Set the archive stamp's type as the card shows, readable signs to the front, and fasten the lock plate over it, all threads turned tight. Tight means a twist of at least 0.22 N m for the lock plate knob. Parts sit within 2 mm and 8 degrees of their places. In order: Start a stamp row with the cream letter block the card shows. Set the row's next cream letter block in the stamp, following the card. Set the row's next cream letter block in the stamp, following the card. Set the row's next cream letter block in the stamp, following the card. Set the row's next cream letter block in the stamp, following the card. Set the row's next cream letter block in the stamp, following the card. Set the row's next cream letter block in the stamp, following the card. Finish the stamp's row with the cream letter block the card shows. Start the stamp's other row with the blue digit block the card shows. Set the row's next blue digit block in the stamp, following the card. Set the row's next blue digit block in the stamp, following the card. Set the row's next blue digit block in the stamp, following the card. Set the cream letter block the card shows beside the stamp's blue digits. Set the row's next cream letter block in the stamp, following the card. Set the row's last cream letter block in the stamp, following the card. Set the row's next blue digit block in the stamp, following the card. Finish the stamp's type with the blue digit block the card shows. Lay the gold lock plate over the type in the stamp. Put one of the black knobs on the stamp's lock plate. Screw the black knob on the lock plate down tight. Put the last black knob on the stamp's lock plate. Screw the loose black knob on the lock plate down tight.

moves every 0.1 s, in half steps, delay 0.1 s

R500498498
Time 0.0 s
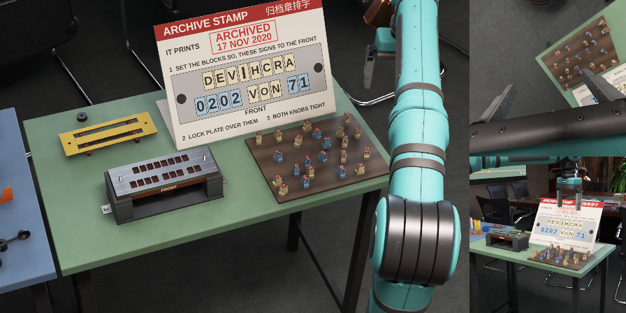C544 R588758562500600500400500502110

E494491
E480470
E466448
E461439
E469453
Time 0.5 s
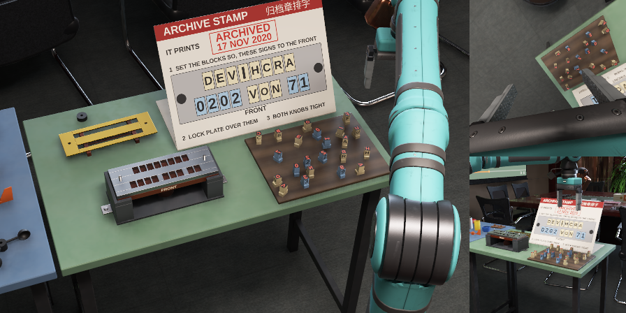C544 R588758562500600500400500502110

hold
hold
hold
hold
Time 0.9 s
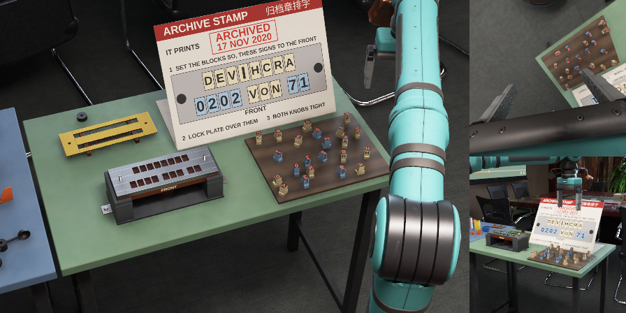C544 R588758562500600500400500502110

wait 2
E500501
E490516
E472544
E450577
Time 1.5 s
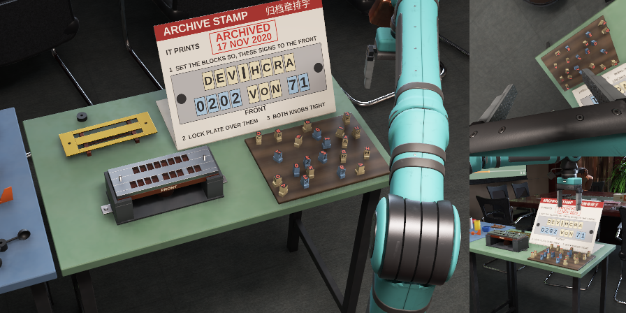C544 R588758562500600500400500502110

E436601
E433605
E445587
E465554
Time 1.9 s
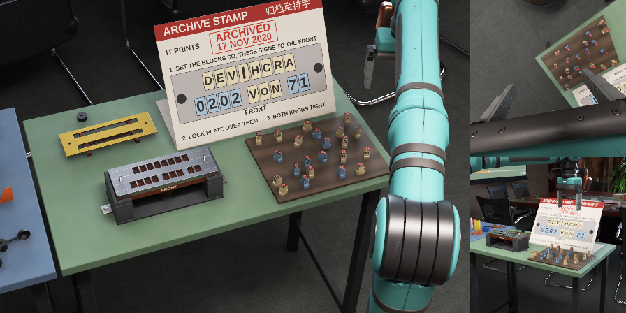C544 R588758562500600500400500502110

hold
hold
hold
hold
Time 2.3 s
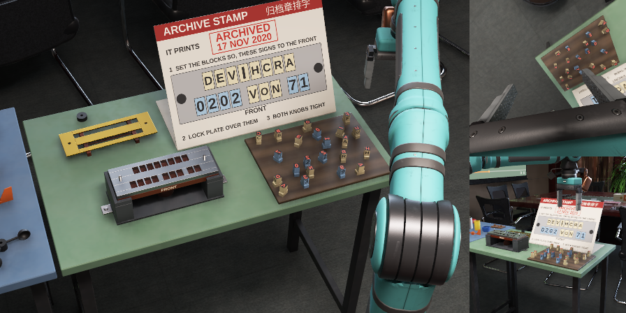C544 R588758562500600500400500502110

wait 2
R492504496500498500460
R482514496500496500460
R456540495500488500460
R430566493500482500460
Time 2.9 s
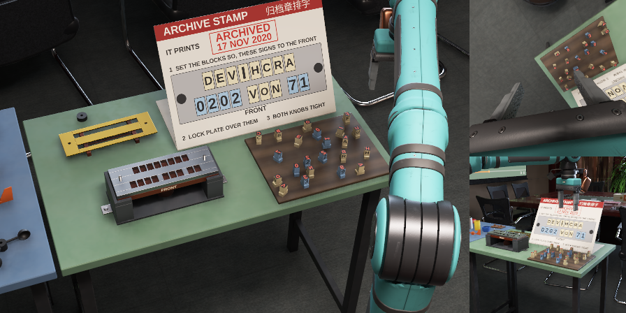C544 R586759562500600500400500501074

R404592490500474500460
R386608487502470500477
R379616487502466500500
R375620485502466500500
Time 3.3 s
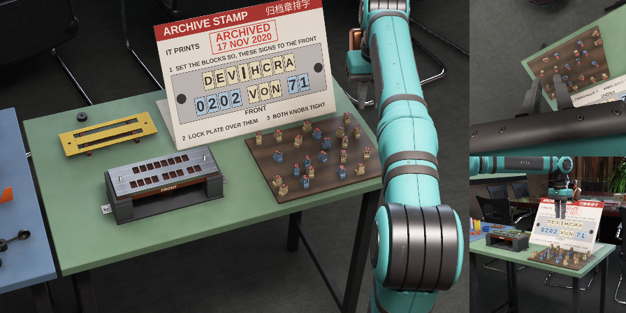C544 R572773561500600500401500488022

R373622486500464502500
R372624485500466502500
R372624486500466502500
R373622486501466502500
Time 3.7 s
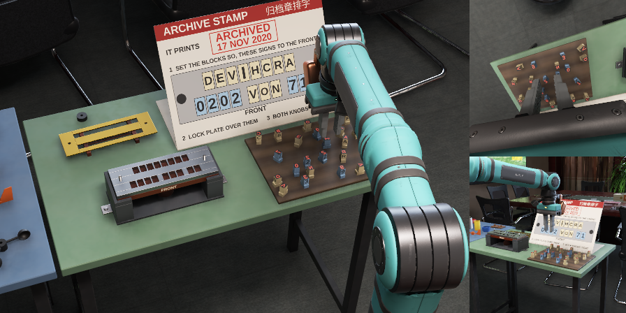C544 R554791559501600500405501470022

R378618486501466503500
R387614488501468503500
R409598488501476503500
R435580492502482501500
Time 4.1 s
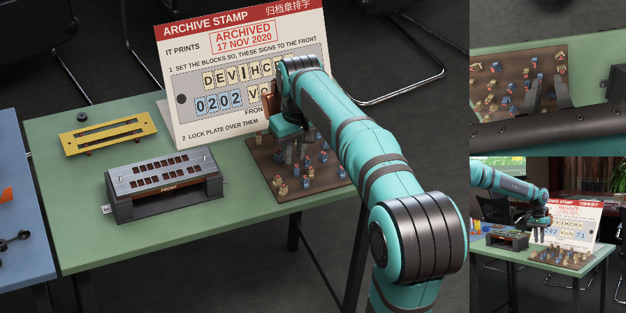C544 R535809557501600500411500454022

R463554493
R481532496
R492514498
hold
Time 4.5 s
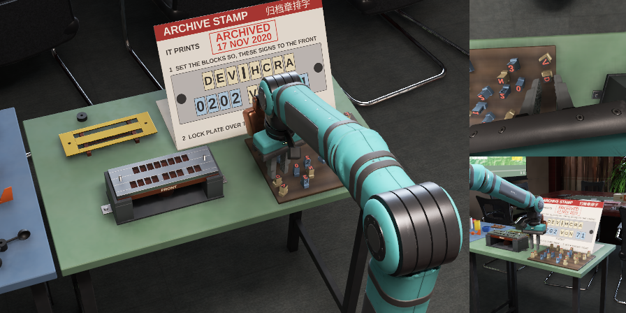C544 R529819557501600500414501449022

hold
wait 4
R502496497
hold
hold
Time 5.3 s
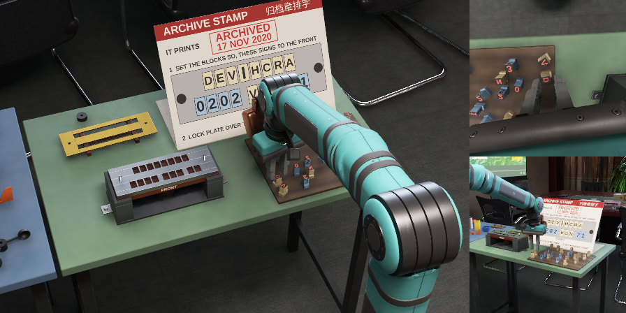C544 R529819557500600500414500449022

R503500499
R504502500500502500500
R504508500500504500500
R504510500
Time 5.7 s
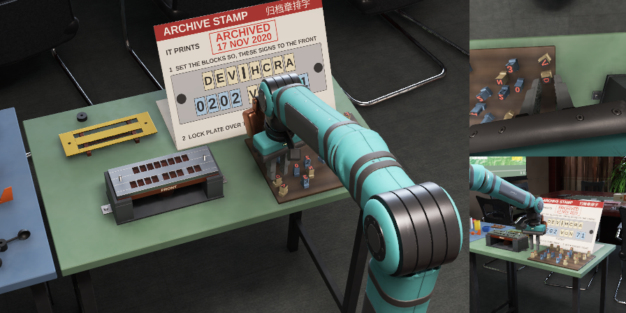C544 R529819557500600500414500449022

R503516499
R503522499
R501522498
R501518498
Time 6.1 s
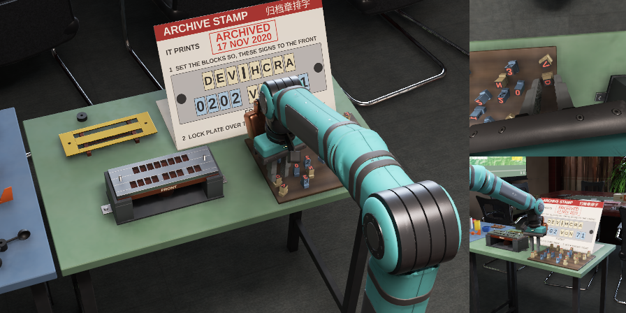C544 R529822557500600500413500450022

hold
R501504498
hold
R501498498500500500478
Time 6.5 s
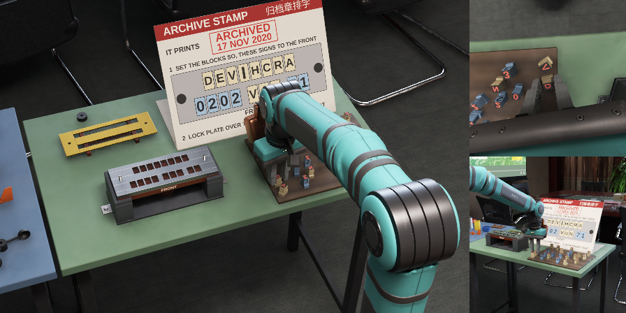C544 R529824557500600500413500450022

R501498498
hold
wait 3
R501488498
R501474498
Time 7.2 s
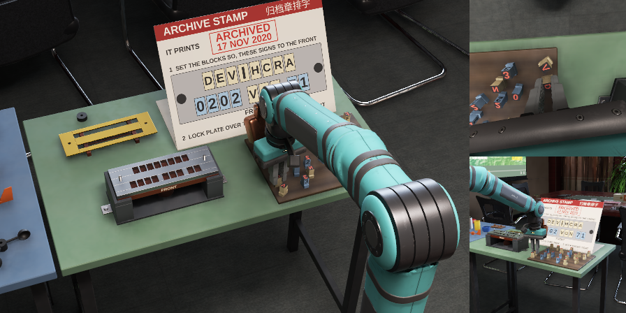C544 R529824557500600500413500450013

R497446498500498500500
R488418498500494500500
R461398496500480500500
R431390492500464500500
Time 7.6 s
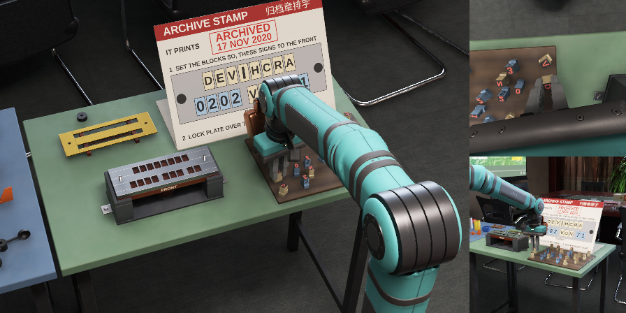C544 R529816557500600500414501449013

R394404489500446500500
R366424487499434502500
R352452485499424502500
R344472485499420501500
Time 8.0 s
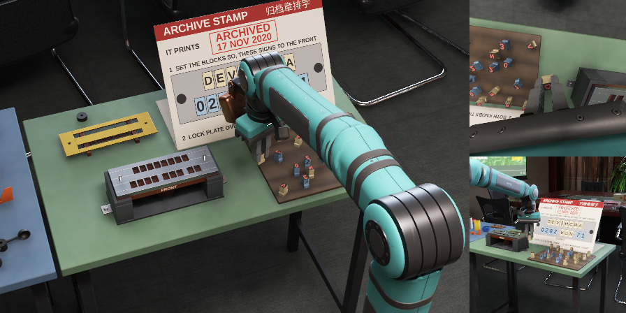C544 R513802556501600501431501428013

R342488483498420501500
R339494483498420501500
R340498483498420501500
R341500483499418503500
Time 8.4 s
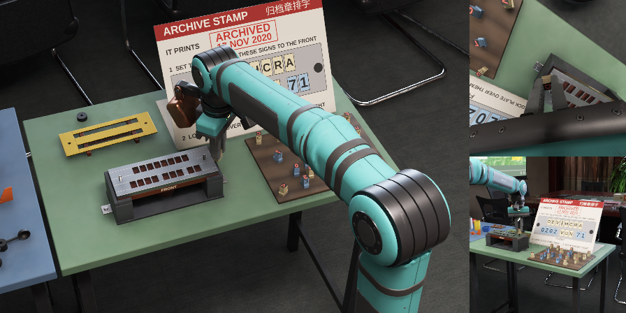C544 R490800554501600500466500406013

R340500484499418502500
R344500483500420502500
R354498486500426502500
R372500487500436502500
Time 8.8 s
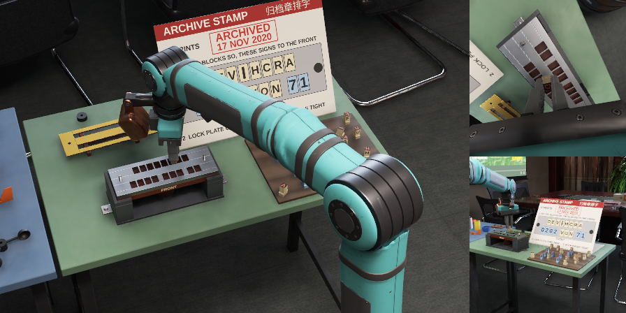C544 R469800552501600500502500400013

R406504490500452502500
R438510493500468502500
R468516495
R487520496500492500500
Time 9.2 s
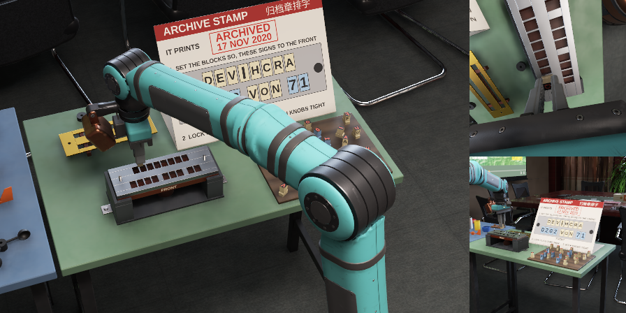C544 R451801550500600500532500405013

R497520497
R501514498
hold
hold
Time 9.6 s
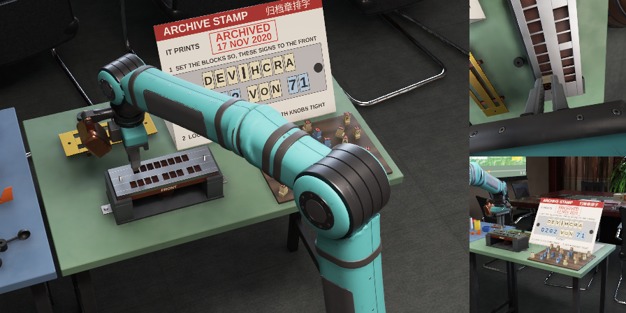C544 R450804550500600500534500406013

hold
hold
R503502499
R503504499
R504508499
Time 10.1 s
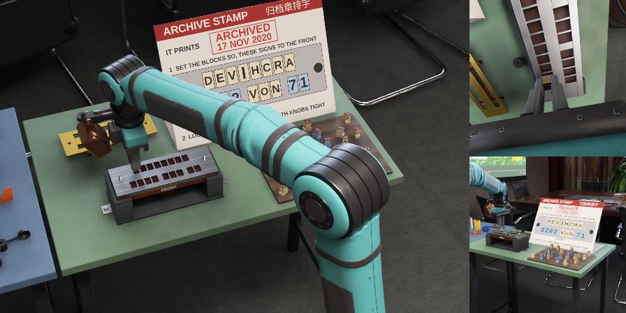C544 R450805550500600500534500406013

R503510499
R503512499
R503514499
R503516499
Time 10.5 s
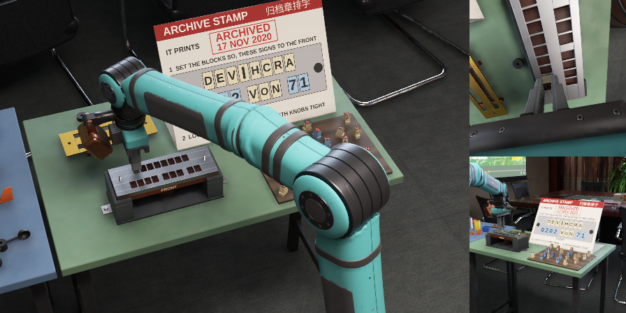C544 R450806550500600500534500406013

hold
hold
hold
R501498498500500500510
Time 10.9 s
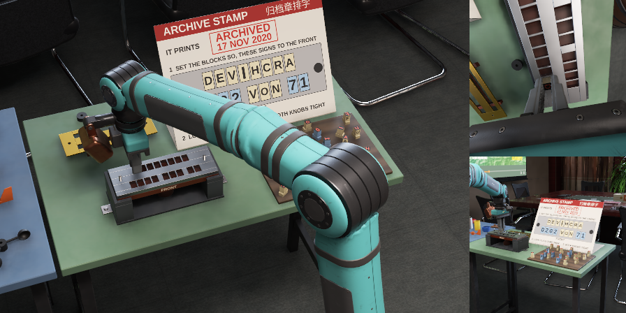C544 R450808550500600500534500406013

R501498498500500500509
hold
hold
R503492497
R503484497
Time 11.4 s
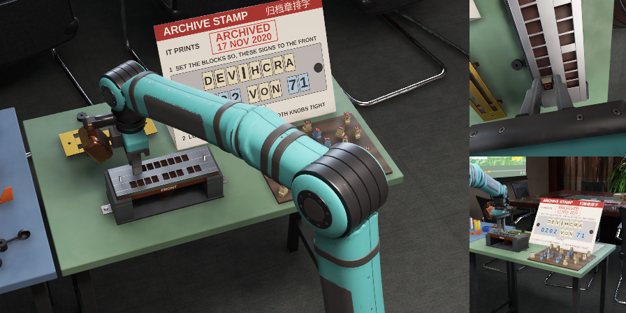C544 R450808550500600500534500406022

R506472500
R514464503500504500500
R538464514500510500500
R569474527500518500500
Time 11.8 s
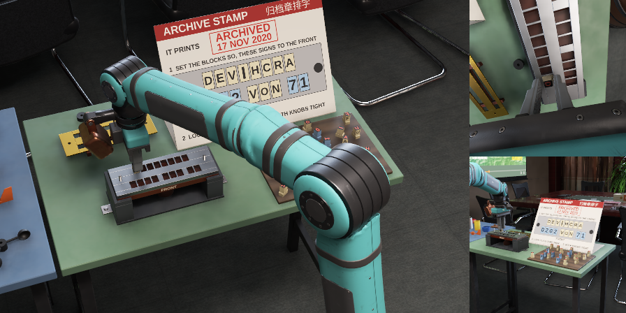C544 R451805551500600500534500406022

R602484542500528500500
R626492553500534500500
R641494559500538500500
R648496561502540500500
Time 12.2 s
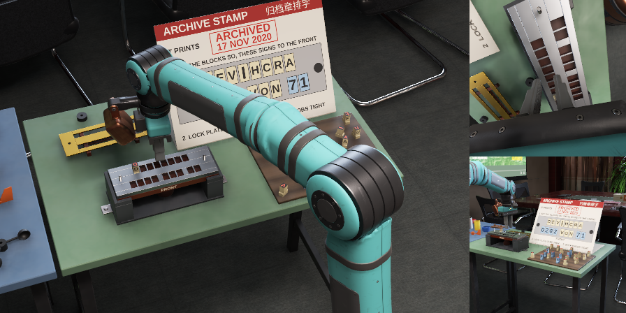C544 R466802557500600500520500402022

R651496562502540500500
R651496564502542500500
R652496563500542498500
R653498565500542498500
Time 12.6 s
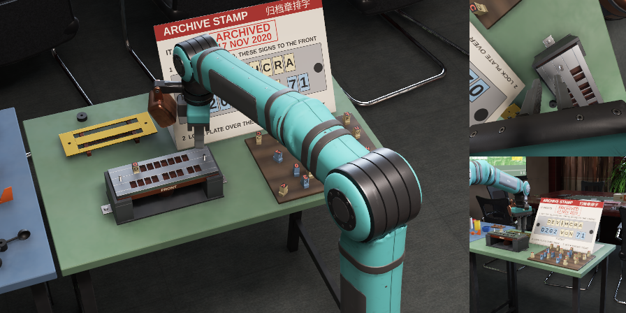C544 R491802568499600500496500400022

R652498565500540498500
R652498565502540498500
R653504563502540498500
R653518564502542498500
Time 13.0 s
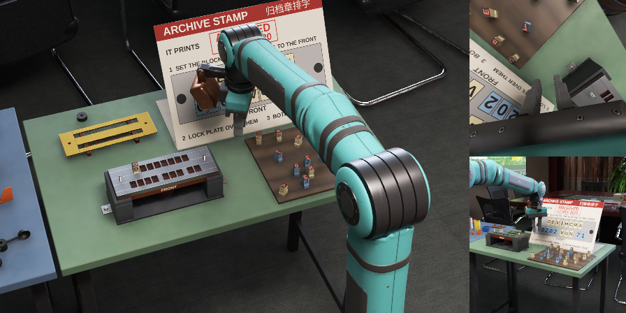C544 R510802576500600500478499402022

R650538563502540500500
R642560560502540499500
R624572552502534499500
R595572539501526497500
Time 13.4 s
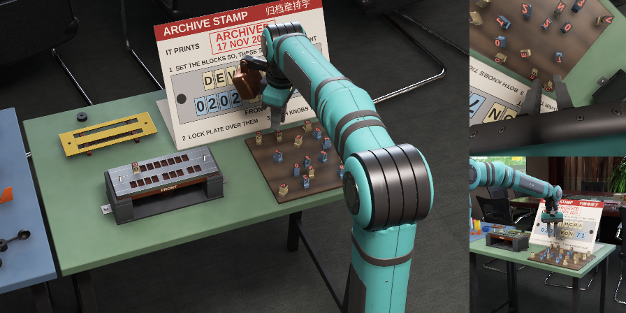C544 R534810587499600500456500410022

R563560525501516497500
R534542513
R515524506
hold
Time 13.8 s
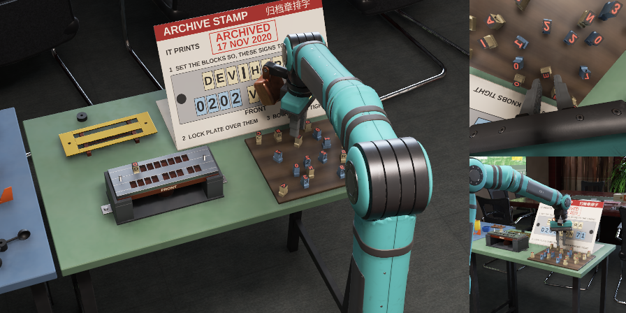C544 R542817590500600500450500414022

R502502499500500500500
hold
hold
hold
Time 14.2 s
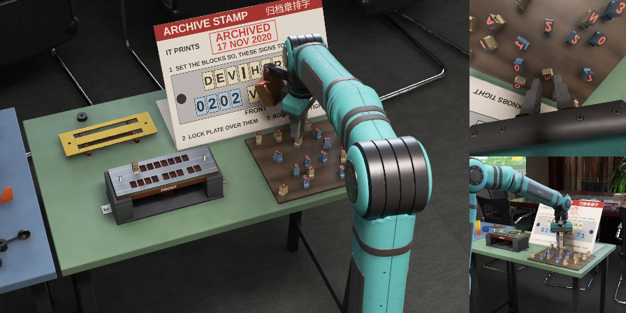C544 R542818590500600500450500414022

R501506497
R501514497500502500500
R499524498
R500528500
R500526500
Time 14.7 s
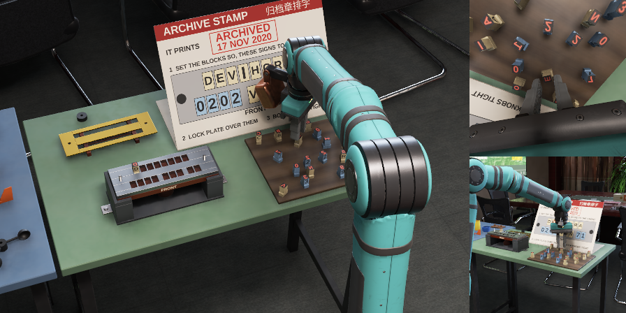C544 R542821590500600500449500414022

R502520499
hold
hold
hold
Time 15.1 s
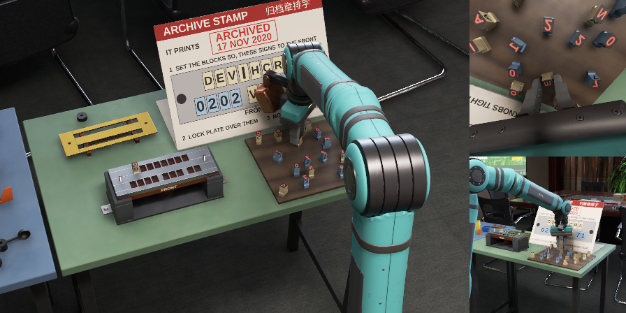C544 R542824590500600500449500414022

R499498498500500500478
hold
hold
R502498499
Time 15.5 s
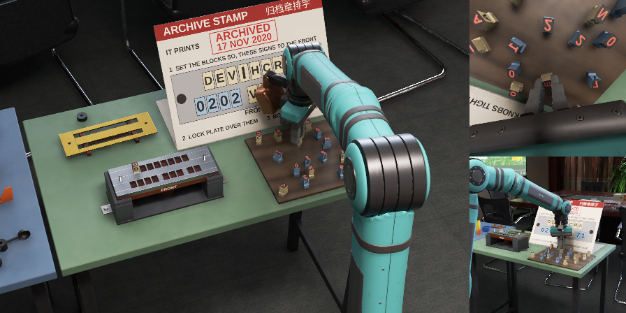C544 R542824590500600500449500414013

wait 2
R501488497
R499474498
R495442496500504500500
R486414492500510500500
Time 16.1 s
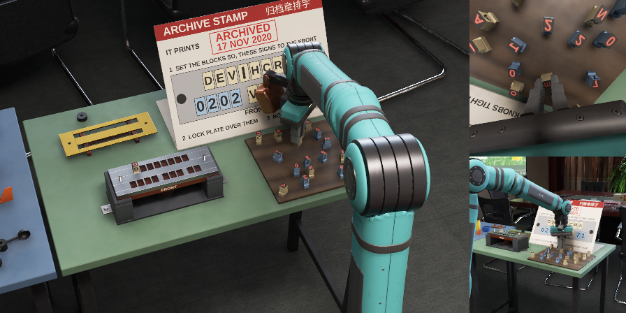C544 R542822590500600500449500414013

R460394480500530500500
R430390466500552500500
R399404452500576500500
R375426442501592502500
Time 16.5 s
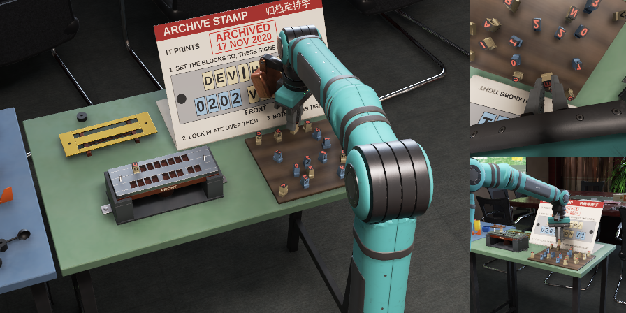C544 R536808588501600500436500424013

R361454436501602501500
R354474431502608501500
R352490431499610502500
R352496430499612502500
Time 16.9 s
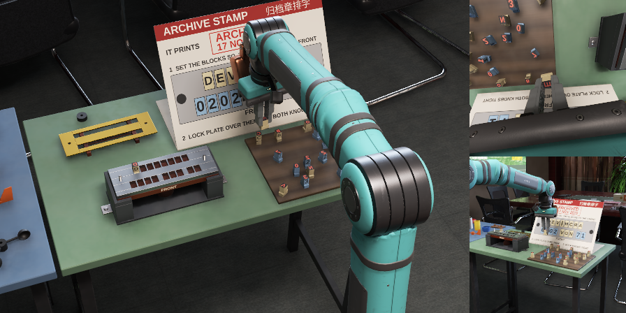C544 R515800579501600500406501466013

R351498431499612502500
R352498430500612502500
R351496431500612502500
R350498430500612502500
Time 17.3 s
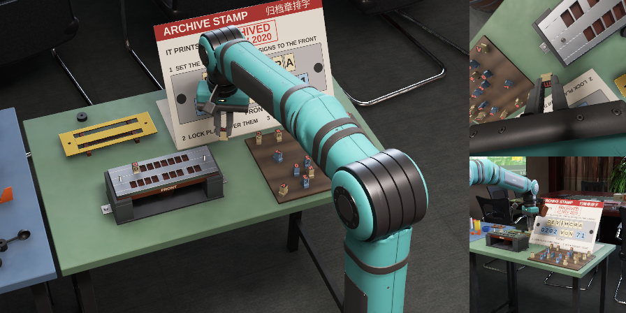C544 R493800569501600500403501524013

R351498430499612503500
R353498432499610503500
R362498437499602503500
R378498442499592501500
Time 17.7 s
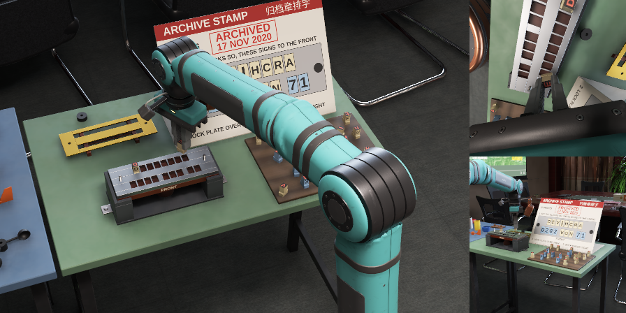C544 R473800560501600500427500568013

R407502455499570502500
R438506470499548502500
R468516484
R486520492
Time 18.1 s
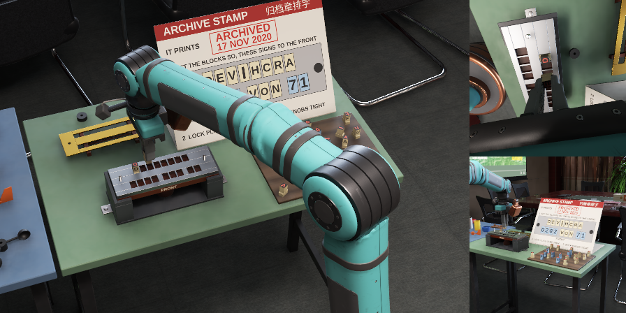C544 R456801552500600500462500593013

R497520497
R501514498
hold
hold
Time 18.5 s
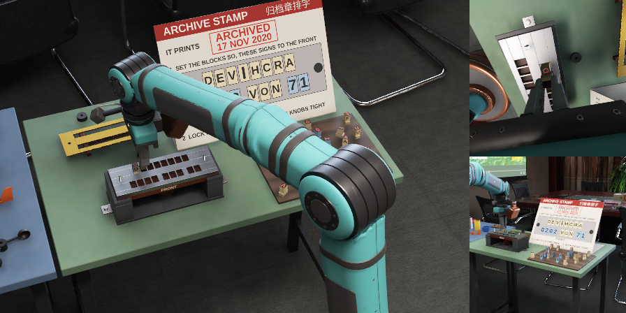C544 R455804552500600500465500594013

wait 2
R503500499
R503502499
R503506499
R503508499
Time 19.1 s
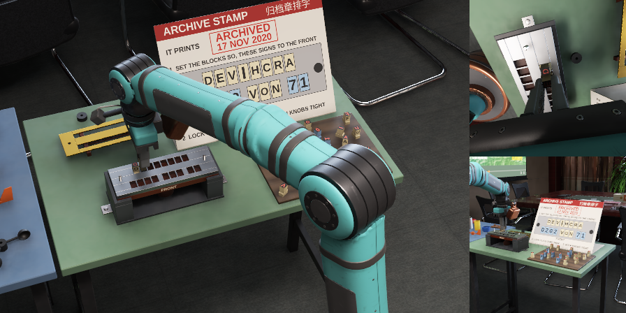C544 R455805552500600500465500594013

R503512499
R501516498
hold
hold
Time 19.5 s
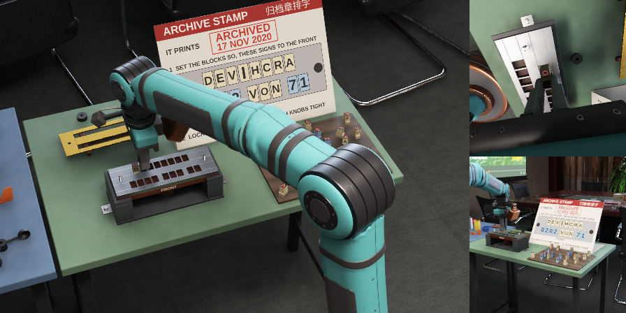C544 R455807552500600500465500594013

hold
R503498499
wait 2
R503498499500500500510
R501498498500500500509
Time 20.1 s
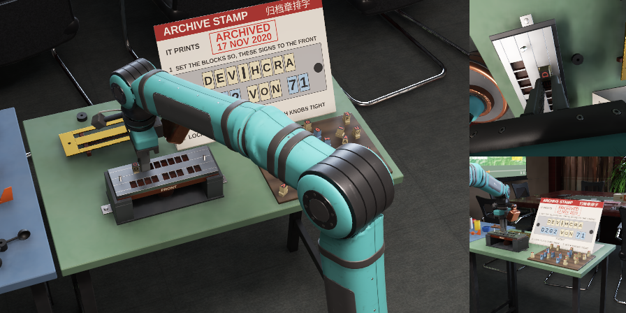C544 R455808552500600500465500594013

hold
hold
R503492499
R503480499
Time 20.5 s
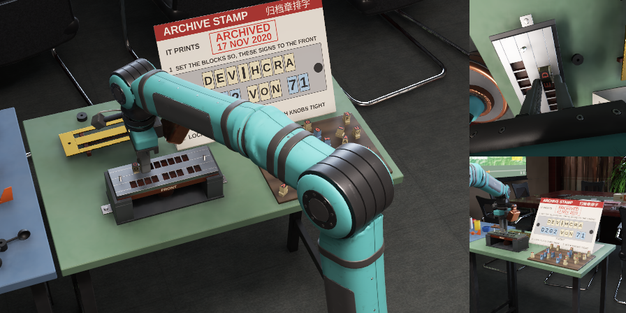C544 R455808552500600500465500594022

R509462499500496500500
R518438498500488500500
R546432498500466500500
R581438497502436501500
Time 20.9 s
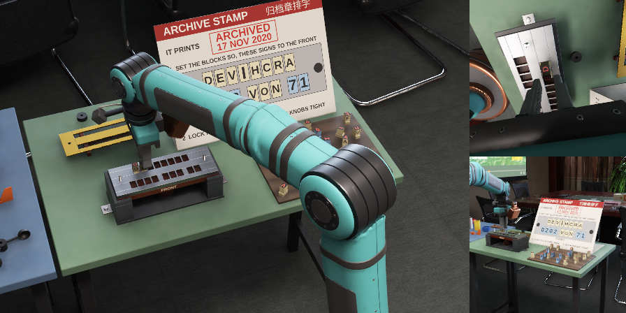C544 R457801552500600500460500592022

R618458495500408500500
R642476494500388500500
R656488495500378500500
R663494495501372499500
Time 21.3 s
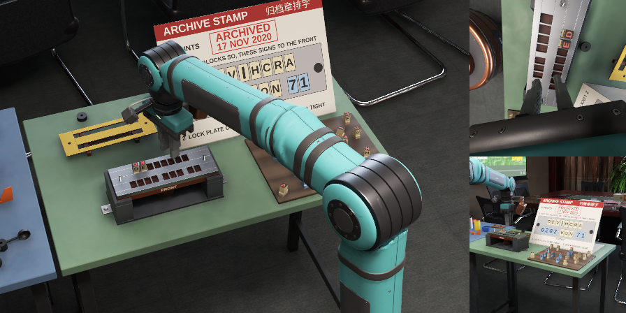C544 R475796552500600499420500560022

R664498495502370499500
R662504495502370499500
R660518495502372499500
R659542496502374500500
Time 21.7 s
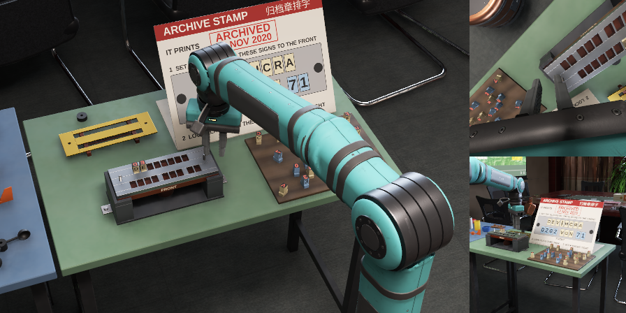C544 R500797551500600500400500497022

R658566497502376498500
R652586495500380498500
R636592495501392498500
R606586496501416498500
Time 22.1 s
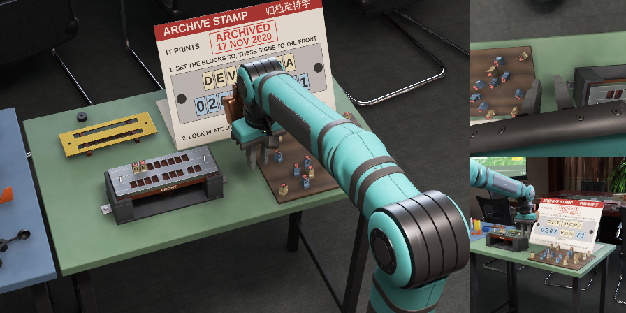C544 R520807551500600500417500444022

R574570496501442498500
R541546498501466499500
R520526498
R509512498
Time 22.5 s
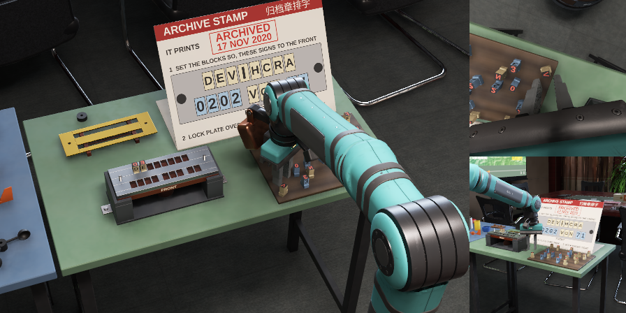C544 R531818551500600500439500421022

hold
hold
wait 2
R499506498500502500500
R499514498500504500500
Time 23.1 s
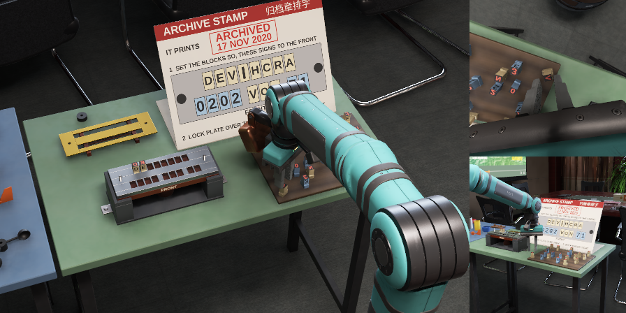C544 R532818551500600500440500420022

R499522498
R502526499
R502524499
R502520499
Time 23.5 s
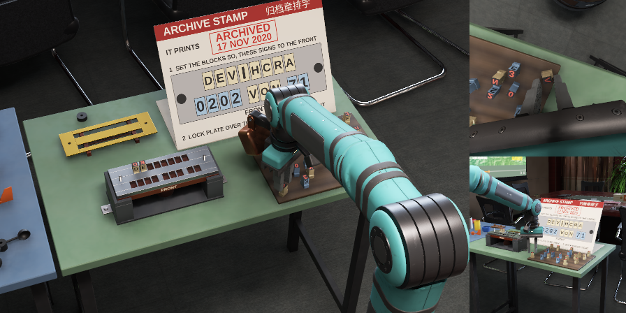C544 R532822551500600500438500421022

hold
hold
hold
R500498497500500500478
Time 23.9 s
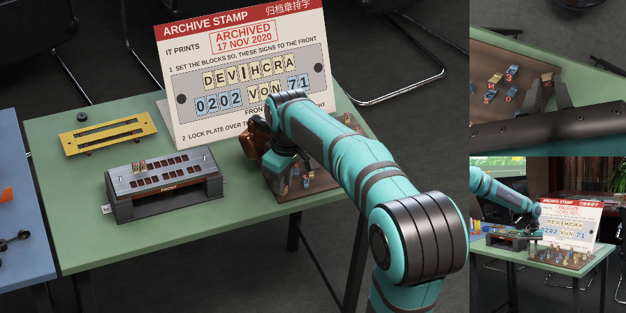C544 R532824551500600500438500421022

hold
hold
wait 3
R500488500
R500472500
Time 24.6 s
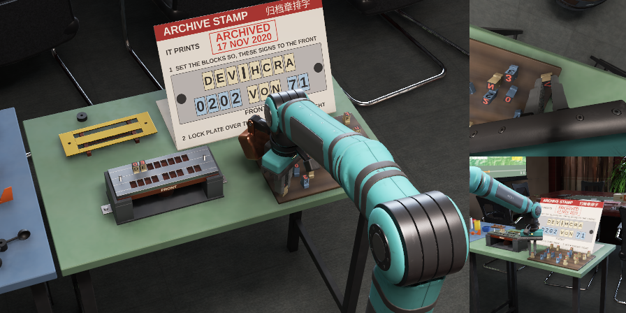C544 R532824551500600500438500421013

R494442499500506500500
R483414498500514500500
R454394500500540500500
R420388501500566500500
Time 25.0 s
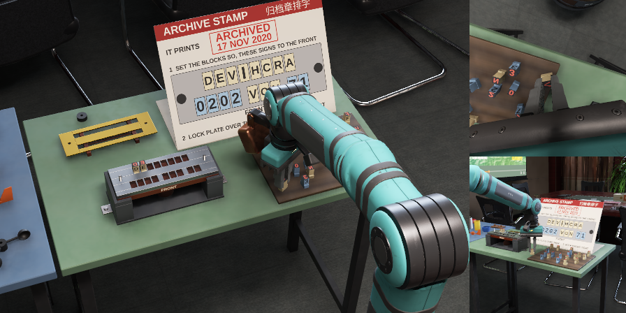C544 R530816551500600500435500424013

R389406502500594500500
R367430502499610501500
R354456503499620502500
R350476503501624503500
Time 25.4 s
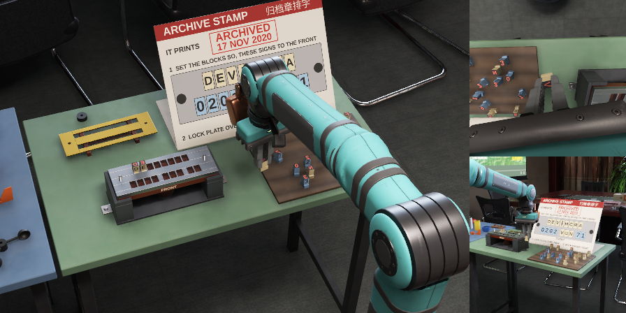C544 R517803551501600500411501454013

R348488502501626503500
R346496501500630502500
R344498503500630502500
R343498505500632502500
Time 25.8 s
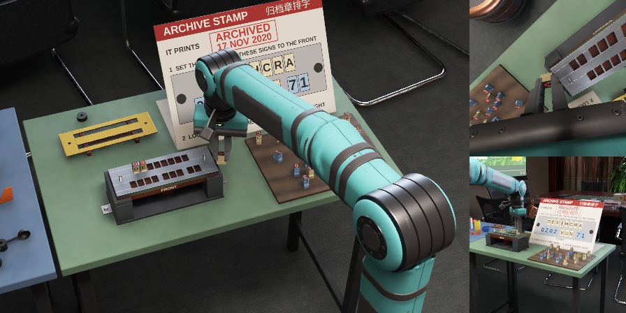C544 R495800552500600500401500517013

R346498504501630502500
R354498502501624502500
R376500501500606503500
R408504499499578502500
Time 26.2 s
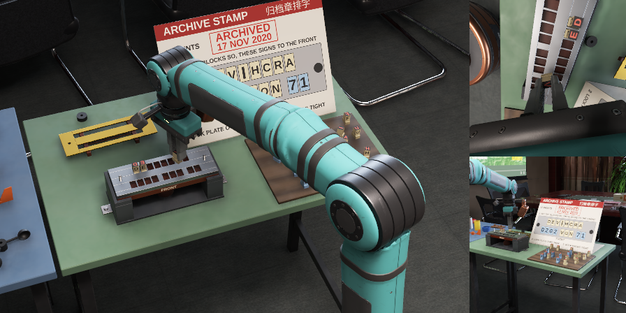C544 R468800553501600501440500580013

R443510499499550502500
R471516499
R489520500
R496518499
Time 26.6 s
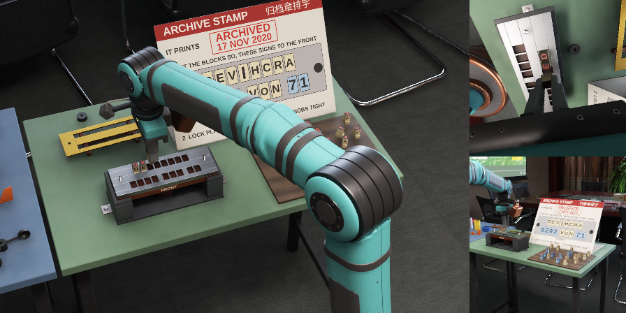C544 R459802553500600500464500593013

R501512498
hold
hold
hold
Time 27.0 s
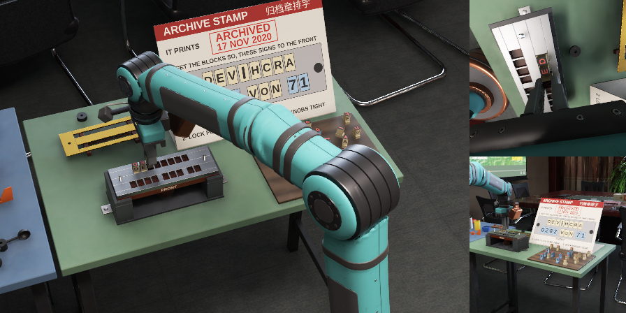C544 R459805553500600500465500594013

hold
R501500498
R501502498
R501506498
R501510498
R503514499
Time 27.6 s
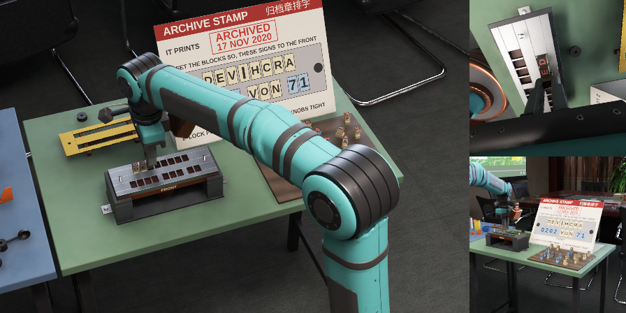C544 R458806553500600500465500594013

R503516499
R503516499
hold
hold
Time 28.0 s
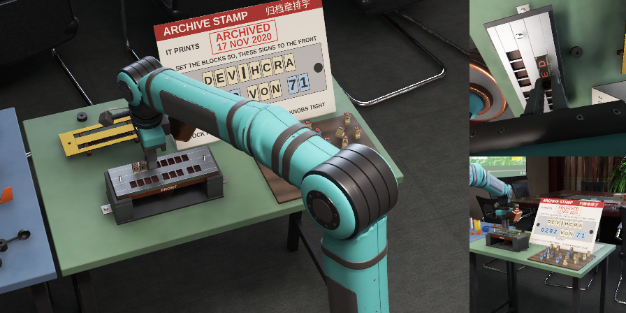C544 R459808553500600500465500594013

hold
R501498498500502500510
R501498498500502500509
hold
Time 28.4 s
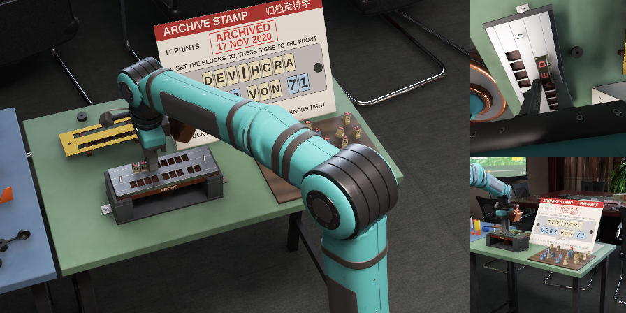C544 R459808553500600500466500594022

hold
R503492499
R503482499
R508472501500498500500
R518464504500496500500
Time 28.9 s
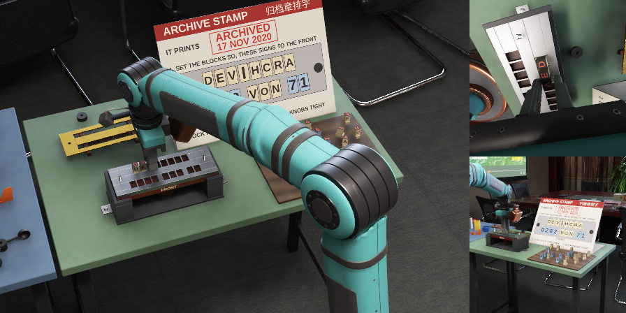C544 R459807553500600500466500594022

R544466514500490500500
R578474527500484500500
R612484543500478500500
R637492552500474500500
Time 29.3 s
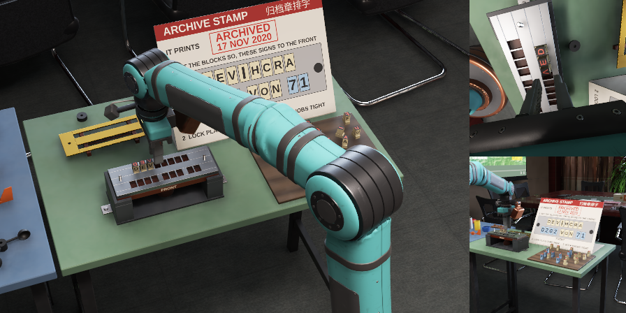C544 R465803556500600500461500592022

R649496558500470500500
R655496560502468501500
R659498560503468499500
R659498561503468499500
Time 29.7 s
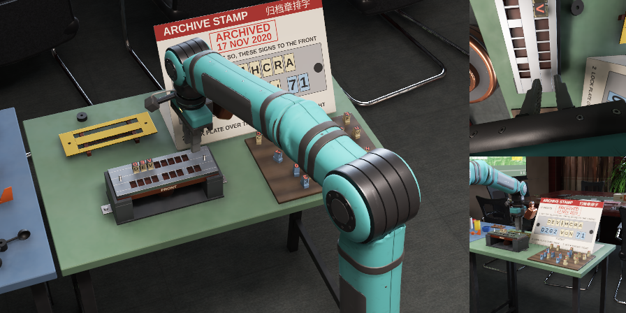C544 R484802563499600499449500586022

R660498561501468498500
R662496561501468498500
R662498562501468498500
R661498560501468498500
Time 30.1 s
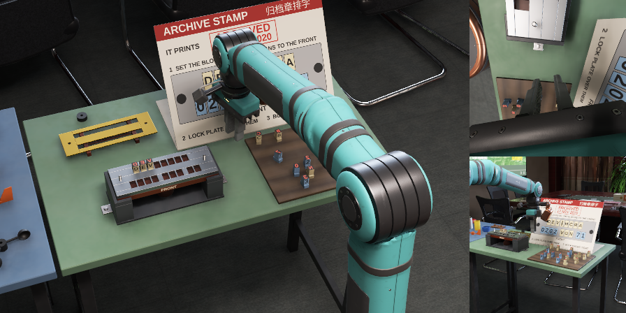C544 R507803573499600500435500576022

R661498561501468499500
R660498561501468499500
R660502562501468499500
R661510563502468499500
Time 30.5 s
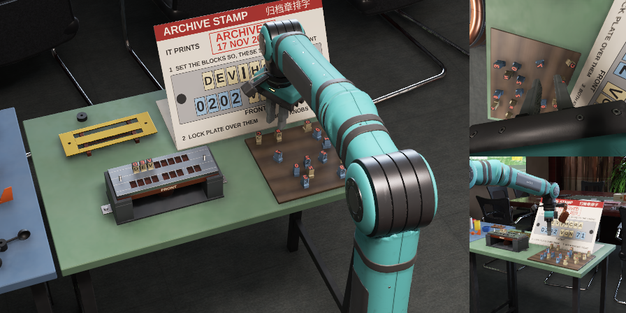C544 R531803582499600500424499565022

R659530561500468497500
R652556559500468497500
R634572551501472497500
R604576538501478497500
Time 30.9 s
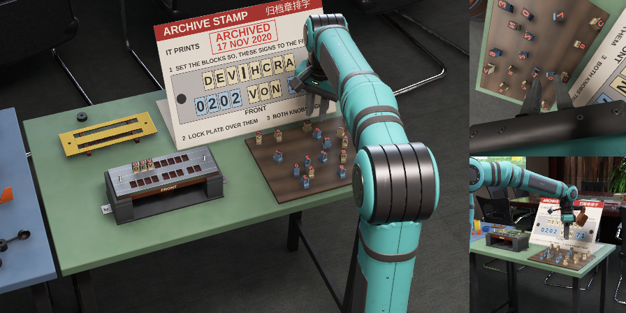C544 R555806592499600500414499551022

R571564526
R540544513
R518526505
R507510501502498499500
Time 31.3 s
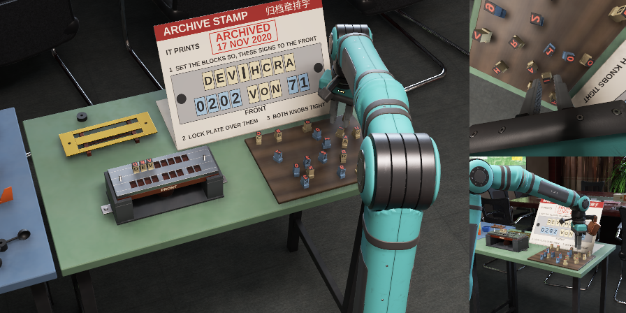C544 R568817597500600499410500543022

hold
hold
hold
R500506500
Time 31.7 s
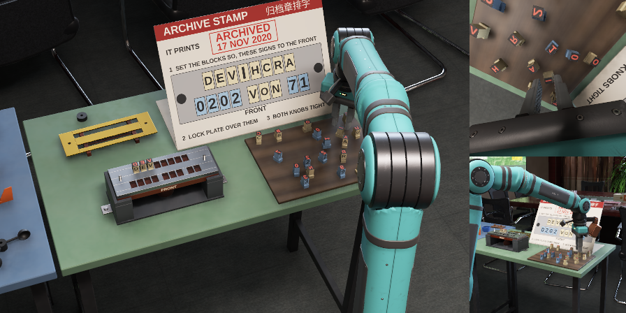C544 R569818597500600500409500542022

R499514498
R499524498500502500500
R499528498
R499526498
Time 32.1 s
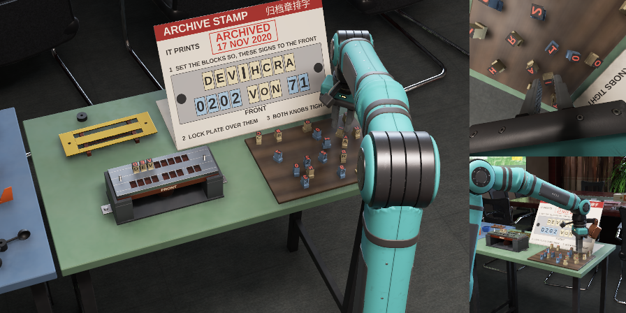C544 R569821597500600500410500543022

R500520500
hold
hold
hold
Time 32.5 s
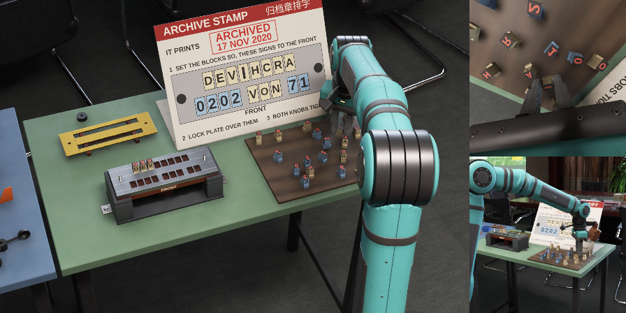C544 R569824597500600500410500543022

R501498497500500500478
hold
hold
R499498498
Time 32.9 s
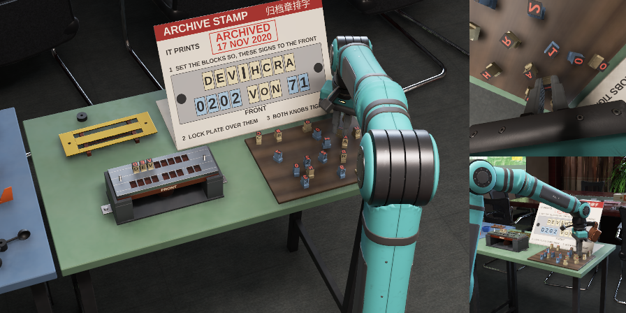C544 R569824597500600500410500543013

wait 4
R499498498
hold
hold
R499490498
R499476498
R496446497500496500500
R488418493500492500500
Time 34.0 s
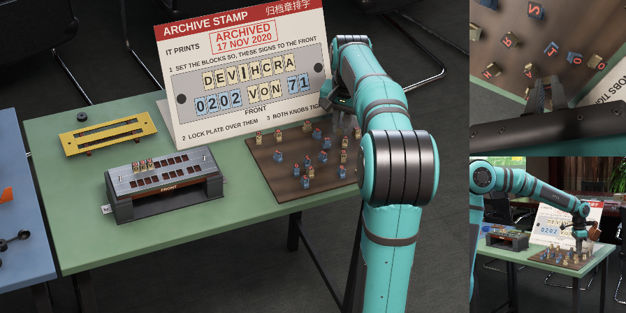C544 R569822597500600500410500543013

R464398484500476500500
R434392471500460500500
R402402459500438500500
R377422449500422500500
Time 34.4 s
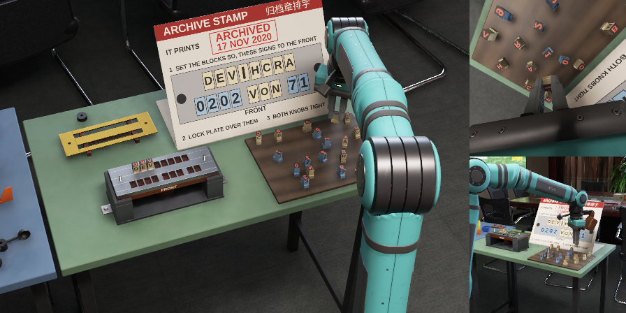C544 R563809595500600500405500531013

R362448443500412500500
R356472439500408502500
R353488439500408502500
R354496439500406502500
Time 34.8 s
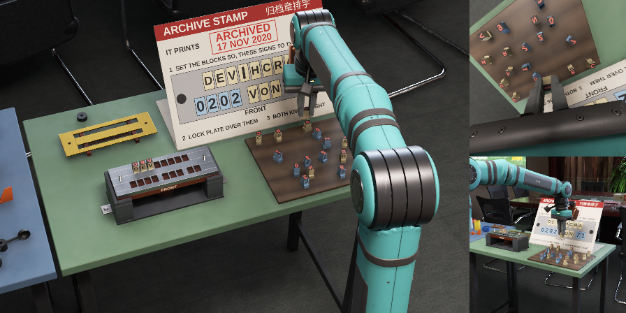C544 R540800586501600501402501481013

R353498438500406502500
R352498437499406502500
R353498437499406502500
R353498438499406502500
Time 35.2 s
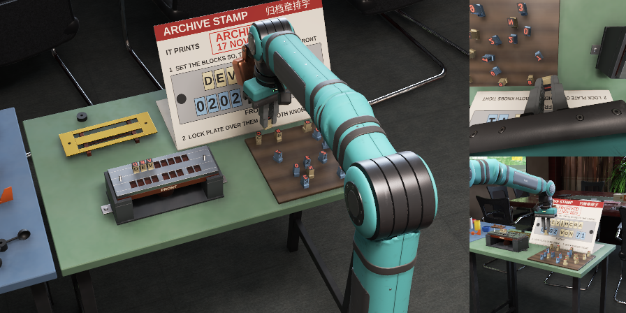C544 R518800577501600501423501437013

R352500438499406502500
R353500438499406501500
R352500438498406501500
R353500439498406501500
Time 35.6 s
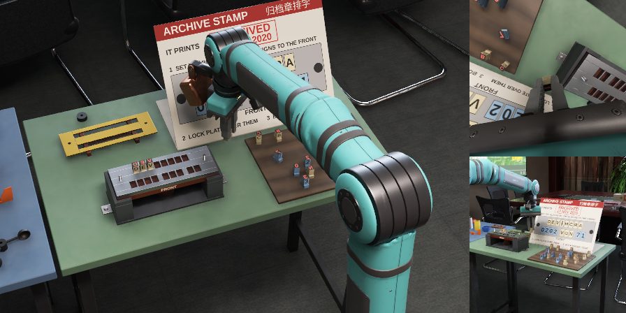C544 R496800568501600500462501408013

R353500437498406501500
R356498438498408501500
R366498443500414502500
R383500451500426502500
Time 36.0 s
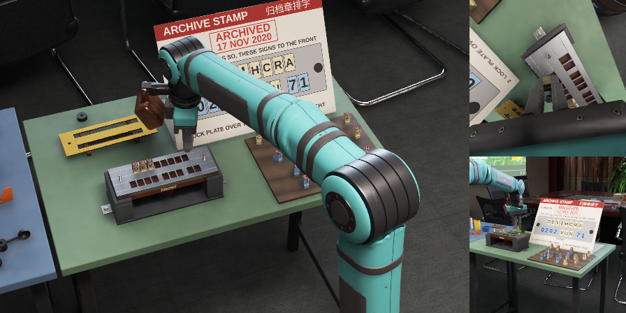C544 R476800560501600500503500400013

R415504464500444502500
R446510475500464502500
R473516486
R487522494
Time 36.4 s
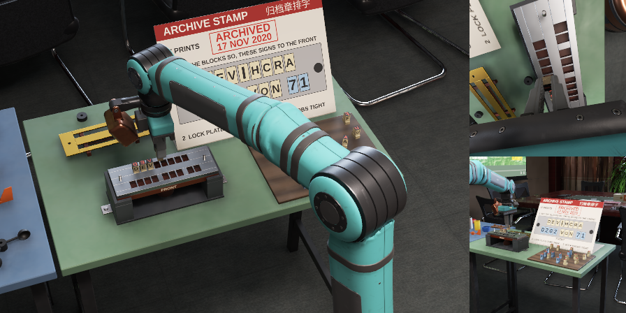C544 R463801555500600500532500405013

R495520496500496500500
R499514497
R501508498
hold
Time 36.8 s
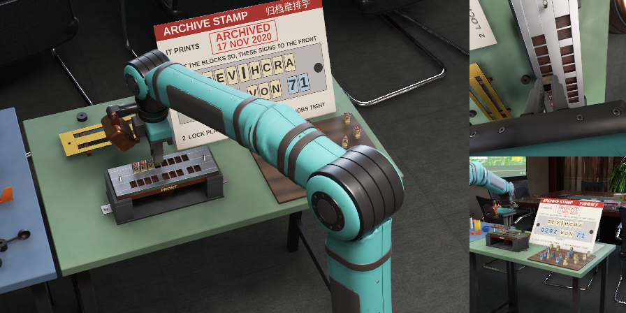C544 R462805555500600500535500406013

hold
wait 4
R503496497
R505496498
hold
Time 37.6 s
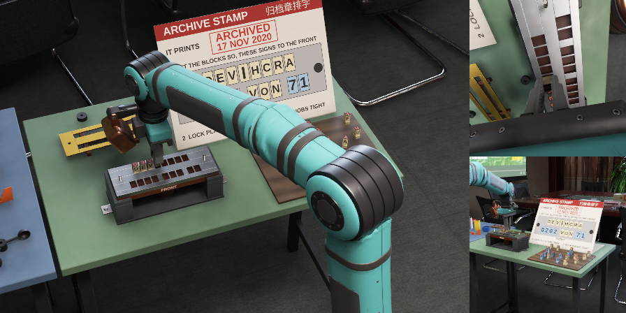C544 R462805555500600500535500406013

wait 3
R501498498
R501500498
R501504498
R501510498
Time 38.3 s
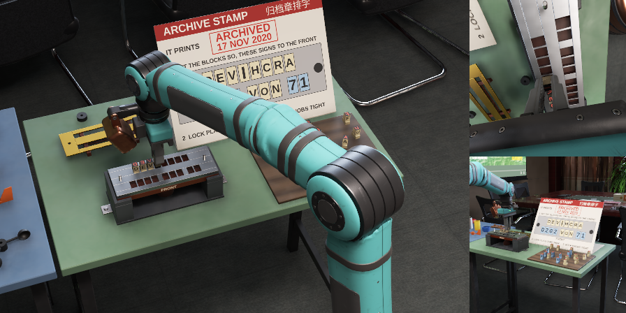C544 R462805555500600500535500406013

R501514498
R501516498
R501514498
hold
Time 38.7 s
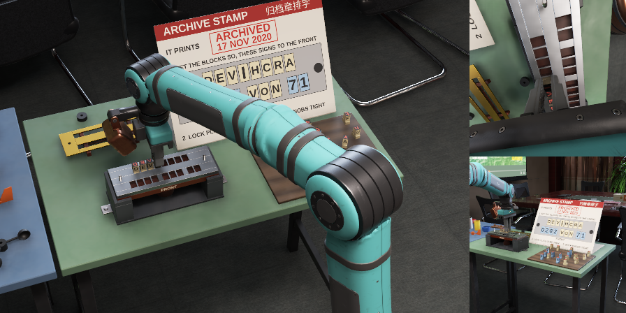C544 R462807555500600500535500406013

hold
hold
hold
R503498499500500500510
R503498499500500500509
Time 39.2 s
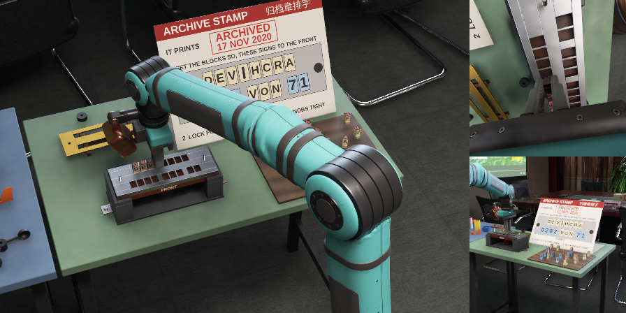C544 R462808555500600500535500406013

hold
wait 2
R501488498
R503478499
R511468500500502500500
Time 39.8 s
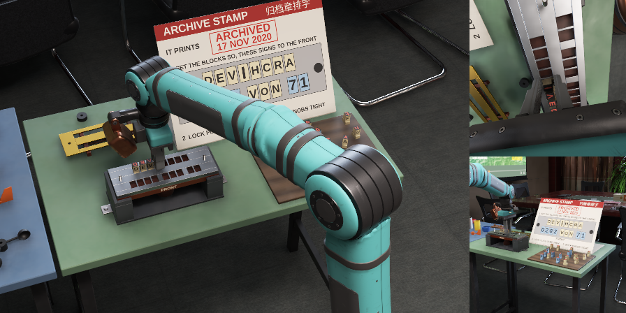C544 R462808555500600500535500406022

R525462503
R556468510500506500500
R590478516500508500500
R623488523500512500500
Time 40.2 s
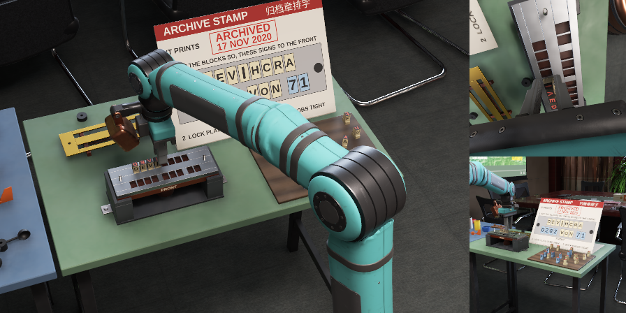C544 R465804555500600500534500406022

R645494529500514500500
R654496530500516500500
R658498532500516500500
R662498532500518500500
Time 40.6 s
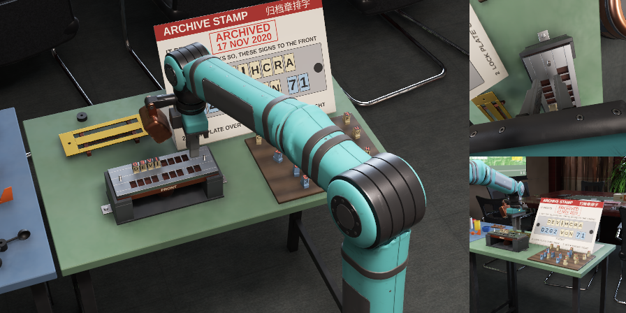C544 R484802559500600500527500404022

R661498532501516498500
R663498531500516498500
R663498531500516498500
R663496532500516498500
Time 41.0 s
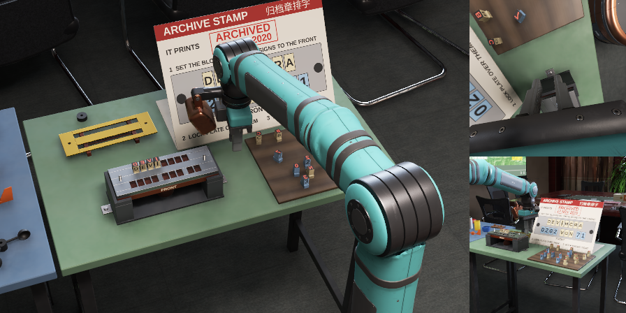C544 R508803564499600500519500402022

R663496532500518498500
R663498533500516498500
R663498531502516498500
R662498531502516498500
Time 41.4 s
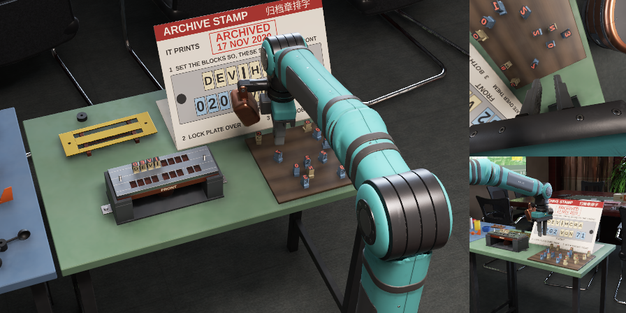C544 R535802570499600499509500400022

R662500532502516498500
R662510532500516498500
R661526533500516498500
R655550531500516498500
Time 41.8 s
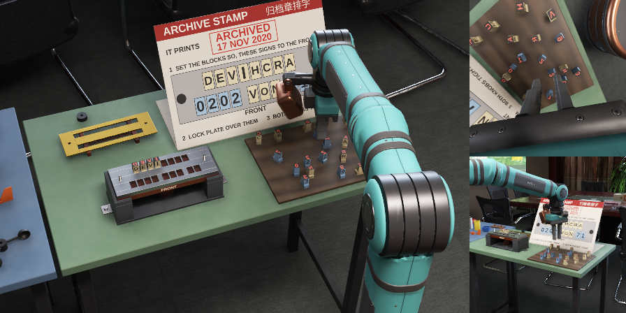C544 R559803575499600500501500400022

R644568528500516498500
R614574522500512498500
R583568515500508498500
R549550509
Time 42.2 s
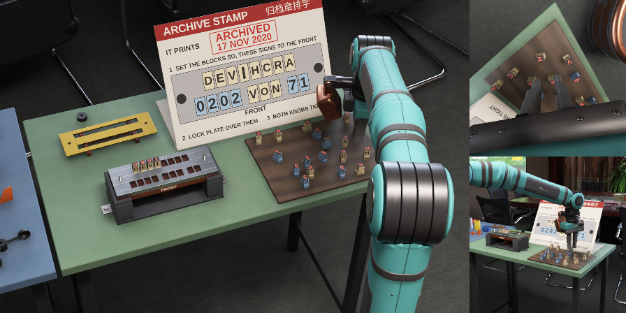C544 R578811579499600500494500400022

R524532504
R510516501
hold
hold
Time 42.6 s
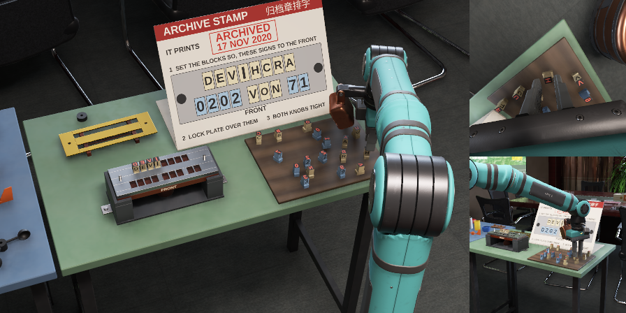C544 R584818580500600500492500400022

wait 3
R498498498
hold
hold
R498506498500504500500
R498514498
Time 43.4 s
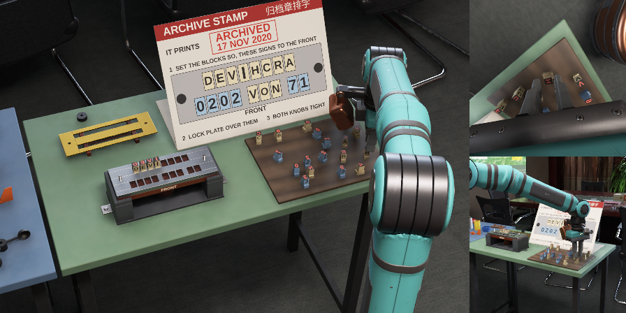C544 R584819580500600500492500400022

R498524498500504500500
R498528498
R500524498
R500520498
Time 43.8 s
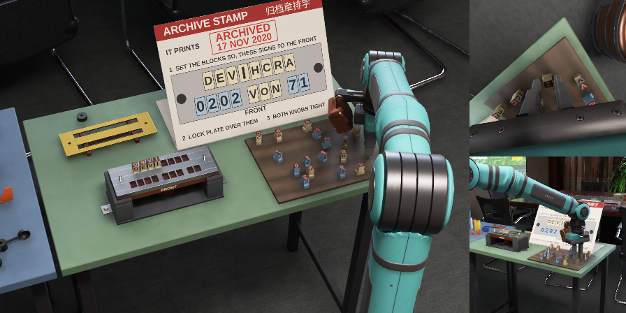C544 R584822580500600500490500400022

hold
hold
hold
R500498498500500500478
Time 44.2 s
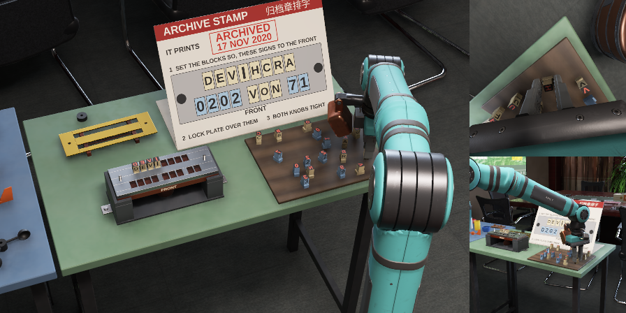C544 R584824580500600500490500400022

hold
hold
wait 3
R500488498
R498474498
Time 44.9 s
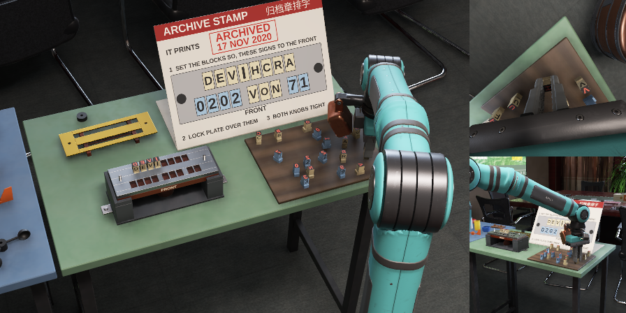C544 R584824580500600500490500400013

R494444497
R485416495
R459396490500496500500
R428388483500492500500
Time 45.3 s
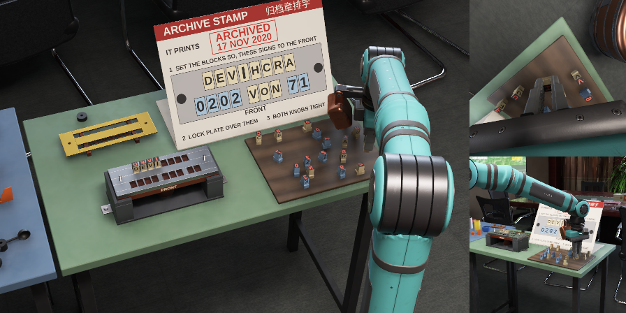C544 R582814580500600500490500400013

R391398476500488500500
R365416471500486500500
R352444468500484500500
R344468467500482502500
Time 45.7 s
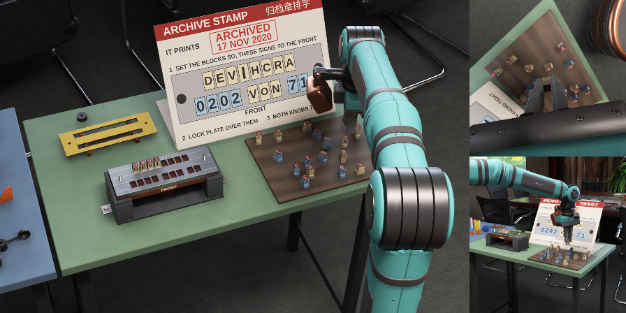C544 R564801576501600500497500400013

R341484466500482502500
R340494465500482502500
R341498465500482502500
R341500465500482502500
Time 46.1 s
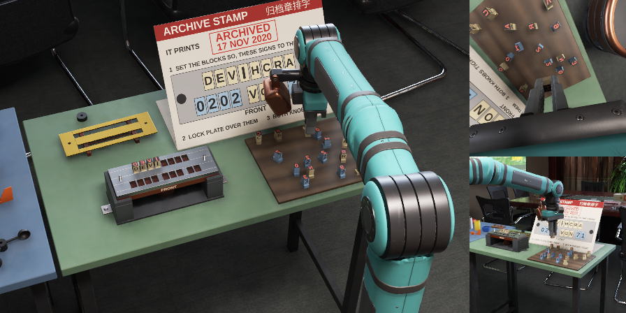C544 R544799572501600500505500400013

R342500466500482502500
R340500466500482502500
R341498464500482502500
R339498464500482502500
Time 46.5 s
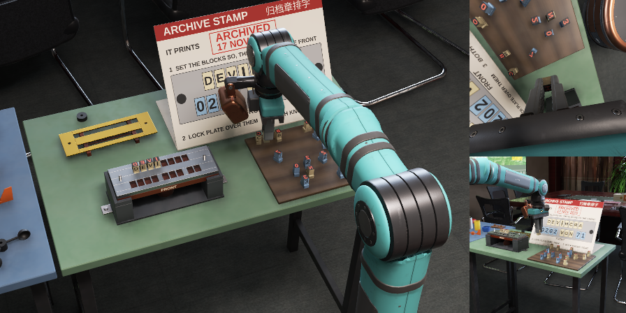C544 R520799567501600500515500401013

R340498464500484502500
R340500464500484502500
R342500465500484502500
R342500466500482502500
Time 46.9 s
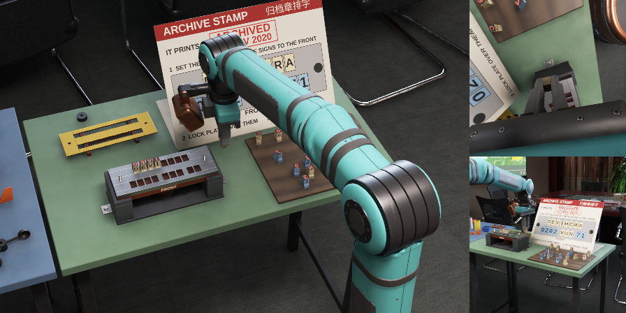C544 R493799562501600501524500403013

R350500467500482502500
R363500469499484502500
R392508476499488502500
R424516482499492502500
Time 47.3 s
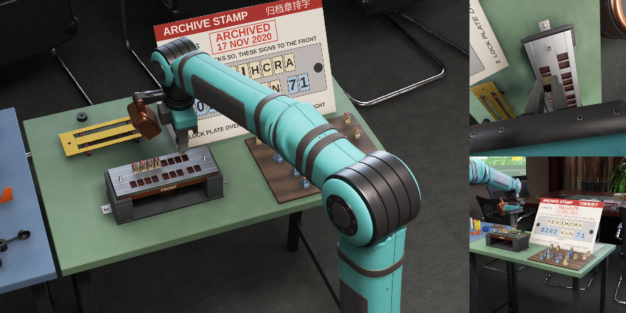C544 R474799558501600500532500405013

R457526490
R479530495
R492526497
R499518497
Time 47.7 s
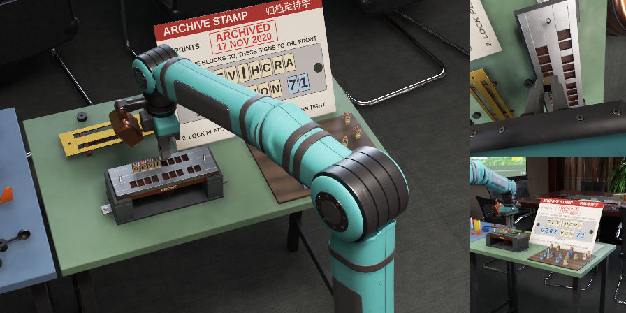C544 R466803556500600500534500406013

R501510498
hold
hold
hold
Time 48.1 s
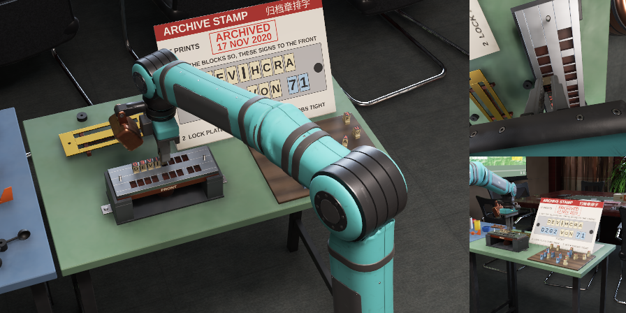C544 R466805556500600500534500406013

hold
hold
hold
R503496499
R505496498
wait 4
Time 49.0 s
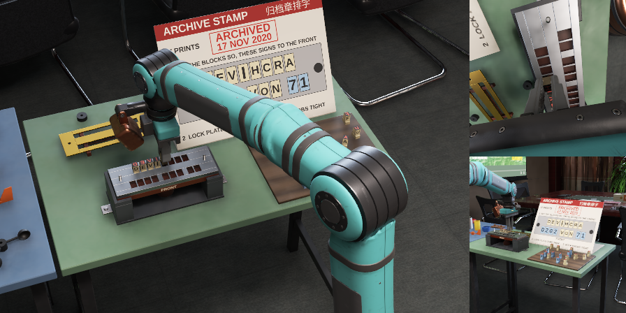C544 R466805556500600500534500406013

R501500498
R501502498
R501506498
R503510499
R503514499
R503516499
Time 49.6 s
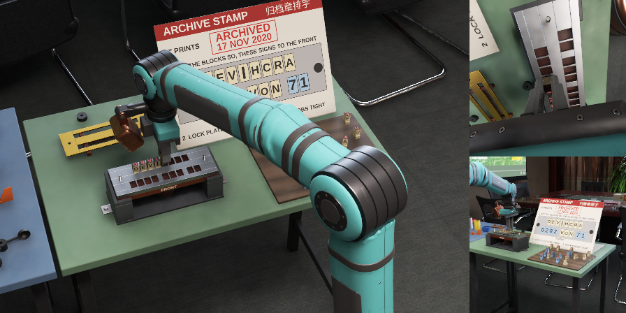C544 R466806556500600500534500406013

R501514498
hold
hold
hold
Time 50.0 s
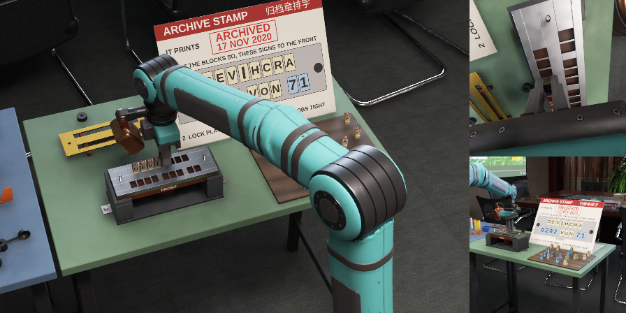C544 R466808556500600500534500406013

R503498499
hold
R503498499500500500510
R503498499500500500509
R501496498
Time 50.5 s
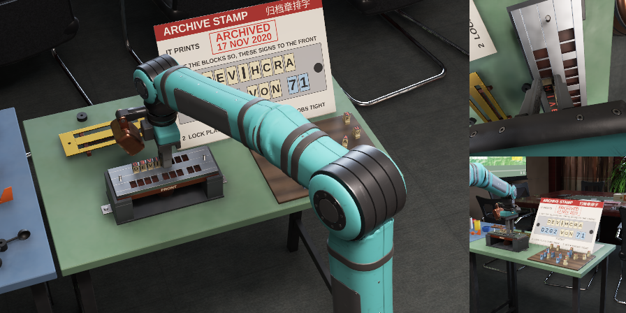C544 R466808556500600500534500406022

R501486498
R503472499
R511452504
R525438513500502500500
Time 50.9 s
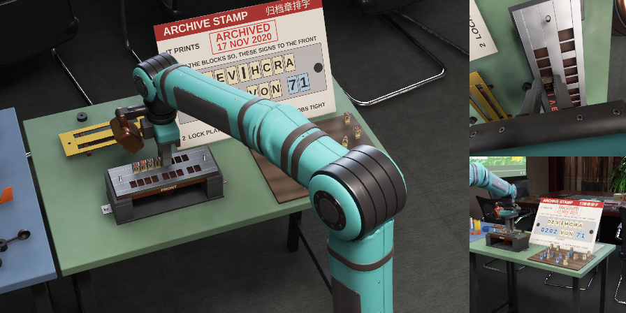C544 R466806556500600500534500406022

R554442532500506500500
R583456553500510500500
R611476571500512500500
R626488583500514500500
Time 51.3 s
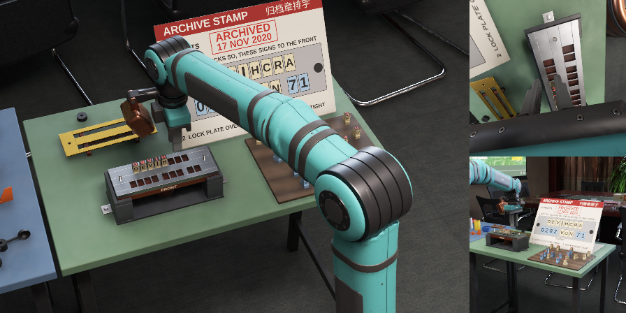C544 R476799563500600500530500405022

R634496587500516500500
R638504590502516499500
R639524590502516499500
R640546591502516499500
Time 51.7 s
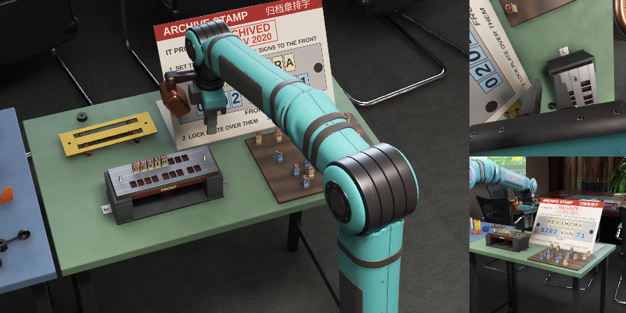C544 R493799575499600500524500403022

R634572587500516498500
R624588581500516498500
R600588564500512498500
R574576545
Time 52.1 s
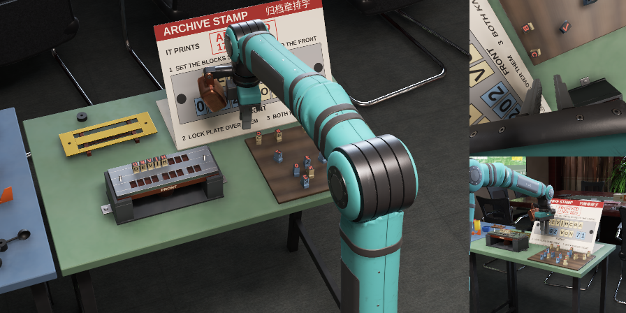C544 R513809588500600500515500401022

R545556525502506500500
R522534513
hold
hold
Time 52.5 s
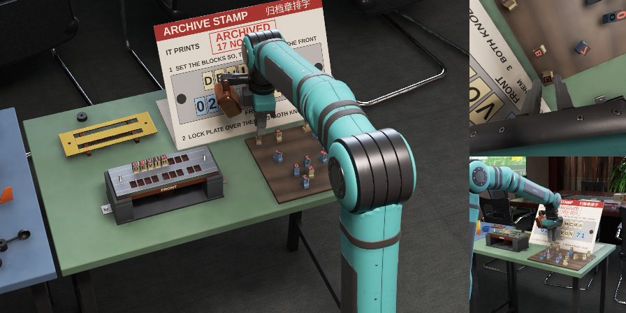C544 R520818592499600500512500401022

hold
hold
hold
R500506498500502500500
R500514498500506500500
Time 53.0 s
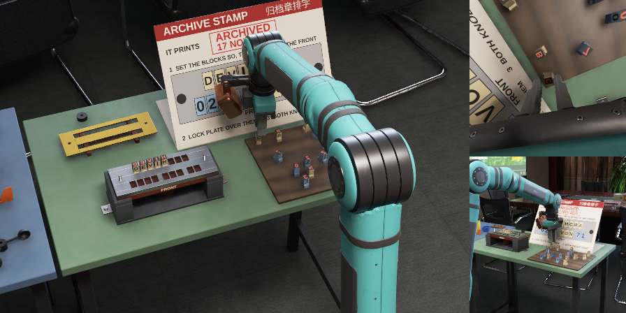C544 R520818593500600500512500401022

R500522498
R502526498
R502524498
R502518498
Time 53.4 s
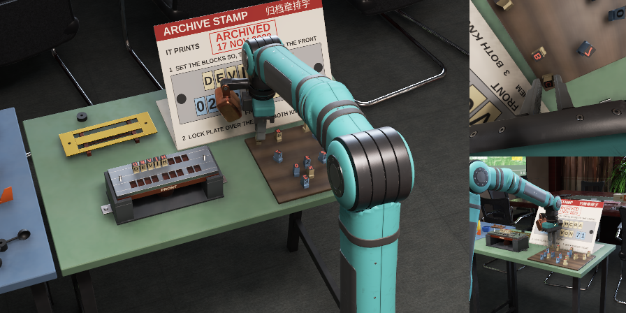C544 R520822593500600500509500400022

R502510498
hold
hold
R500498498500500500478
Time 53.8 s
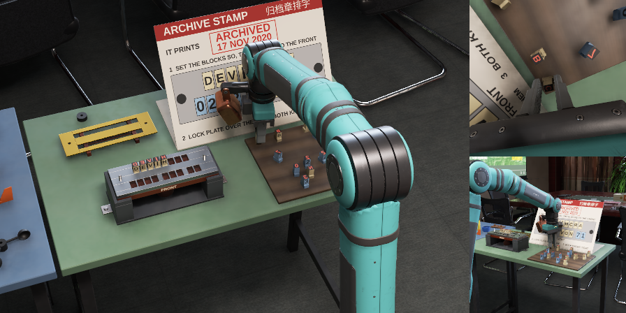C544 R520824593500600500509500400022

R500498498
hold
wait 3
R502488498
R500472498
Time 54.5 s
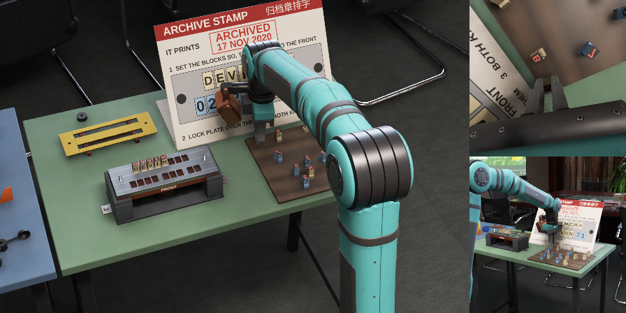C544 R520824593500600500509500400013

R497442494
R487412489500498500500
R463392470500494500500
R434388451500490500500
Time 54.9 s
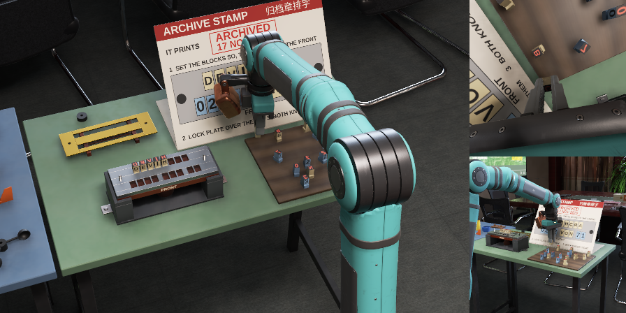C544 R519816592500600500510500400013

R405404430500486500500
R385428416500482500500
R371456408498480500500
R367476404498480502500
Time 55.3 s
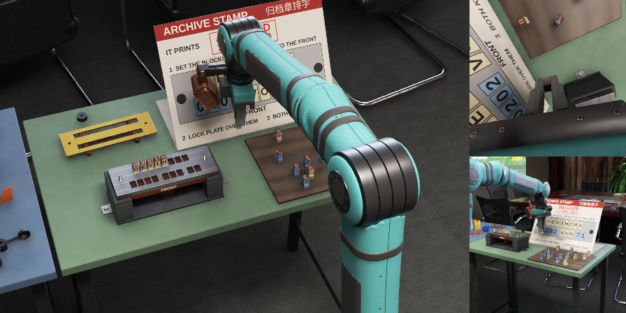C544 R505802582500600501517500401013

R366488402500480502500
R366496401500480502500
R373496405500482502500
R384498415499482502500
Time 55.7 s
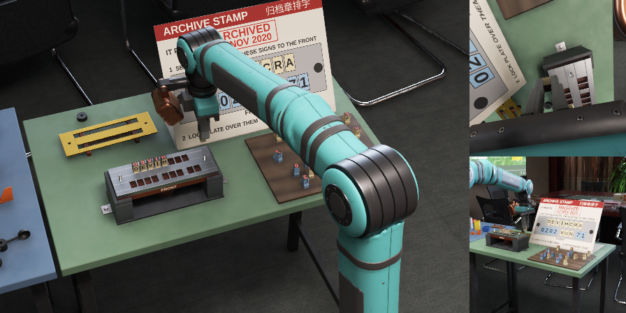C544 R485800568500600501527500404013

R413502434
R441508454499490502500
R469516474
R486522486
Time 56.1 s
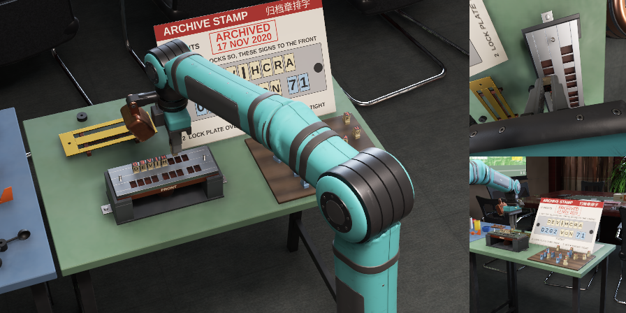C544 R471801558500600500534500406013

R496520494
R499516497
hold
hold
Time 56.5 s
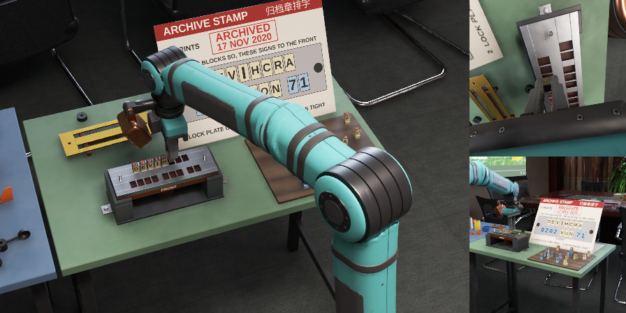C544 R470804557500600500535500406013

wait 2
R503500499
R503502499
R503506497
R503508497
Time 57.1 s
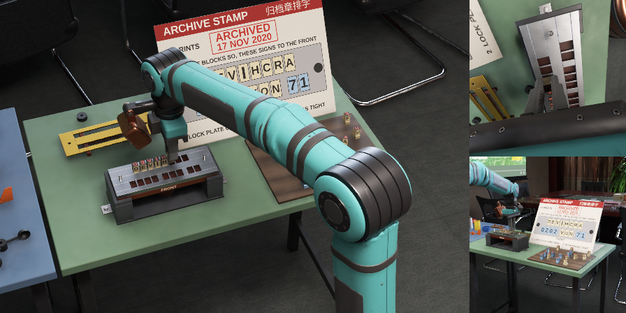C544 R470805557500600500535500406013

R503514497
R503516499
hold
hold
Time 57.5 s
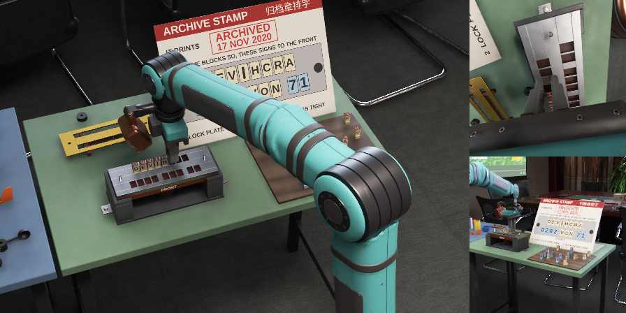C544 R470807557500600500535500406013

R501500498
hold
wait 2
R503498499500500500510
R503498499500500500509
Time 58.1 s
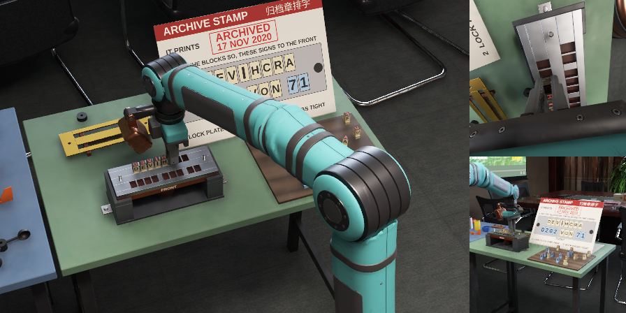C544 R470808557500600500535500406013

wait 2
R501496498
R501488498
R503478499
R511468500
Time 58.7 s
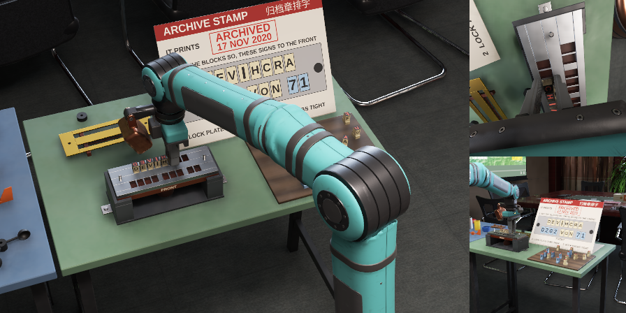C544 R470808557500600500535500406022

R526462503500502500500
R559468509500504500500
R594478516500508500500
R626490522500510500500
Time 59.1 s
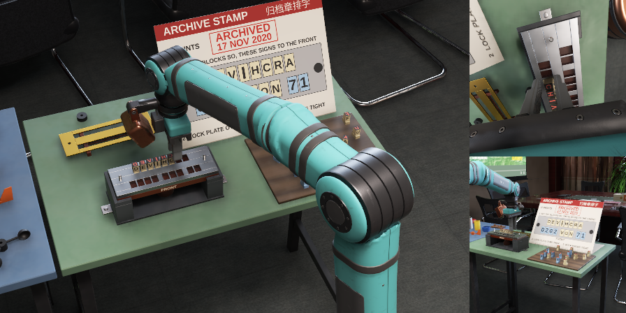C544 R475803558500600500534500406022

R647496528500512500500
R657496529500512500500
R660496530501512498500
R662496530501512498500
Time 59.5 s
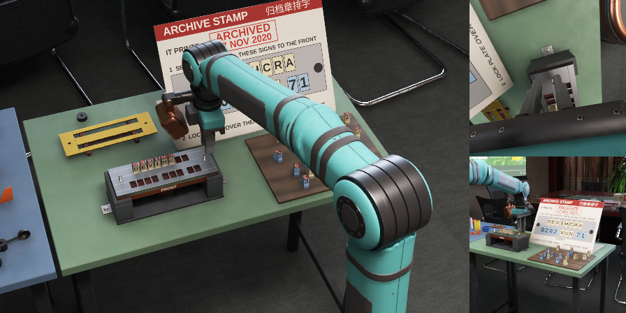C544 R496803563499600500528500404022

R664498530501512498500
R664498529501512498500
R665498531500512498500
R665498530500512498500
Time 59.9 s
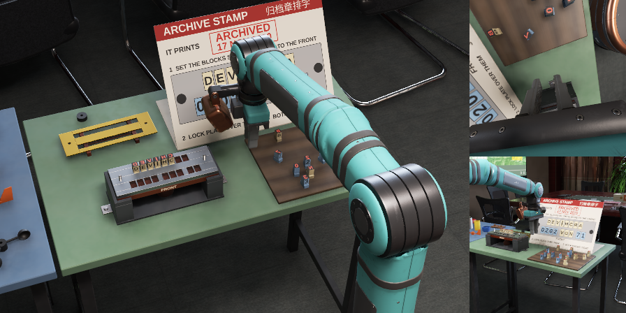C544 R517802567499600500523500403022

R665500530500512498500
R665510531500514498500
R663524530500514498500
R657548530500512498500
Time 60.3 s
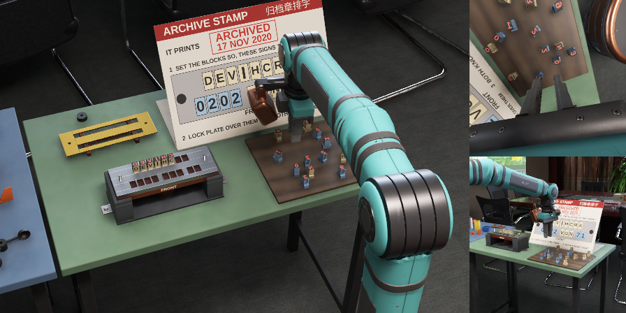C544 R541803572499600500516500401022

R646568527500510498500
R618574521500508498500
R587570514500506498500
R551552508
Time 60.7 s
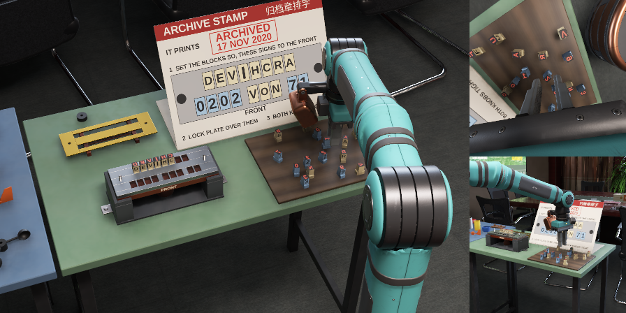C544 R565813576499600499510500401022

R526534505
hold
hold
hold
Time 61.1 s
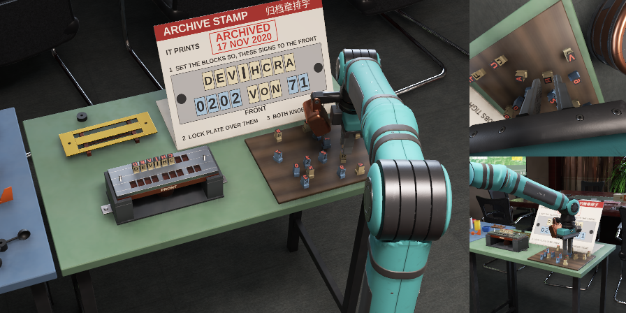C544 R570818577500600499509499400022

hold
R500498498
hold
hold
R498498498
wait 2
R498506498502502500500
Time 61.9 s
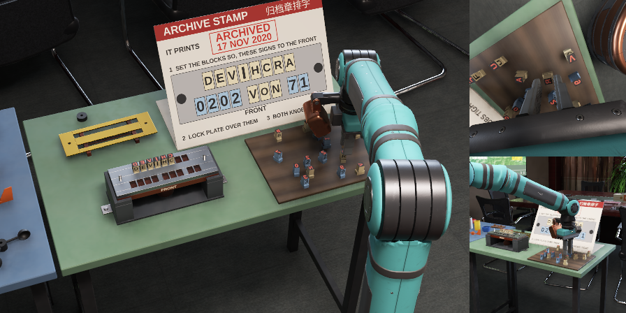C544 R570818577500600500509500400022

R498514498502504500500
R498522498
R500526498
R500526498500502500500
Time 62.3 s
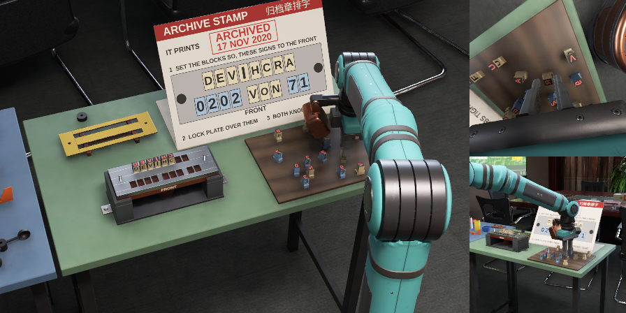C544 R569820577500600500508500400022

R500520498
R500512498
hold
hold
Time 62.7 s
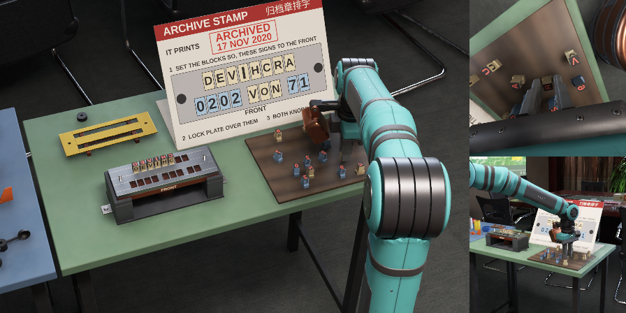C544 R569824577500600500507500400022

R500498498500500500478
hold
R500498498
hold
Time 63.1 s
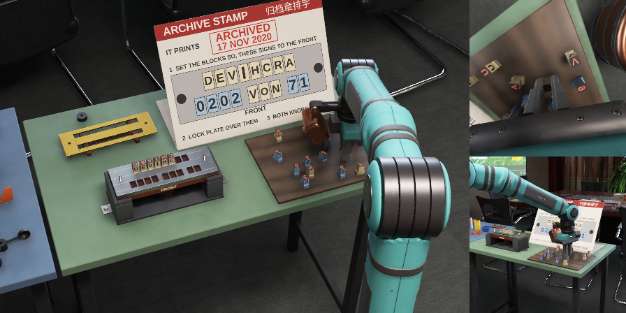C544 R569824577500600500507500400013

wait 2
R500488498
R500474498
R494444498
R484416495500498500500
R457394491500496500500
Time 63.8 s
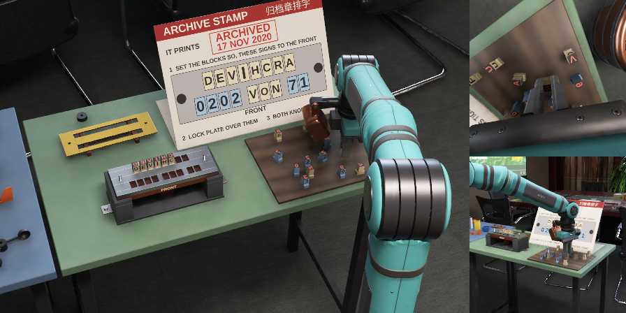C544 R569818577500600500507500400013

R425386485500494500500
R389398478500490500500
R364418471500488500500
R348446468500486500500
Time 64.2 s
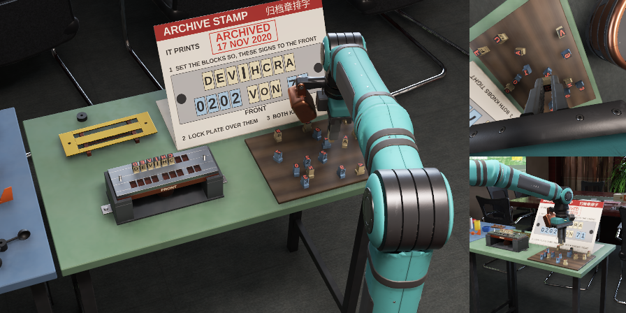C544 R558804575500600500510500401013

R343468466500486502500
R341486467500486502500
R339494466500486502500
R339498467500486502500
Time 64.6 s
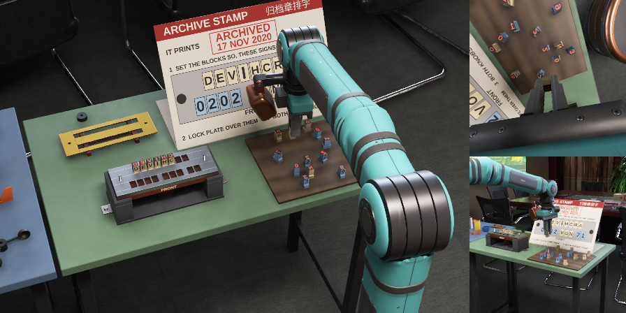C544 R532799570501600500518500402013

R337498466500486502500
R337500467500486502500
R338500466500486502500
R340500465500486502500
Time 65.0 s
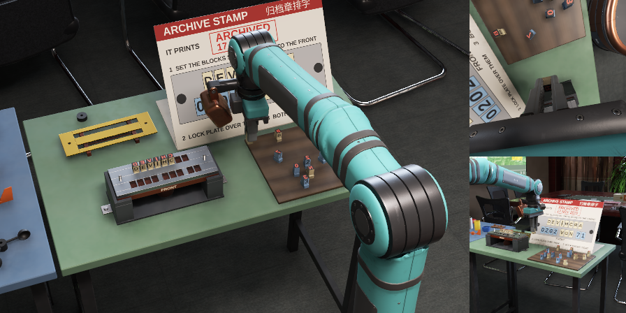C544 R510799566501600501524500403013

R339498466499486502500
R347498468499488502500
R359502470499488502500
R388506475
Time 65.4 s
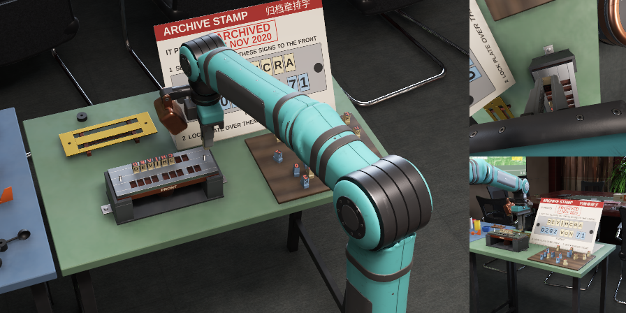C544 R487799561501600500531500405013

R422516482499492502500
R455524489499496502500
R479530494
R492528497
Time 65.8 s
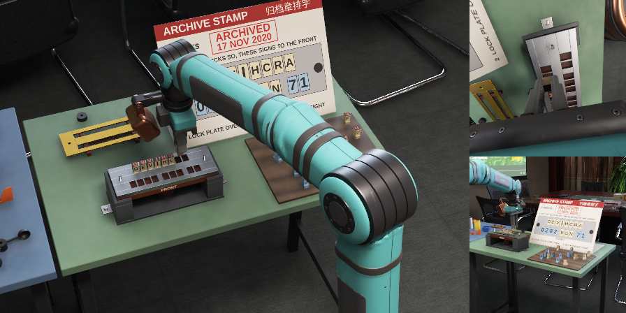C544 R474802559500600500534500406013

R496520499
hold
hold
hold
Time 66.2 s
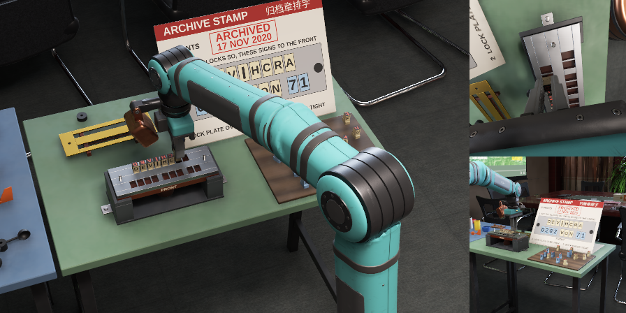C544 R473805559500600500534500406013

hold
hold
hold
R503496497
R505496498
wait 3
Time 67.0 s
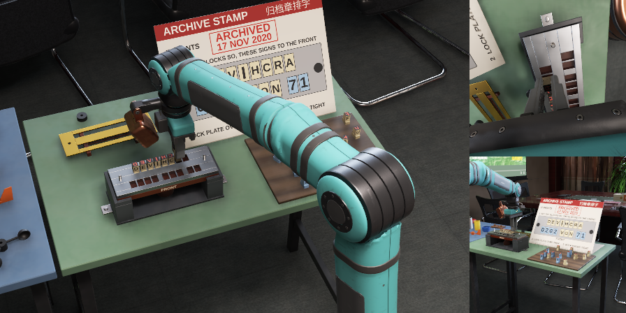C544 R474805559500600500535500406013

hold
R503500499
R501502498
R501506498
R501510498
R503514499
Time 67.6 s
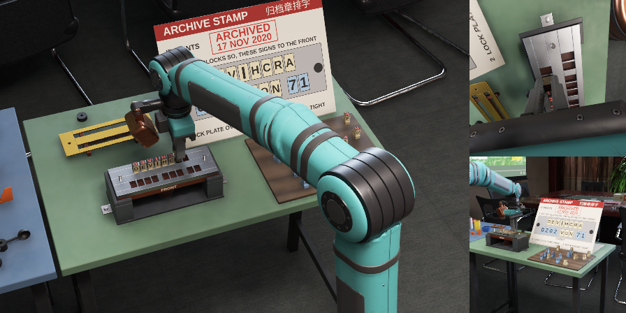C544 R474806559500600500534500406013

R503516499
hold
R501506498
hold
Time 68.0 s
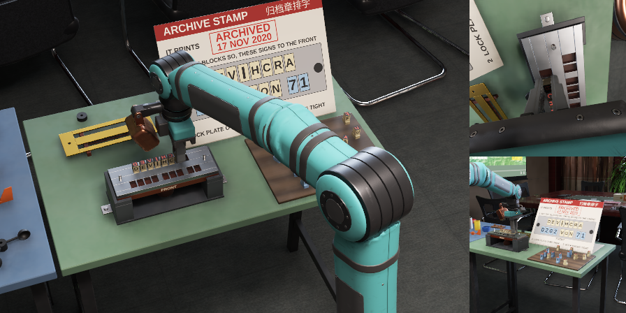C544 R474808559500600500535500406013

hold
hold
R503498499500500500510
R503498499500500500509
hold
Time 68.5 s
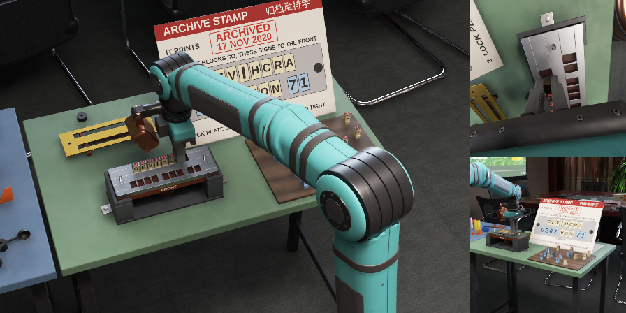C544 R474808559500600500534500406023

hold
R501492498
R501482498
R506472500
R516464502500502500500
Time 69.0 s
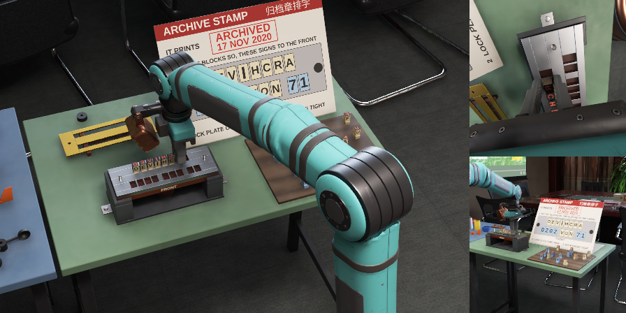C544 R474807559500600500534500406022

R543464511500506500500
R575474521500512500500
R611484534500518500500
R636494540500520500500
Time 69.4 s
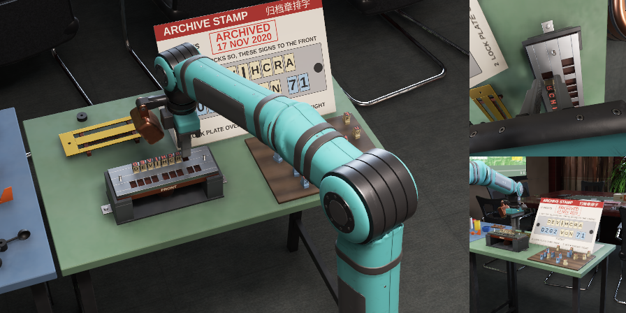C544 R480803561500600500531500405022

R651496546500522500500
R657496547500524500500
R659498547500524500500
R662498547500526498500
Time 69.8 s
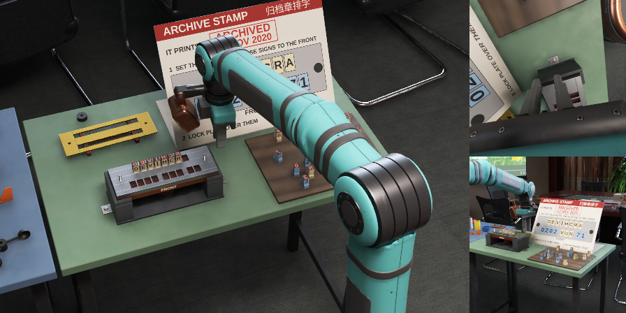C544 R499802567499600500522500402022

R662498547500524498500
R663496548502524498500
R661496548502524498500
R662498549502526498500
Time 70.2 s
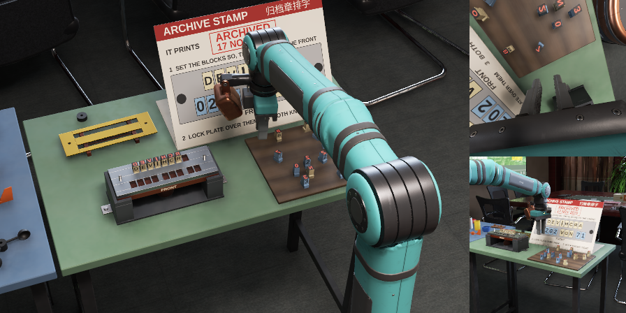C544 R523803574499600499509499400022

R663504548500526498500
R663514548500524498500
R658534547500524498500
R652556546500522498500
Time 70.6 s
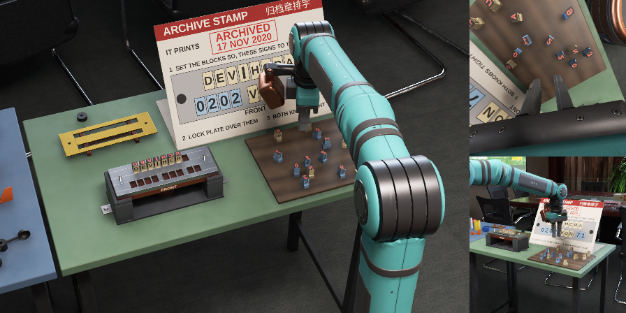C544 R550804583499600500494500400022

R631572539500520498500
R604574530502516498500
R569562519
R538544510502506498500
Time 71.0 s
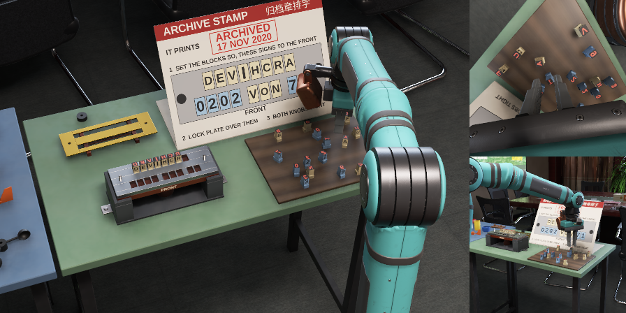C544 R567812588499600499485499401022

hold
hold
R502504500
hold
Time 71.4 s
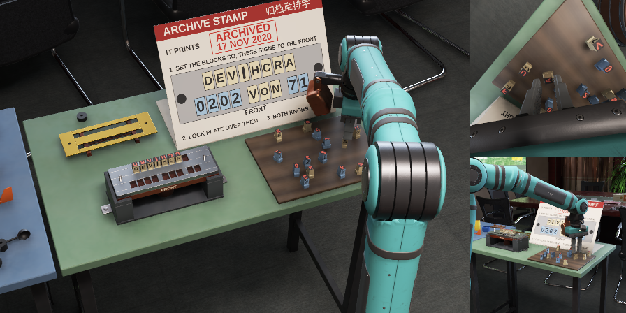C544 R572818590500600500482500402022

hold
R500498498
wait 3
R498498498
hold
hold
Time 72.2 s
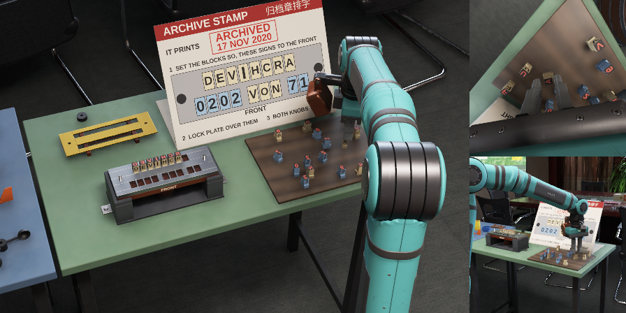C544 R572818590500600500482500402022

R498504498500502500500
R498512498500504500500
R498522498
R500526498
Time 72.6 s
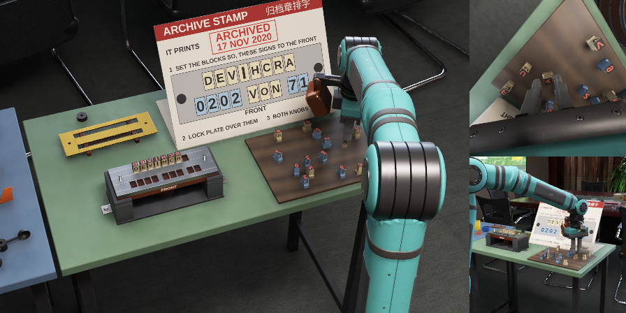C544 R572820590500600500481500402022

R500526498
R500520498
R500512498
hold
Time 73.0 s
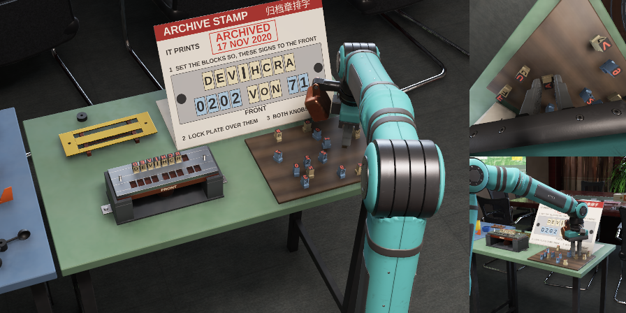C544 R572823590500600500481500402022

hold
R500498498500500500478
hold
hold
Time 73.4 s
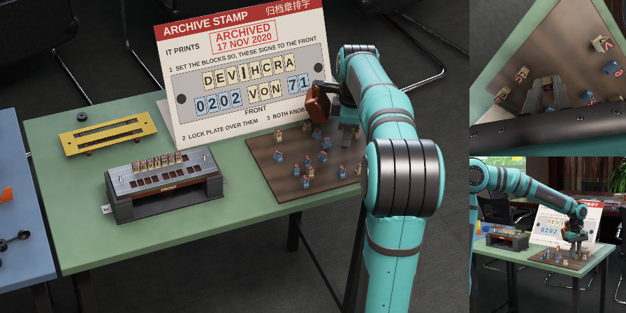C544 R572824590500600500481500402013

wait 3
R500486500
R500472498
R495440497
R484414493500498500500
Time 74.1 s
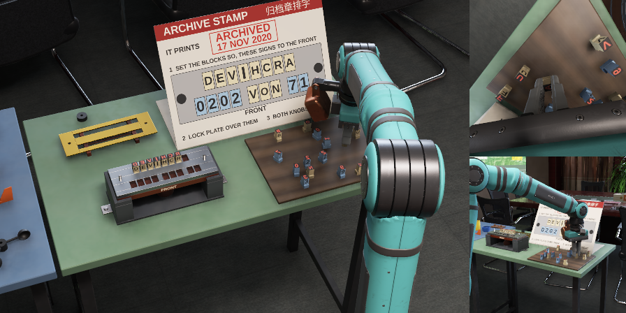C544 R572822590500600500481500402013

R454394485500492500500
R422388474500486500500
R387406462500480500500
R363428454500478500500
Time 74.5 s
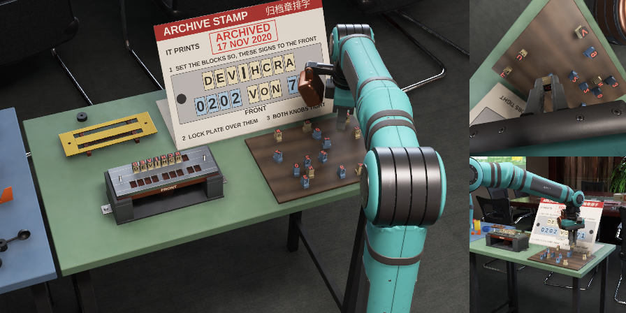C544 R562806587500600500486500401013

R350458450500476500500
R344476449500474502500
R339490448500474502500
R339496447500472502500
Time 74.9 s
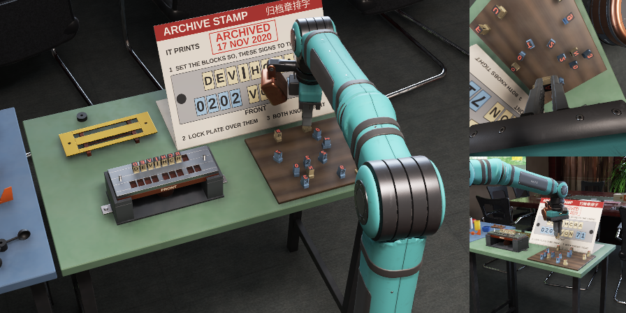C544 R540800580501600500499500400013

R340498447500474502500
R339498446500474502500
R339500448500474502500
R340500447500472502500
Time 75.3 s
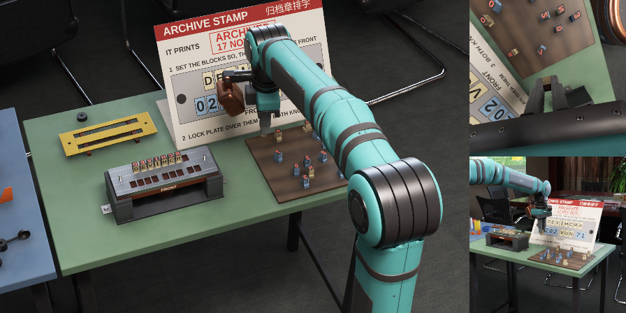C544 R519800573501600500511500401013

R339500447498472502500
R342498448498472502500
R351498451500476502500
R365500455500478502500
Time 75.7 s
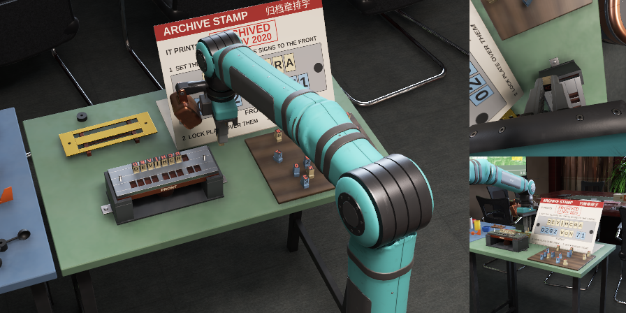C544 R494800566501600500525500403013

R396504465499482502500
R430508474
R463516485
R484522492
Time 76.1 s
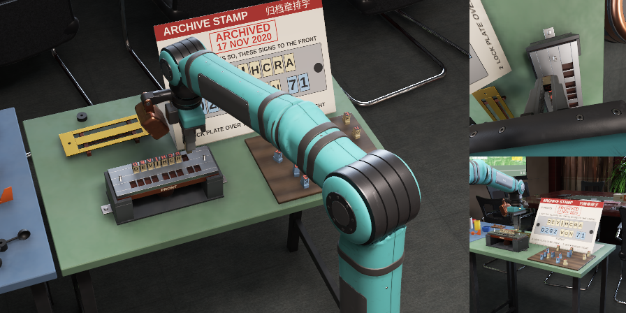C544 R479801561501600500534500406013

R493522495
R498516499
R501508498
hold
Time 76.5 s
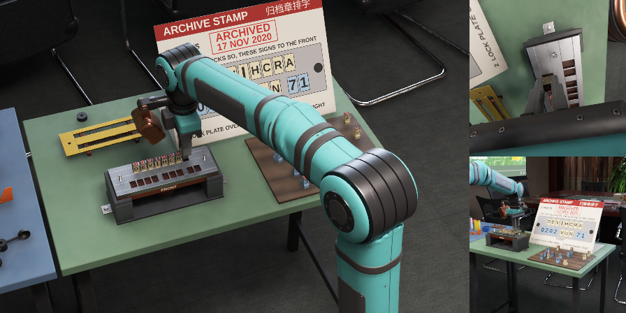C544 R477804560500600500534500406013

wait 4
R503498499
hold
hold
R503500499
R503502499
R503506499
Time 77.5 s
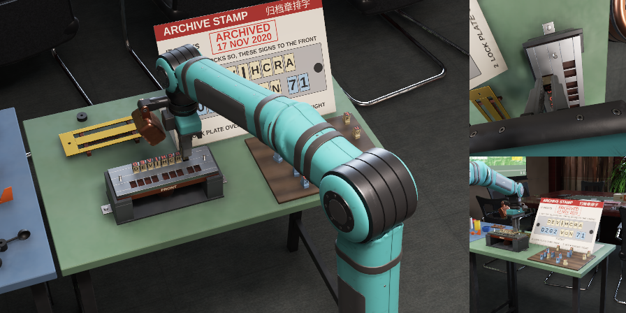C544 R477805560500600500534500406013

R503508499
R503512499
R503516499
hold
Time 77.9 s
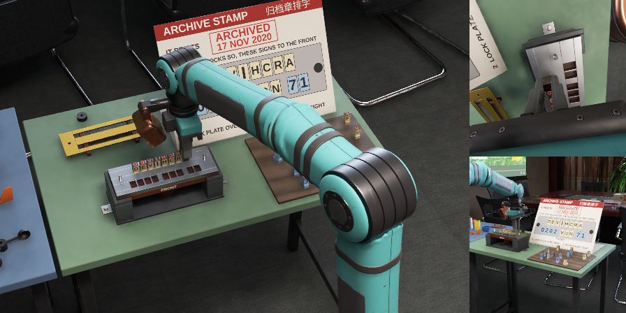C544 R477806560500600500534500406013

hold
hold
hold
R503498497500498500510
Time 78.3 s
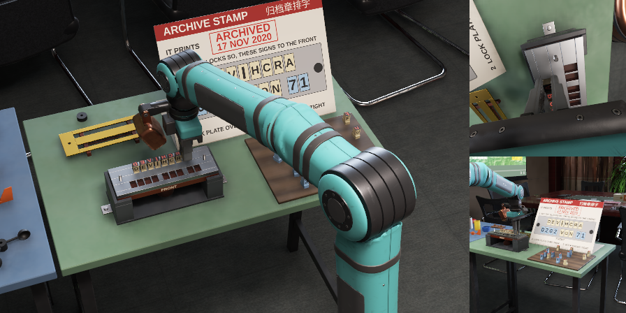C544 R477808560500600500534500406013

R503498497500498500509
R501496496
R501488498
R503476499
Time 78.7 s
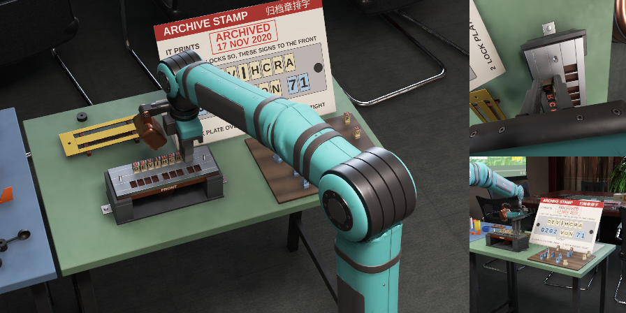C544 R478808560500600500535500406022

R511462500500502500500
R527454502
R559460503500506500500
R593472507500508500500
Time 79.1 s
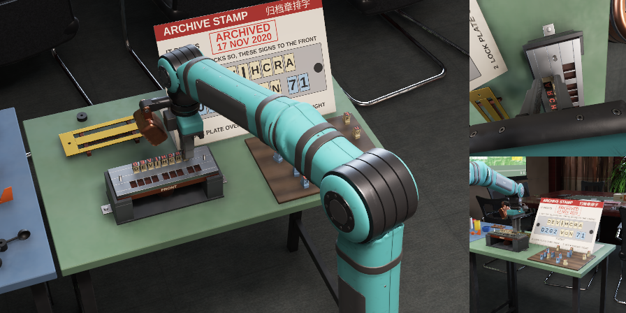C544 R479804560500600500534500406022

R626484510502512501500
R647492511502512501500
R658496512500512500500
R662500511501514498500
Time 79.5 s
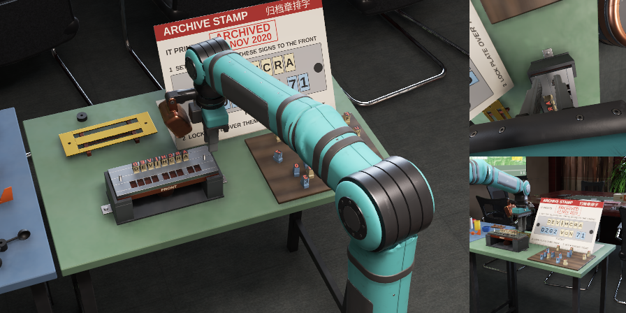C544 R494801562500600500530500405022

R663516513501514498500
R663532512501514498500
R658558512500512498500
R646574510500512498500
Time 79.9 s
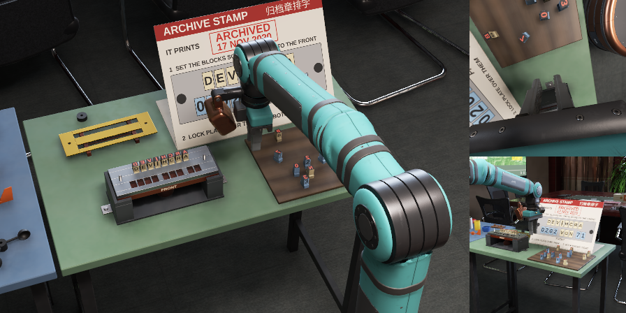C544 R521804564499600500522500403022

R617578507
R585572503500508498500
R551552502
R526532501
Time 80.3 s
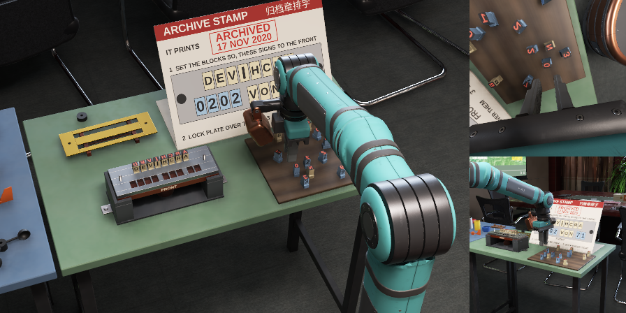C544 R538814565499600500518500402022

hold
R504506499
hold
hold
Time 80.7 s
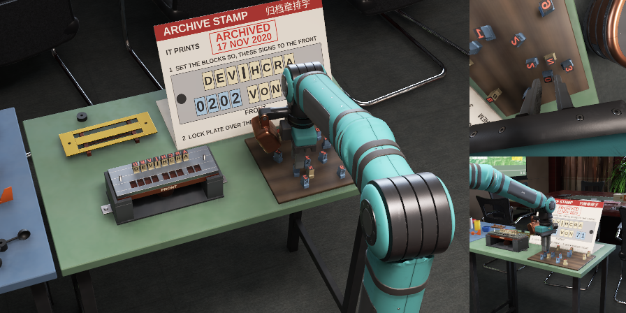C544 R541818566500600500517500401022

hold
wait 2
R500504498500502500500
R500512498
R500522498500504500500
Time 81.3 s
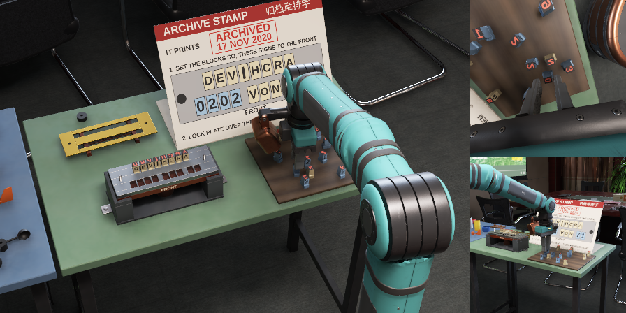C544 R541819566500600500516500401022

R500528498
R500526498
R500520498
R500512498
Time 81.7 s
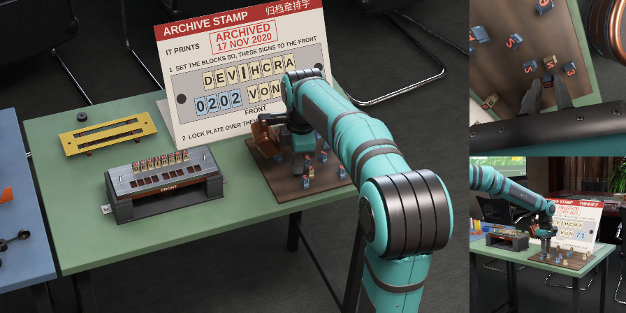C544 R541823566500600500515500401022

hold
hold
R500498498500500500478
hold
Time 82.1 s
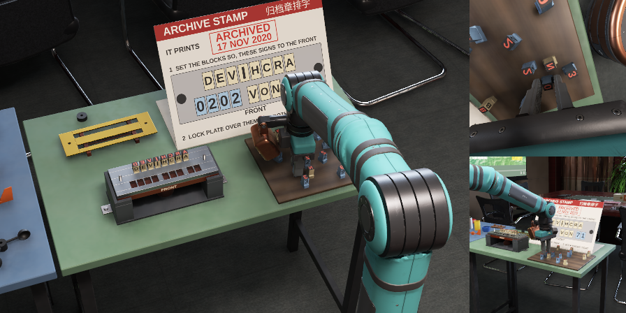C544 R541824566500600500515500401022

hold
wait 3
R500488500
R500474498
R496446497502502500500
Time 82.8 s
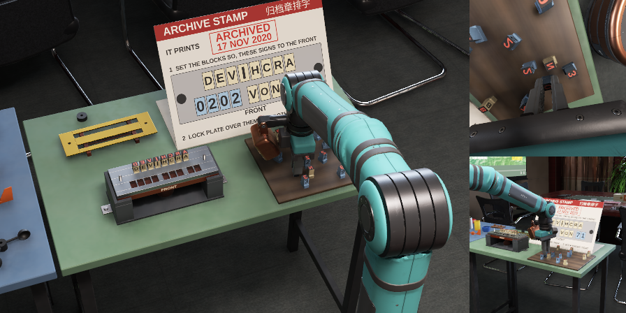C544 R541823566500600500515500401013

R491420495502510500500
R467400489500532500500
R440392482500556500500
R410404473500584502500
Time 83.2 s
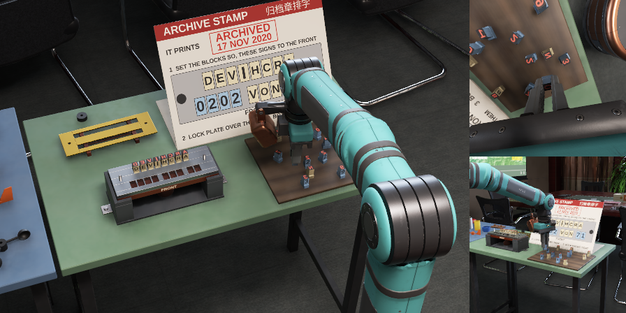C544 R537810565500600500502500400013

R389424465500602502500
R376450460500616502500
R370472459500622502500
R367486457499624503500
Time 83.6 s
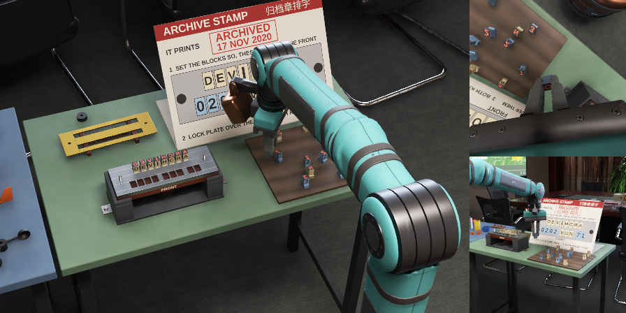C544 R520801560501600500449500414013

R366494458499624503500
R363496458498626501500
R362498457499628502500
R362498457500630500500
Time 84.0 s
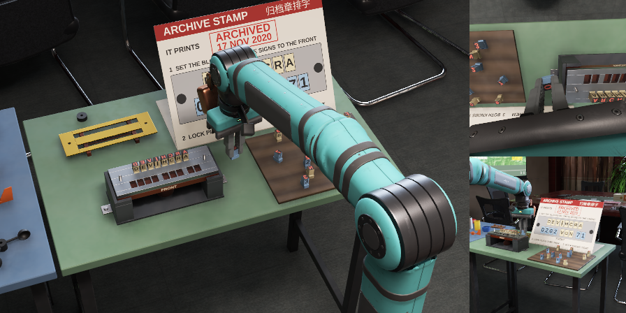C544 R502800555500600500411500455013

R360498457500632500500
R360498455500632502500
R360498456500632502500
R361498458500632502500
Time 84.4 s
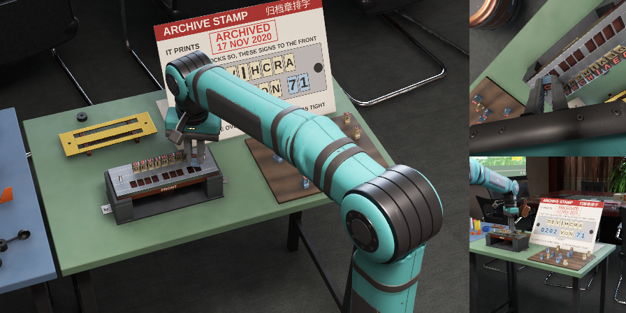C544 R480801548501600500402501522013

R363498457501630502500
R372498460499622503500
R384498462500610503500
R412500471499586501500
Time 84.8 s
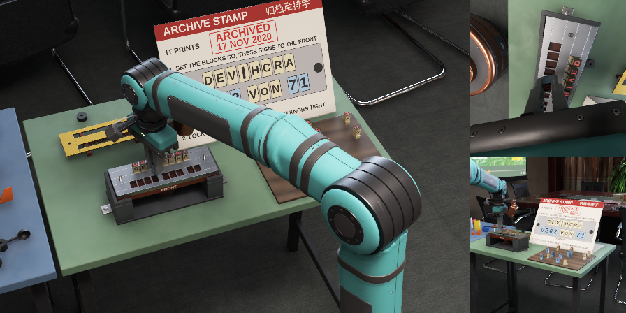C544 R458801542500600500442500582013

R441506480499558502500
R467514489499532502500
R485520493
R495520496500506500500
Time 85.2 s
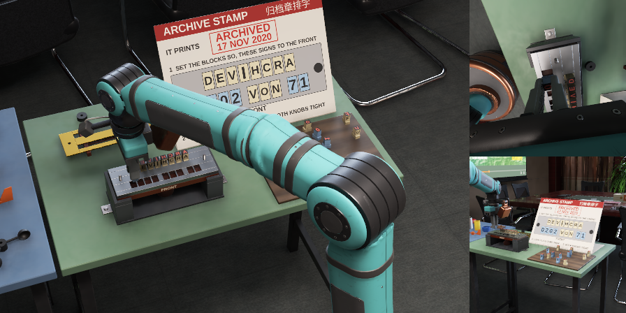C544 R450803540500600500464500593013

R499514497
R501508498
hold
hold
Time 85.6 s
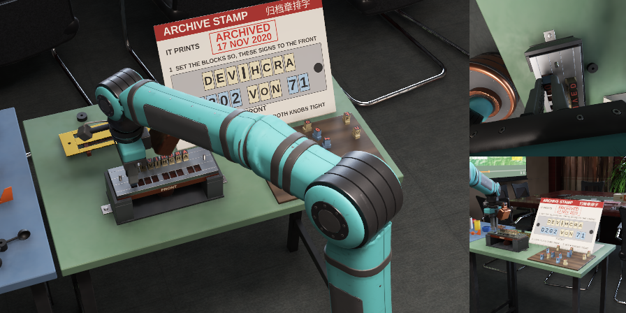C544 R450805539500600500465500594013

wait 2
R503500499
R503504499
R503510499
R503514497
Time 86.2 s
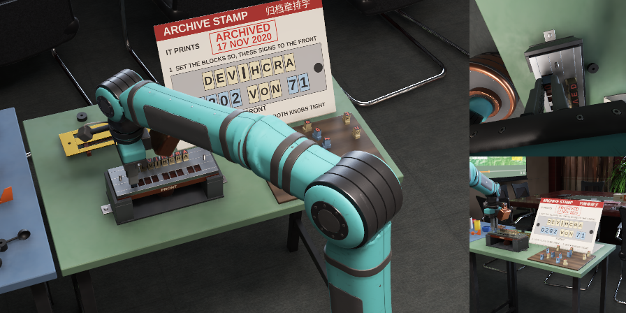C544 R450805539500600500465500594013

R503518497
hold
R501508498
hold
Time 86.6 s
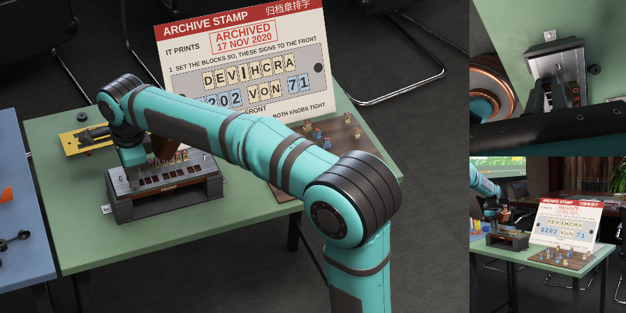C544 R450808539500600500465500594013

hold
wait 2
R503498499500500500510
R503498499500500500509
hold
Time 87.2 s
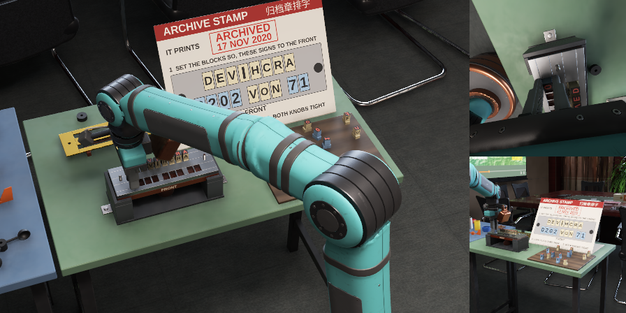C544 R450808539500600500465500594022

hold
R501492498
R501482498
R506472500
R516464502
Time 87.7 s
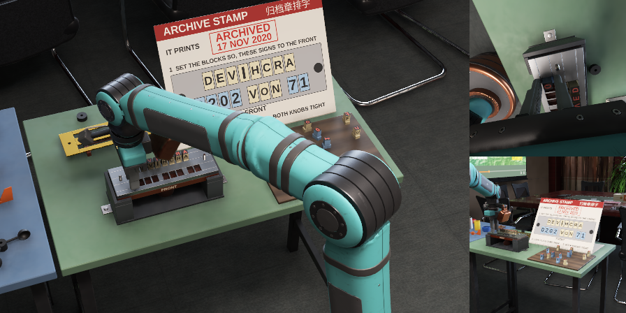C544 R450807539500600500465500594022

R543466512500502500500
R577474522500504500500
R611484535
R637492546500506500500
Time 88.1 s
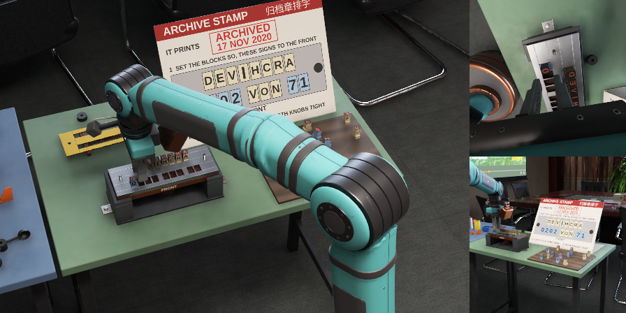C544 R459803542500600500466500594022

R650496549502506501500
R656496551502506501500
R660498550502506501500
R660496551501506498500
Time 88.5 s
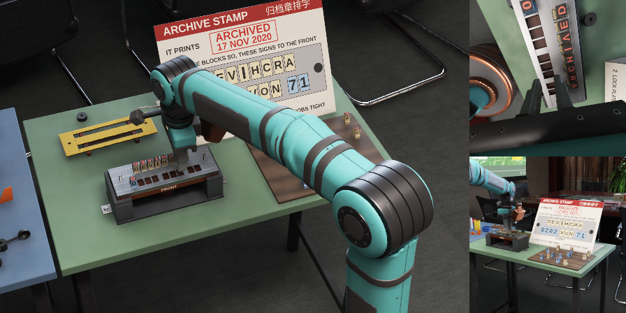C544 R478803549499600500469500595022

R662498552501506498500
R662498553501506498500
R662498552501506498500
R662498552501506498500
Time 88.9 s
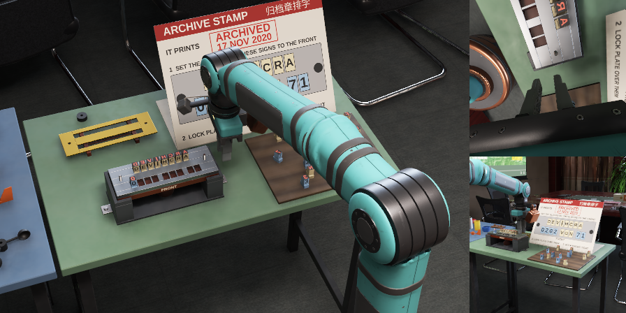C544 R502803557499600500472500596022

R662502551501506498500
R662514552501506498500
R659532549501506498500
R653556549501506496500
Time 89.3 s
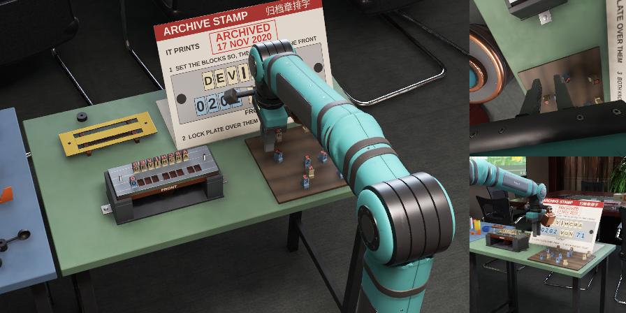C544 R529804566499600499475500597022

R632570542
R603574532503504497500
R569564521
R538544511
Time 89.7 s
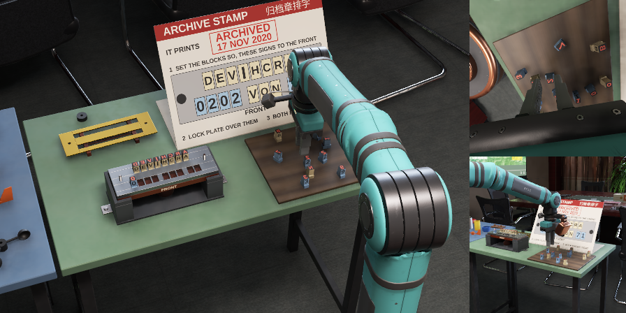C544 R545814571499600500477500597022

R518524504
hold
R502504498500500500500
hold
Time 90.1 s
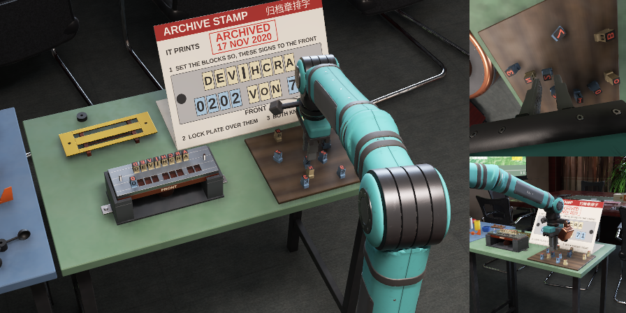C544 R548818572500600500478500597022

hold
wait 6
R500506500500502500500
R500514500500504500500
R500522498
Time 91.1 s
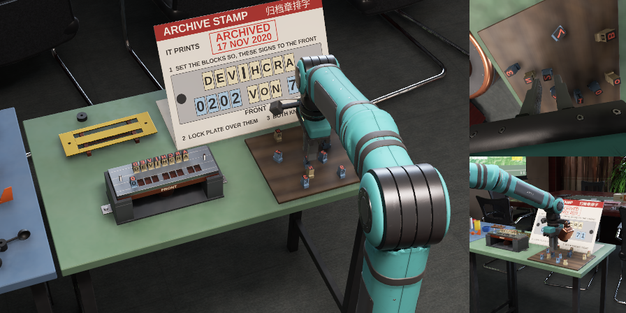C544 R548819573500600500478500598022

R500526498
R500524498500502500500
R500520498
R500512498
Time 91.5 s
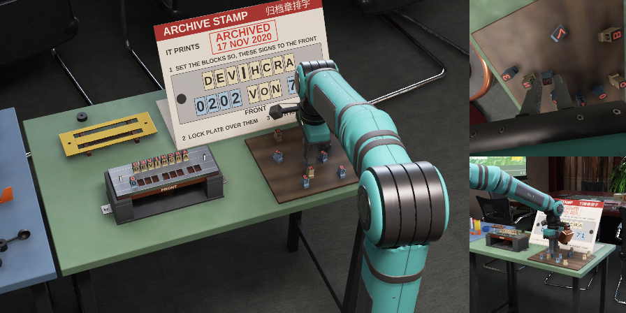C544 R548822573500600500479500598022

hold
hold
R500498498500500500478
hold
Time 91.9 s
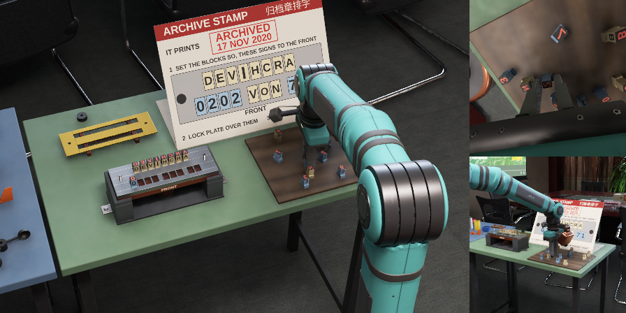C544 R548824573500600500480500598022

hold
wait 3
R500488498
R500472498
R495442497
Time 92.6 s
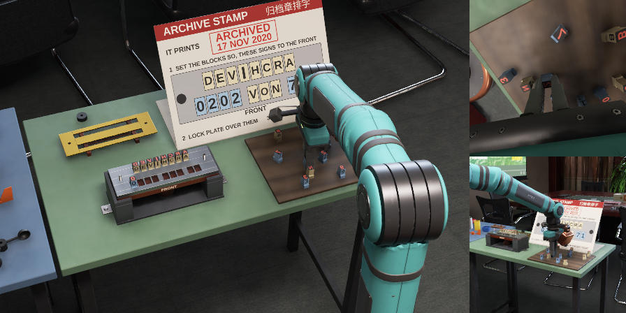C544 R548824573500600500480500598013

R485414493
R454394484500498500500
R422388472500496500500
R388404460500494500500
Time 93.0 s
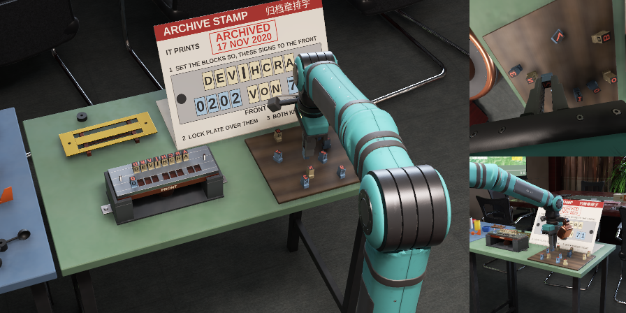C544 R546814572500600500480500598013

R365428453500494500500
R352456449500492502500
R344478446500492502500
R343490444500492502500
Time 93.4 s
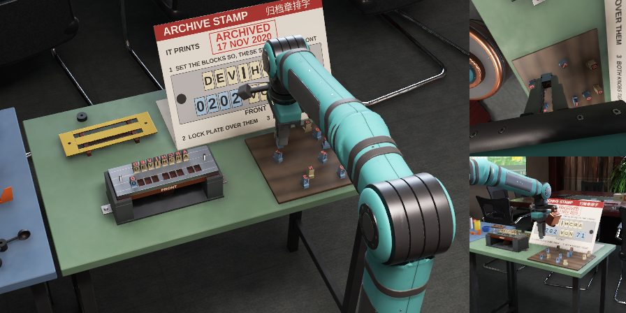C544 R525801565501600500476500597013

R341496443500492502500
R341498444
R341498444499494502500
R341498445499492502500
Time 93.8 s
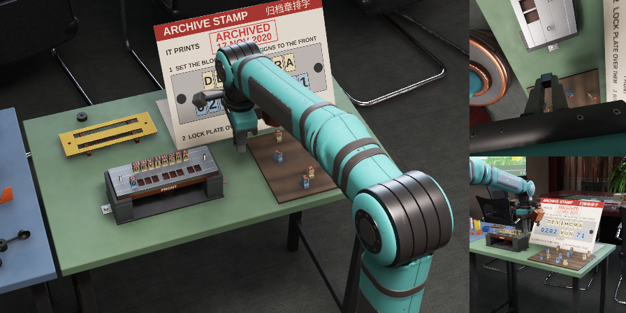C544 R504800558501600500473500596013

R341500444499492502500
R341500444499492502500
R343500445499492502500
R351500446
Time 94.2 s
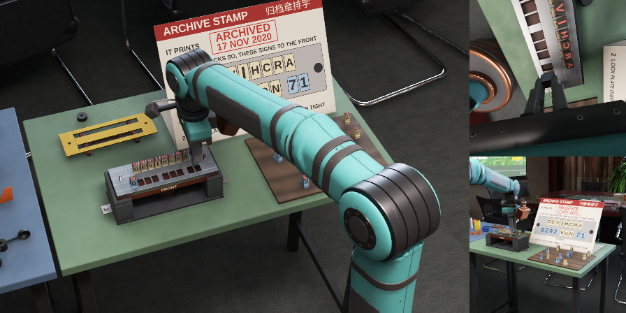C544 R477800549501600500469500595013

R367500451499494502500
R397504462
R429508473499496502500
R461516484
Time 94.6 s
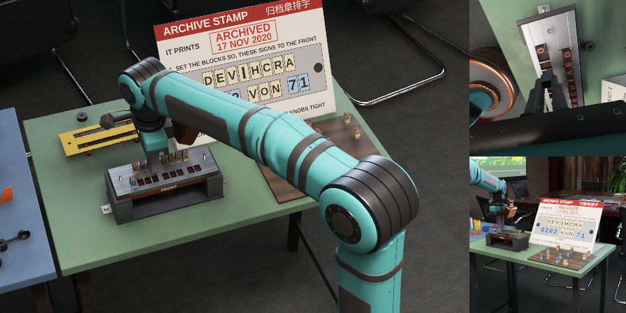C544 R459801543501600500466500594013

R484522492
R495520496
R499516497
R501508498
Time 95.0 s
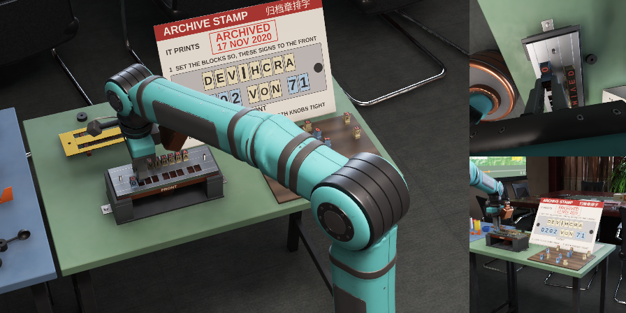C544 R454804541500600500465500594013

hold
hold
hold
hold
hold
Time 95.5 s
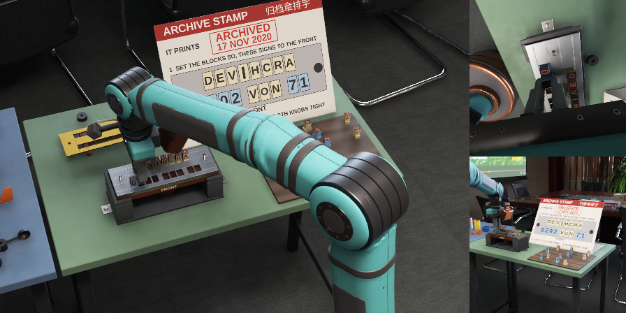C544 R454805541500600500465500594013

hold
R503496499
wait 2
R503498497
R503502497
R503506497
R503510499
R501514498
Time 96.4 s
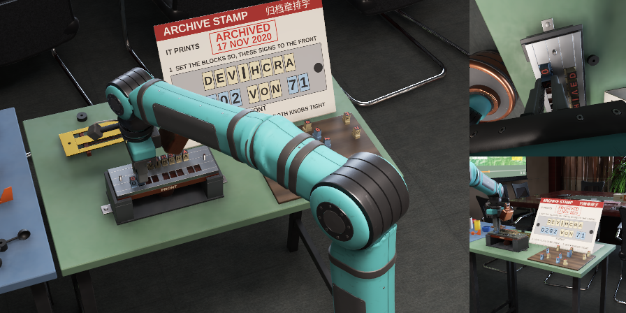C544 R455806541500600500465500594013

R501516498
R501512498
hold
hold
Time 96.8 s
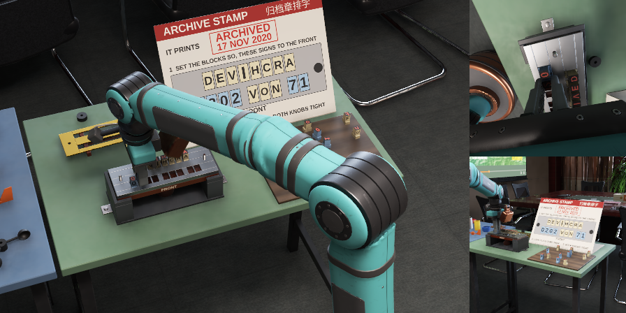C544 R454808541500600500465500594013

hold
R503498499500500500510
R503498499500500500509
hold
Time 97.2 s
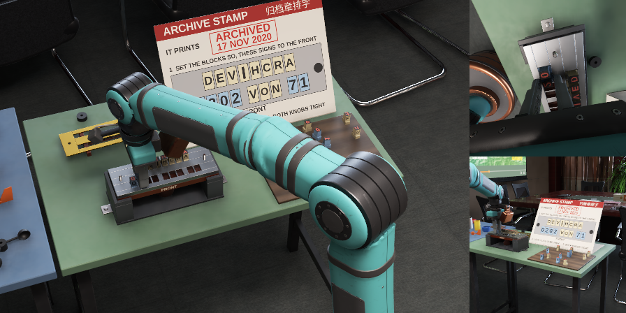C544 R455808541500600500465500594022

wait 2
R501488498
R503476499
R512462502
R526452512499498502500
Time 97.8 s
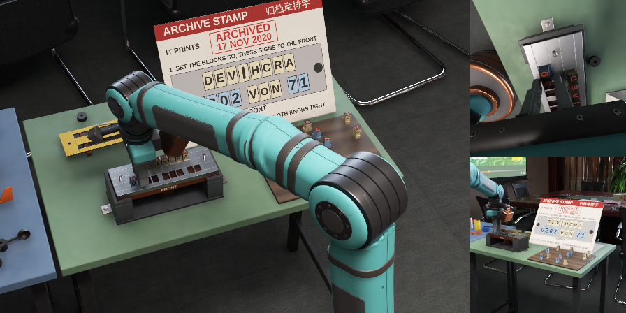C544 R455806541500600500465500594022

R554460526499496502500
R584472544500492500500
R612486560500490500500
R630492568500488500500
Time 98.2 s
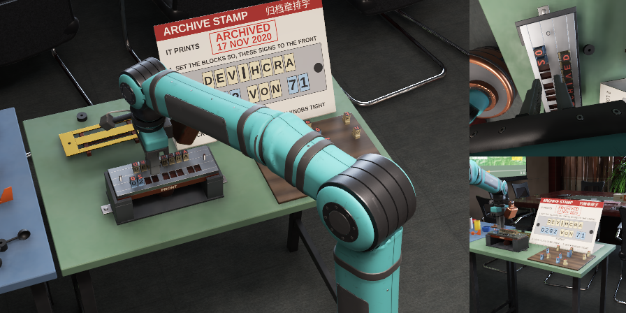C544 R465801547500600499462500593022

R640494574502488501500
R646496575503486499500
R648498577503486499500
R647498577501486498500
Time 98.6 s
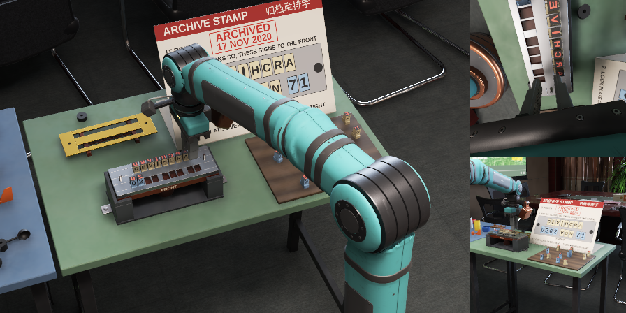C544 R483801557499600500457500590022

R647498577501488498500
R647496578501488498500
R647498576501488498500
R647498577501486498500
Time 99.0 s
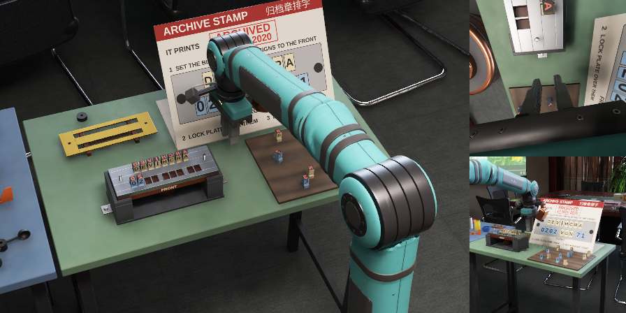C544 R505801569499600499451500587022

R647498577501486498500
R647502578501486498500
R647514578501486498500
R646532576501486498500
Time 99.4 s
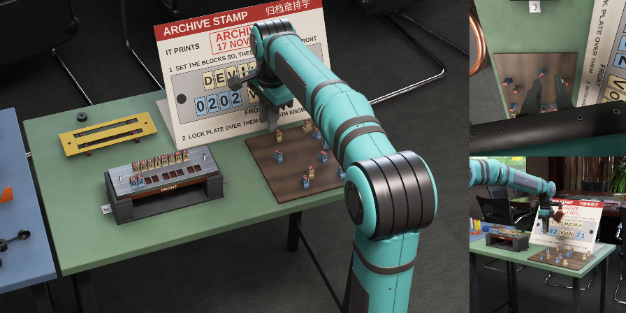C544 R526801580499600499445500583022

R641556574501488498500
R631574568501488498500
R606580555
R577572540501494498500
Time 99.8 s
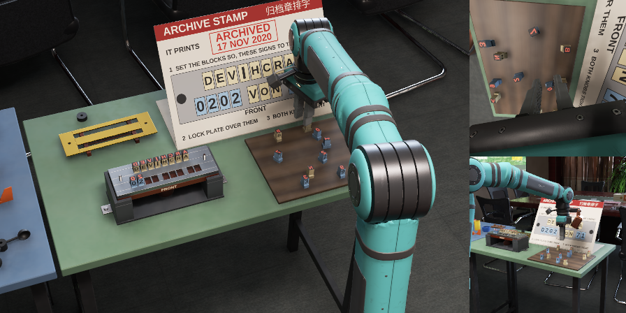C544 R549811593499600499439500579022

R546552523
R523532510
R510516503
hold
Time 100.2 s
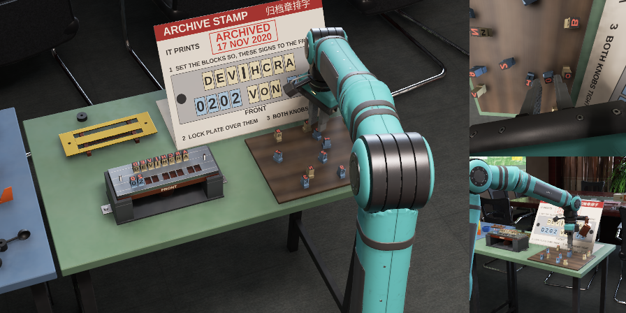C544 R554818595500600499438500578022

hold
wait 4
R498498499
R497498498
hold
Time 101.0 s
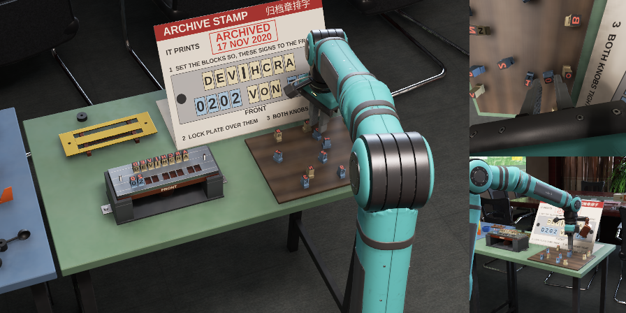C544 R555818596500600500438500578022

hold
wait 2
R501506498500498500500
R501514498
R501522498
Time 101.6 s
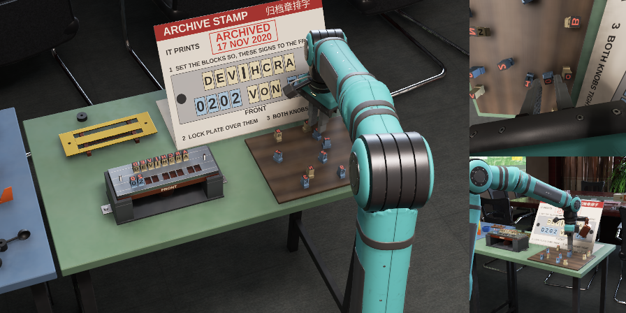C544 R554819596500600500438500578022

R501526498
R501524498
R501520498
hold
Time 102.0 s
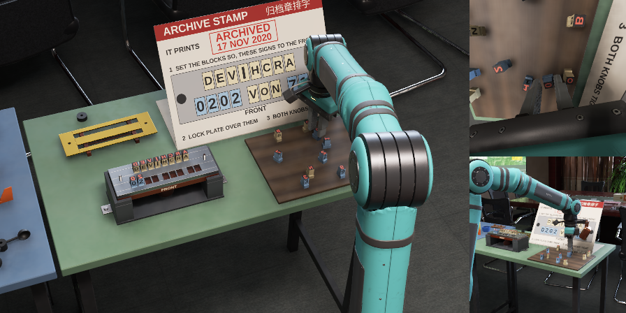C544 R554823596500600499437500578022

hold
hold
R500498497502500501478
hold
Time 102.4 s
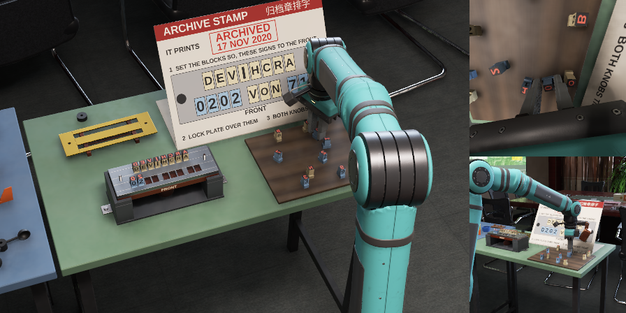C544 R554824596500600500437500578022

hold
hold
R500498500
hold
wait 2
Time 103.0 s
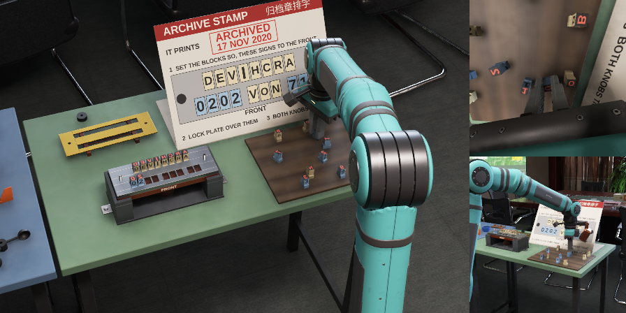C544 R554824596499600500437500578013

R500488497
R500474497
R497444495500496500500
R488416490500488500500
R462394477501468498500
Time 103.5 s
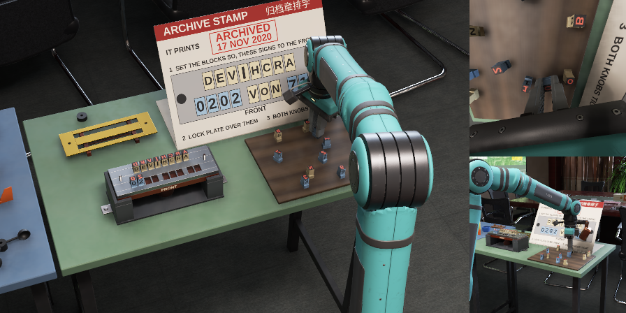C544 R554820595499600500437500577013

R434386460500444500500
R402396444500418500500
R380416433500398500500
R366444424500388500500
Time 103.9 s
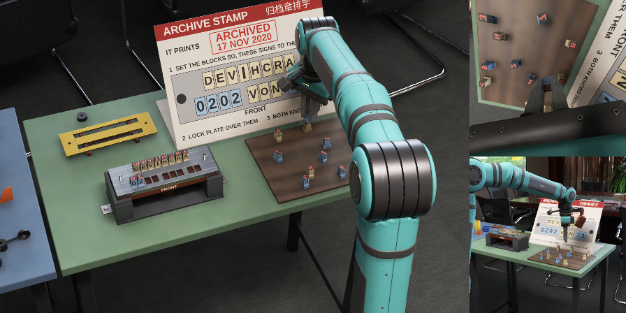C544 R546806591500600500421500561013

R360468421500382500500
R358486418498380501500
R357494419498380500500
R357498418498380502500
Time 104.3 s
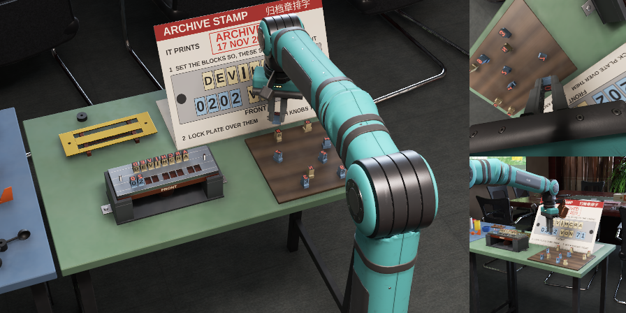C544 R526799580501600501400501506013

R357498418498380502500
R358498418498380501500
R358498416499380502500
R357500418499378502500
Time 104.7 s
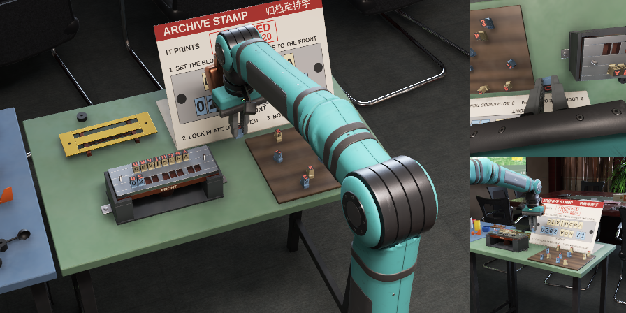C544 R504799568501600500416501446013

R359500418499378501500
R357500418498378501500
R360498417498380501500
R365498421498386501500
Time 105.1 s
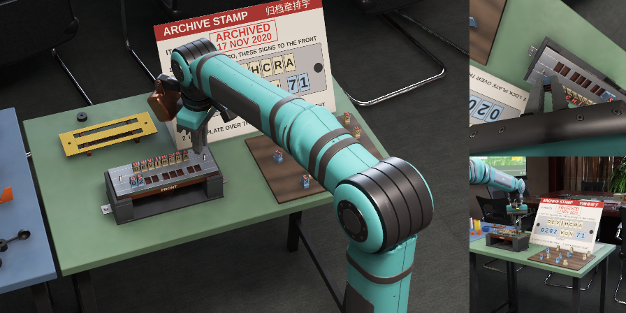C544 R480799555501600500472501404013

R376500428498394502500
R401506444498416502500
R429516460500440502500
R458524475500466502500
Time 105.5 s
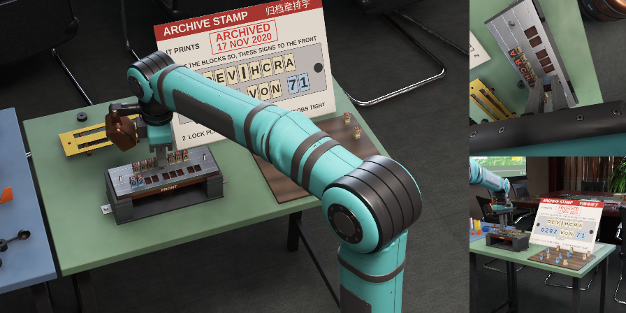C544 R464799545501600500520500402013

R481530486
R494526494
R499520497500498500500
hold
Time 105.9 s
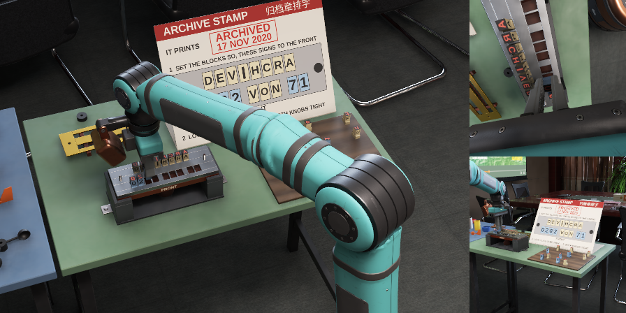C544 R458804543500600500534500406013

hold
hold
hold
hold
hold
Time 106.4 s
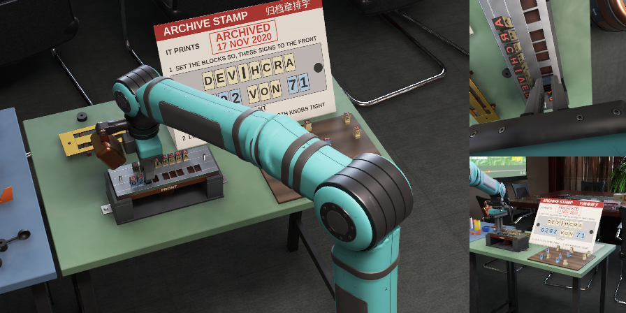C544 R458805543501600500534500406013

R503498499
R504498499
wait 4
R501498496
R501500496
R501504496
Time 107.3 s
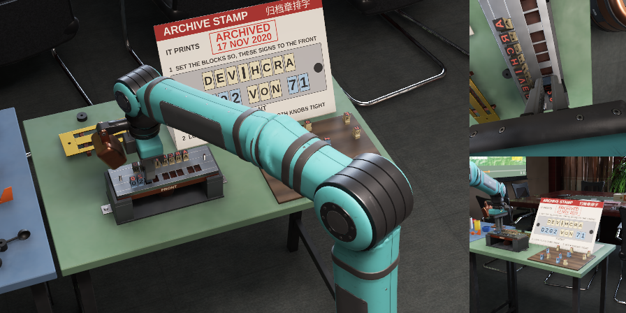C544 R458805543501600500534500406013

R501510498
R503514499
R503518499
R503514499
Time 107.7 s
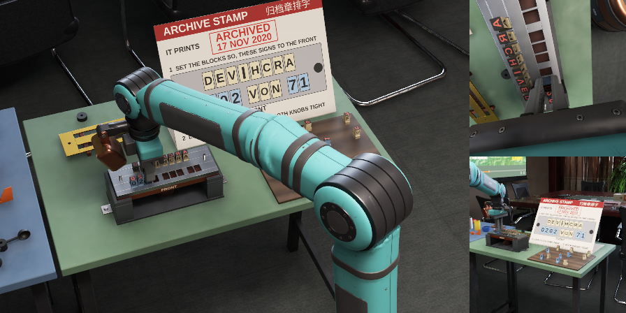C544 R458807543501600500534500406013

hold
hold
hold
R503498499500500500510
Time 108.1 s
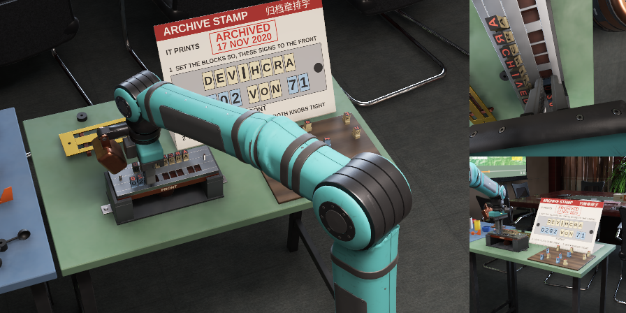C544 R458808543500600500534500406013

R503498499500500500509
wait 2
R501496498
R501488498
R503478499
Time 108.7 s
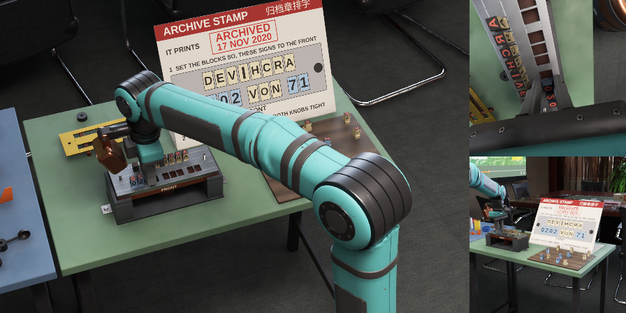C544 R458808543500600500534500406022

R512468502500498500500
R528462506
R561470518500494500500
R596478529500490500500
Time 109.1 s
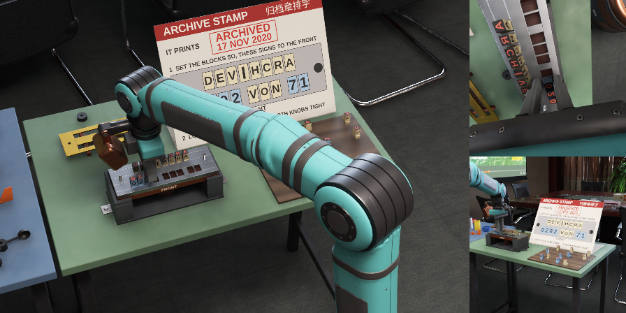C544 R460805543500600500535500406022

R626488541500488500500
R644494548500486500500
R654496551502486501500
R660496552502486501500
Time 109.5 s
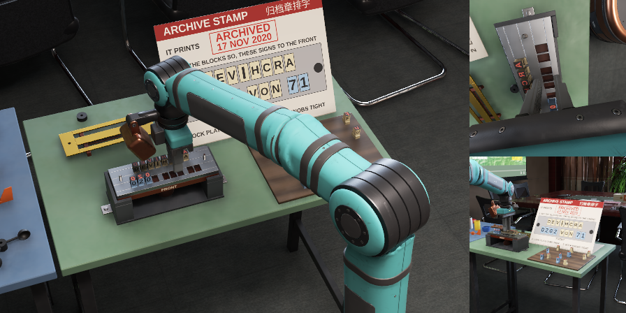C544 R475803549500600500540500408022

R663498553501486498500
R663498554501486498500
R661498554501484498500
R662498554501484498500
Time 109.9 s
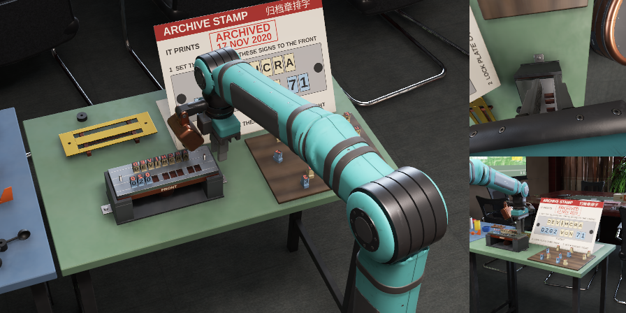C544 R502803558499600500547500412022

R662496553501484498500
R663498554501486498500
R662508553501486498500
R661520553501486498500
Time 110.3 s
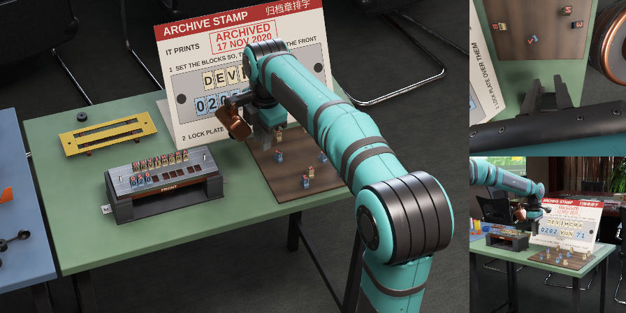C544 R523803565499600500554500416022

R656544551501486498500
R647564548501486498500
R620576539500488497500
R588572529
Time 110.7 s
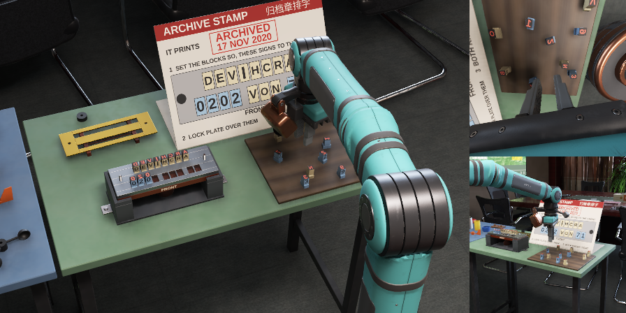C544 R549809574499600500560501420022

R552554518
R527536508501498498500
hold
hold
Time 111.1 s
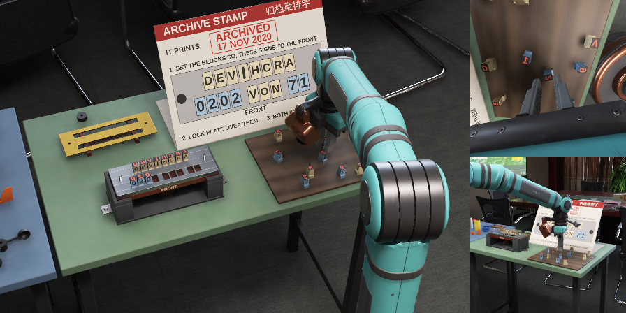C544 R557817577500600499563500422022

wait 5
R498498499
hold
hold
R500506497500502500500
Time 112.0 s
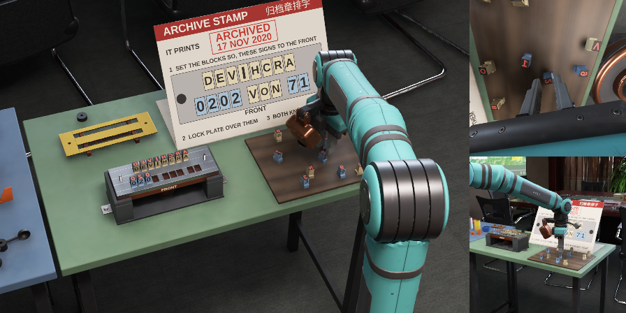C544 R557818577500600500563500422022

R500514497500504500500
R500522497
R500526497
R501524498
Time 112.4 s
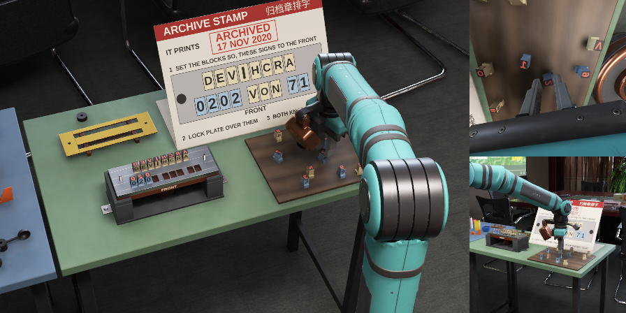C544 R557821577500600500561500421022

R501520498
hold
hold
hold
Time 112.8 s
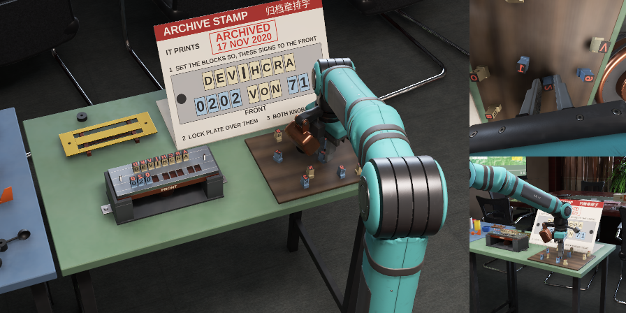C544 R557824577500600500561500421022

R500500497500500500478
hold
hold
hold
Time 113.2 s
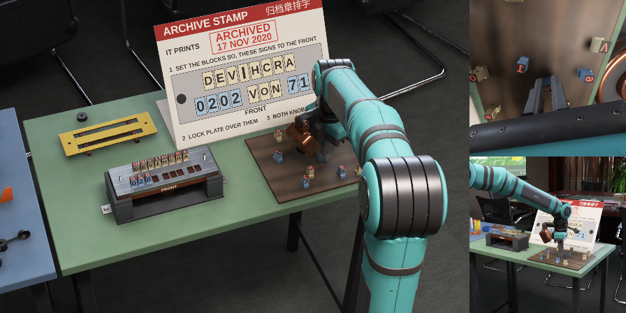C544 R557824577500600500561500421013

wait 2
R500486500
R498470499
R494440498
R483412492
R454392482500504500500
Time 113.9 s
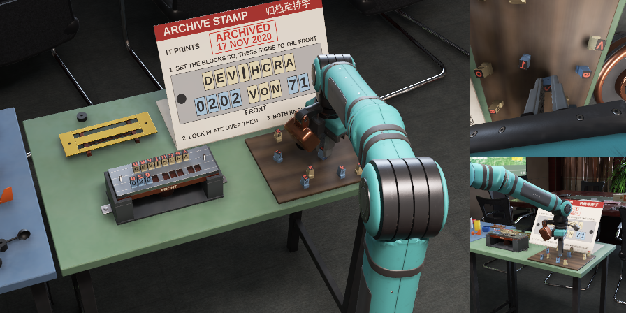C544 R557820577500600500561500421013

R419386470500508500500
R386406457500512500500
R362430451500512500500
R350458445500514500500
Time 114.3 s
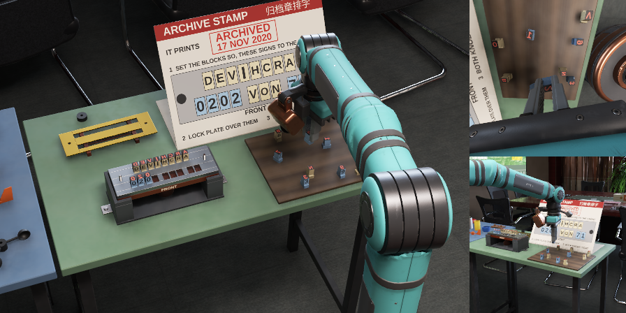C544 R543803572501600500557500418013

R342478443499514502500
R341492443501514503500
R340496441501514503500
R340498443501514503500
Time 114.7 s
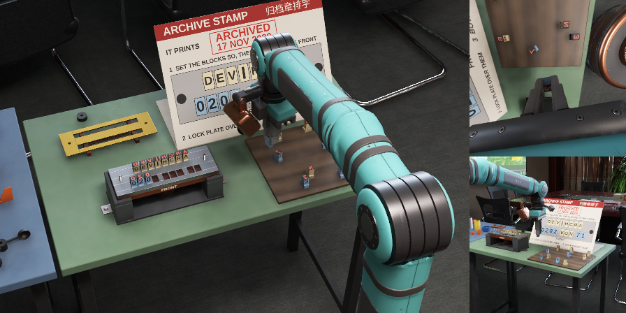C544 R522800565501600500552500415013

R339498441499514502500
R339500442499514502500
R338500441499516502500
R339500440499516502500
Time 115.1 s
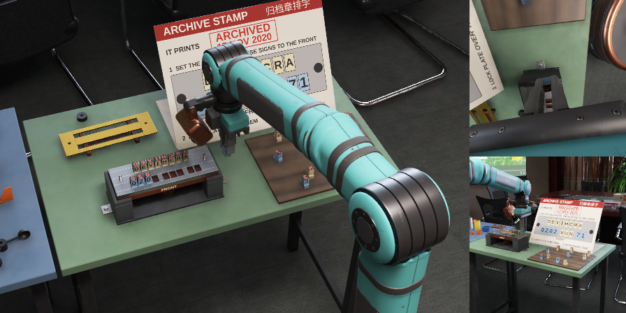C544 R495800555501600500545500411013

R342500441501516503500
R349500444501514503500
R363500450499512502500
R395504462499510502500
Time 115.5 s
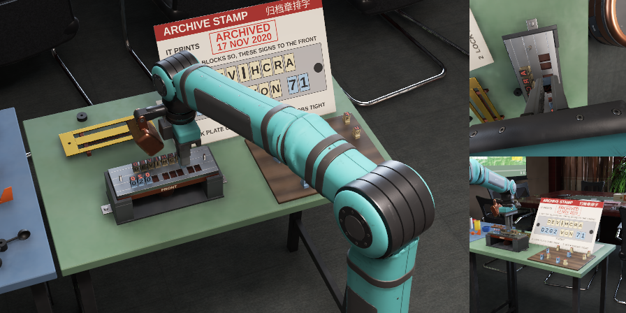C544 R472800547501600500538500407013

R427508472
R462516483
R482522491
R493520495
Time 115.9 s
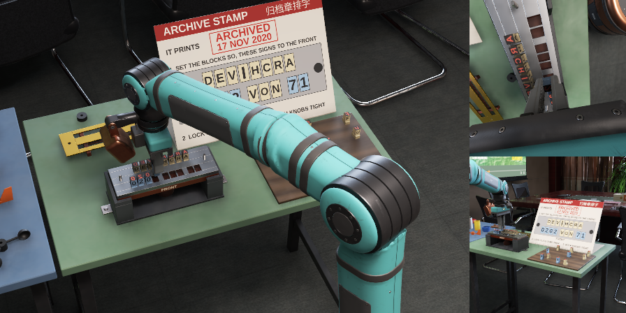C544 R463802544501600500535500406013

R499516497
R501508498
hold
hold
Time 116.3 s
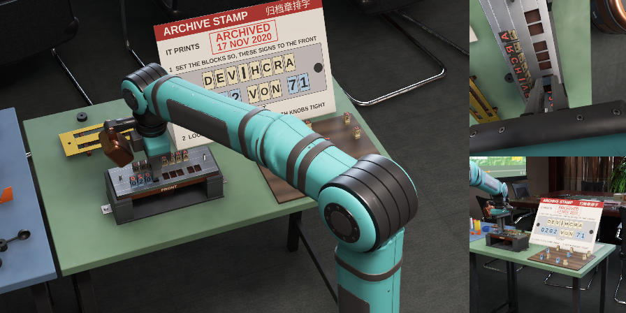C544 R462805544500600500535500406013

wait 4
R503496497
hold
hold
R503500499
R503502499
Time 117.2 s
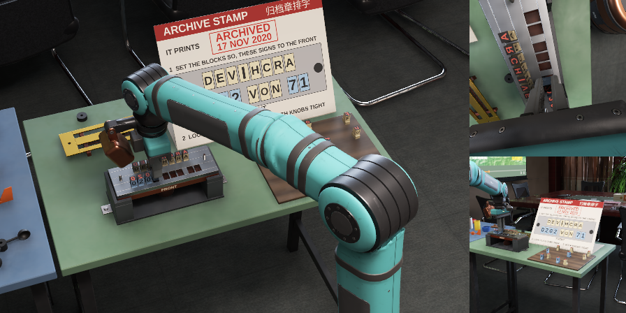C544 R462805544500600500535500406013

R503506499
R503510499
R503514499
R501516498
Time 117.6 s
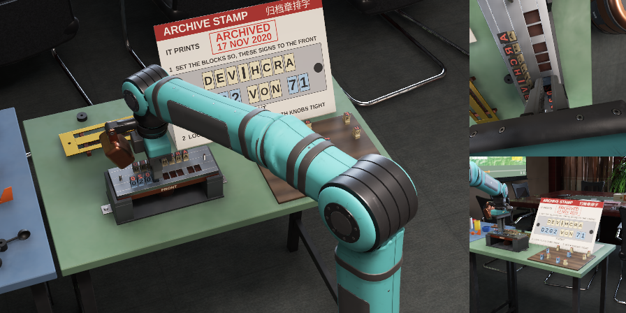C544 R462806544500600500535500406013

R503512499
hold
hold
hold
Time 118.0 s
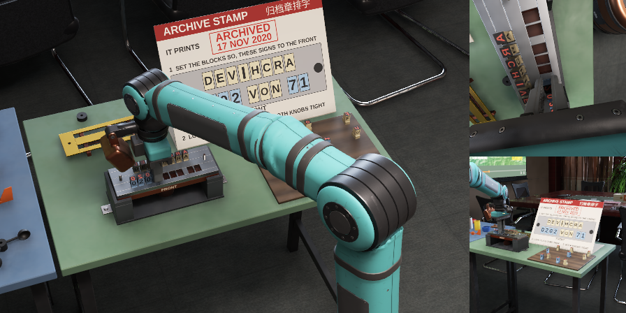C544 R462808544500600500535500406013

R501498498500500500510
R501498498500500500509
hold
hold
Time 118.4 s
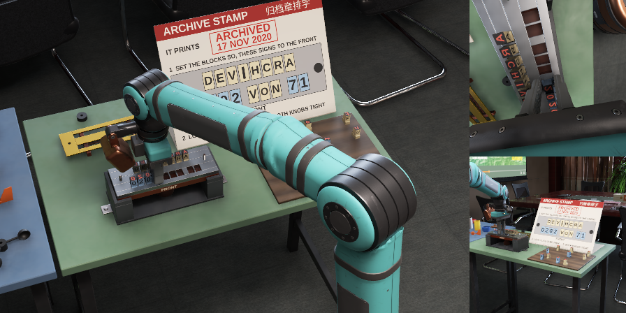C544 R462808544500600500535500406022

R503496497
R503486497
R505472498
R515452501500506500500
R530438505500512500500
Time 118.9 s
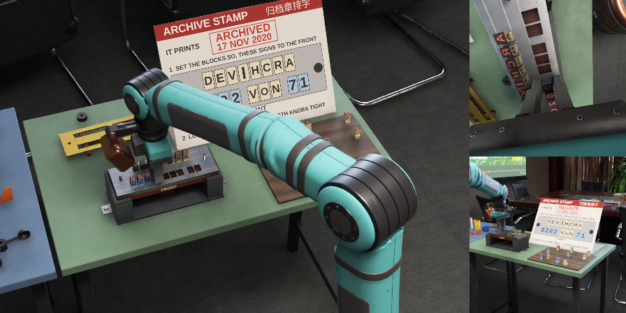C544 R462807544500600500535500406022

R566442512500526500500
R602458519500540500500
R633476525500552500500
R652488527500560500500
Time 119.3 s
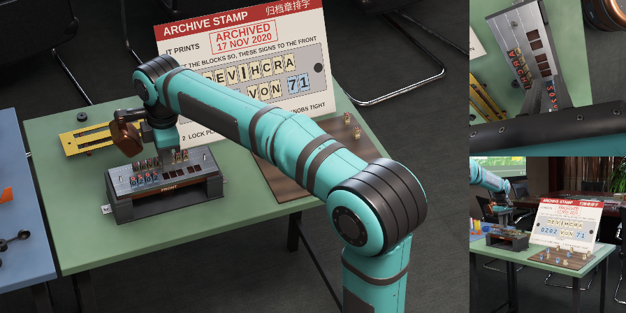C544 R472799546500600500522500402022

R661494530500562500500
R666496529502564500500
R667498530502566498500
R668498530502566498500
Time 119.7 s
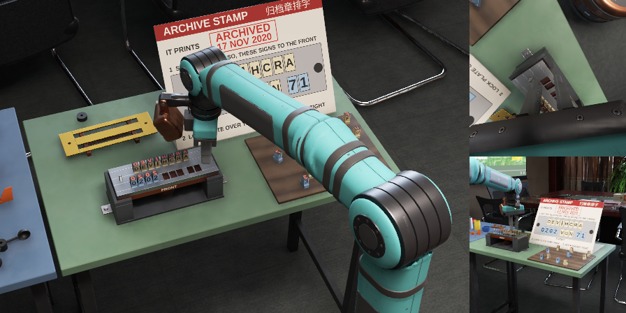C544 R496798551499600500490500401022

R668498530500566498500
R668498530500566498500
R668498531499566498500
R668498532501566497500
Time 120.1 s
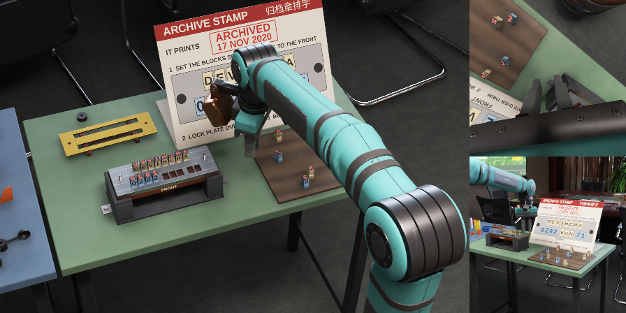C544 R517798555499600500460499408022

R669500532501566497500
R668504531501566497500
R667522529502566499500
R666544531501564499500
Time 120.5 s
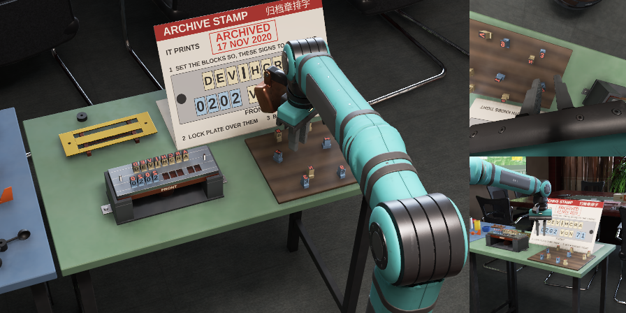C544 R542798560499600500432499427022

R662572530501562499500
R651588529500558497500
R622590521499548497500
R590580514499536497500
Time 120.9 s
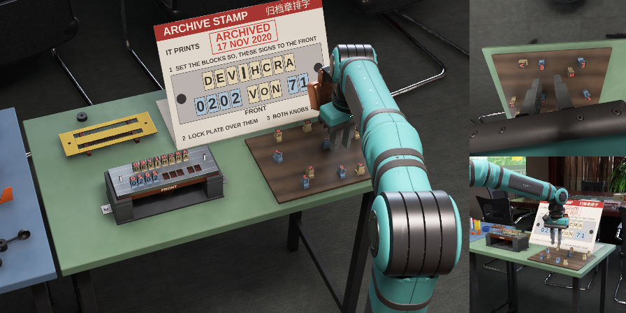C544 R569808565499600500410499456022

R553556509
R528536505
R510518502
hold
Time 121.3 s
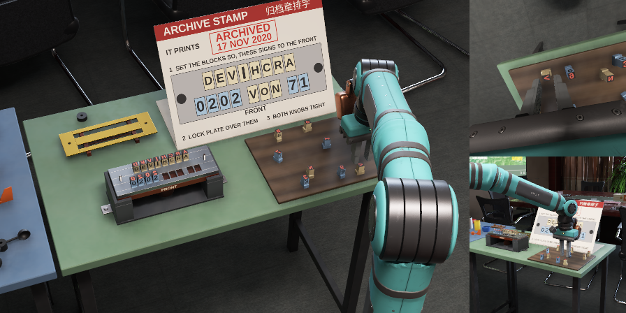C544 R578818567499600499405499467022

R501502498
hold
hold
hold
hold
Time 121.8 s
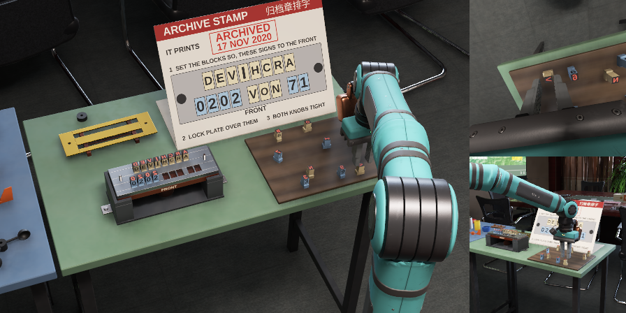C544 R578818567500600500405500468022

hold
hold
R498498499
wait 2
R499506497
R499514497502502501500
R499522497
R499526497
R499524497
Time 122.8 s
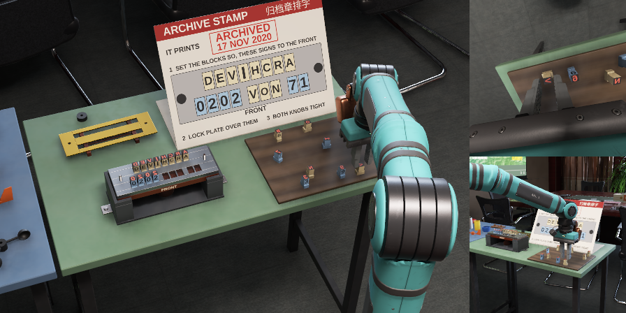C544 R578820567500600500405500468022

R500520500
hold
hold
hold
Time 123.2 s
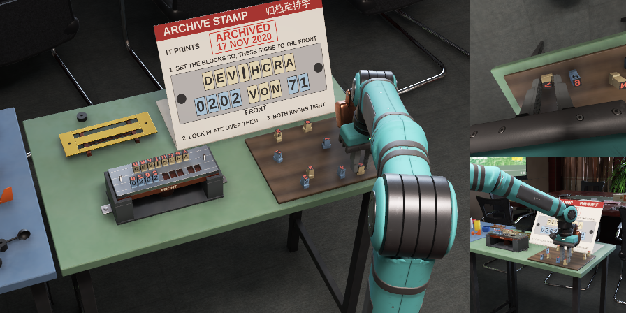C544 R578824567500600500405500468022

R499500497500500500478
hold
hold
R501498498
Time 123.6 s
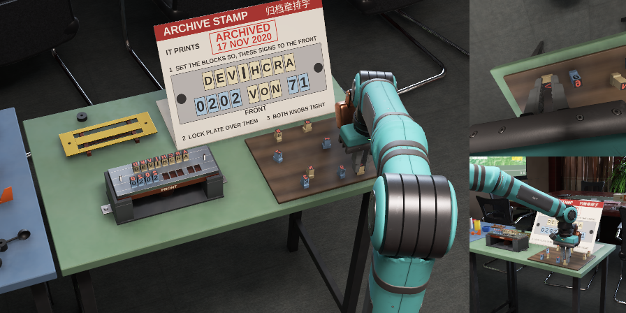C544 R578824567500600500405500468013

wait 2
R501488498
R499472497
R492440497501502498500
R481412494501506498500
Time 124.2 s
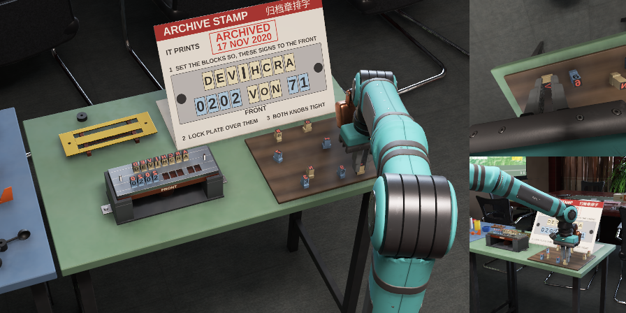C544 R578822567500600500405500468013

R451392490500520500500
R418388482500532500500
R382404477500546500500
R359428470500556500500
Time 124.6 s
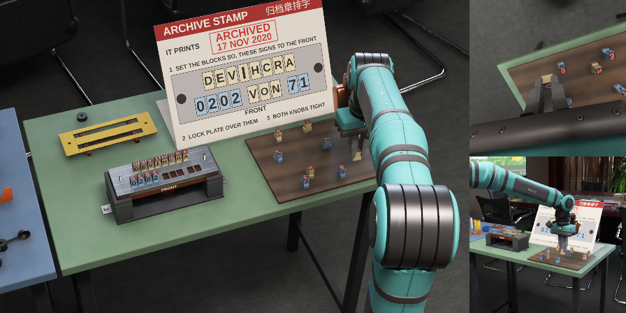C544 R572809566500600500403500476013

R343458468500562502500
R337478467500566502500
R335490467500566502500
R334496465500566502500
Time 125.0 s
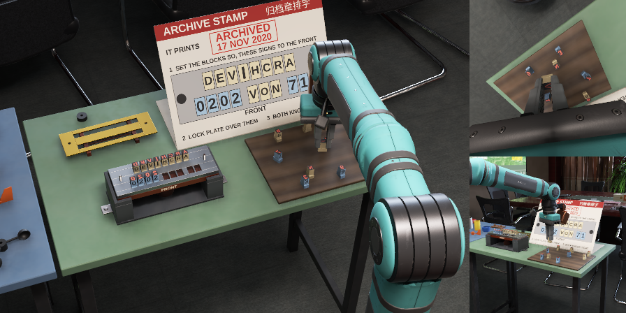C544 R550801562501600500400501506013

R333498465500566502500
R334500465500566502500
R333500466501566502500
R334500466499566503500
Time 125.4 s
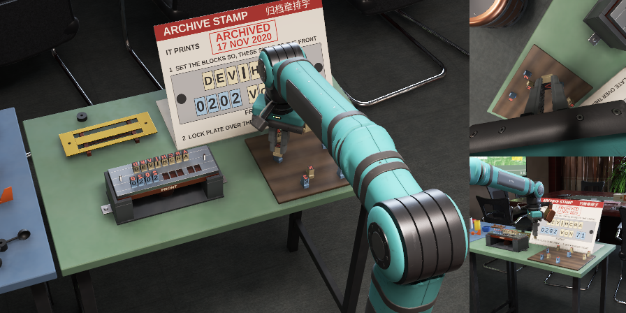C544 R522800556501600500410501543013

R333500466499566503500
R334500467499566503500
R335500466500566503500
R336500466500566503500
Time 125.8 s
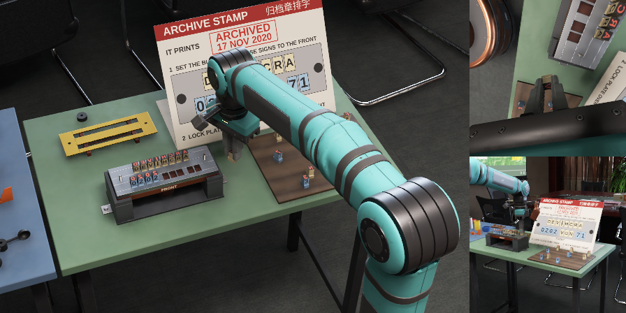C544 R497800552501600500430501571013

R343500468500562503500
R359500470500556503500
R391504478499544502500
R425508482499530502500
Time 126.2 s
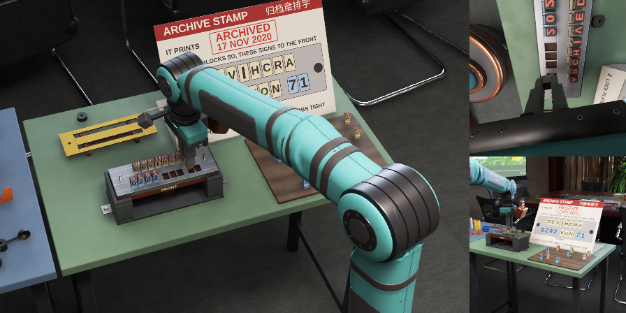C544 R474800547501600501455500589013

R458516491499518502500
R481522494
R494522498
R501516498
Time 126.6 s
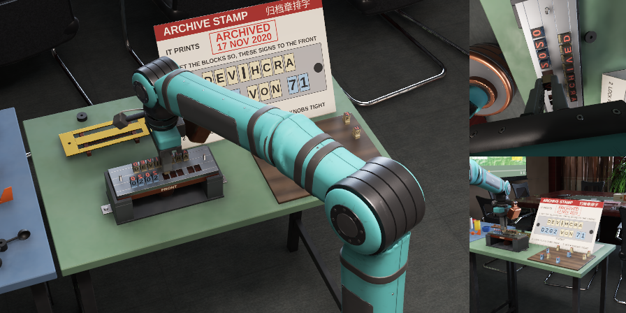C544 R467803546500600500465500594013

R501508498
hold
hold
hold
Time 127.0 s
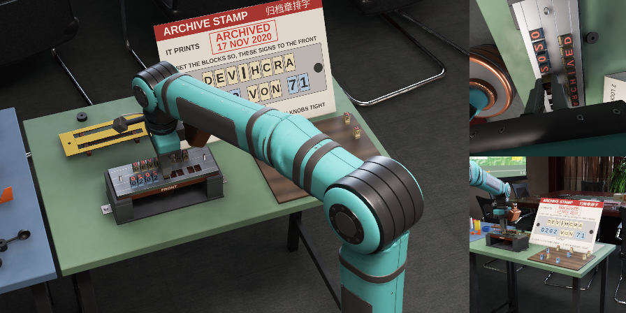C544 R467805546500600500465500594013

hold
hold
hold
R504496500
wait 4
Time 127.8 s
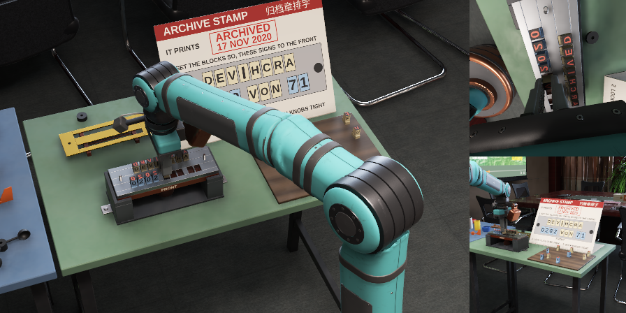C544 R467805546500600500465500594013

R501500496
R501502496
R501506496
R503510499
R503514499
R503516499
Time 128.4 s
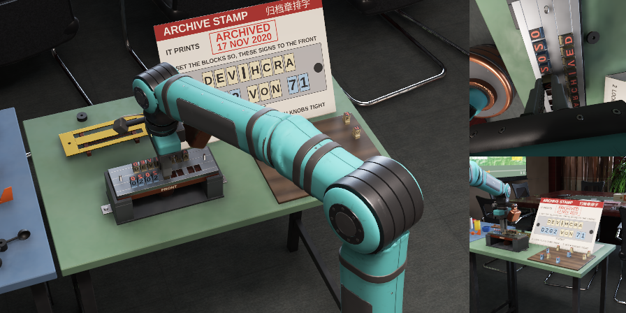C544 R467806546500600500465500594013

R503512499
hold
hold
hold
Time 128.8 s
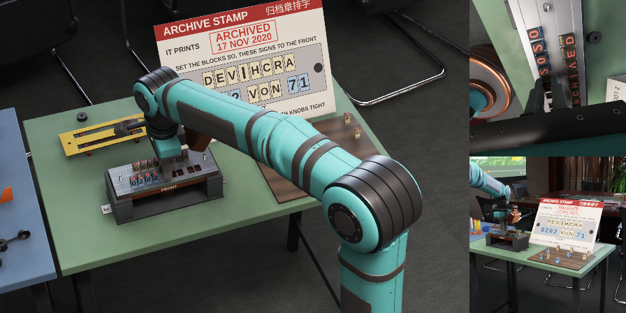C544 R467808546500600500465500594013

R501498498
hold
R501498498500500500510
R501498498500500500509
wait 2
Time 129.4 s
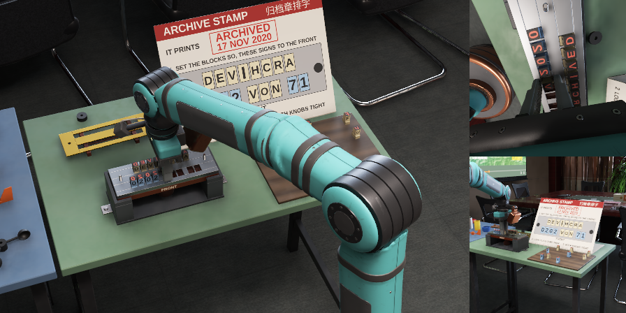C544 R467808546500600500465500594022

R503496499
R503486499
R504474500
R511454504500494500500
R523440513501488498500
R550442532501472498500
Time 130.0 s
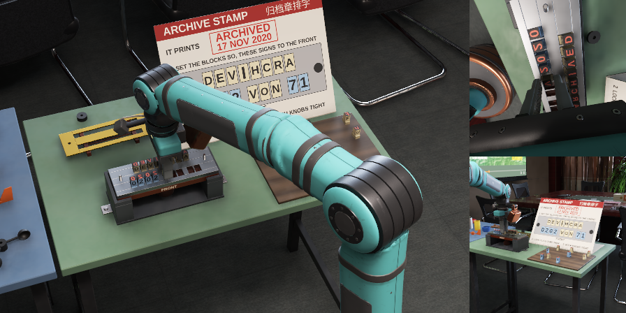C544 R468804546500600500464500593022

R580456553501456496500
R607474570503442497500
R624486583504432496500
R631492589505428496500
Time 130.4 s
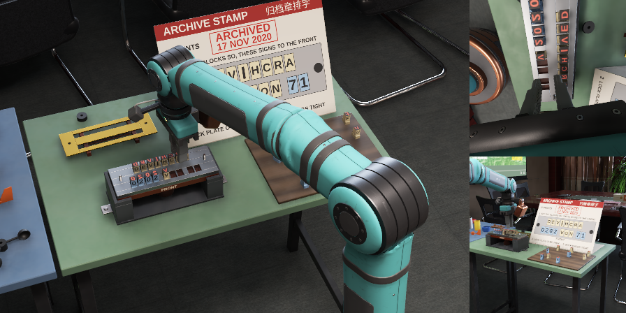C544 R477799553501600500448500585022

R634496591505426496500
R635496592505424497500
R636496592506424495500
R637496592506424495500
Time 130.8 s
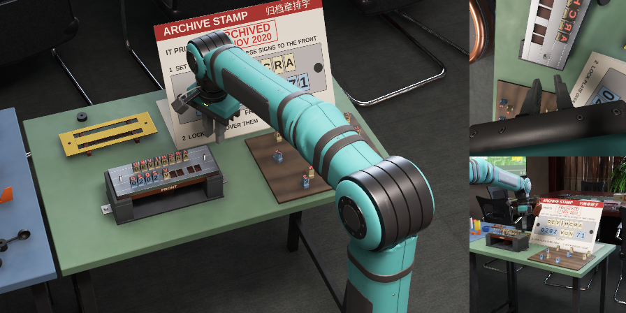C544 R496798566502600503420500560022

R636498593507424496500
R636502595507424497500
R636508594508424497500
R635526594508424498500
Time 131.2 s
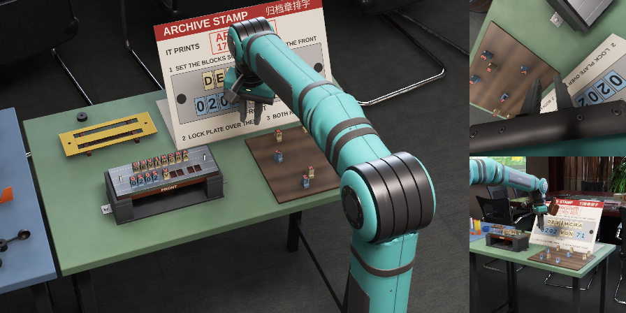C544 R516798580501600506403500524022

R633548594508424499500
R628572588506428500500
R620588582506434500500
R595586565506448501500
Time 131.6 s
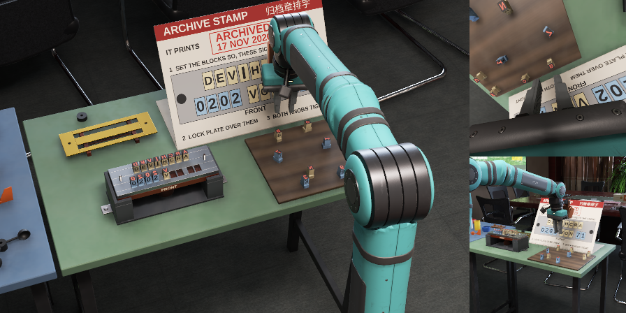C544 R538805596498600510402500481022

R569576546504462501500
R540552525
R519532511503488499500
R507514503
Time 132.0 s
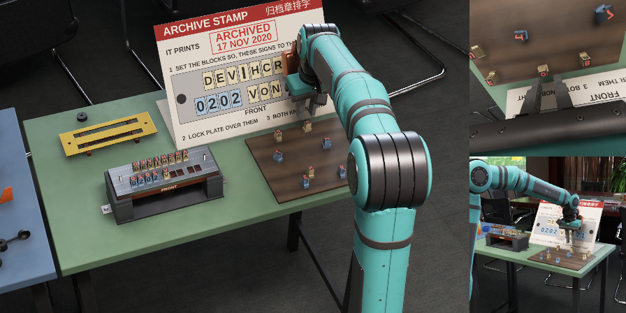C544 R548816603495599510407499462022

hold
hold
hold
hold
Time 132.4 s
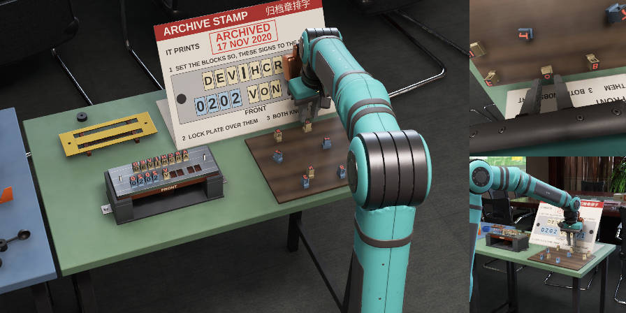C544 R549818604496599511408500460022

hold
R501506498
R501514498
R501524498
R500526500
R501524498
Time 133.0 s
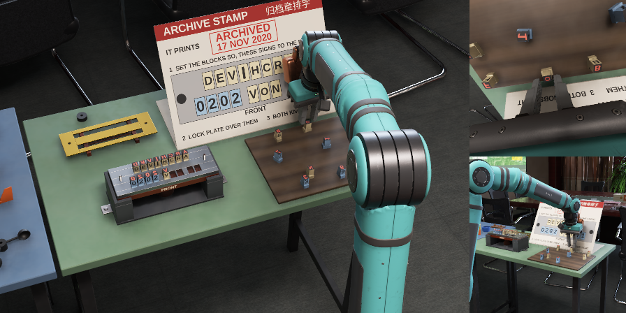C544 R549821604496599511408500460022

R501520498
hold
hold
hold
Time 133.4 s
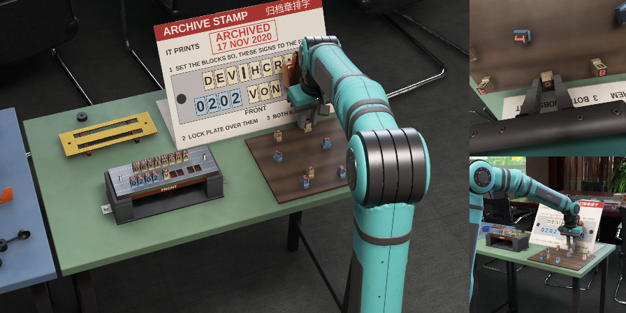C544 R549824604496599511408500460022

R501498498500500500478
hold
hold
hold
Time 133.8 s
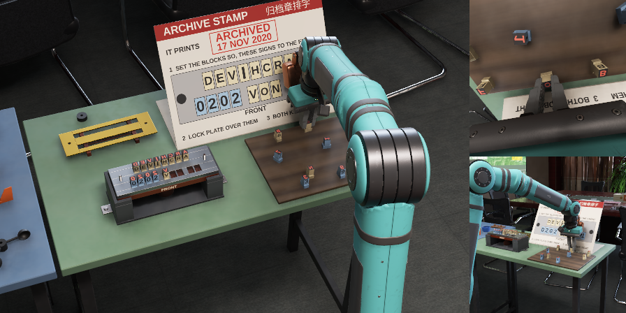C544 R549824604496599511408500460013

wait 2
R500488500
R499474497
R495444496500502500500
R488416488500508500500
R465396474500520500500
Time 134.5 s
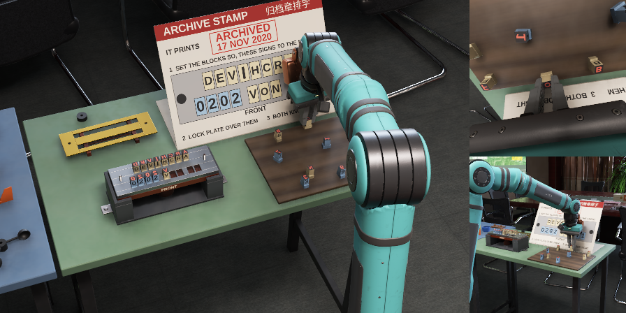C544 R549820604496599511408500461013

R441386455500536500500
R412396435500552500500
R393414419500566500500
R381442410499574502500
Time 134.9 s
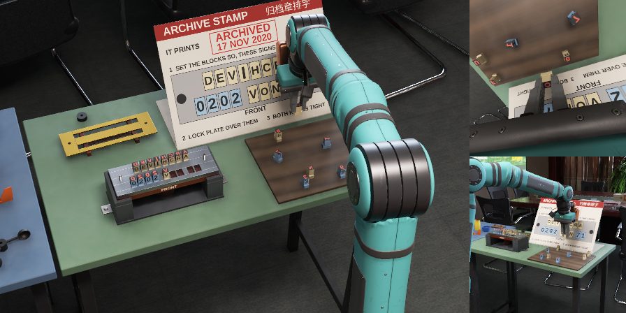C544 R540804597498599512402501478013

R374468407500578502500
R373486404500578502500
R371494404500578502500
R372496402500578502500
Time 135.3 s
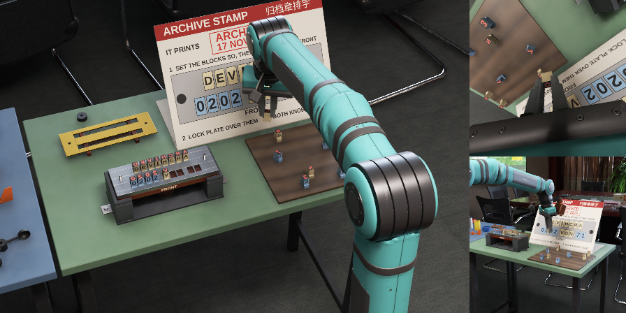C544 R521799584503599512402500518013

R372498403500578502500
R373498402498578501500
R370498402498578501500
R371498402498580501500
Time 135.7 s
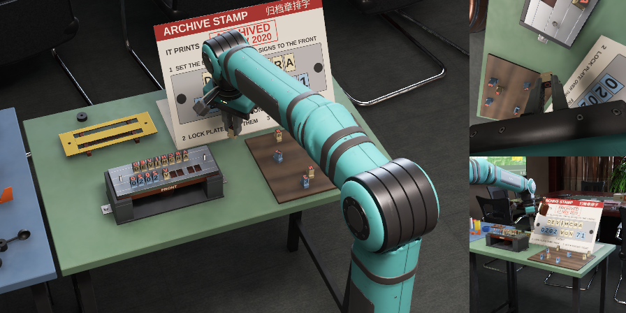C544 R501799569507599511417500556013

R371498401498578501500
R378498406499576501500
R388500412499568502500
R411506431499554502500
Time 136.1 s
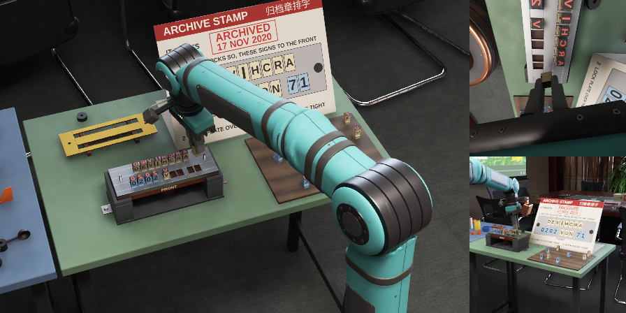C544 R480799554511599506450500586013

R438514452499538502500
R465524472499522502500
R484530487499512502500
R494526493
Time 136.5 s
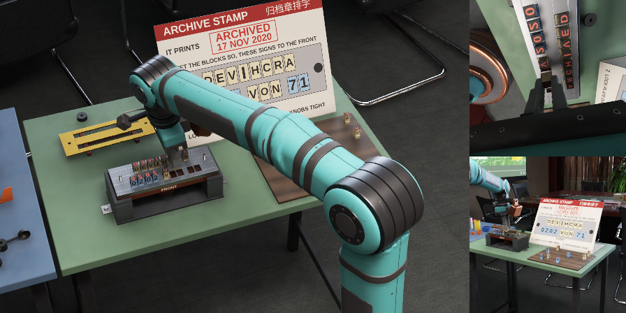C544 R472802548511599504464500593013

R500518496
hold
hold
hold
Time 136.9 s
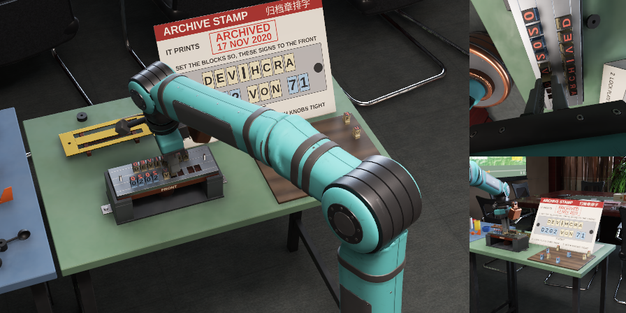C544 R472804547511599504465500594013

hold
R503500499
R503502499
R503506499
R501510498
R501514498
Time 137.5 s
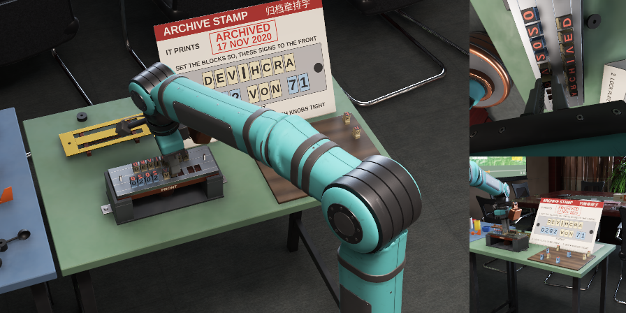C544 R472805548511599504465500594013

R501516498
R503512499
hold
hold
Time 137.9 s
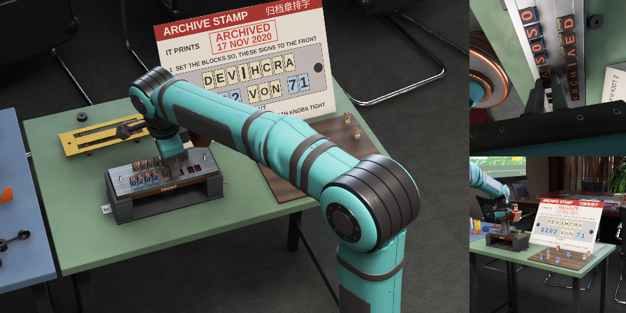C544 R472808548511599504465500594013

hold
R501498498500500500510
R501498498500500500509
hold
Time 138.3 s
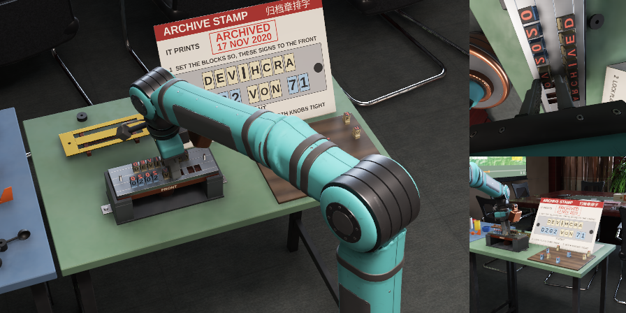C544 R472808548511599504465500594023

R503488499
R504478500
R513468500
R526462503
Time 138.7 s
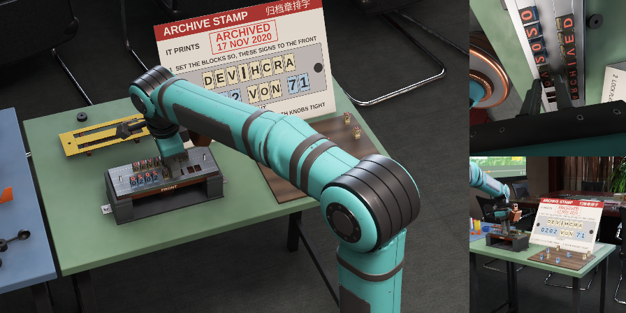C544 R472806548511599504465500594022

R560468510499500502500
R596478518499500504500
R627490526498502506500
R647494529497502507500
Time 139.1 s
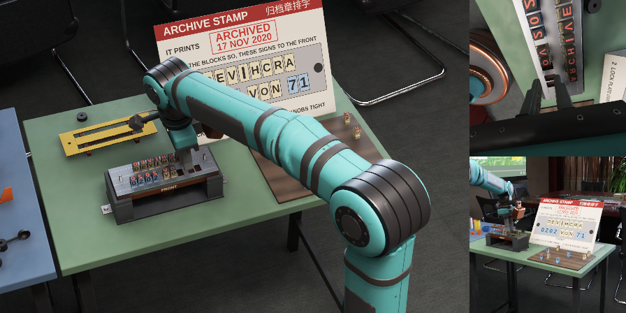C544 R481802550510599504465500594022

R657496531
R661496531498502506500
R662498533500502506500
R664500534500502506500
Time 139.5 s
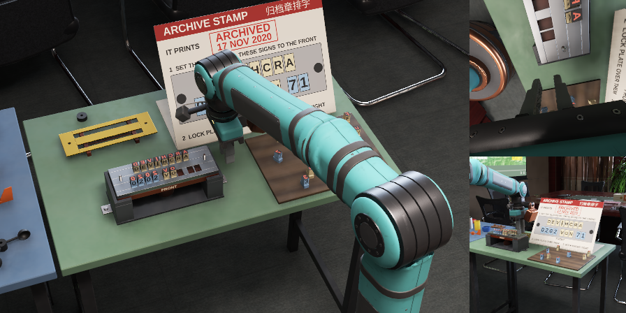C544 R504802555506600502466500594022

R664510533498502506500
R664524533498500506500
R659548531499500504500
R647566528499500504500
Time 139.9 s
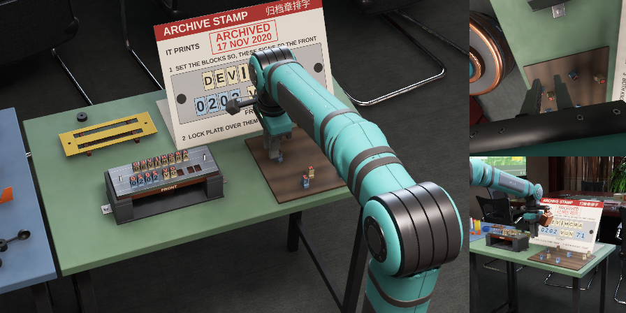C544 R531805560502600500467500594022

R619574523499502502500
R588572516499502502500
R552554510
R528534504
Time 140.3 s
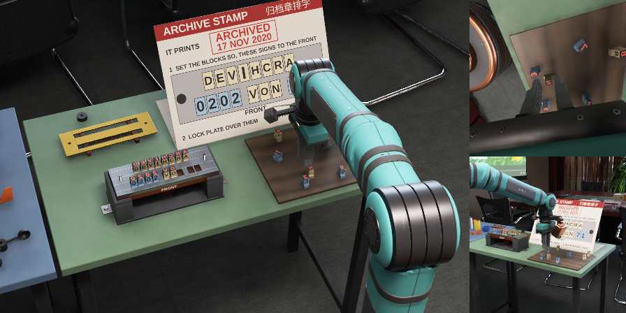C544 R546815563500600500467500595022

R510516501
R504506499
hold
hold
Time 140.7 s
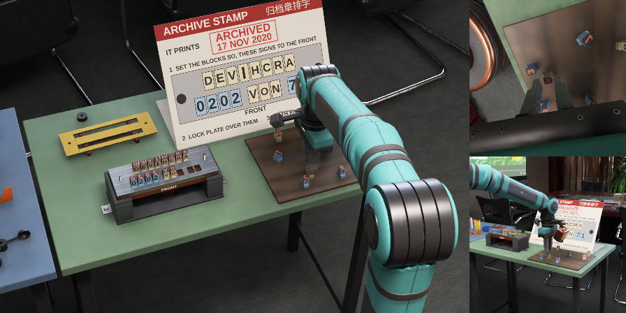C544 R548818564500600500468500595022

hold
hold
hold
R499500497
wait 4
R501504498
R501512498
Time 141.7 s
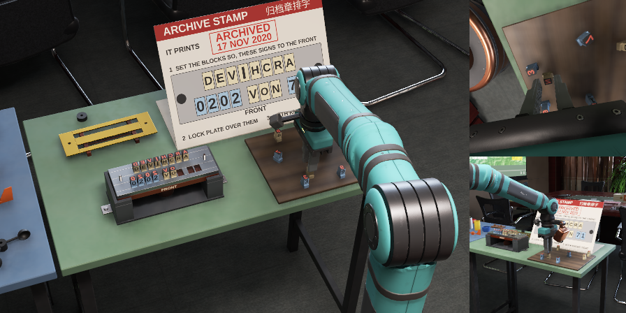C544 R548819564500600500468500595022

R501522498
R501526498
R501524498
R500520500
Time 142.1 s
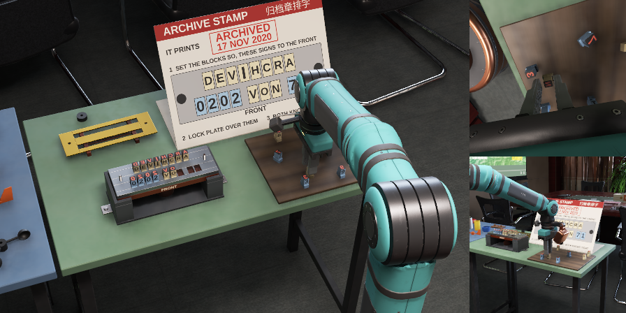C544 R548822564500600500468500595022

hold
R501506498
hold
R501498498500500500478
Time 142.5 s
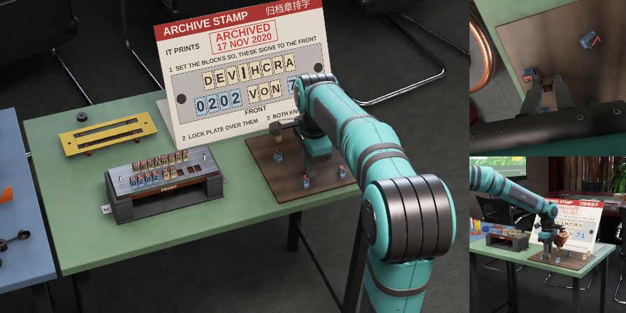C544 R548824564500600500468500595022

hold
hold
R501498498
hold
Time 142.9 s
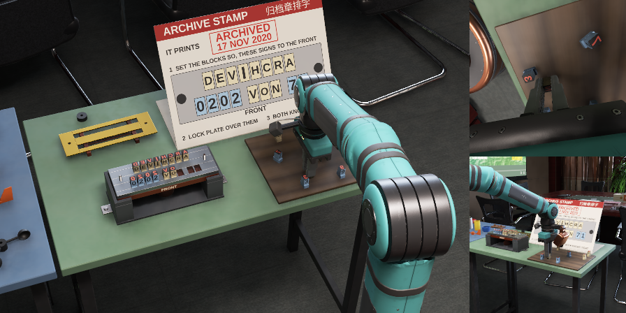C544 R548824564500600500468500595013

hold
R501486498
R501472498
R497442497500494500500
R491414497500486500500
R471394492500462500500
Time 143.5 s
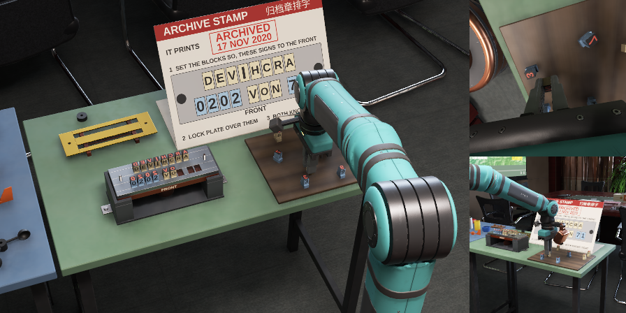C544 R547820564500600500467500594013

R449390488500434500500
R423406481500404500500
R407428479500384500500
R397456477500372500500
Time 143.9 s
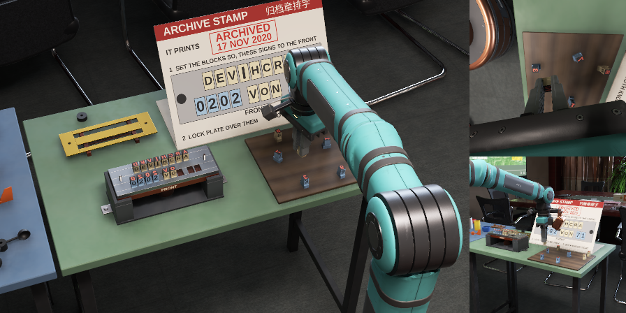C544 R538803562501600500431501572013

R393476475499366501500
R392490475498364501500
R392496476499362503500
R391498475501362502500
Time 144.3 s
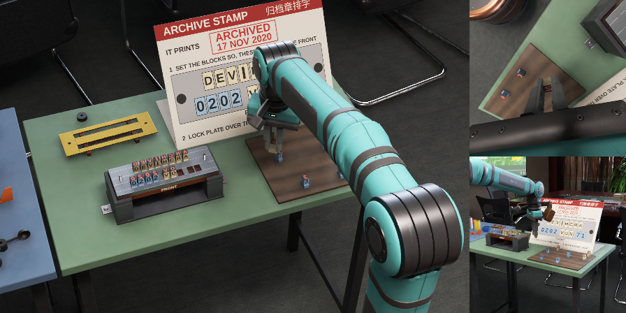C544 R522800559501600500401501510013

R391498475500362502500
R392498475500364502500
R393500476499364502500
R392500476499364502500
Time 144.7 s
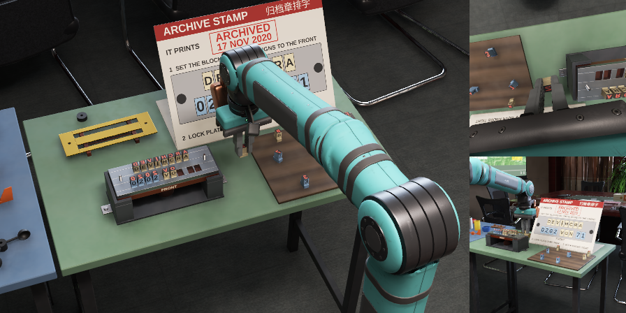C544 R505800555501600500418501442013

R392500475499362502500
R391500475499362501500
R394498475498364501500
R400500476498372501500
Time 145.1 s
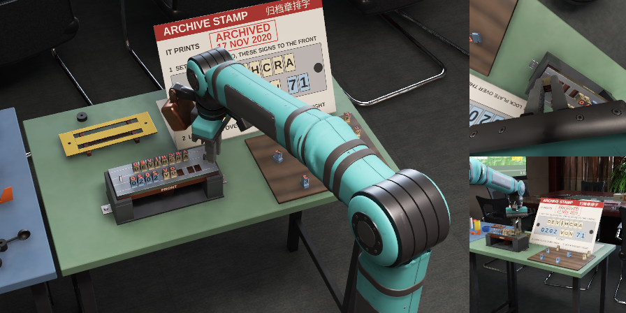C544 R491800552501600500468500405013

R410500478500386502500
R431504485500412502500
R455508488500440502500
R475516493
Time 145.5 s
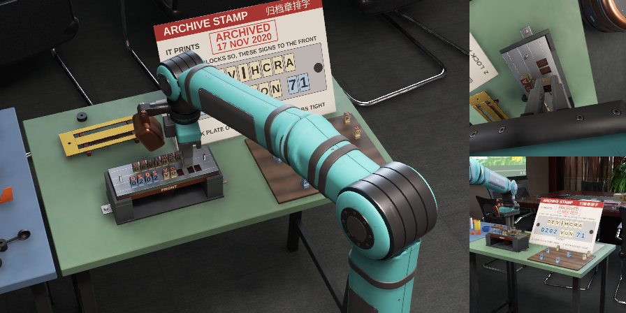C544 R477801549500600500528500404013

R488522497500484500500
R497520497
R501514498
hold
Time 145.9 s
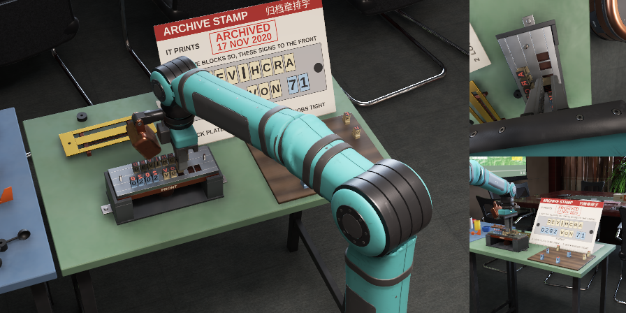C544 R476804549500600500535500406013

R501502498
hold
hold
hold
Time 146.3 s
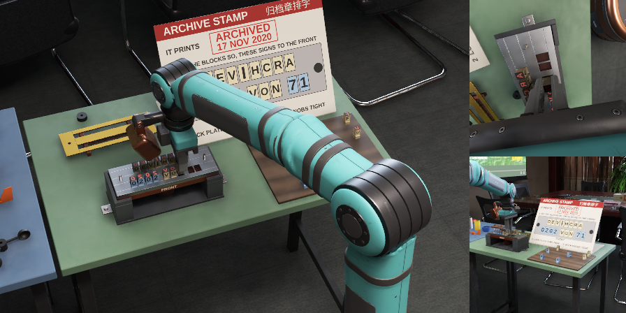C544 R475805549500600500535500406013

hold
hold
hold
R503496499
R505496498
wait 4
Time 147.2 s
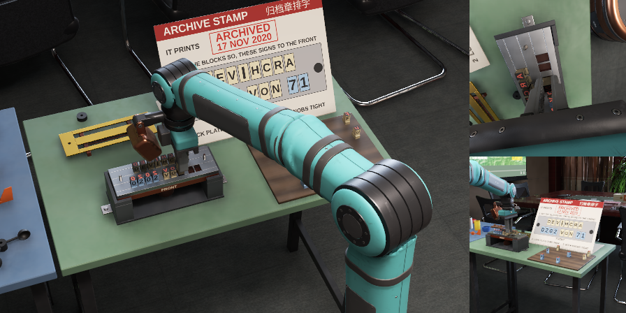C544 R476805549500600500535500406013

R501498498
R501502498
R501506498
R501510498
R501514498
R501516498
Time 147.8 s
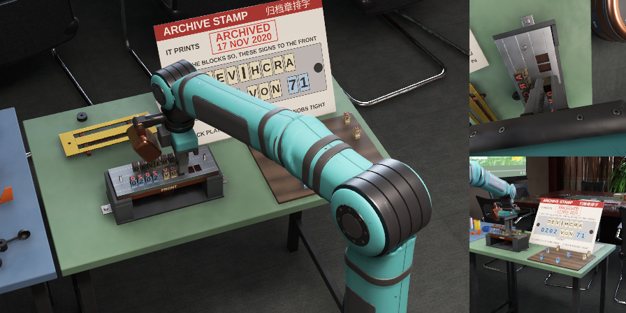C544 R476806549500600500535500406013

hold
hold
hold
hold
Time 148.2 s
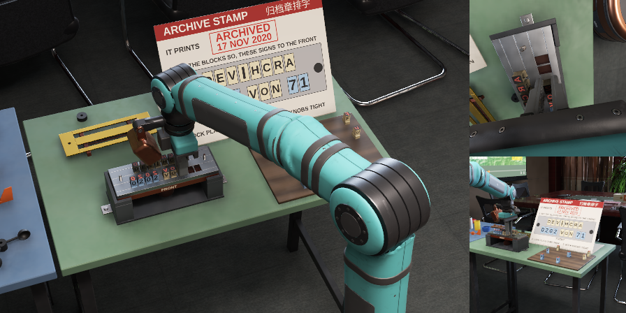C544 R476808549500600500535500406013

R503498499500500500510
R503498499500500500509
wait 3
R501490498
R503480499
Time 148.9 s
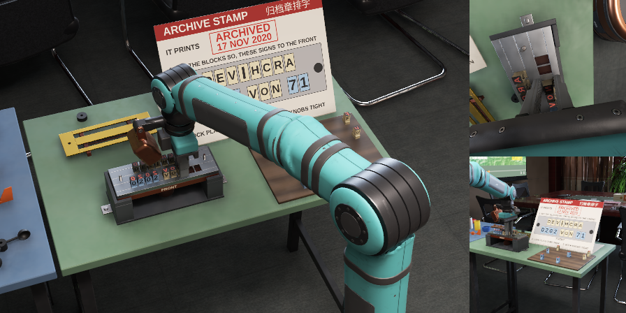C544 R476808549500600500535500406022

R508468501500498500500
R521462508500496500500
R549468523500488500500
R579478539500482500500
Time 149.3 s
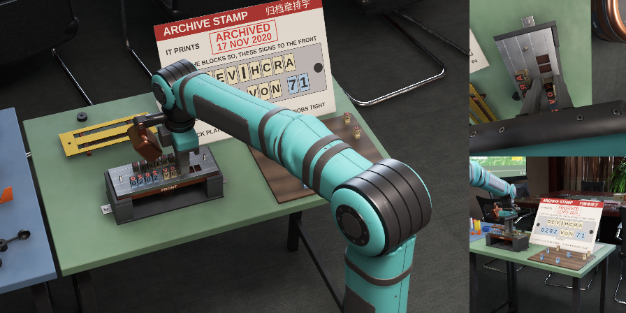C544 R477804549500600500536500407022

R610488554500474500500
R628494561500470500500
R639496567500466500500
R644500570500466500500
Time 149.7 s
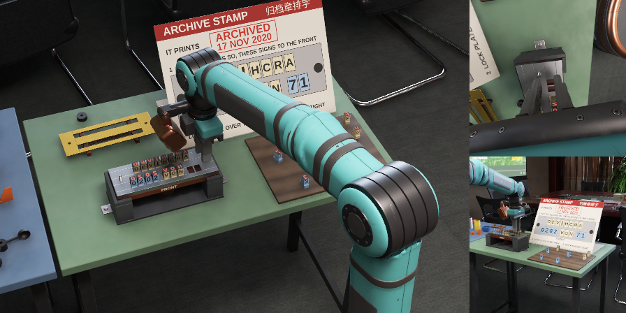C544 R490803556500600500546500411022

R646510572501464498500
R645526571501464498500
R638548568501466498500
R629568562501470498500
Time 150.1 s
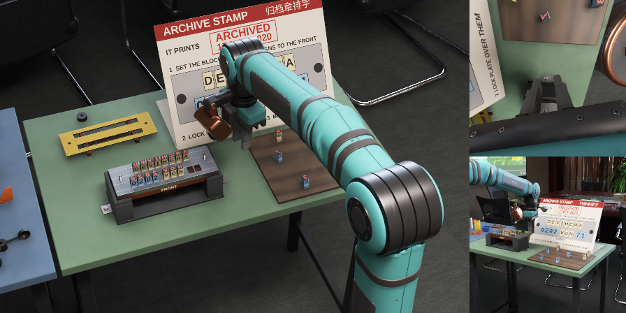C544 R511804567499600500561500421022

R602574550501476498500
R574568535501482499500
R543548520
R522530509
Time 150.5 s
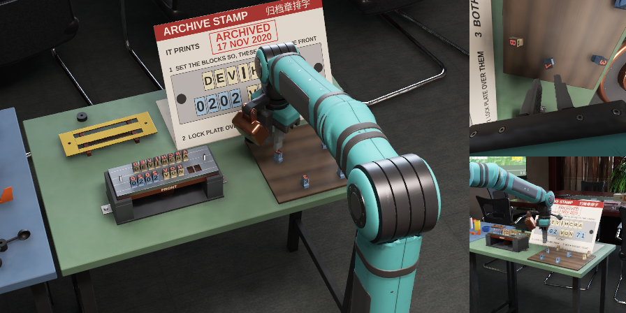C544 R529815576499600500572500431022

R510516502
hold
hold
hold
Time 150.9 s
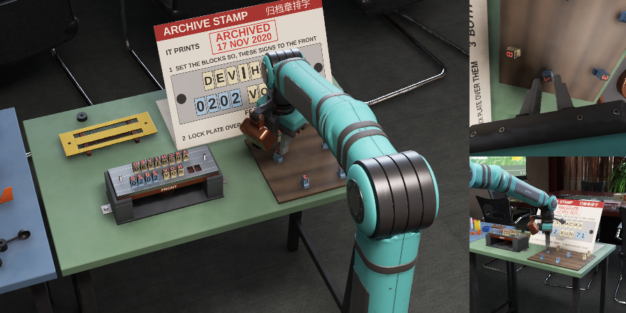C544 R530818577500600500573500432022

hold
R501504499
R501512499
R501522499
R501526499
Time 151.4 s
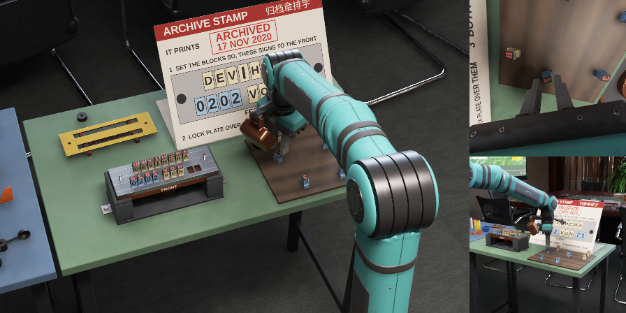C544 R531819577500600500573500432022

R500524497
R500520497
hold
hold
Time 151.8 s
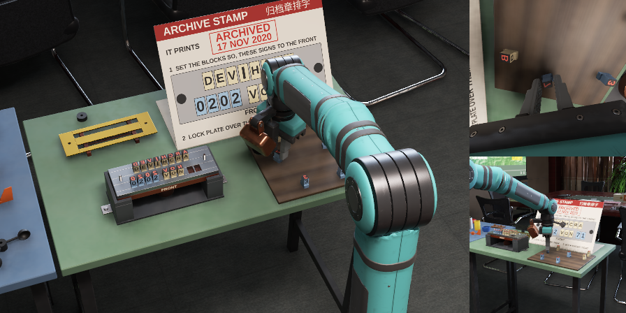C544 R531823577500600500573500432022

hold
R501498499500500500478
hold
hold
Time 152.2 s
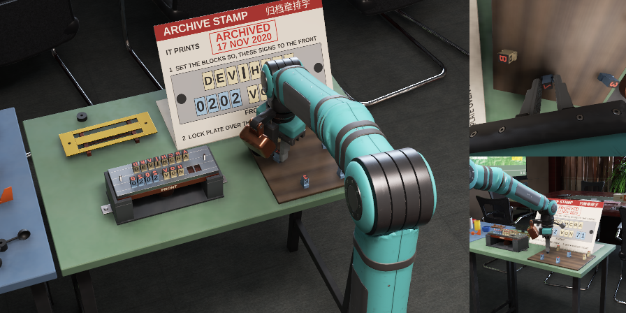C544 R530824577500600500573500432013

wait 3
R501488499
R500476497
R497448497
R490420493500504500500
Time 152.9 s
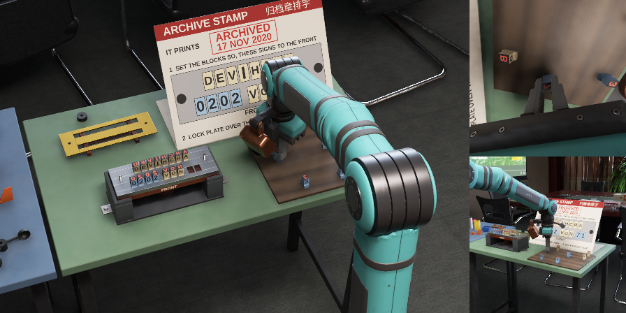C544 R530822577500600500573500432013

R467398482500510500500
R440388465500516500500
R408398450500524500500
R387414438500530500500
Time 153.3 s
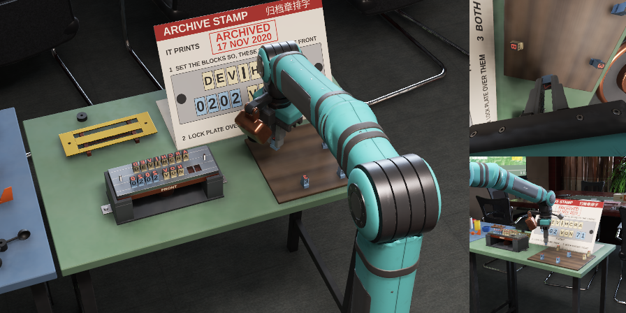C544 R527810575500600500571500429013

R371440430500534500500
R364464427499536502500
R360482425500538503500
R363492424500538503500
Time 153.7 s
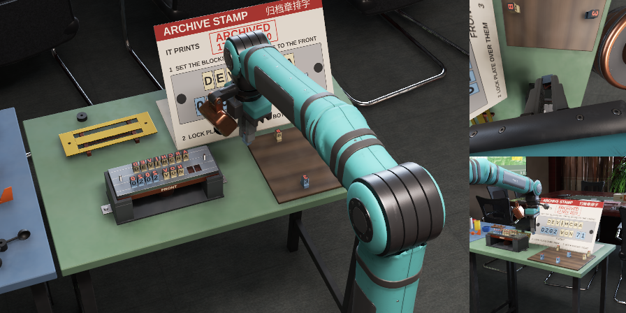C544 R506799564501600500556500417013

R370496428501536503500
R383500435499532502500
R411508450499524502500
R437516464499516502500
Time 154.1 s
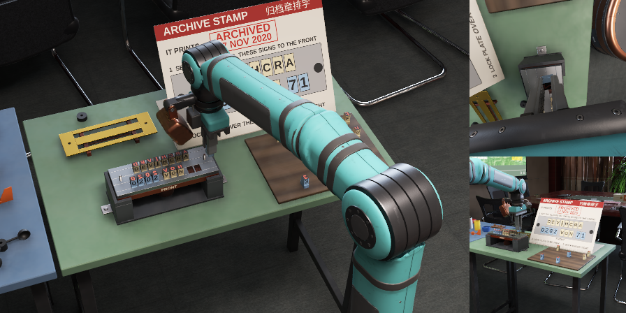C544 R487799554501600501540500408013

R465526479
R485530490
R495526496
R499518497
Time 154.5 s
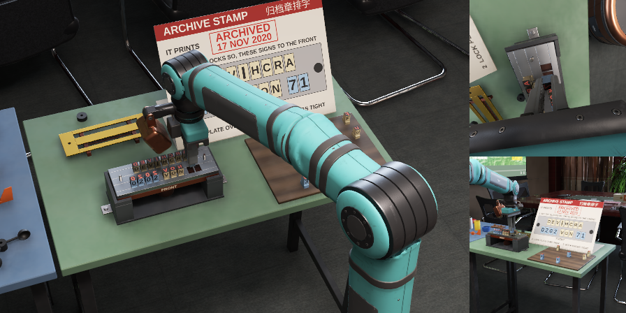C544 R481802551500600500535500407013

hold
hold
hold
R503498499
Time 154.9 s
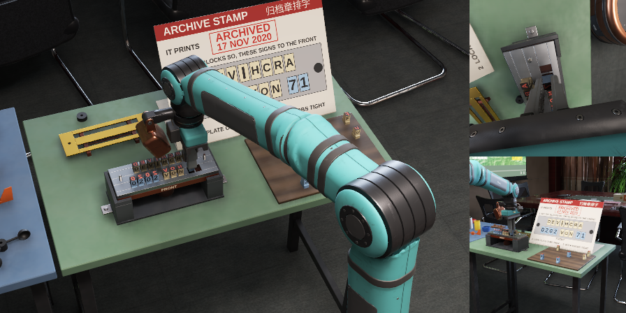C544 R480805551500600500535500406013

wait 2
R501500498
R501502496
R501506496
R503510499
R503514499
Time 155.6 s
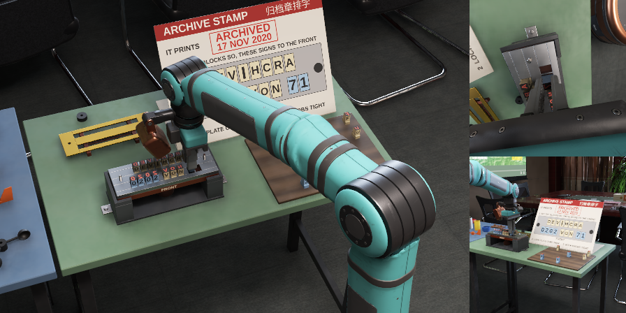C544 R480805551500600500535500406013

R503518499
hold
hold
hold
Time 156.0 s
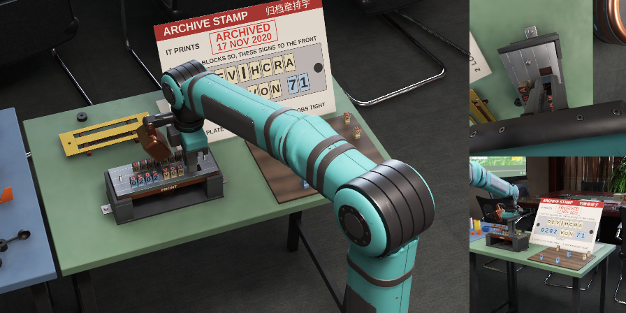C544 R480808551500600500535500406013

hold
R501498498500502500510
R501498498500502500509
hold
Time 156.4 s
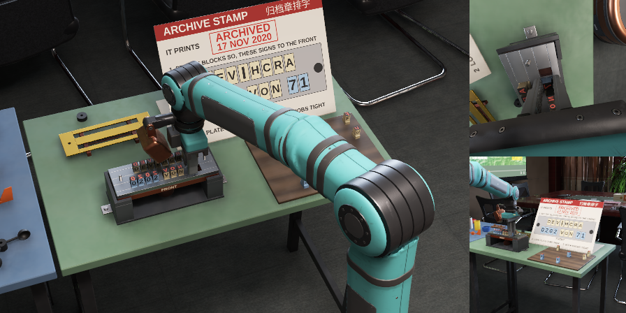C544 R480808551500600500535500406022

R501498498500500500500
R503492499
R503482499
R506470500500502500500
R516456504500508500500
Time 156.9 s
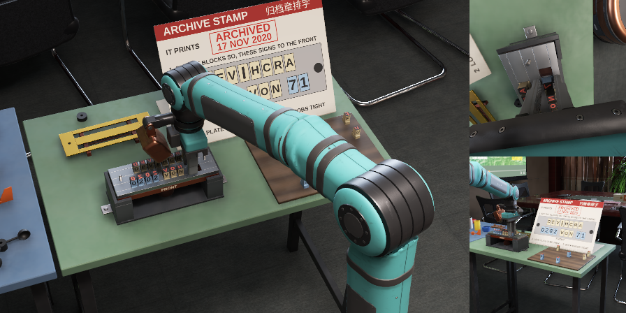C544 R480808551500600500535500406022

R539456515500522500500
R570466530500542500500
R603478545500562500500
R626490555500578500500
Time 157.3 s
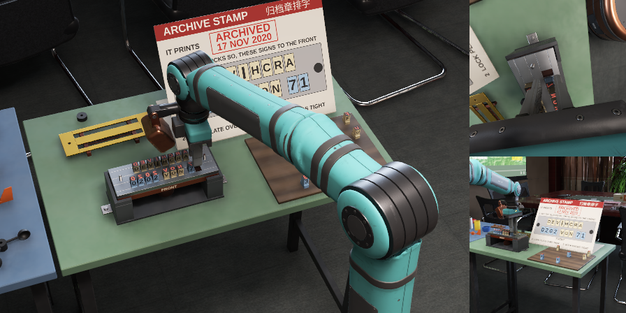C544 R486802553500600500523500403022

R639494563500586500500
R645496564502590500500
R648496565502592500500
R652496566502592498500
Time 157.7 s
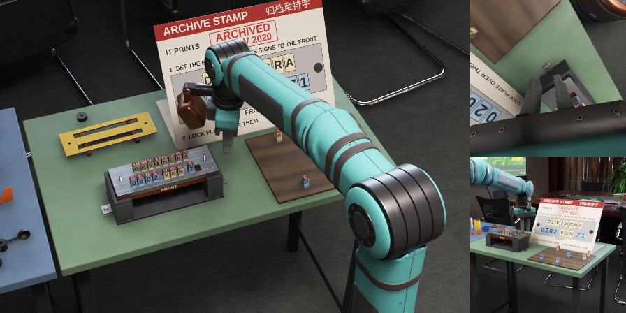C544 R504801562499600499485499401022

R651496566501592498500
R651498567501592497500
R650508567502592499500
R651524568502592499500
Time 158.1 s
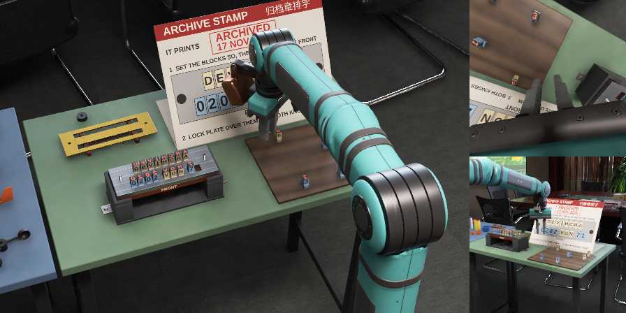C544 R529801573500600500436499423022

R646546566501590499500
R640568563501586498500
R621578553501574498500
R594578540501556498500
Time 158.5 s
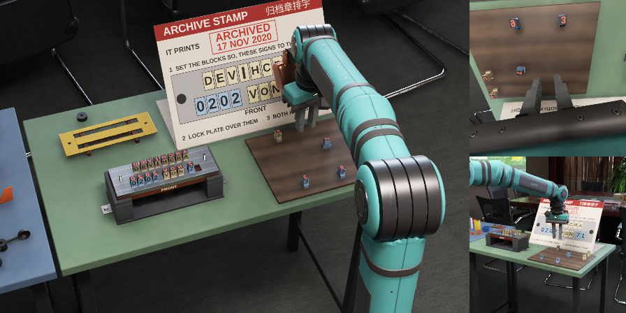C544 R550808583499600500408499460022

R561564525501536498500
R534542512501520498500
R515524506
hold
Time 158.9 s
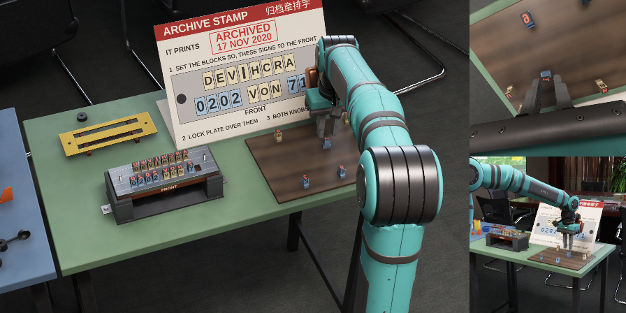C544 R560817588500600500402500479022

hold
R500500498
hold
hold
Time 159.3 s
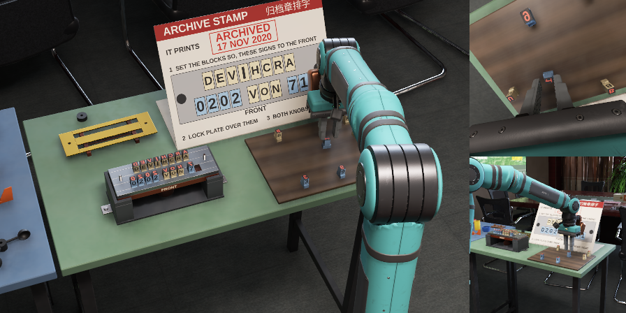C544 R560818588500600500402500480022

hold
hold
R498498498
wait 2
R500506500500502500500
R500514500
R500524500
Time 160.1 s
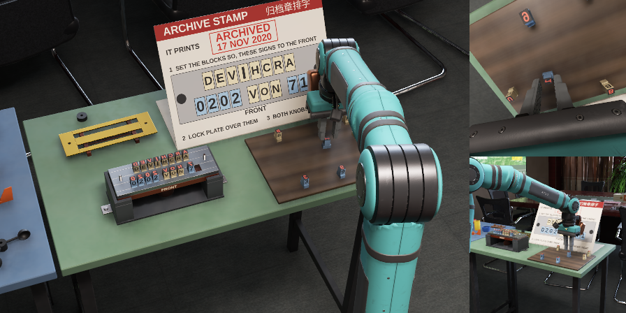C544 R560818588500600500402500480022

R500526498
R500524498
R500518498
R500512498
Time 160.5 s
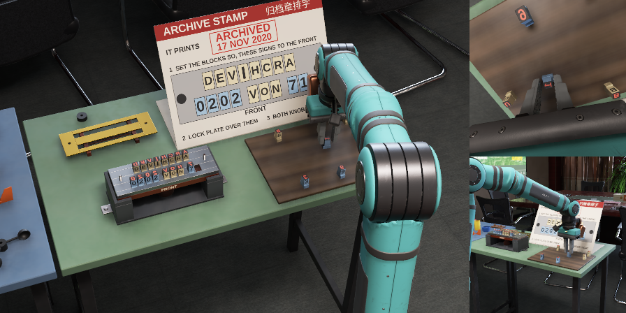C544 R560822588500600500402500481022

hold
hold
R500500498500500500478
hold
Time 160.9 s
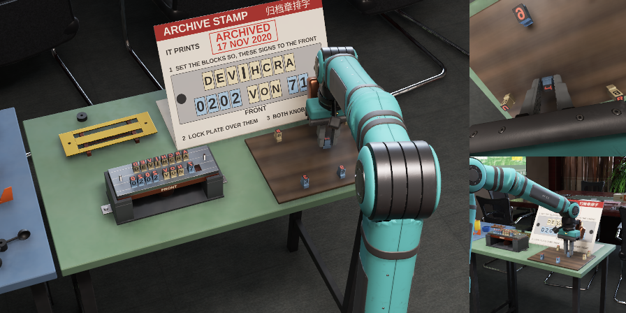C544 R560824588500600500402500481022

hold
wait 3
R500488498
R498474498
R496444497500498500500
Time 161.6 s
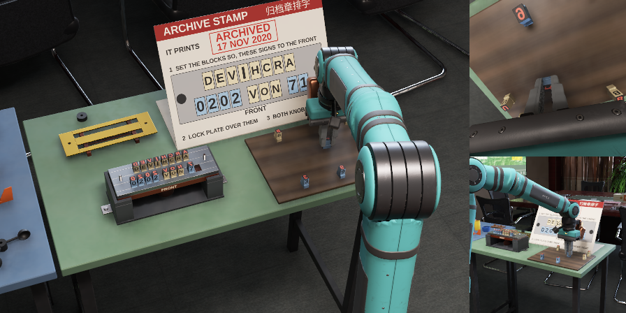C544 R560824588500600500402500481013

R487416493500492500500
R463394481500476500500
R433388466500456500500
R402396453500436500500
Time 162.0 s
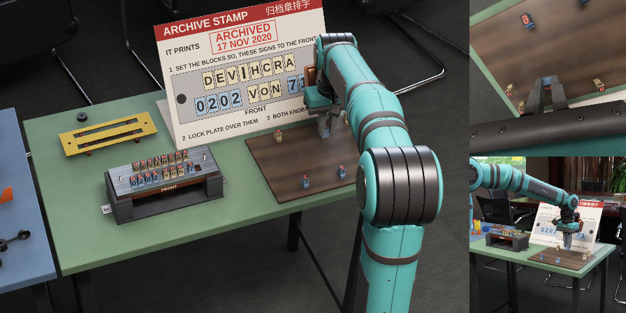C544 R556810586500600500404500472013

R378416441500420500500
R365442434499410502500
R358466431499406502500
R355484429499404502500
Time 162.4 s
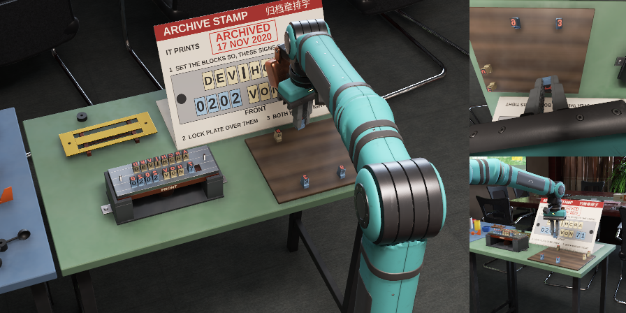C544 R537799577501600500425501434013

R354494427499402502500
R353498428499402501500
R354500428498402501500
R354500429498402501500
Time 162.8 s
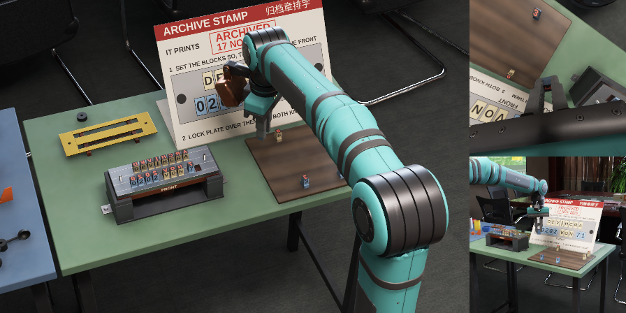C544 R518799568501600500460501408013

R356500428498404501500
R362498432498408502500
R374500437500416502500
R402506451500434502500
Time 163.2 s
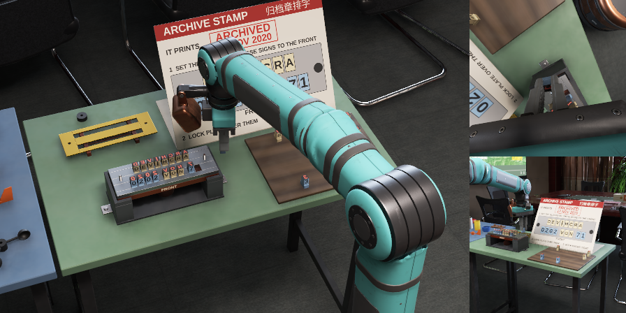C544 R494799557501600500514500401013

R430516464500452502500
R462526479
R483530488
R493526495
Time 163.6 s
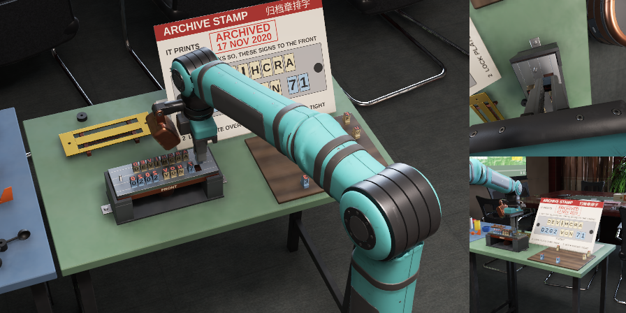C544 R485801553500600500533500406013

R499518497500498500500
hold
hold
hold
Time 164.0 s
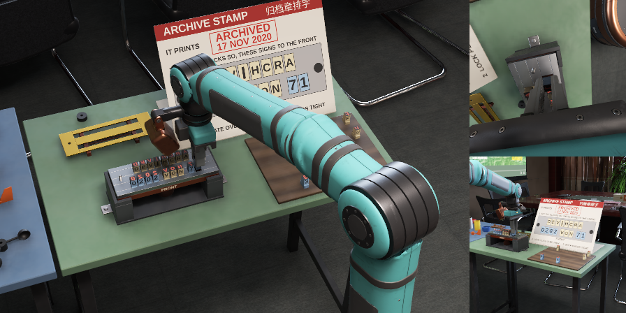C544 R485805552500600500535500406013

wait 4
R503498499
hold
hold
R503500499
R503502499
R503506499
R501510498
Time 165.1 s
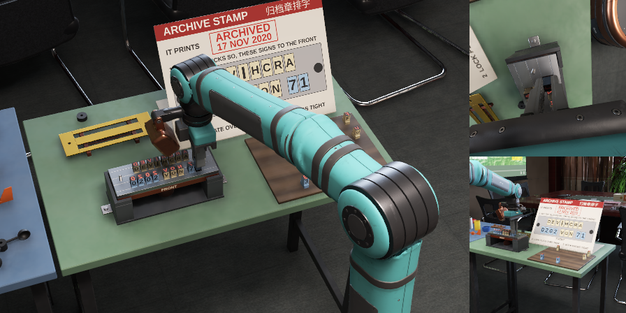C544 R485805552500600500535500406013

R501514496
R501516496
R503516499
hold
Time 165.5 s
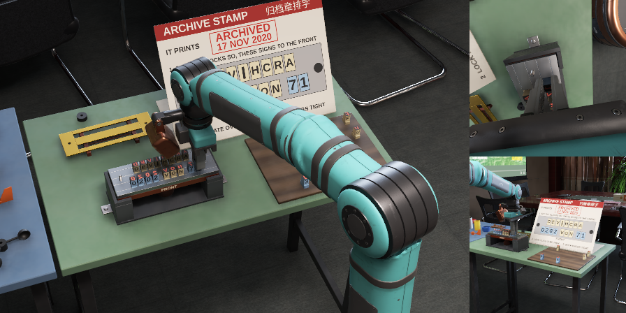C544 R485808552500600500535500406013

hold
hold
R503500499500500500510
R503500499500500500509
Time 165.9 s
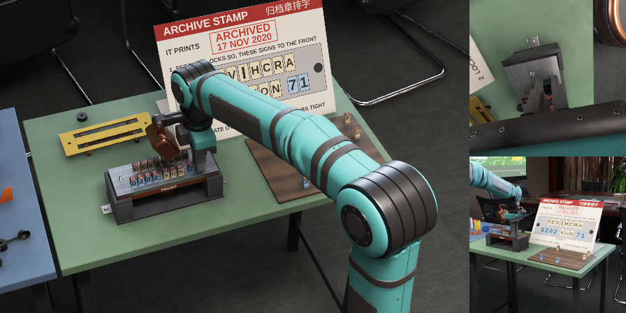C544 R485808552500600500535500406014

hold
R501496498
R501492498
R501484498
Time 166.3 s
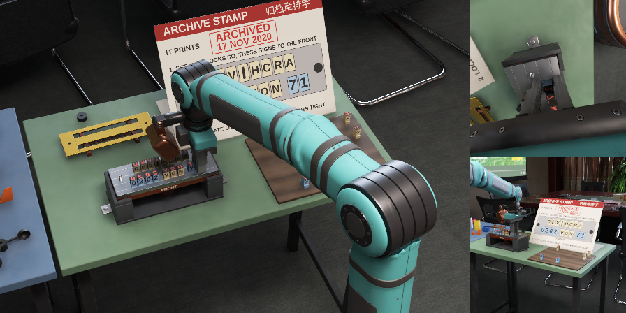C544 R485808552500600500535500406022

R501474498
R501464498
R492464504
R477472515
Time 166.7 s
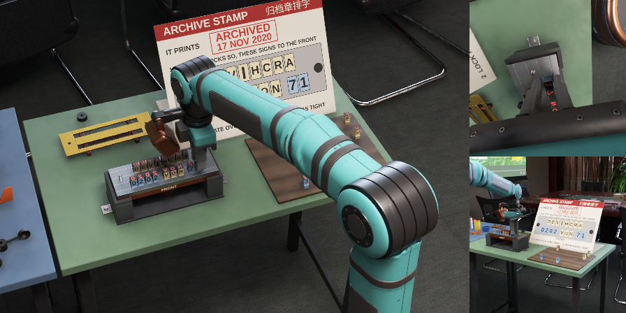C544 R485805552500600500535500406022

R453484536500498500540
R425492558500498500540
R404496573500498500540
R389498584500498500540
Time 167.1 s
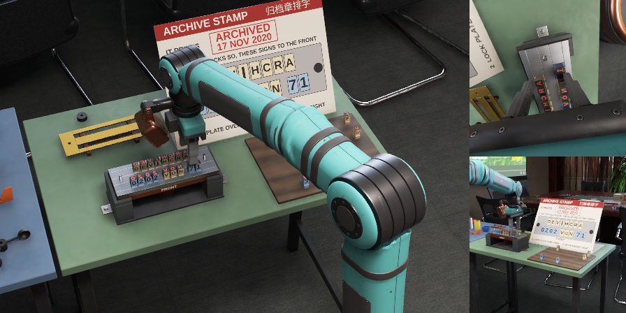C544 R476803560500600500535500407070

R384498591500498500526
R380498591
R379498592502498501500
R378498592
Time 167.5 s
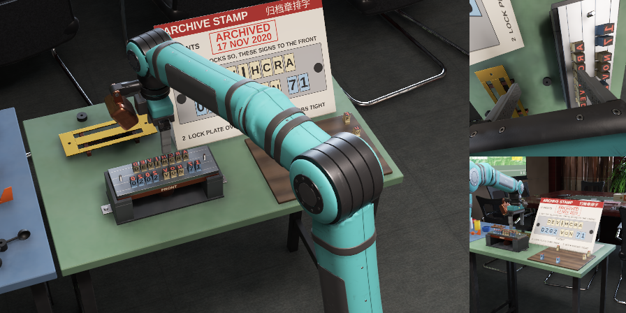C544 R460803572501600499536499407096

R380504593501498503500
R378514592
R386524588501498503500
R395532579
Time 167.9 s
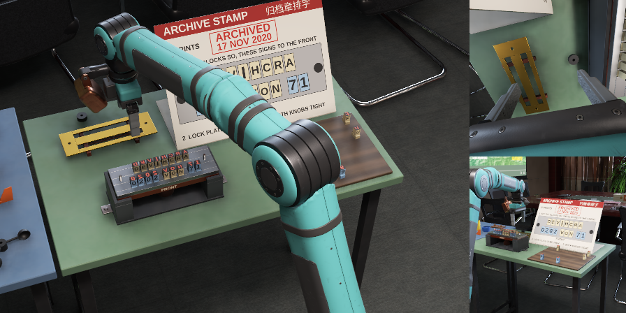C544 R439804588500600500537500407096

R419530562502498501500
R444524542
R469514524
hold
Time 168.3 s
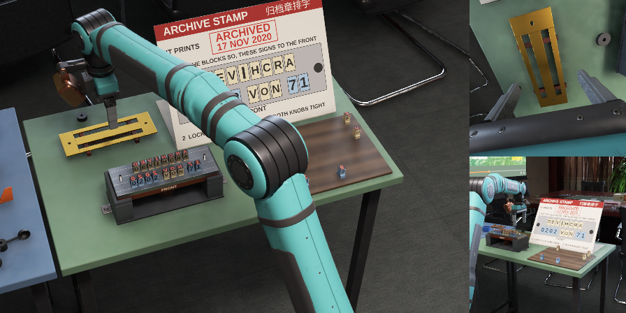C544 R429809596500600500538500407096

hold
hold
hold
R503510499
R503526499
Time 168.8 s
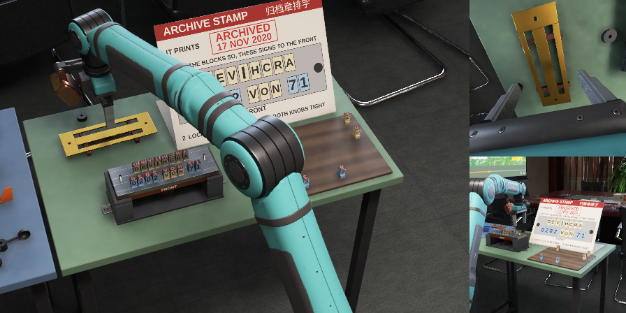C544 R428809597500600500538500407096

R503546499
R503562499
R503568499
R503566499
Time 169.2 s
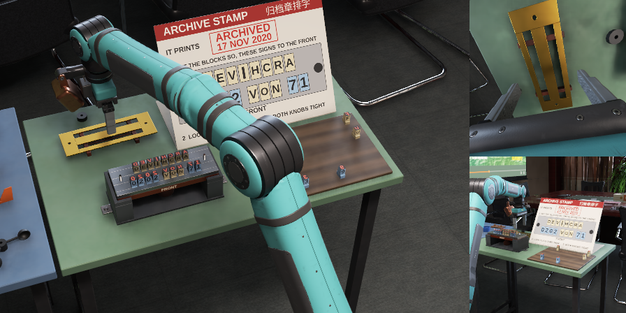C544 R428816597500600500538500407096

R503554499
R503540499
R503526499
R501516498
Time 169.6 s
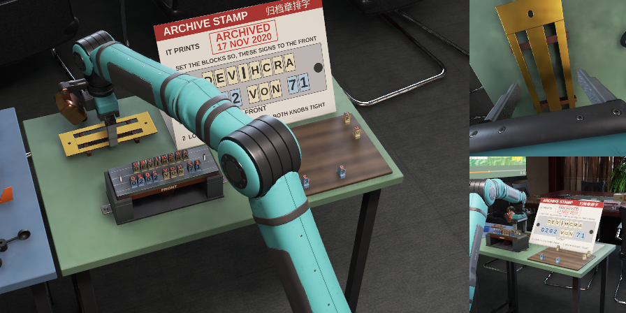C544 R428825597500600500538500407096

hold
hold
hold
R503496497500500500460
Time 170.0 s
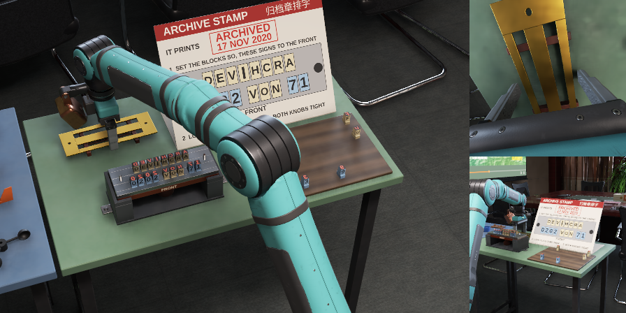C544 R428827597500600500538500407096

R503496497500500500460
R503496499500500500460
R503496499500500500490
R501496498500500500490
R501496498500500500490
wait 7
R501494498
hold
hold
R501484498
R502470496
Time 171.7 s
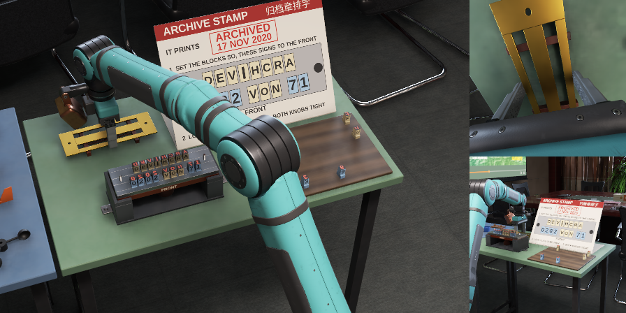C544 R428827597500600500538500407080

R503442488
R504414474
R514390441
R526382409
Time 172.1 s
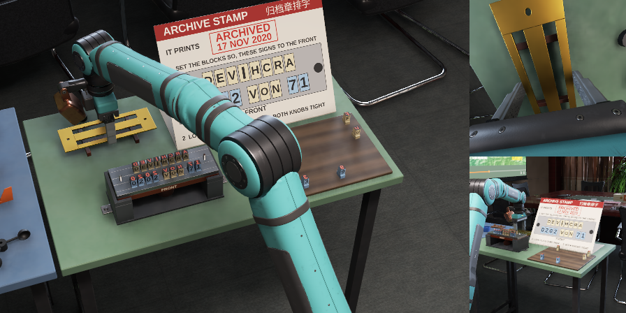C544 R428821596500600500538500407080

R547394385500502500500
R571414376
R591444378500504500500
R607468384
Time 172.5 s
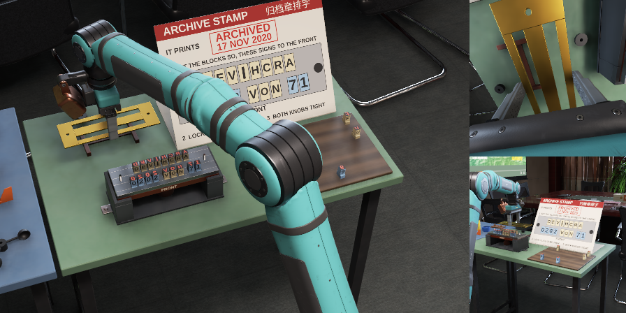C544 R435805579500600501537501407080

R619484390
R623490396500504500500
R619492400
R607494406
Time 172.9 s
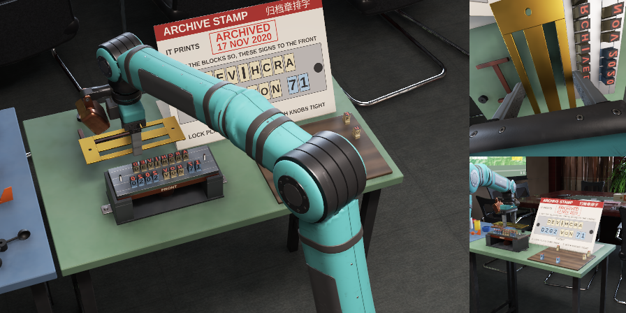C544 R450802565500600501536501407080

R584496425
R559498445
R534500468
R517504483
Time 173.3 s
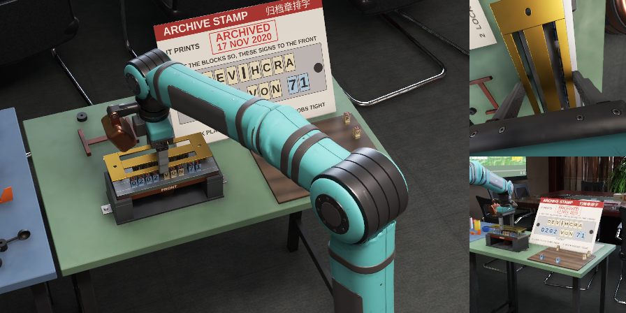C544 R464803552500600501535501406080

R507504492
hold
hold
hold
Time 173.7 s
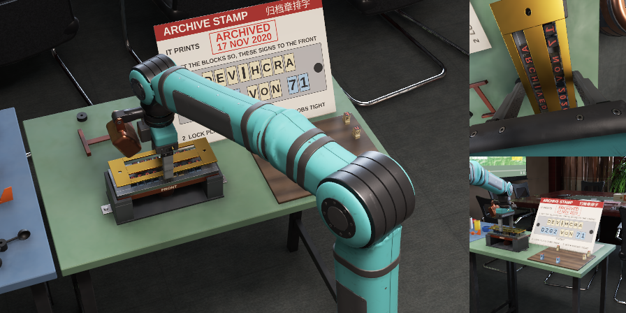C544 R465804550500600501535501406080

hold
R501496498
R501498498
R503502499
R503504499
R503504499
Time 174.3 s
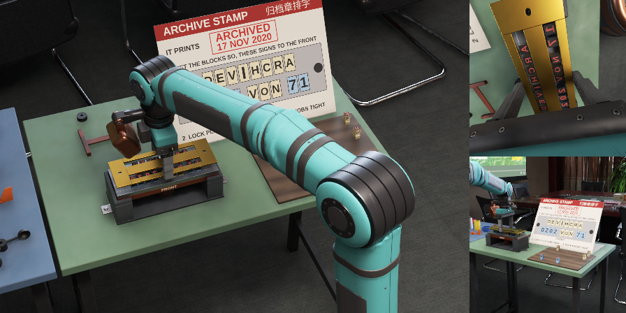C544 R465804550500600501535501406080

hold
R503498499
hold
R501496498
hold
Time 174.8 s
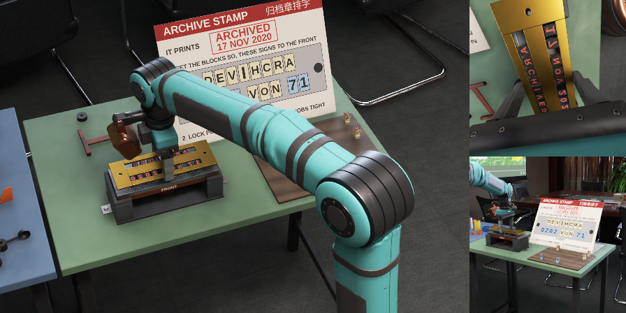C544 R465805551500600501535501406080

R499498497
hold
R501498496
R503498499
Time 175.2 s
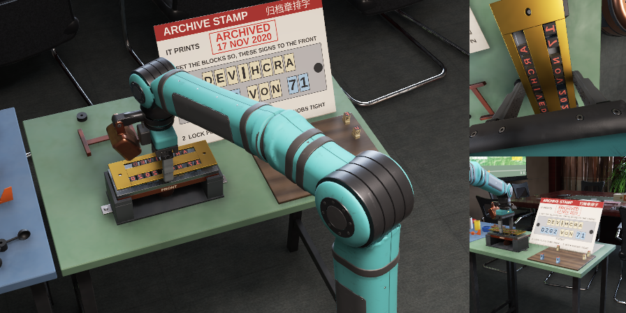C544 R465806550500600501535500406080

R503500499
R503502499
R503506499
R503508499
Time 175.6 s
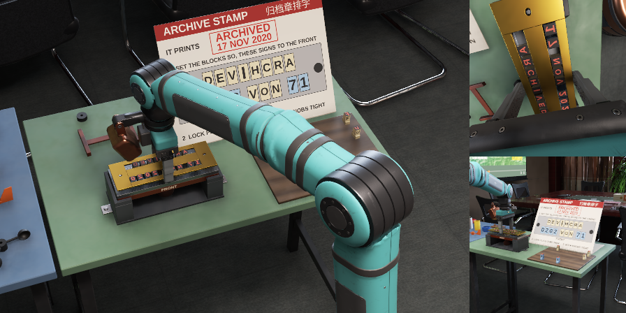C544 R465807550500600501535501406080

R503508499500500500500
R503508499
R501506498
hold
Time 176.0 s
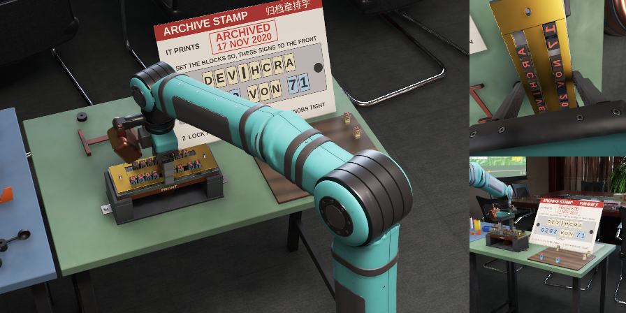C544 R465809551500600500535500406080

hold
hold
R503500499500500500512
hold
hold
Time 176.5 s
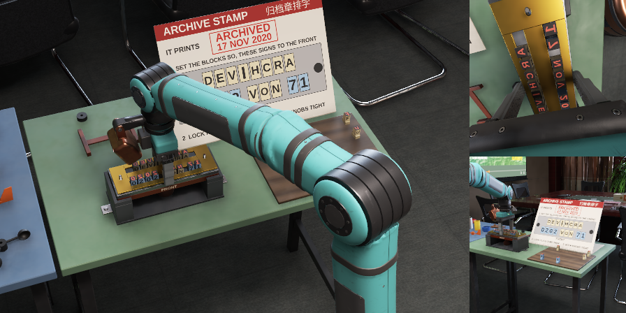C544 R465809551501600500535500406092

hold
R501492496
R501484496
R501470498502504501500
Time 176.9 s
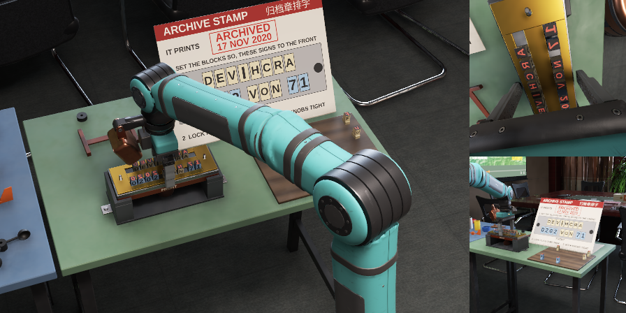C544 R465809550501600500535500406092

R499458502502508501500
R490458511500524500500
R477466524499550502500
R463480536499578502460
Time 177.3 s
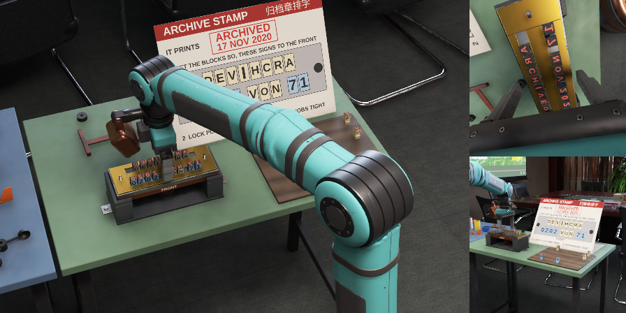C544 R465804551500600501529500404092

R452490547499602502460
R445498554500618500460
R441506559500626500500
R443526556500622500500
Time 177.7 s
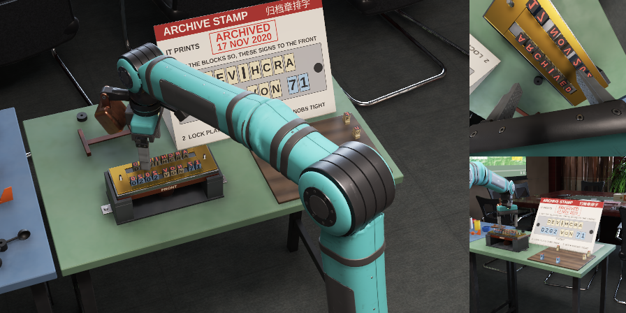C544 R457803558500600500478500403092

R447550552501612502500
R458572542501592502460
R470588531501566502481
R484588518501540501500
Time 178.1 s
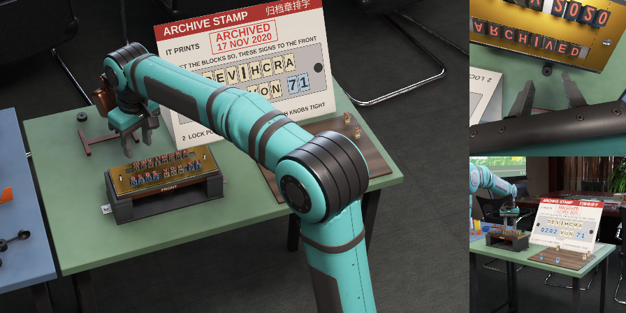C544 R449810566500600499428500430037

R492578509
R499558502
R500536500
R501520498
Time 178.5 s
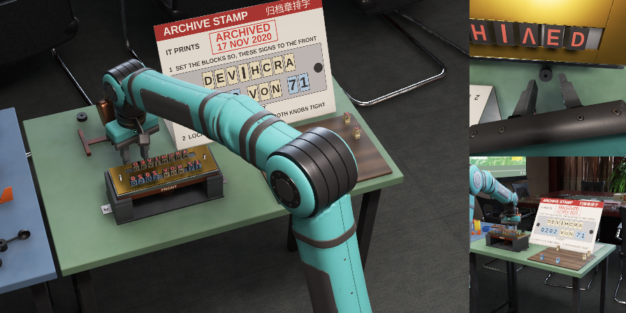C544 R448822568500600500420500440036

hold
hold
hold
hold
R504500498500504500500
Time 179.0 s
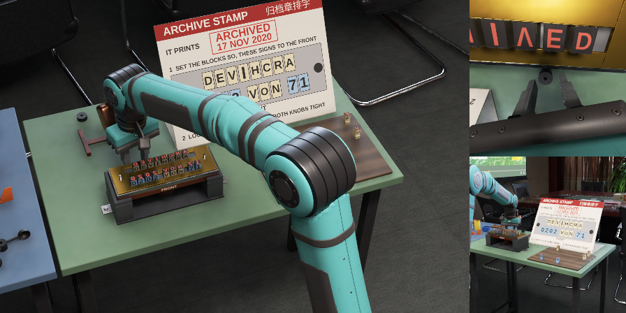C544 R448824568500600500420500440036

R507502500500506500500
R507506500500508500500
R507508500
R504514501
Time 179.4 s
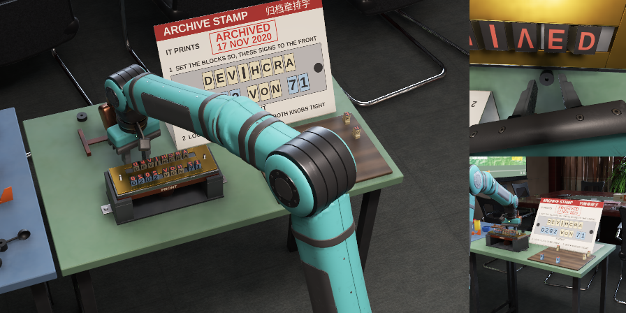C544 R448825568500600500418500442036

R503518500
R503518500
R501516498500500500464
hold
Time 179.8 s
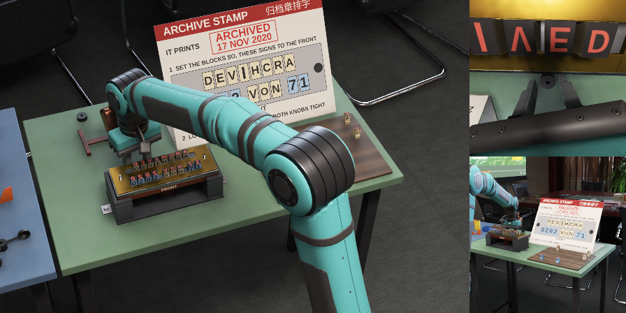C544 R449828569500600500418500443036

hold
hold
hold
hold
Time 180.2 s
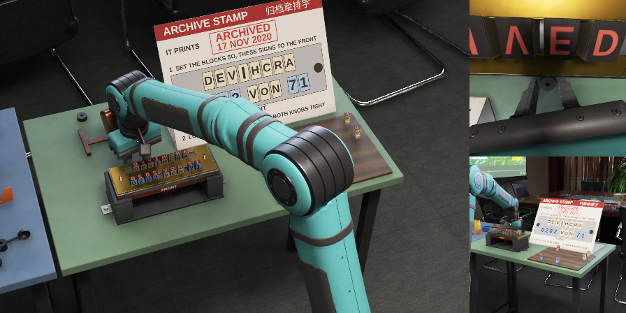C544 R449829569500600500418500443024

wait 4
R501486498
R501472498
R502440497
R502412494502494501500
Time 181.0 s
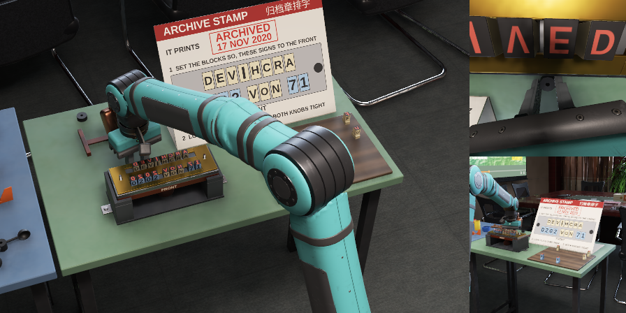C544 R449827569500600500418500443023

R498388482502472501500
R495380465500448500500
R491386446501416498500
R488400431501392498500
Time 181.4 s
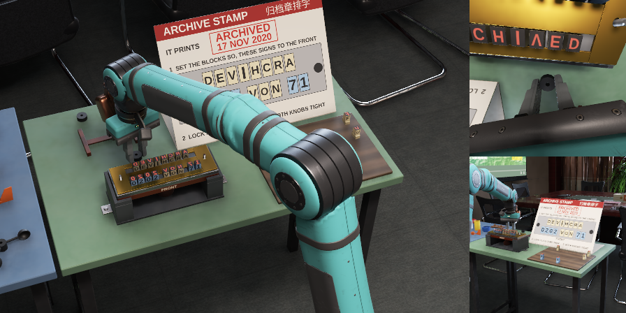C544 R448814567499600500425500434024

R485428422501374499500
R484454416500366500500
R484476417499364498500
R484488417500366500500
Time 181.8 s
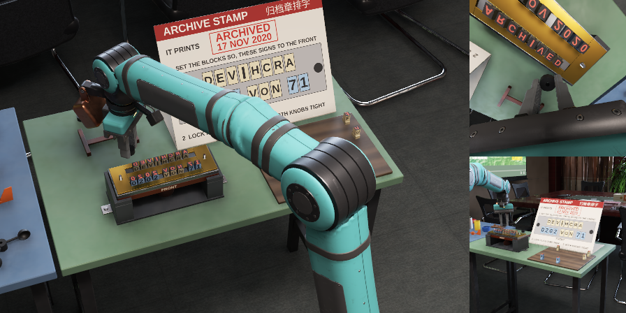C544 R446802556500600501474501403024

R486496427500382500500
R488502439498402500500
R492508459498434499500
R497516475498462499500
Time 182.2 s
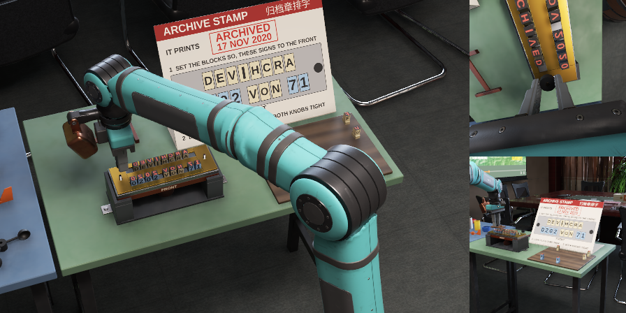C544 R443801544500600501543501410024

R499514488500482500500
R500510496
hold
hold
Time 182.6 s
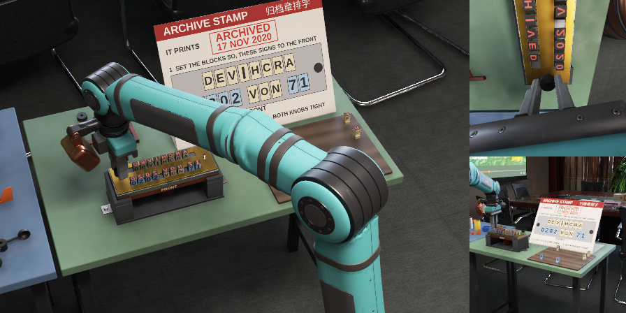C544 R443803542500600500553500415024

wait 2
R504498498
R504500498
R502504497
R502508497
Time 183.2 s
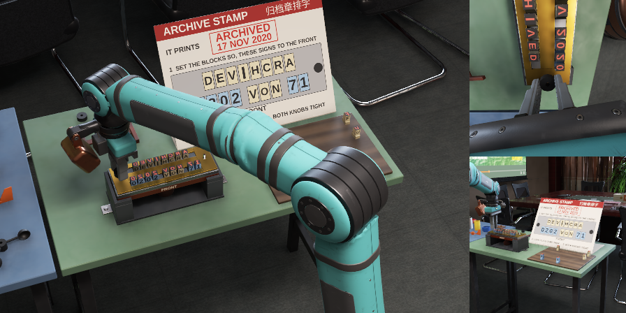C544 R443804542500600501553501415024

R501510498
R501512498
R501512498
R502510497
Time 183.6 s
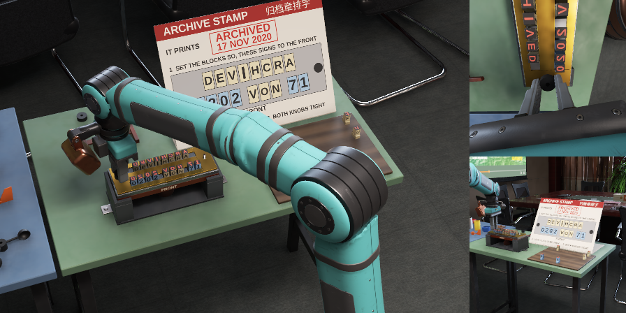C544 R443806542500600501553501415024

hold
hold
hold
R503500499500528500500
R503500499500558500507
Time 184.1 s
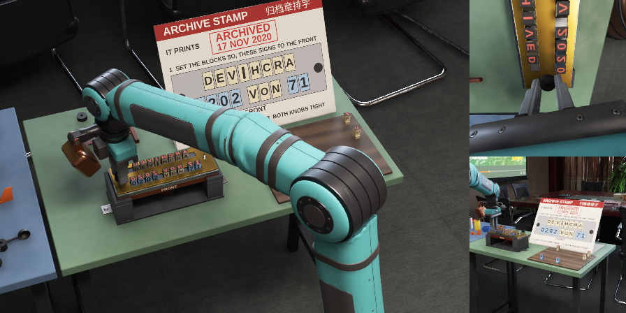C544 R443807542500600501553500415023

R503500499499598502500
R503500499499628502500
R503500499499646502500
R502500498500656500500
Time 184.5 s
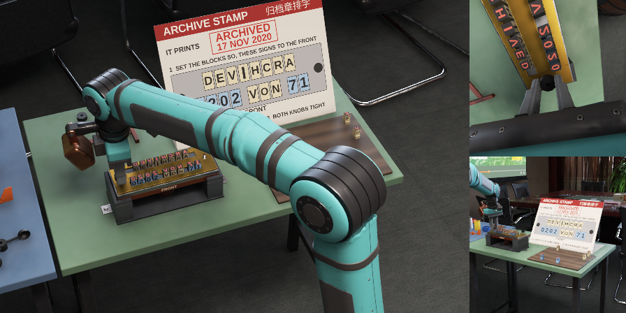C544 R443807542500600500508500400024

R502500498500660500500
R502500498500660500500
R501500497500648500500
R502500499500628500500
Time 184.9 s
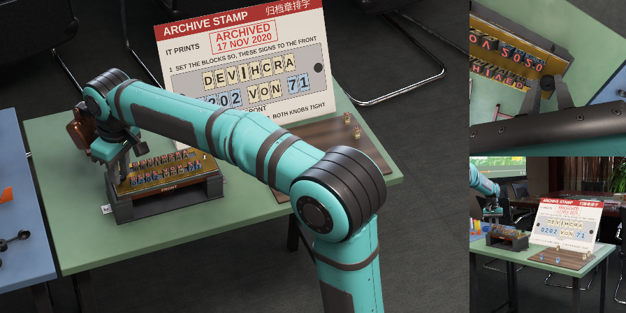C544 R443807542500600500440500420024

R501500499500574500500
R501500498500508500510
R501500498500442500506
R501498498500392500500
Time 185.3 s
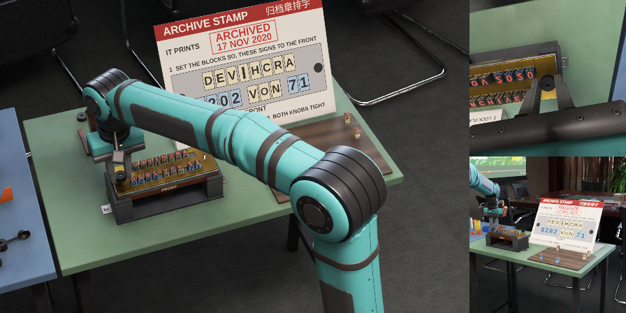C544 R443807542500600500409500458032

R504496498502362501500
R502496497502348501500
R503496497502342499500
R502498499502342499500
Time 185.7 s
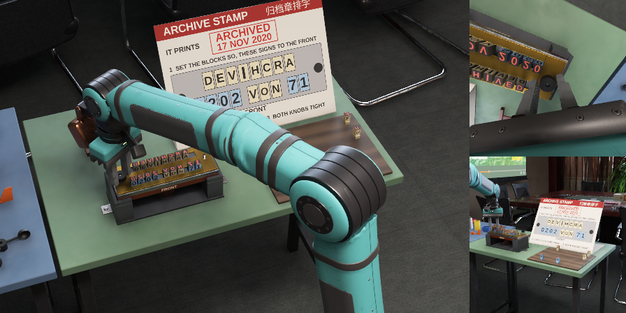C544 R443807542500600500459500409030

R502498499500348500500
R502498500500366500500
R502498498500408500500
R501498498500474500500
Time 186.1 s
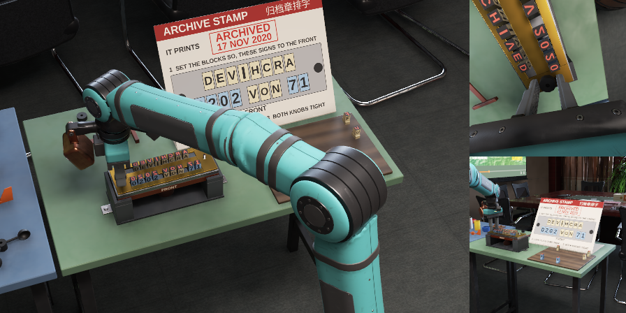C544 R443807542500600500527501404030

R501496498500540500491
R501496498500596500500
R503496499500632500500
R502496499499650502500
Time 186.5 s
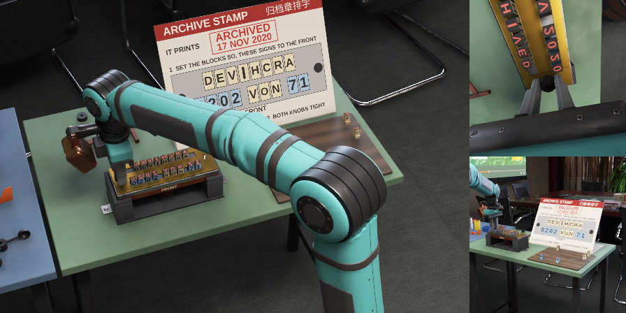C544 R443807542500600500527500404024

R502496498500658502500
R502496498500660502500
R501496497501656502500
R502496499500638500500
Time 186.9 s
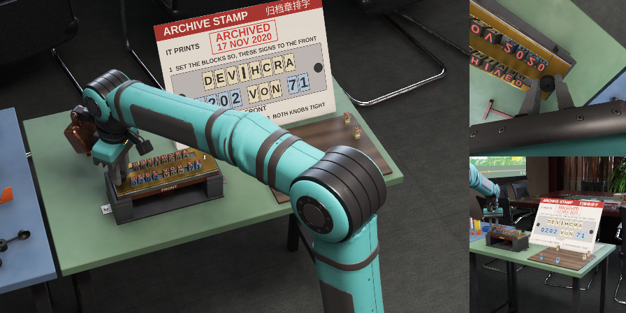C544 R443807542500600500450500413024

R501496499500608500500
R501496498500546500500
R501496498500480500510
R501496498500418500506
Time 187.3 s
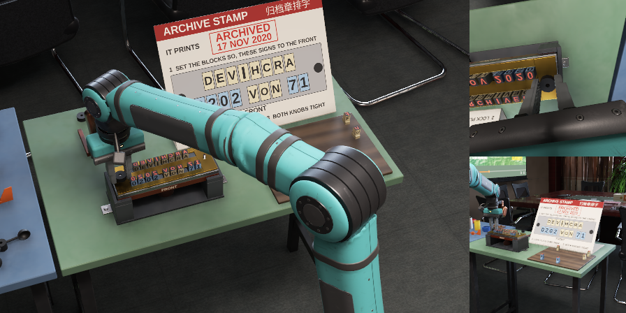C544 R443807542500600500409500458024

R501496498500378500500
R501498498500356500500
R503498497500346500500
R503498498500342500500
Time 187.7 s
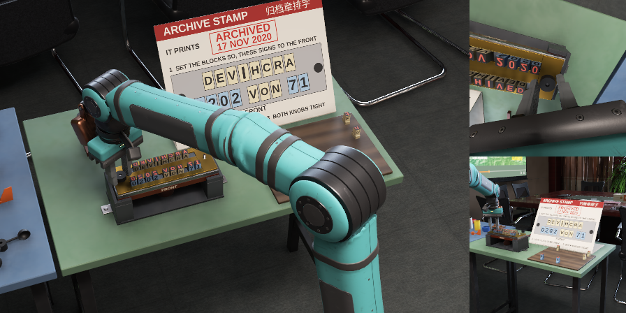C544 R443807542500600500440500420030

R504498498500342500500
R502498500500354500500
R502498498500376500500
R500498498500434500500
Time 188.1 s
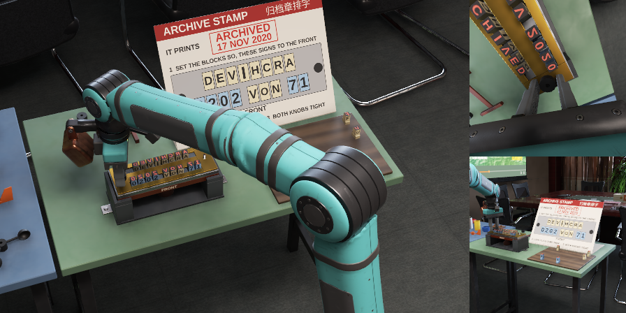C544 R443807542500600500517500401030

R501496498500500500491
R501496498500566500500
R503496499500614500500
R503496499499640502500
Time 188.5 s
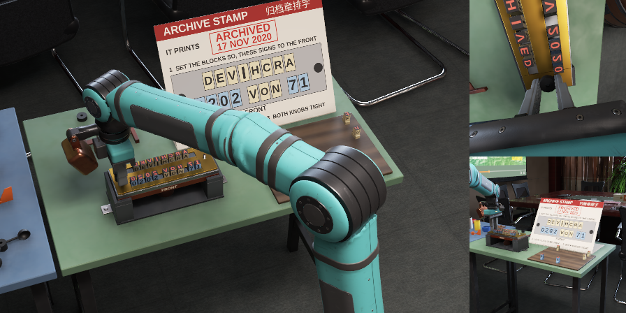C544 R443807542500600500528500404024

R502496498500654502500
R502496498500658502500
R502496498500660500500
R502496499500650500500
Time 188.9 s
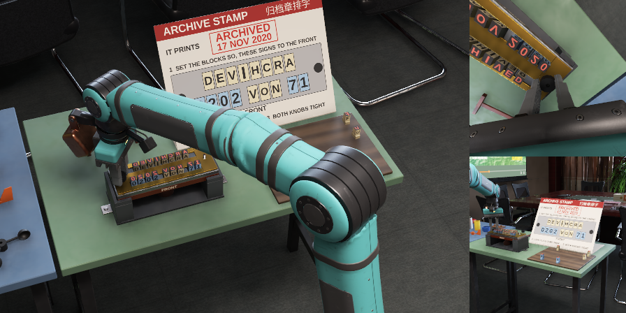C544 R443807542500600500461500408024

R502496499500632500500
hold
R501496498500520500500
R501496498500452500506
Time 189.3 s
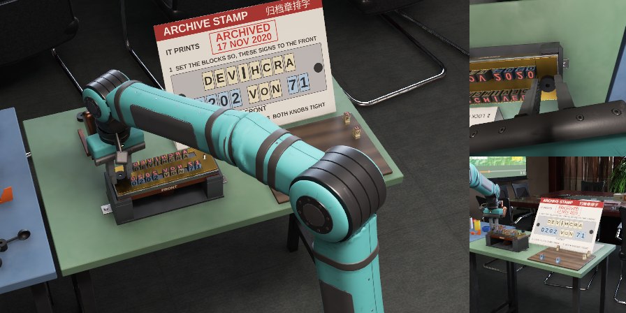C544 R443807542500600500409500458024

R501496498500398500500
R501496498500366500500
R501498498500350500500
R503498497500344500500
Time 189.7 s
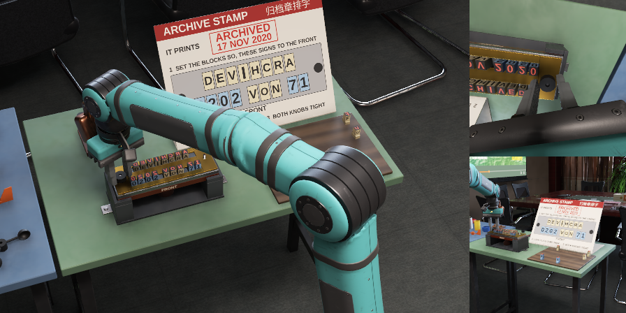C544 R443807542500600500431500427030

R503498498500342500500
R504498499502346499500
R502498500502362500500
R502498498500396500500
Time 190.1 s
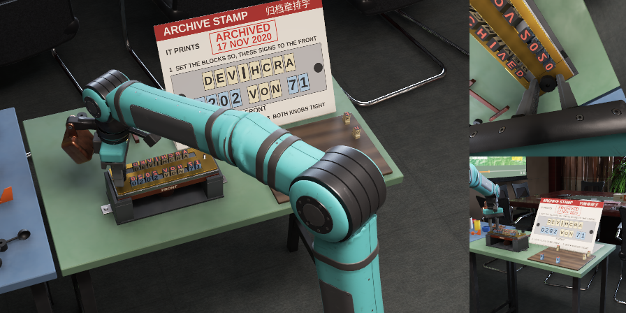C544 R443807542500600500515500401030

R500498498500460500500
R501496498500526500491
R501496498499588502500
R501496498499626502500
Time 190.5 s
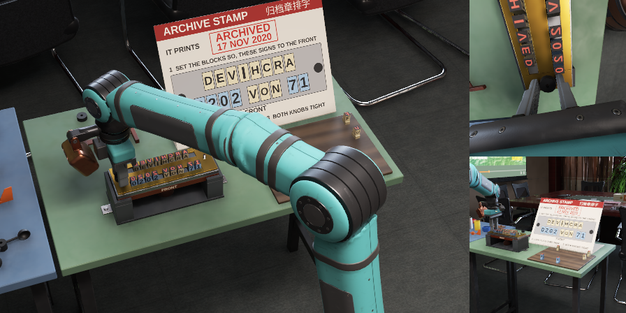C544 R443808542500600501536501407024

R503496499499648502500
R502496498500656502500
R502496498500658502500
R501496498501658502500
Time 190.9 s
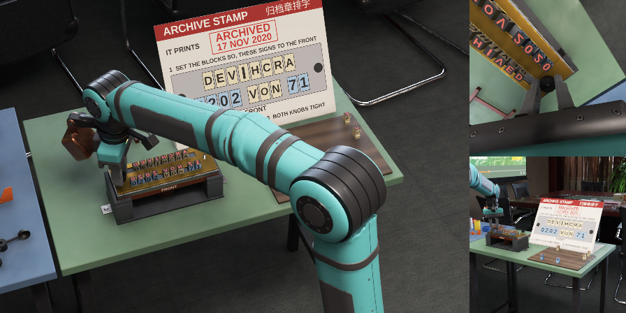C544 R443808542500600500473500404024

R502496499500642500500
R502496499500618500500
R501496498500558500500
R501496498500494500510
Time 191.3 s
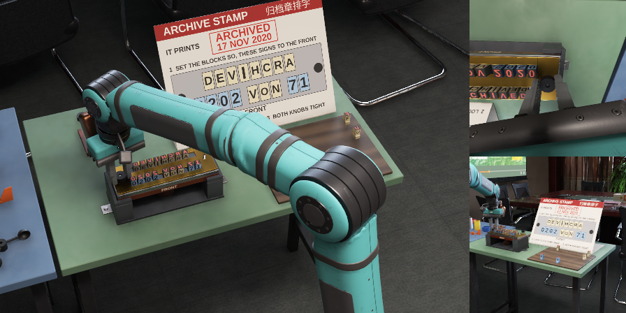C544 R443808542500600500411500454024

R501496498500430500506
R501496498500384500500
R501498498500358500500
R501498498500346500500
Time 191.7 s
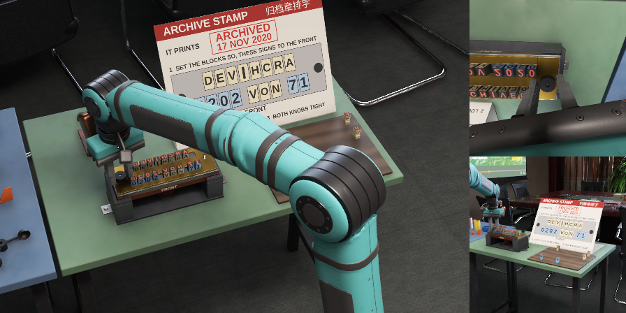C544 R443807542500600500430500429030

R503498497500342500500
R504498498500342500500
R504498499500352500500
R502498498500370500500
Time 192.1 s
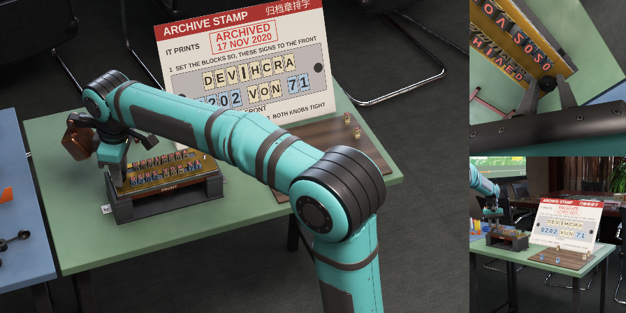C544 R443808542500600500494500400030

R500498498500404500500
R501496498500442500500
hold
hold
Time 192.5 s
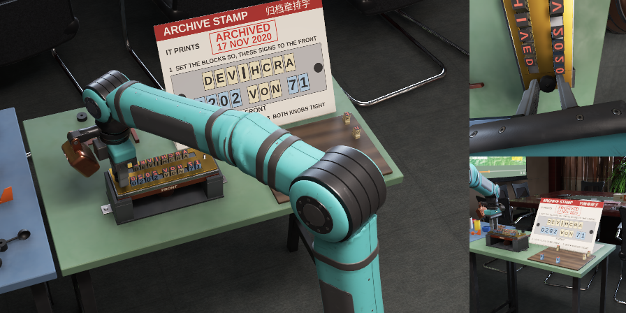C544 R443808542500600500550500413030

hold
hold
R501498498500504500500
R501498498502528501500
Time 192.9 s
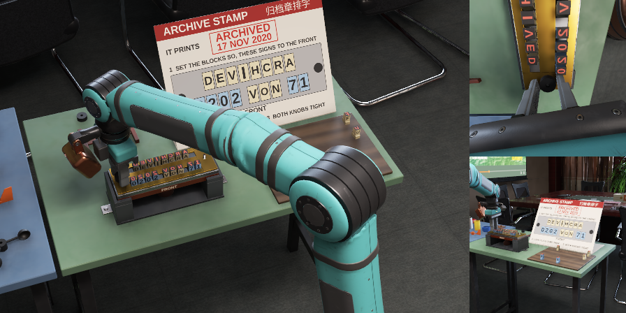C544 R443808542500600500553500415030

R501498498502558501491
R503496499500596500500
R503496499499626502500
R503496499499646502500
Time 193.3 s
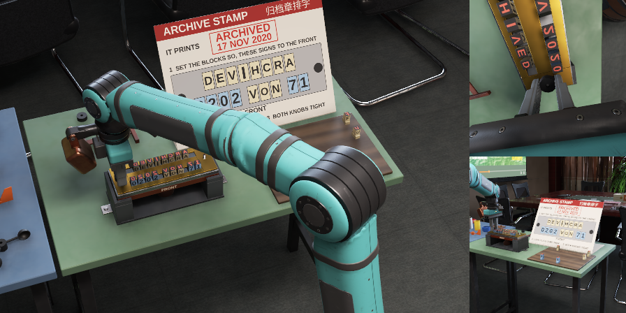C544 R443808542500600500517500401024

R502496498500656502500
R502496498500658502500
R501496498500658500500
R503496496500646500500
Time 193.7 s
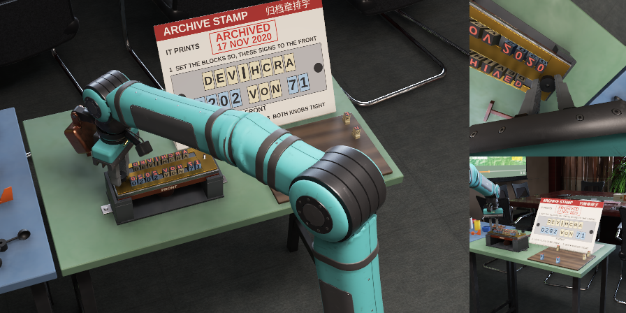C544 R443808542500600500448500414024

R503496498500628500500
R503496497500586500500
R502496497500540500500
R501496498500502500500
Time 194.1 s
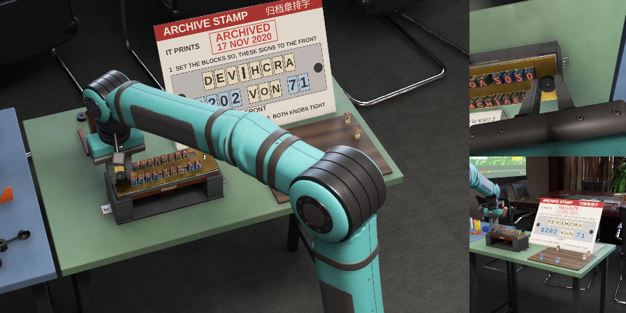C544 R443808542500600500408500461024

R501496498500480500500
R501496498500472500500
R503496499500466500506
R501496498500442500500
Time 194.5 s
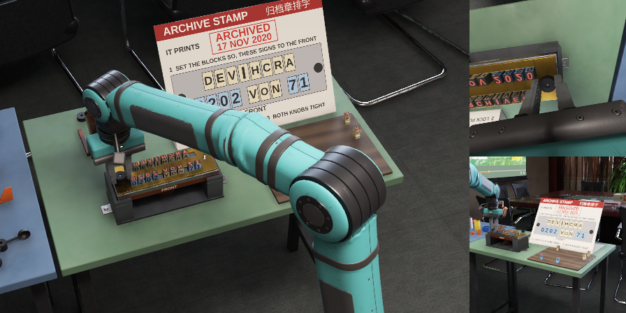C544 R443808542500600500411500455024

R501496498500404500500
R501498498500372500500
R503498497500352500500
R503498497500344500500
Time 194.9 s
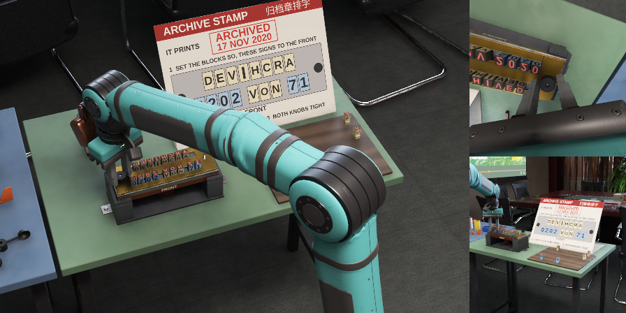C544 R443808542500600500450500413030

R503496498500342500500
R502496499502350499500
R502496500502366500500
R502496498500408500500
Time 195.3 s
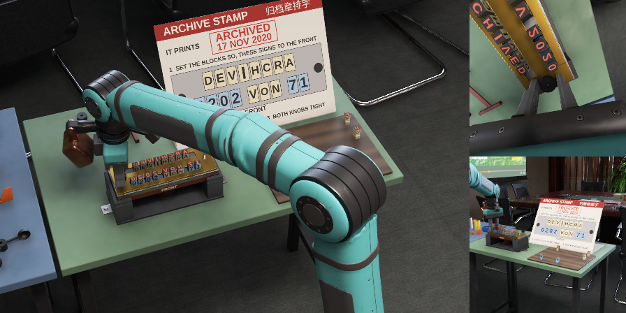C544 R443808542500600501527501404030

R502498499500472500500
R501498498500540500491
R501498498500598500500
R501498498499632502500
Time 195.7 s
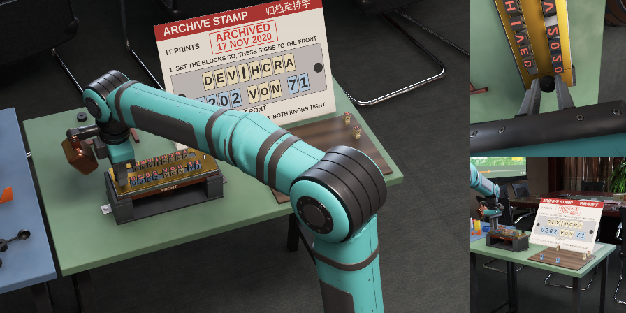C544 R443808542500600501534501406024

R501498498499650502500
R500498498500656502500
R502496498500658502500
R502496499501656502500
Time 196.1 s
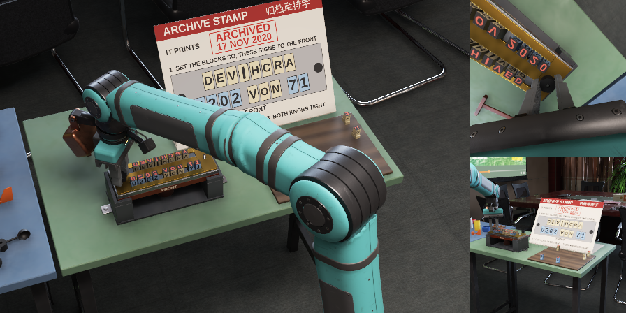C544 R443808542500600500459500409024

R502496499501640502500
R501496499500610500500
R501496498500546500500
R501496498500480500510
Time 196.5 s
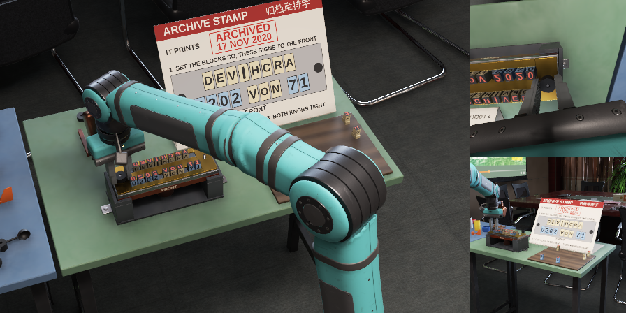C544 R443808542500600500409500459024

R501496498500418500506
R501496498500378500500
R501498498500354500500
R501498499500344500500
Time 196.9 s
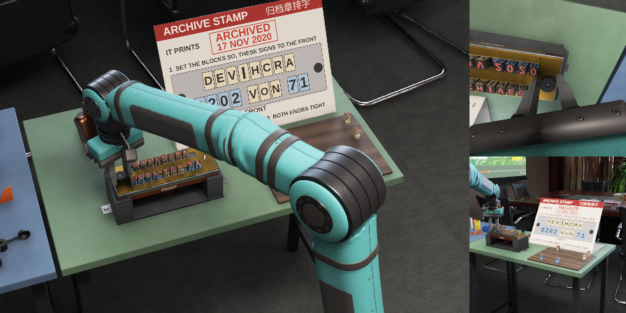C544 R443808542500600500432500426030

R502498499500342500500
R502498499500342500500
R502496500500356500500
R502496498500378500500
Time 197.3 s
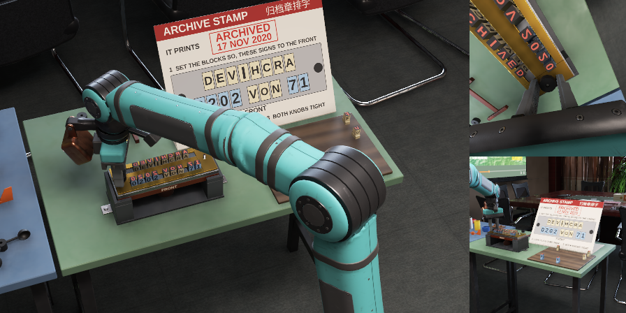C544 R443808542500600500508500400030

R502496498500434500500
R503496497500500500491
R503498499500566500500
R503498499500614500500
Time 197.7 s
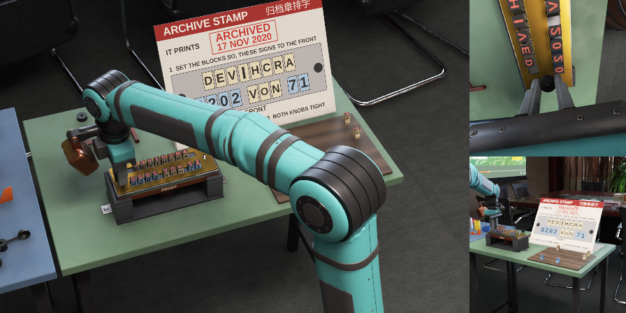C544 R443808542500600500535500406024

R503498499499640502500
R502498498500652502500
R502498498500658502500
R502498498500660500500
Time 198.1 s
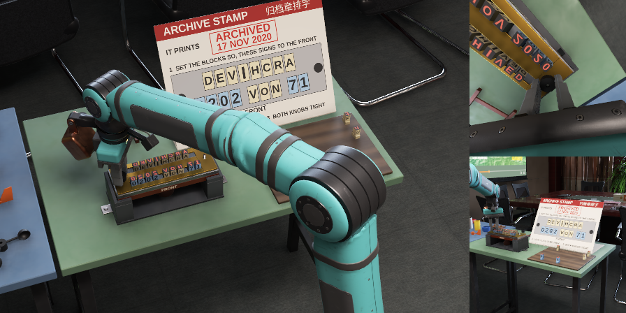C544 R443808542500600500462500408024

R501498497500650500500
R502498499500632500500
hold
R501498498500520500500
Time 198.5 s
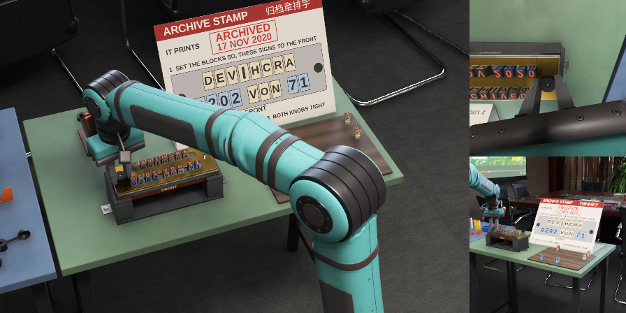C544 R443808542500600500410500455024

R501498498500454500506
R501498498500398500500
R501498498502366501500
R502496497502350501500
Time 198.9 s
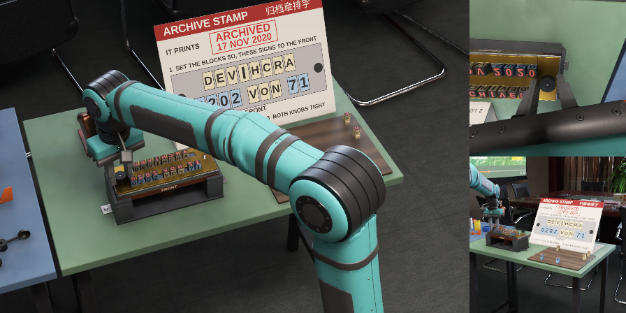C544 R443808542500600500431500427030

R503496497500344500500
R503496498502342499500
R502496499502346499500
R502496500500362500500
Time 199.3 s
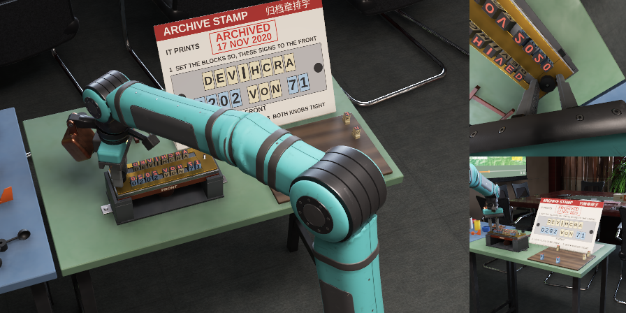C544 R443808542500600501495501400030

R502496498500396500500
R502498499500460500500
R501498498500526500491
R501498498500588500500
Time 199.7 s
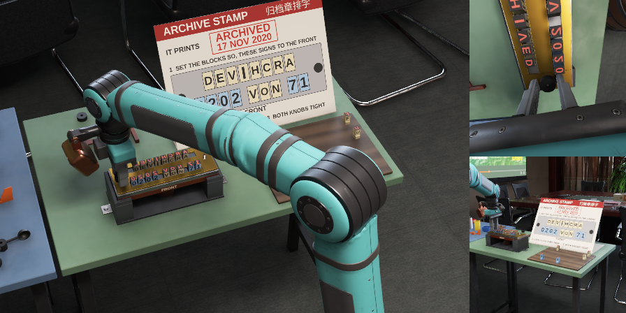C544 R443808542500600501543501410028

R501496498500626500500
R501496498499648502500
R502496498500656502500
R502496498500658502500
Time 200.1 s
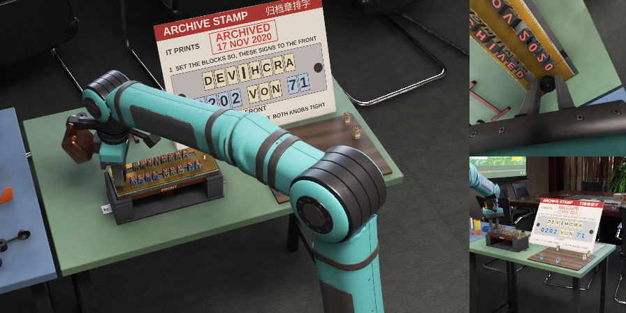C544 R443808542500600500473500404024

R501496498501656502500
R502496499501642502500
R502496499498618501500
R501496498500560500500
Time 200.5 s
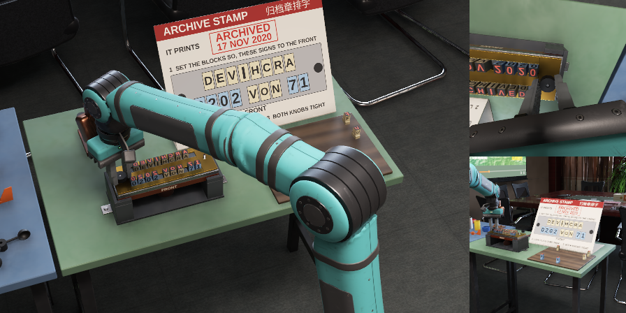C544 R443808542500600501414500449024

R501496498500494500510
R501496498500430500506
R501496498500384500500
R501498498500358500500
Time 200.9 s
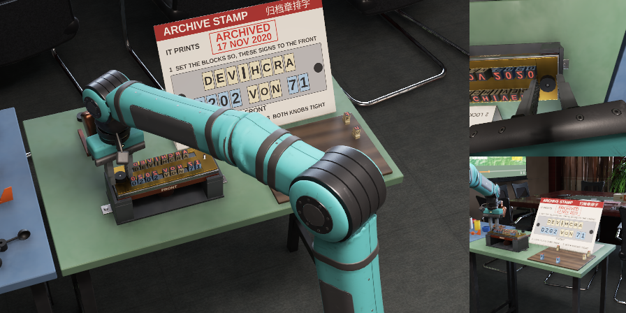C544 R443808542500600500418500442030

R501498498500346500500
R503498497500342500500
R504496498500342500500
R502496499500352500500
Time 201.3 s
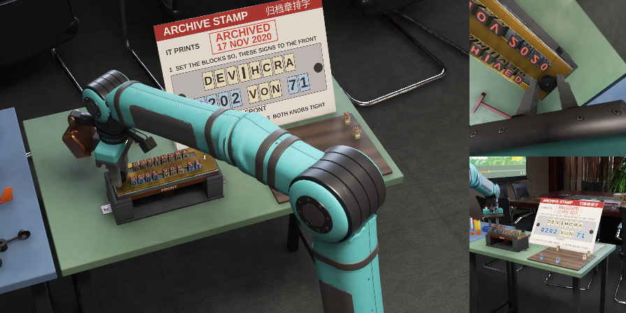C544 R443808542500600500483500401030

R502496498500370500500
R502498498500404500500
R503498499500442500500
hold
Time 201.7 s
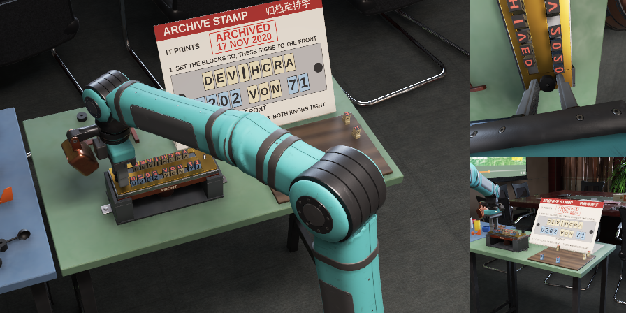C544 R443808542500600500547500412030

hold
hold
hold
R501496498502504501500
R501496498502528501500
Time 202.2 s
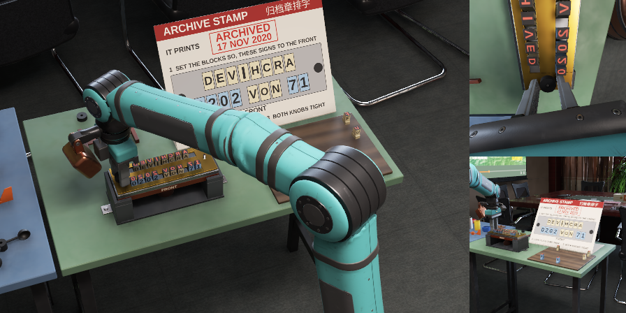C544 R443808542500600500553500415030

R501496498500558500491
R501498498500596500500
R501498498499626502500
R501498498499646502500
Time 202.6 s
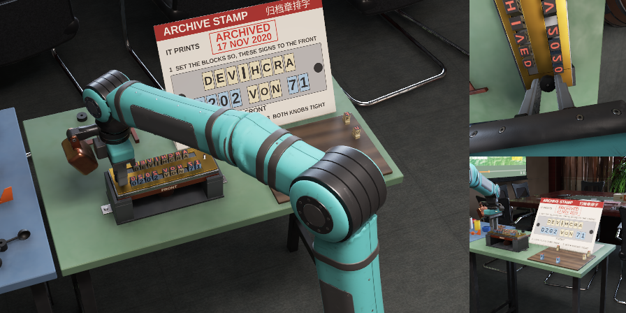C544 R443808542500600500533500406024

R500498498500654502500
R502498498500658502500
R501498498500658502500
R502498499501646502500
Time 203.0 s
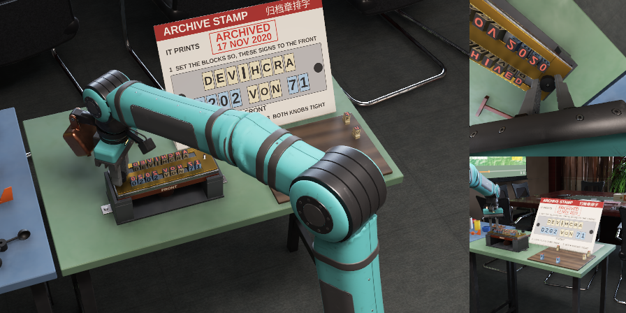C544 R443808542500600500458500409024

R502498499500628500500
R501498499500572500500
R501498498500508500506
R501498498500440500500
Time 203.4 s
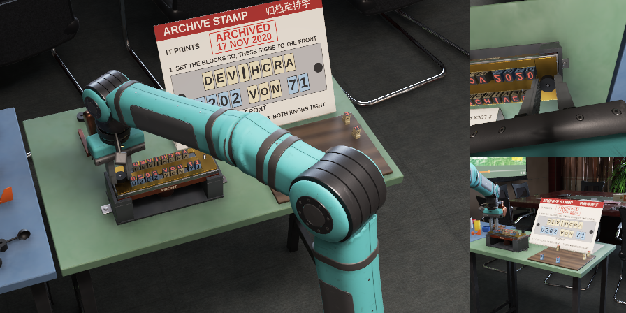C544 R443808542500600500409500459024

R501498498500392500500
R501496498500362500500
R501496498500348500500
R502496499500342500500
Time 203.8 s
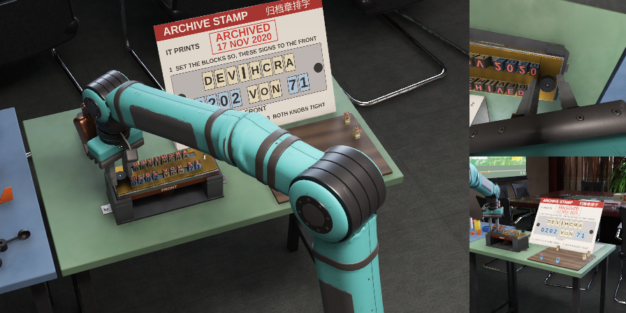C544 R443808542500600500442500419030

R503496498500340500500
R504496499500348500500
R502496498500366500500
R502498498500410500500
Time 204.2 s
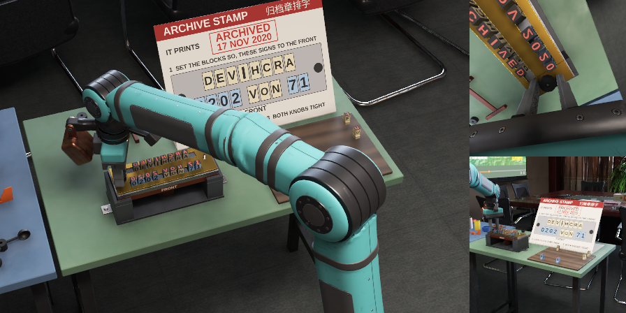C544 R443808542500600500519500402030

R501498498500474500500
R501498498500540500491
R501496498500596500500
R503496499500632500500
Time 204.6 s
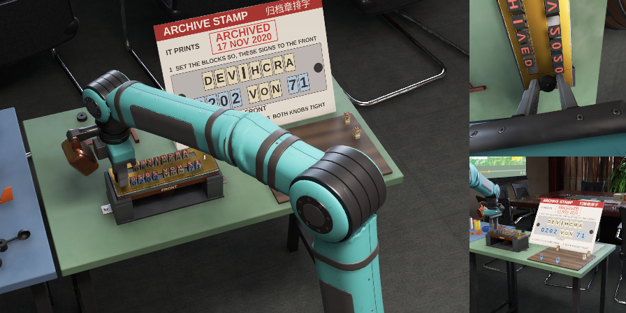C544 R443808542500600500539500408028

R502496499499650502500
R502496498500656502500
R502496498500658502500
R501496497501656502500
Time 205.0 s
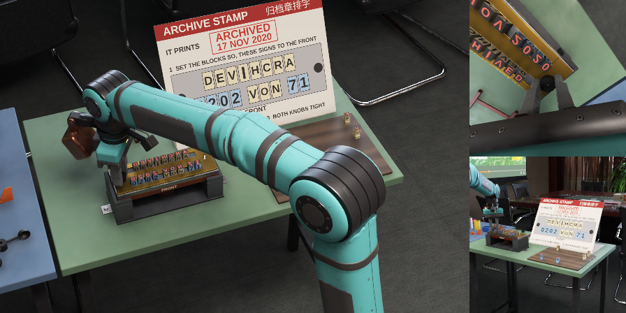C544 R443808542500600500469500405024

R502496499500640500500
R501496499500610500500
R501496498500546500500
R501496498500480500510
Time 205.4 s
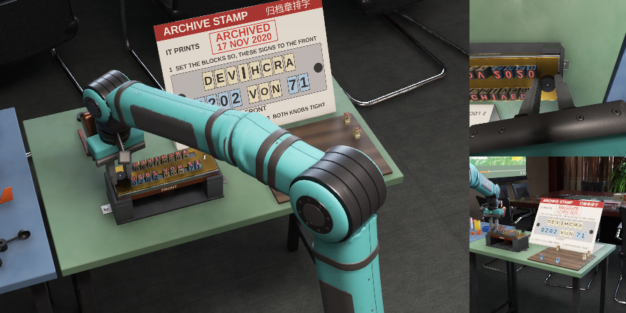C544 R443808542500600500410500456024

R501496498502418501506
R501496498500378500500
R502498497501354498500
R503498497501344499500
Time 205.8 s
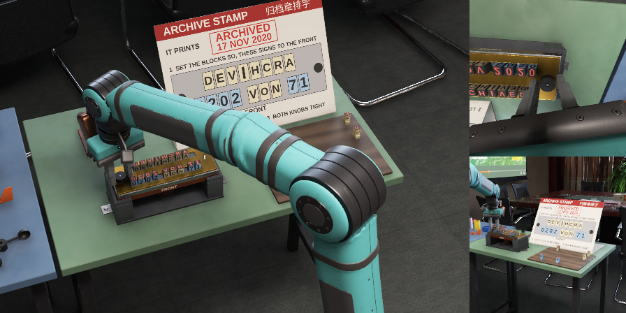C544 R443808542500600500426500433030

R503498498502342499500
R502496499500342500500
R502496500500356500500
R502498500500378500500
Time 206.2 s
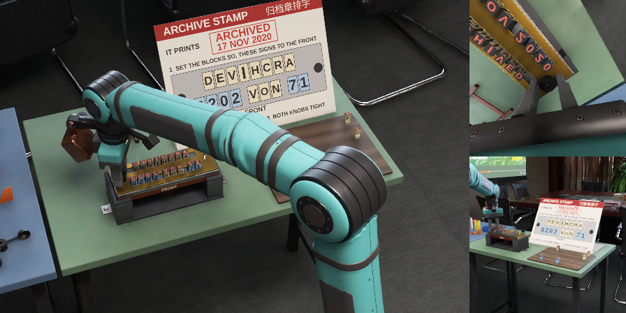C544 R443808542500600501498501400030

R502498498500434500500
R503498499500500500491
R501496498500566500500
R501496498499614502500
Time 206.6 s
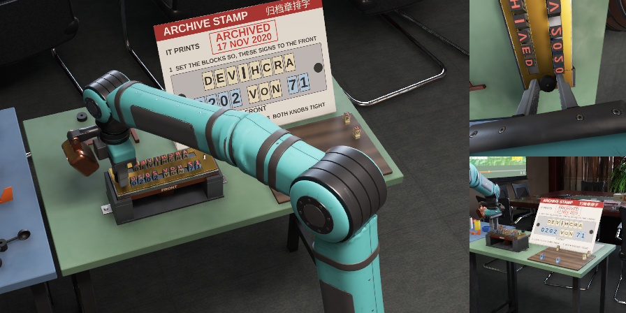C544 R443808542500600501540501408024

R501496498499640502500
R500496498500654502500
R502496498500658502500
R502496498500660502500
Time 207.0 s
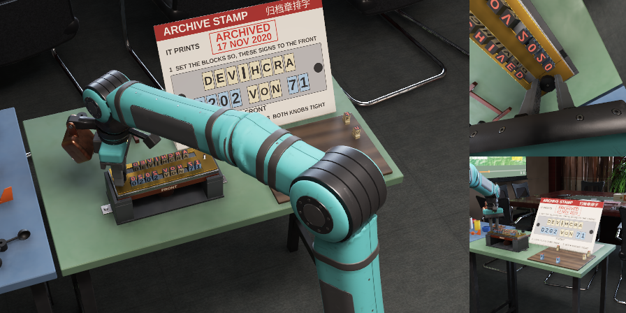C544 R443808542500600500471500404024

R502496499501650502500
R502496499498632501500
R501496499499584501500
R501496498500520500500
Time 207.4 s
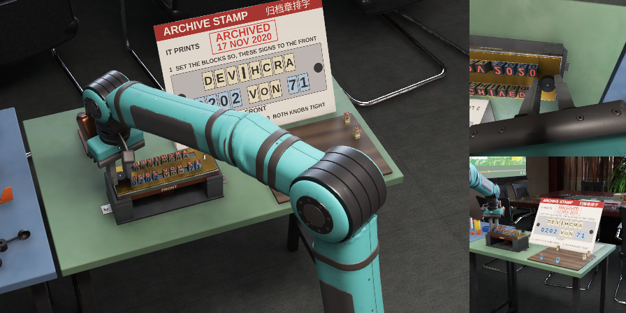C544 R443808542500600500413500451024

R501496498502452501506
R501496498502400501500
R501496498500366500500
R501498498501350498500
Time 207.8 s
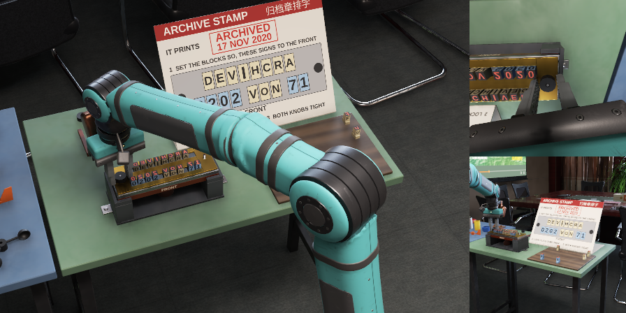C544 R443808542500600501419500441030

R501498499501344499500
R502498499500342500500
R504496499500346500500
R502496498500362500500
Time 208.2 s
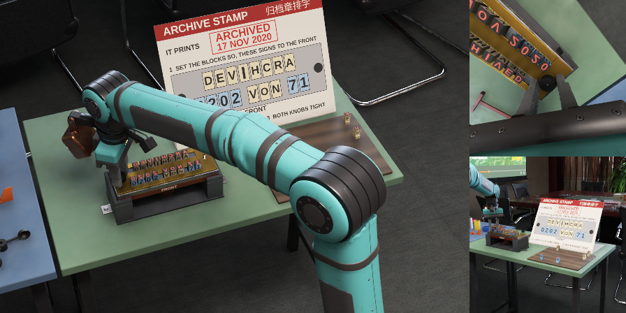C544 R443808542500600501485501401030

R502496498500396500500
R502498499500460500500
R503498499500526500491
R503498499500588500500
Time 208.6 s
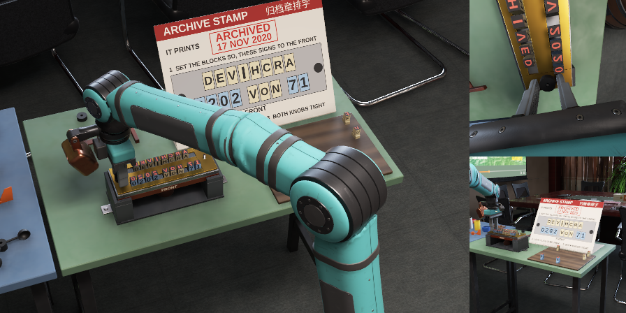C544 R443808542500600500544501410030

R501498498500626500500
R501498498500648500500
R502498498500656502500
R502496498500658502500
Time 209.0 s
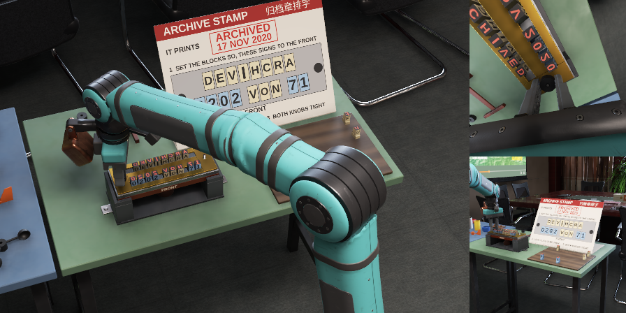C544 R443808542500600500483500401024

R501496498501656502500
R502496499501642502500
R502496499500618500500
R501496498500560500500
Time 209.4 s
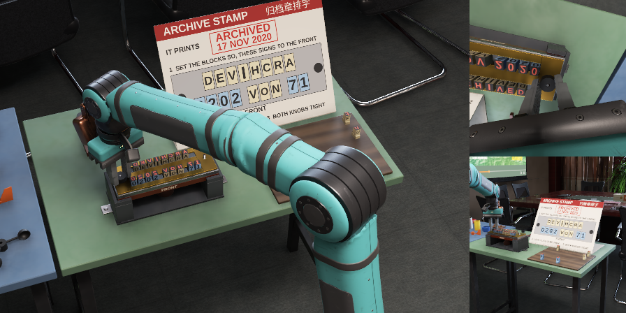C544 R443808542500600500423500436024

R501496498500494500510
R501496498500430500506
R501496498500384500500
R501498498500358500500
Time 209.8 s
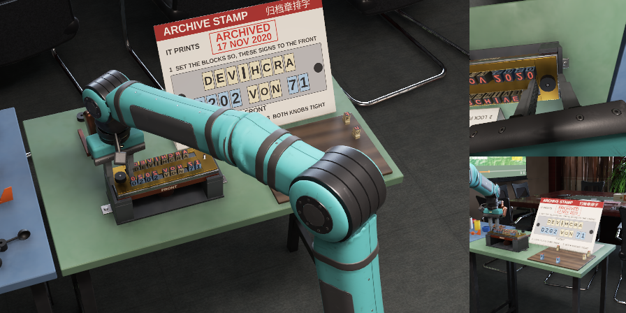C544 R443808542500600500418500442030

R501498498500346500500
R503498497500342500500
R504498498500340500500
R504496499500352500500
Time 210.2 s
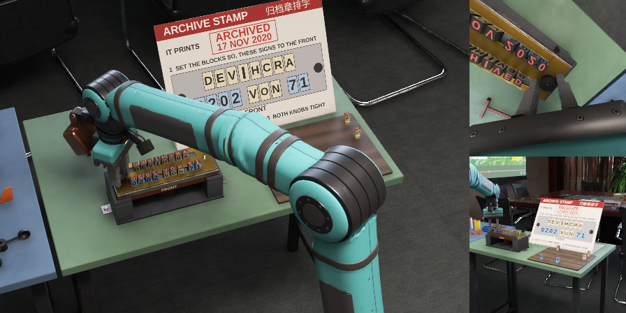C544 R443808542500600500483500401030

R502496498500370500500
R500496498500404500500
R501498498
hold
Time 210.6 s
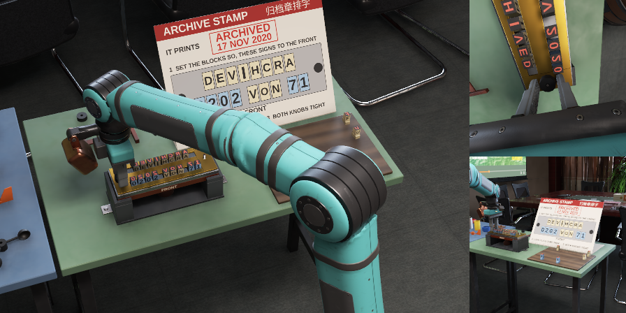C544 R443808542500600500543500410030

R503498499500490500500
hold
hold
hold
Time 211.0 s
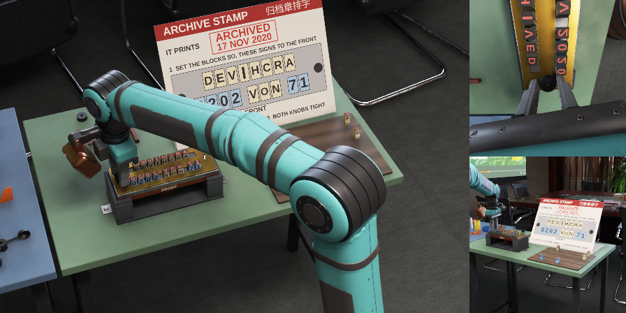C544 R443808542500600500554500416030

R501496498500506500500
R501496498500528500500
R501496498500558500491
R501498498500596500500
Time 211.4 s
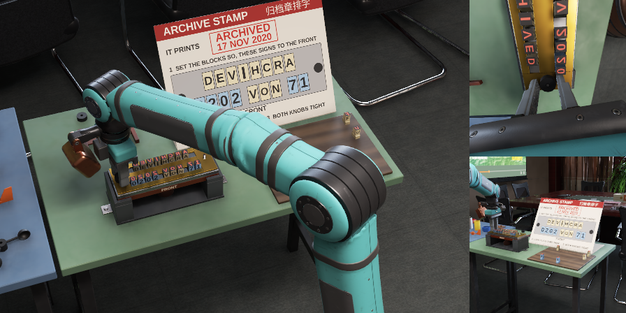C544 R443808542500600500548500412030

R501498498502626501500
R501498498501646503500
R502498498500654502500
R502498498500658502497
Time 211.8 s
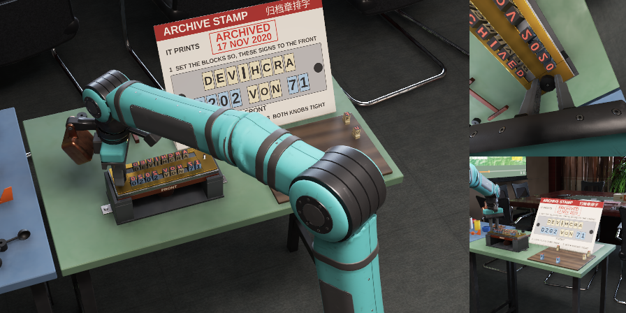C544 R443808542500600500477500403024

R501498498500660500497
R501496497500648500497
R502496499500628500497
R501496499500572500497
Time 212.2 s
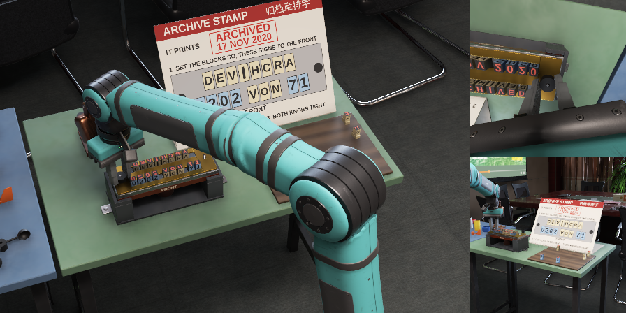C544 R443808542500600500415500447024

R501496498502506501506
R501496498502440501500
R501496498502390501500
R503498499501362498500
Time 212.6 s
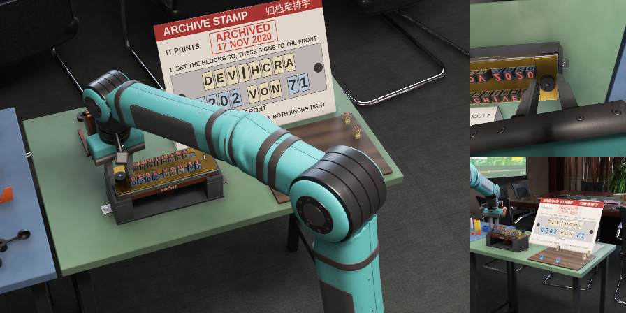C544 R443807542500600501421500439030

R504498498501348498500
R503498497502342499500
R501498497500340500500
R501496497500348500500
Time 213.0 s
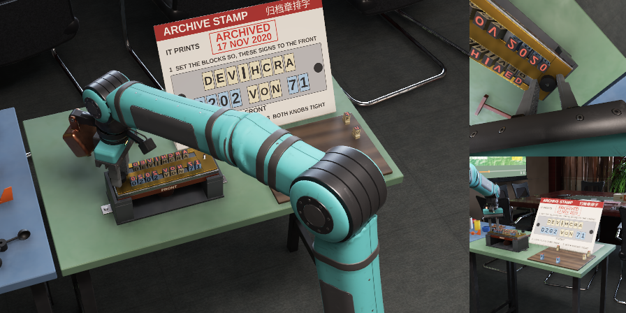C544 R443808542500600501490501401030

R502498500500366498500
R502496498500410500500
R502496499500474500500
R501496498500540500491
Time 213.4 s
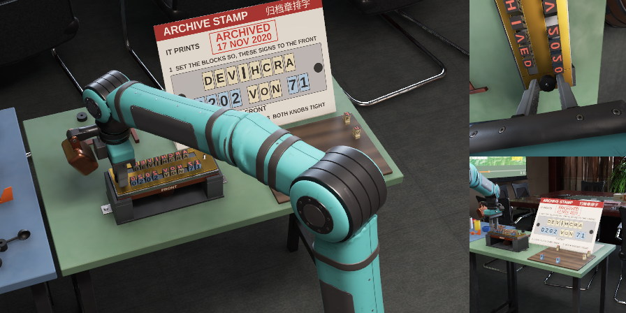C544 R443808542500600501544501410030

R501498498500596500500
R501498498500632500500
R501498498499650502500
R502498498500656502496
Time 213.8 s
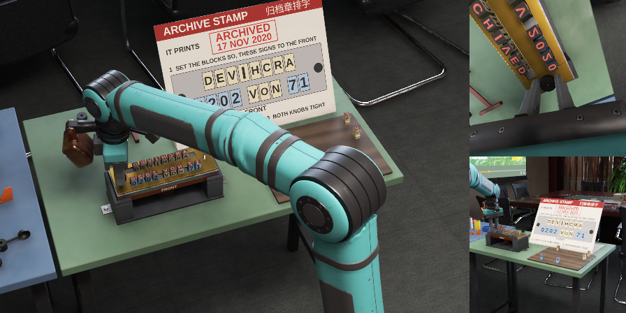C544 R443808542500600500499500400024

R502498498500658502500
R502498499501656502500
R502498499501640502500
R501498499500610500500
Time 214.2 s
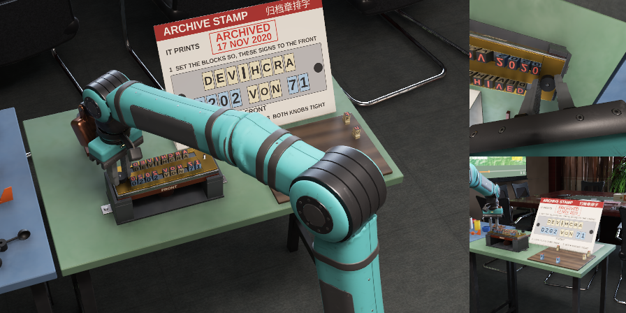C544 R443808542500600500427500432024

R501498498500546500500
R501498498500480500510
R501498498500418500506
R501498498500378500500
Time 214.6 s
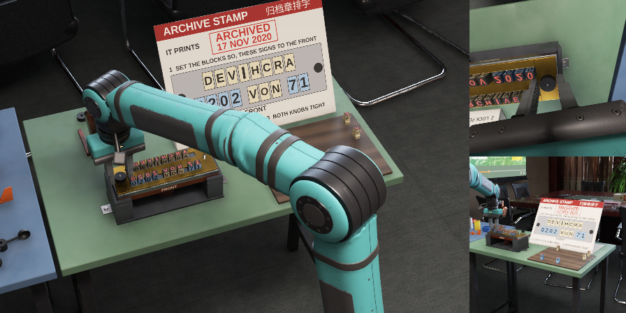C544 R443808542500600500412500452033

R501496498500354500500
R501496499500346500500
R503496498500342500500
R504496498502342499500
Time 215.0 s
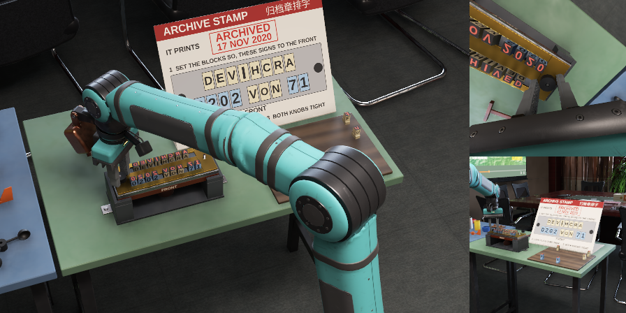C544 R443808542500600500477500403030

R503496497502356500500
R502496498500376500500
R500498498500434500500
R500498500500500500491
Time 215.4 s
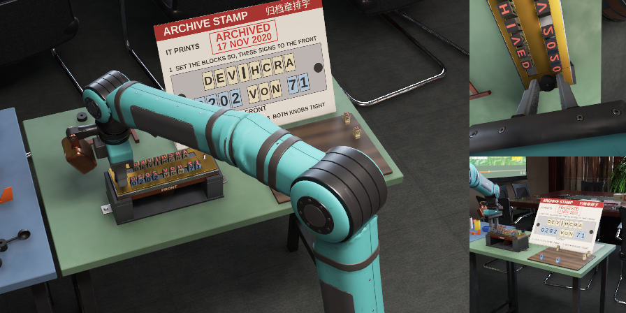C544 R443808542500600501543501410030

R501498498500566500500
R503496499499614502500
R503496499499640502500
R502496498500654502500
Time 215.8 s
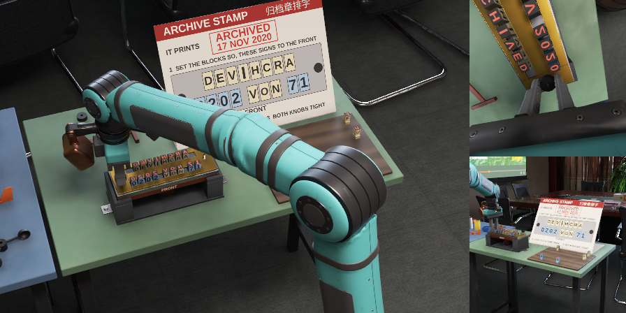C544 R443808542500600500501500400024

R502496498500658502500
R502496498500660502500
R501496497501650502500
R502496499498632501500
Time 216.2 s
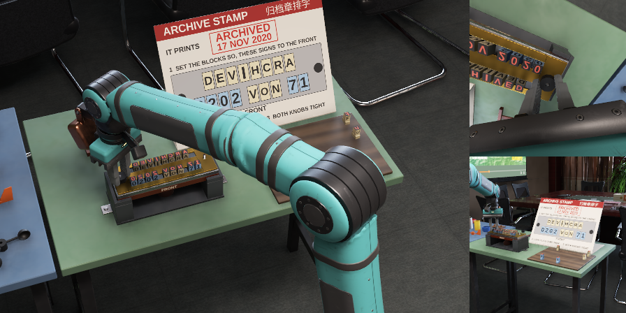C544 R443808542500600501435500424024

R501496499499584501500
R501496498500520500500
R501496498500452500506
R501496498500400500500
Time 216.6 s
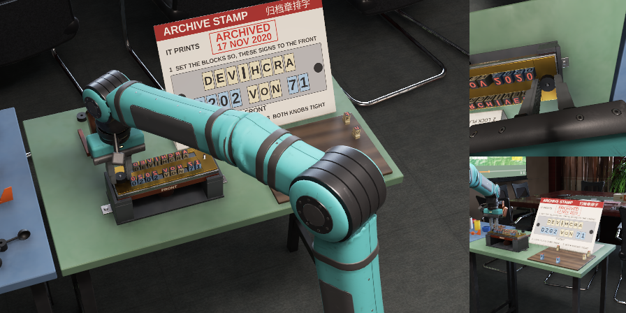C544 R443808542500600500410500456024

R501496498500366500500
R503498500500350500500
R503498497501344499500
R503498498502342499500
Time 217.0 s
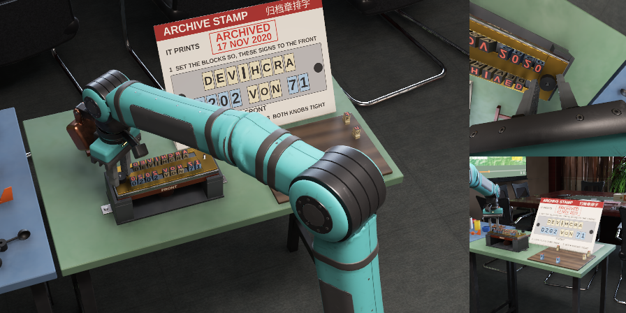C544 R443808542500600500456500410030

R501496497500346500500
R502496498500362500500
R502498498500396500500
R502498499500460500500
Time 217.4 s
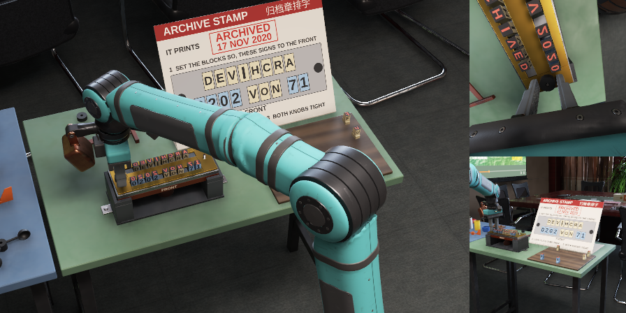C544 R443808542500600501538501407030

R503498499500526500491
R501496498500588500500
R501496498499626502500
R501496498499648502500
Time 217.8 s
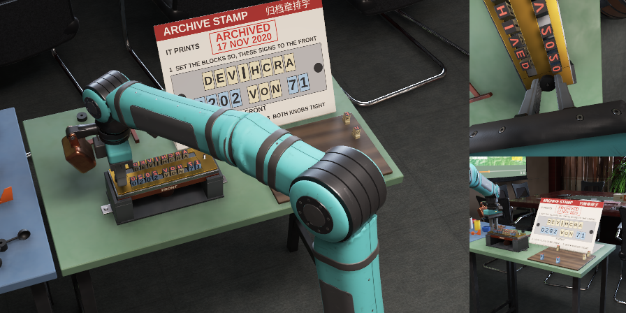C544 R443808542500600500522500402024

R502496498500656502500
R502496500500658502500
R502496499501658502500
R502496499501642502500
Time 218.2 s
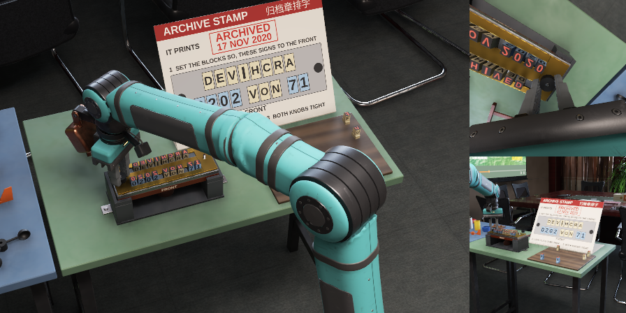C544 R443808542500600500437500423024

R502496499500618500500
R501496498500558500500
R501496498500498500506
R501496498500492500500
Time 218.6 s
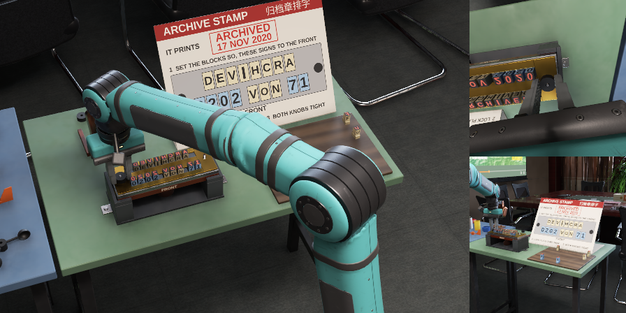C544 R443808542500600500410500457030

hold
hold
hold
hold
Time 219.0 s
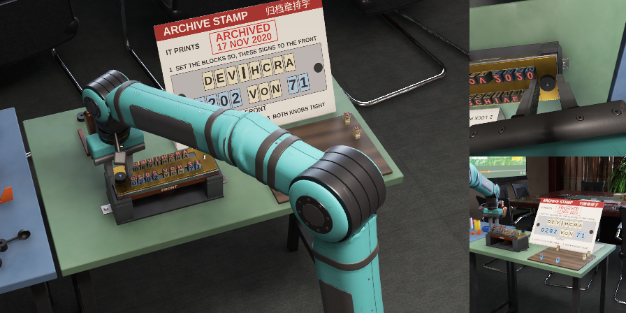C544 R443808542500600500411500454030

hold
R503498499500496500500
R503498499500478500500
R503498499500452500500
R502498496500418500500
R502496497500390500500
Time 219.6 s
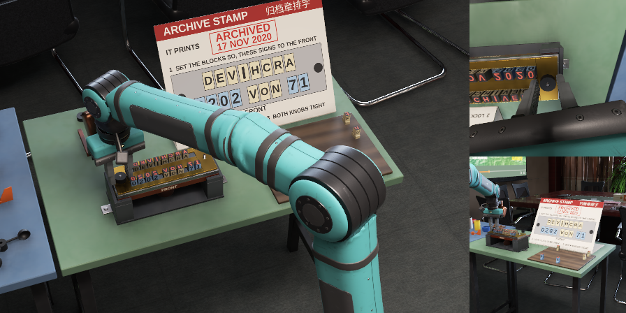C544 R443808542500600500415500447030

R502496497500372500500
R501496499500368500500
R502498499500378500500
R502498499500398500470
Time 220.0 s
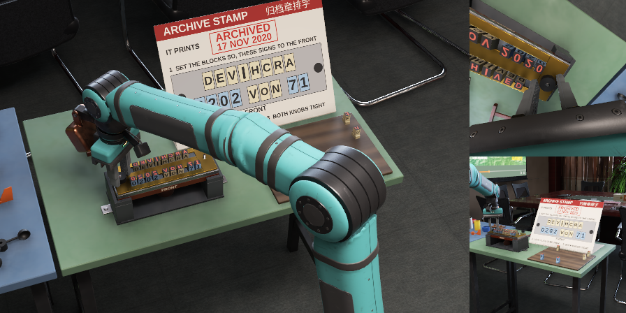C544 R443808542500600500460500408030

R502498500500432500500
hold
R502496498
hold
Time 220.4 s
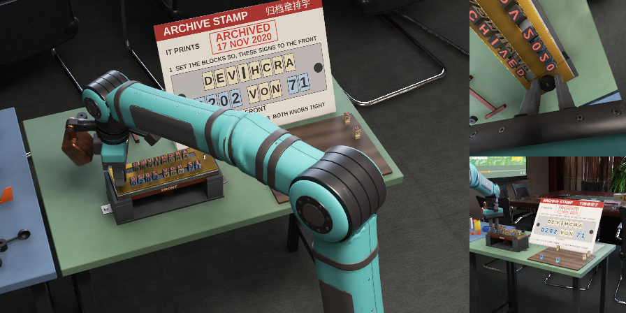C544 R443808542500600500504500400024

hold
hold
R502496498500518500500
R502496498500536500500
R502496498500548500500
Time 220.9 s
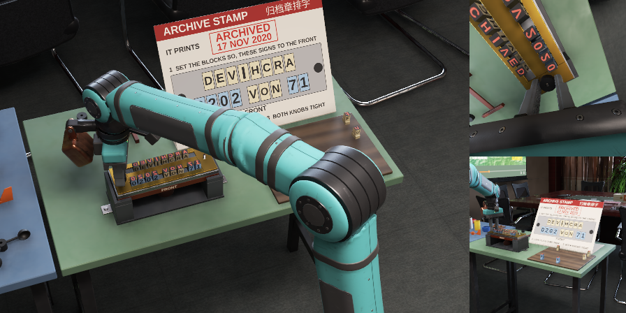C544 R443808542500600500504500400024

R502496498500548500500
R502496498500536500500
hold
hold
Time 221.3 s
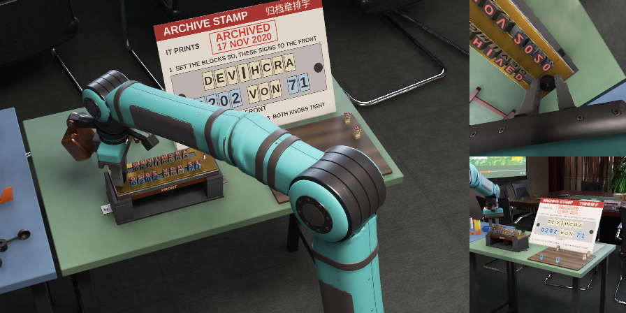C544 R443808542500600500481500402024

hold
hold
hold
R501496498500516502500
R501496498500528502500
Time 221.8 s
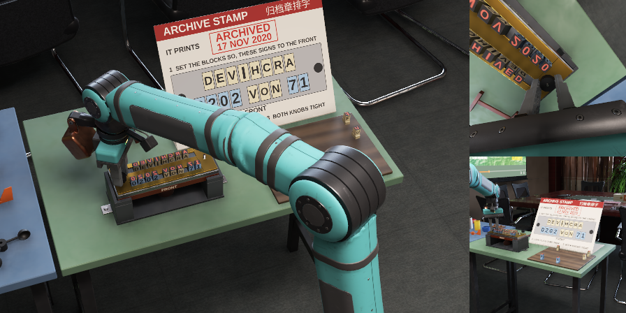C544 R443808542500600500477500403024

R501496498500538502500
R501496498500536500500
R502496499500526500500
hold
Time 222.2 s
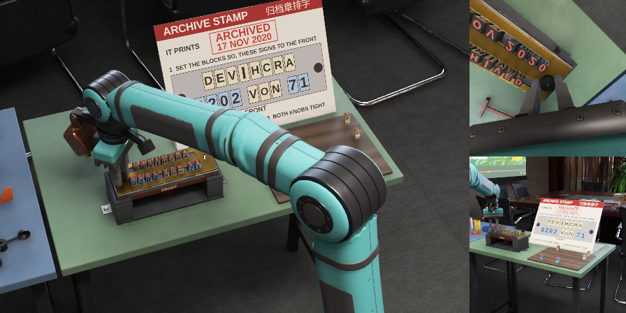C544 R443808542500600500463500407023

hold
hold
hold
hold
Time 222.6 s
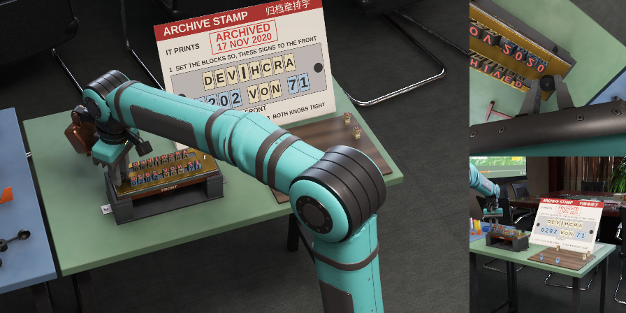C544 R443808542500600500457500410023

R501496497500508500500
R501496497500514500500
R501496497500518500500
R501496497500518500500
R502496499500514500500
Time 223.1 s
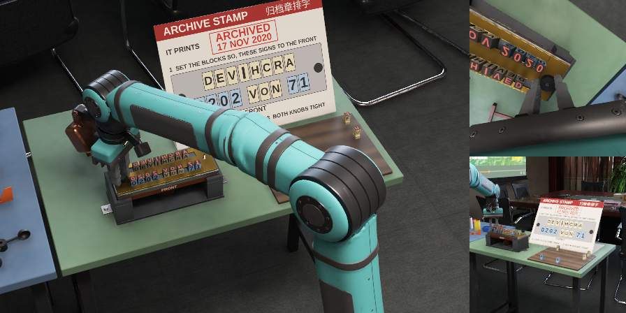C544 R443808542500600500452500412023

hold
hold
hold
hold
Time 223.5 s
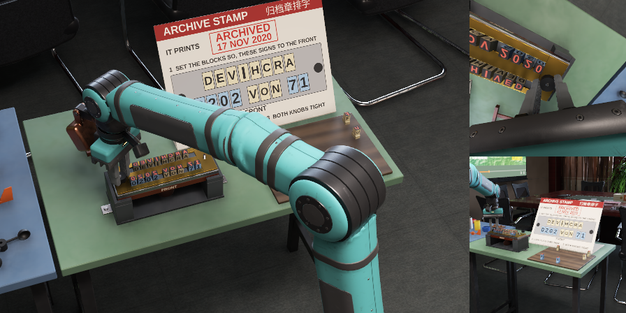C544 R443808542500600500449500414023

R502496496500508500500
R502496496500514500500
R502496496500518500500
R502496496500518500500
hold
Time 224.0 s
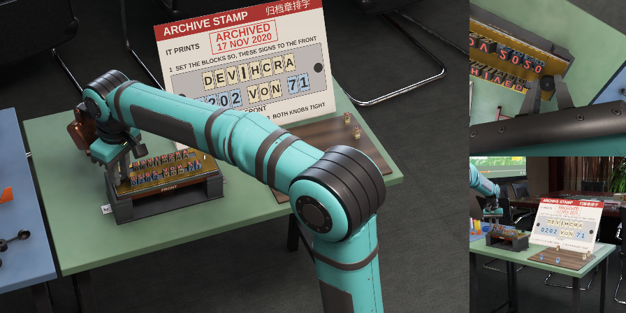C544 R443808542500600500445500416023

hold
hold
hold
R502496499500504500510
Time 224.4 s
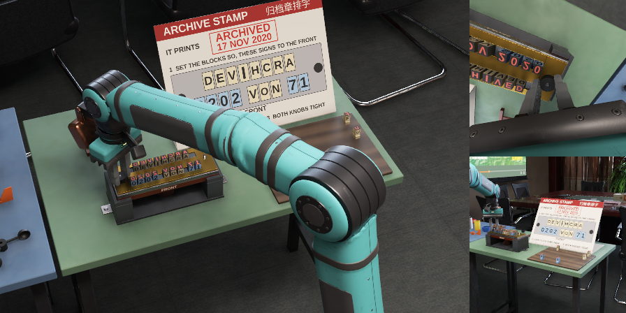C544 R443808542500600500442500419023

R502496499500504500507
hold
R502498499
hold
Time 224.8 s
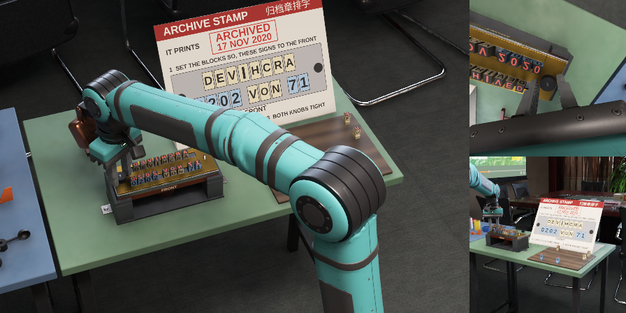C544 R443808542500600500440500420030

R503492498
R502484499
R500476503
R494472512501502502500
R483478538500508500500
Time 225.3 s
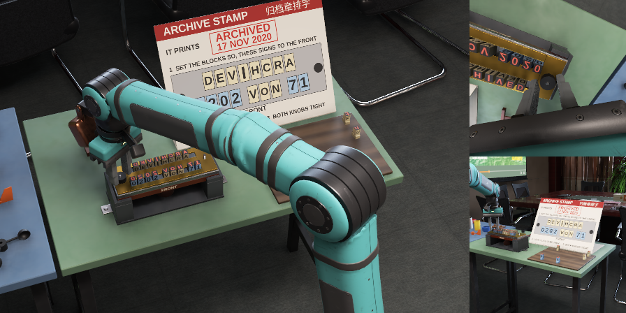C544 R443806542500600500440500420030

R470484567500514500506
R457492598500518500500
R446496619500522500500
R440496631500524500500
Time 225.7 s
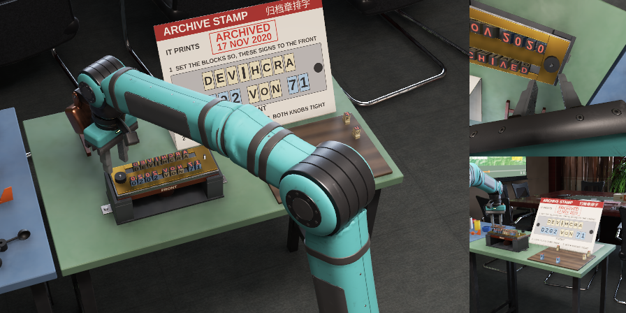C544 R439804550500600500436500423036

R437496638501526502500
R436498640501526501500
R436498639501526501500
R436502640501528501500
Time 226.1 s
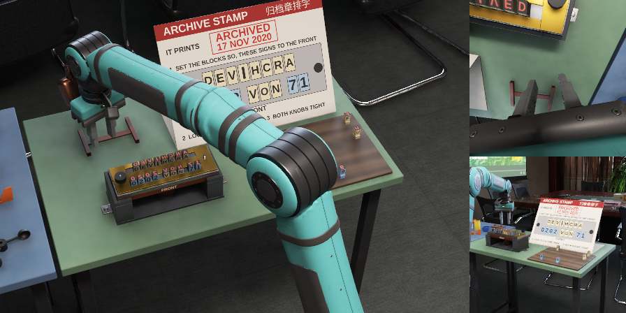C544 R428803573500600500425500433036

R436510638502528501500
R435530638500526500500
R437554638500526500500
R442576630500524500500
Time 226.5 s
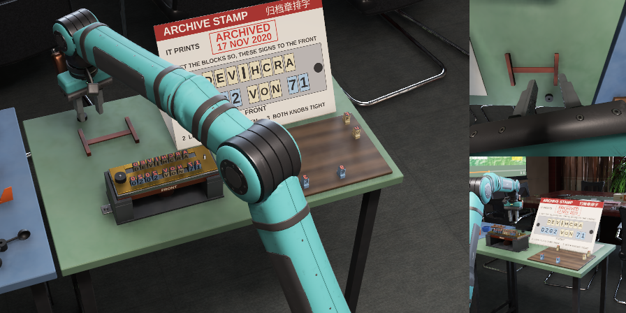C544 R420805592500600500418500443036

R448586614502522501500
R461580584502516501500
R475568557502512501500
R489546530
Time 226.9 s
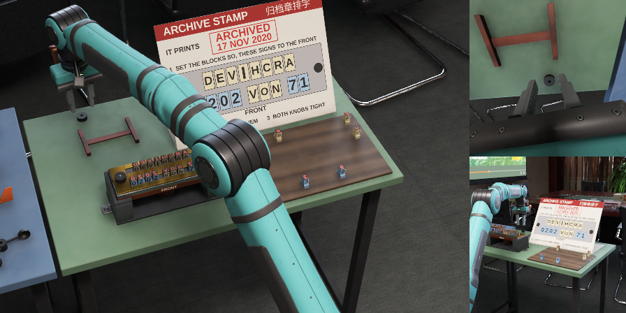C544 R411817610500600499411500453036

R495528513
hold
hold
hold
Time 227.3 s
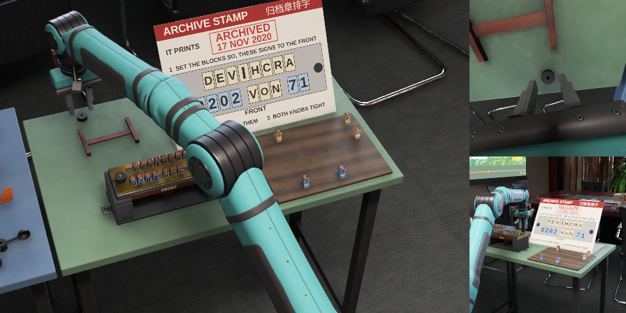C544 R410823614500600500410500456036

hold
hold
R501504498
R501512498
R501520498
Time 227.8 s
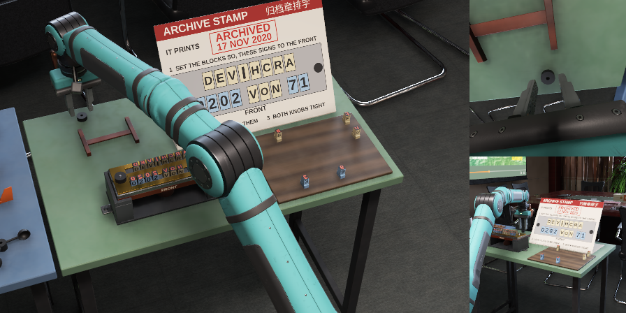C544 R409824614500600500410500456036

R501524498
R501520498
R501516498500500500464
hold
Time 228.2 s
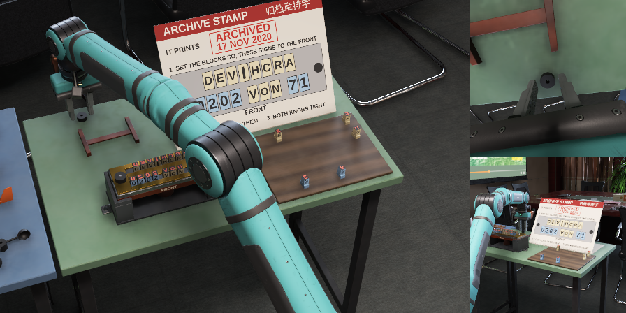C544 R409828614500600500410500456036

R503504499
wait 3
R503492499
R504478497
R511448492
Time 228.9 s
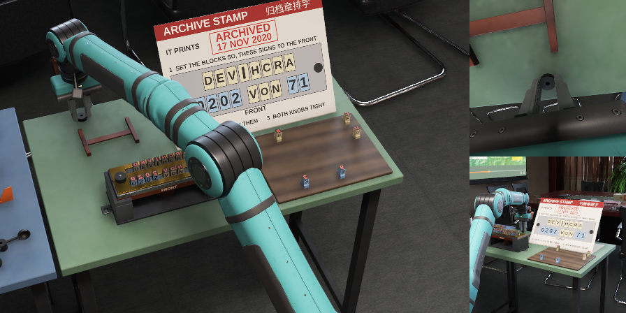C544 R409828614500600500410500456024

R521416484
R548392466502502501500
R575382448
R600386428500504500500
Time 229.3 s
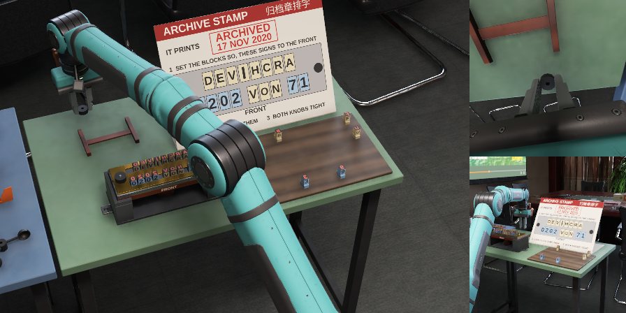C544 R413817612500600500410500456024

R616398416
R625426409
R630450407501504498500
R632472407
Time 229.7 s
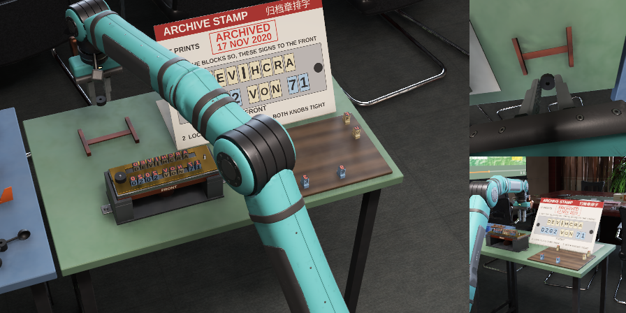C544 R430803600499600500409499458024

R632486407
R633492407500504500500
R632496406
R632496406498504499500
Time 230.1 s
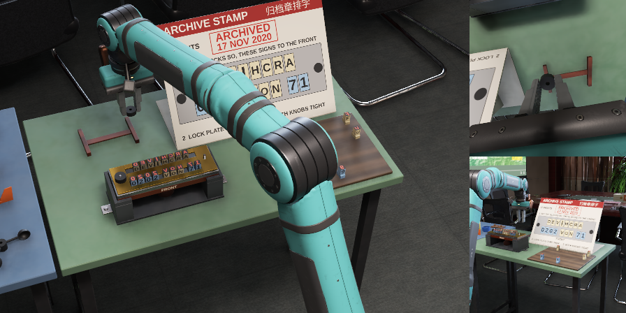C544 R449801586500600501409500459024

R632498405
R630498406
R630498406500502500500
R625496412500504500500
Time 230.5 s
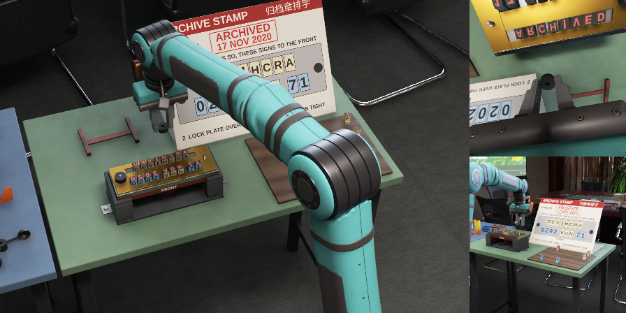C544 R466801574500600500408500461024

R613496420
R587498437
R561500456
R534504475
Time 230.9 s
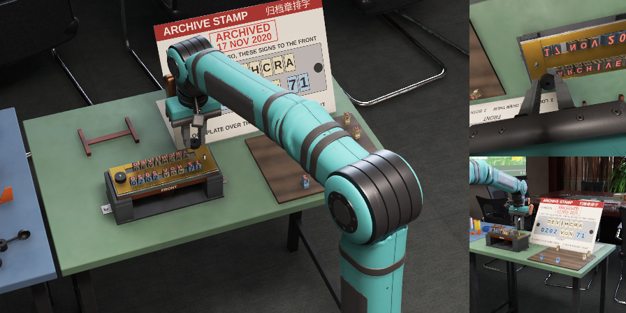C544 R484801562499600500407499462024

R518506488
R509506495
hold
R503500497
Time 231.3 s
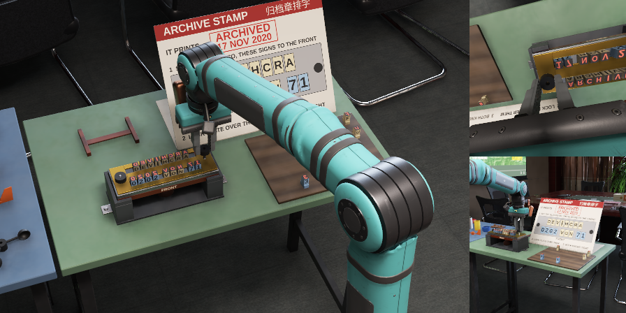C544 R488802559500600500407500462024

hold
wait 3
R501500498
R502504496
R502508496
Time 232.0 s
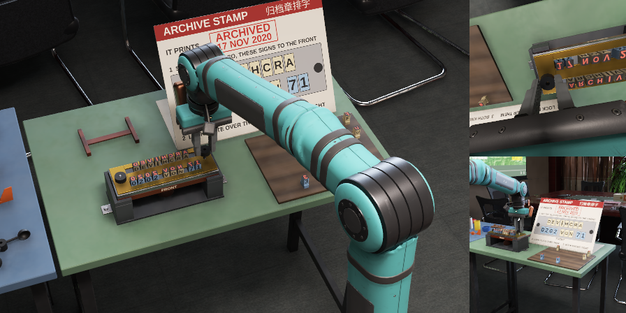C544 R488803559500600500407500462024

R502510496
R501512498
R503514499
hold
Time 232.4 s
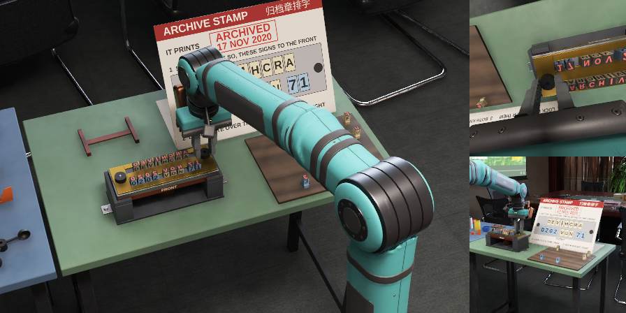C544 R488805558500600500407500462024

R503506499
hold
hold
R501498498500528500500
R501498498500560500507
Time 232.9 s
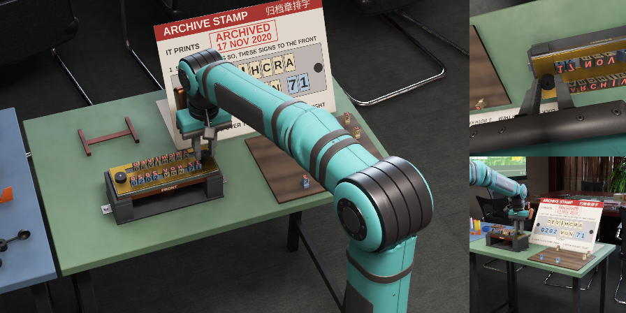C544 R488806559500600500407500462024

R501498498500600500500
R502498499500628500500
R502498498500646500500
R502498498500654500500
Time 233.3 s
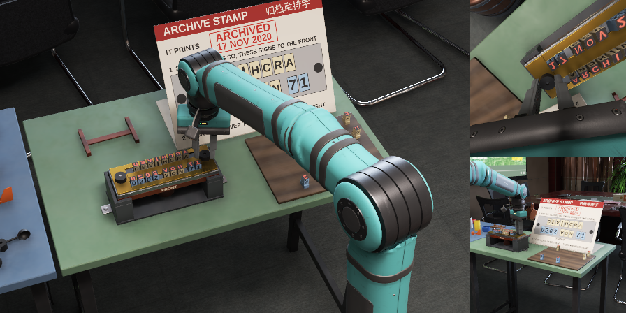C544 R488806559500600500402500521024

R502498498500658500500
R501498497500658500500
R500498497500646500500
R501498499500626500500
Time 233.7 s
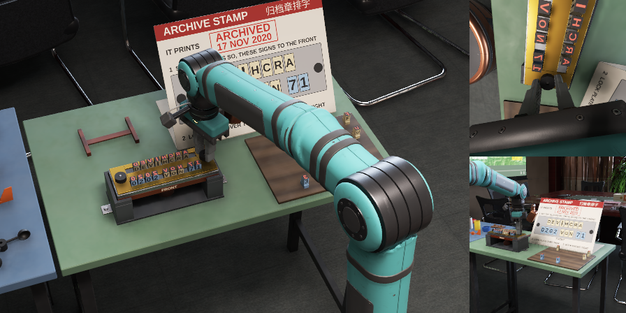C544 R488806559500600500440500580024

R501498498500572500500
R501498498500508500510
R501498498500462500506
R501498498500444500500
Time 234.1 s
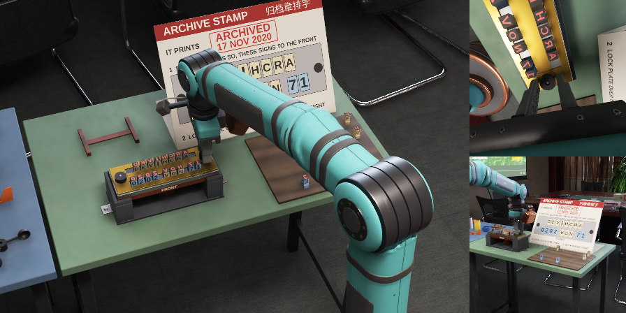C544 R488806559500600500472500596032

R503498499500442500500
R503496499500446500500
R503496499500446500500
R501496498500448500500
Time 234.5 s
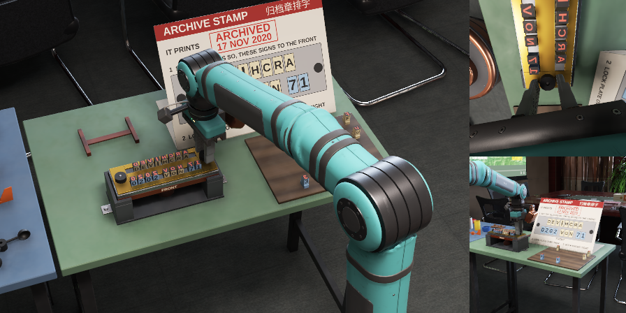C544 R488806559500600500445500584030

R501498498500436500500
R503498497500408500500
R503498497500378500500
R503498497500356500500
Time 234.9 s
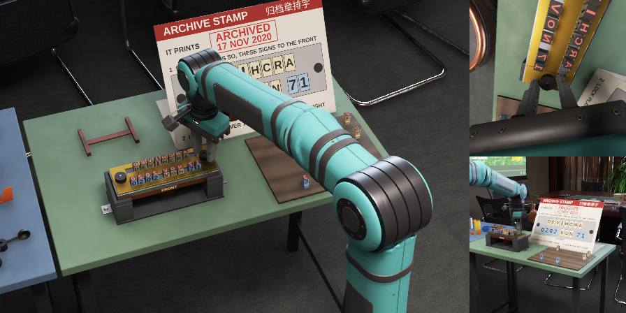C544 R488806559500600500414500551030

R502498499500350500500
R502498499500362500500
R502498498500392500500
R502498498500454502500
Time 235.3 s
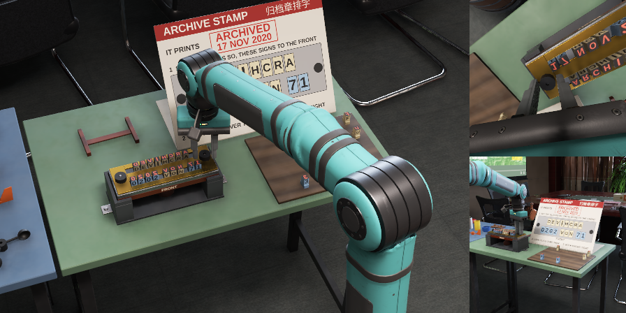C544 R488806559501600500401501487030

R500498498500520502491
R501496498499582502500
R502496499500624500500
R502496498500646500500
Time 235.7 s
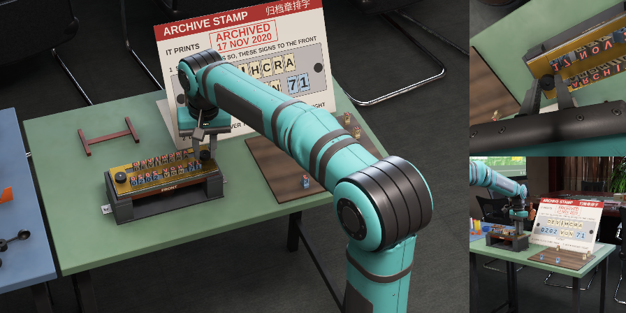C544 R488806559500600500400500494024

R502496498500656500500
R502496498500658500500
R501496497500656500500
R502496499500630500500
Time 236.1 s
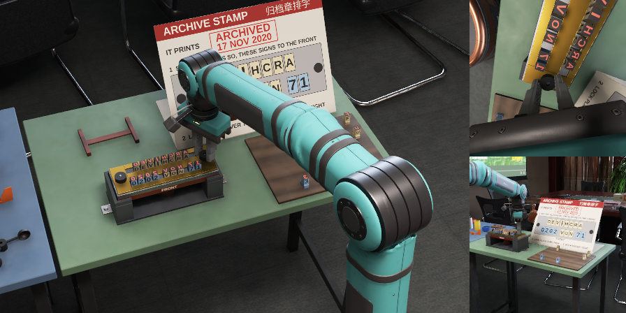C544 R488806559500600500426500568024

R501496499500594500500
R501496498500560500500
R501496498500542500500
R501496498500534500500
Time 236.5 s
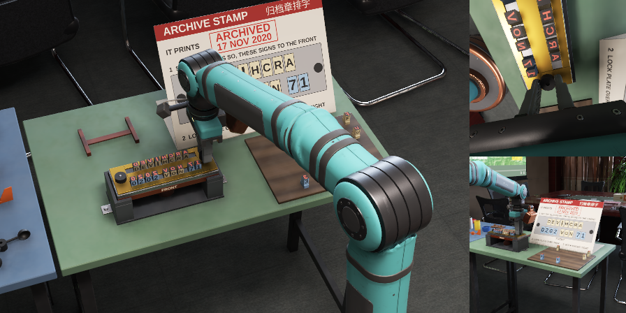C544 R488806559500600500471500596024

R501496498500530500500
R500496498500502500500
R502496498500464500506
R502496498500418500500
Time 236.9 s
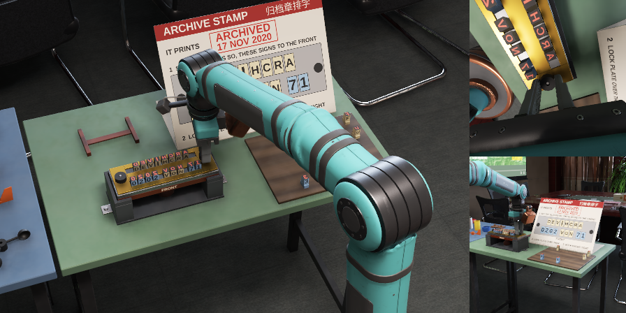C544 R488806559500600500477500597030

R502496499500382500500
R503498499500358500500
R501498498500346500500
R501498498500342500500
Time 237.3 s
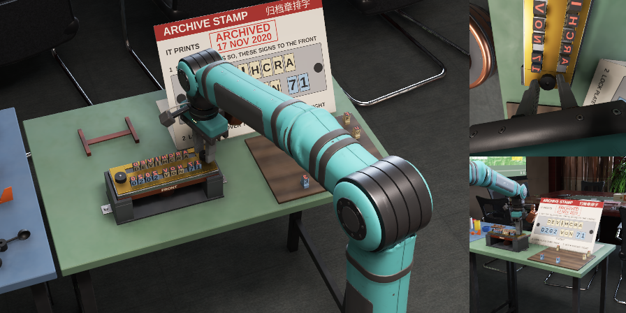C544 R488806559500600500422500563030

R502498499501342502500
R501498497501350502500
R501498498501368502500
hold
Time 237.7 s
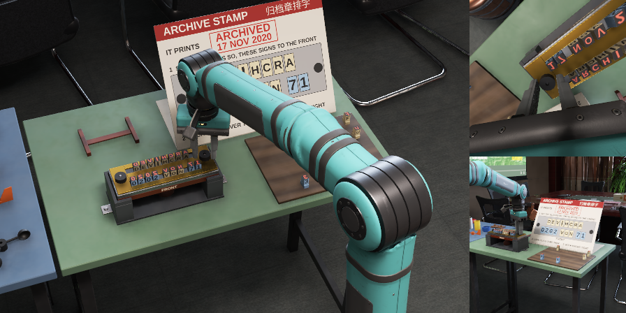C544 R488806559500600500401500488030

R502498498500480500500
R502498499500548500491
R502498499500602500500
R502496498500634500500
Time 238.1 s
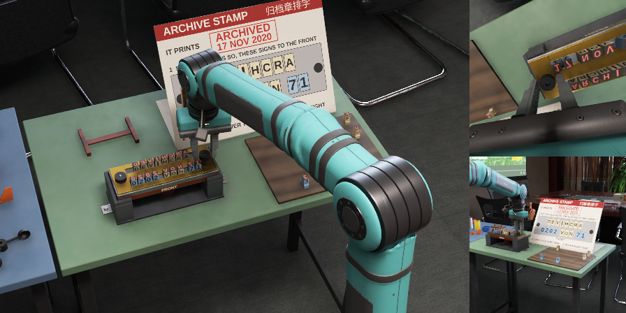C544 R488806559500600500401500485024

R502496498500650500500
R502496498500656500500
R501496497500660500500
R502496499500654500500
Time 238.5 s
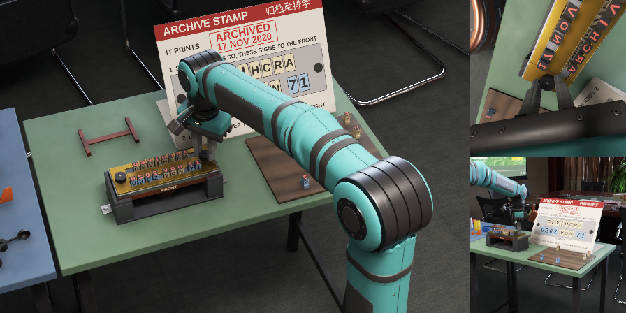C544 R488806559500600500425500566024

R502496499500638500500
R501496498500604500500
R501496498500540500500
R501496498500474500510
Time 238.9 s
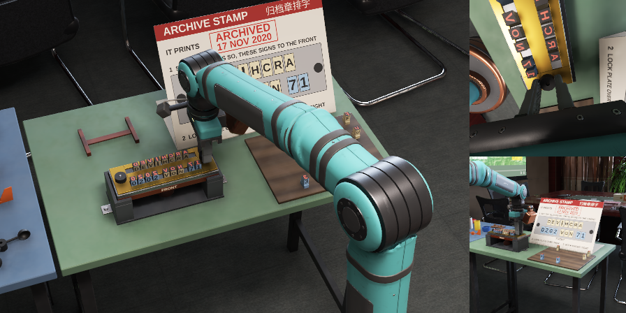C544 R488806559500600500475500597024

R500496498500414500506
R502498499500374500500
R503498499500354500500
R503498499500344500500
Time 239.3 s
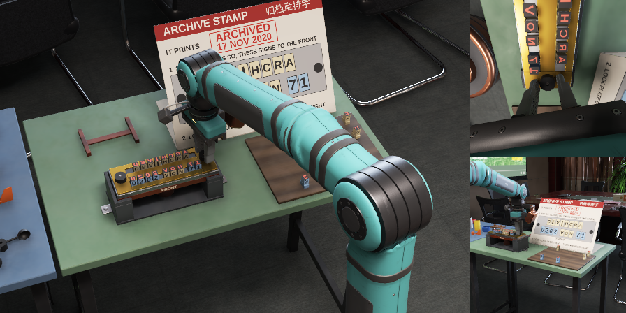C544 R488806559500600500438500578030

R501498499500342500500
R501498497500342500500
R501498497500356500500
R502498498502382500500
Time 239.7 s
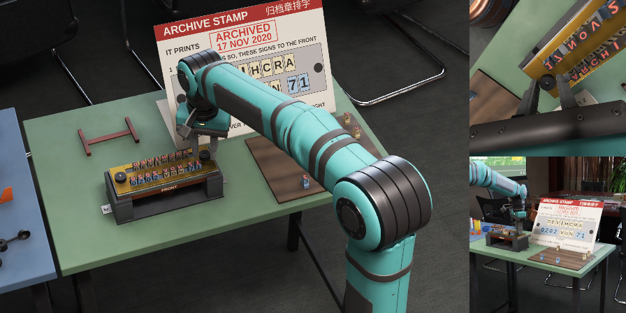C544 R488806559500600500400500499030

R502498498502442502500
R502498498502506502491
R502496499499572502500
R502496499500616500500
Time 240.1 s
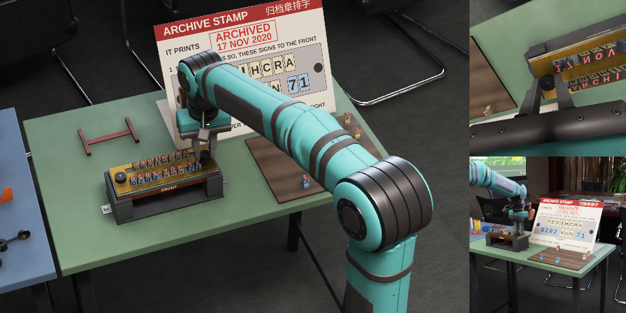C544 R488807559500600500402500478024

R502496498500642500500
R502496498500654500500
R502496498500658500500
R501496497500660500500
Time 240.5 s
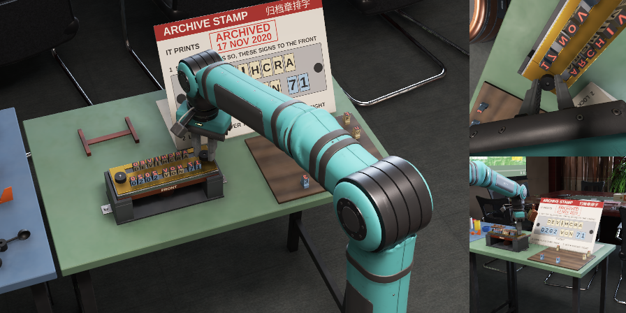C544 R488807559500600500417500556024

R502496499500648500500
R501496499500630500500
R501496498500578500500
R503496499500514500506
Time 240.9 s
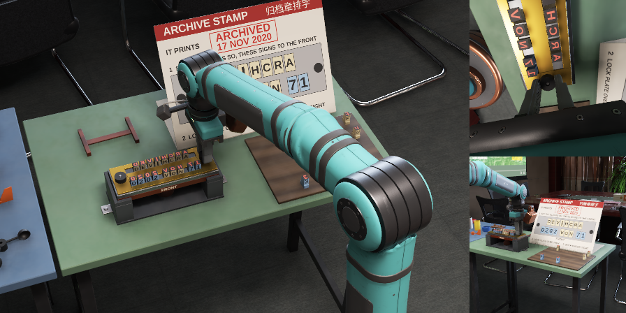C544 R488807559500600500468500595024

R502496499500446500500
R502496499500396500500
R501498498500364500500
R501498498500348500500
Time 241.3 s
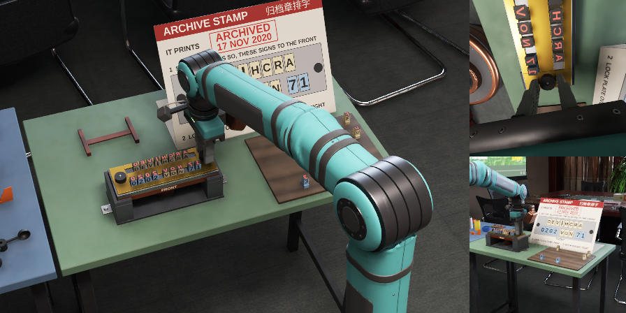C544 R488806559500600500439500580030

R501498498500342500500
R503498497500342500500
R503498498500348500500
R501498497500364500500
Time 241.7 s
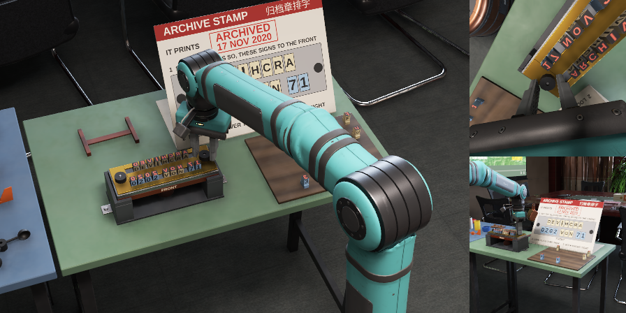C544 R488807559500600500401500510030

R502498498500392500500
R500498498500430502500
hold
hold
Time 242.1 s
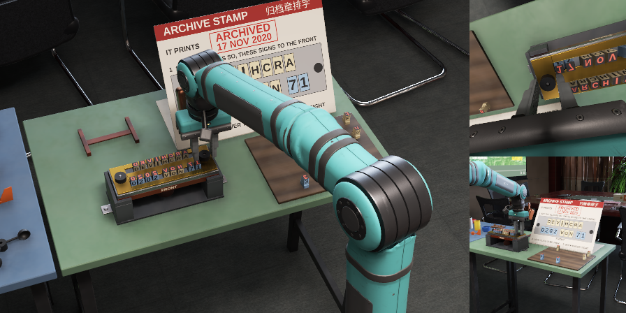C544 R488807559500600500406500466030

hold
hold
hold
R503496499500528500500
R503496499500560500491
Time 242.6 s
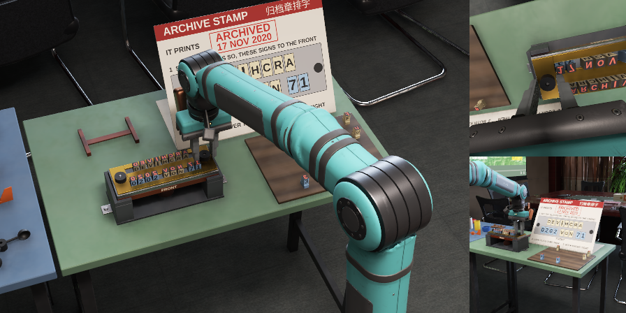C544 R488807559500600500407500462030

R503496499500600500500
R502498499500628500500
R502498498500646500500
R502498498500654500500
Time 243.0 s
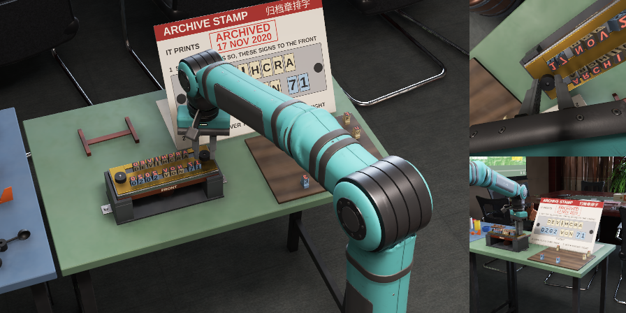C544 R488807559500600500402500521024

R502498498500658500500
R501498497500658500500
R502498499500646500500
R501498499500626500500
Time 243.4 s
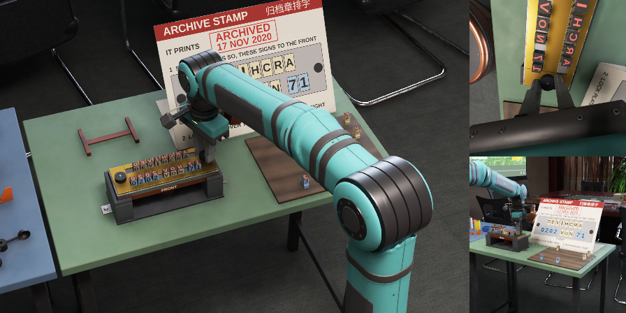C544 R488807559500600500440500580024

R501496498500572500500
R501496498500508500510
R502496499500440500506
R502496499500392500500
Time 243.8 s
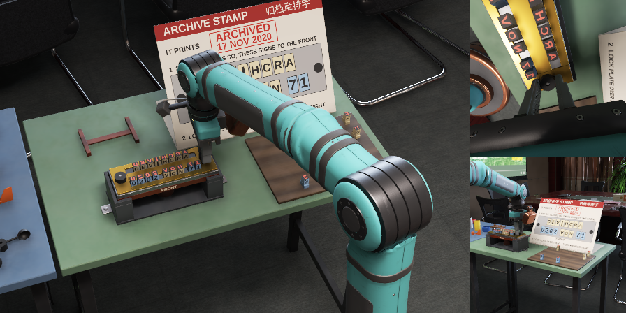C544 R488807559500600500472500596032

R503498499500362500500
R501498498500348500500
R501498498500342500500
R502498499500340500500
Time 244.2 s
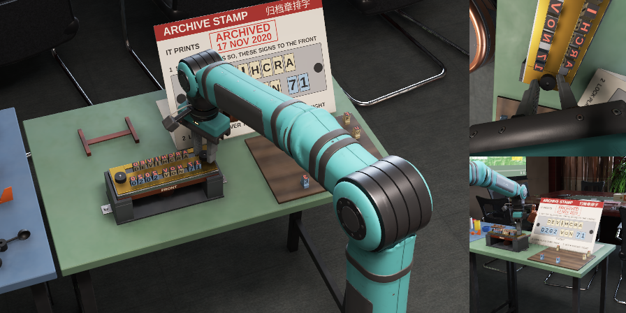C544 R488807559500600500417500556030

R503498496500348500500
R501498498500366500500
R502498498500410502500
R502498498502474502500
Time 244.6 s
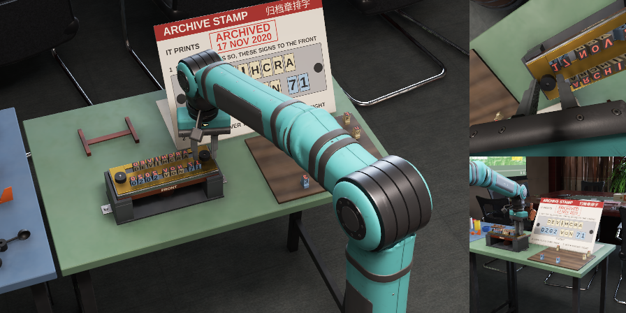C544 R488807558501600500402501482030

R502498499501540502491
R502496499502596501500
R502496498500632500500
R502496498500650500500
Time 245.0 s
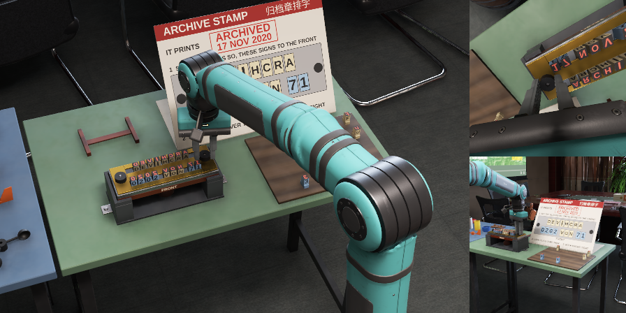C544 R488807559500600500400500509024

R502496498500656500500
R501496498500658500500
R501496497500656500500
R502496499500640500500
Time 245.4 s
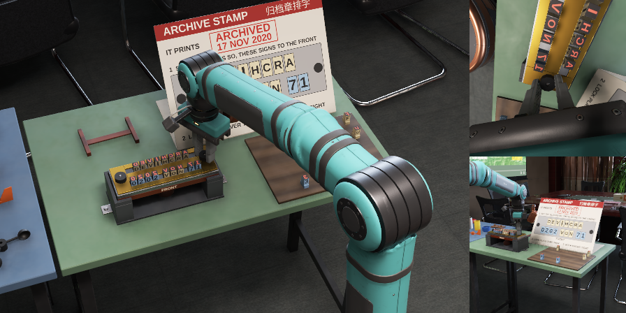C544 R488807559500600500430500572024

R501496498500610500500
R501496498500546500500
R501496498500480500506
R500496498500418500500
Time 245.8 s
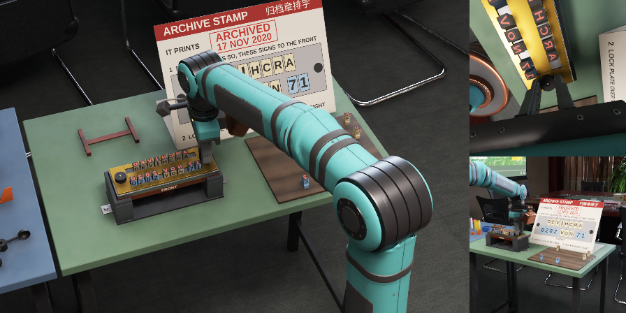C544 R488807559500600500475500597024

R501496498500378500500
R503498499500354500500
R503498499500344500500
R503498497500342500500
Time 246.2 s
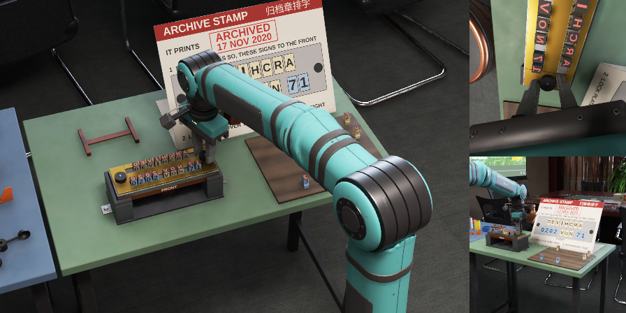C544 R488807559500600500418500558030

R502498499500342500500
R501498497500356500500
R502498498500378502500
R502498498500434502500
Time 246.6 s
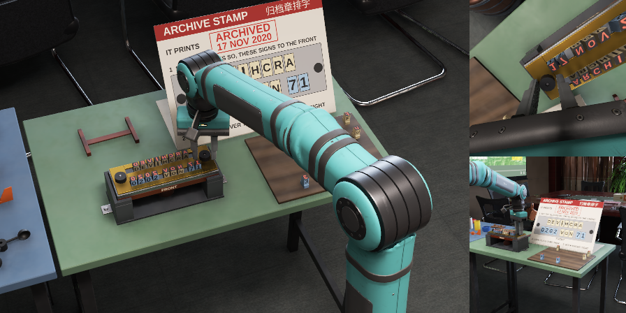C544 R488807559501600500400501492030

R502498498500500502491
R502496499500566500500
R502496499500614500500
R502496498500640500500
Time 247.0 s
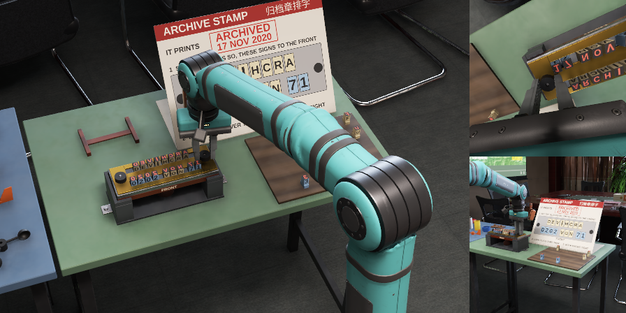C544 R488807559500600500400500498024

R502496498500654500500
R502496498500658500500
R502496499500658500500
R502496499500650500500
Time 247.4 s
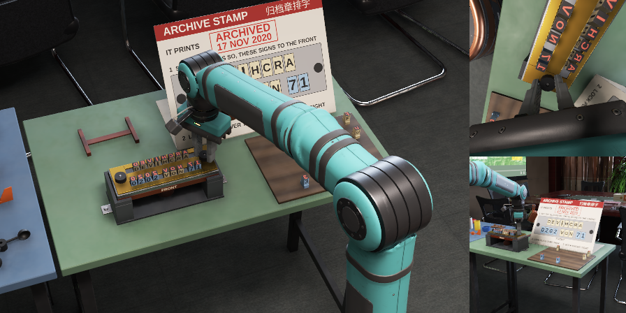C544 R488807559500600500422500563024

R501496499500632500500
hold
R503496499500520500500
R502496499500452500510
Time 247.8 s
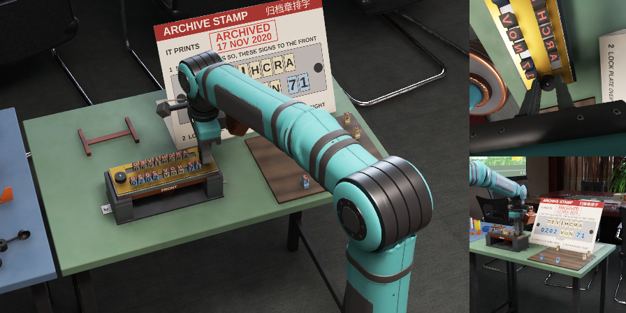C544 R488807559500600500475500597024

R502496499500398500506
R503496499500366500500
R501498498500350500500
R501498498500344500500
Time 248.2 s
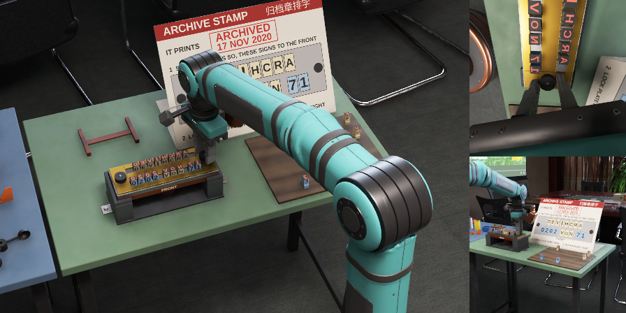C544 R488807559500600500433500574030

R501498499501342499500
R501498497502346499500
R501498497500362500500
R502498498500396500500
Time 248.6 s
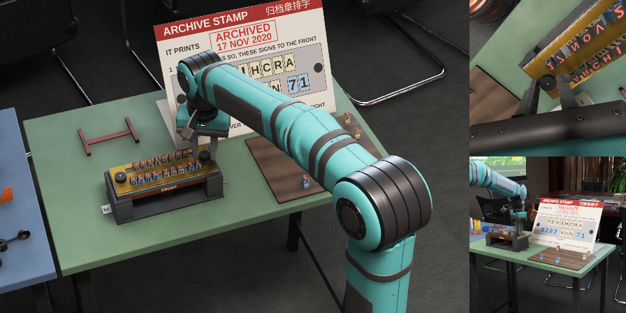C544 R488807559501600500400501502030

R502498498500460502500
R502498498500528502491
R502498499501588502500
R502498499500626500500
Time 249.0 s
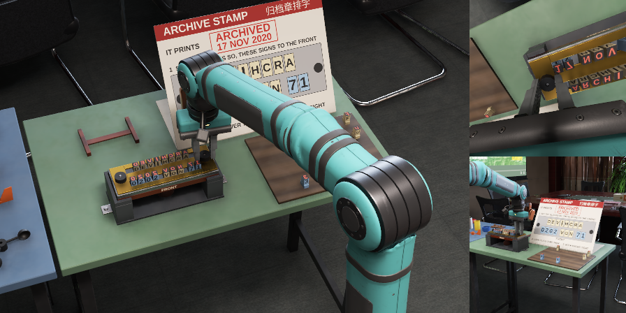C544 R488807559500600500401500488024

R502498498500646500500
R502498498500656500500
R501496498500658500500
R501496497500658500500
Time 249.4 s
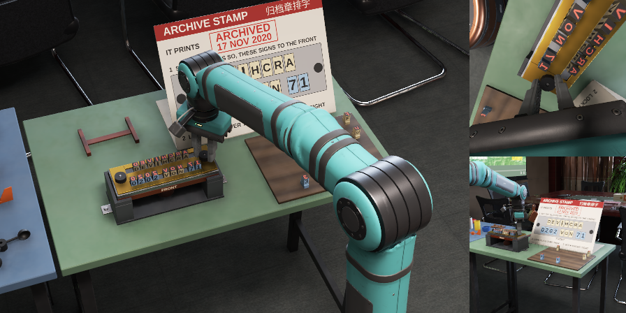C544 R488807559500600500415500553024

R502496499500642500500
R501496498500620500500
R501496498500560500500
R501496498500494500510
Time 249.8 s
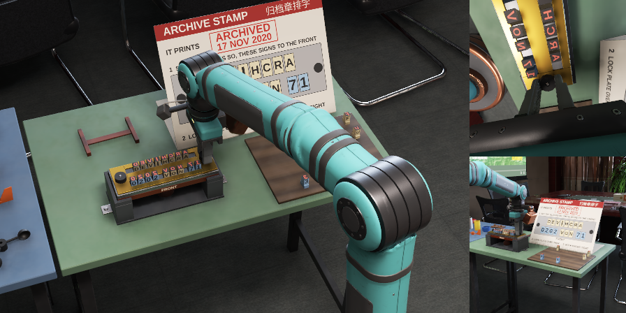C544 R488807559500600500475500597024

R501496498500428500506
R502496499500384500500
R503498499500358500500
R503498499500346500500
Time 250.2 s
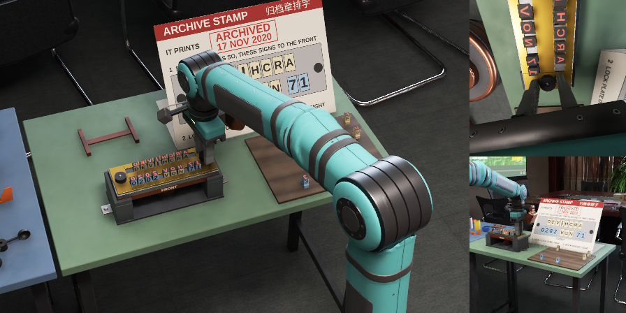C544 R488807559500600500435500576030

R501498498500342500500
R502498499500340500500
R501498497501352502500
R501498498500370502500
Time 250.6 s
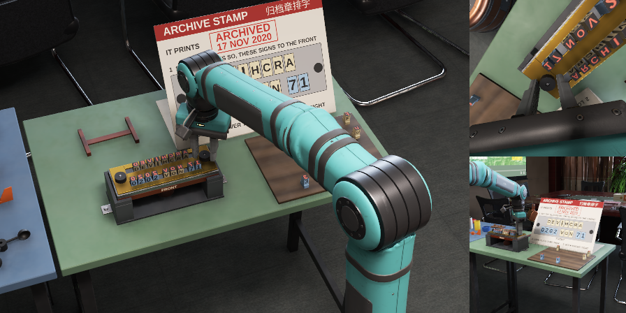C544 R488807559501600500401501514030

R502496498500404502500
hold
hold
R503498499502490501500
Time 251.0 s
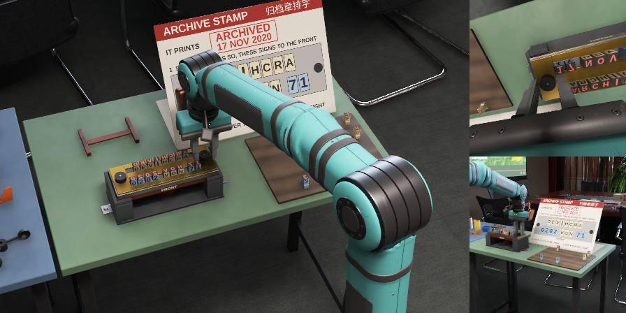C544 R488807559500600500407500464030

hold
hold
R502496496500504500500
R502496496500528500500
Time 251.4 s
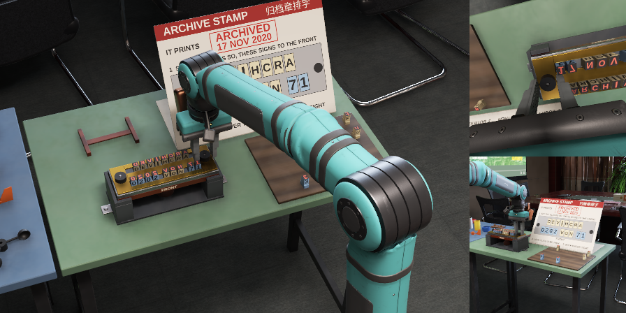C544 R488807559500600500407500462030

R501496498500558500491
R503498499500596500500
R502498499500626500500
R502498498500646500500
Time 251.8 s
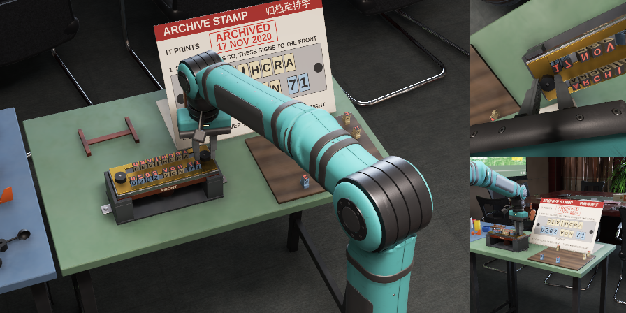C544 R488807558500600500400500492024

R502498498500656500500
R502498498500658500500
R502498499500660500500
R502498499500646500500
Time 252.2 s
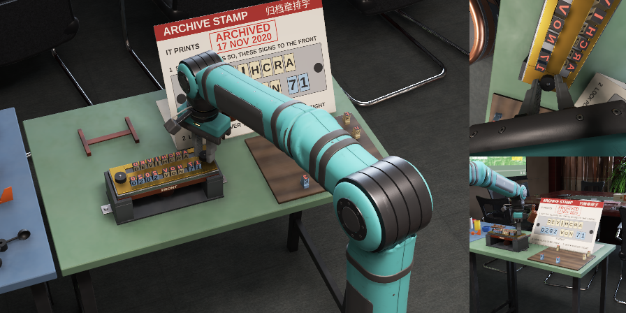C544 R488807559500600500432500573024

R501498499500628500500
R501498498500586500500
R503498499500540500500
R502498499500502500500
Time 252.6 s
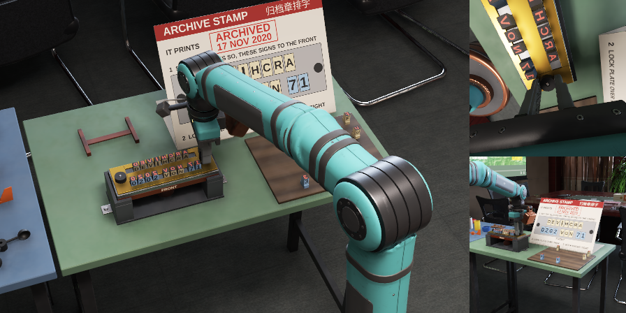C544 R488807559500600500480500598024

R502498498500480500500
R502498498500470500500
R502498499500466500506
R502498499500440500500
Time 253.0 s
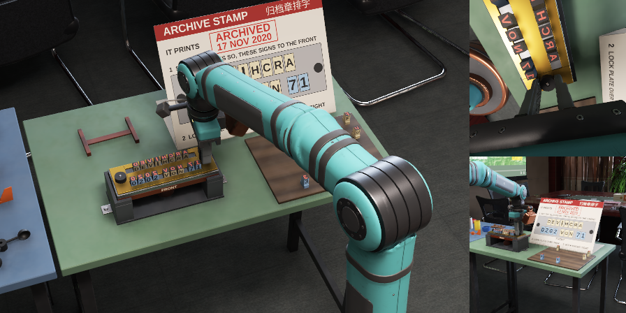C544 R488807559500600500469500595030

R503496499500406500500
R501496498500372500500
R501496498500354500500
R501498498500344500500
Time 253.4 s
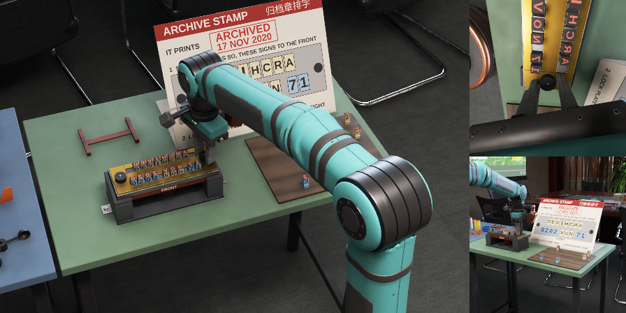C544 R488807559500600500430500571030

R502498499500342500500
R501498497500348500500
R501498498500366500500
R502498498500408500500
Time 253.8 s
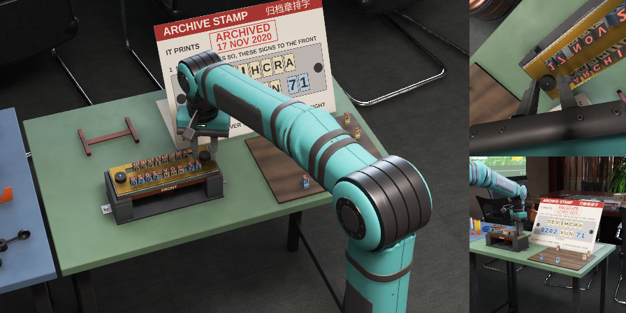C544 R488807559500600500400500490030

R502498498500474502500
R502496499501540502491
R502496499501596502500
R502496498500632500500
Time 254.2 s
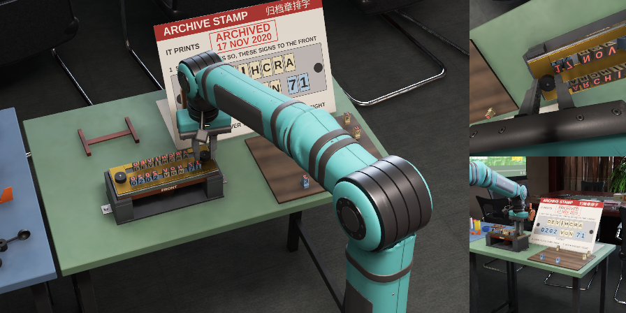C544 R488807559500600500400500491024

R502496498500650500500
R502496498500658500500
R501496498500658500500
R501496497500650500500
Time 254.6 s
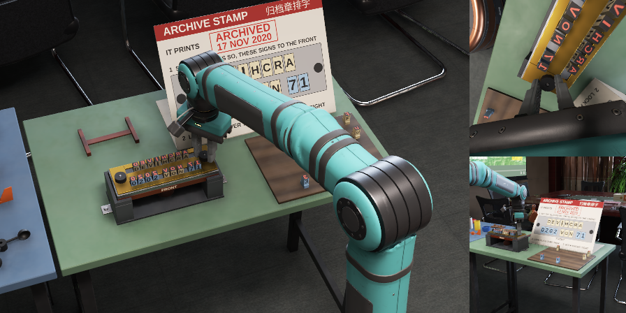C544 R488807559500600500417500556024

R502496499500618500500
R501496498500584500500
R501496498500554500500
R501496498500540500500
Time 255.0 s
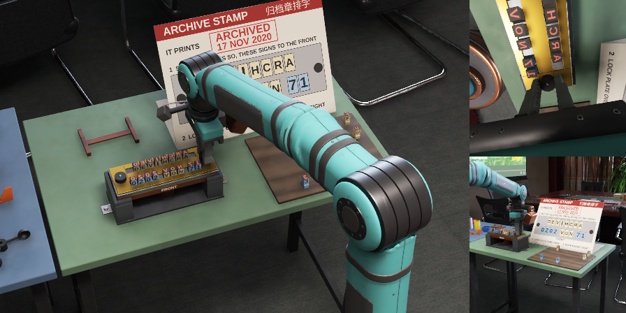C544 R488807559500600500465500594024

R501496498500534500500
R501496498500524500500
R500496498500492500500
R502496498500458500510
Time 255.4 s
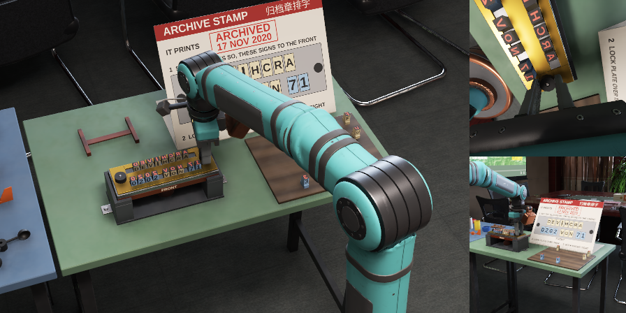C544 R488807559500600500481500598024

R502496498500440500506
R502496499500438500500
R503498499500442500500
R501498498502446501500
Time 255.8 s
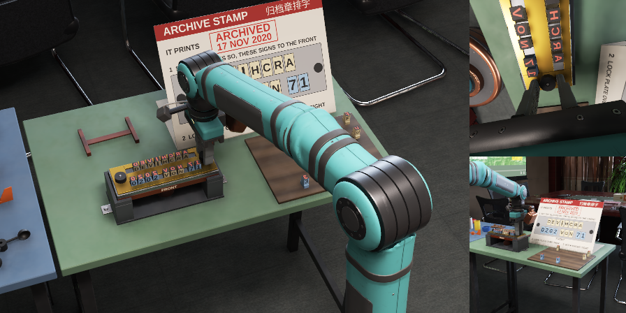C544 R488807559501600500452500588030

R501498498502448501500
R501496498502446501500
R502496497500426500500
R503498497500396500500
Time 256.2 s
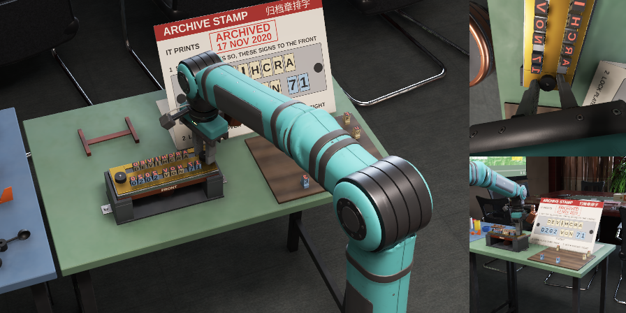C544 R488807559500600500432500573030

R503498497500368500500
R502498499500350500500
R502496499500354500500
R502496499500368500500
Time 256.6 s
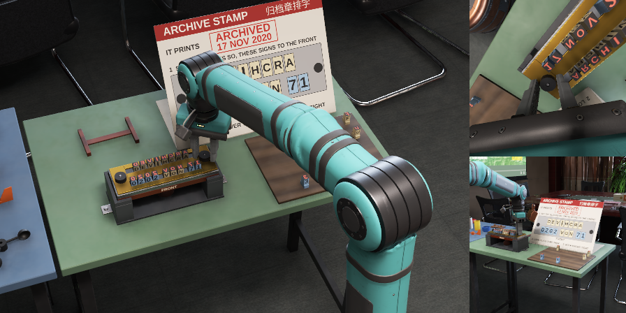C544 R488807559500600500401500516030

R502496498500416500500
R502498498500480500500
R500498498500548500491
R501498498500600500500
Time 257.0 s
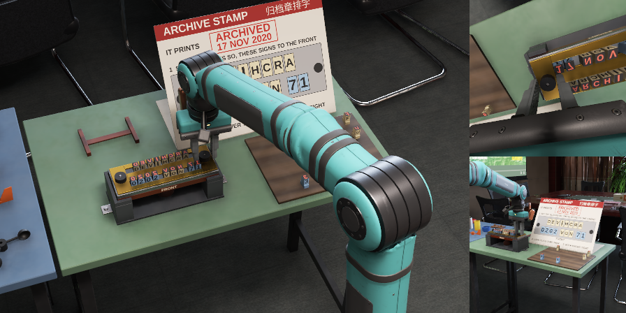C544 R488807559500600500402500479024

R502498498500634502500
R502498498500650502500
R502498498500658500497
R501498497500660500500
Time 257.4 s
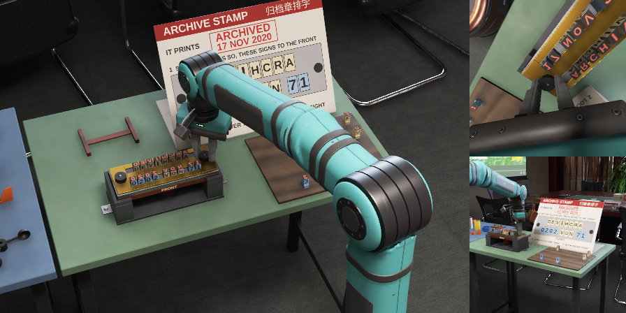C544 R488807559500600500413500549024

R502498499500654500500
R502498499500638500500
R501498498500602500500
R501496498500540500500
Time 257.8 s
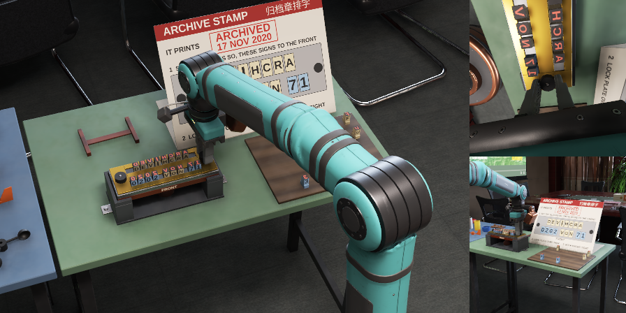C544 R488807559500600500463500593024

R501496498500474500506
R500496498500414500500
R501498498500374500500
R503498499500352500500
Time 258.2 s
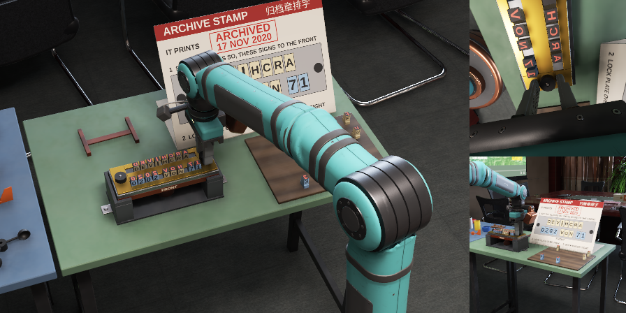C544 R488807559500600500454500589030

R503498499500344500500
R503496497500342500500
R502496499500342500500
R501496497501358502500
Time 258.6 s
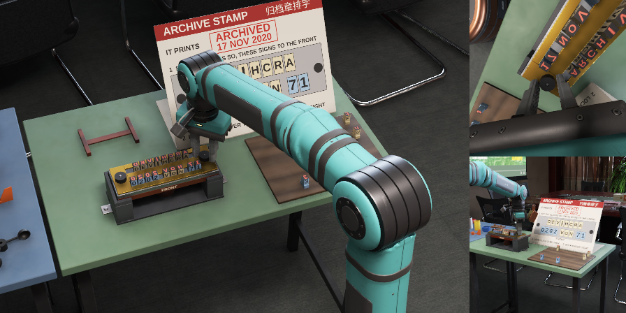C544 R488807559500600500404500528030

R502498498502382502500
R502498498502442500500
R502498498500506500491
R502498499500572500500
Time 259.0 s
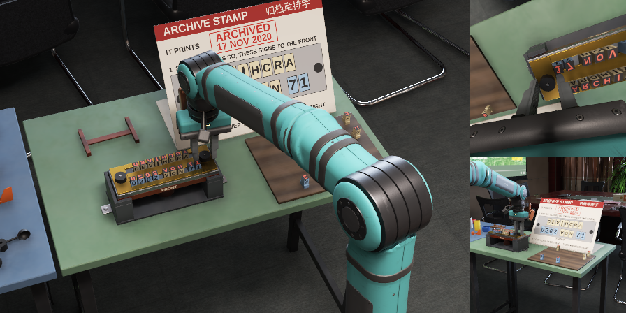C544 R488807559500600500403500475026

R502498499499616502500
R502498498500642500500
R502498498500654500500
R502496498500658500500
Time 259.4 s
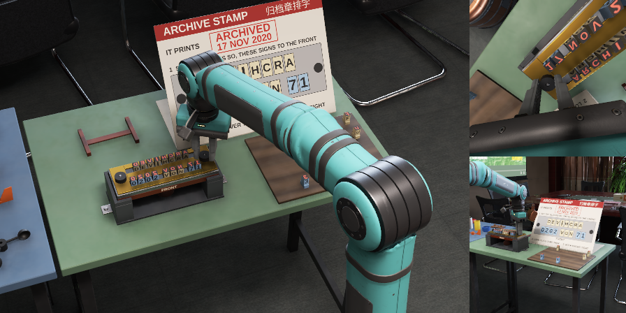C544 R488807559500600500407500538024

R502496499500660500500
R502496499500648500500
R501496499500630500500
R501496498500578500500
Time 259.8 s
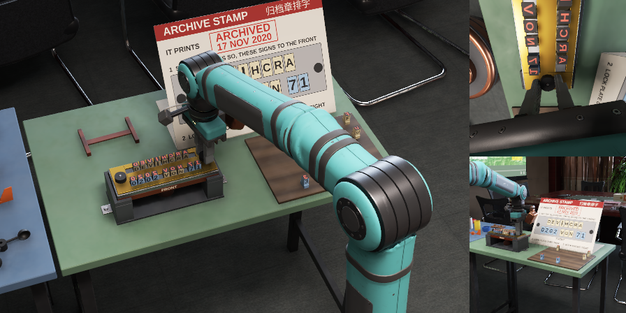C544 R488807559500600500462500592024

R503496499500514500510
R502496499500446500506
R502496499500394500500
R501498498500364500500
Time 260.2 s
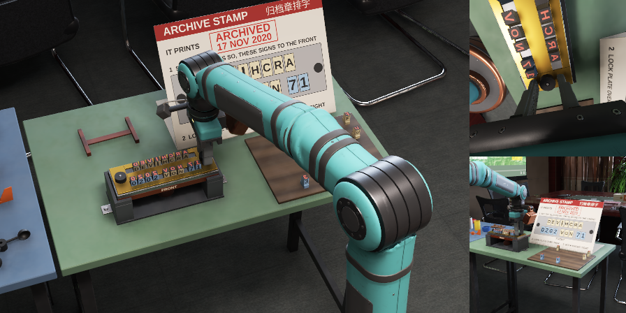C544 R488807559500600500455500589030

R501498498500348500500
R501498498500344500500
R503498497500342500500
R503498496500348500500
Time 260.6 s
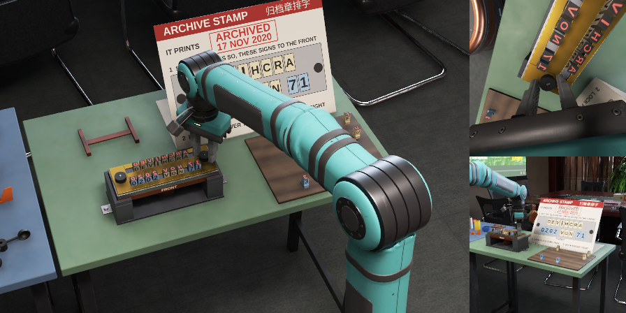C544 R488807559500600500405500530030

R501498497501364502500
R502496498500392502500
R502496498502430500500
R502496499
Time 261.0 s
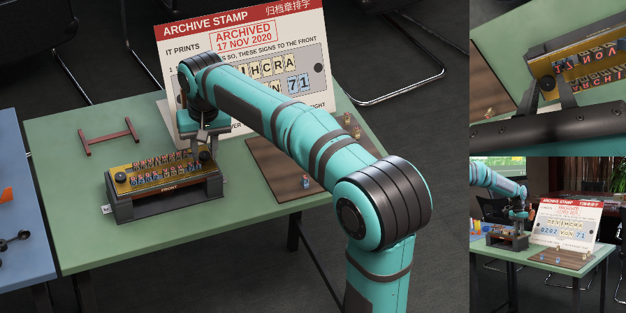C544 R488807559500600500405500468030

hold
R501498498500496500500
hold
hold
R503496499499528502500
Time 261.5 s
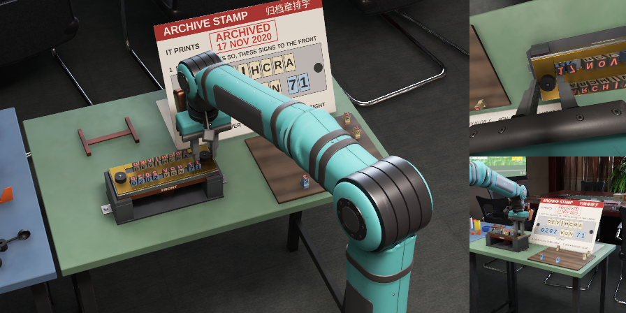C544 R488807558500600500407500462030

R503496499499560502491
R503496499500598500500
R502498499500628500500
R502498498500646500500
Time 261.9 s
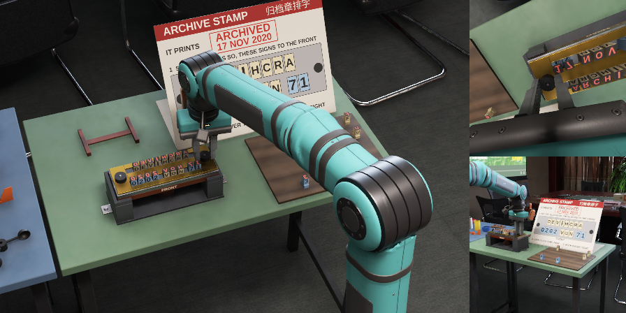C544 R488807559500600500401500484024

R502498498500654500500
R502498498500658500500
R501498497500658500500
R502498499500646500500
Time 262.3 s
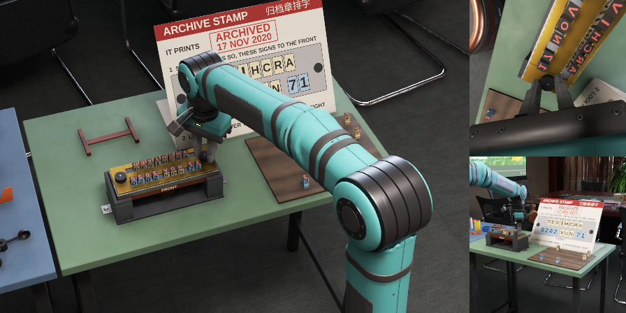C544 R488807559500600500425500566024

R501496499500628500500
R501496498500572500500
R501496498500508500506
R502496499500440500500
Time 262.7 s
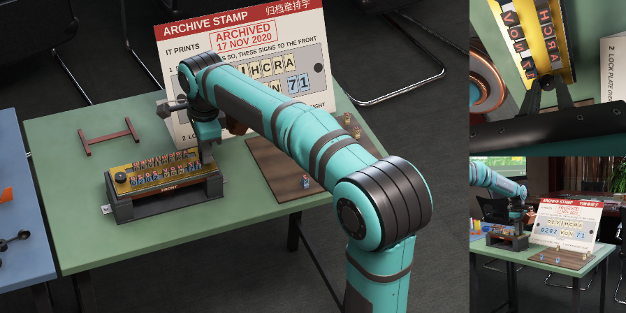C544 R488807559500600500474500596024

R502496499500392500500
R503498499500362500500
R501498498500348500500
R501498498500342500500
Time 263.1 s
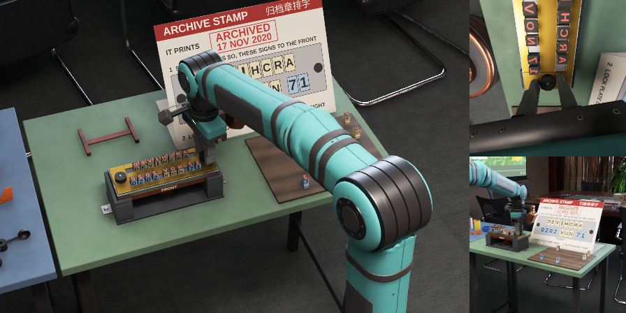C544 R488807559500600500438500578030

R502498499501340502500
R501498497501348502500
R501498498501366502500
R502496498500410500500
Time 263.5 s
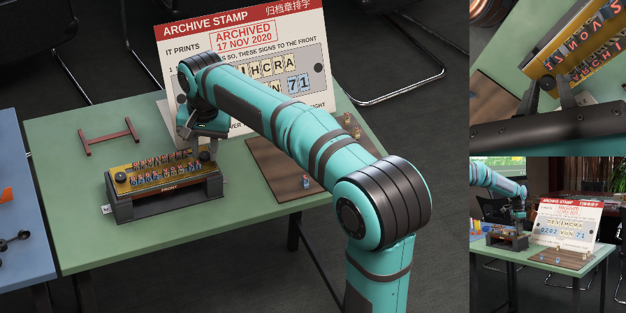C544 R488807559500600500400500508030

R502496498500474500500
R502496499500540500491
R502498499502596501500
R502498498502632500500
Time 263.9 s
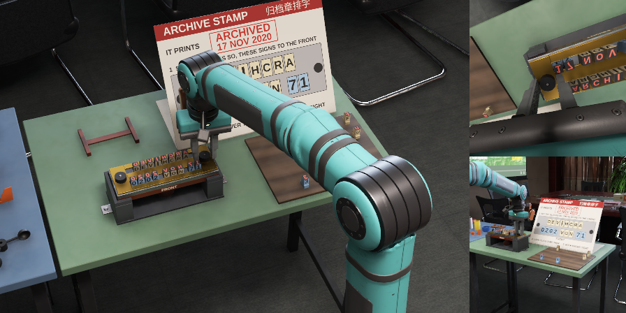C544 R488807559500600500402500478024

R502498498500650500500
R502498498500656500500
R501498498500658500500
R501498497500656500500
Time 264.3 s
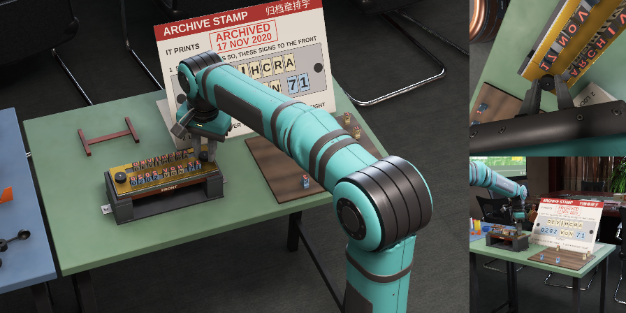C544 R488807559500600500417500556024

R502498499500640500500
R501496498500610500500
R501496498500546500500
R501496498500480500510
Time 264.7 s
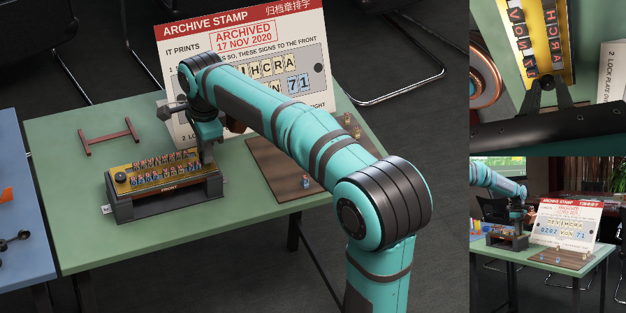C544 R488807559500600500468500595024

R502496499500418500506
R502498499500378500500
R503498499500354500500
R501498498500344500500
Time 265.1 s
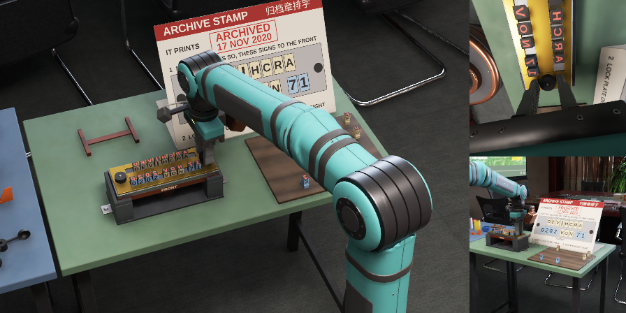C544 R488807559500600500439500580030

R501498499501342501500
R500496497501342502500
R503496497501356502500
R502496498500378500500
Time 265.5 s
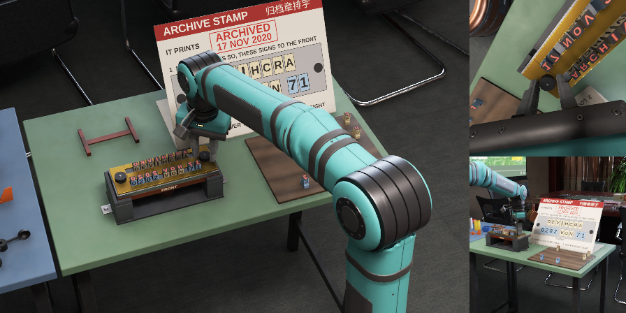C544 R488807559500600500400500510030

R502498498500434500500
R502498498500500500491
R502498499500566500500
R502496499500612500500
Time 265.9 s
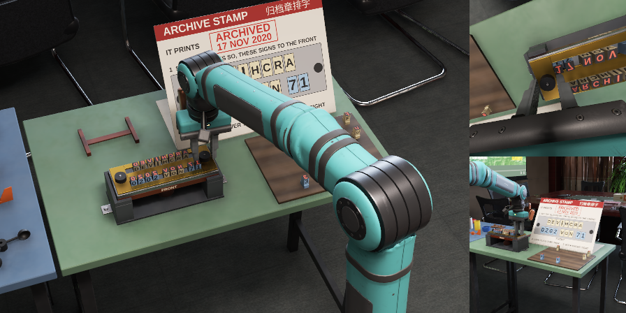C544 R488807559500600500403500474023

R502496498500640500500
R502496498500654500500
R502496498500658500500
R502496499500660500500
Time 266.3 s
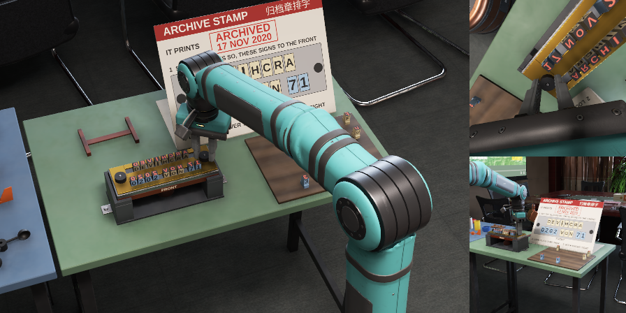C544 R488807559500600500411500545024

R502496499500650500500
R501496499500632500500
hold
R503496499500520500500
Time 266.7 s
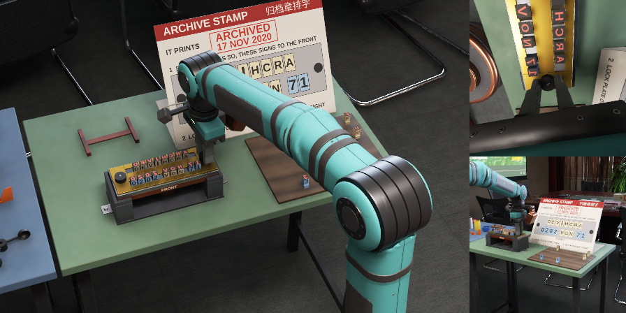C544 R488807559500600500467500594024

R502496499502452501506
R502496499502398500500
R501498498500366500500
R501498498500350500500
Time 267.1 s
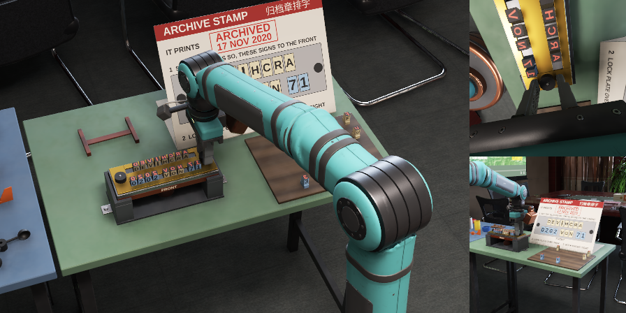C544 R488807559500600500456500590030

R501498498500344500500
R503498497500342500500
R502496496502346499500
R501496497502362499500
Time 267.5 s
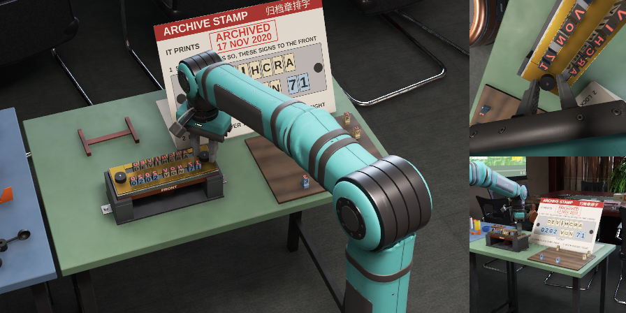C544 R488807559500600500402500522030

R502496498500396500500
R502498498500460500500
R502498498500528502491
R502498499499588502500
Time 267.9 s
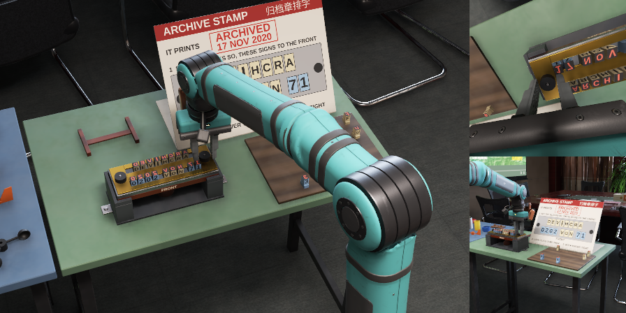C544 R488807558501600500404501473030

R502496499500626502500
R502496498500646500500
R502496498500656500500
R501496498500658500500
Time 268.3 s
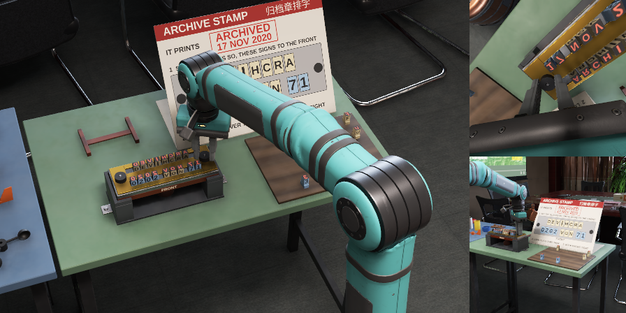C544 R488807559500600500403500524024

R502496499500658500500
R502496499500642500500
R501496498500620500500
R501496498500560500500
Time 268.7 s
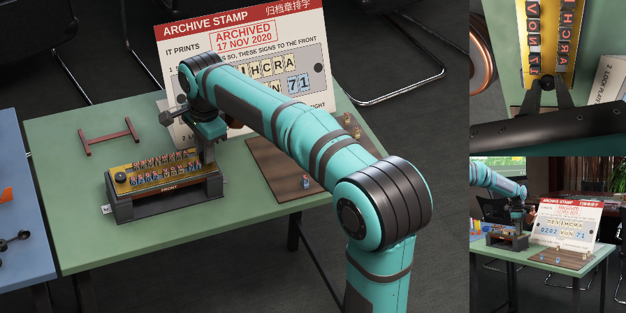C544 R488807559500600500458500591024

R503496499500498500510
R502498499500490500506
hold
R501498498
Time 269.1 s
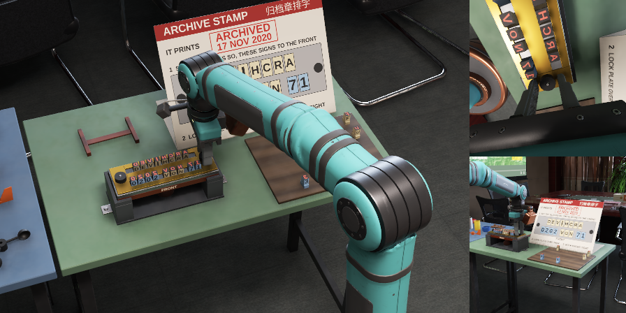C544 R488807559500600500469500595030

hold
hold
hold
R503498499500496500500
R503498499500476500500
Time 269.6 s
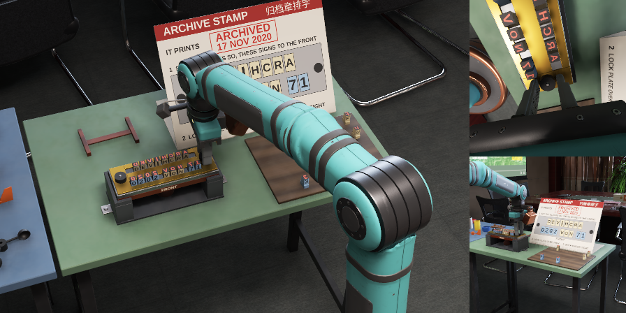C544 R488807559500600500470500595030

R503498499500450500500
R503496499500418500500
R501496498502390501500
R502496496502374501500
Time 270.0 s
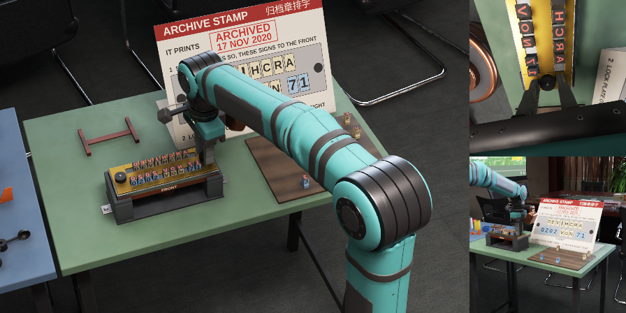C544 R488807559500600500440500580030

R502498497502368501500
R503498497500378500500
R502498499500398500470
R502496499500432500500
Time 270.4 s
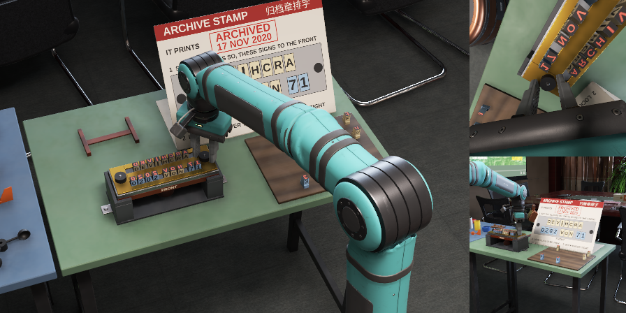C544 R488807558500600500406500533030

hold
R502496498
hold
hold
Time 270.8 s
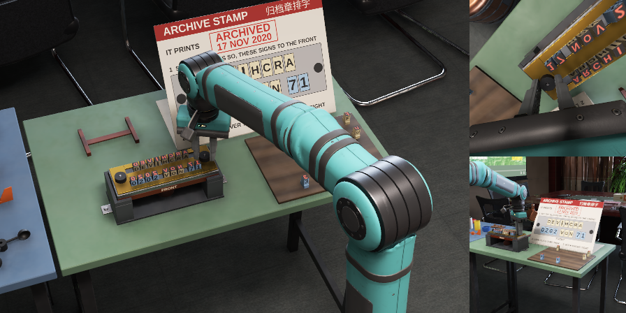C544 R488807559500600500401500512024

hold
R502496498500518500500
R502496498500536500500
R502496498500548500500
R502496498500548500500
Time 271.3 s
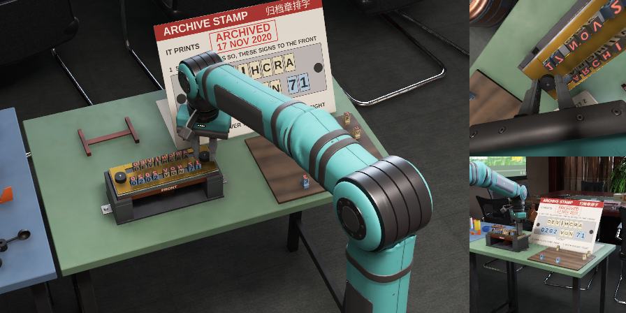C544 R488807559500600500402500521024

R501496498500536500500
hold
hold
hold
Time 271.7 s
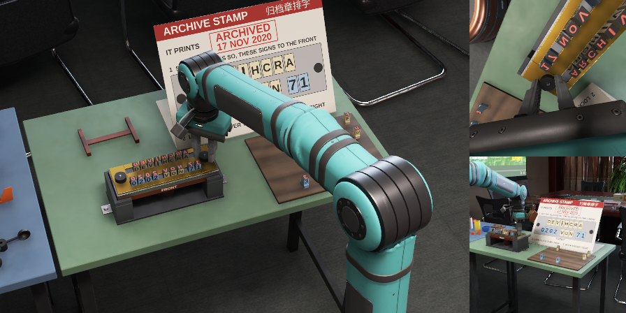C544 R488807558500600500408500538024

hold
hold
R502496499500512500500
R502496499500522500500
R502496499500528500500
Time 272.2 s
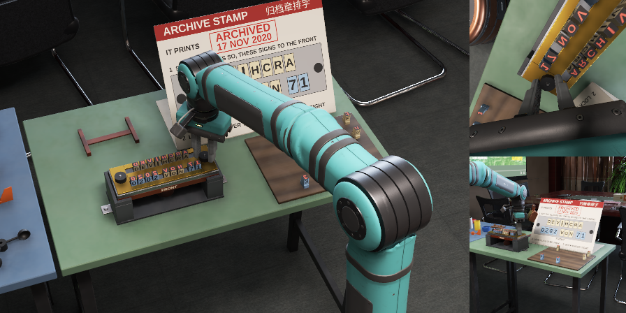C544 R488807559500600500409500542024

R501496497501526502500
R501496497501520502500
hold
hold
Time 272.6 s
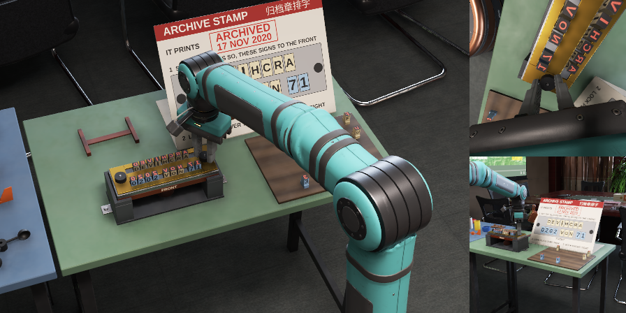C544 R488807558500600500415500553023

hold
R502496499500500500500
hold
R502496499500502500500
R502496499500520500500
R502496499500538500500
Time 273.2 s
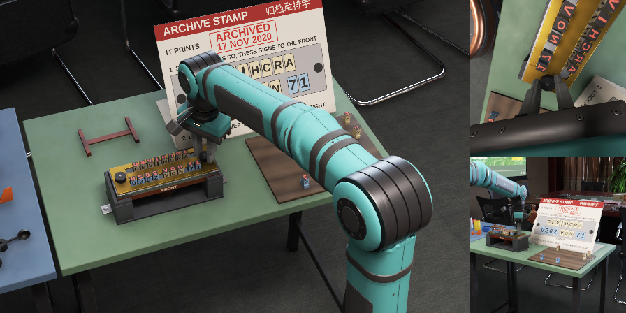C544 R488807559500600500416500554023

R502496499500548500500
R502496499500548500500
R502496499500536500500
hold
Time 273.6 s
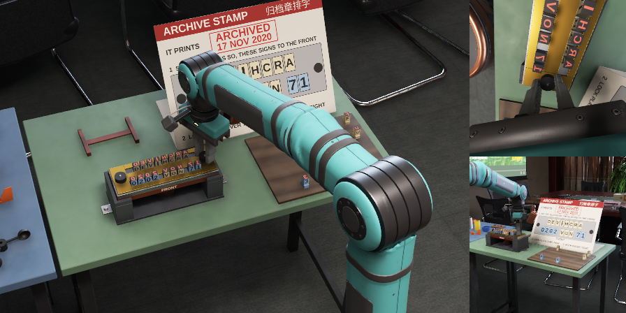C544 R488807559500600500429500570023

hold
hold
hold
hold
R501496499500502500510
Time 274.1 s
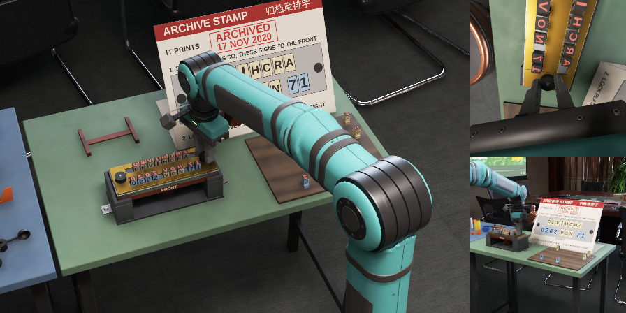C544 R488807559500600500433500574023

R501496499500502500507
hold
hold
R501492499
R503484497
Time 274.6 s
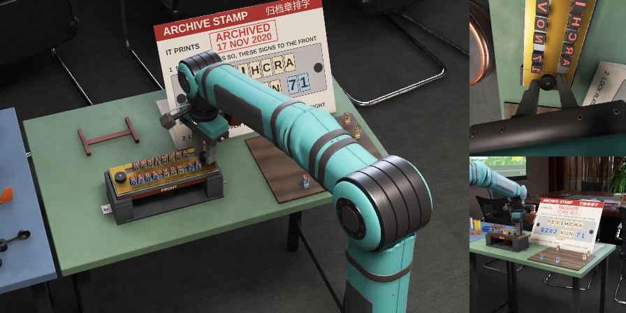C544 R488807559500600500434500575030

R498462493501504501500
R493434483501508501500
R481406464502518501500
R465390436500532500500
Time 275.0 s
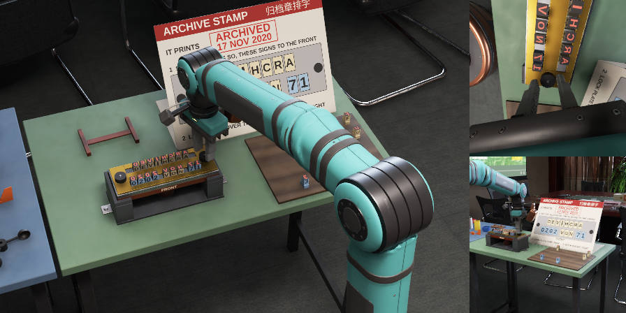C544 R487802558500600500436500576030

R451386415500544500530
R443392404500552500500
R450410413499546502500
R463436435499536502500
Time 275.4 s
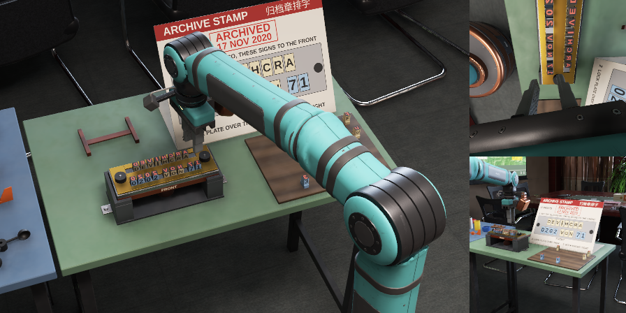C544 R480785546500600501454499589030

R477462460
R490480478
R495492490498504499500
hold
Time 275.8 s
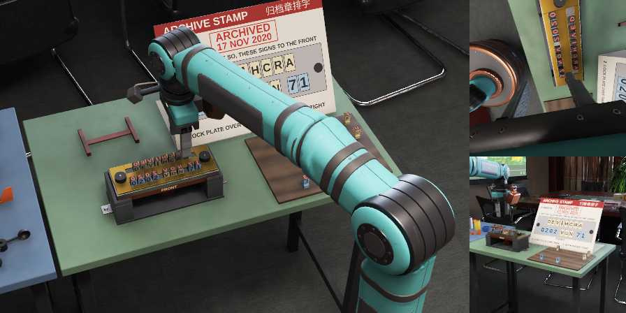C544 R476779540500600501464499593060

hold
hold
hold
hold
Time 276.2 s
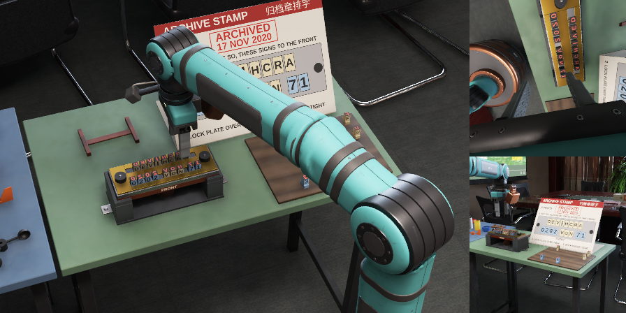C544 R476779540500600500465500594060

hold
hold
hold
hold
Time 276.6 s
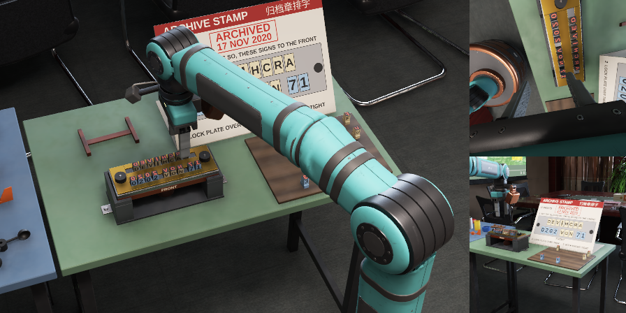C544 R476779540500600500465500594060

hold
hold
hold
hold
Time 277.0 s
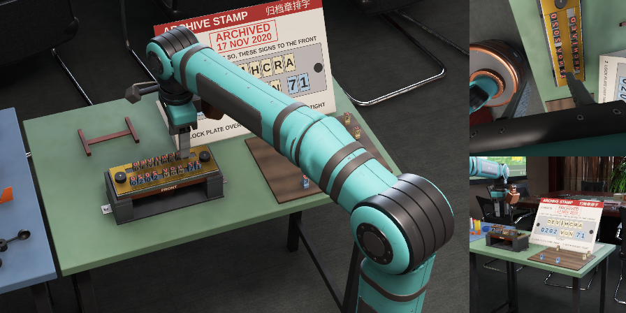C544 R476779540500600500465500594060

done
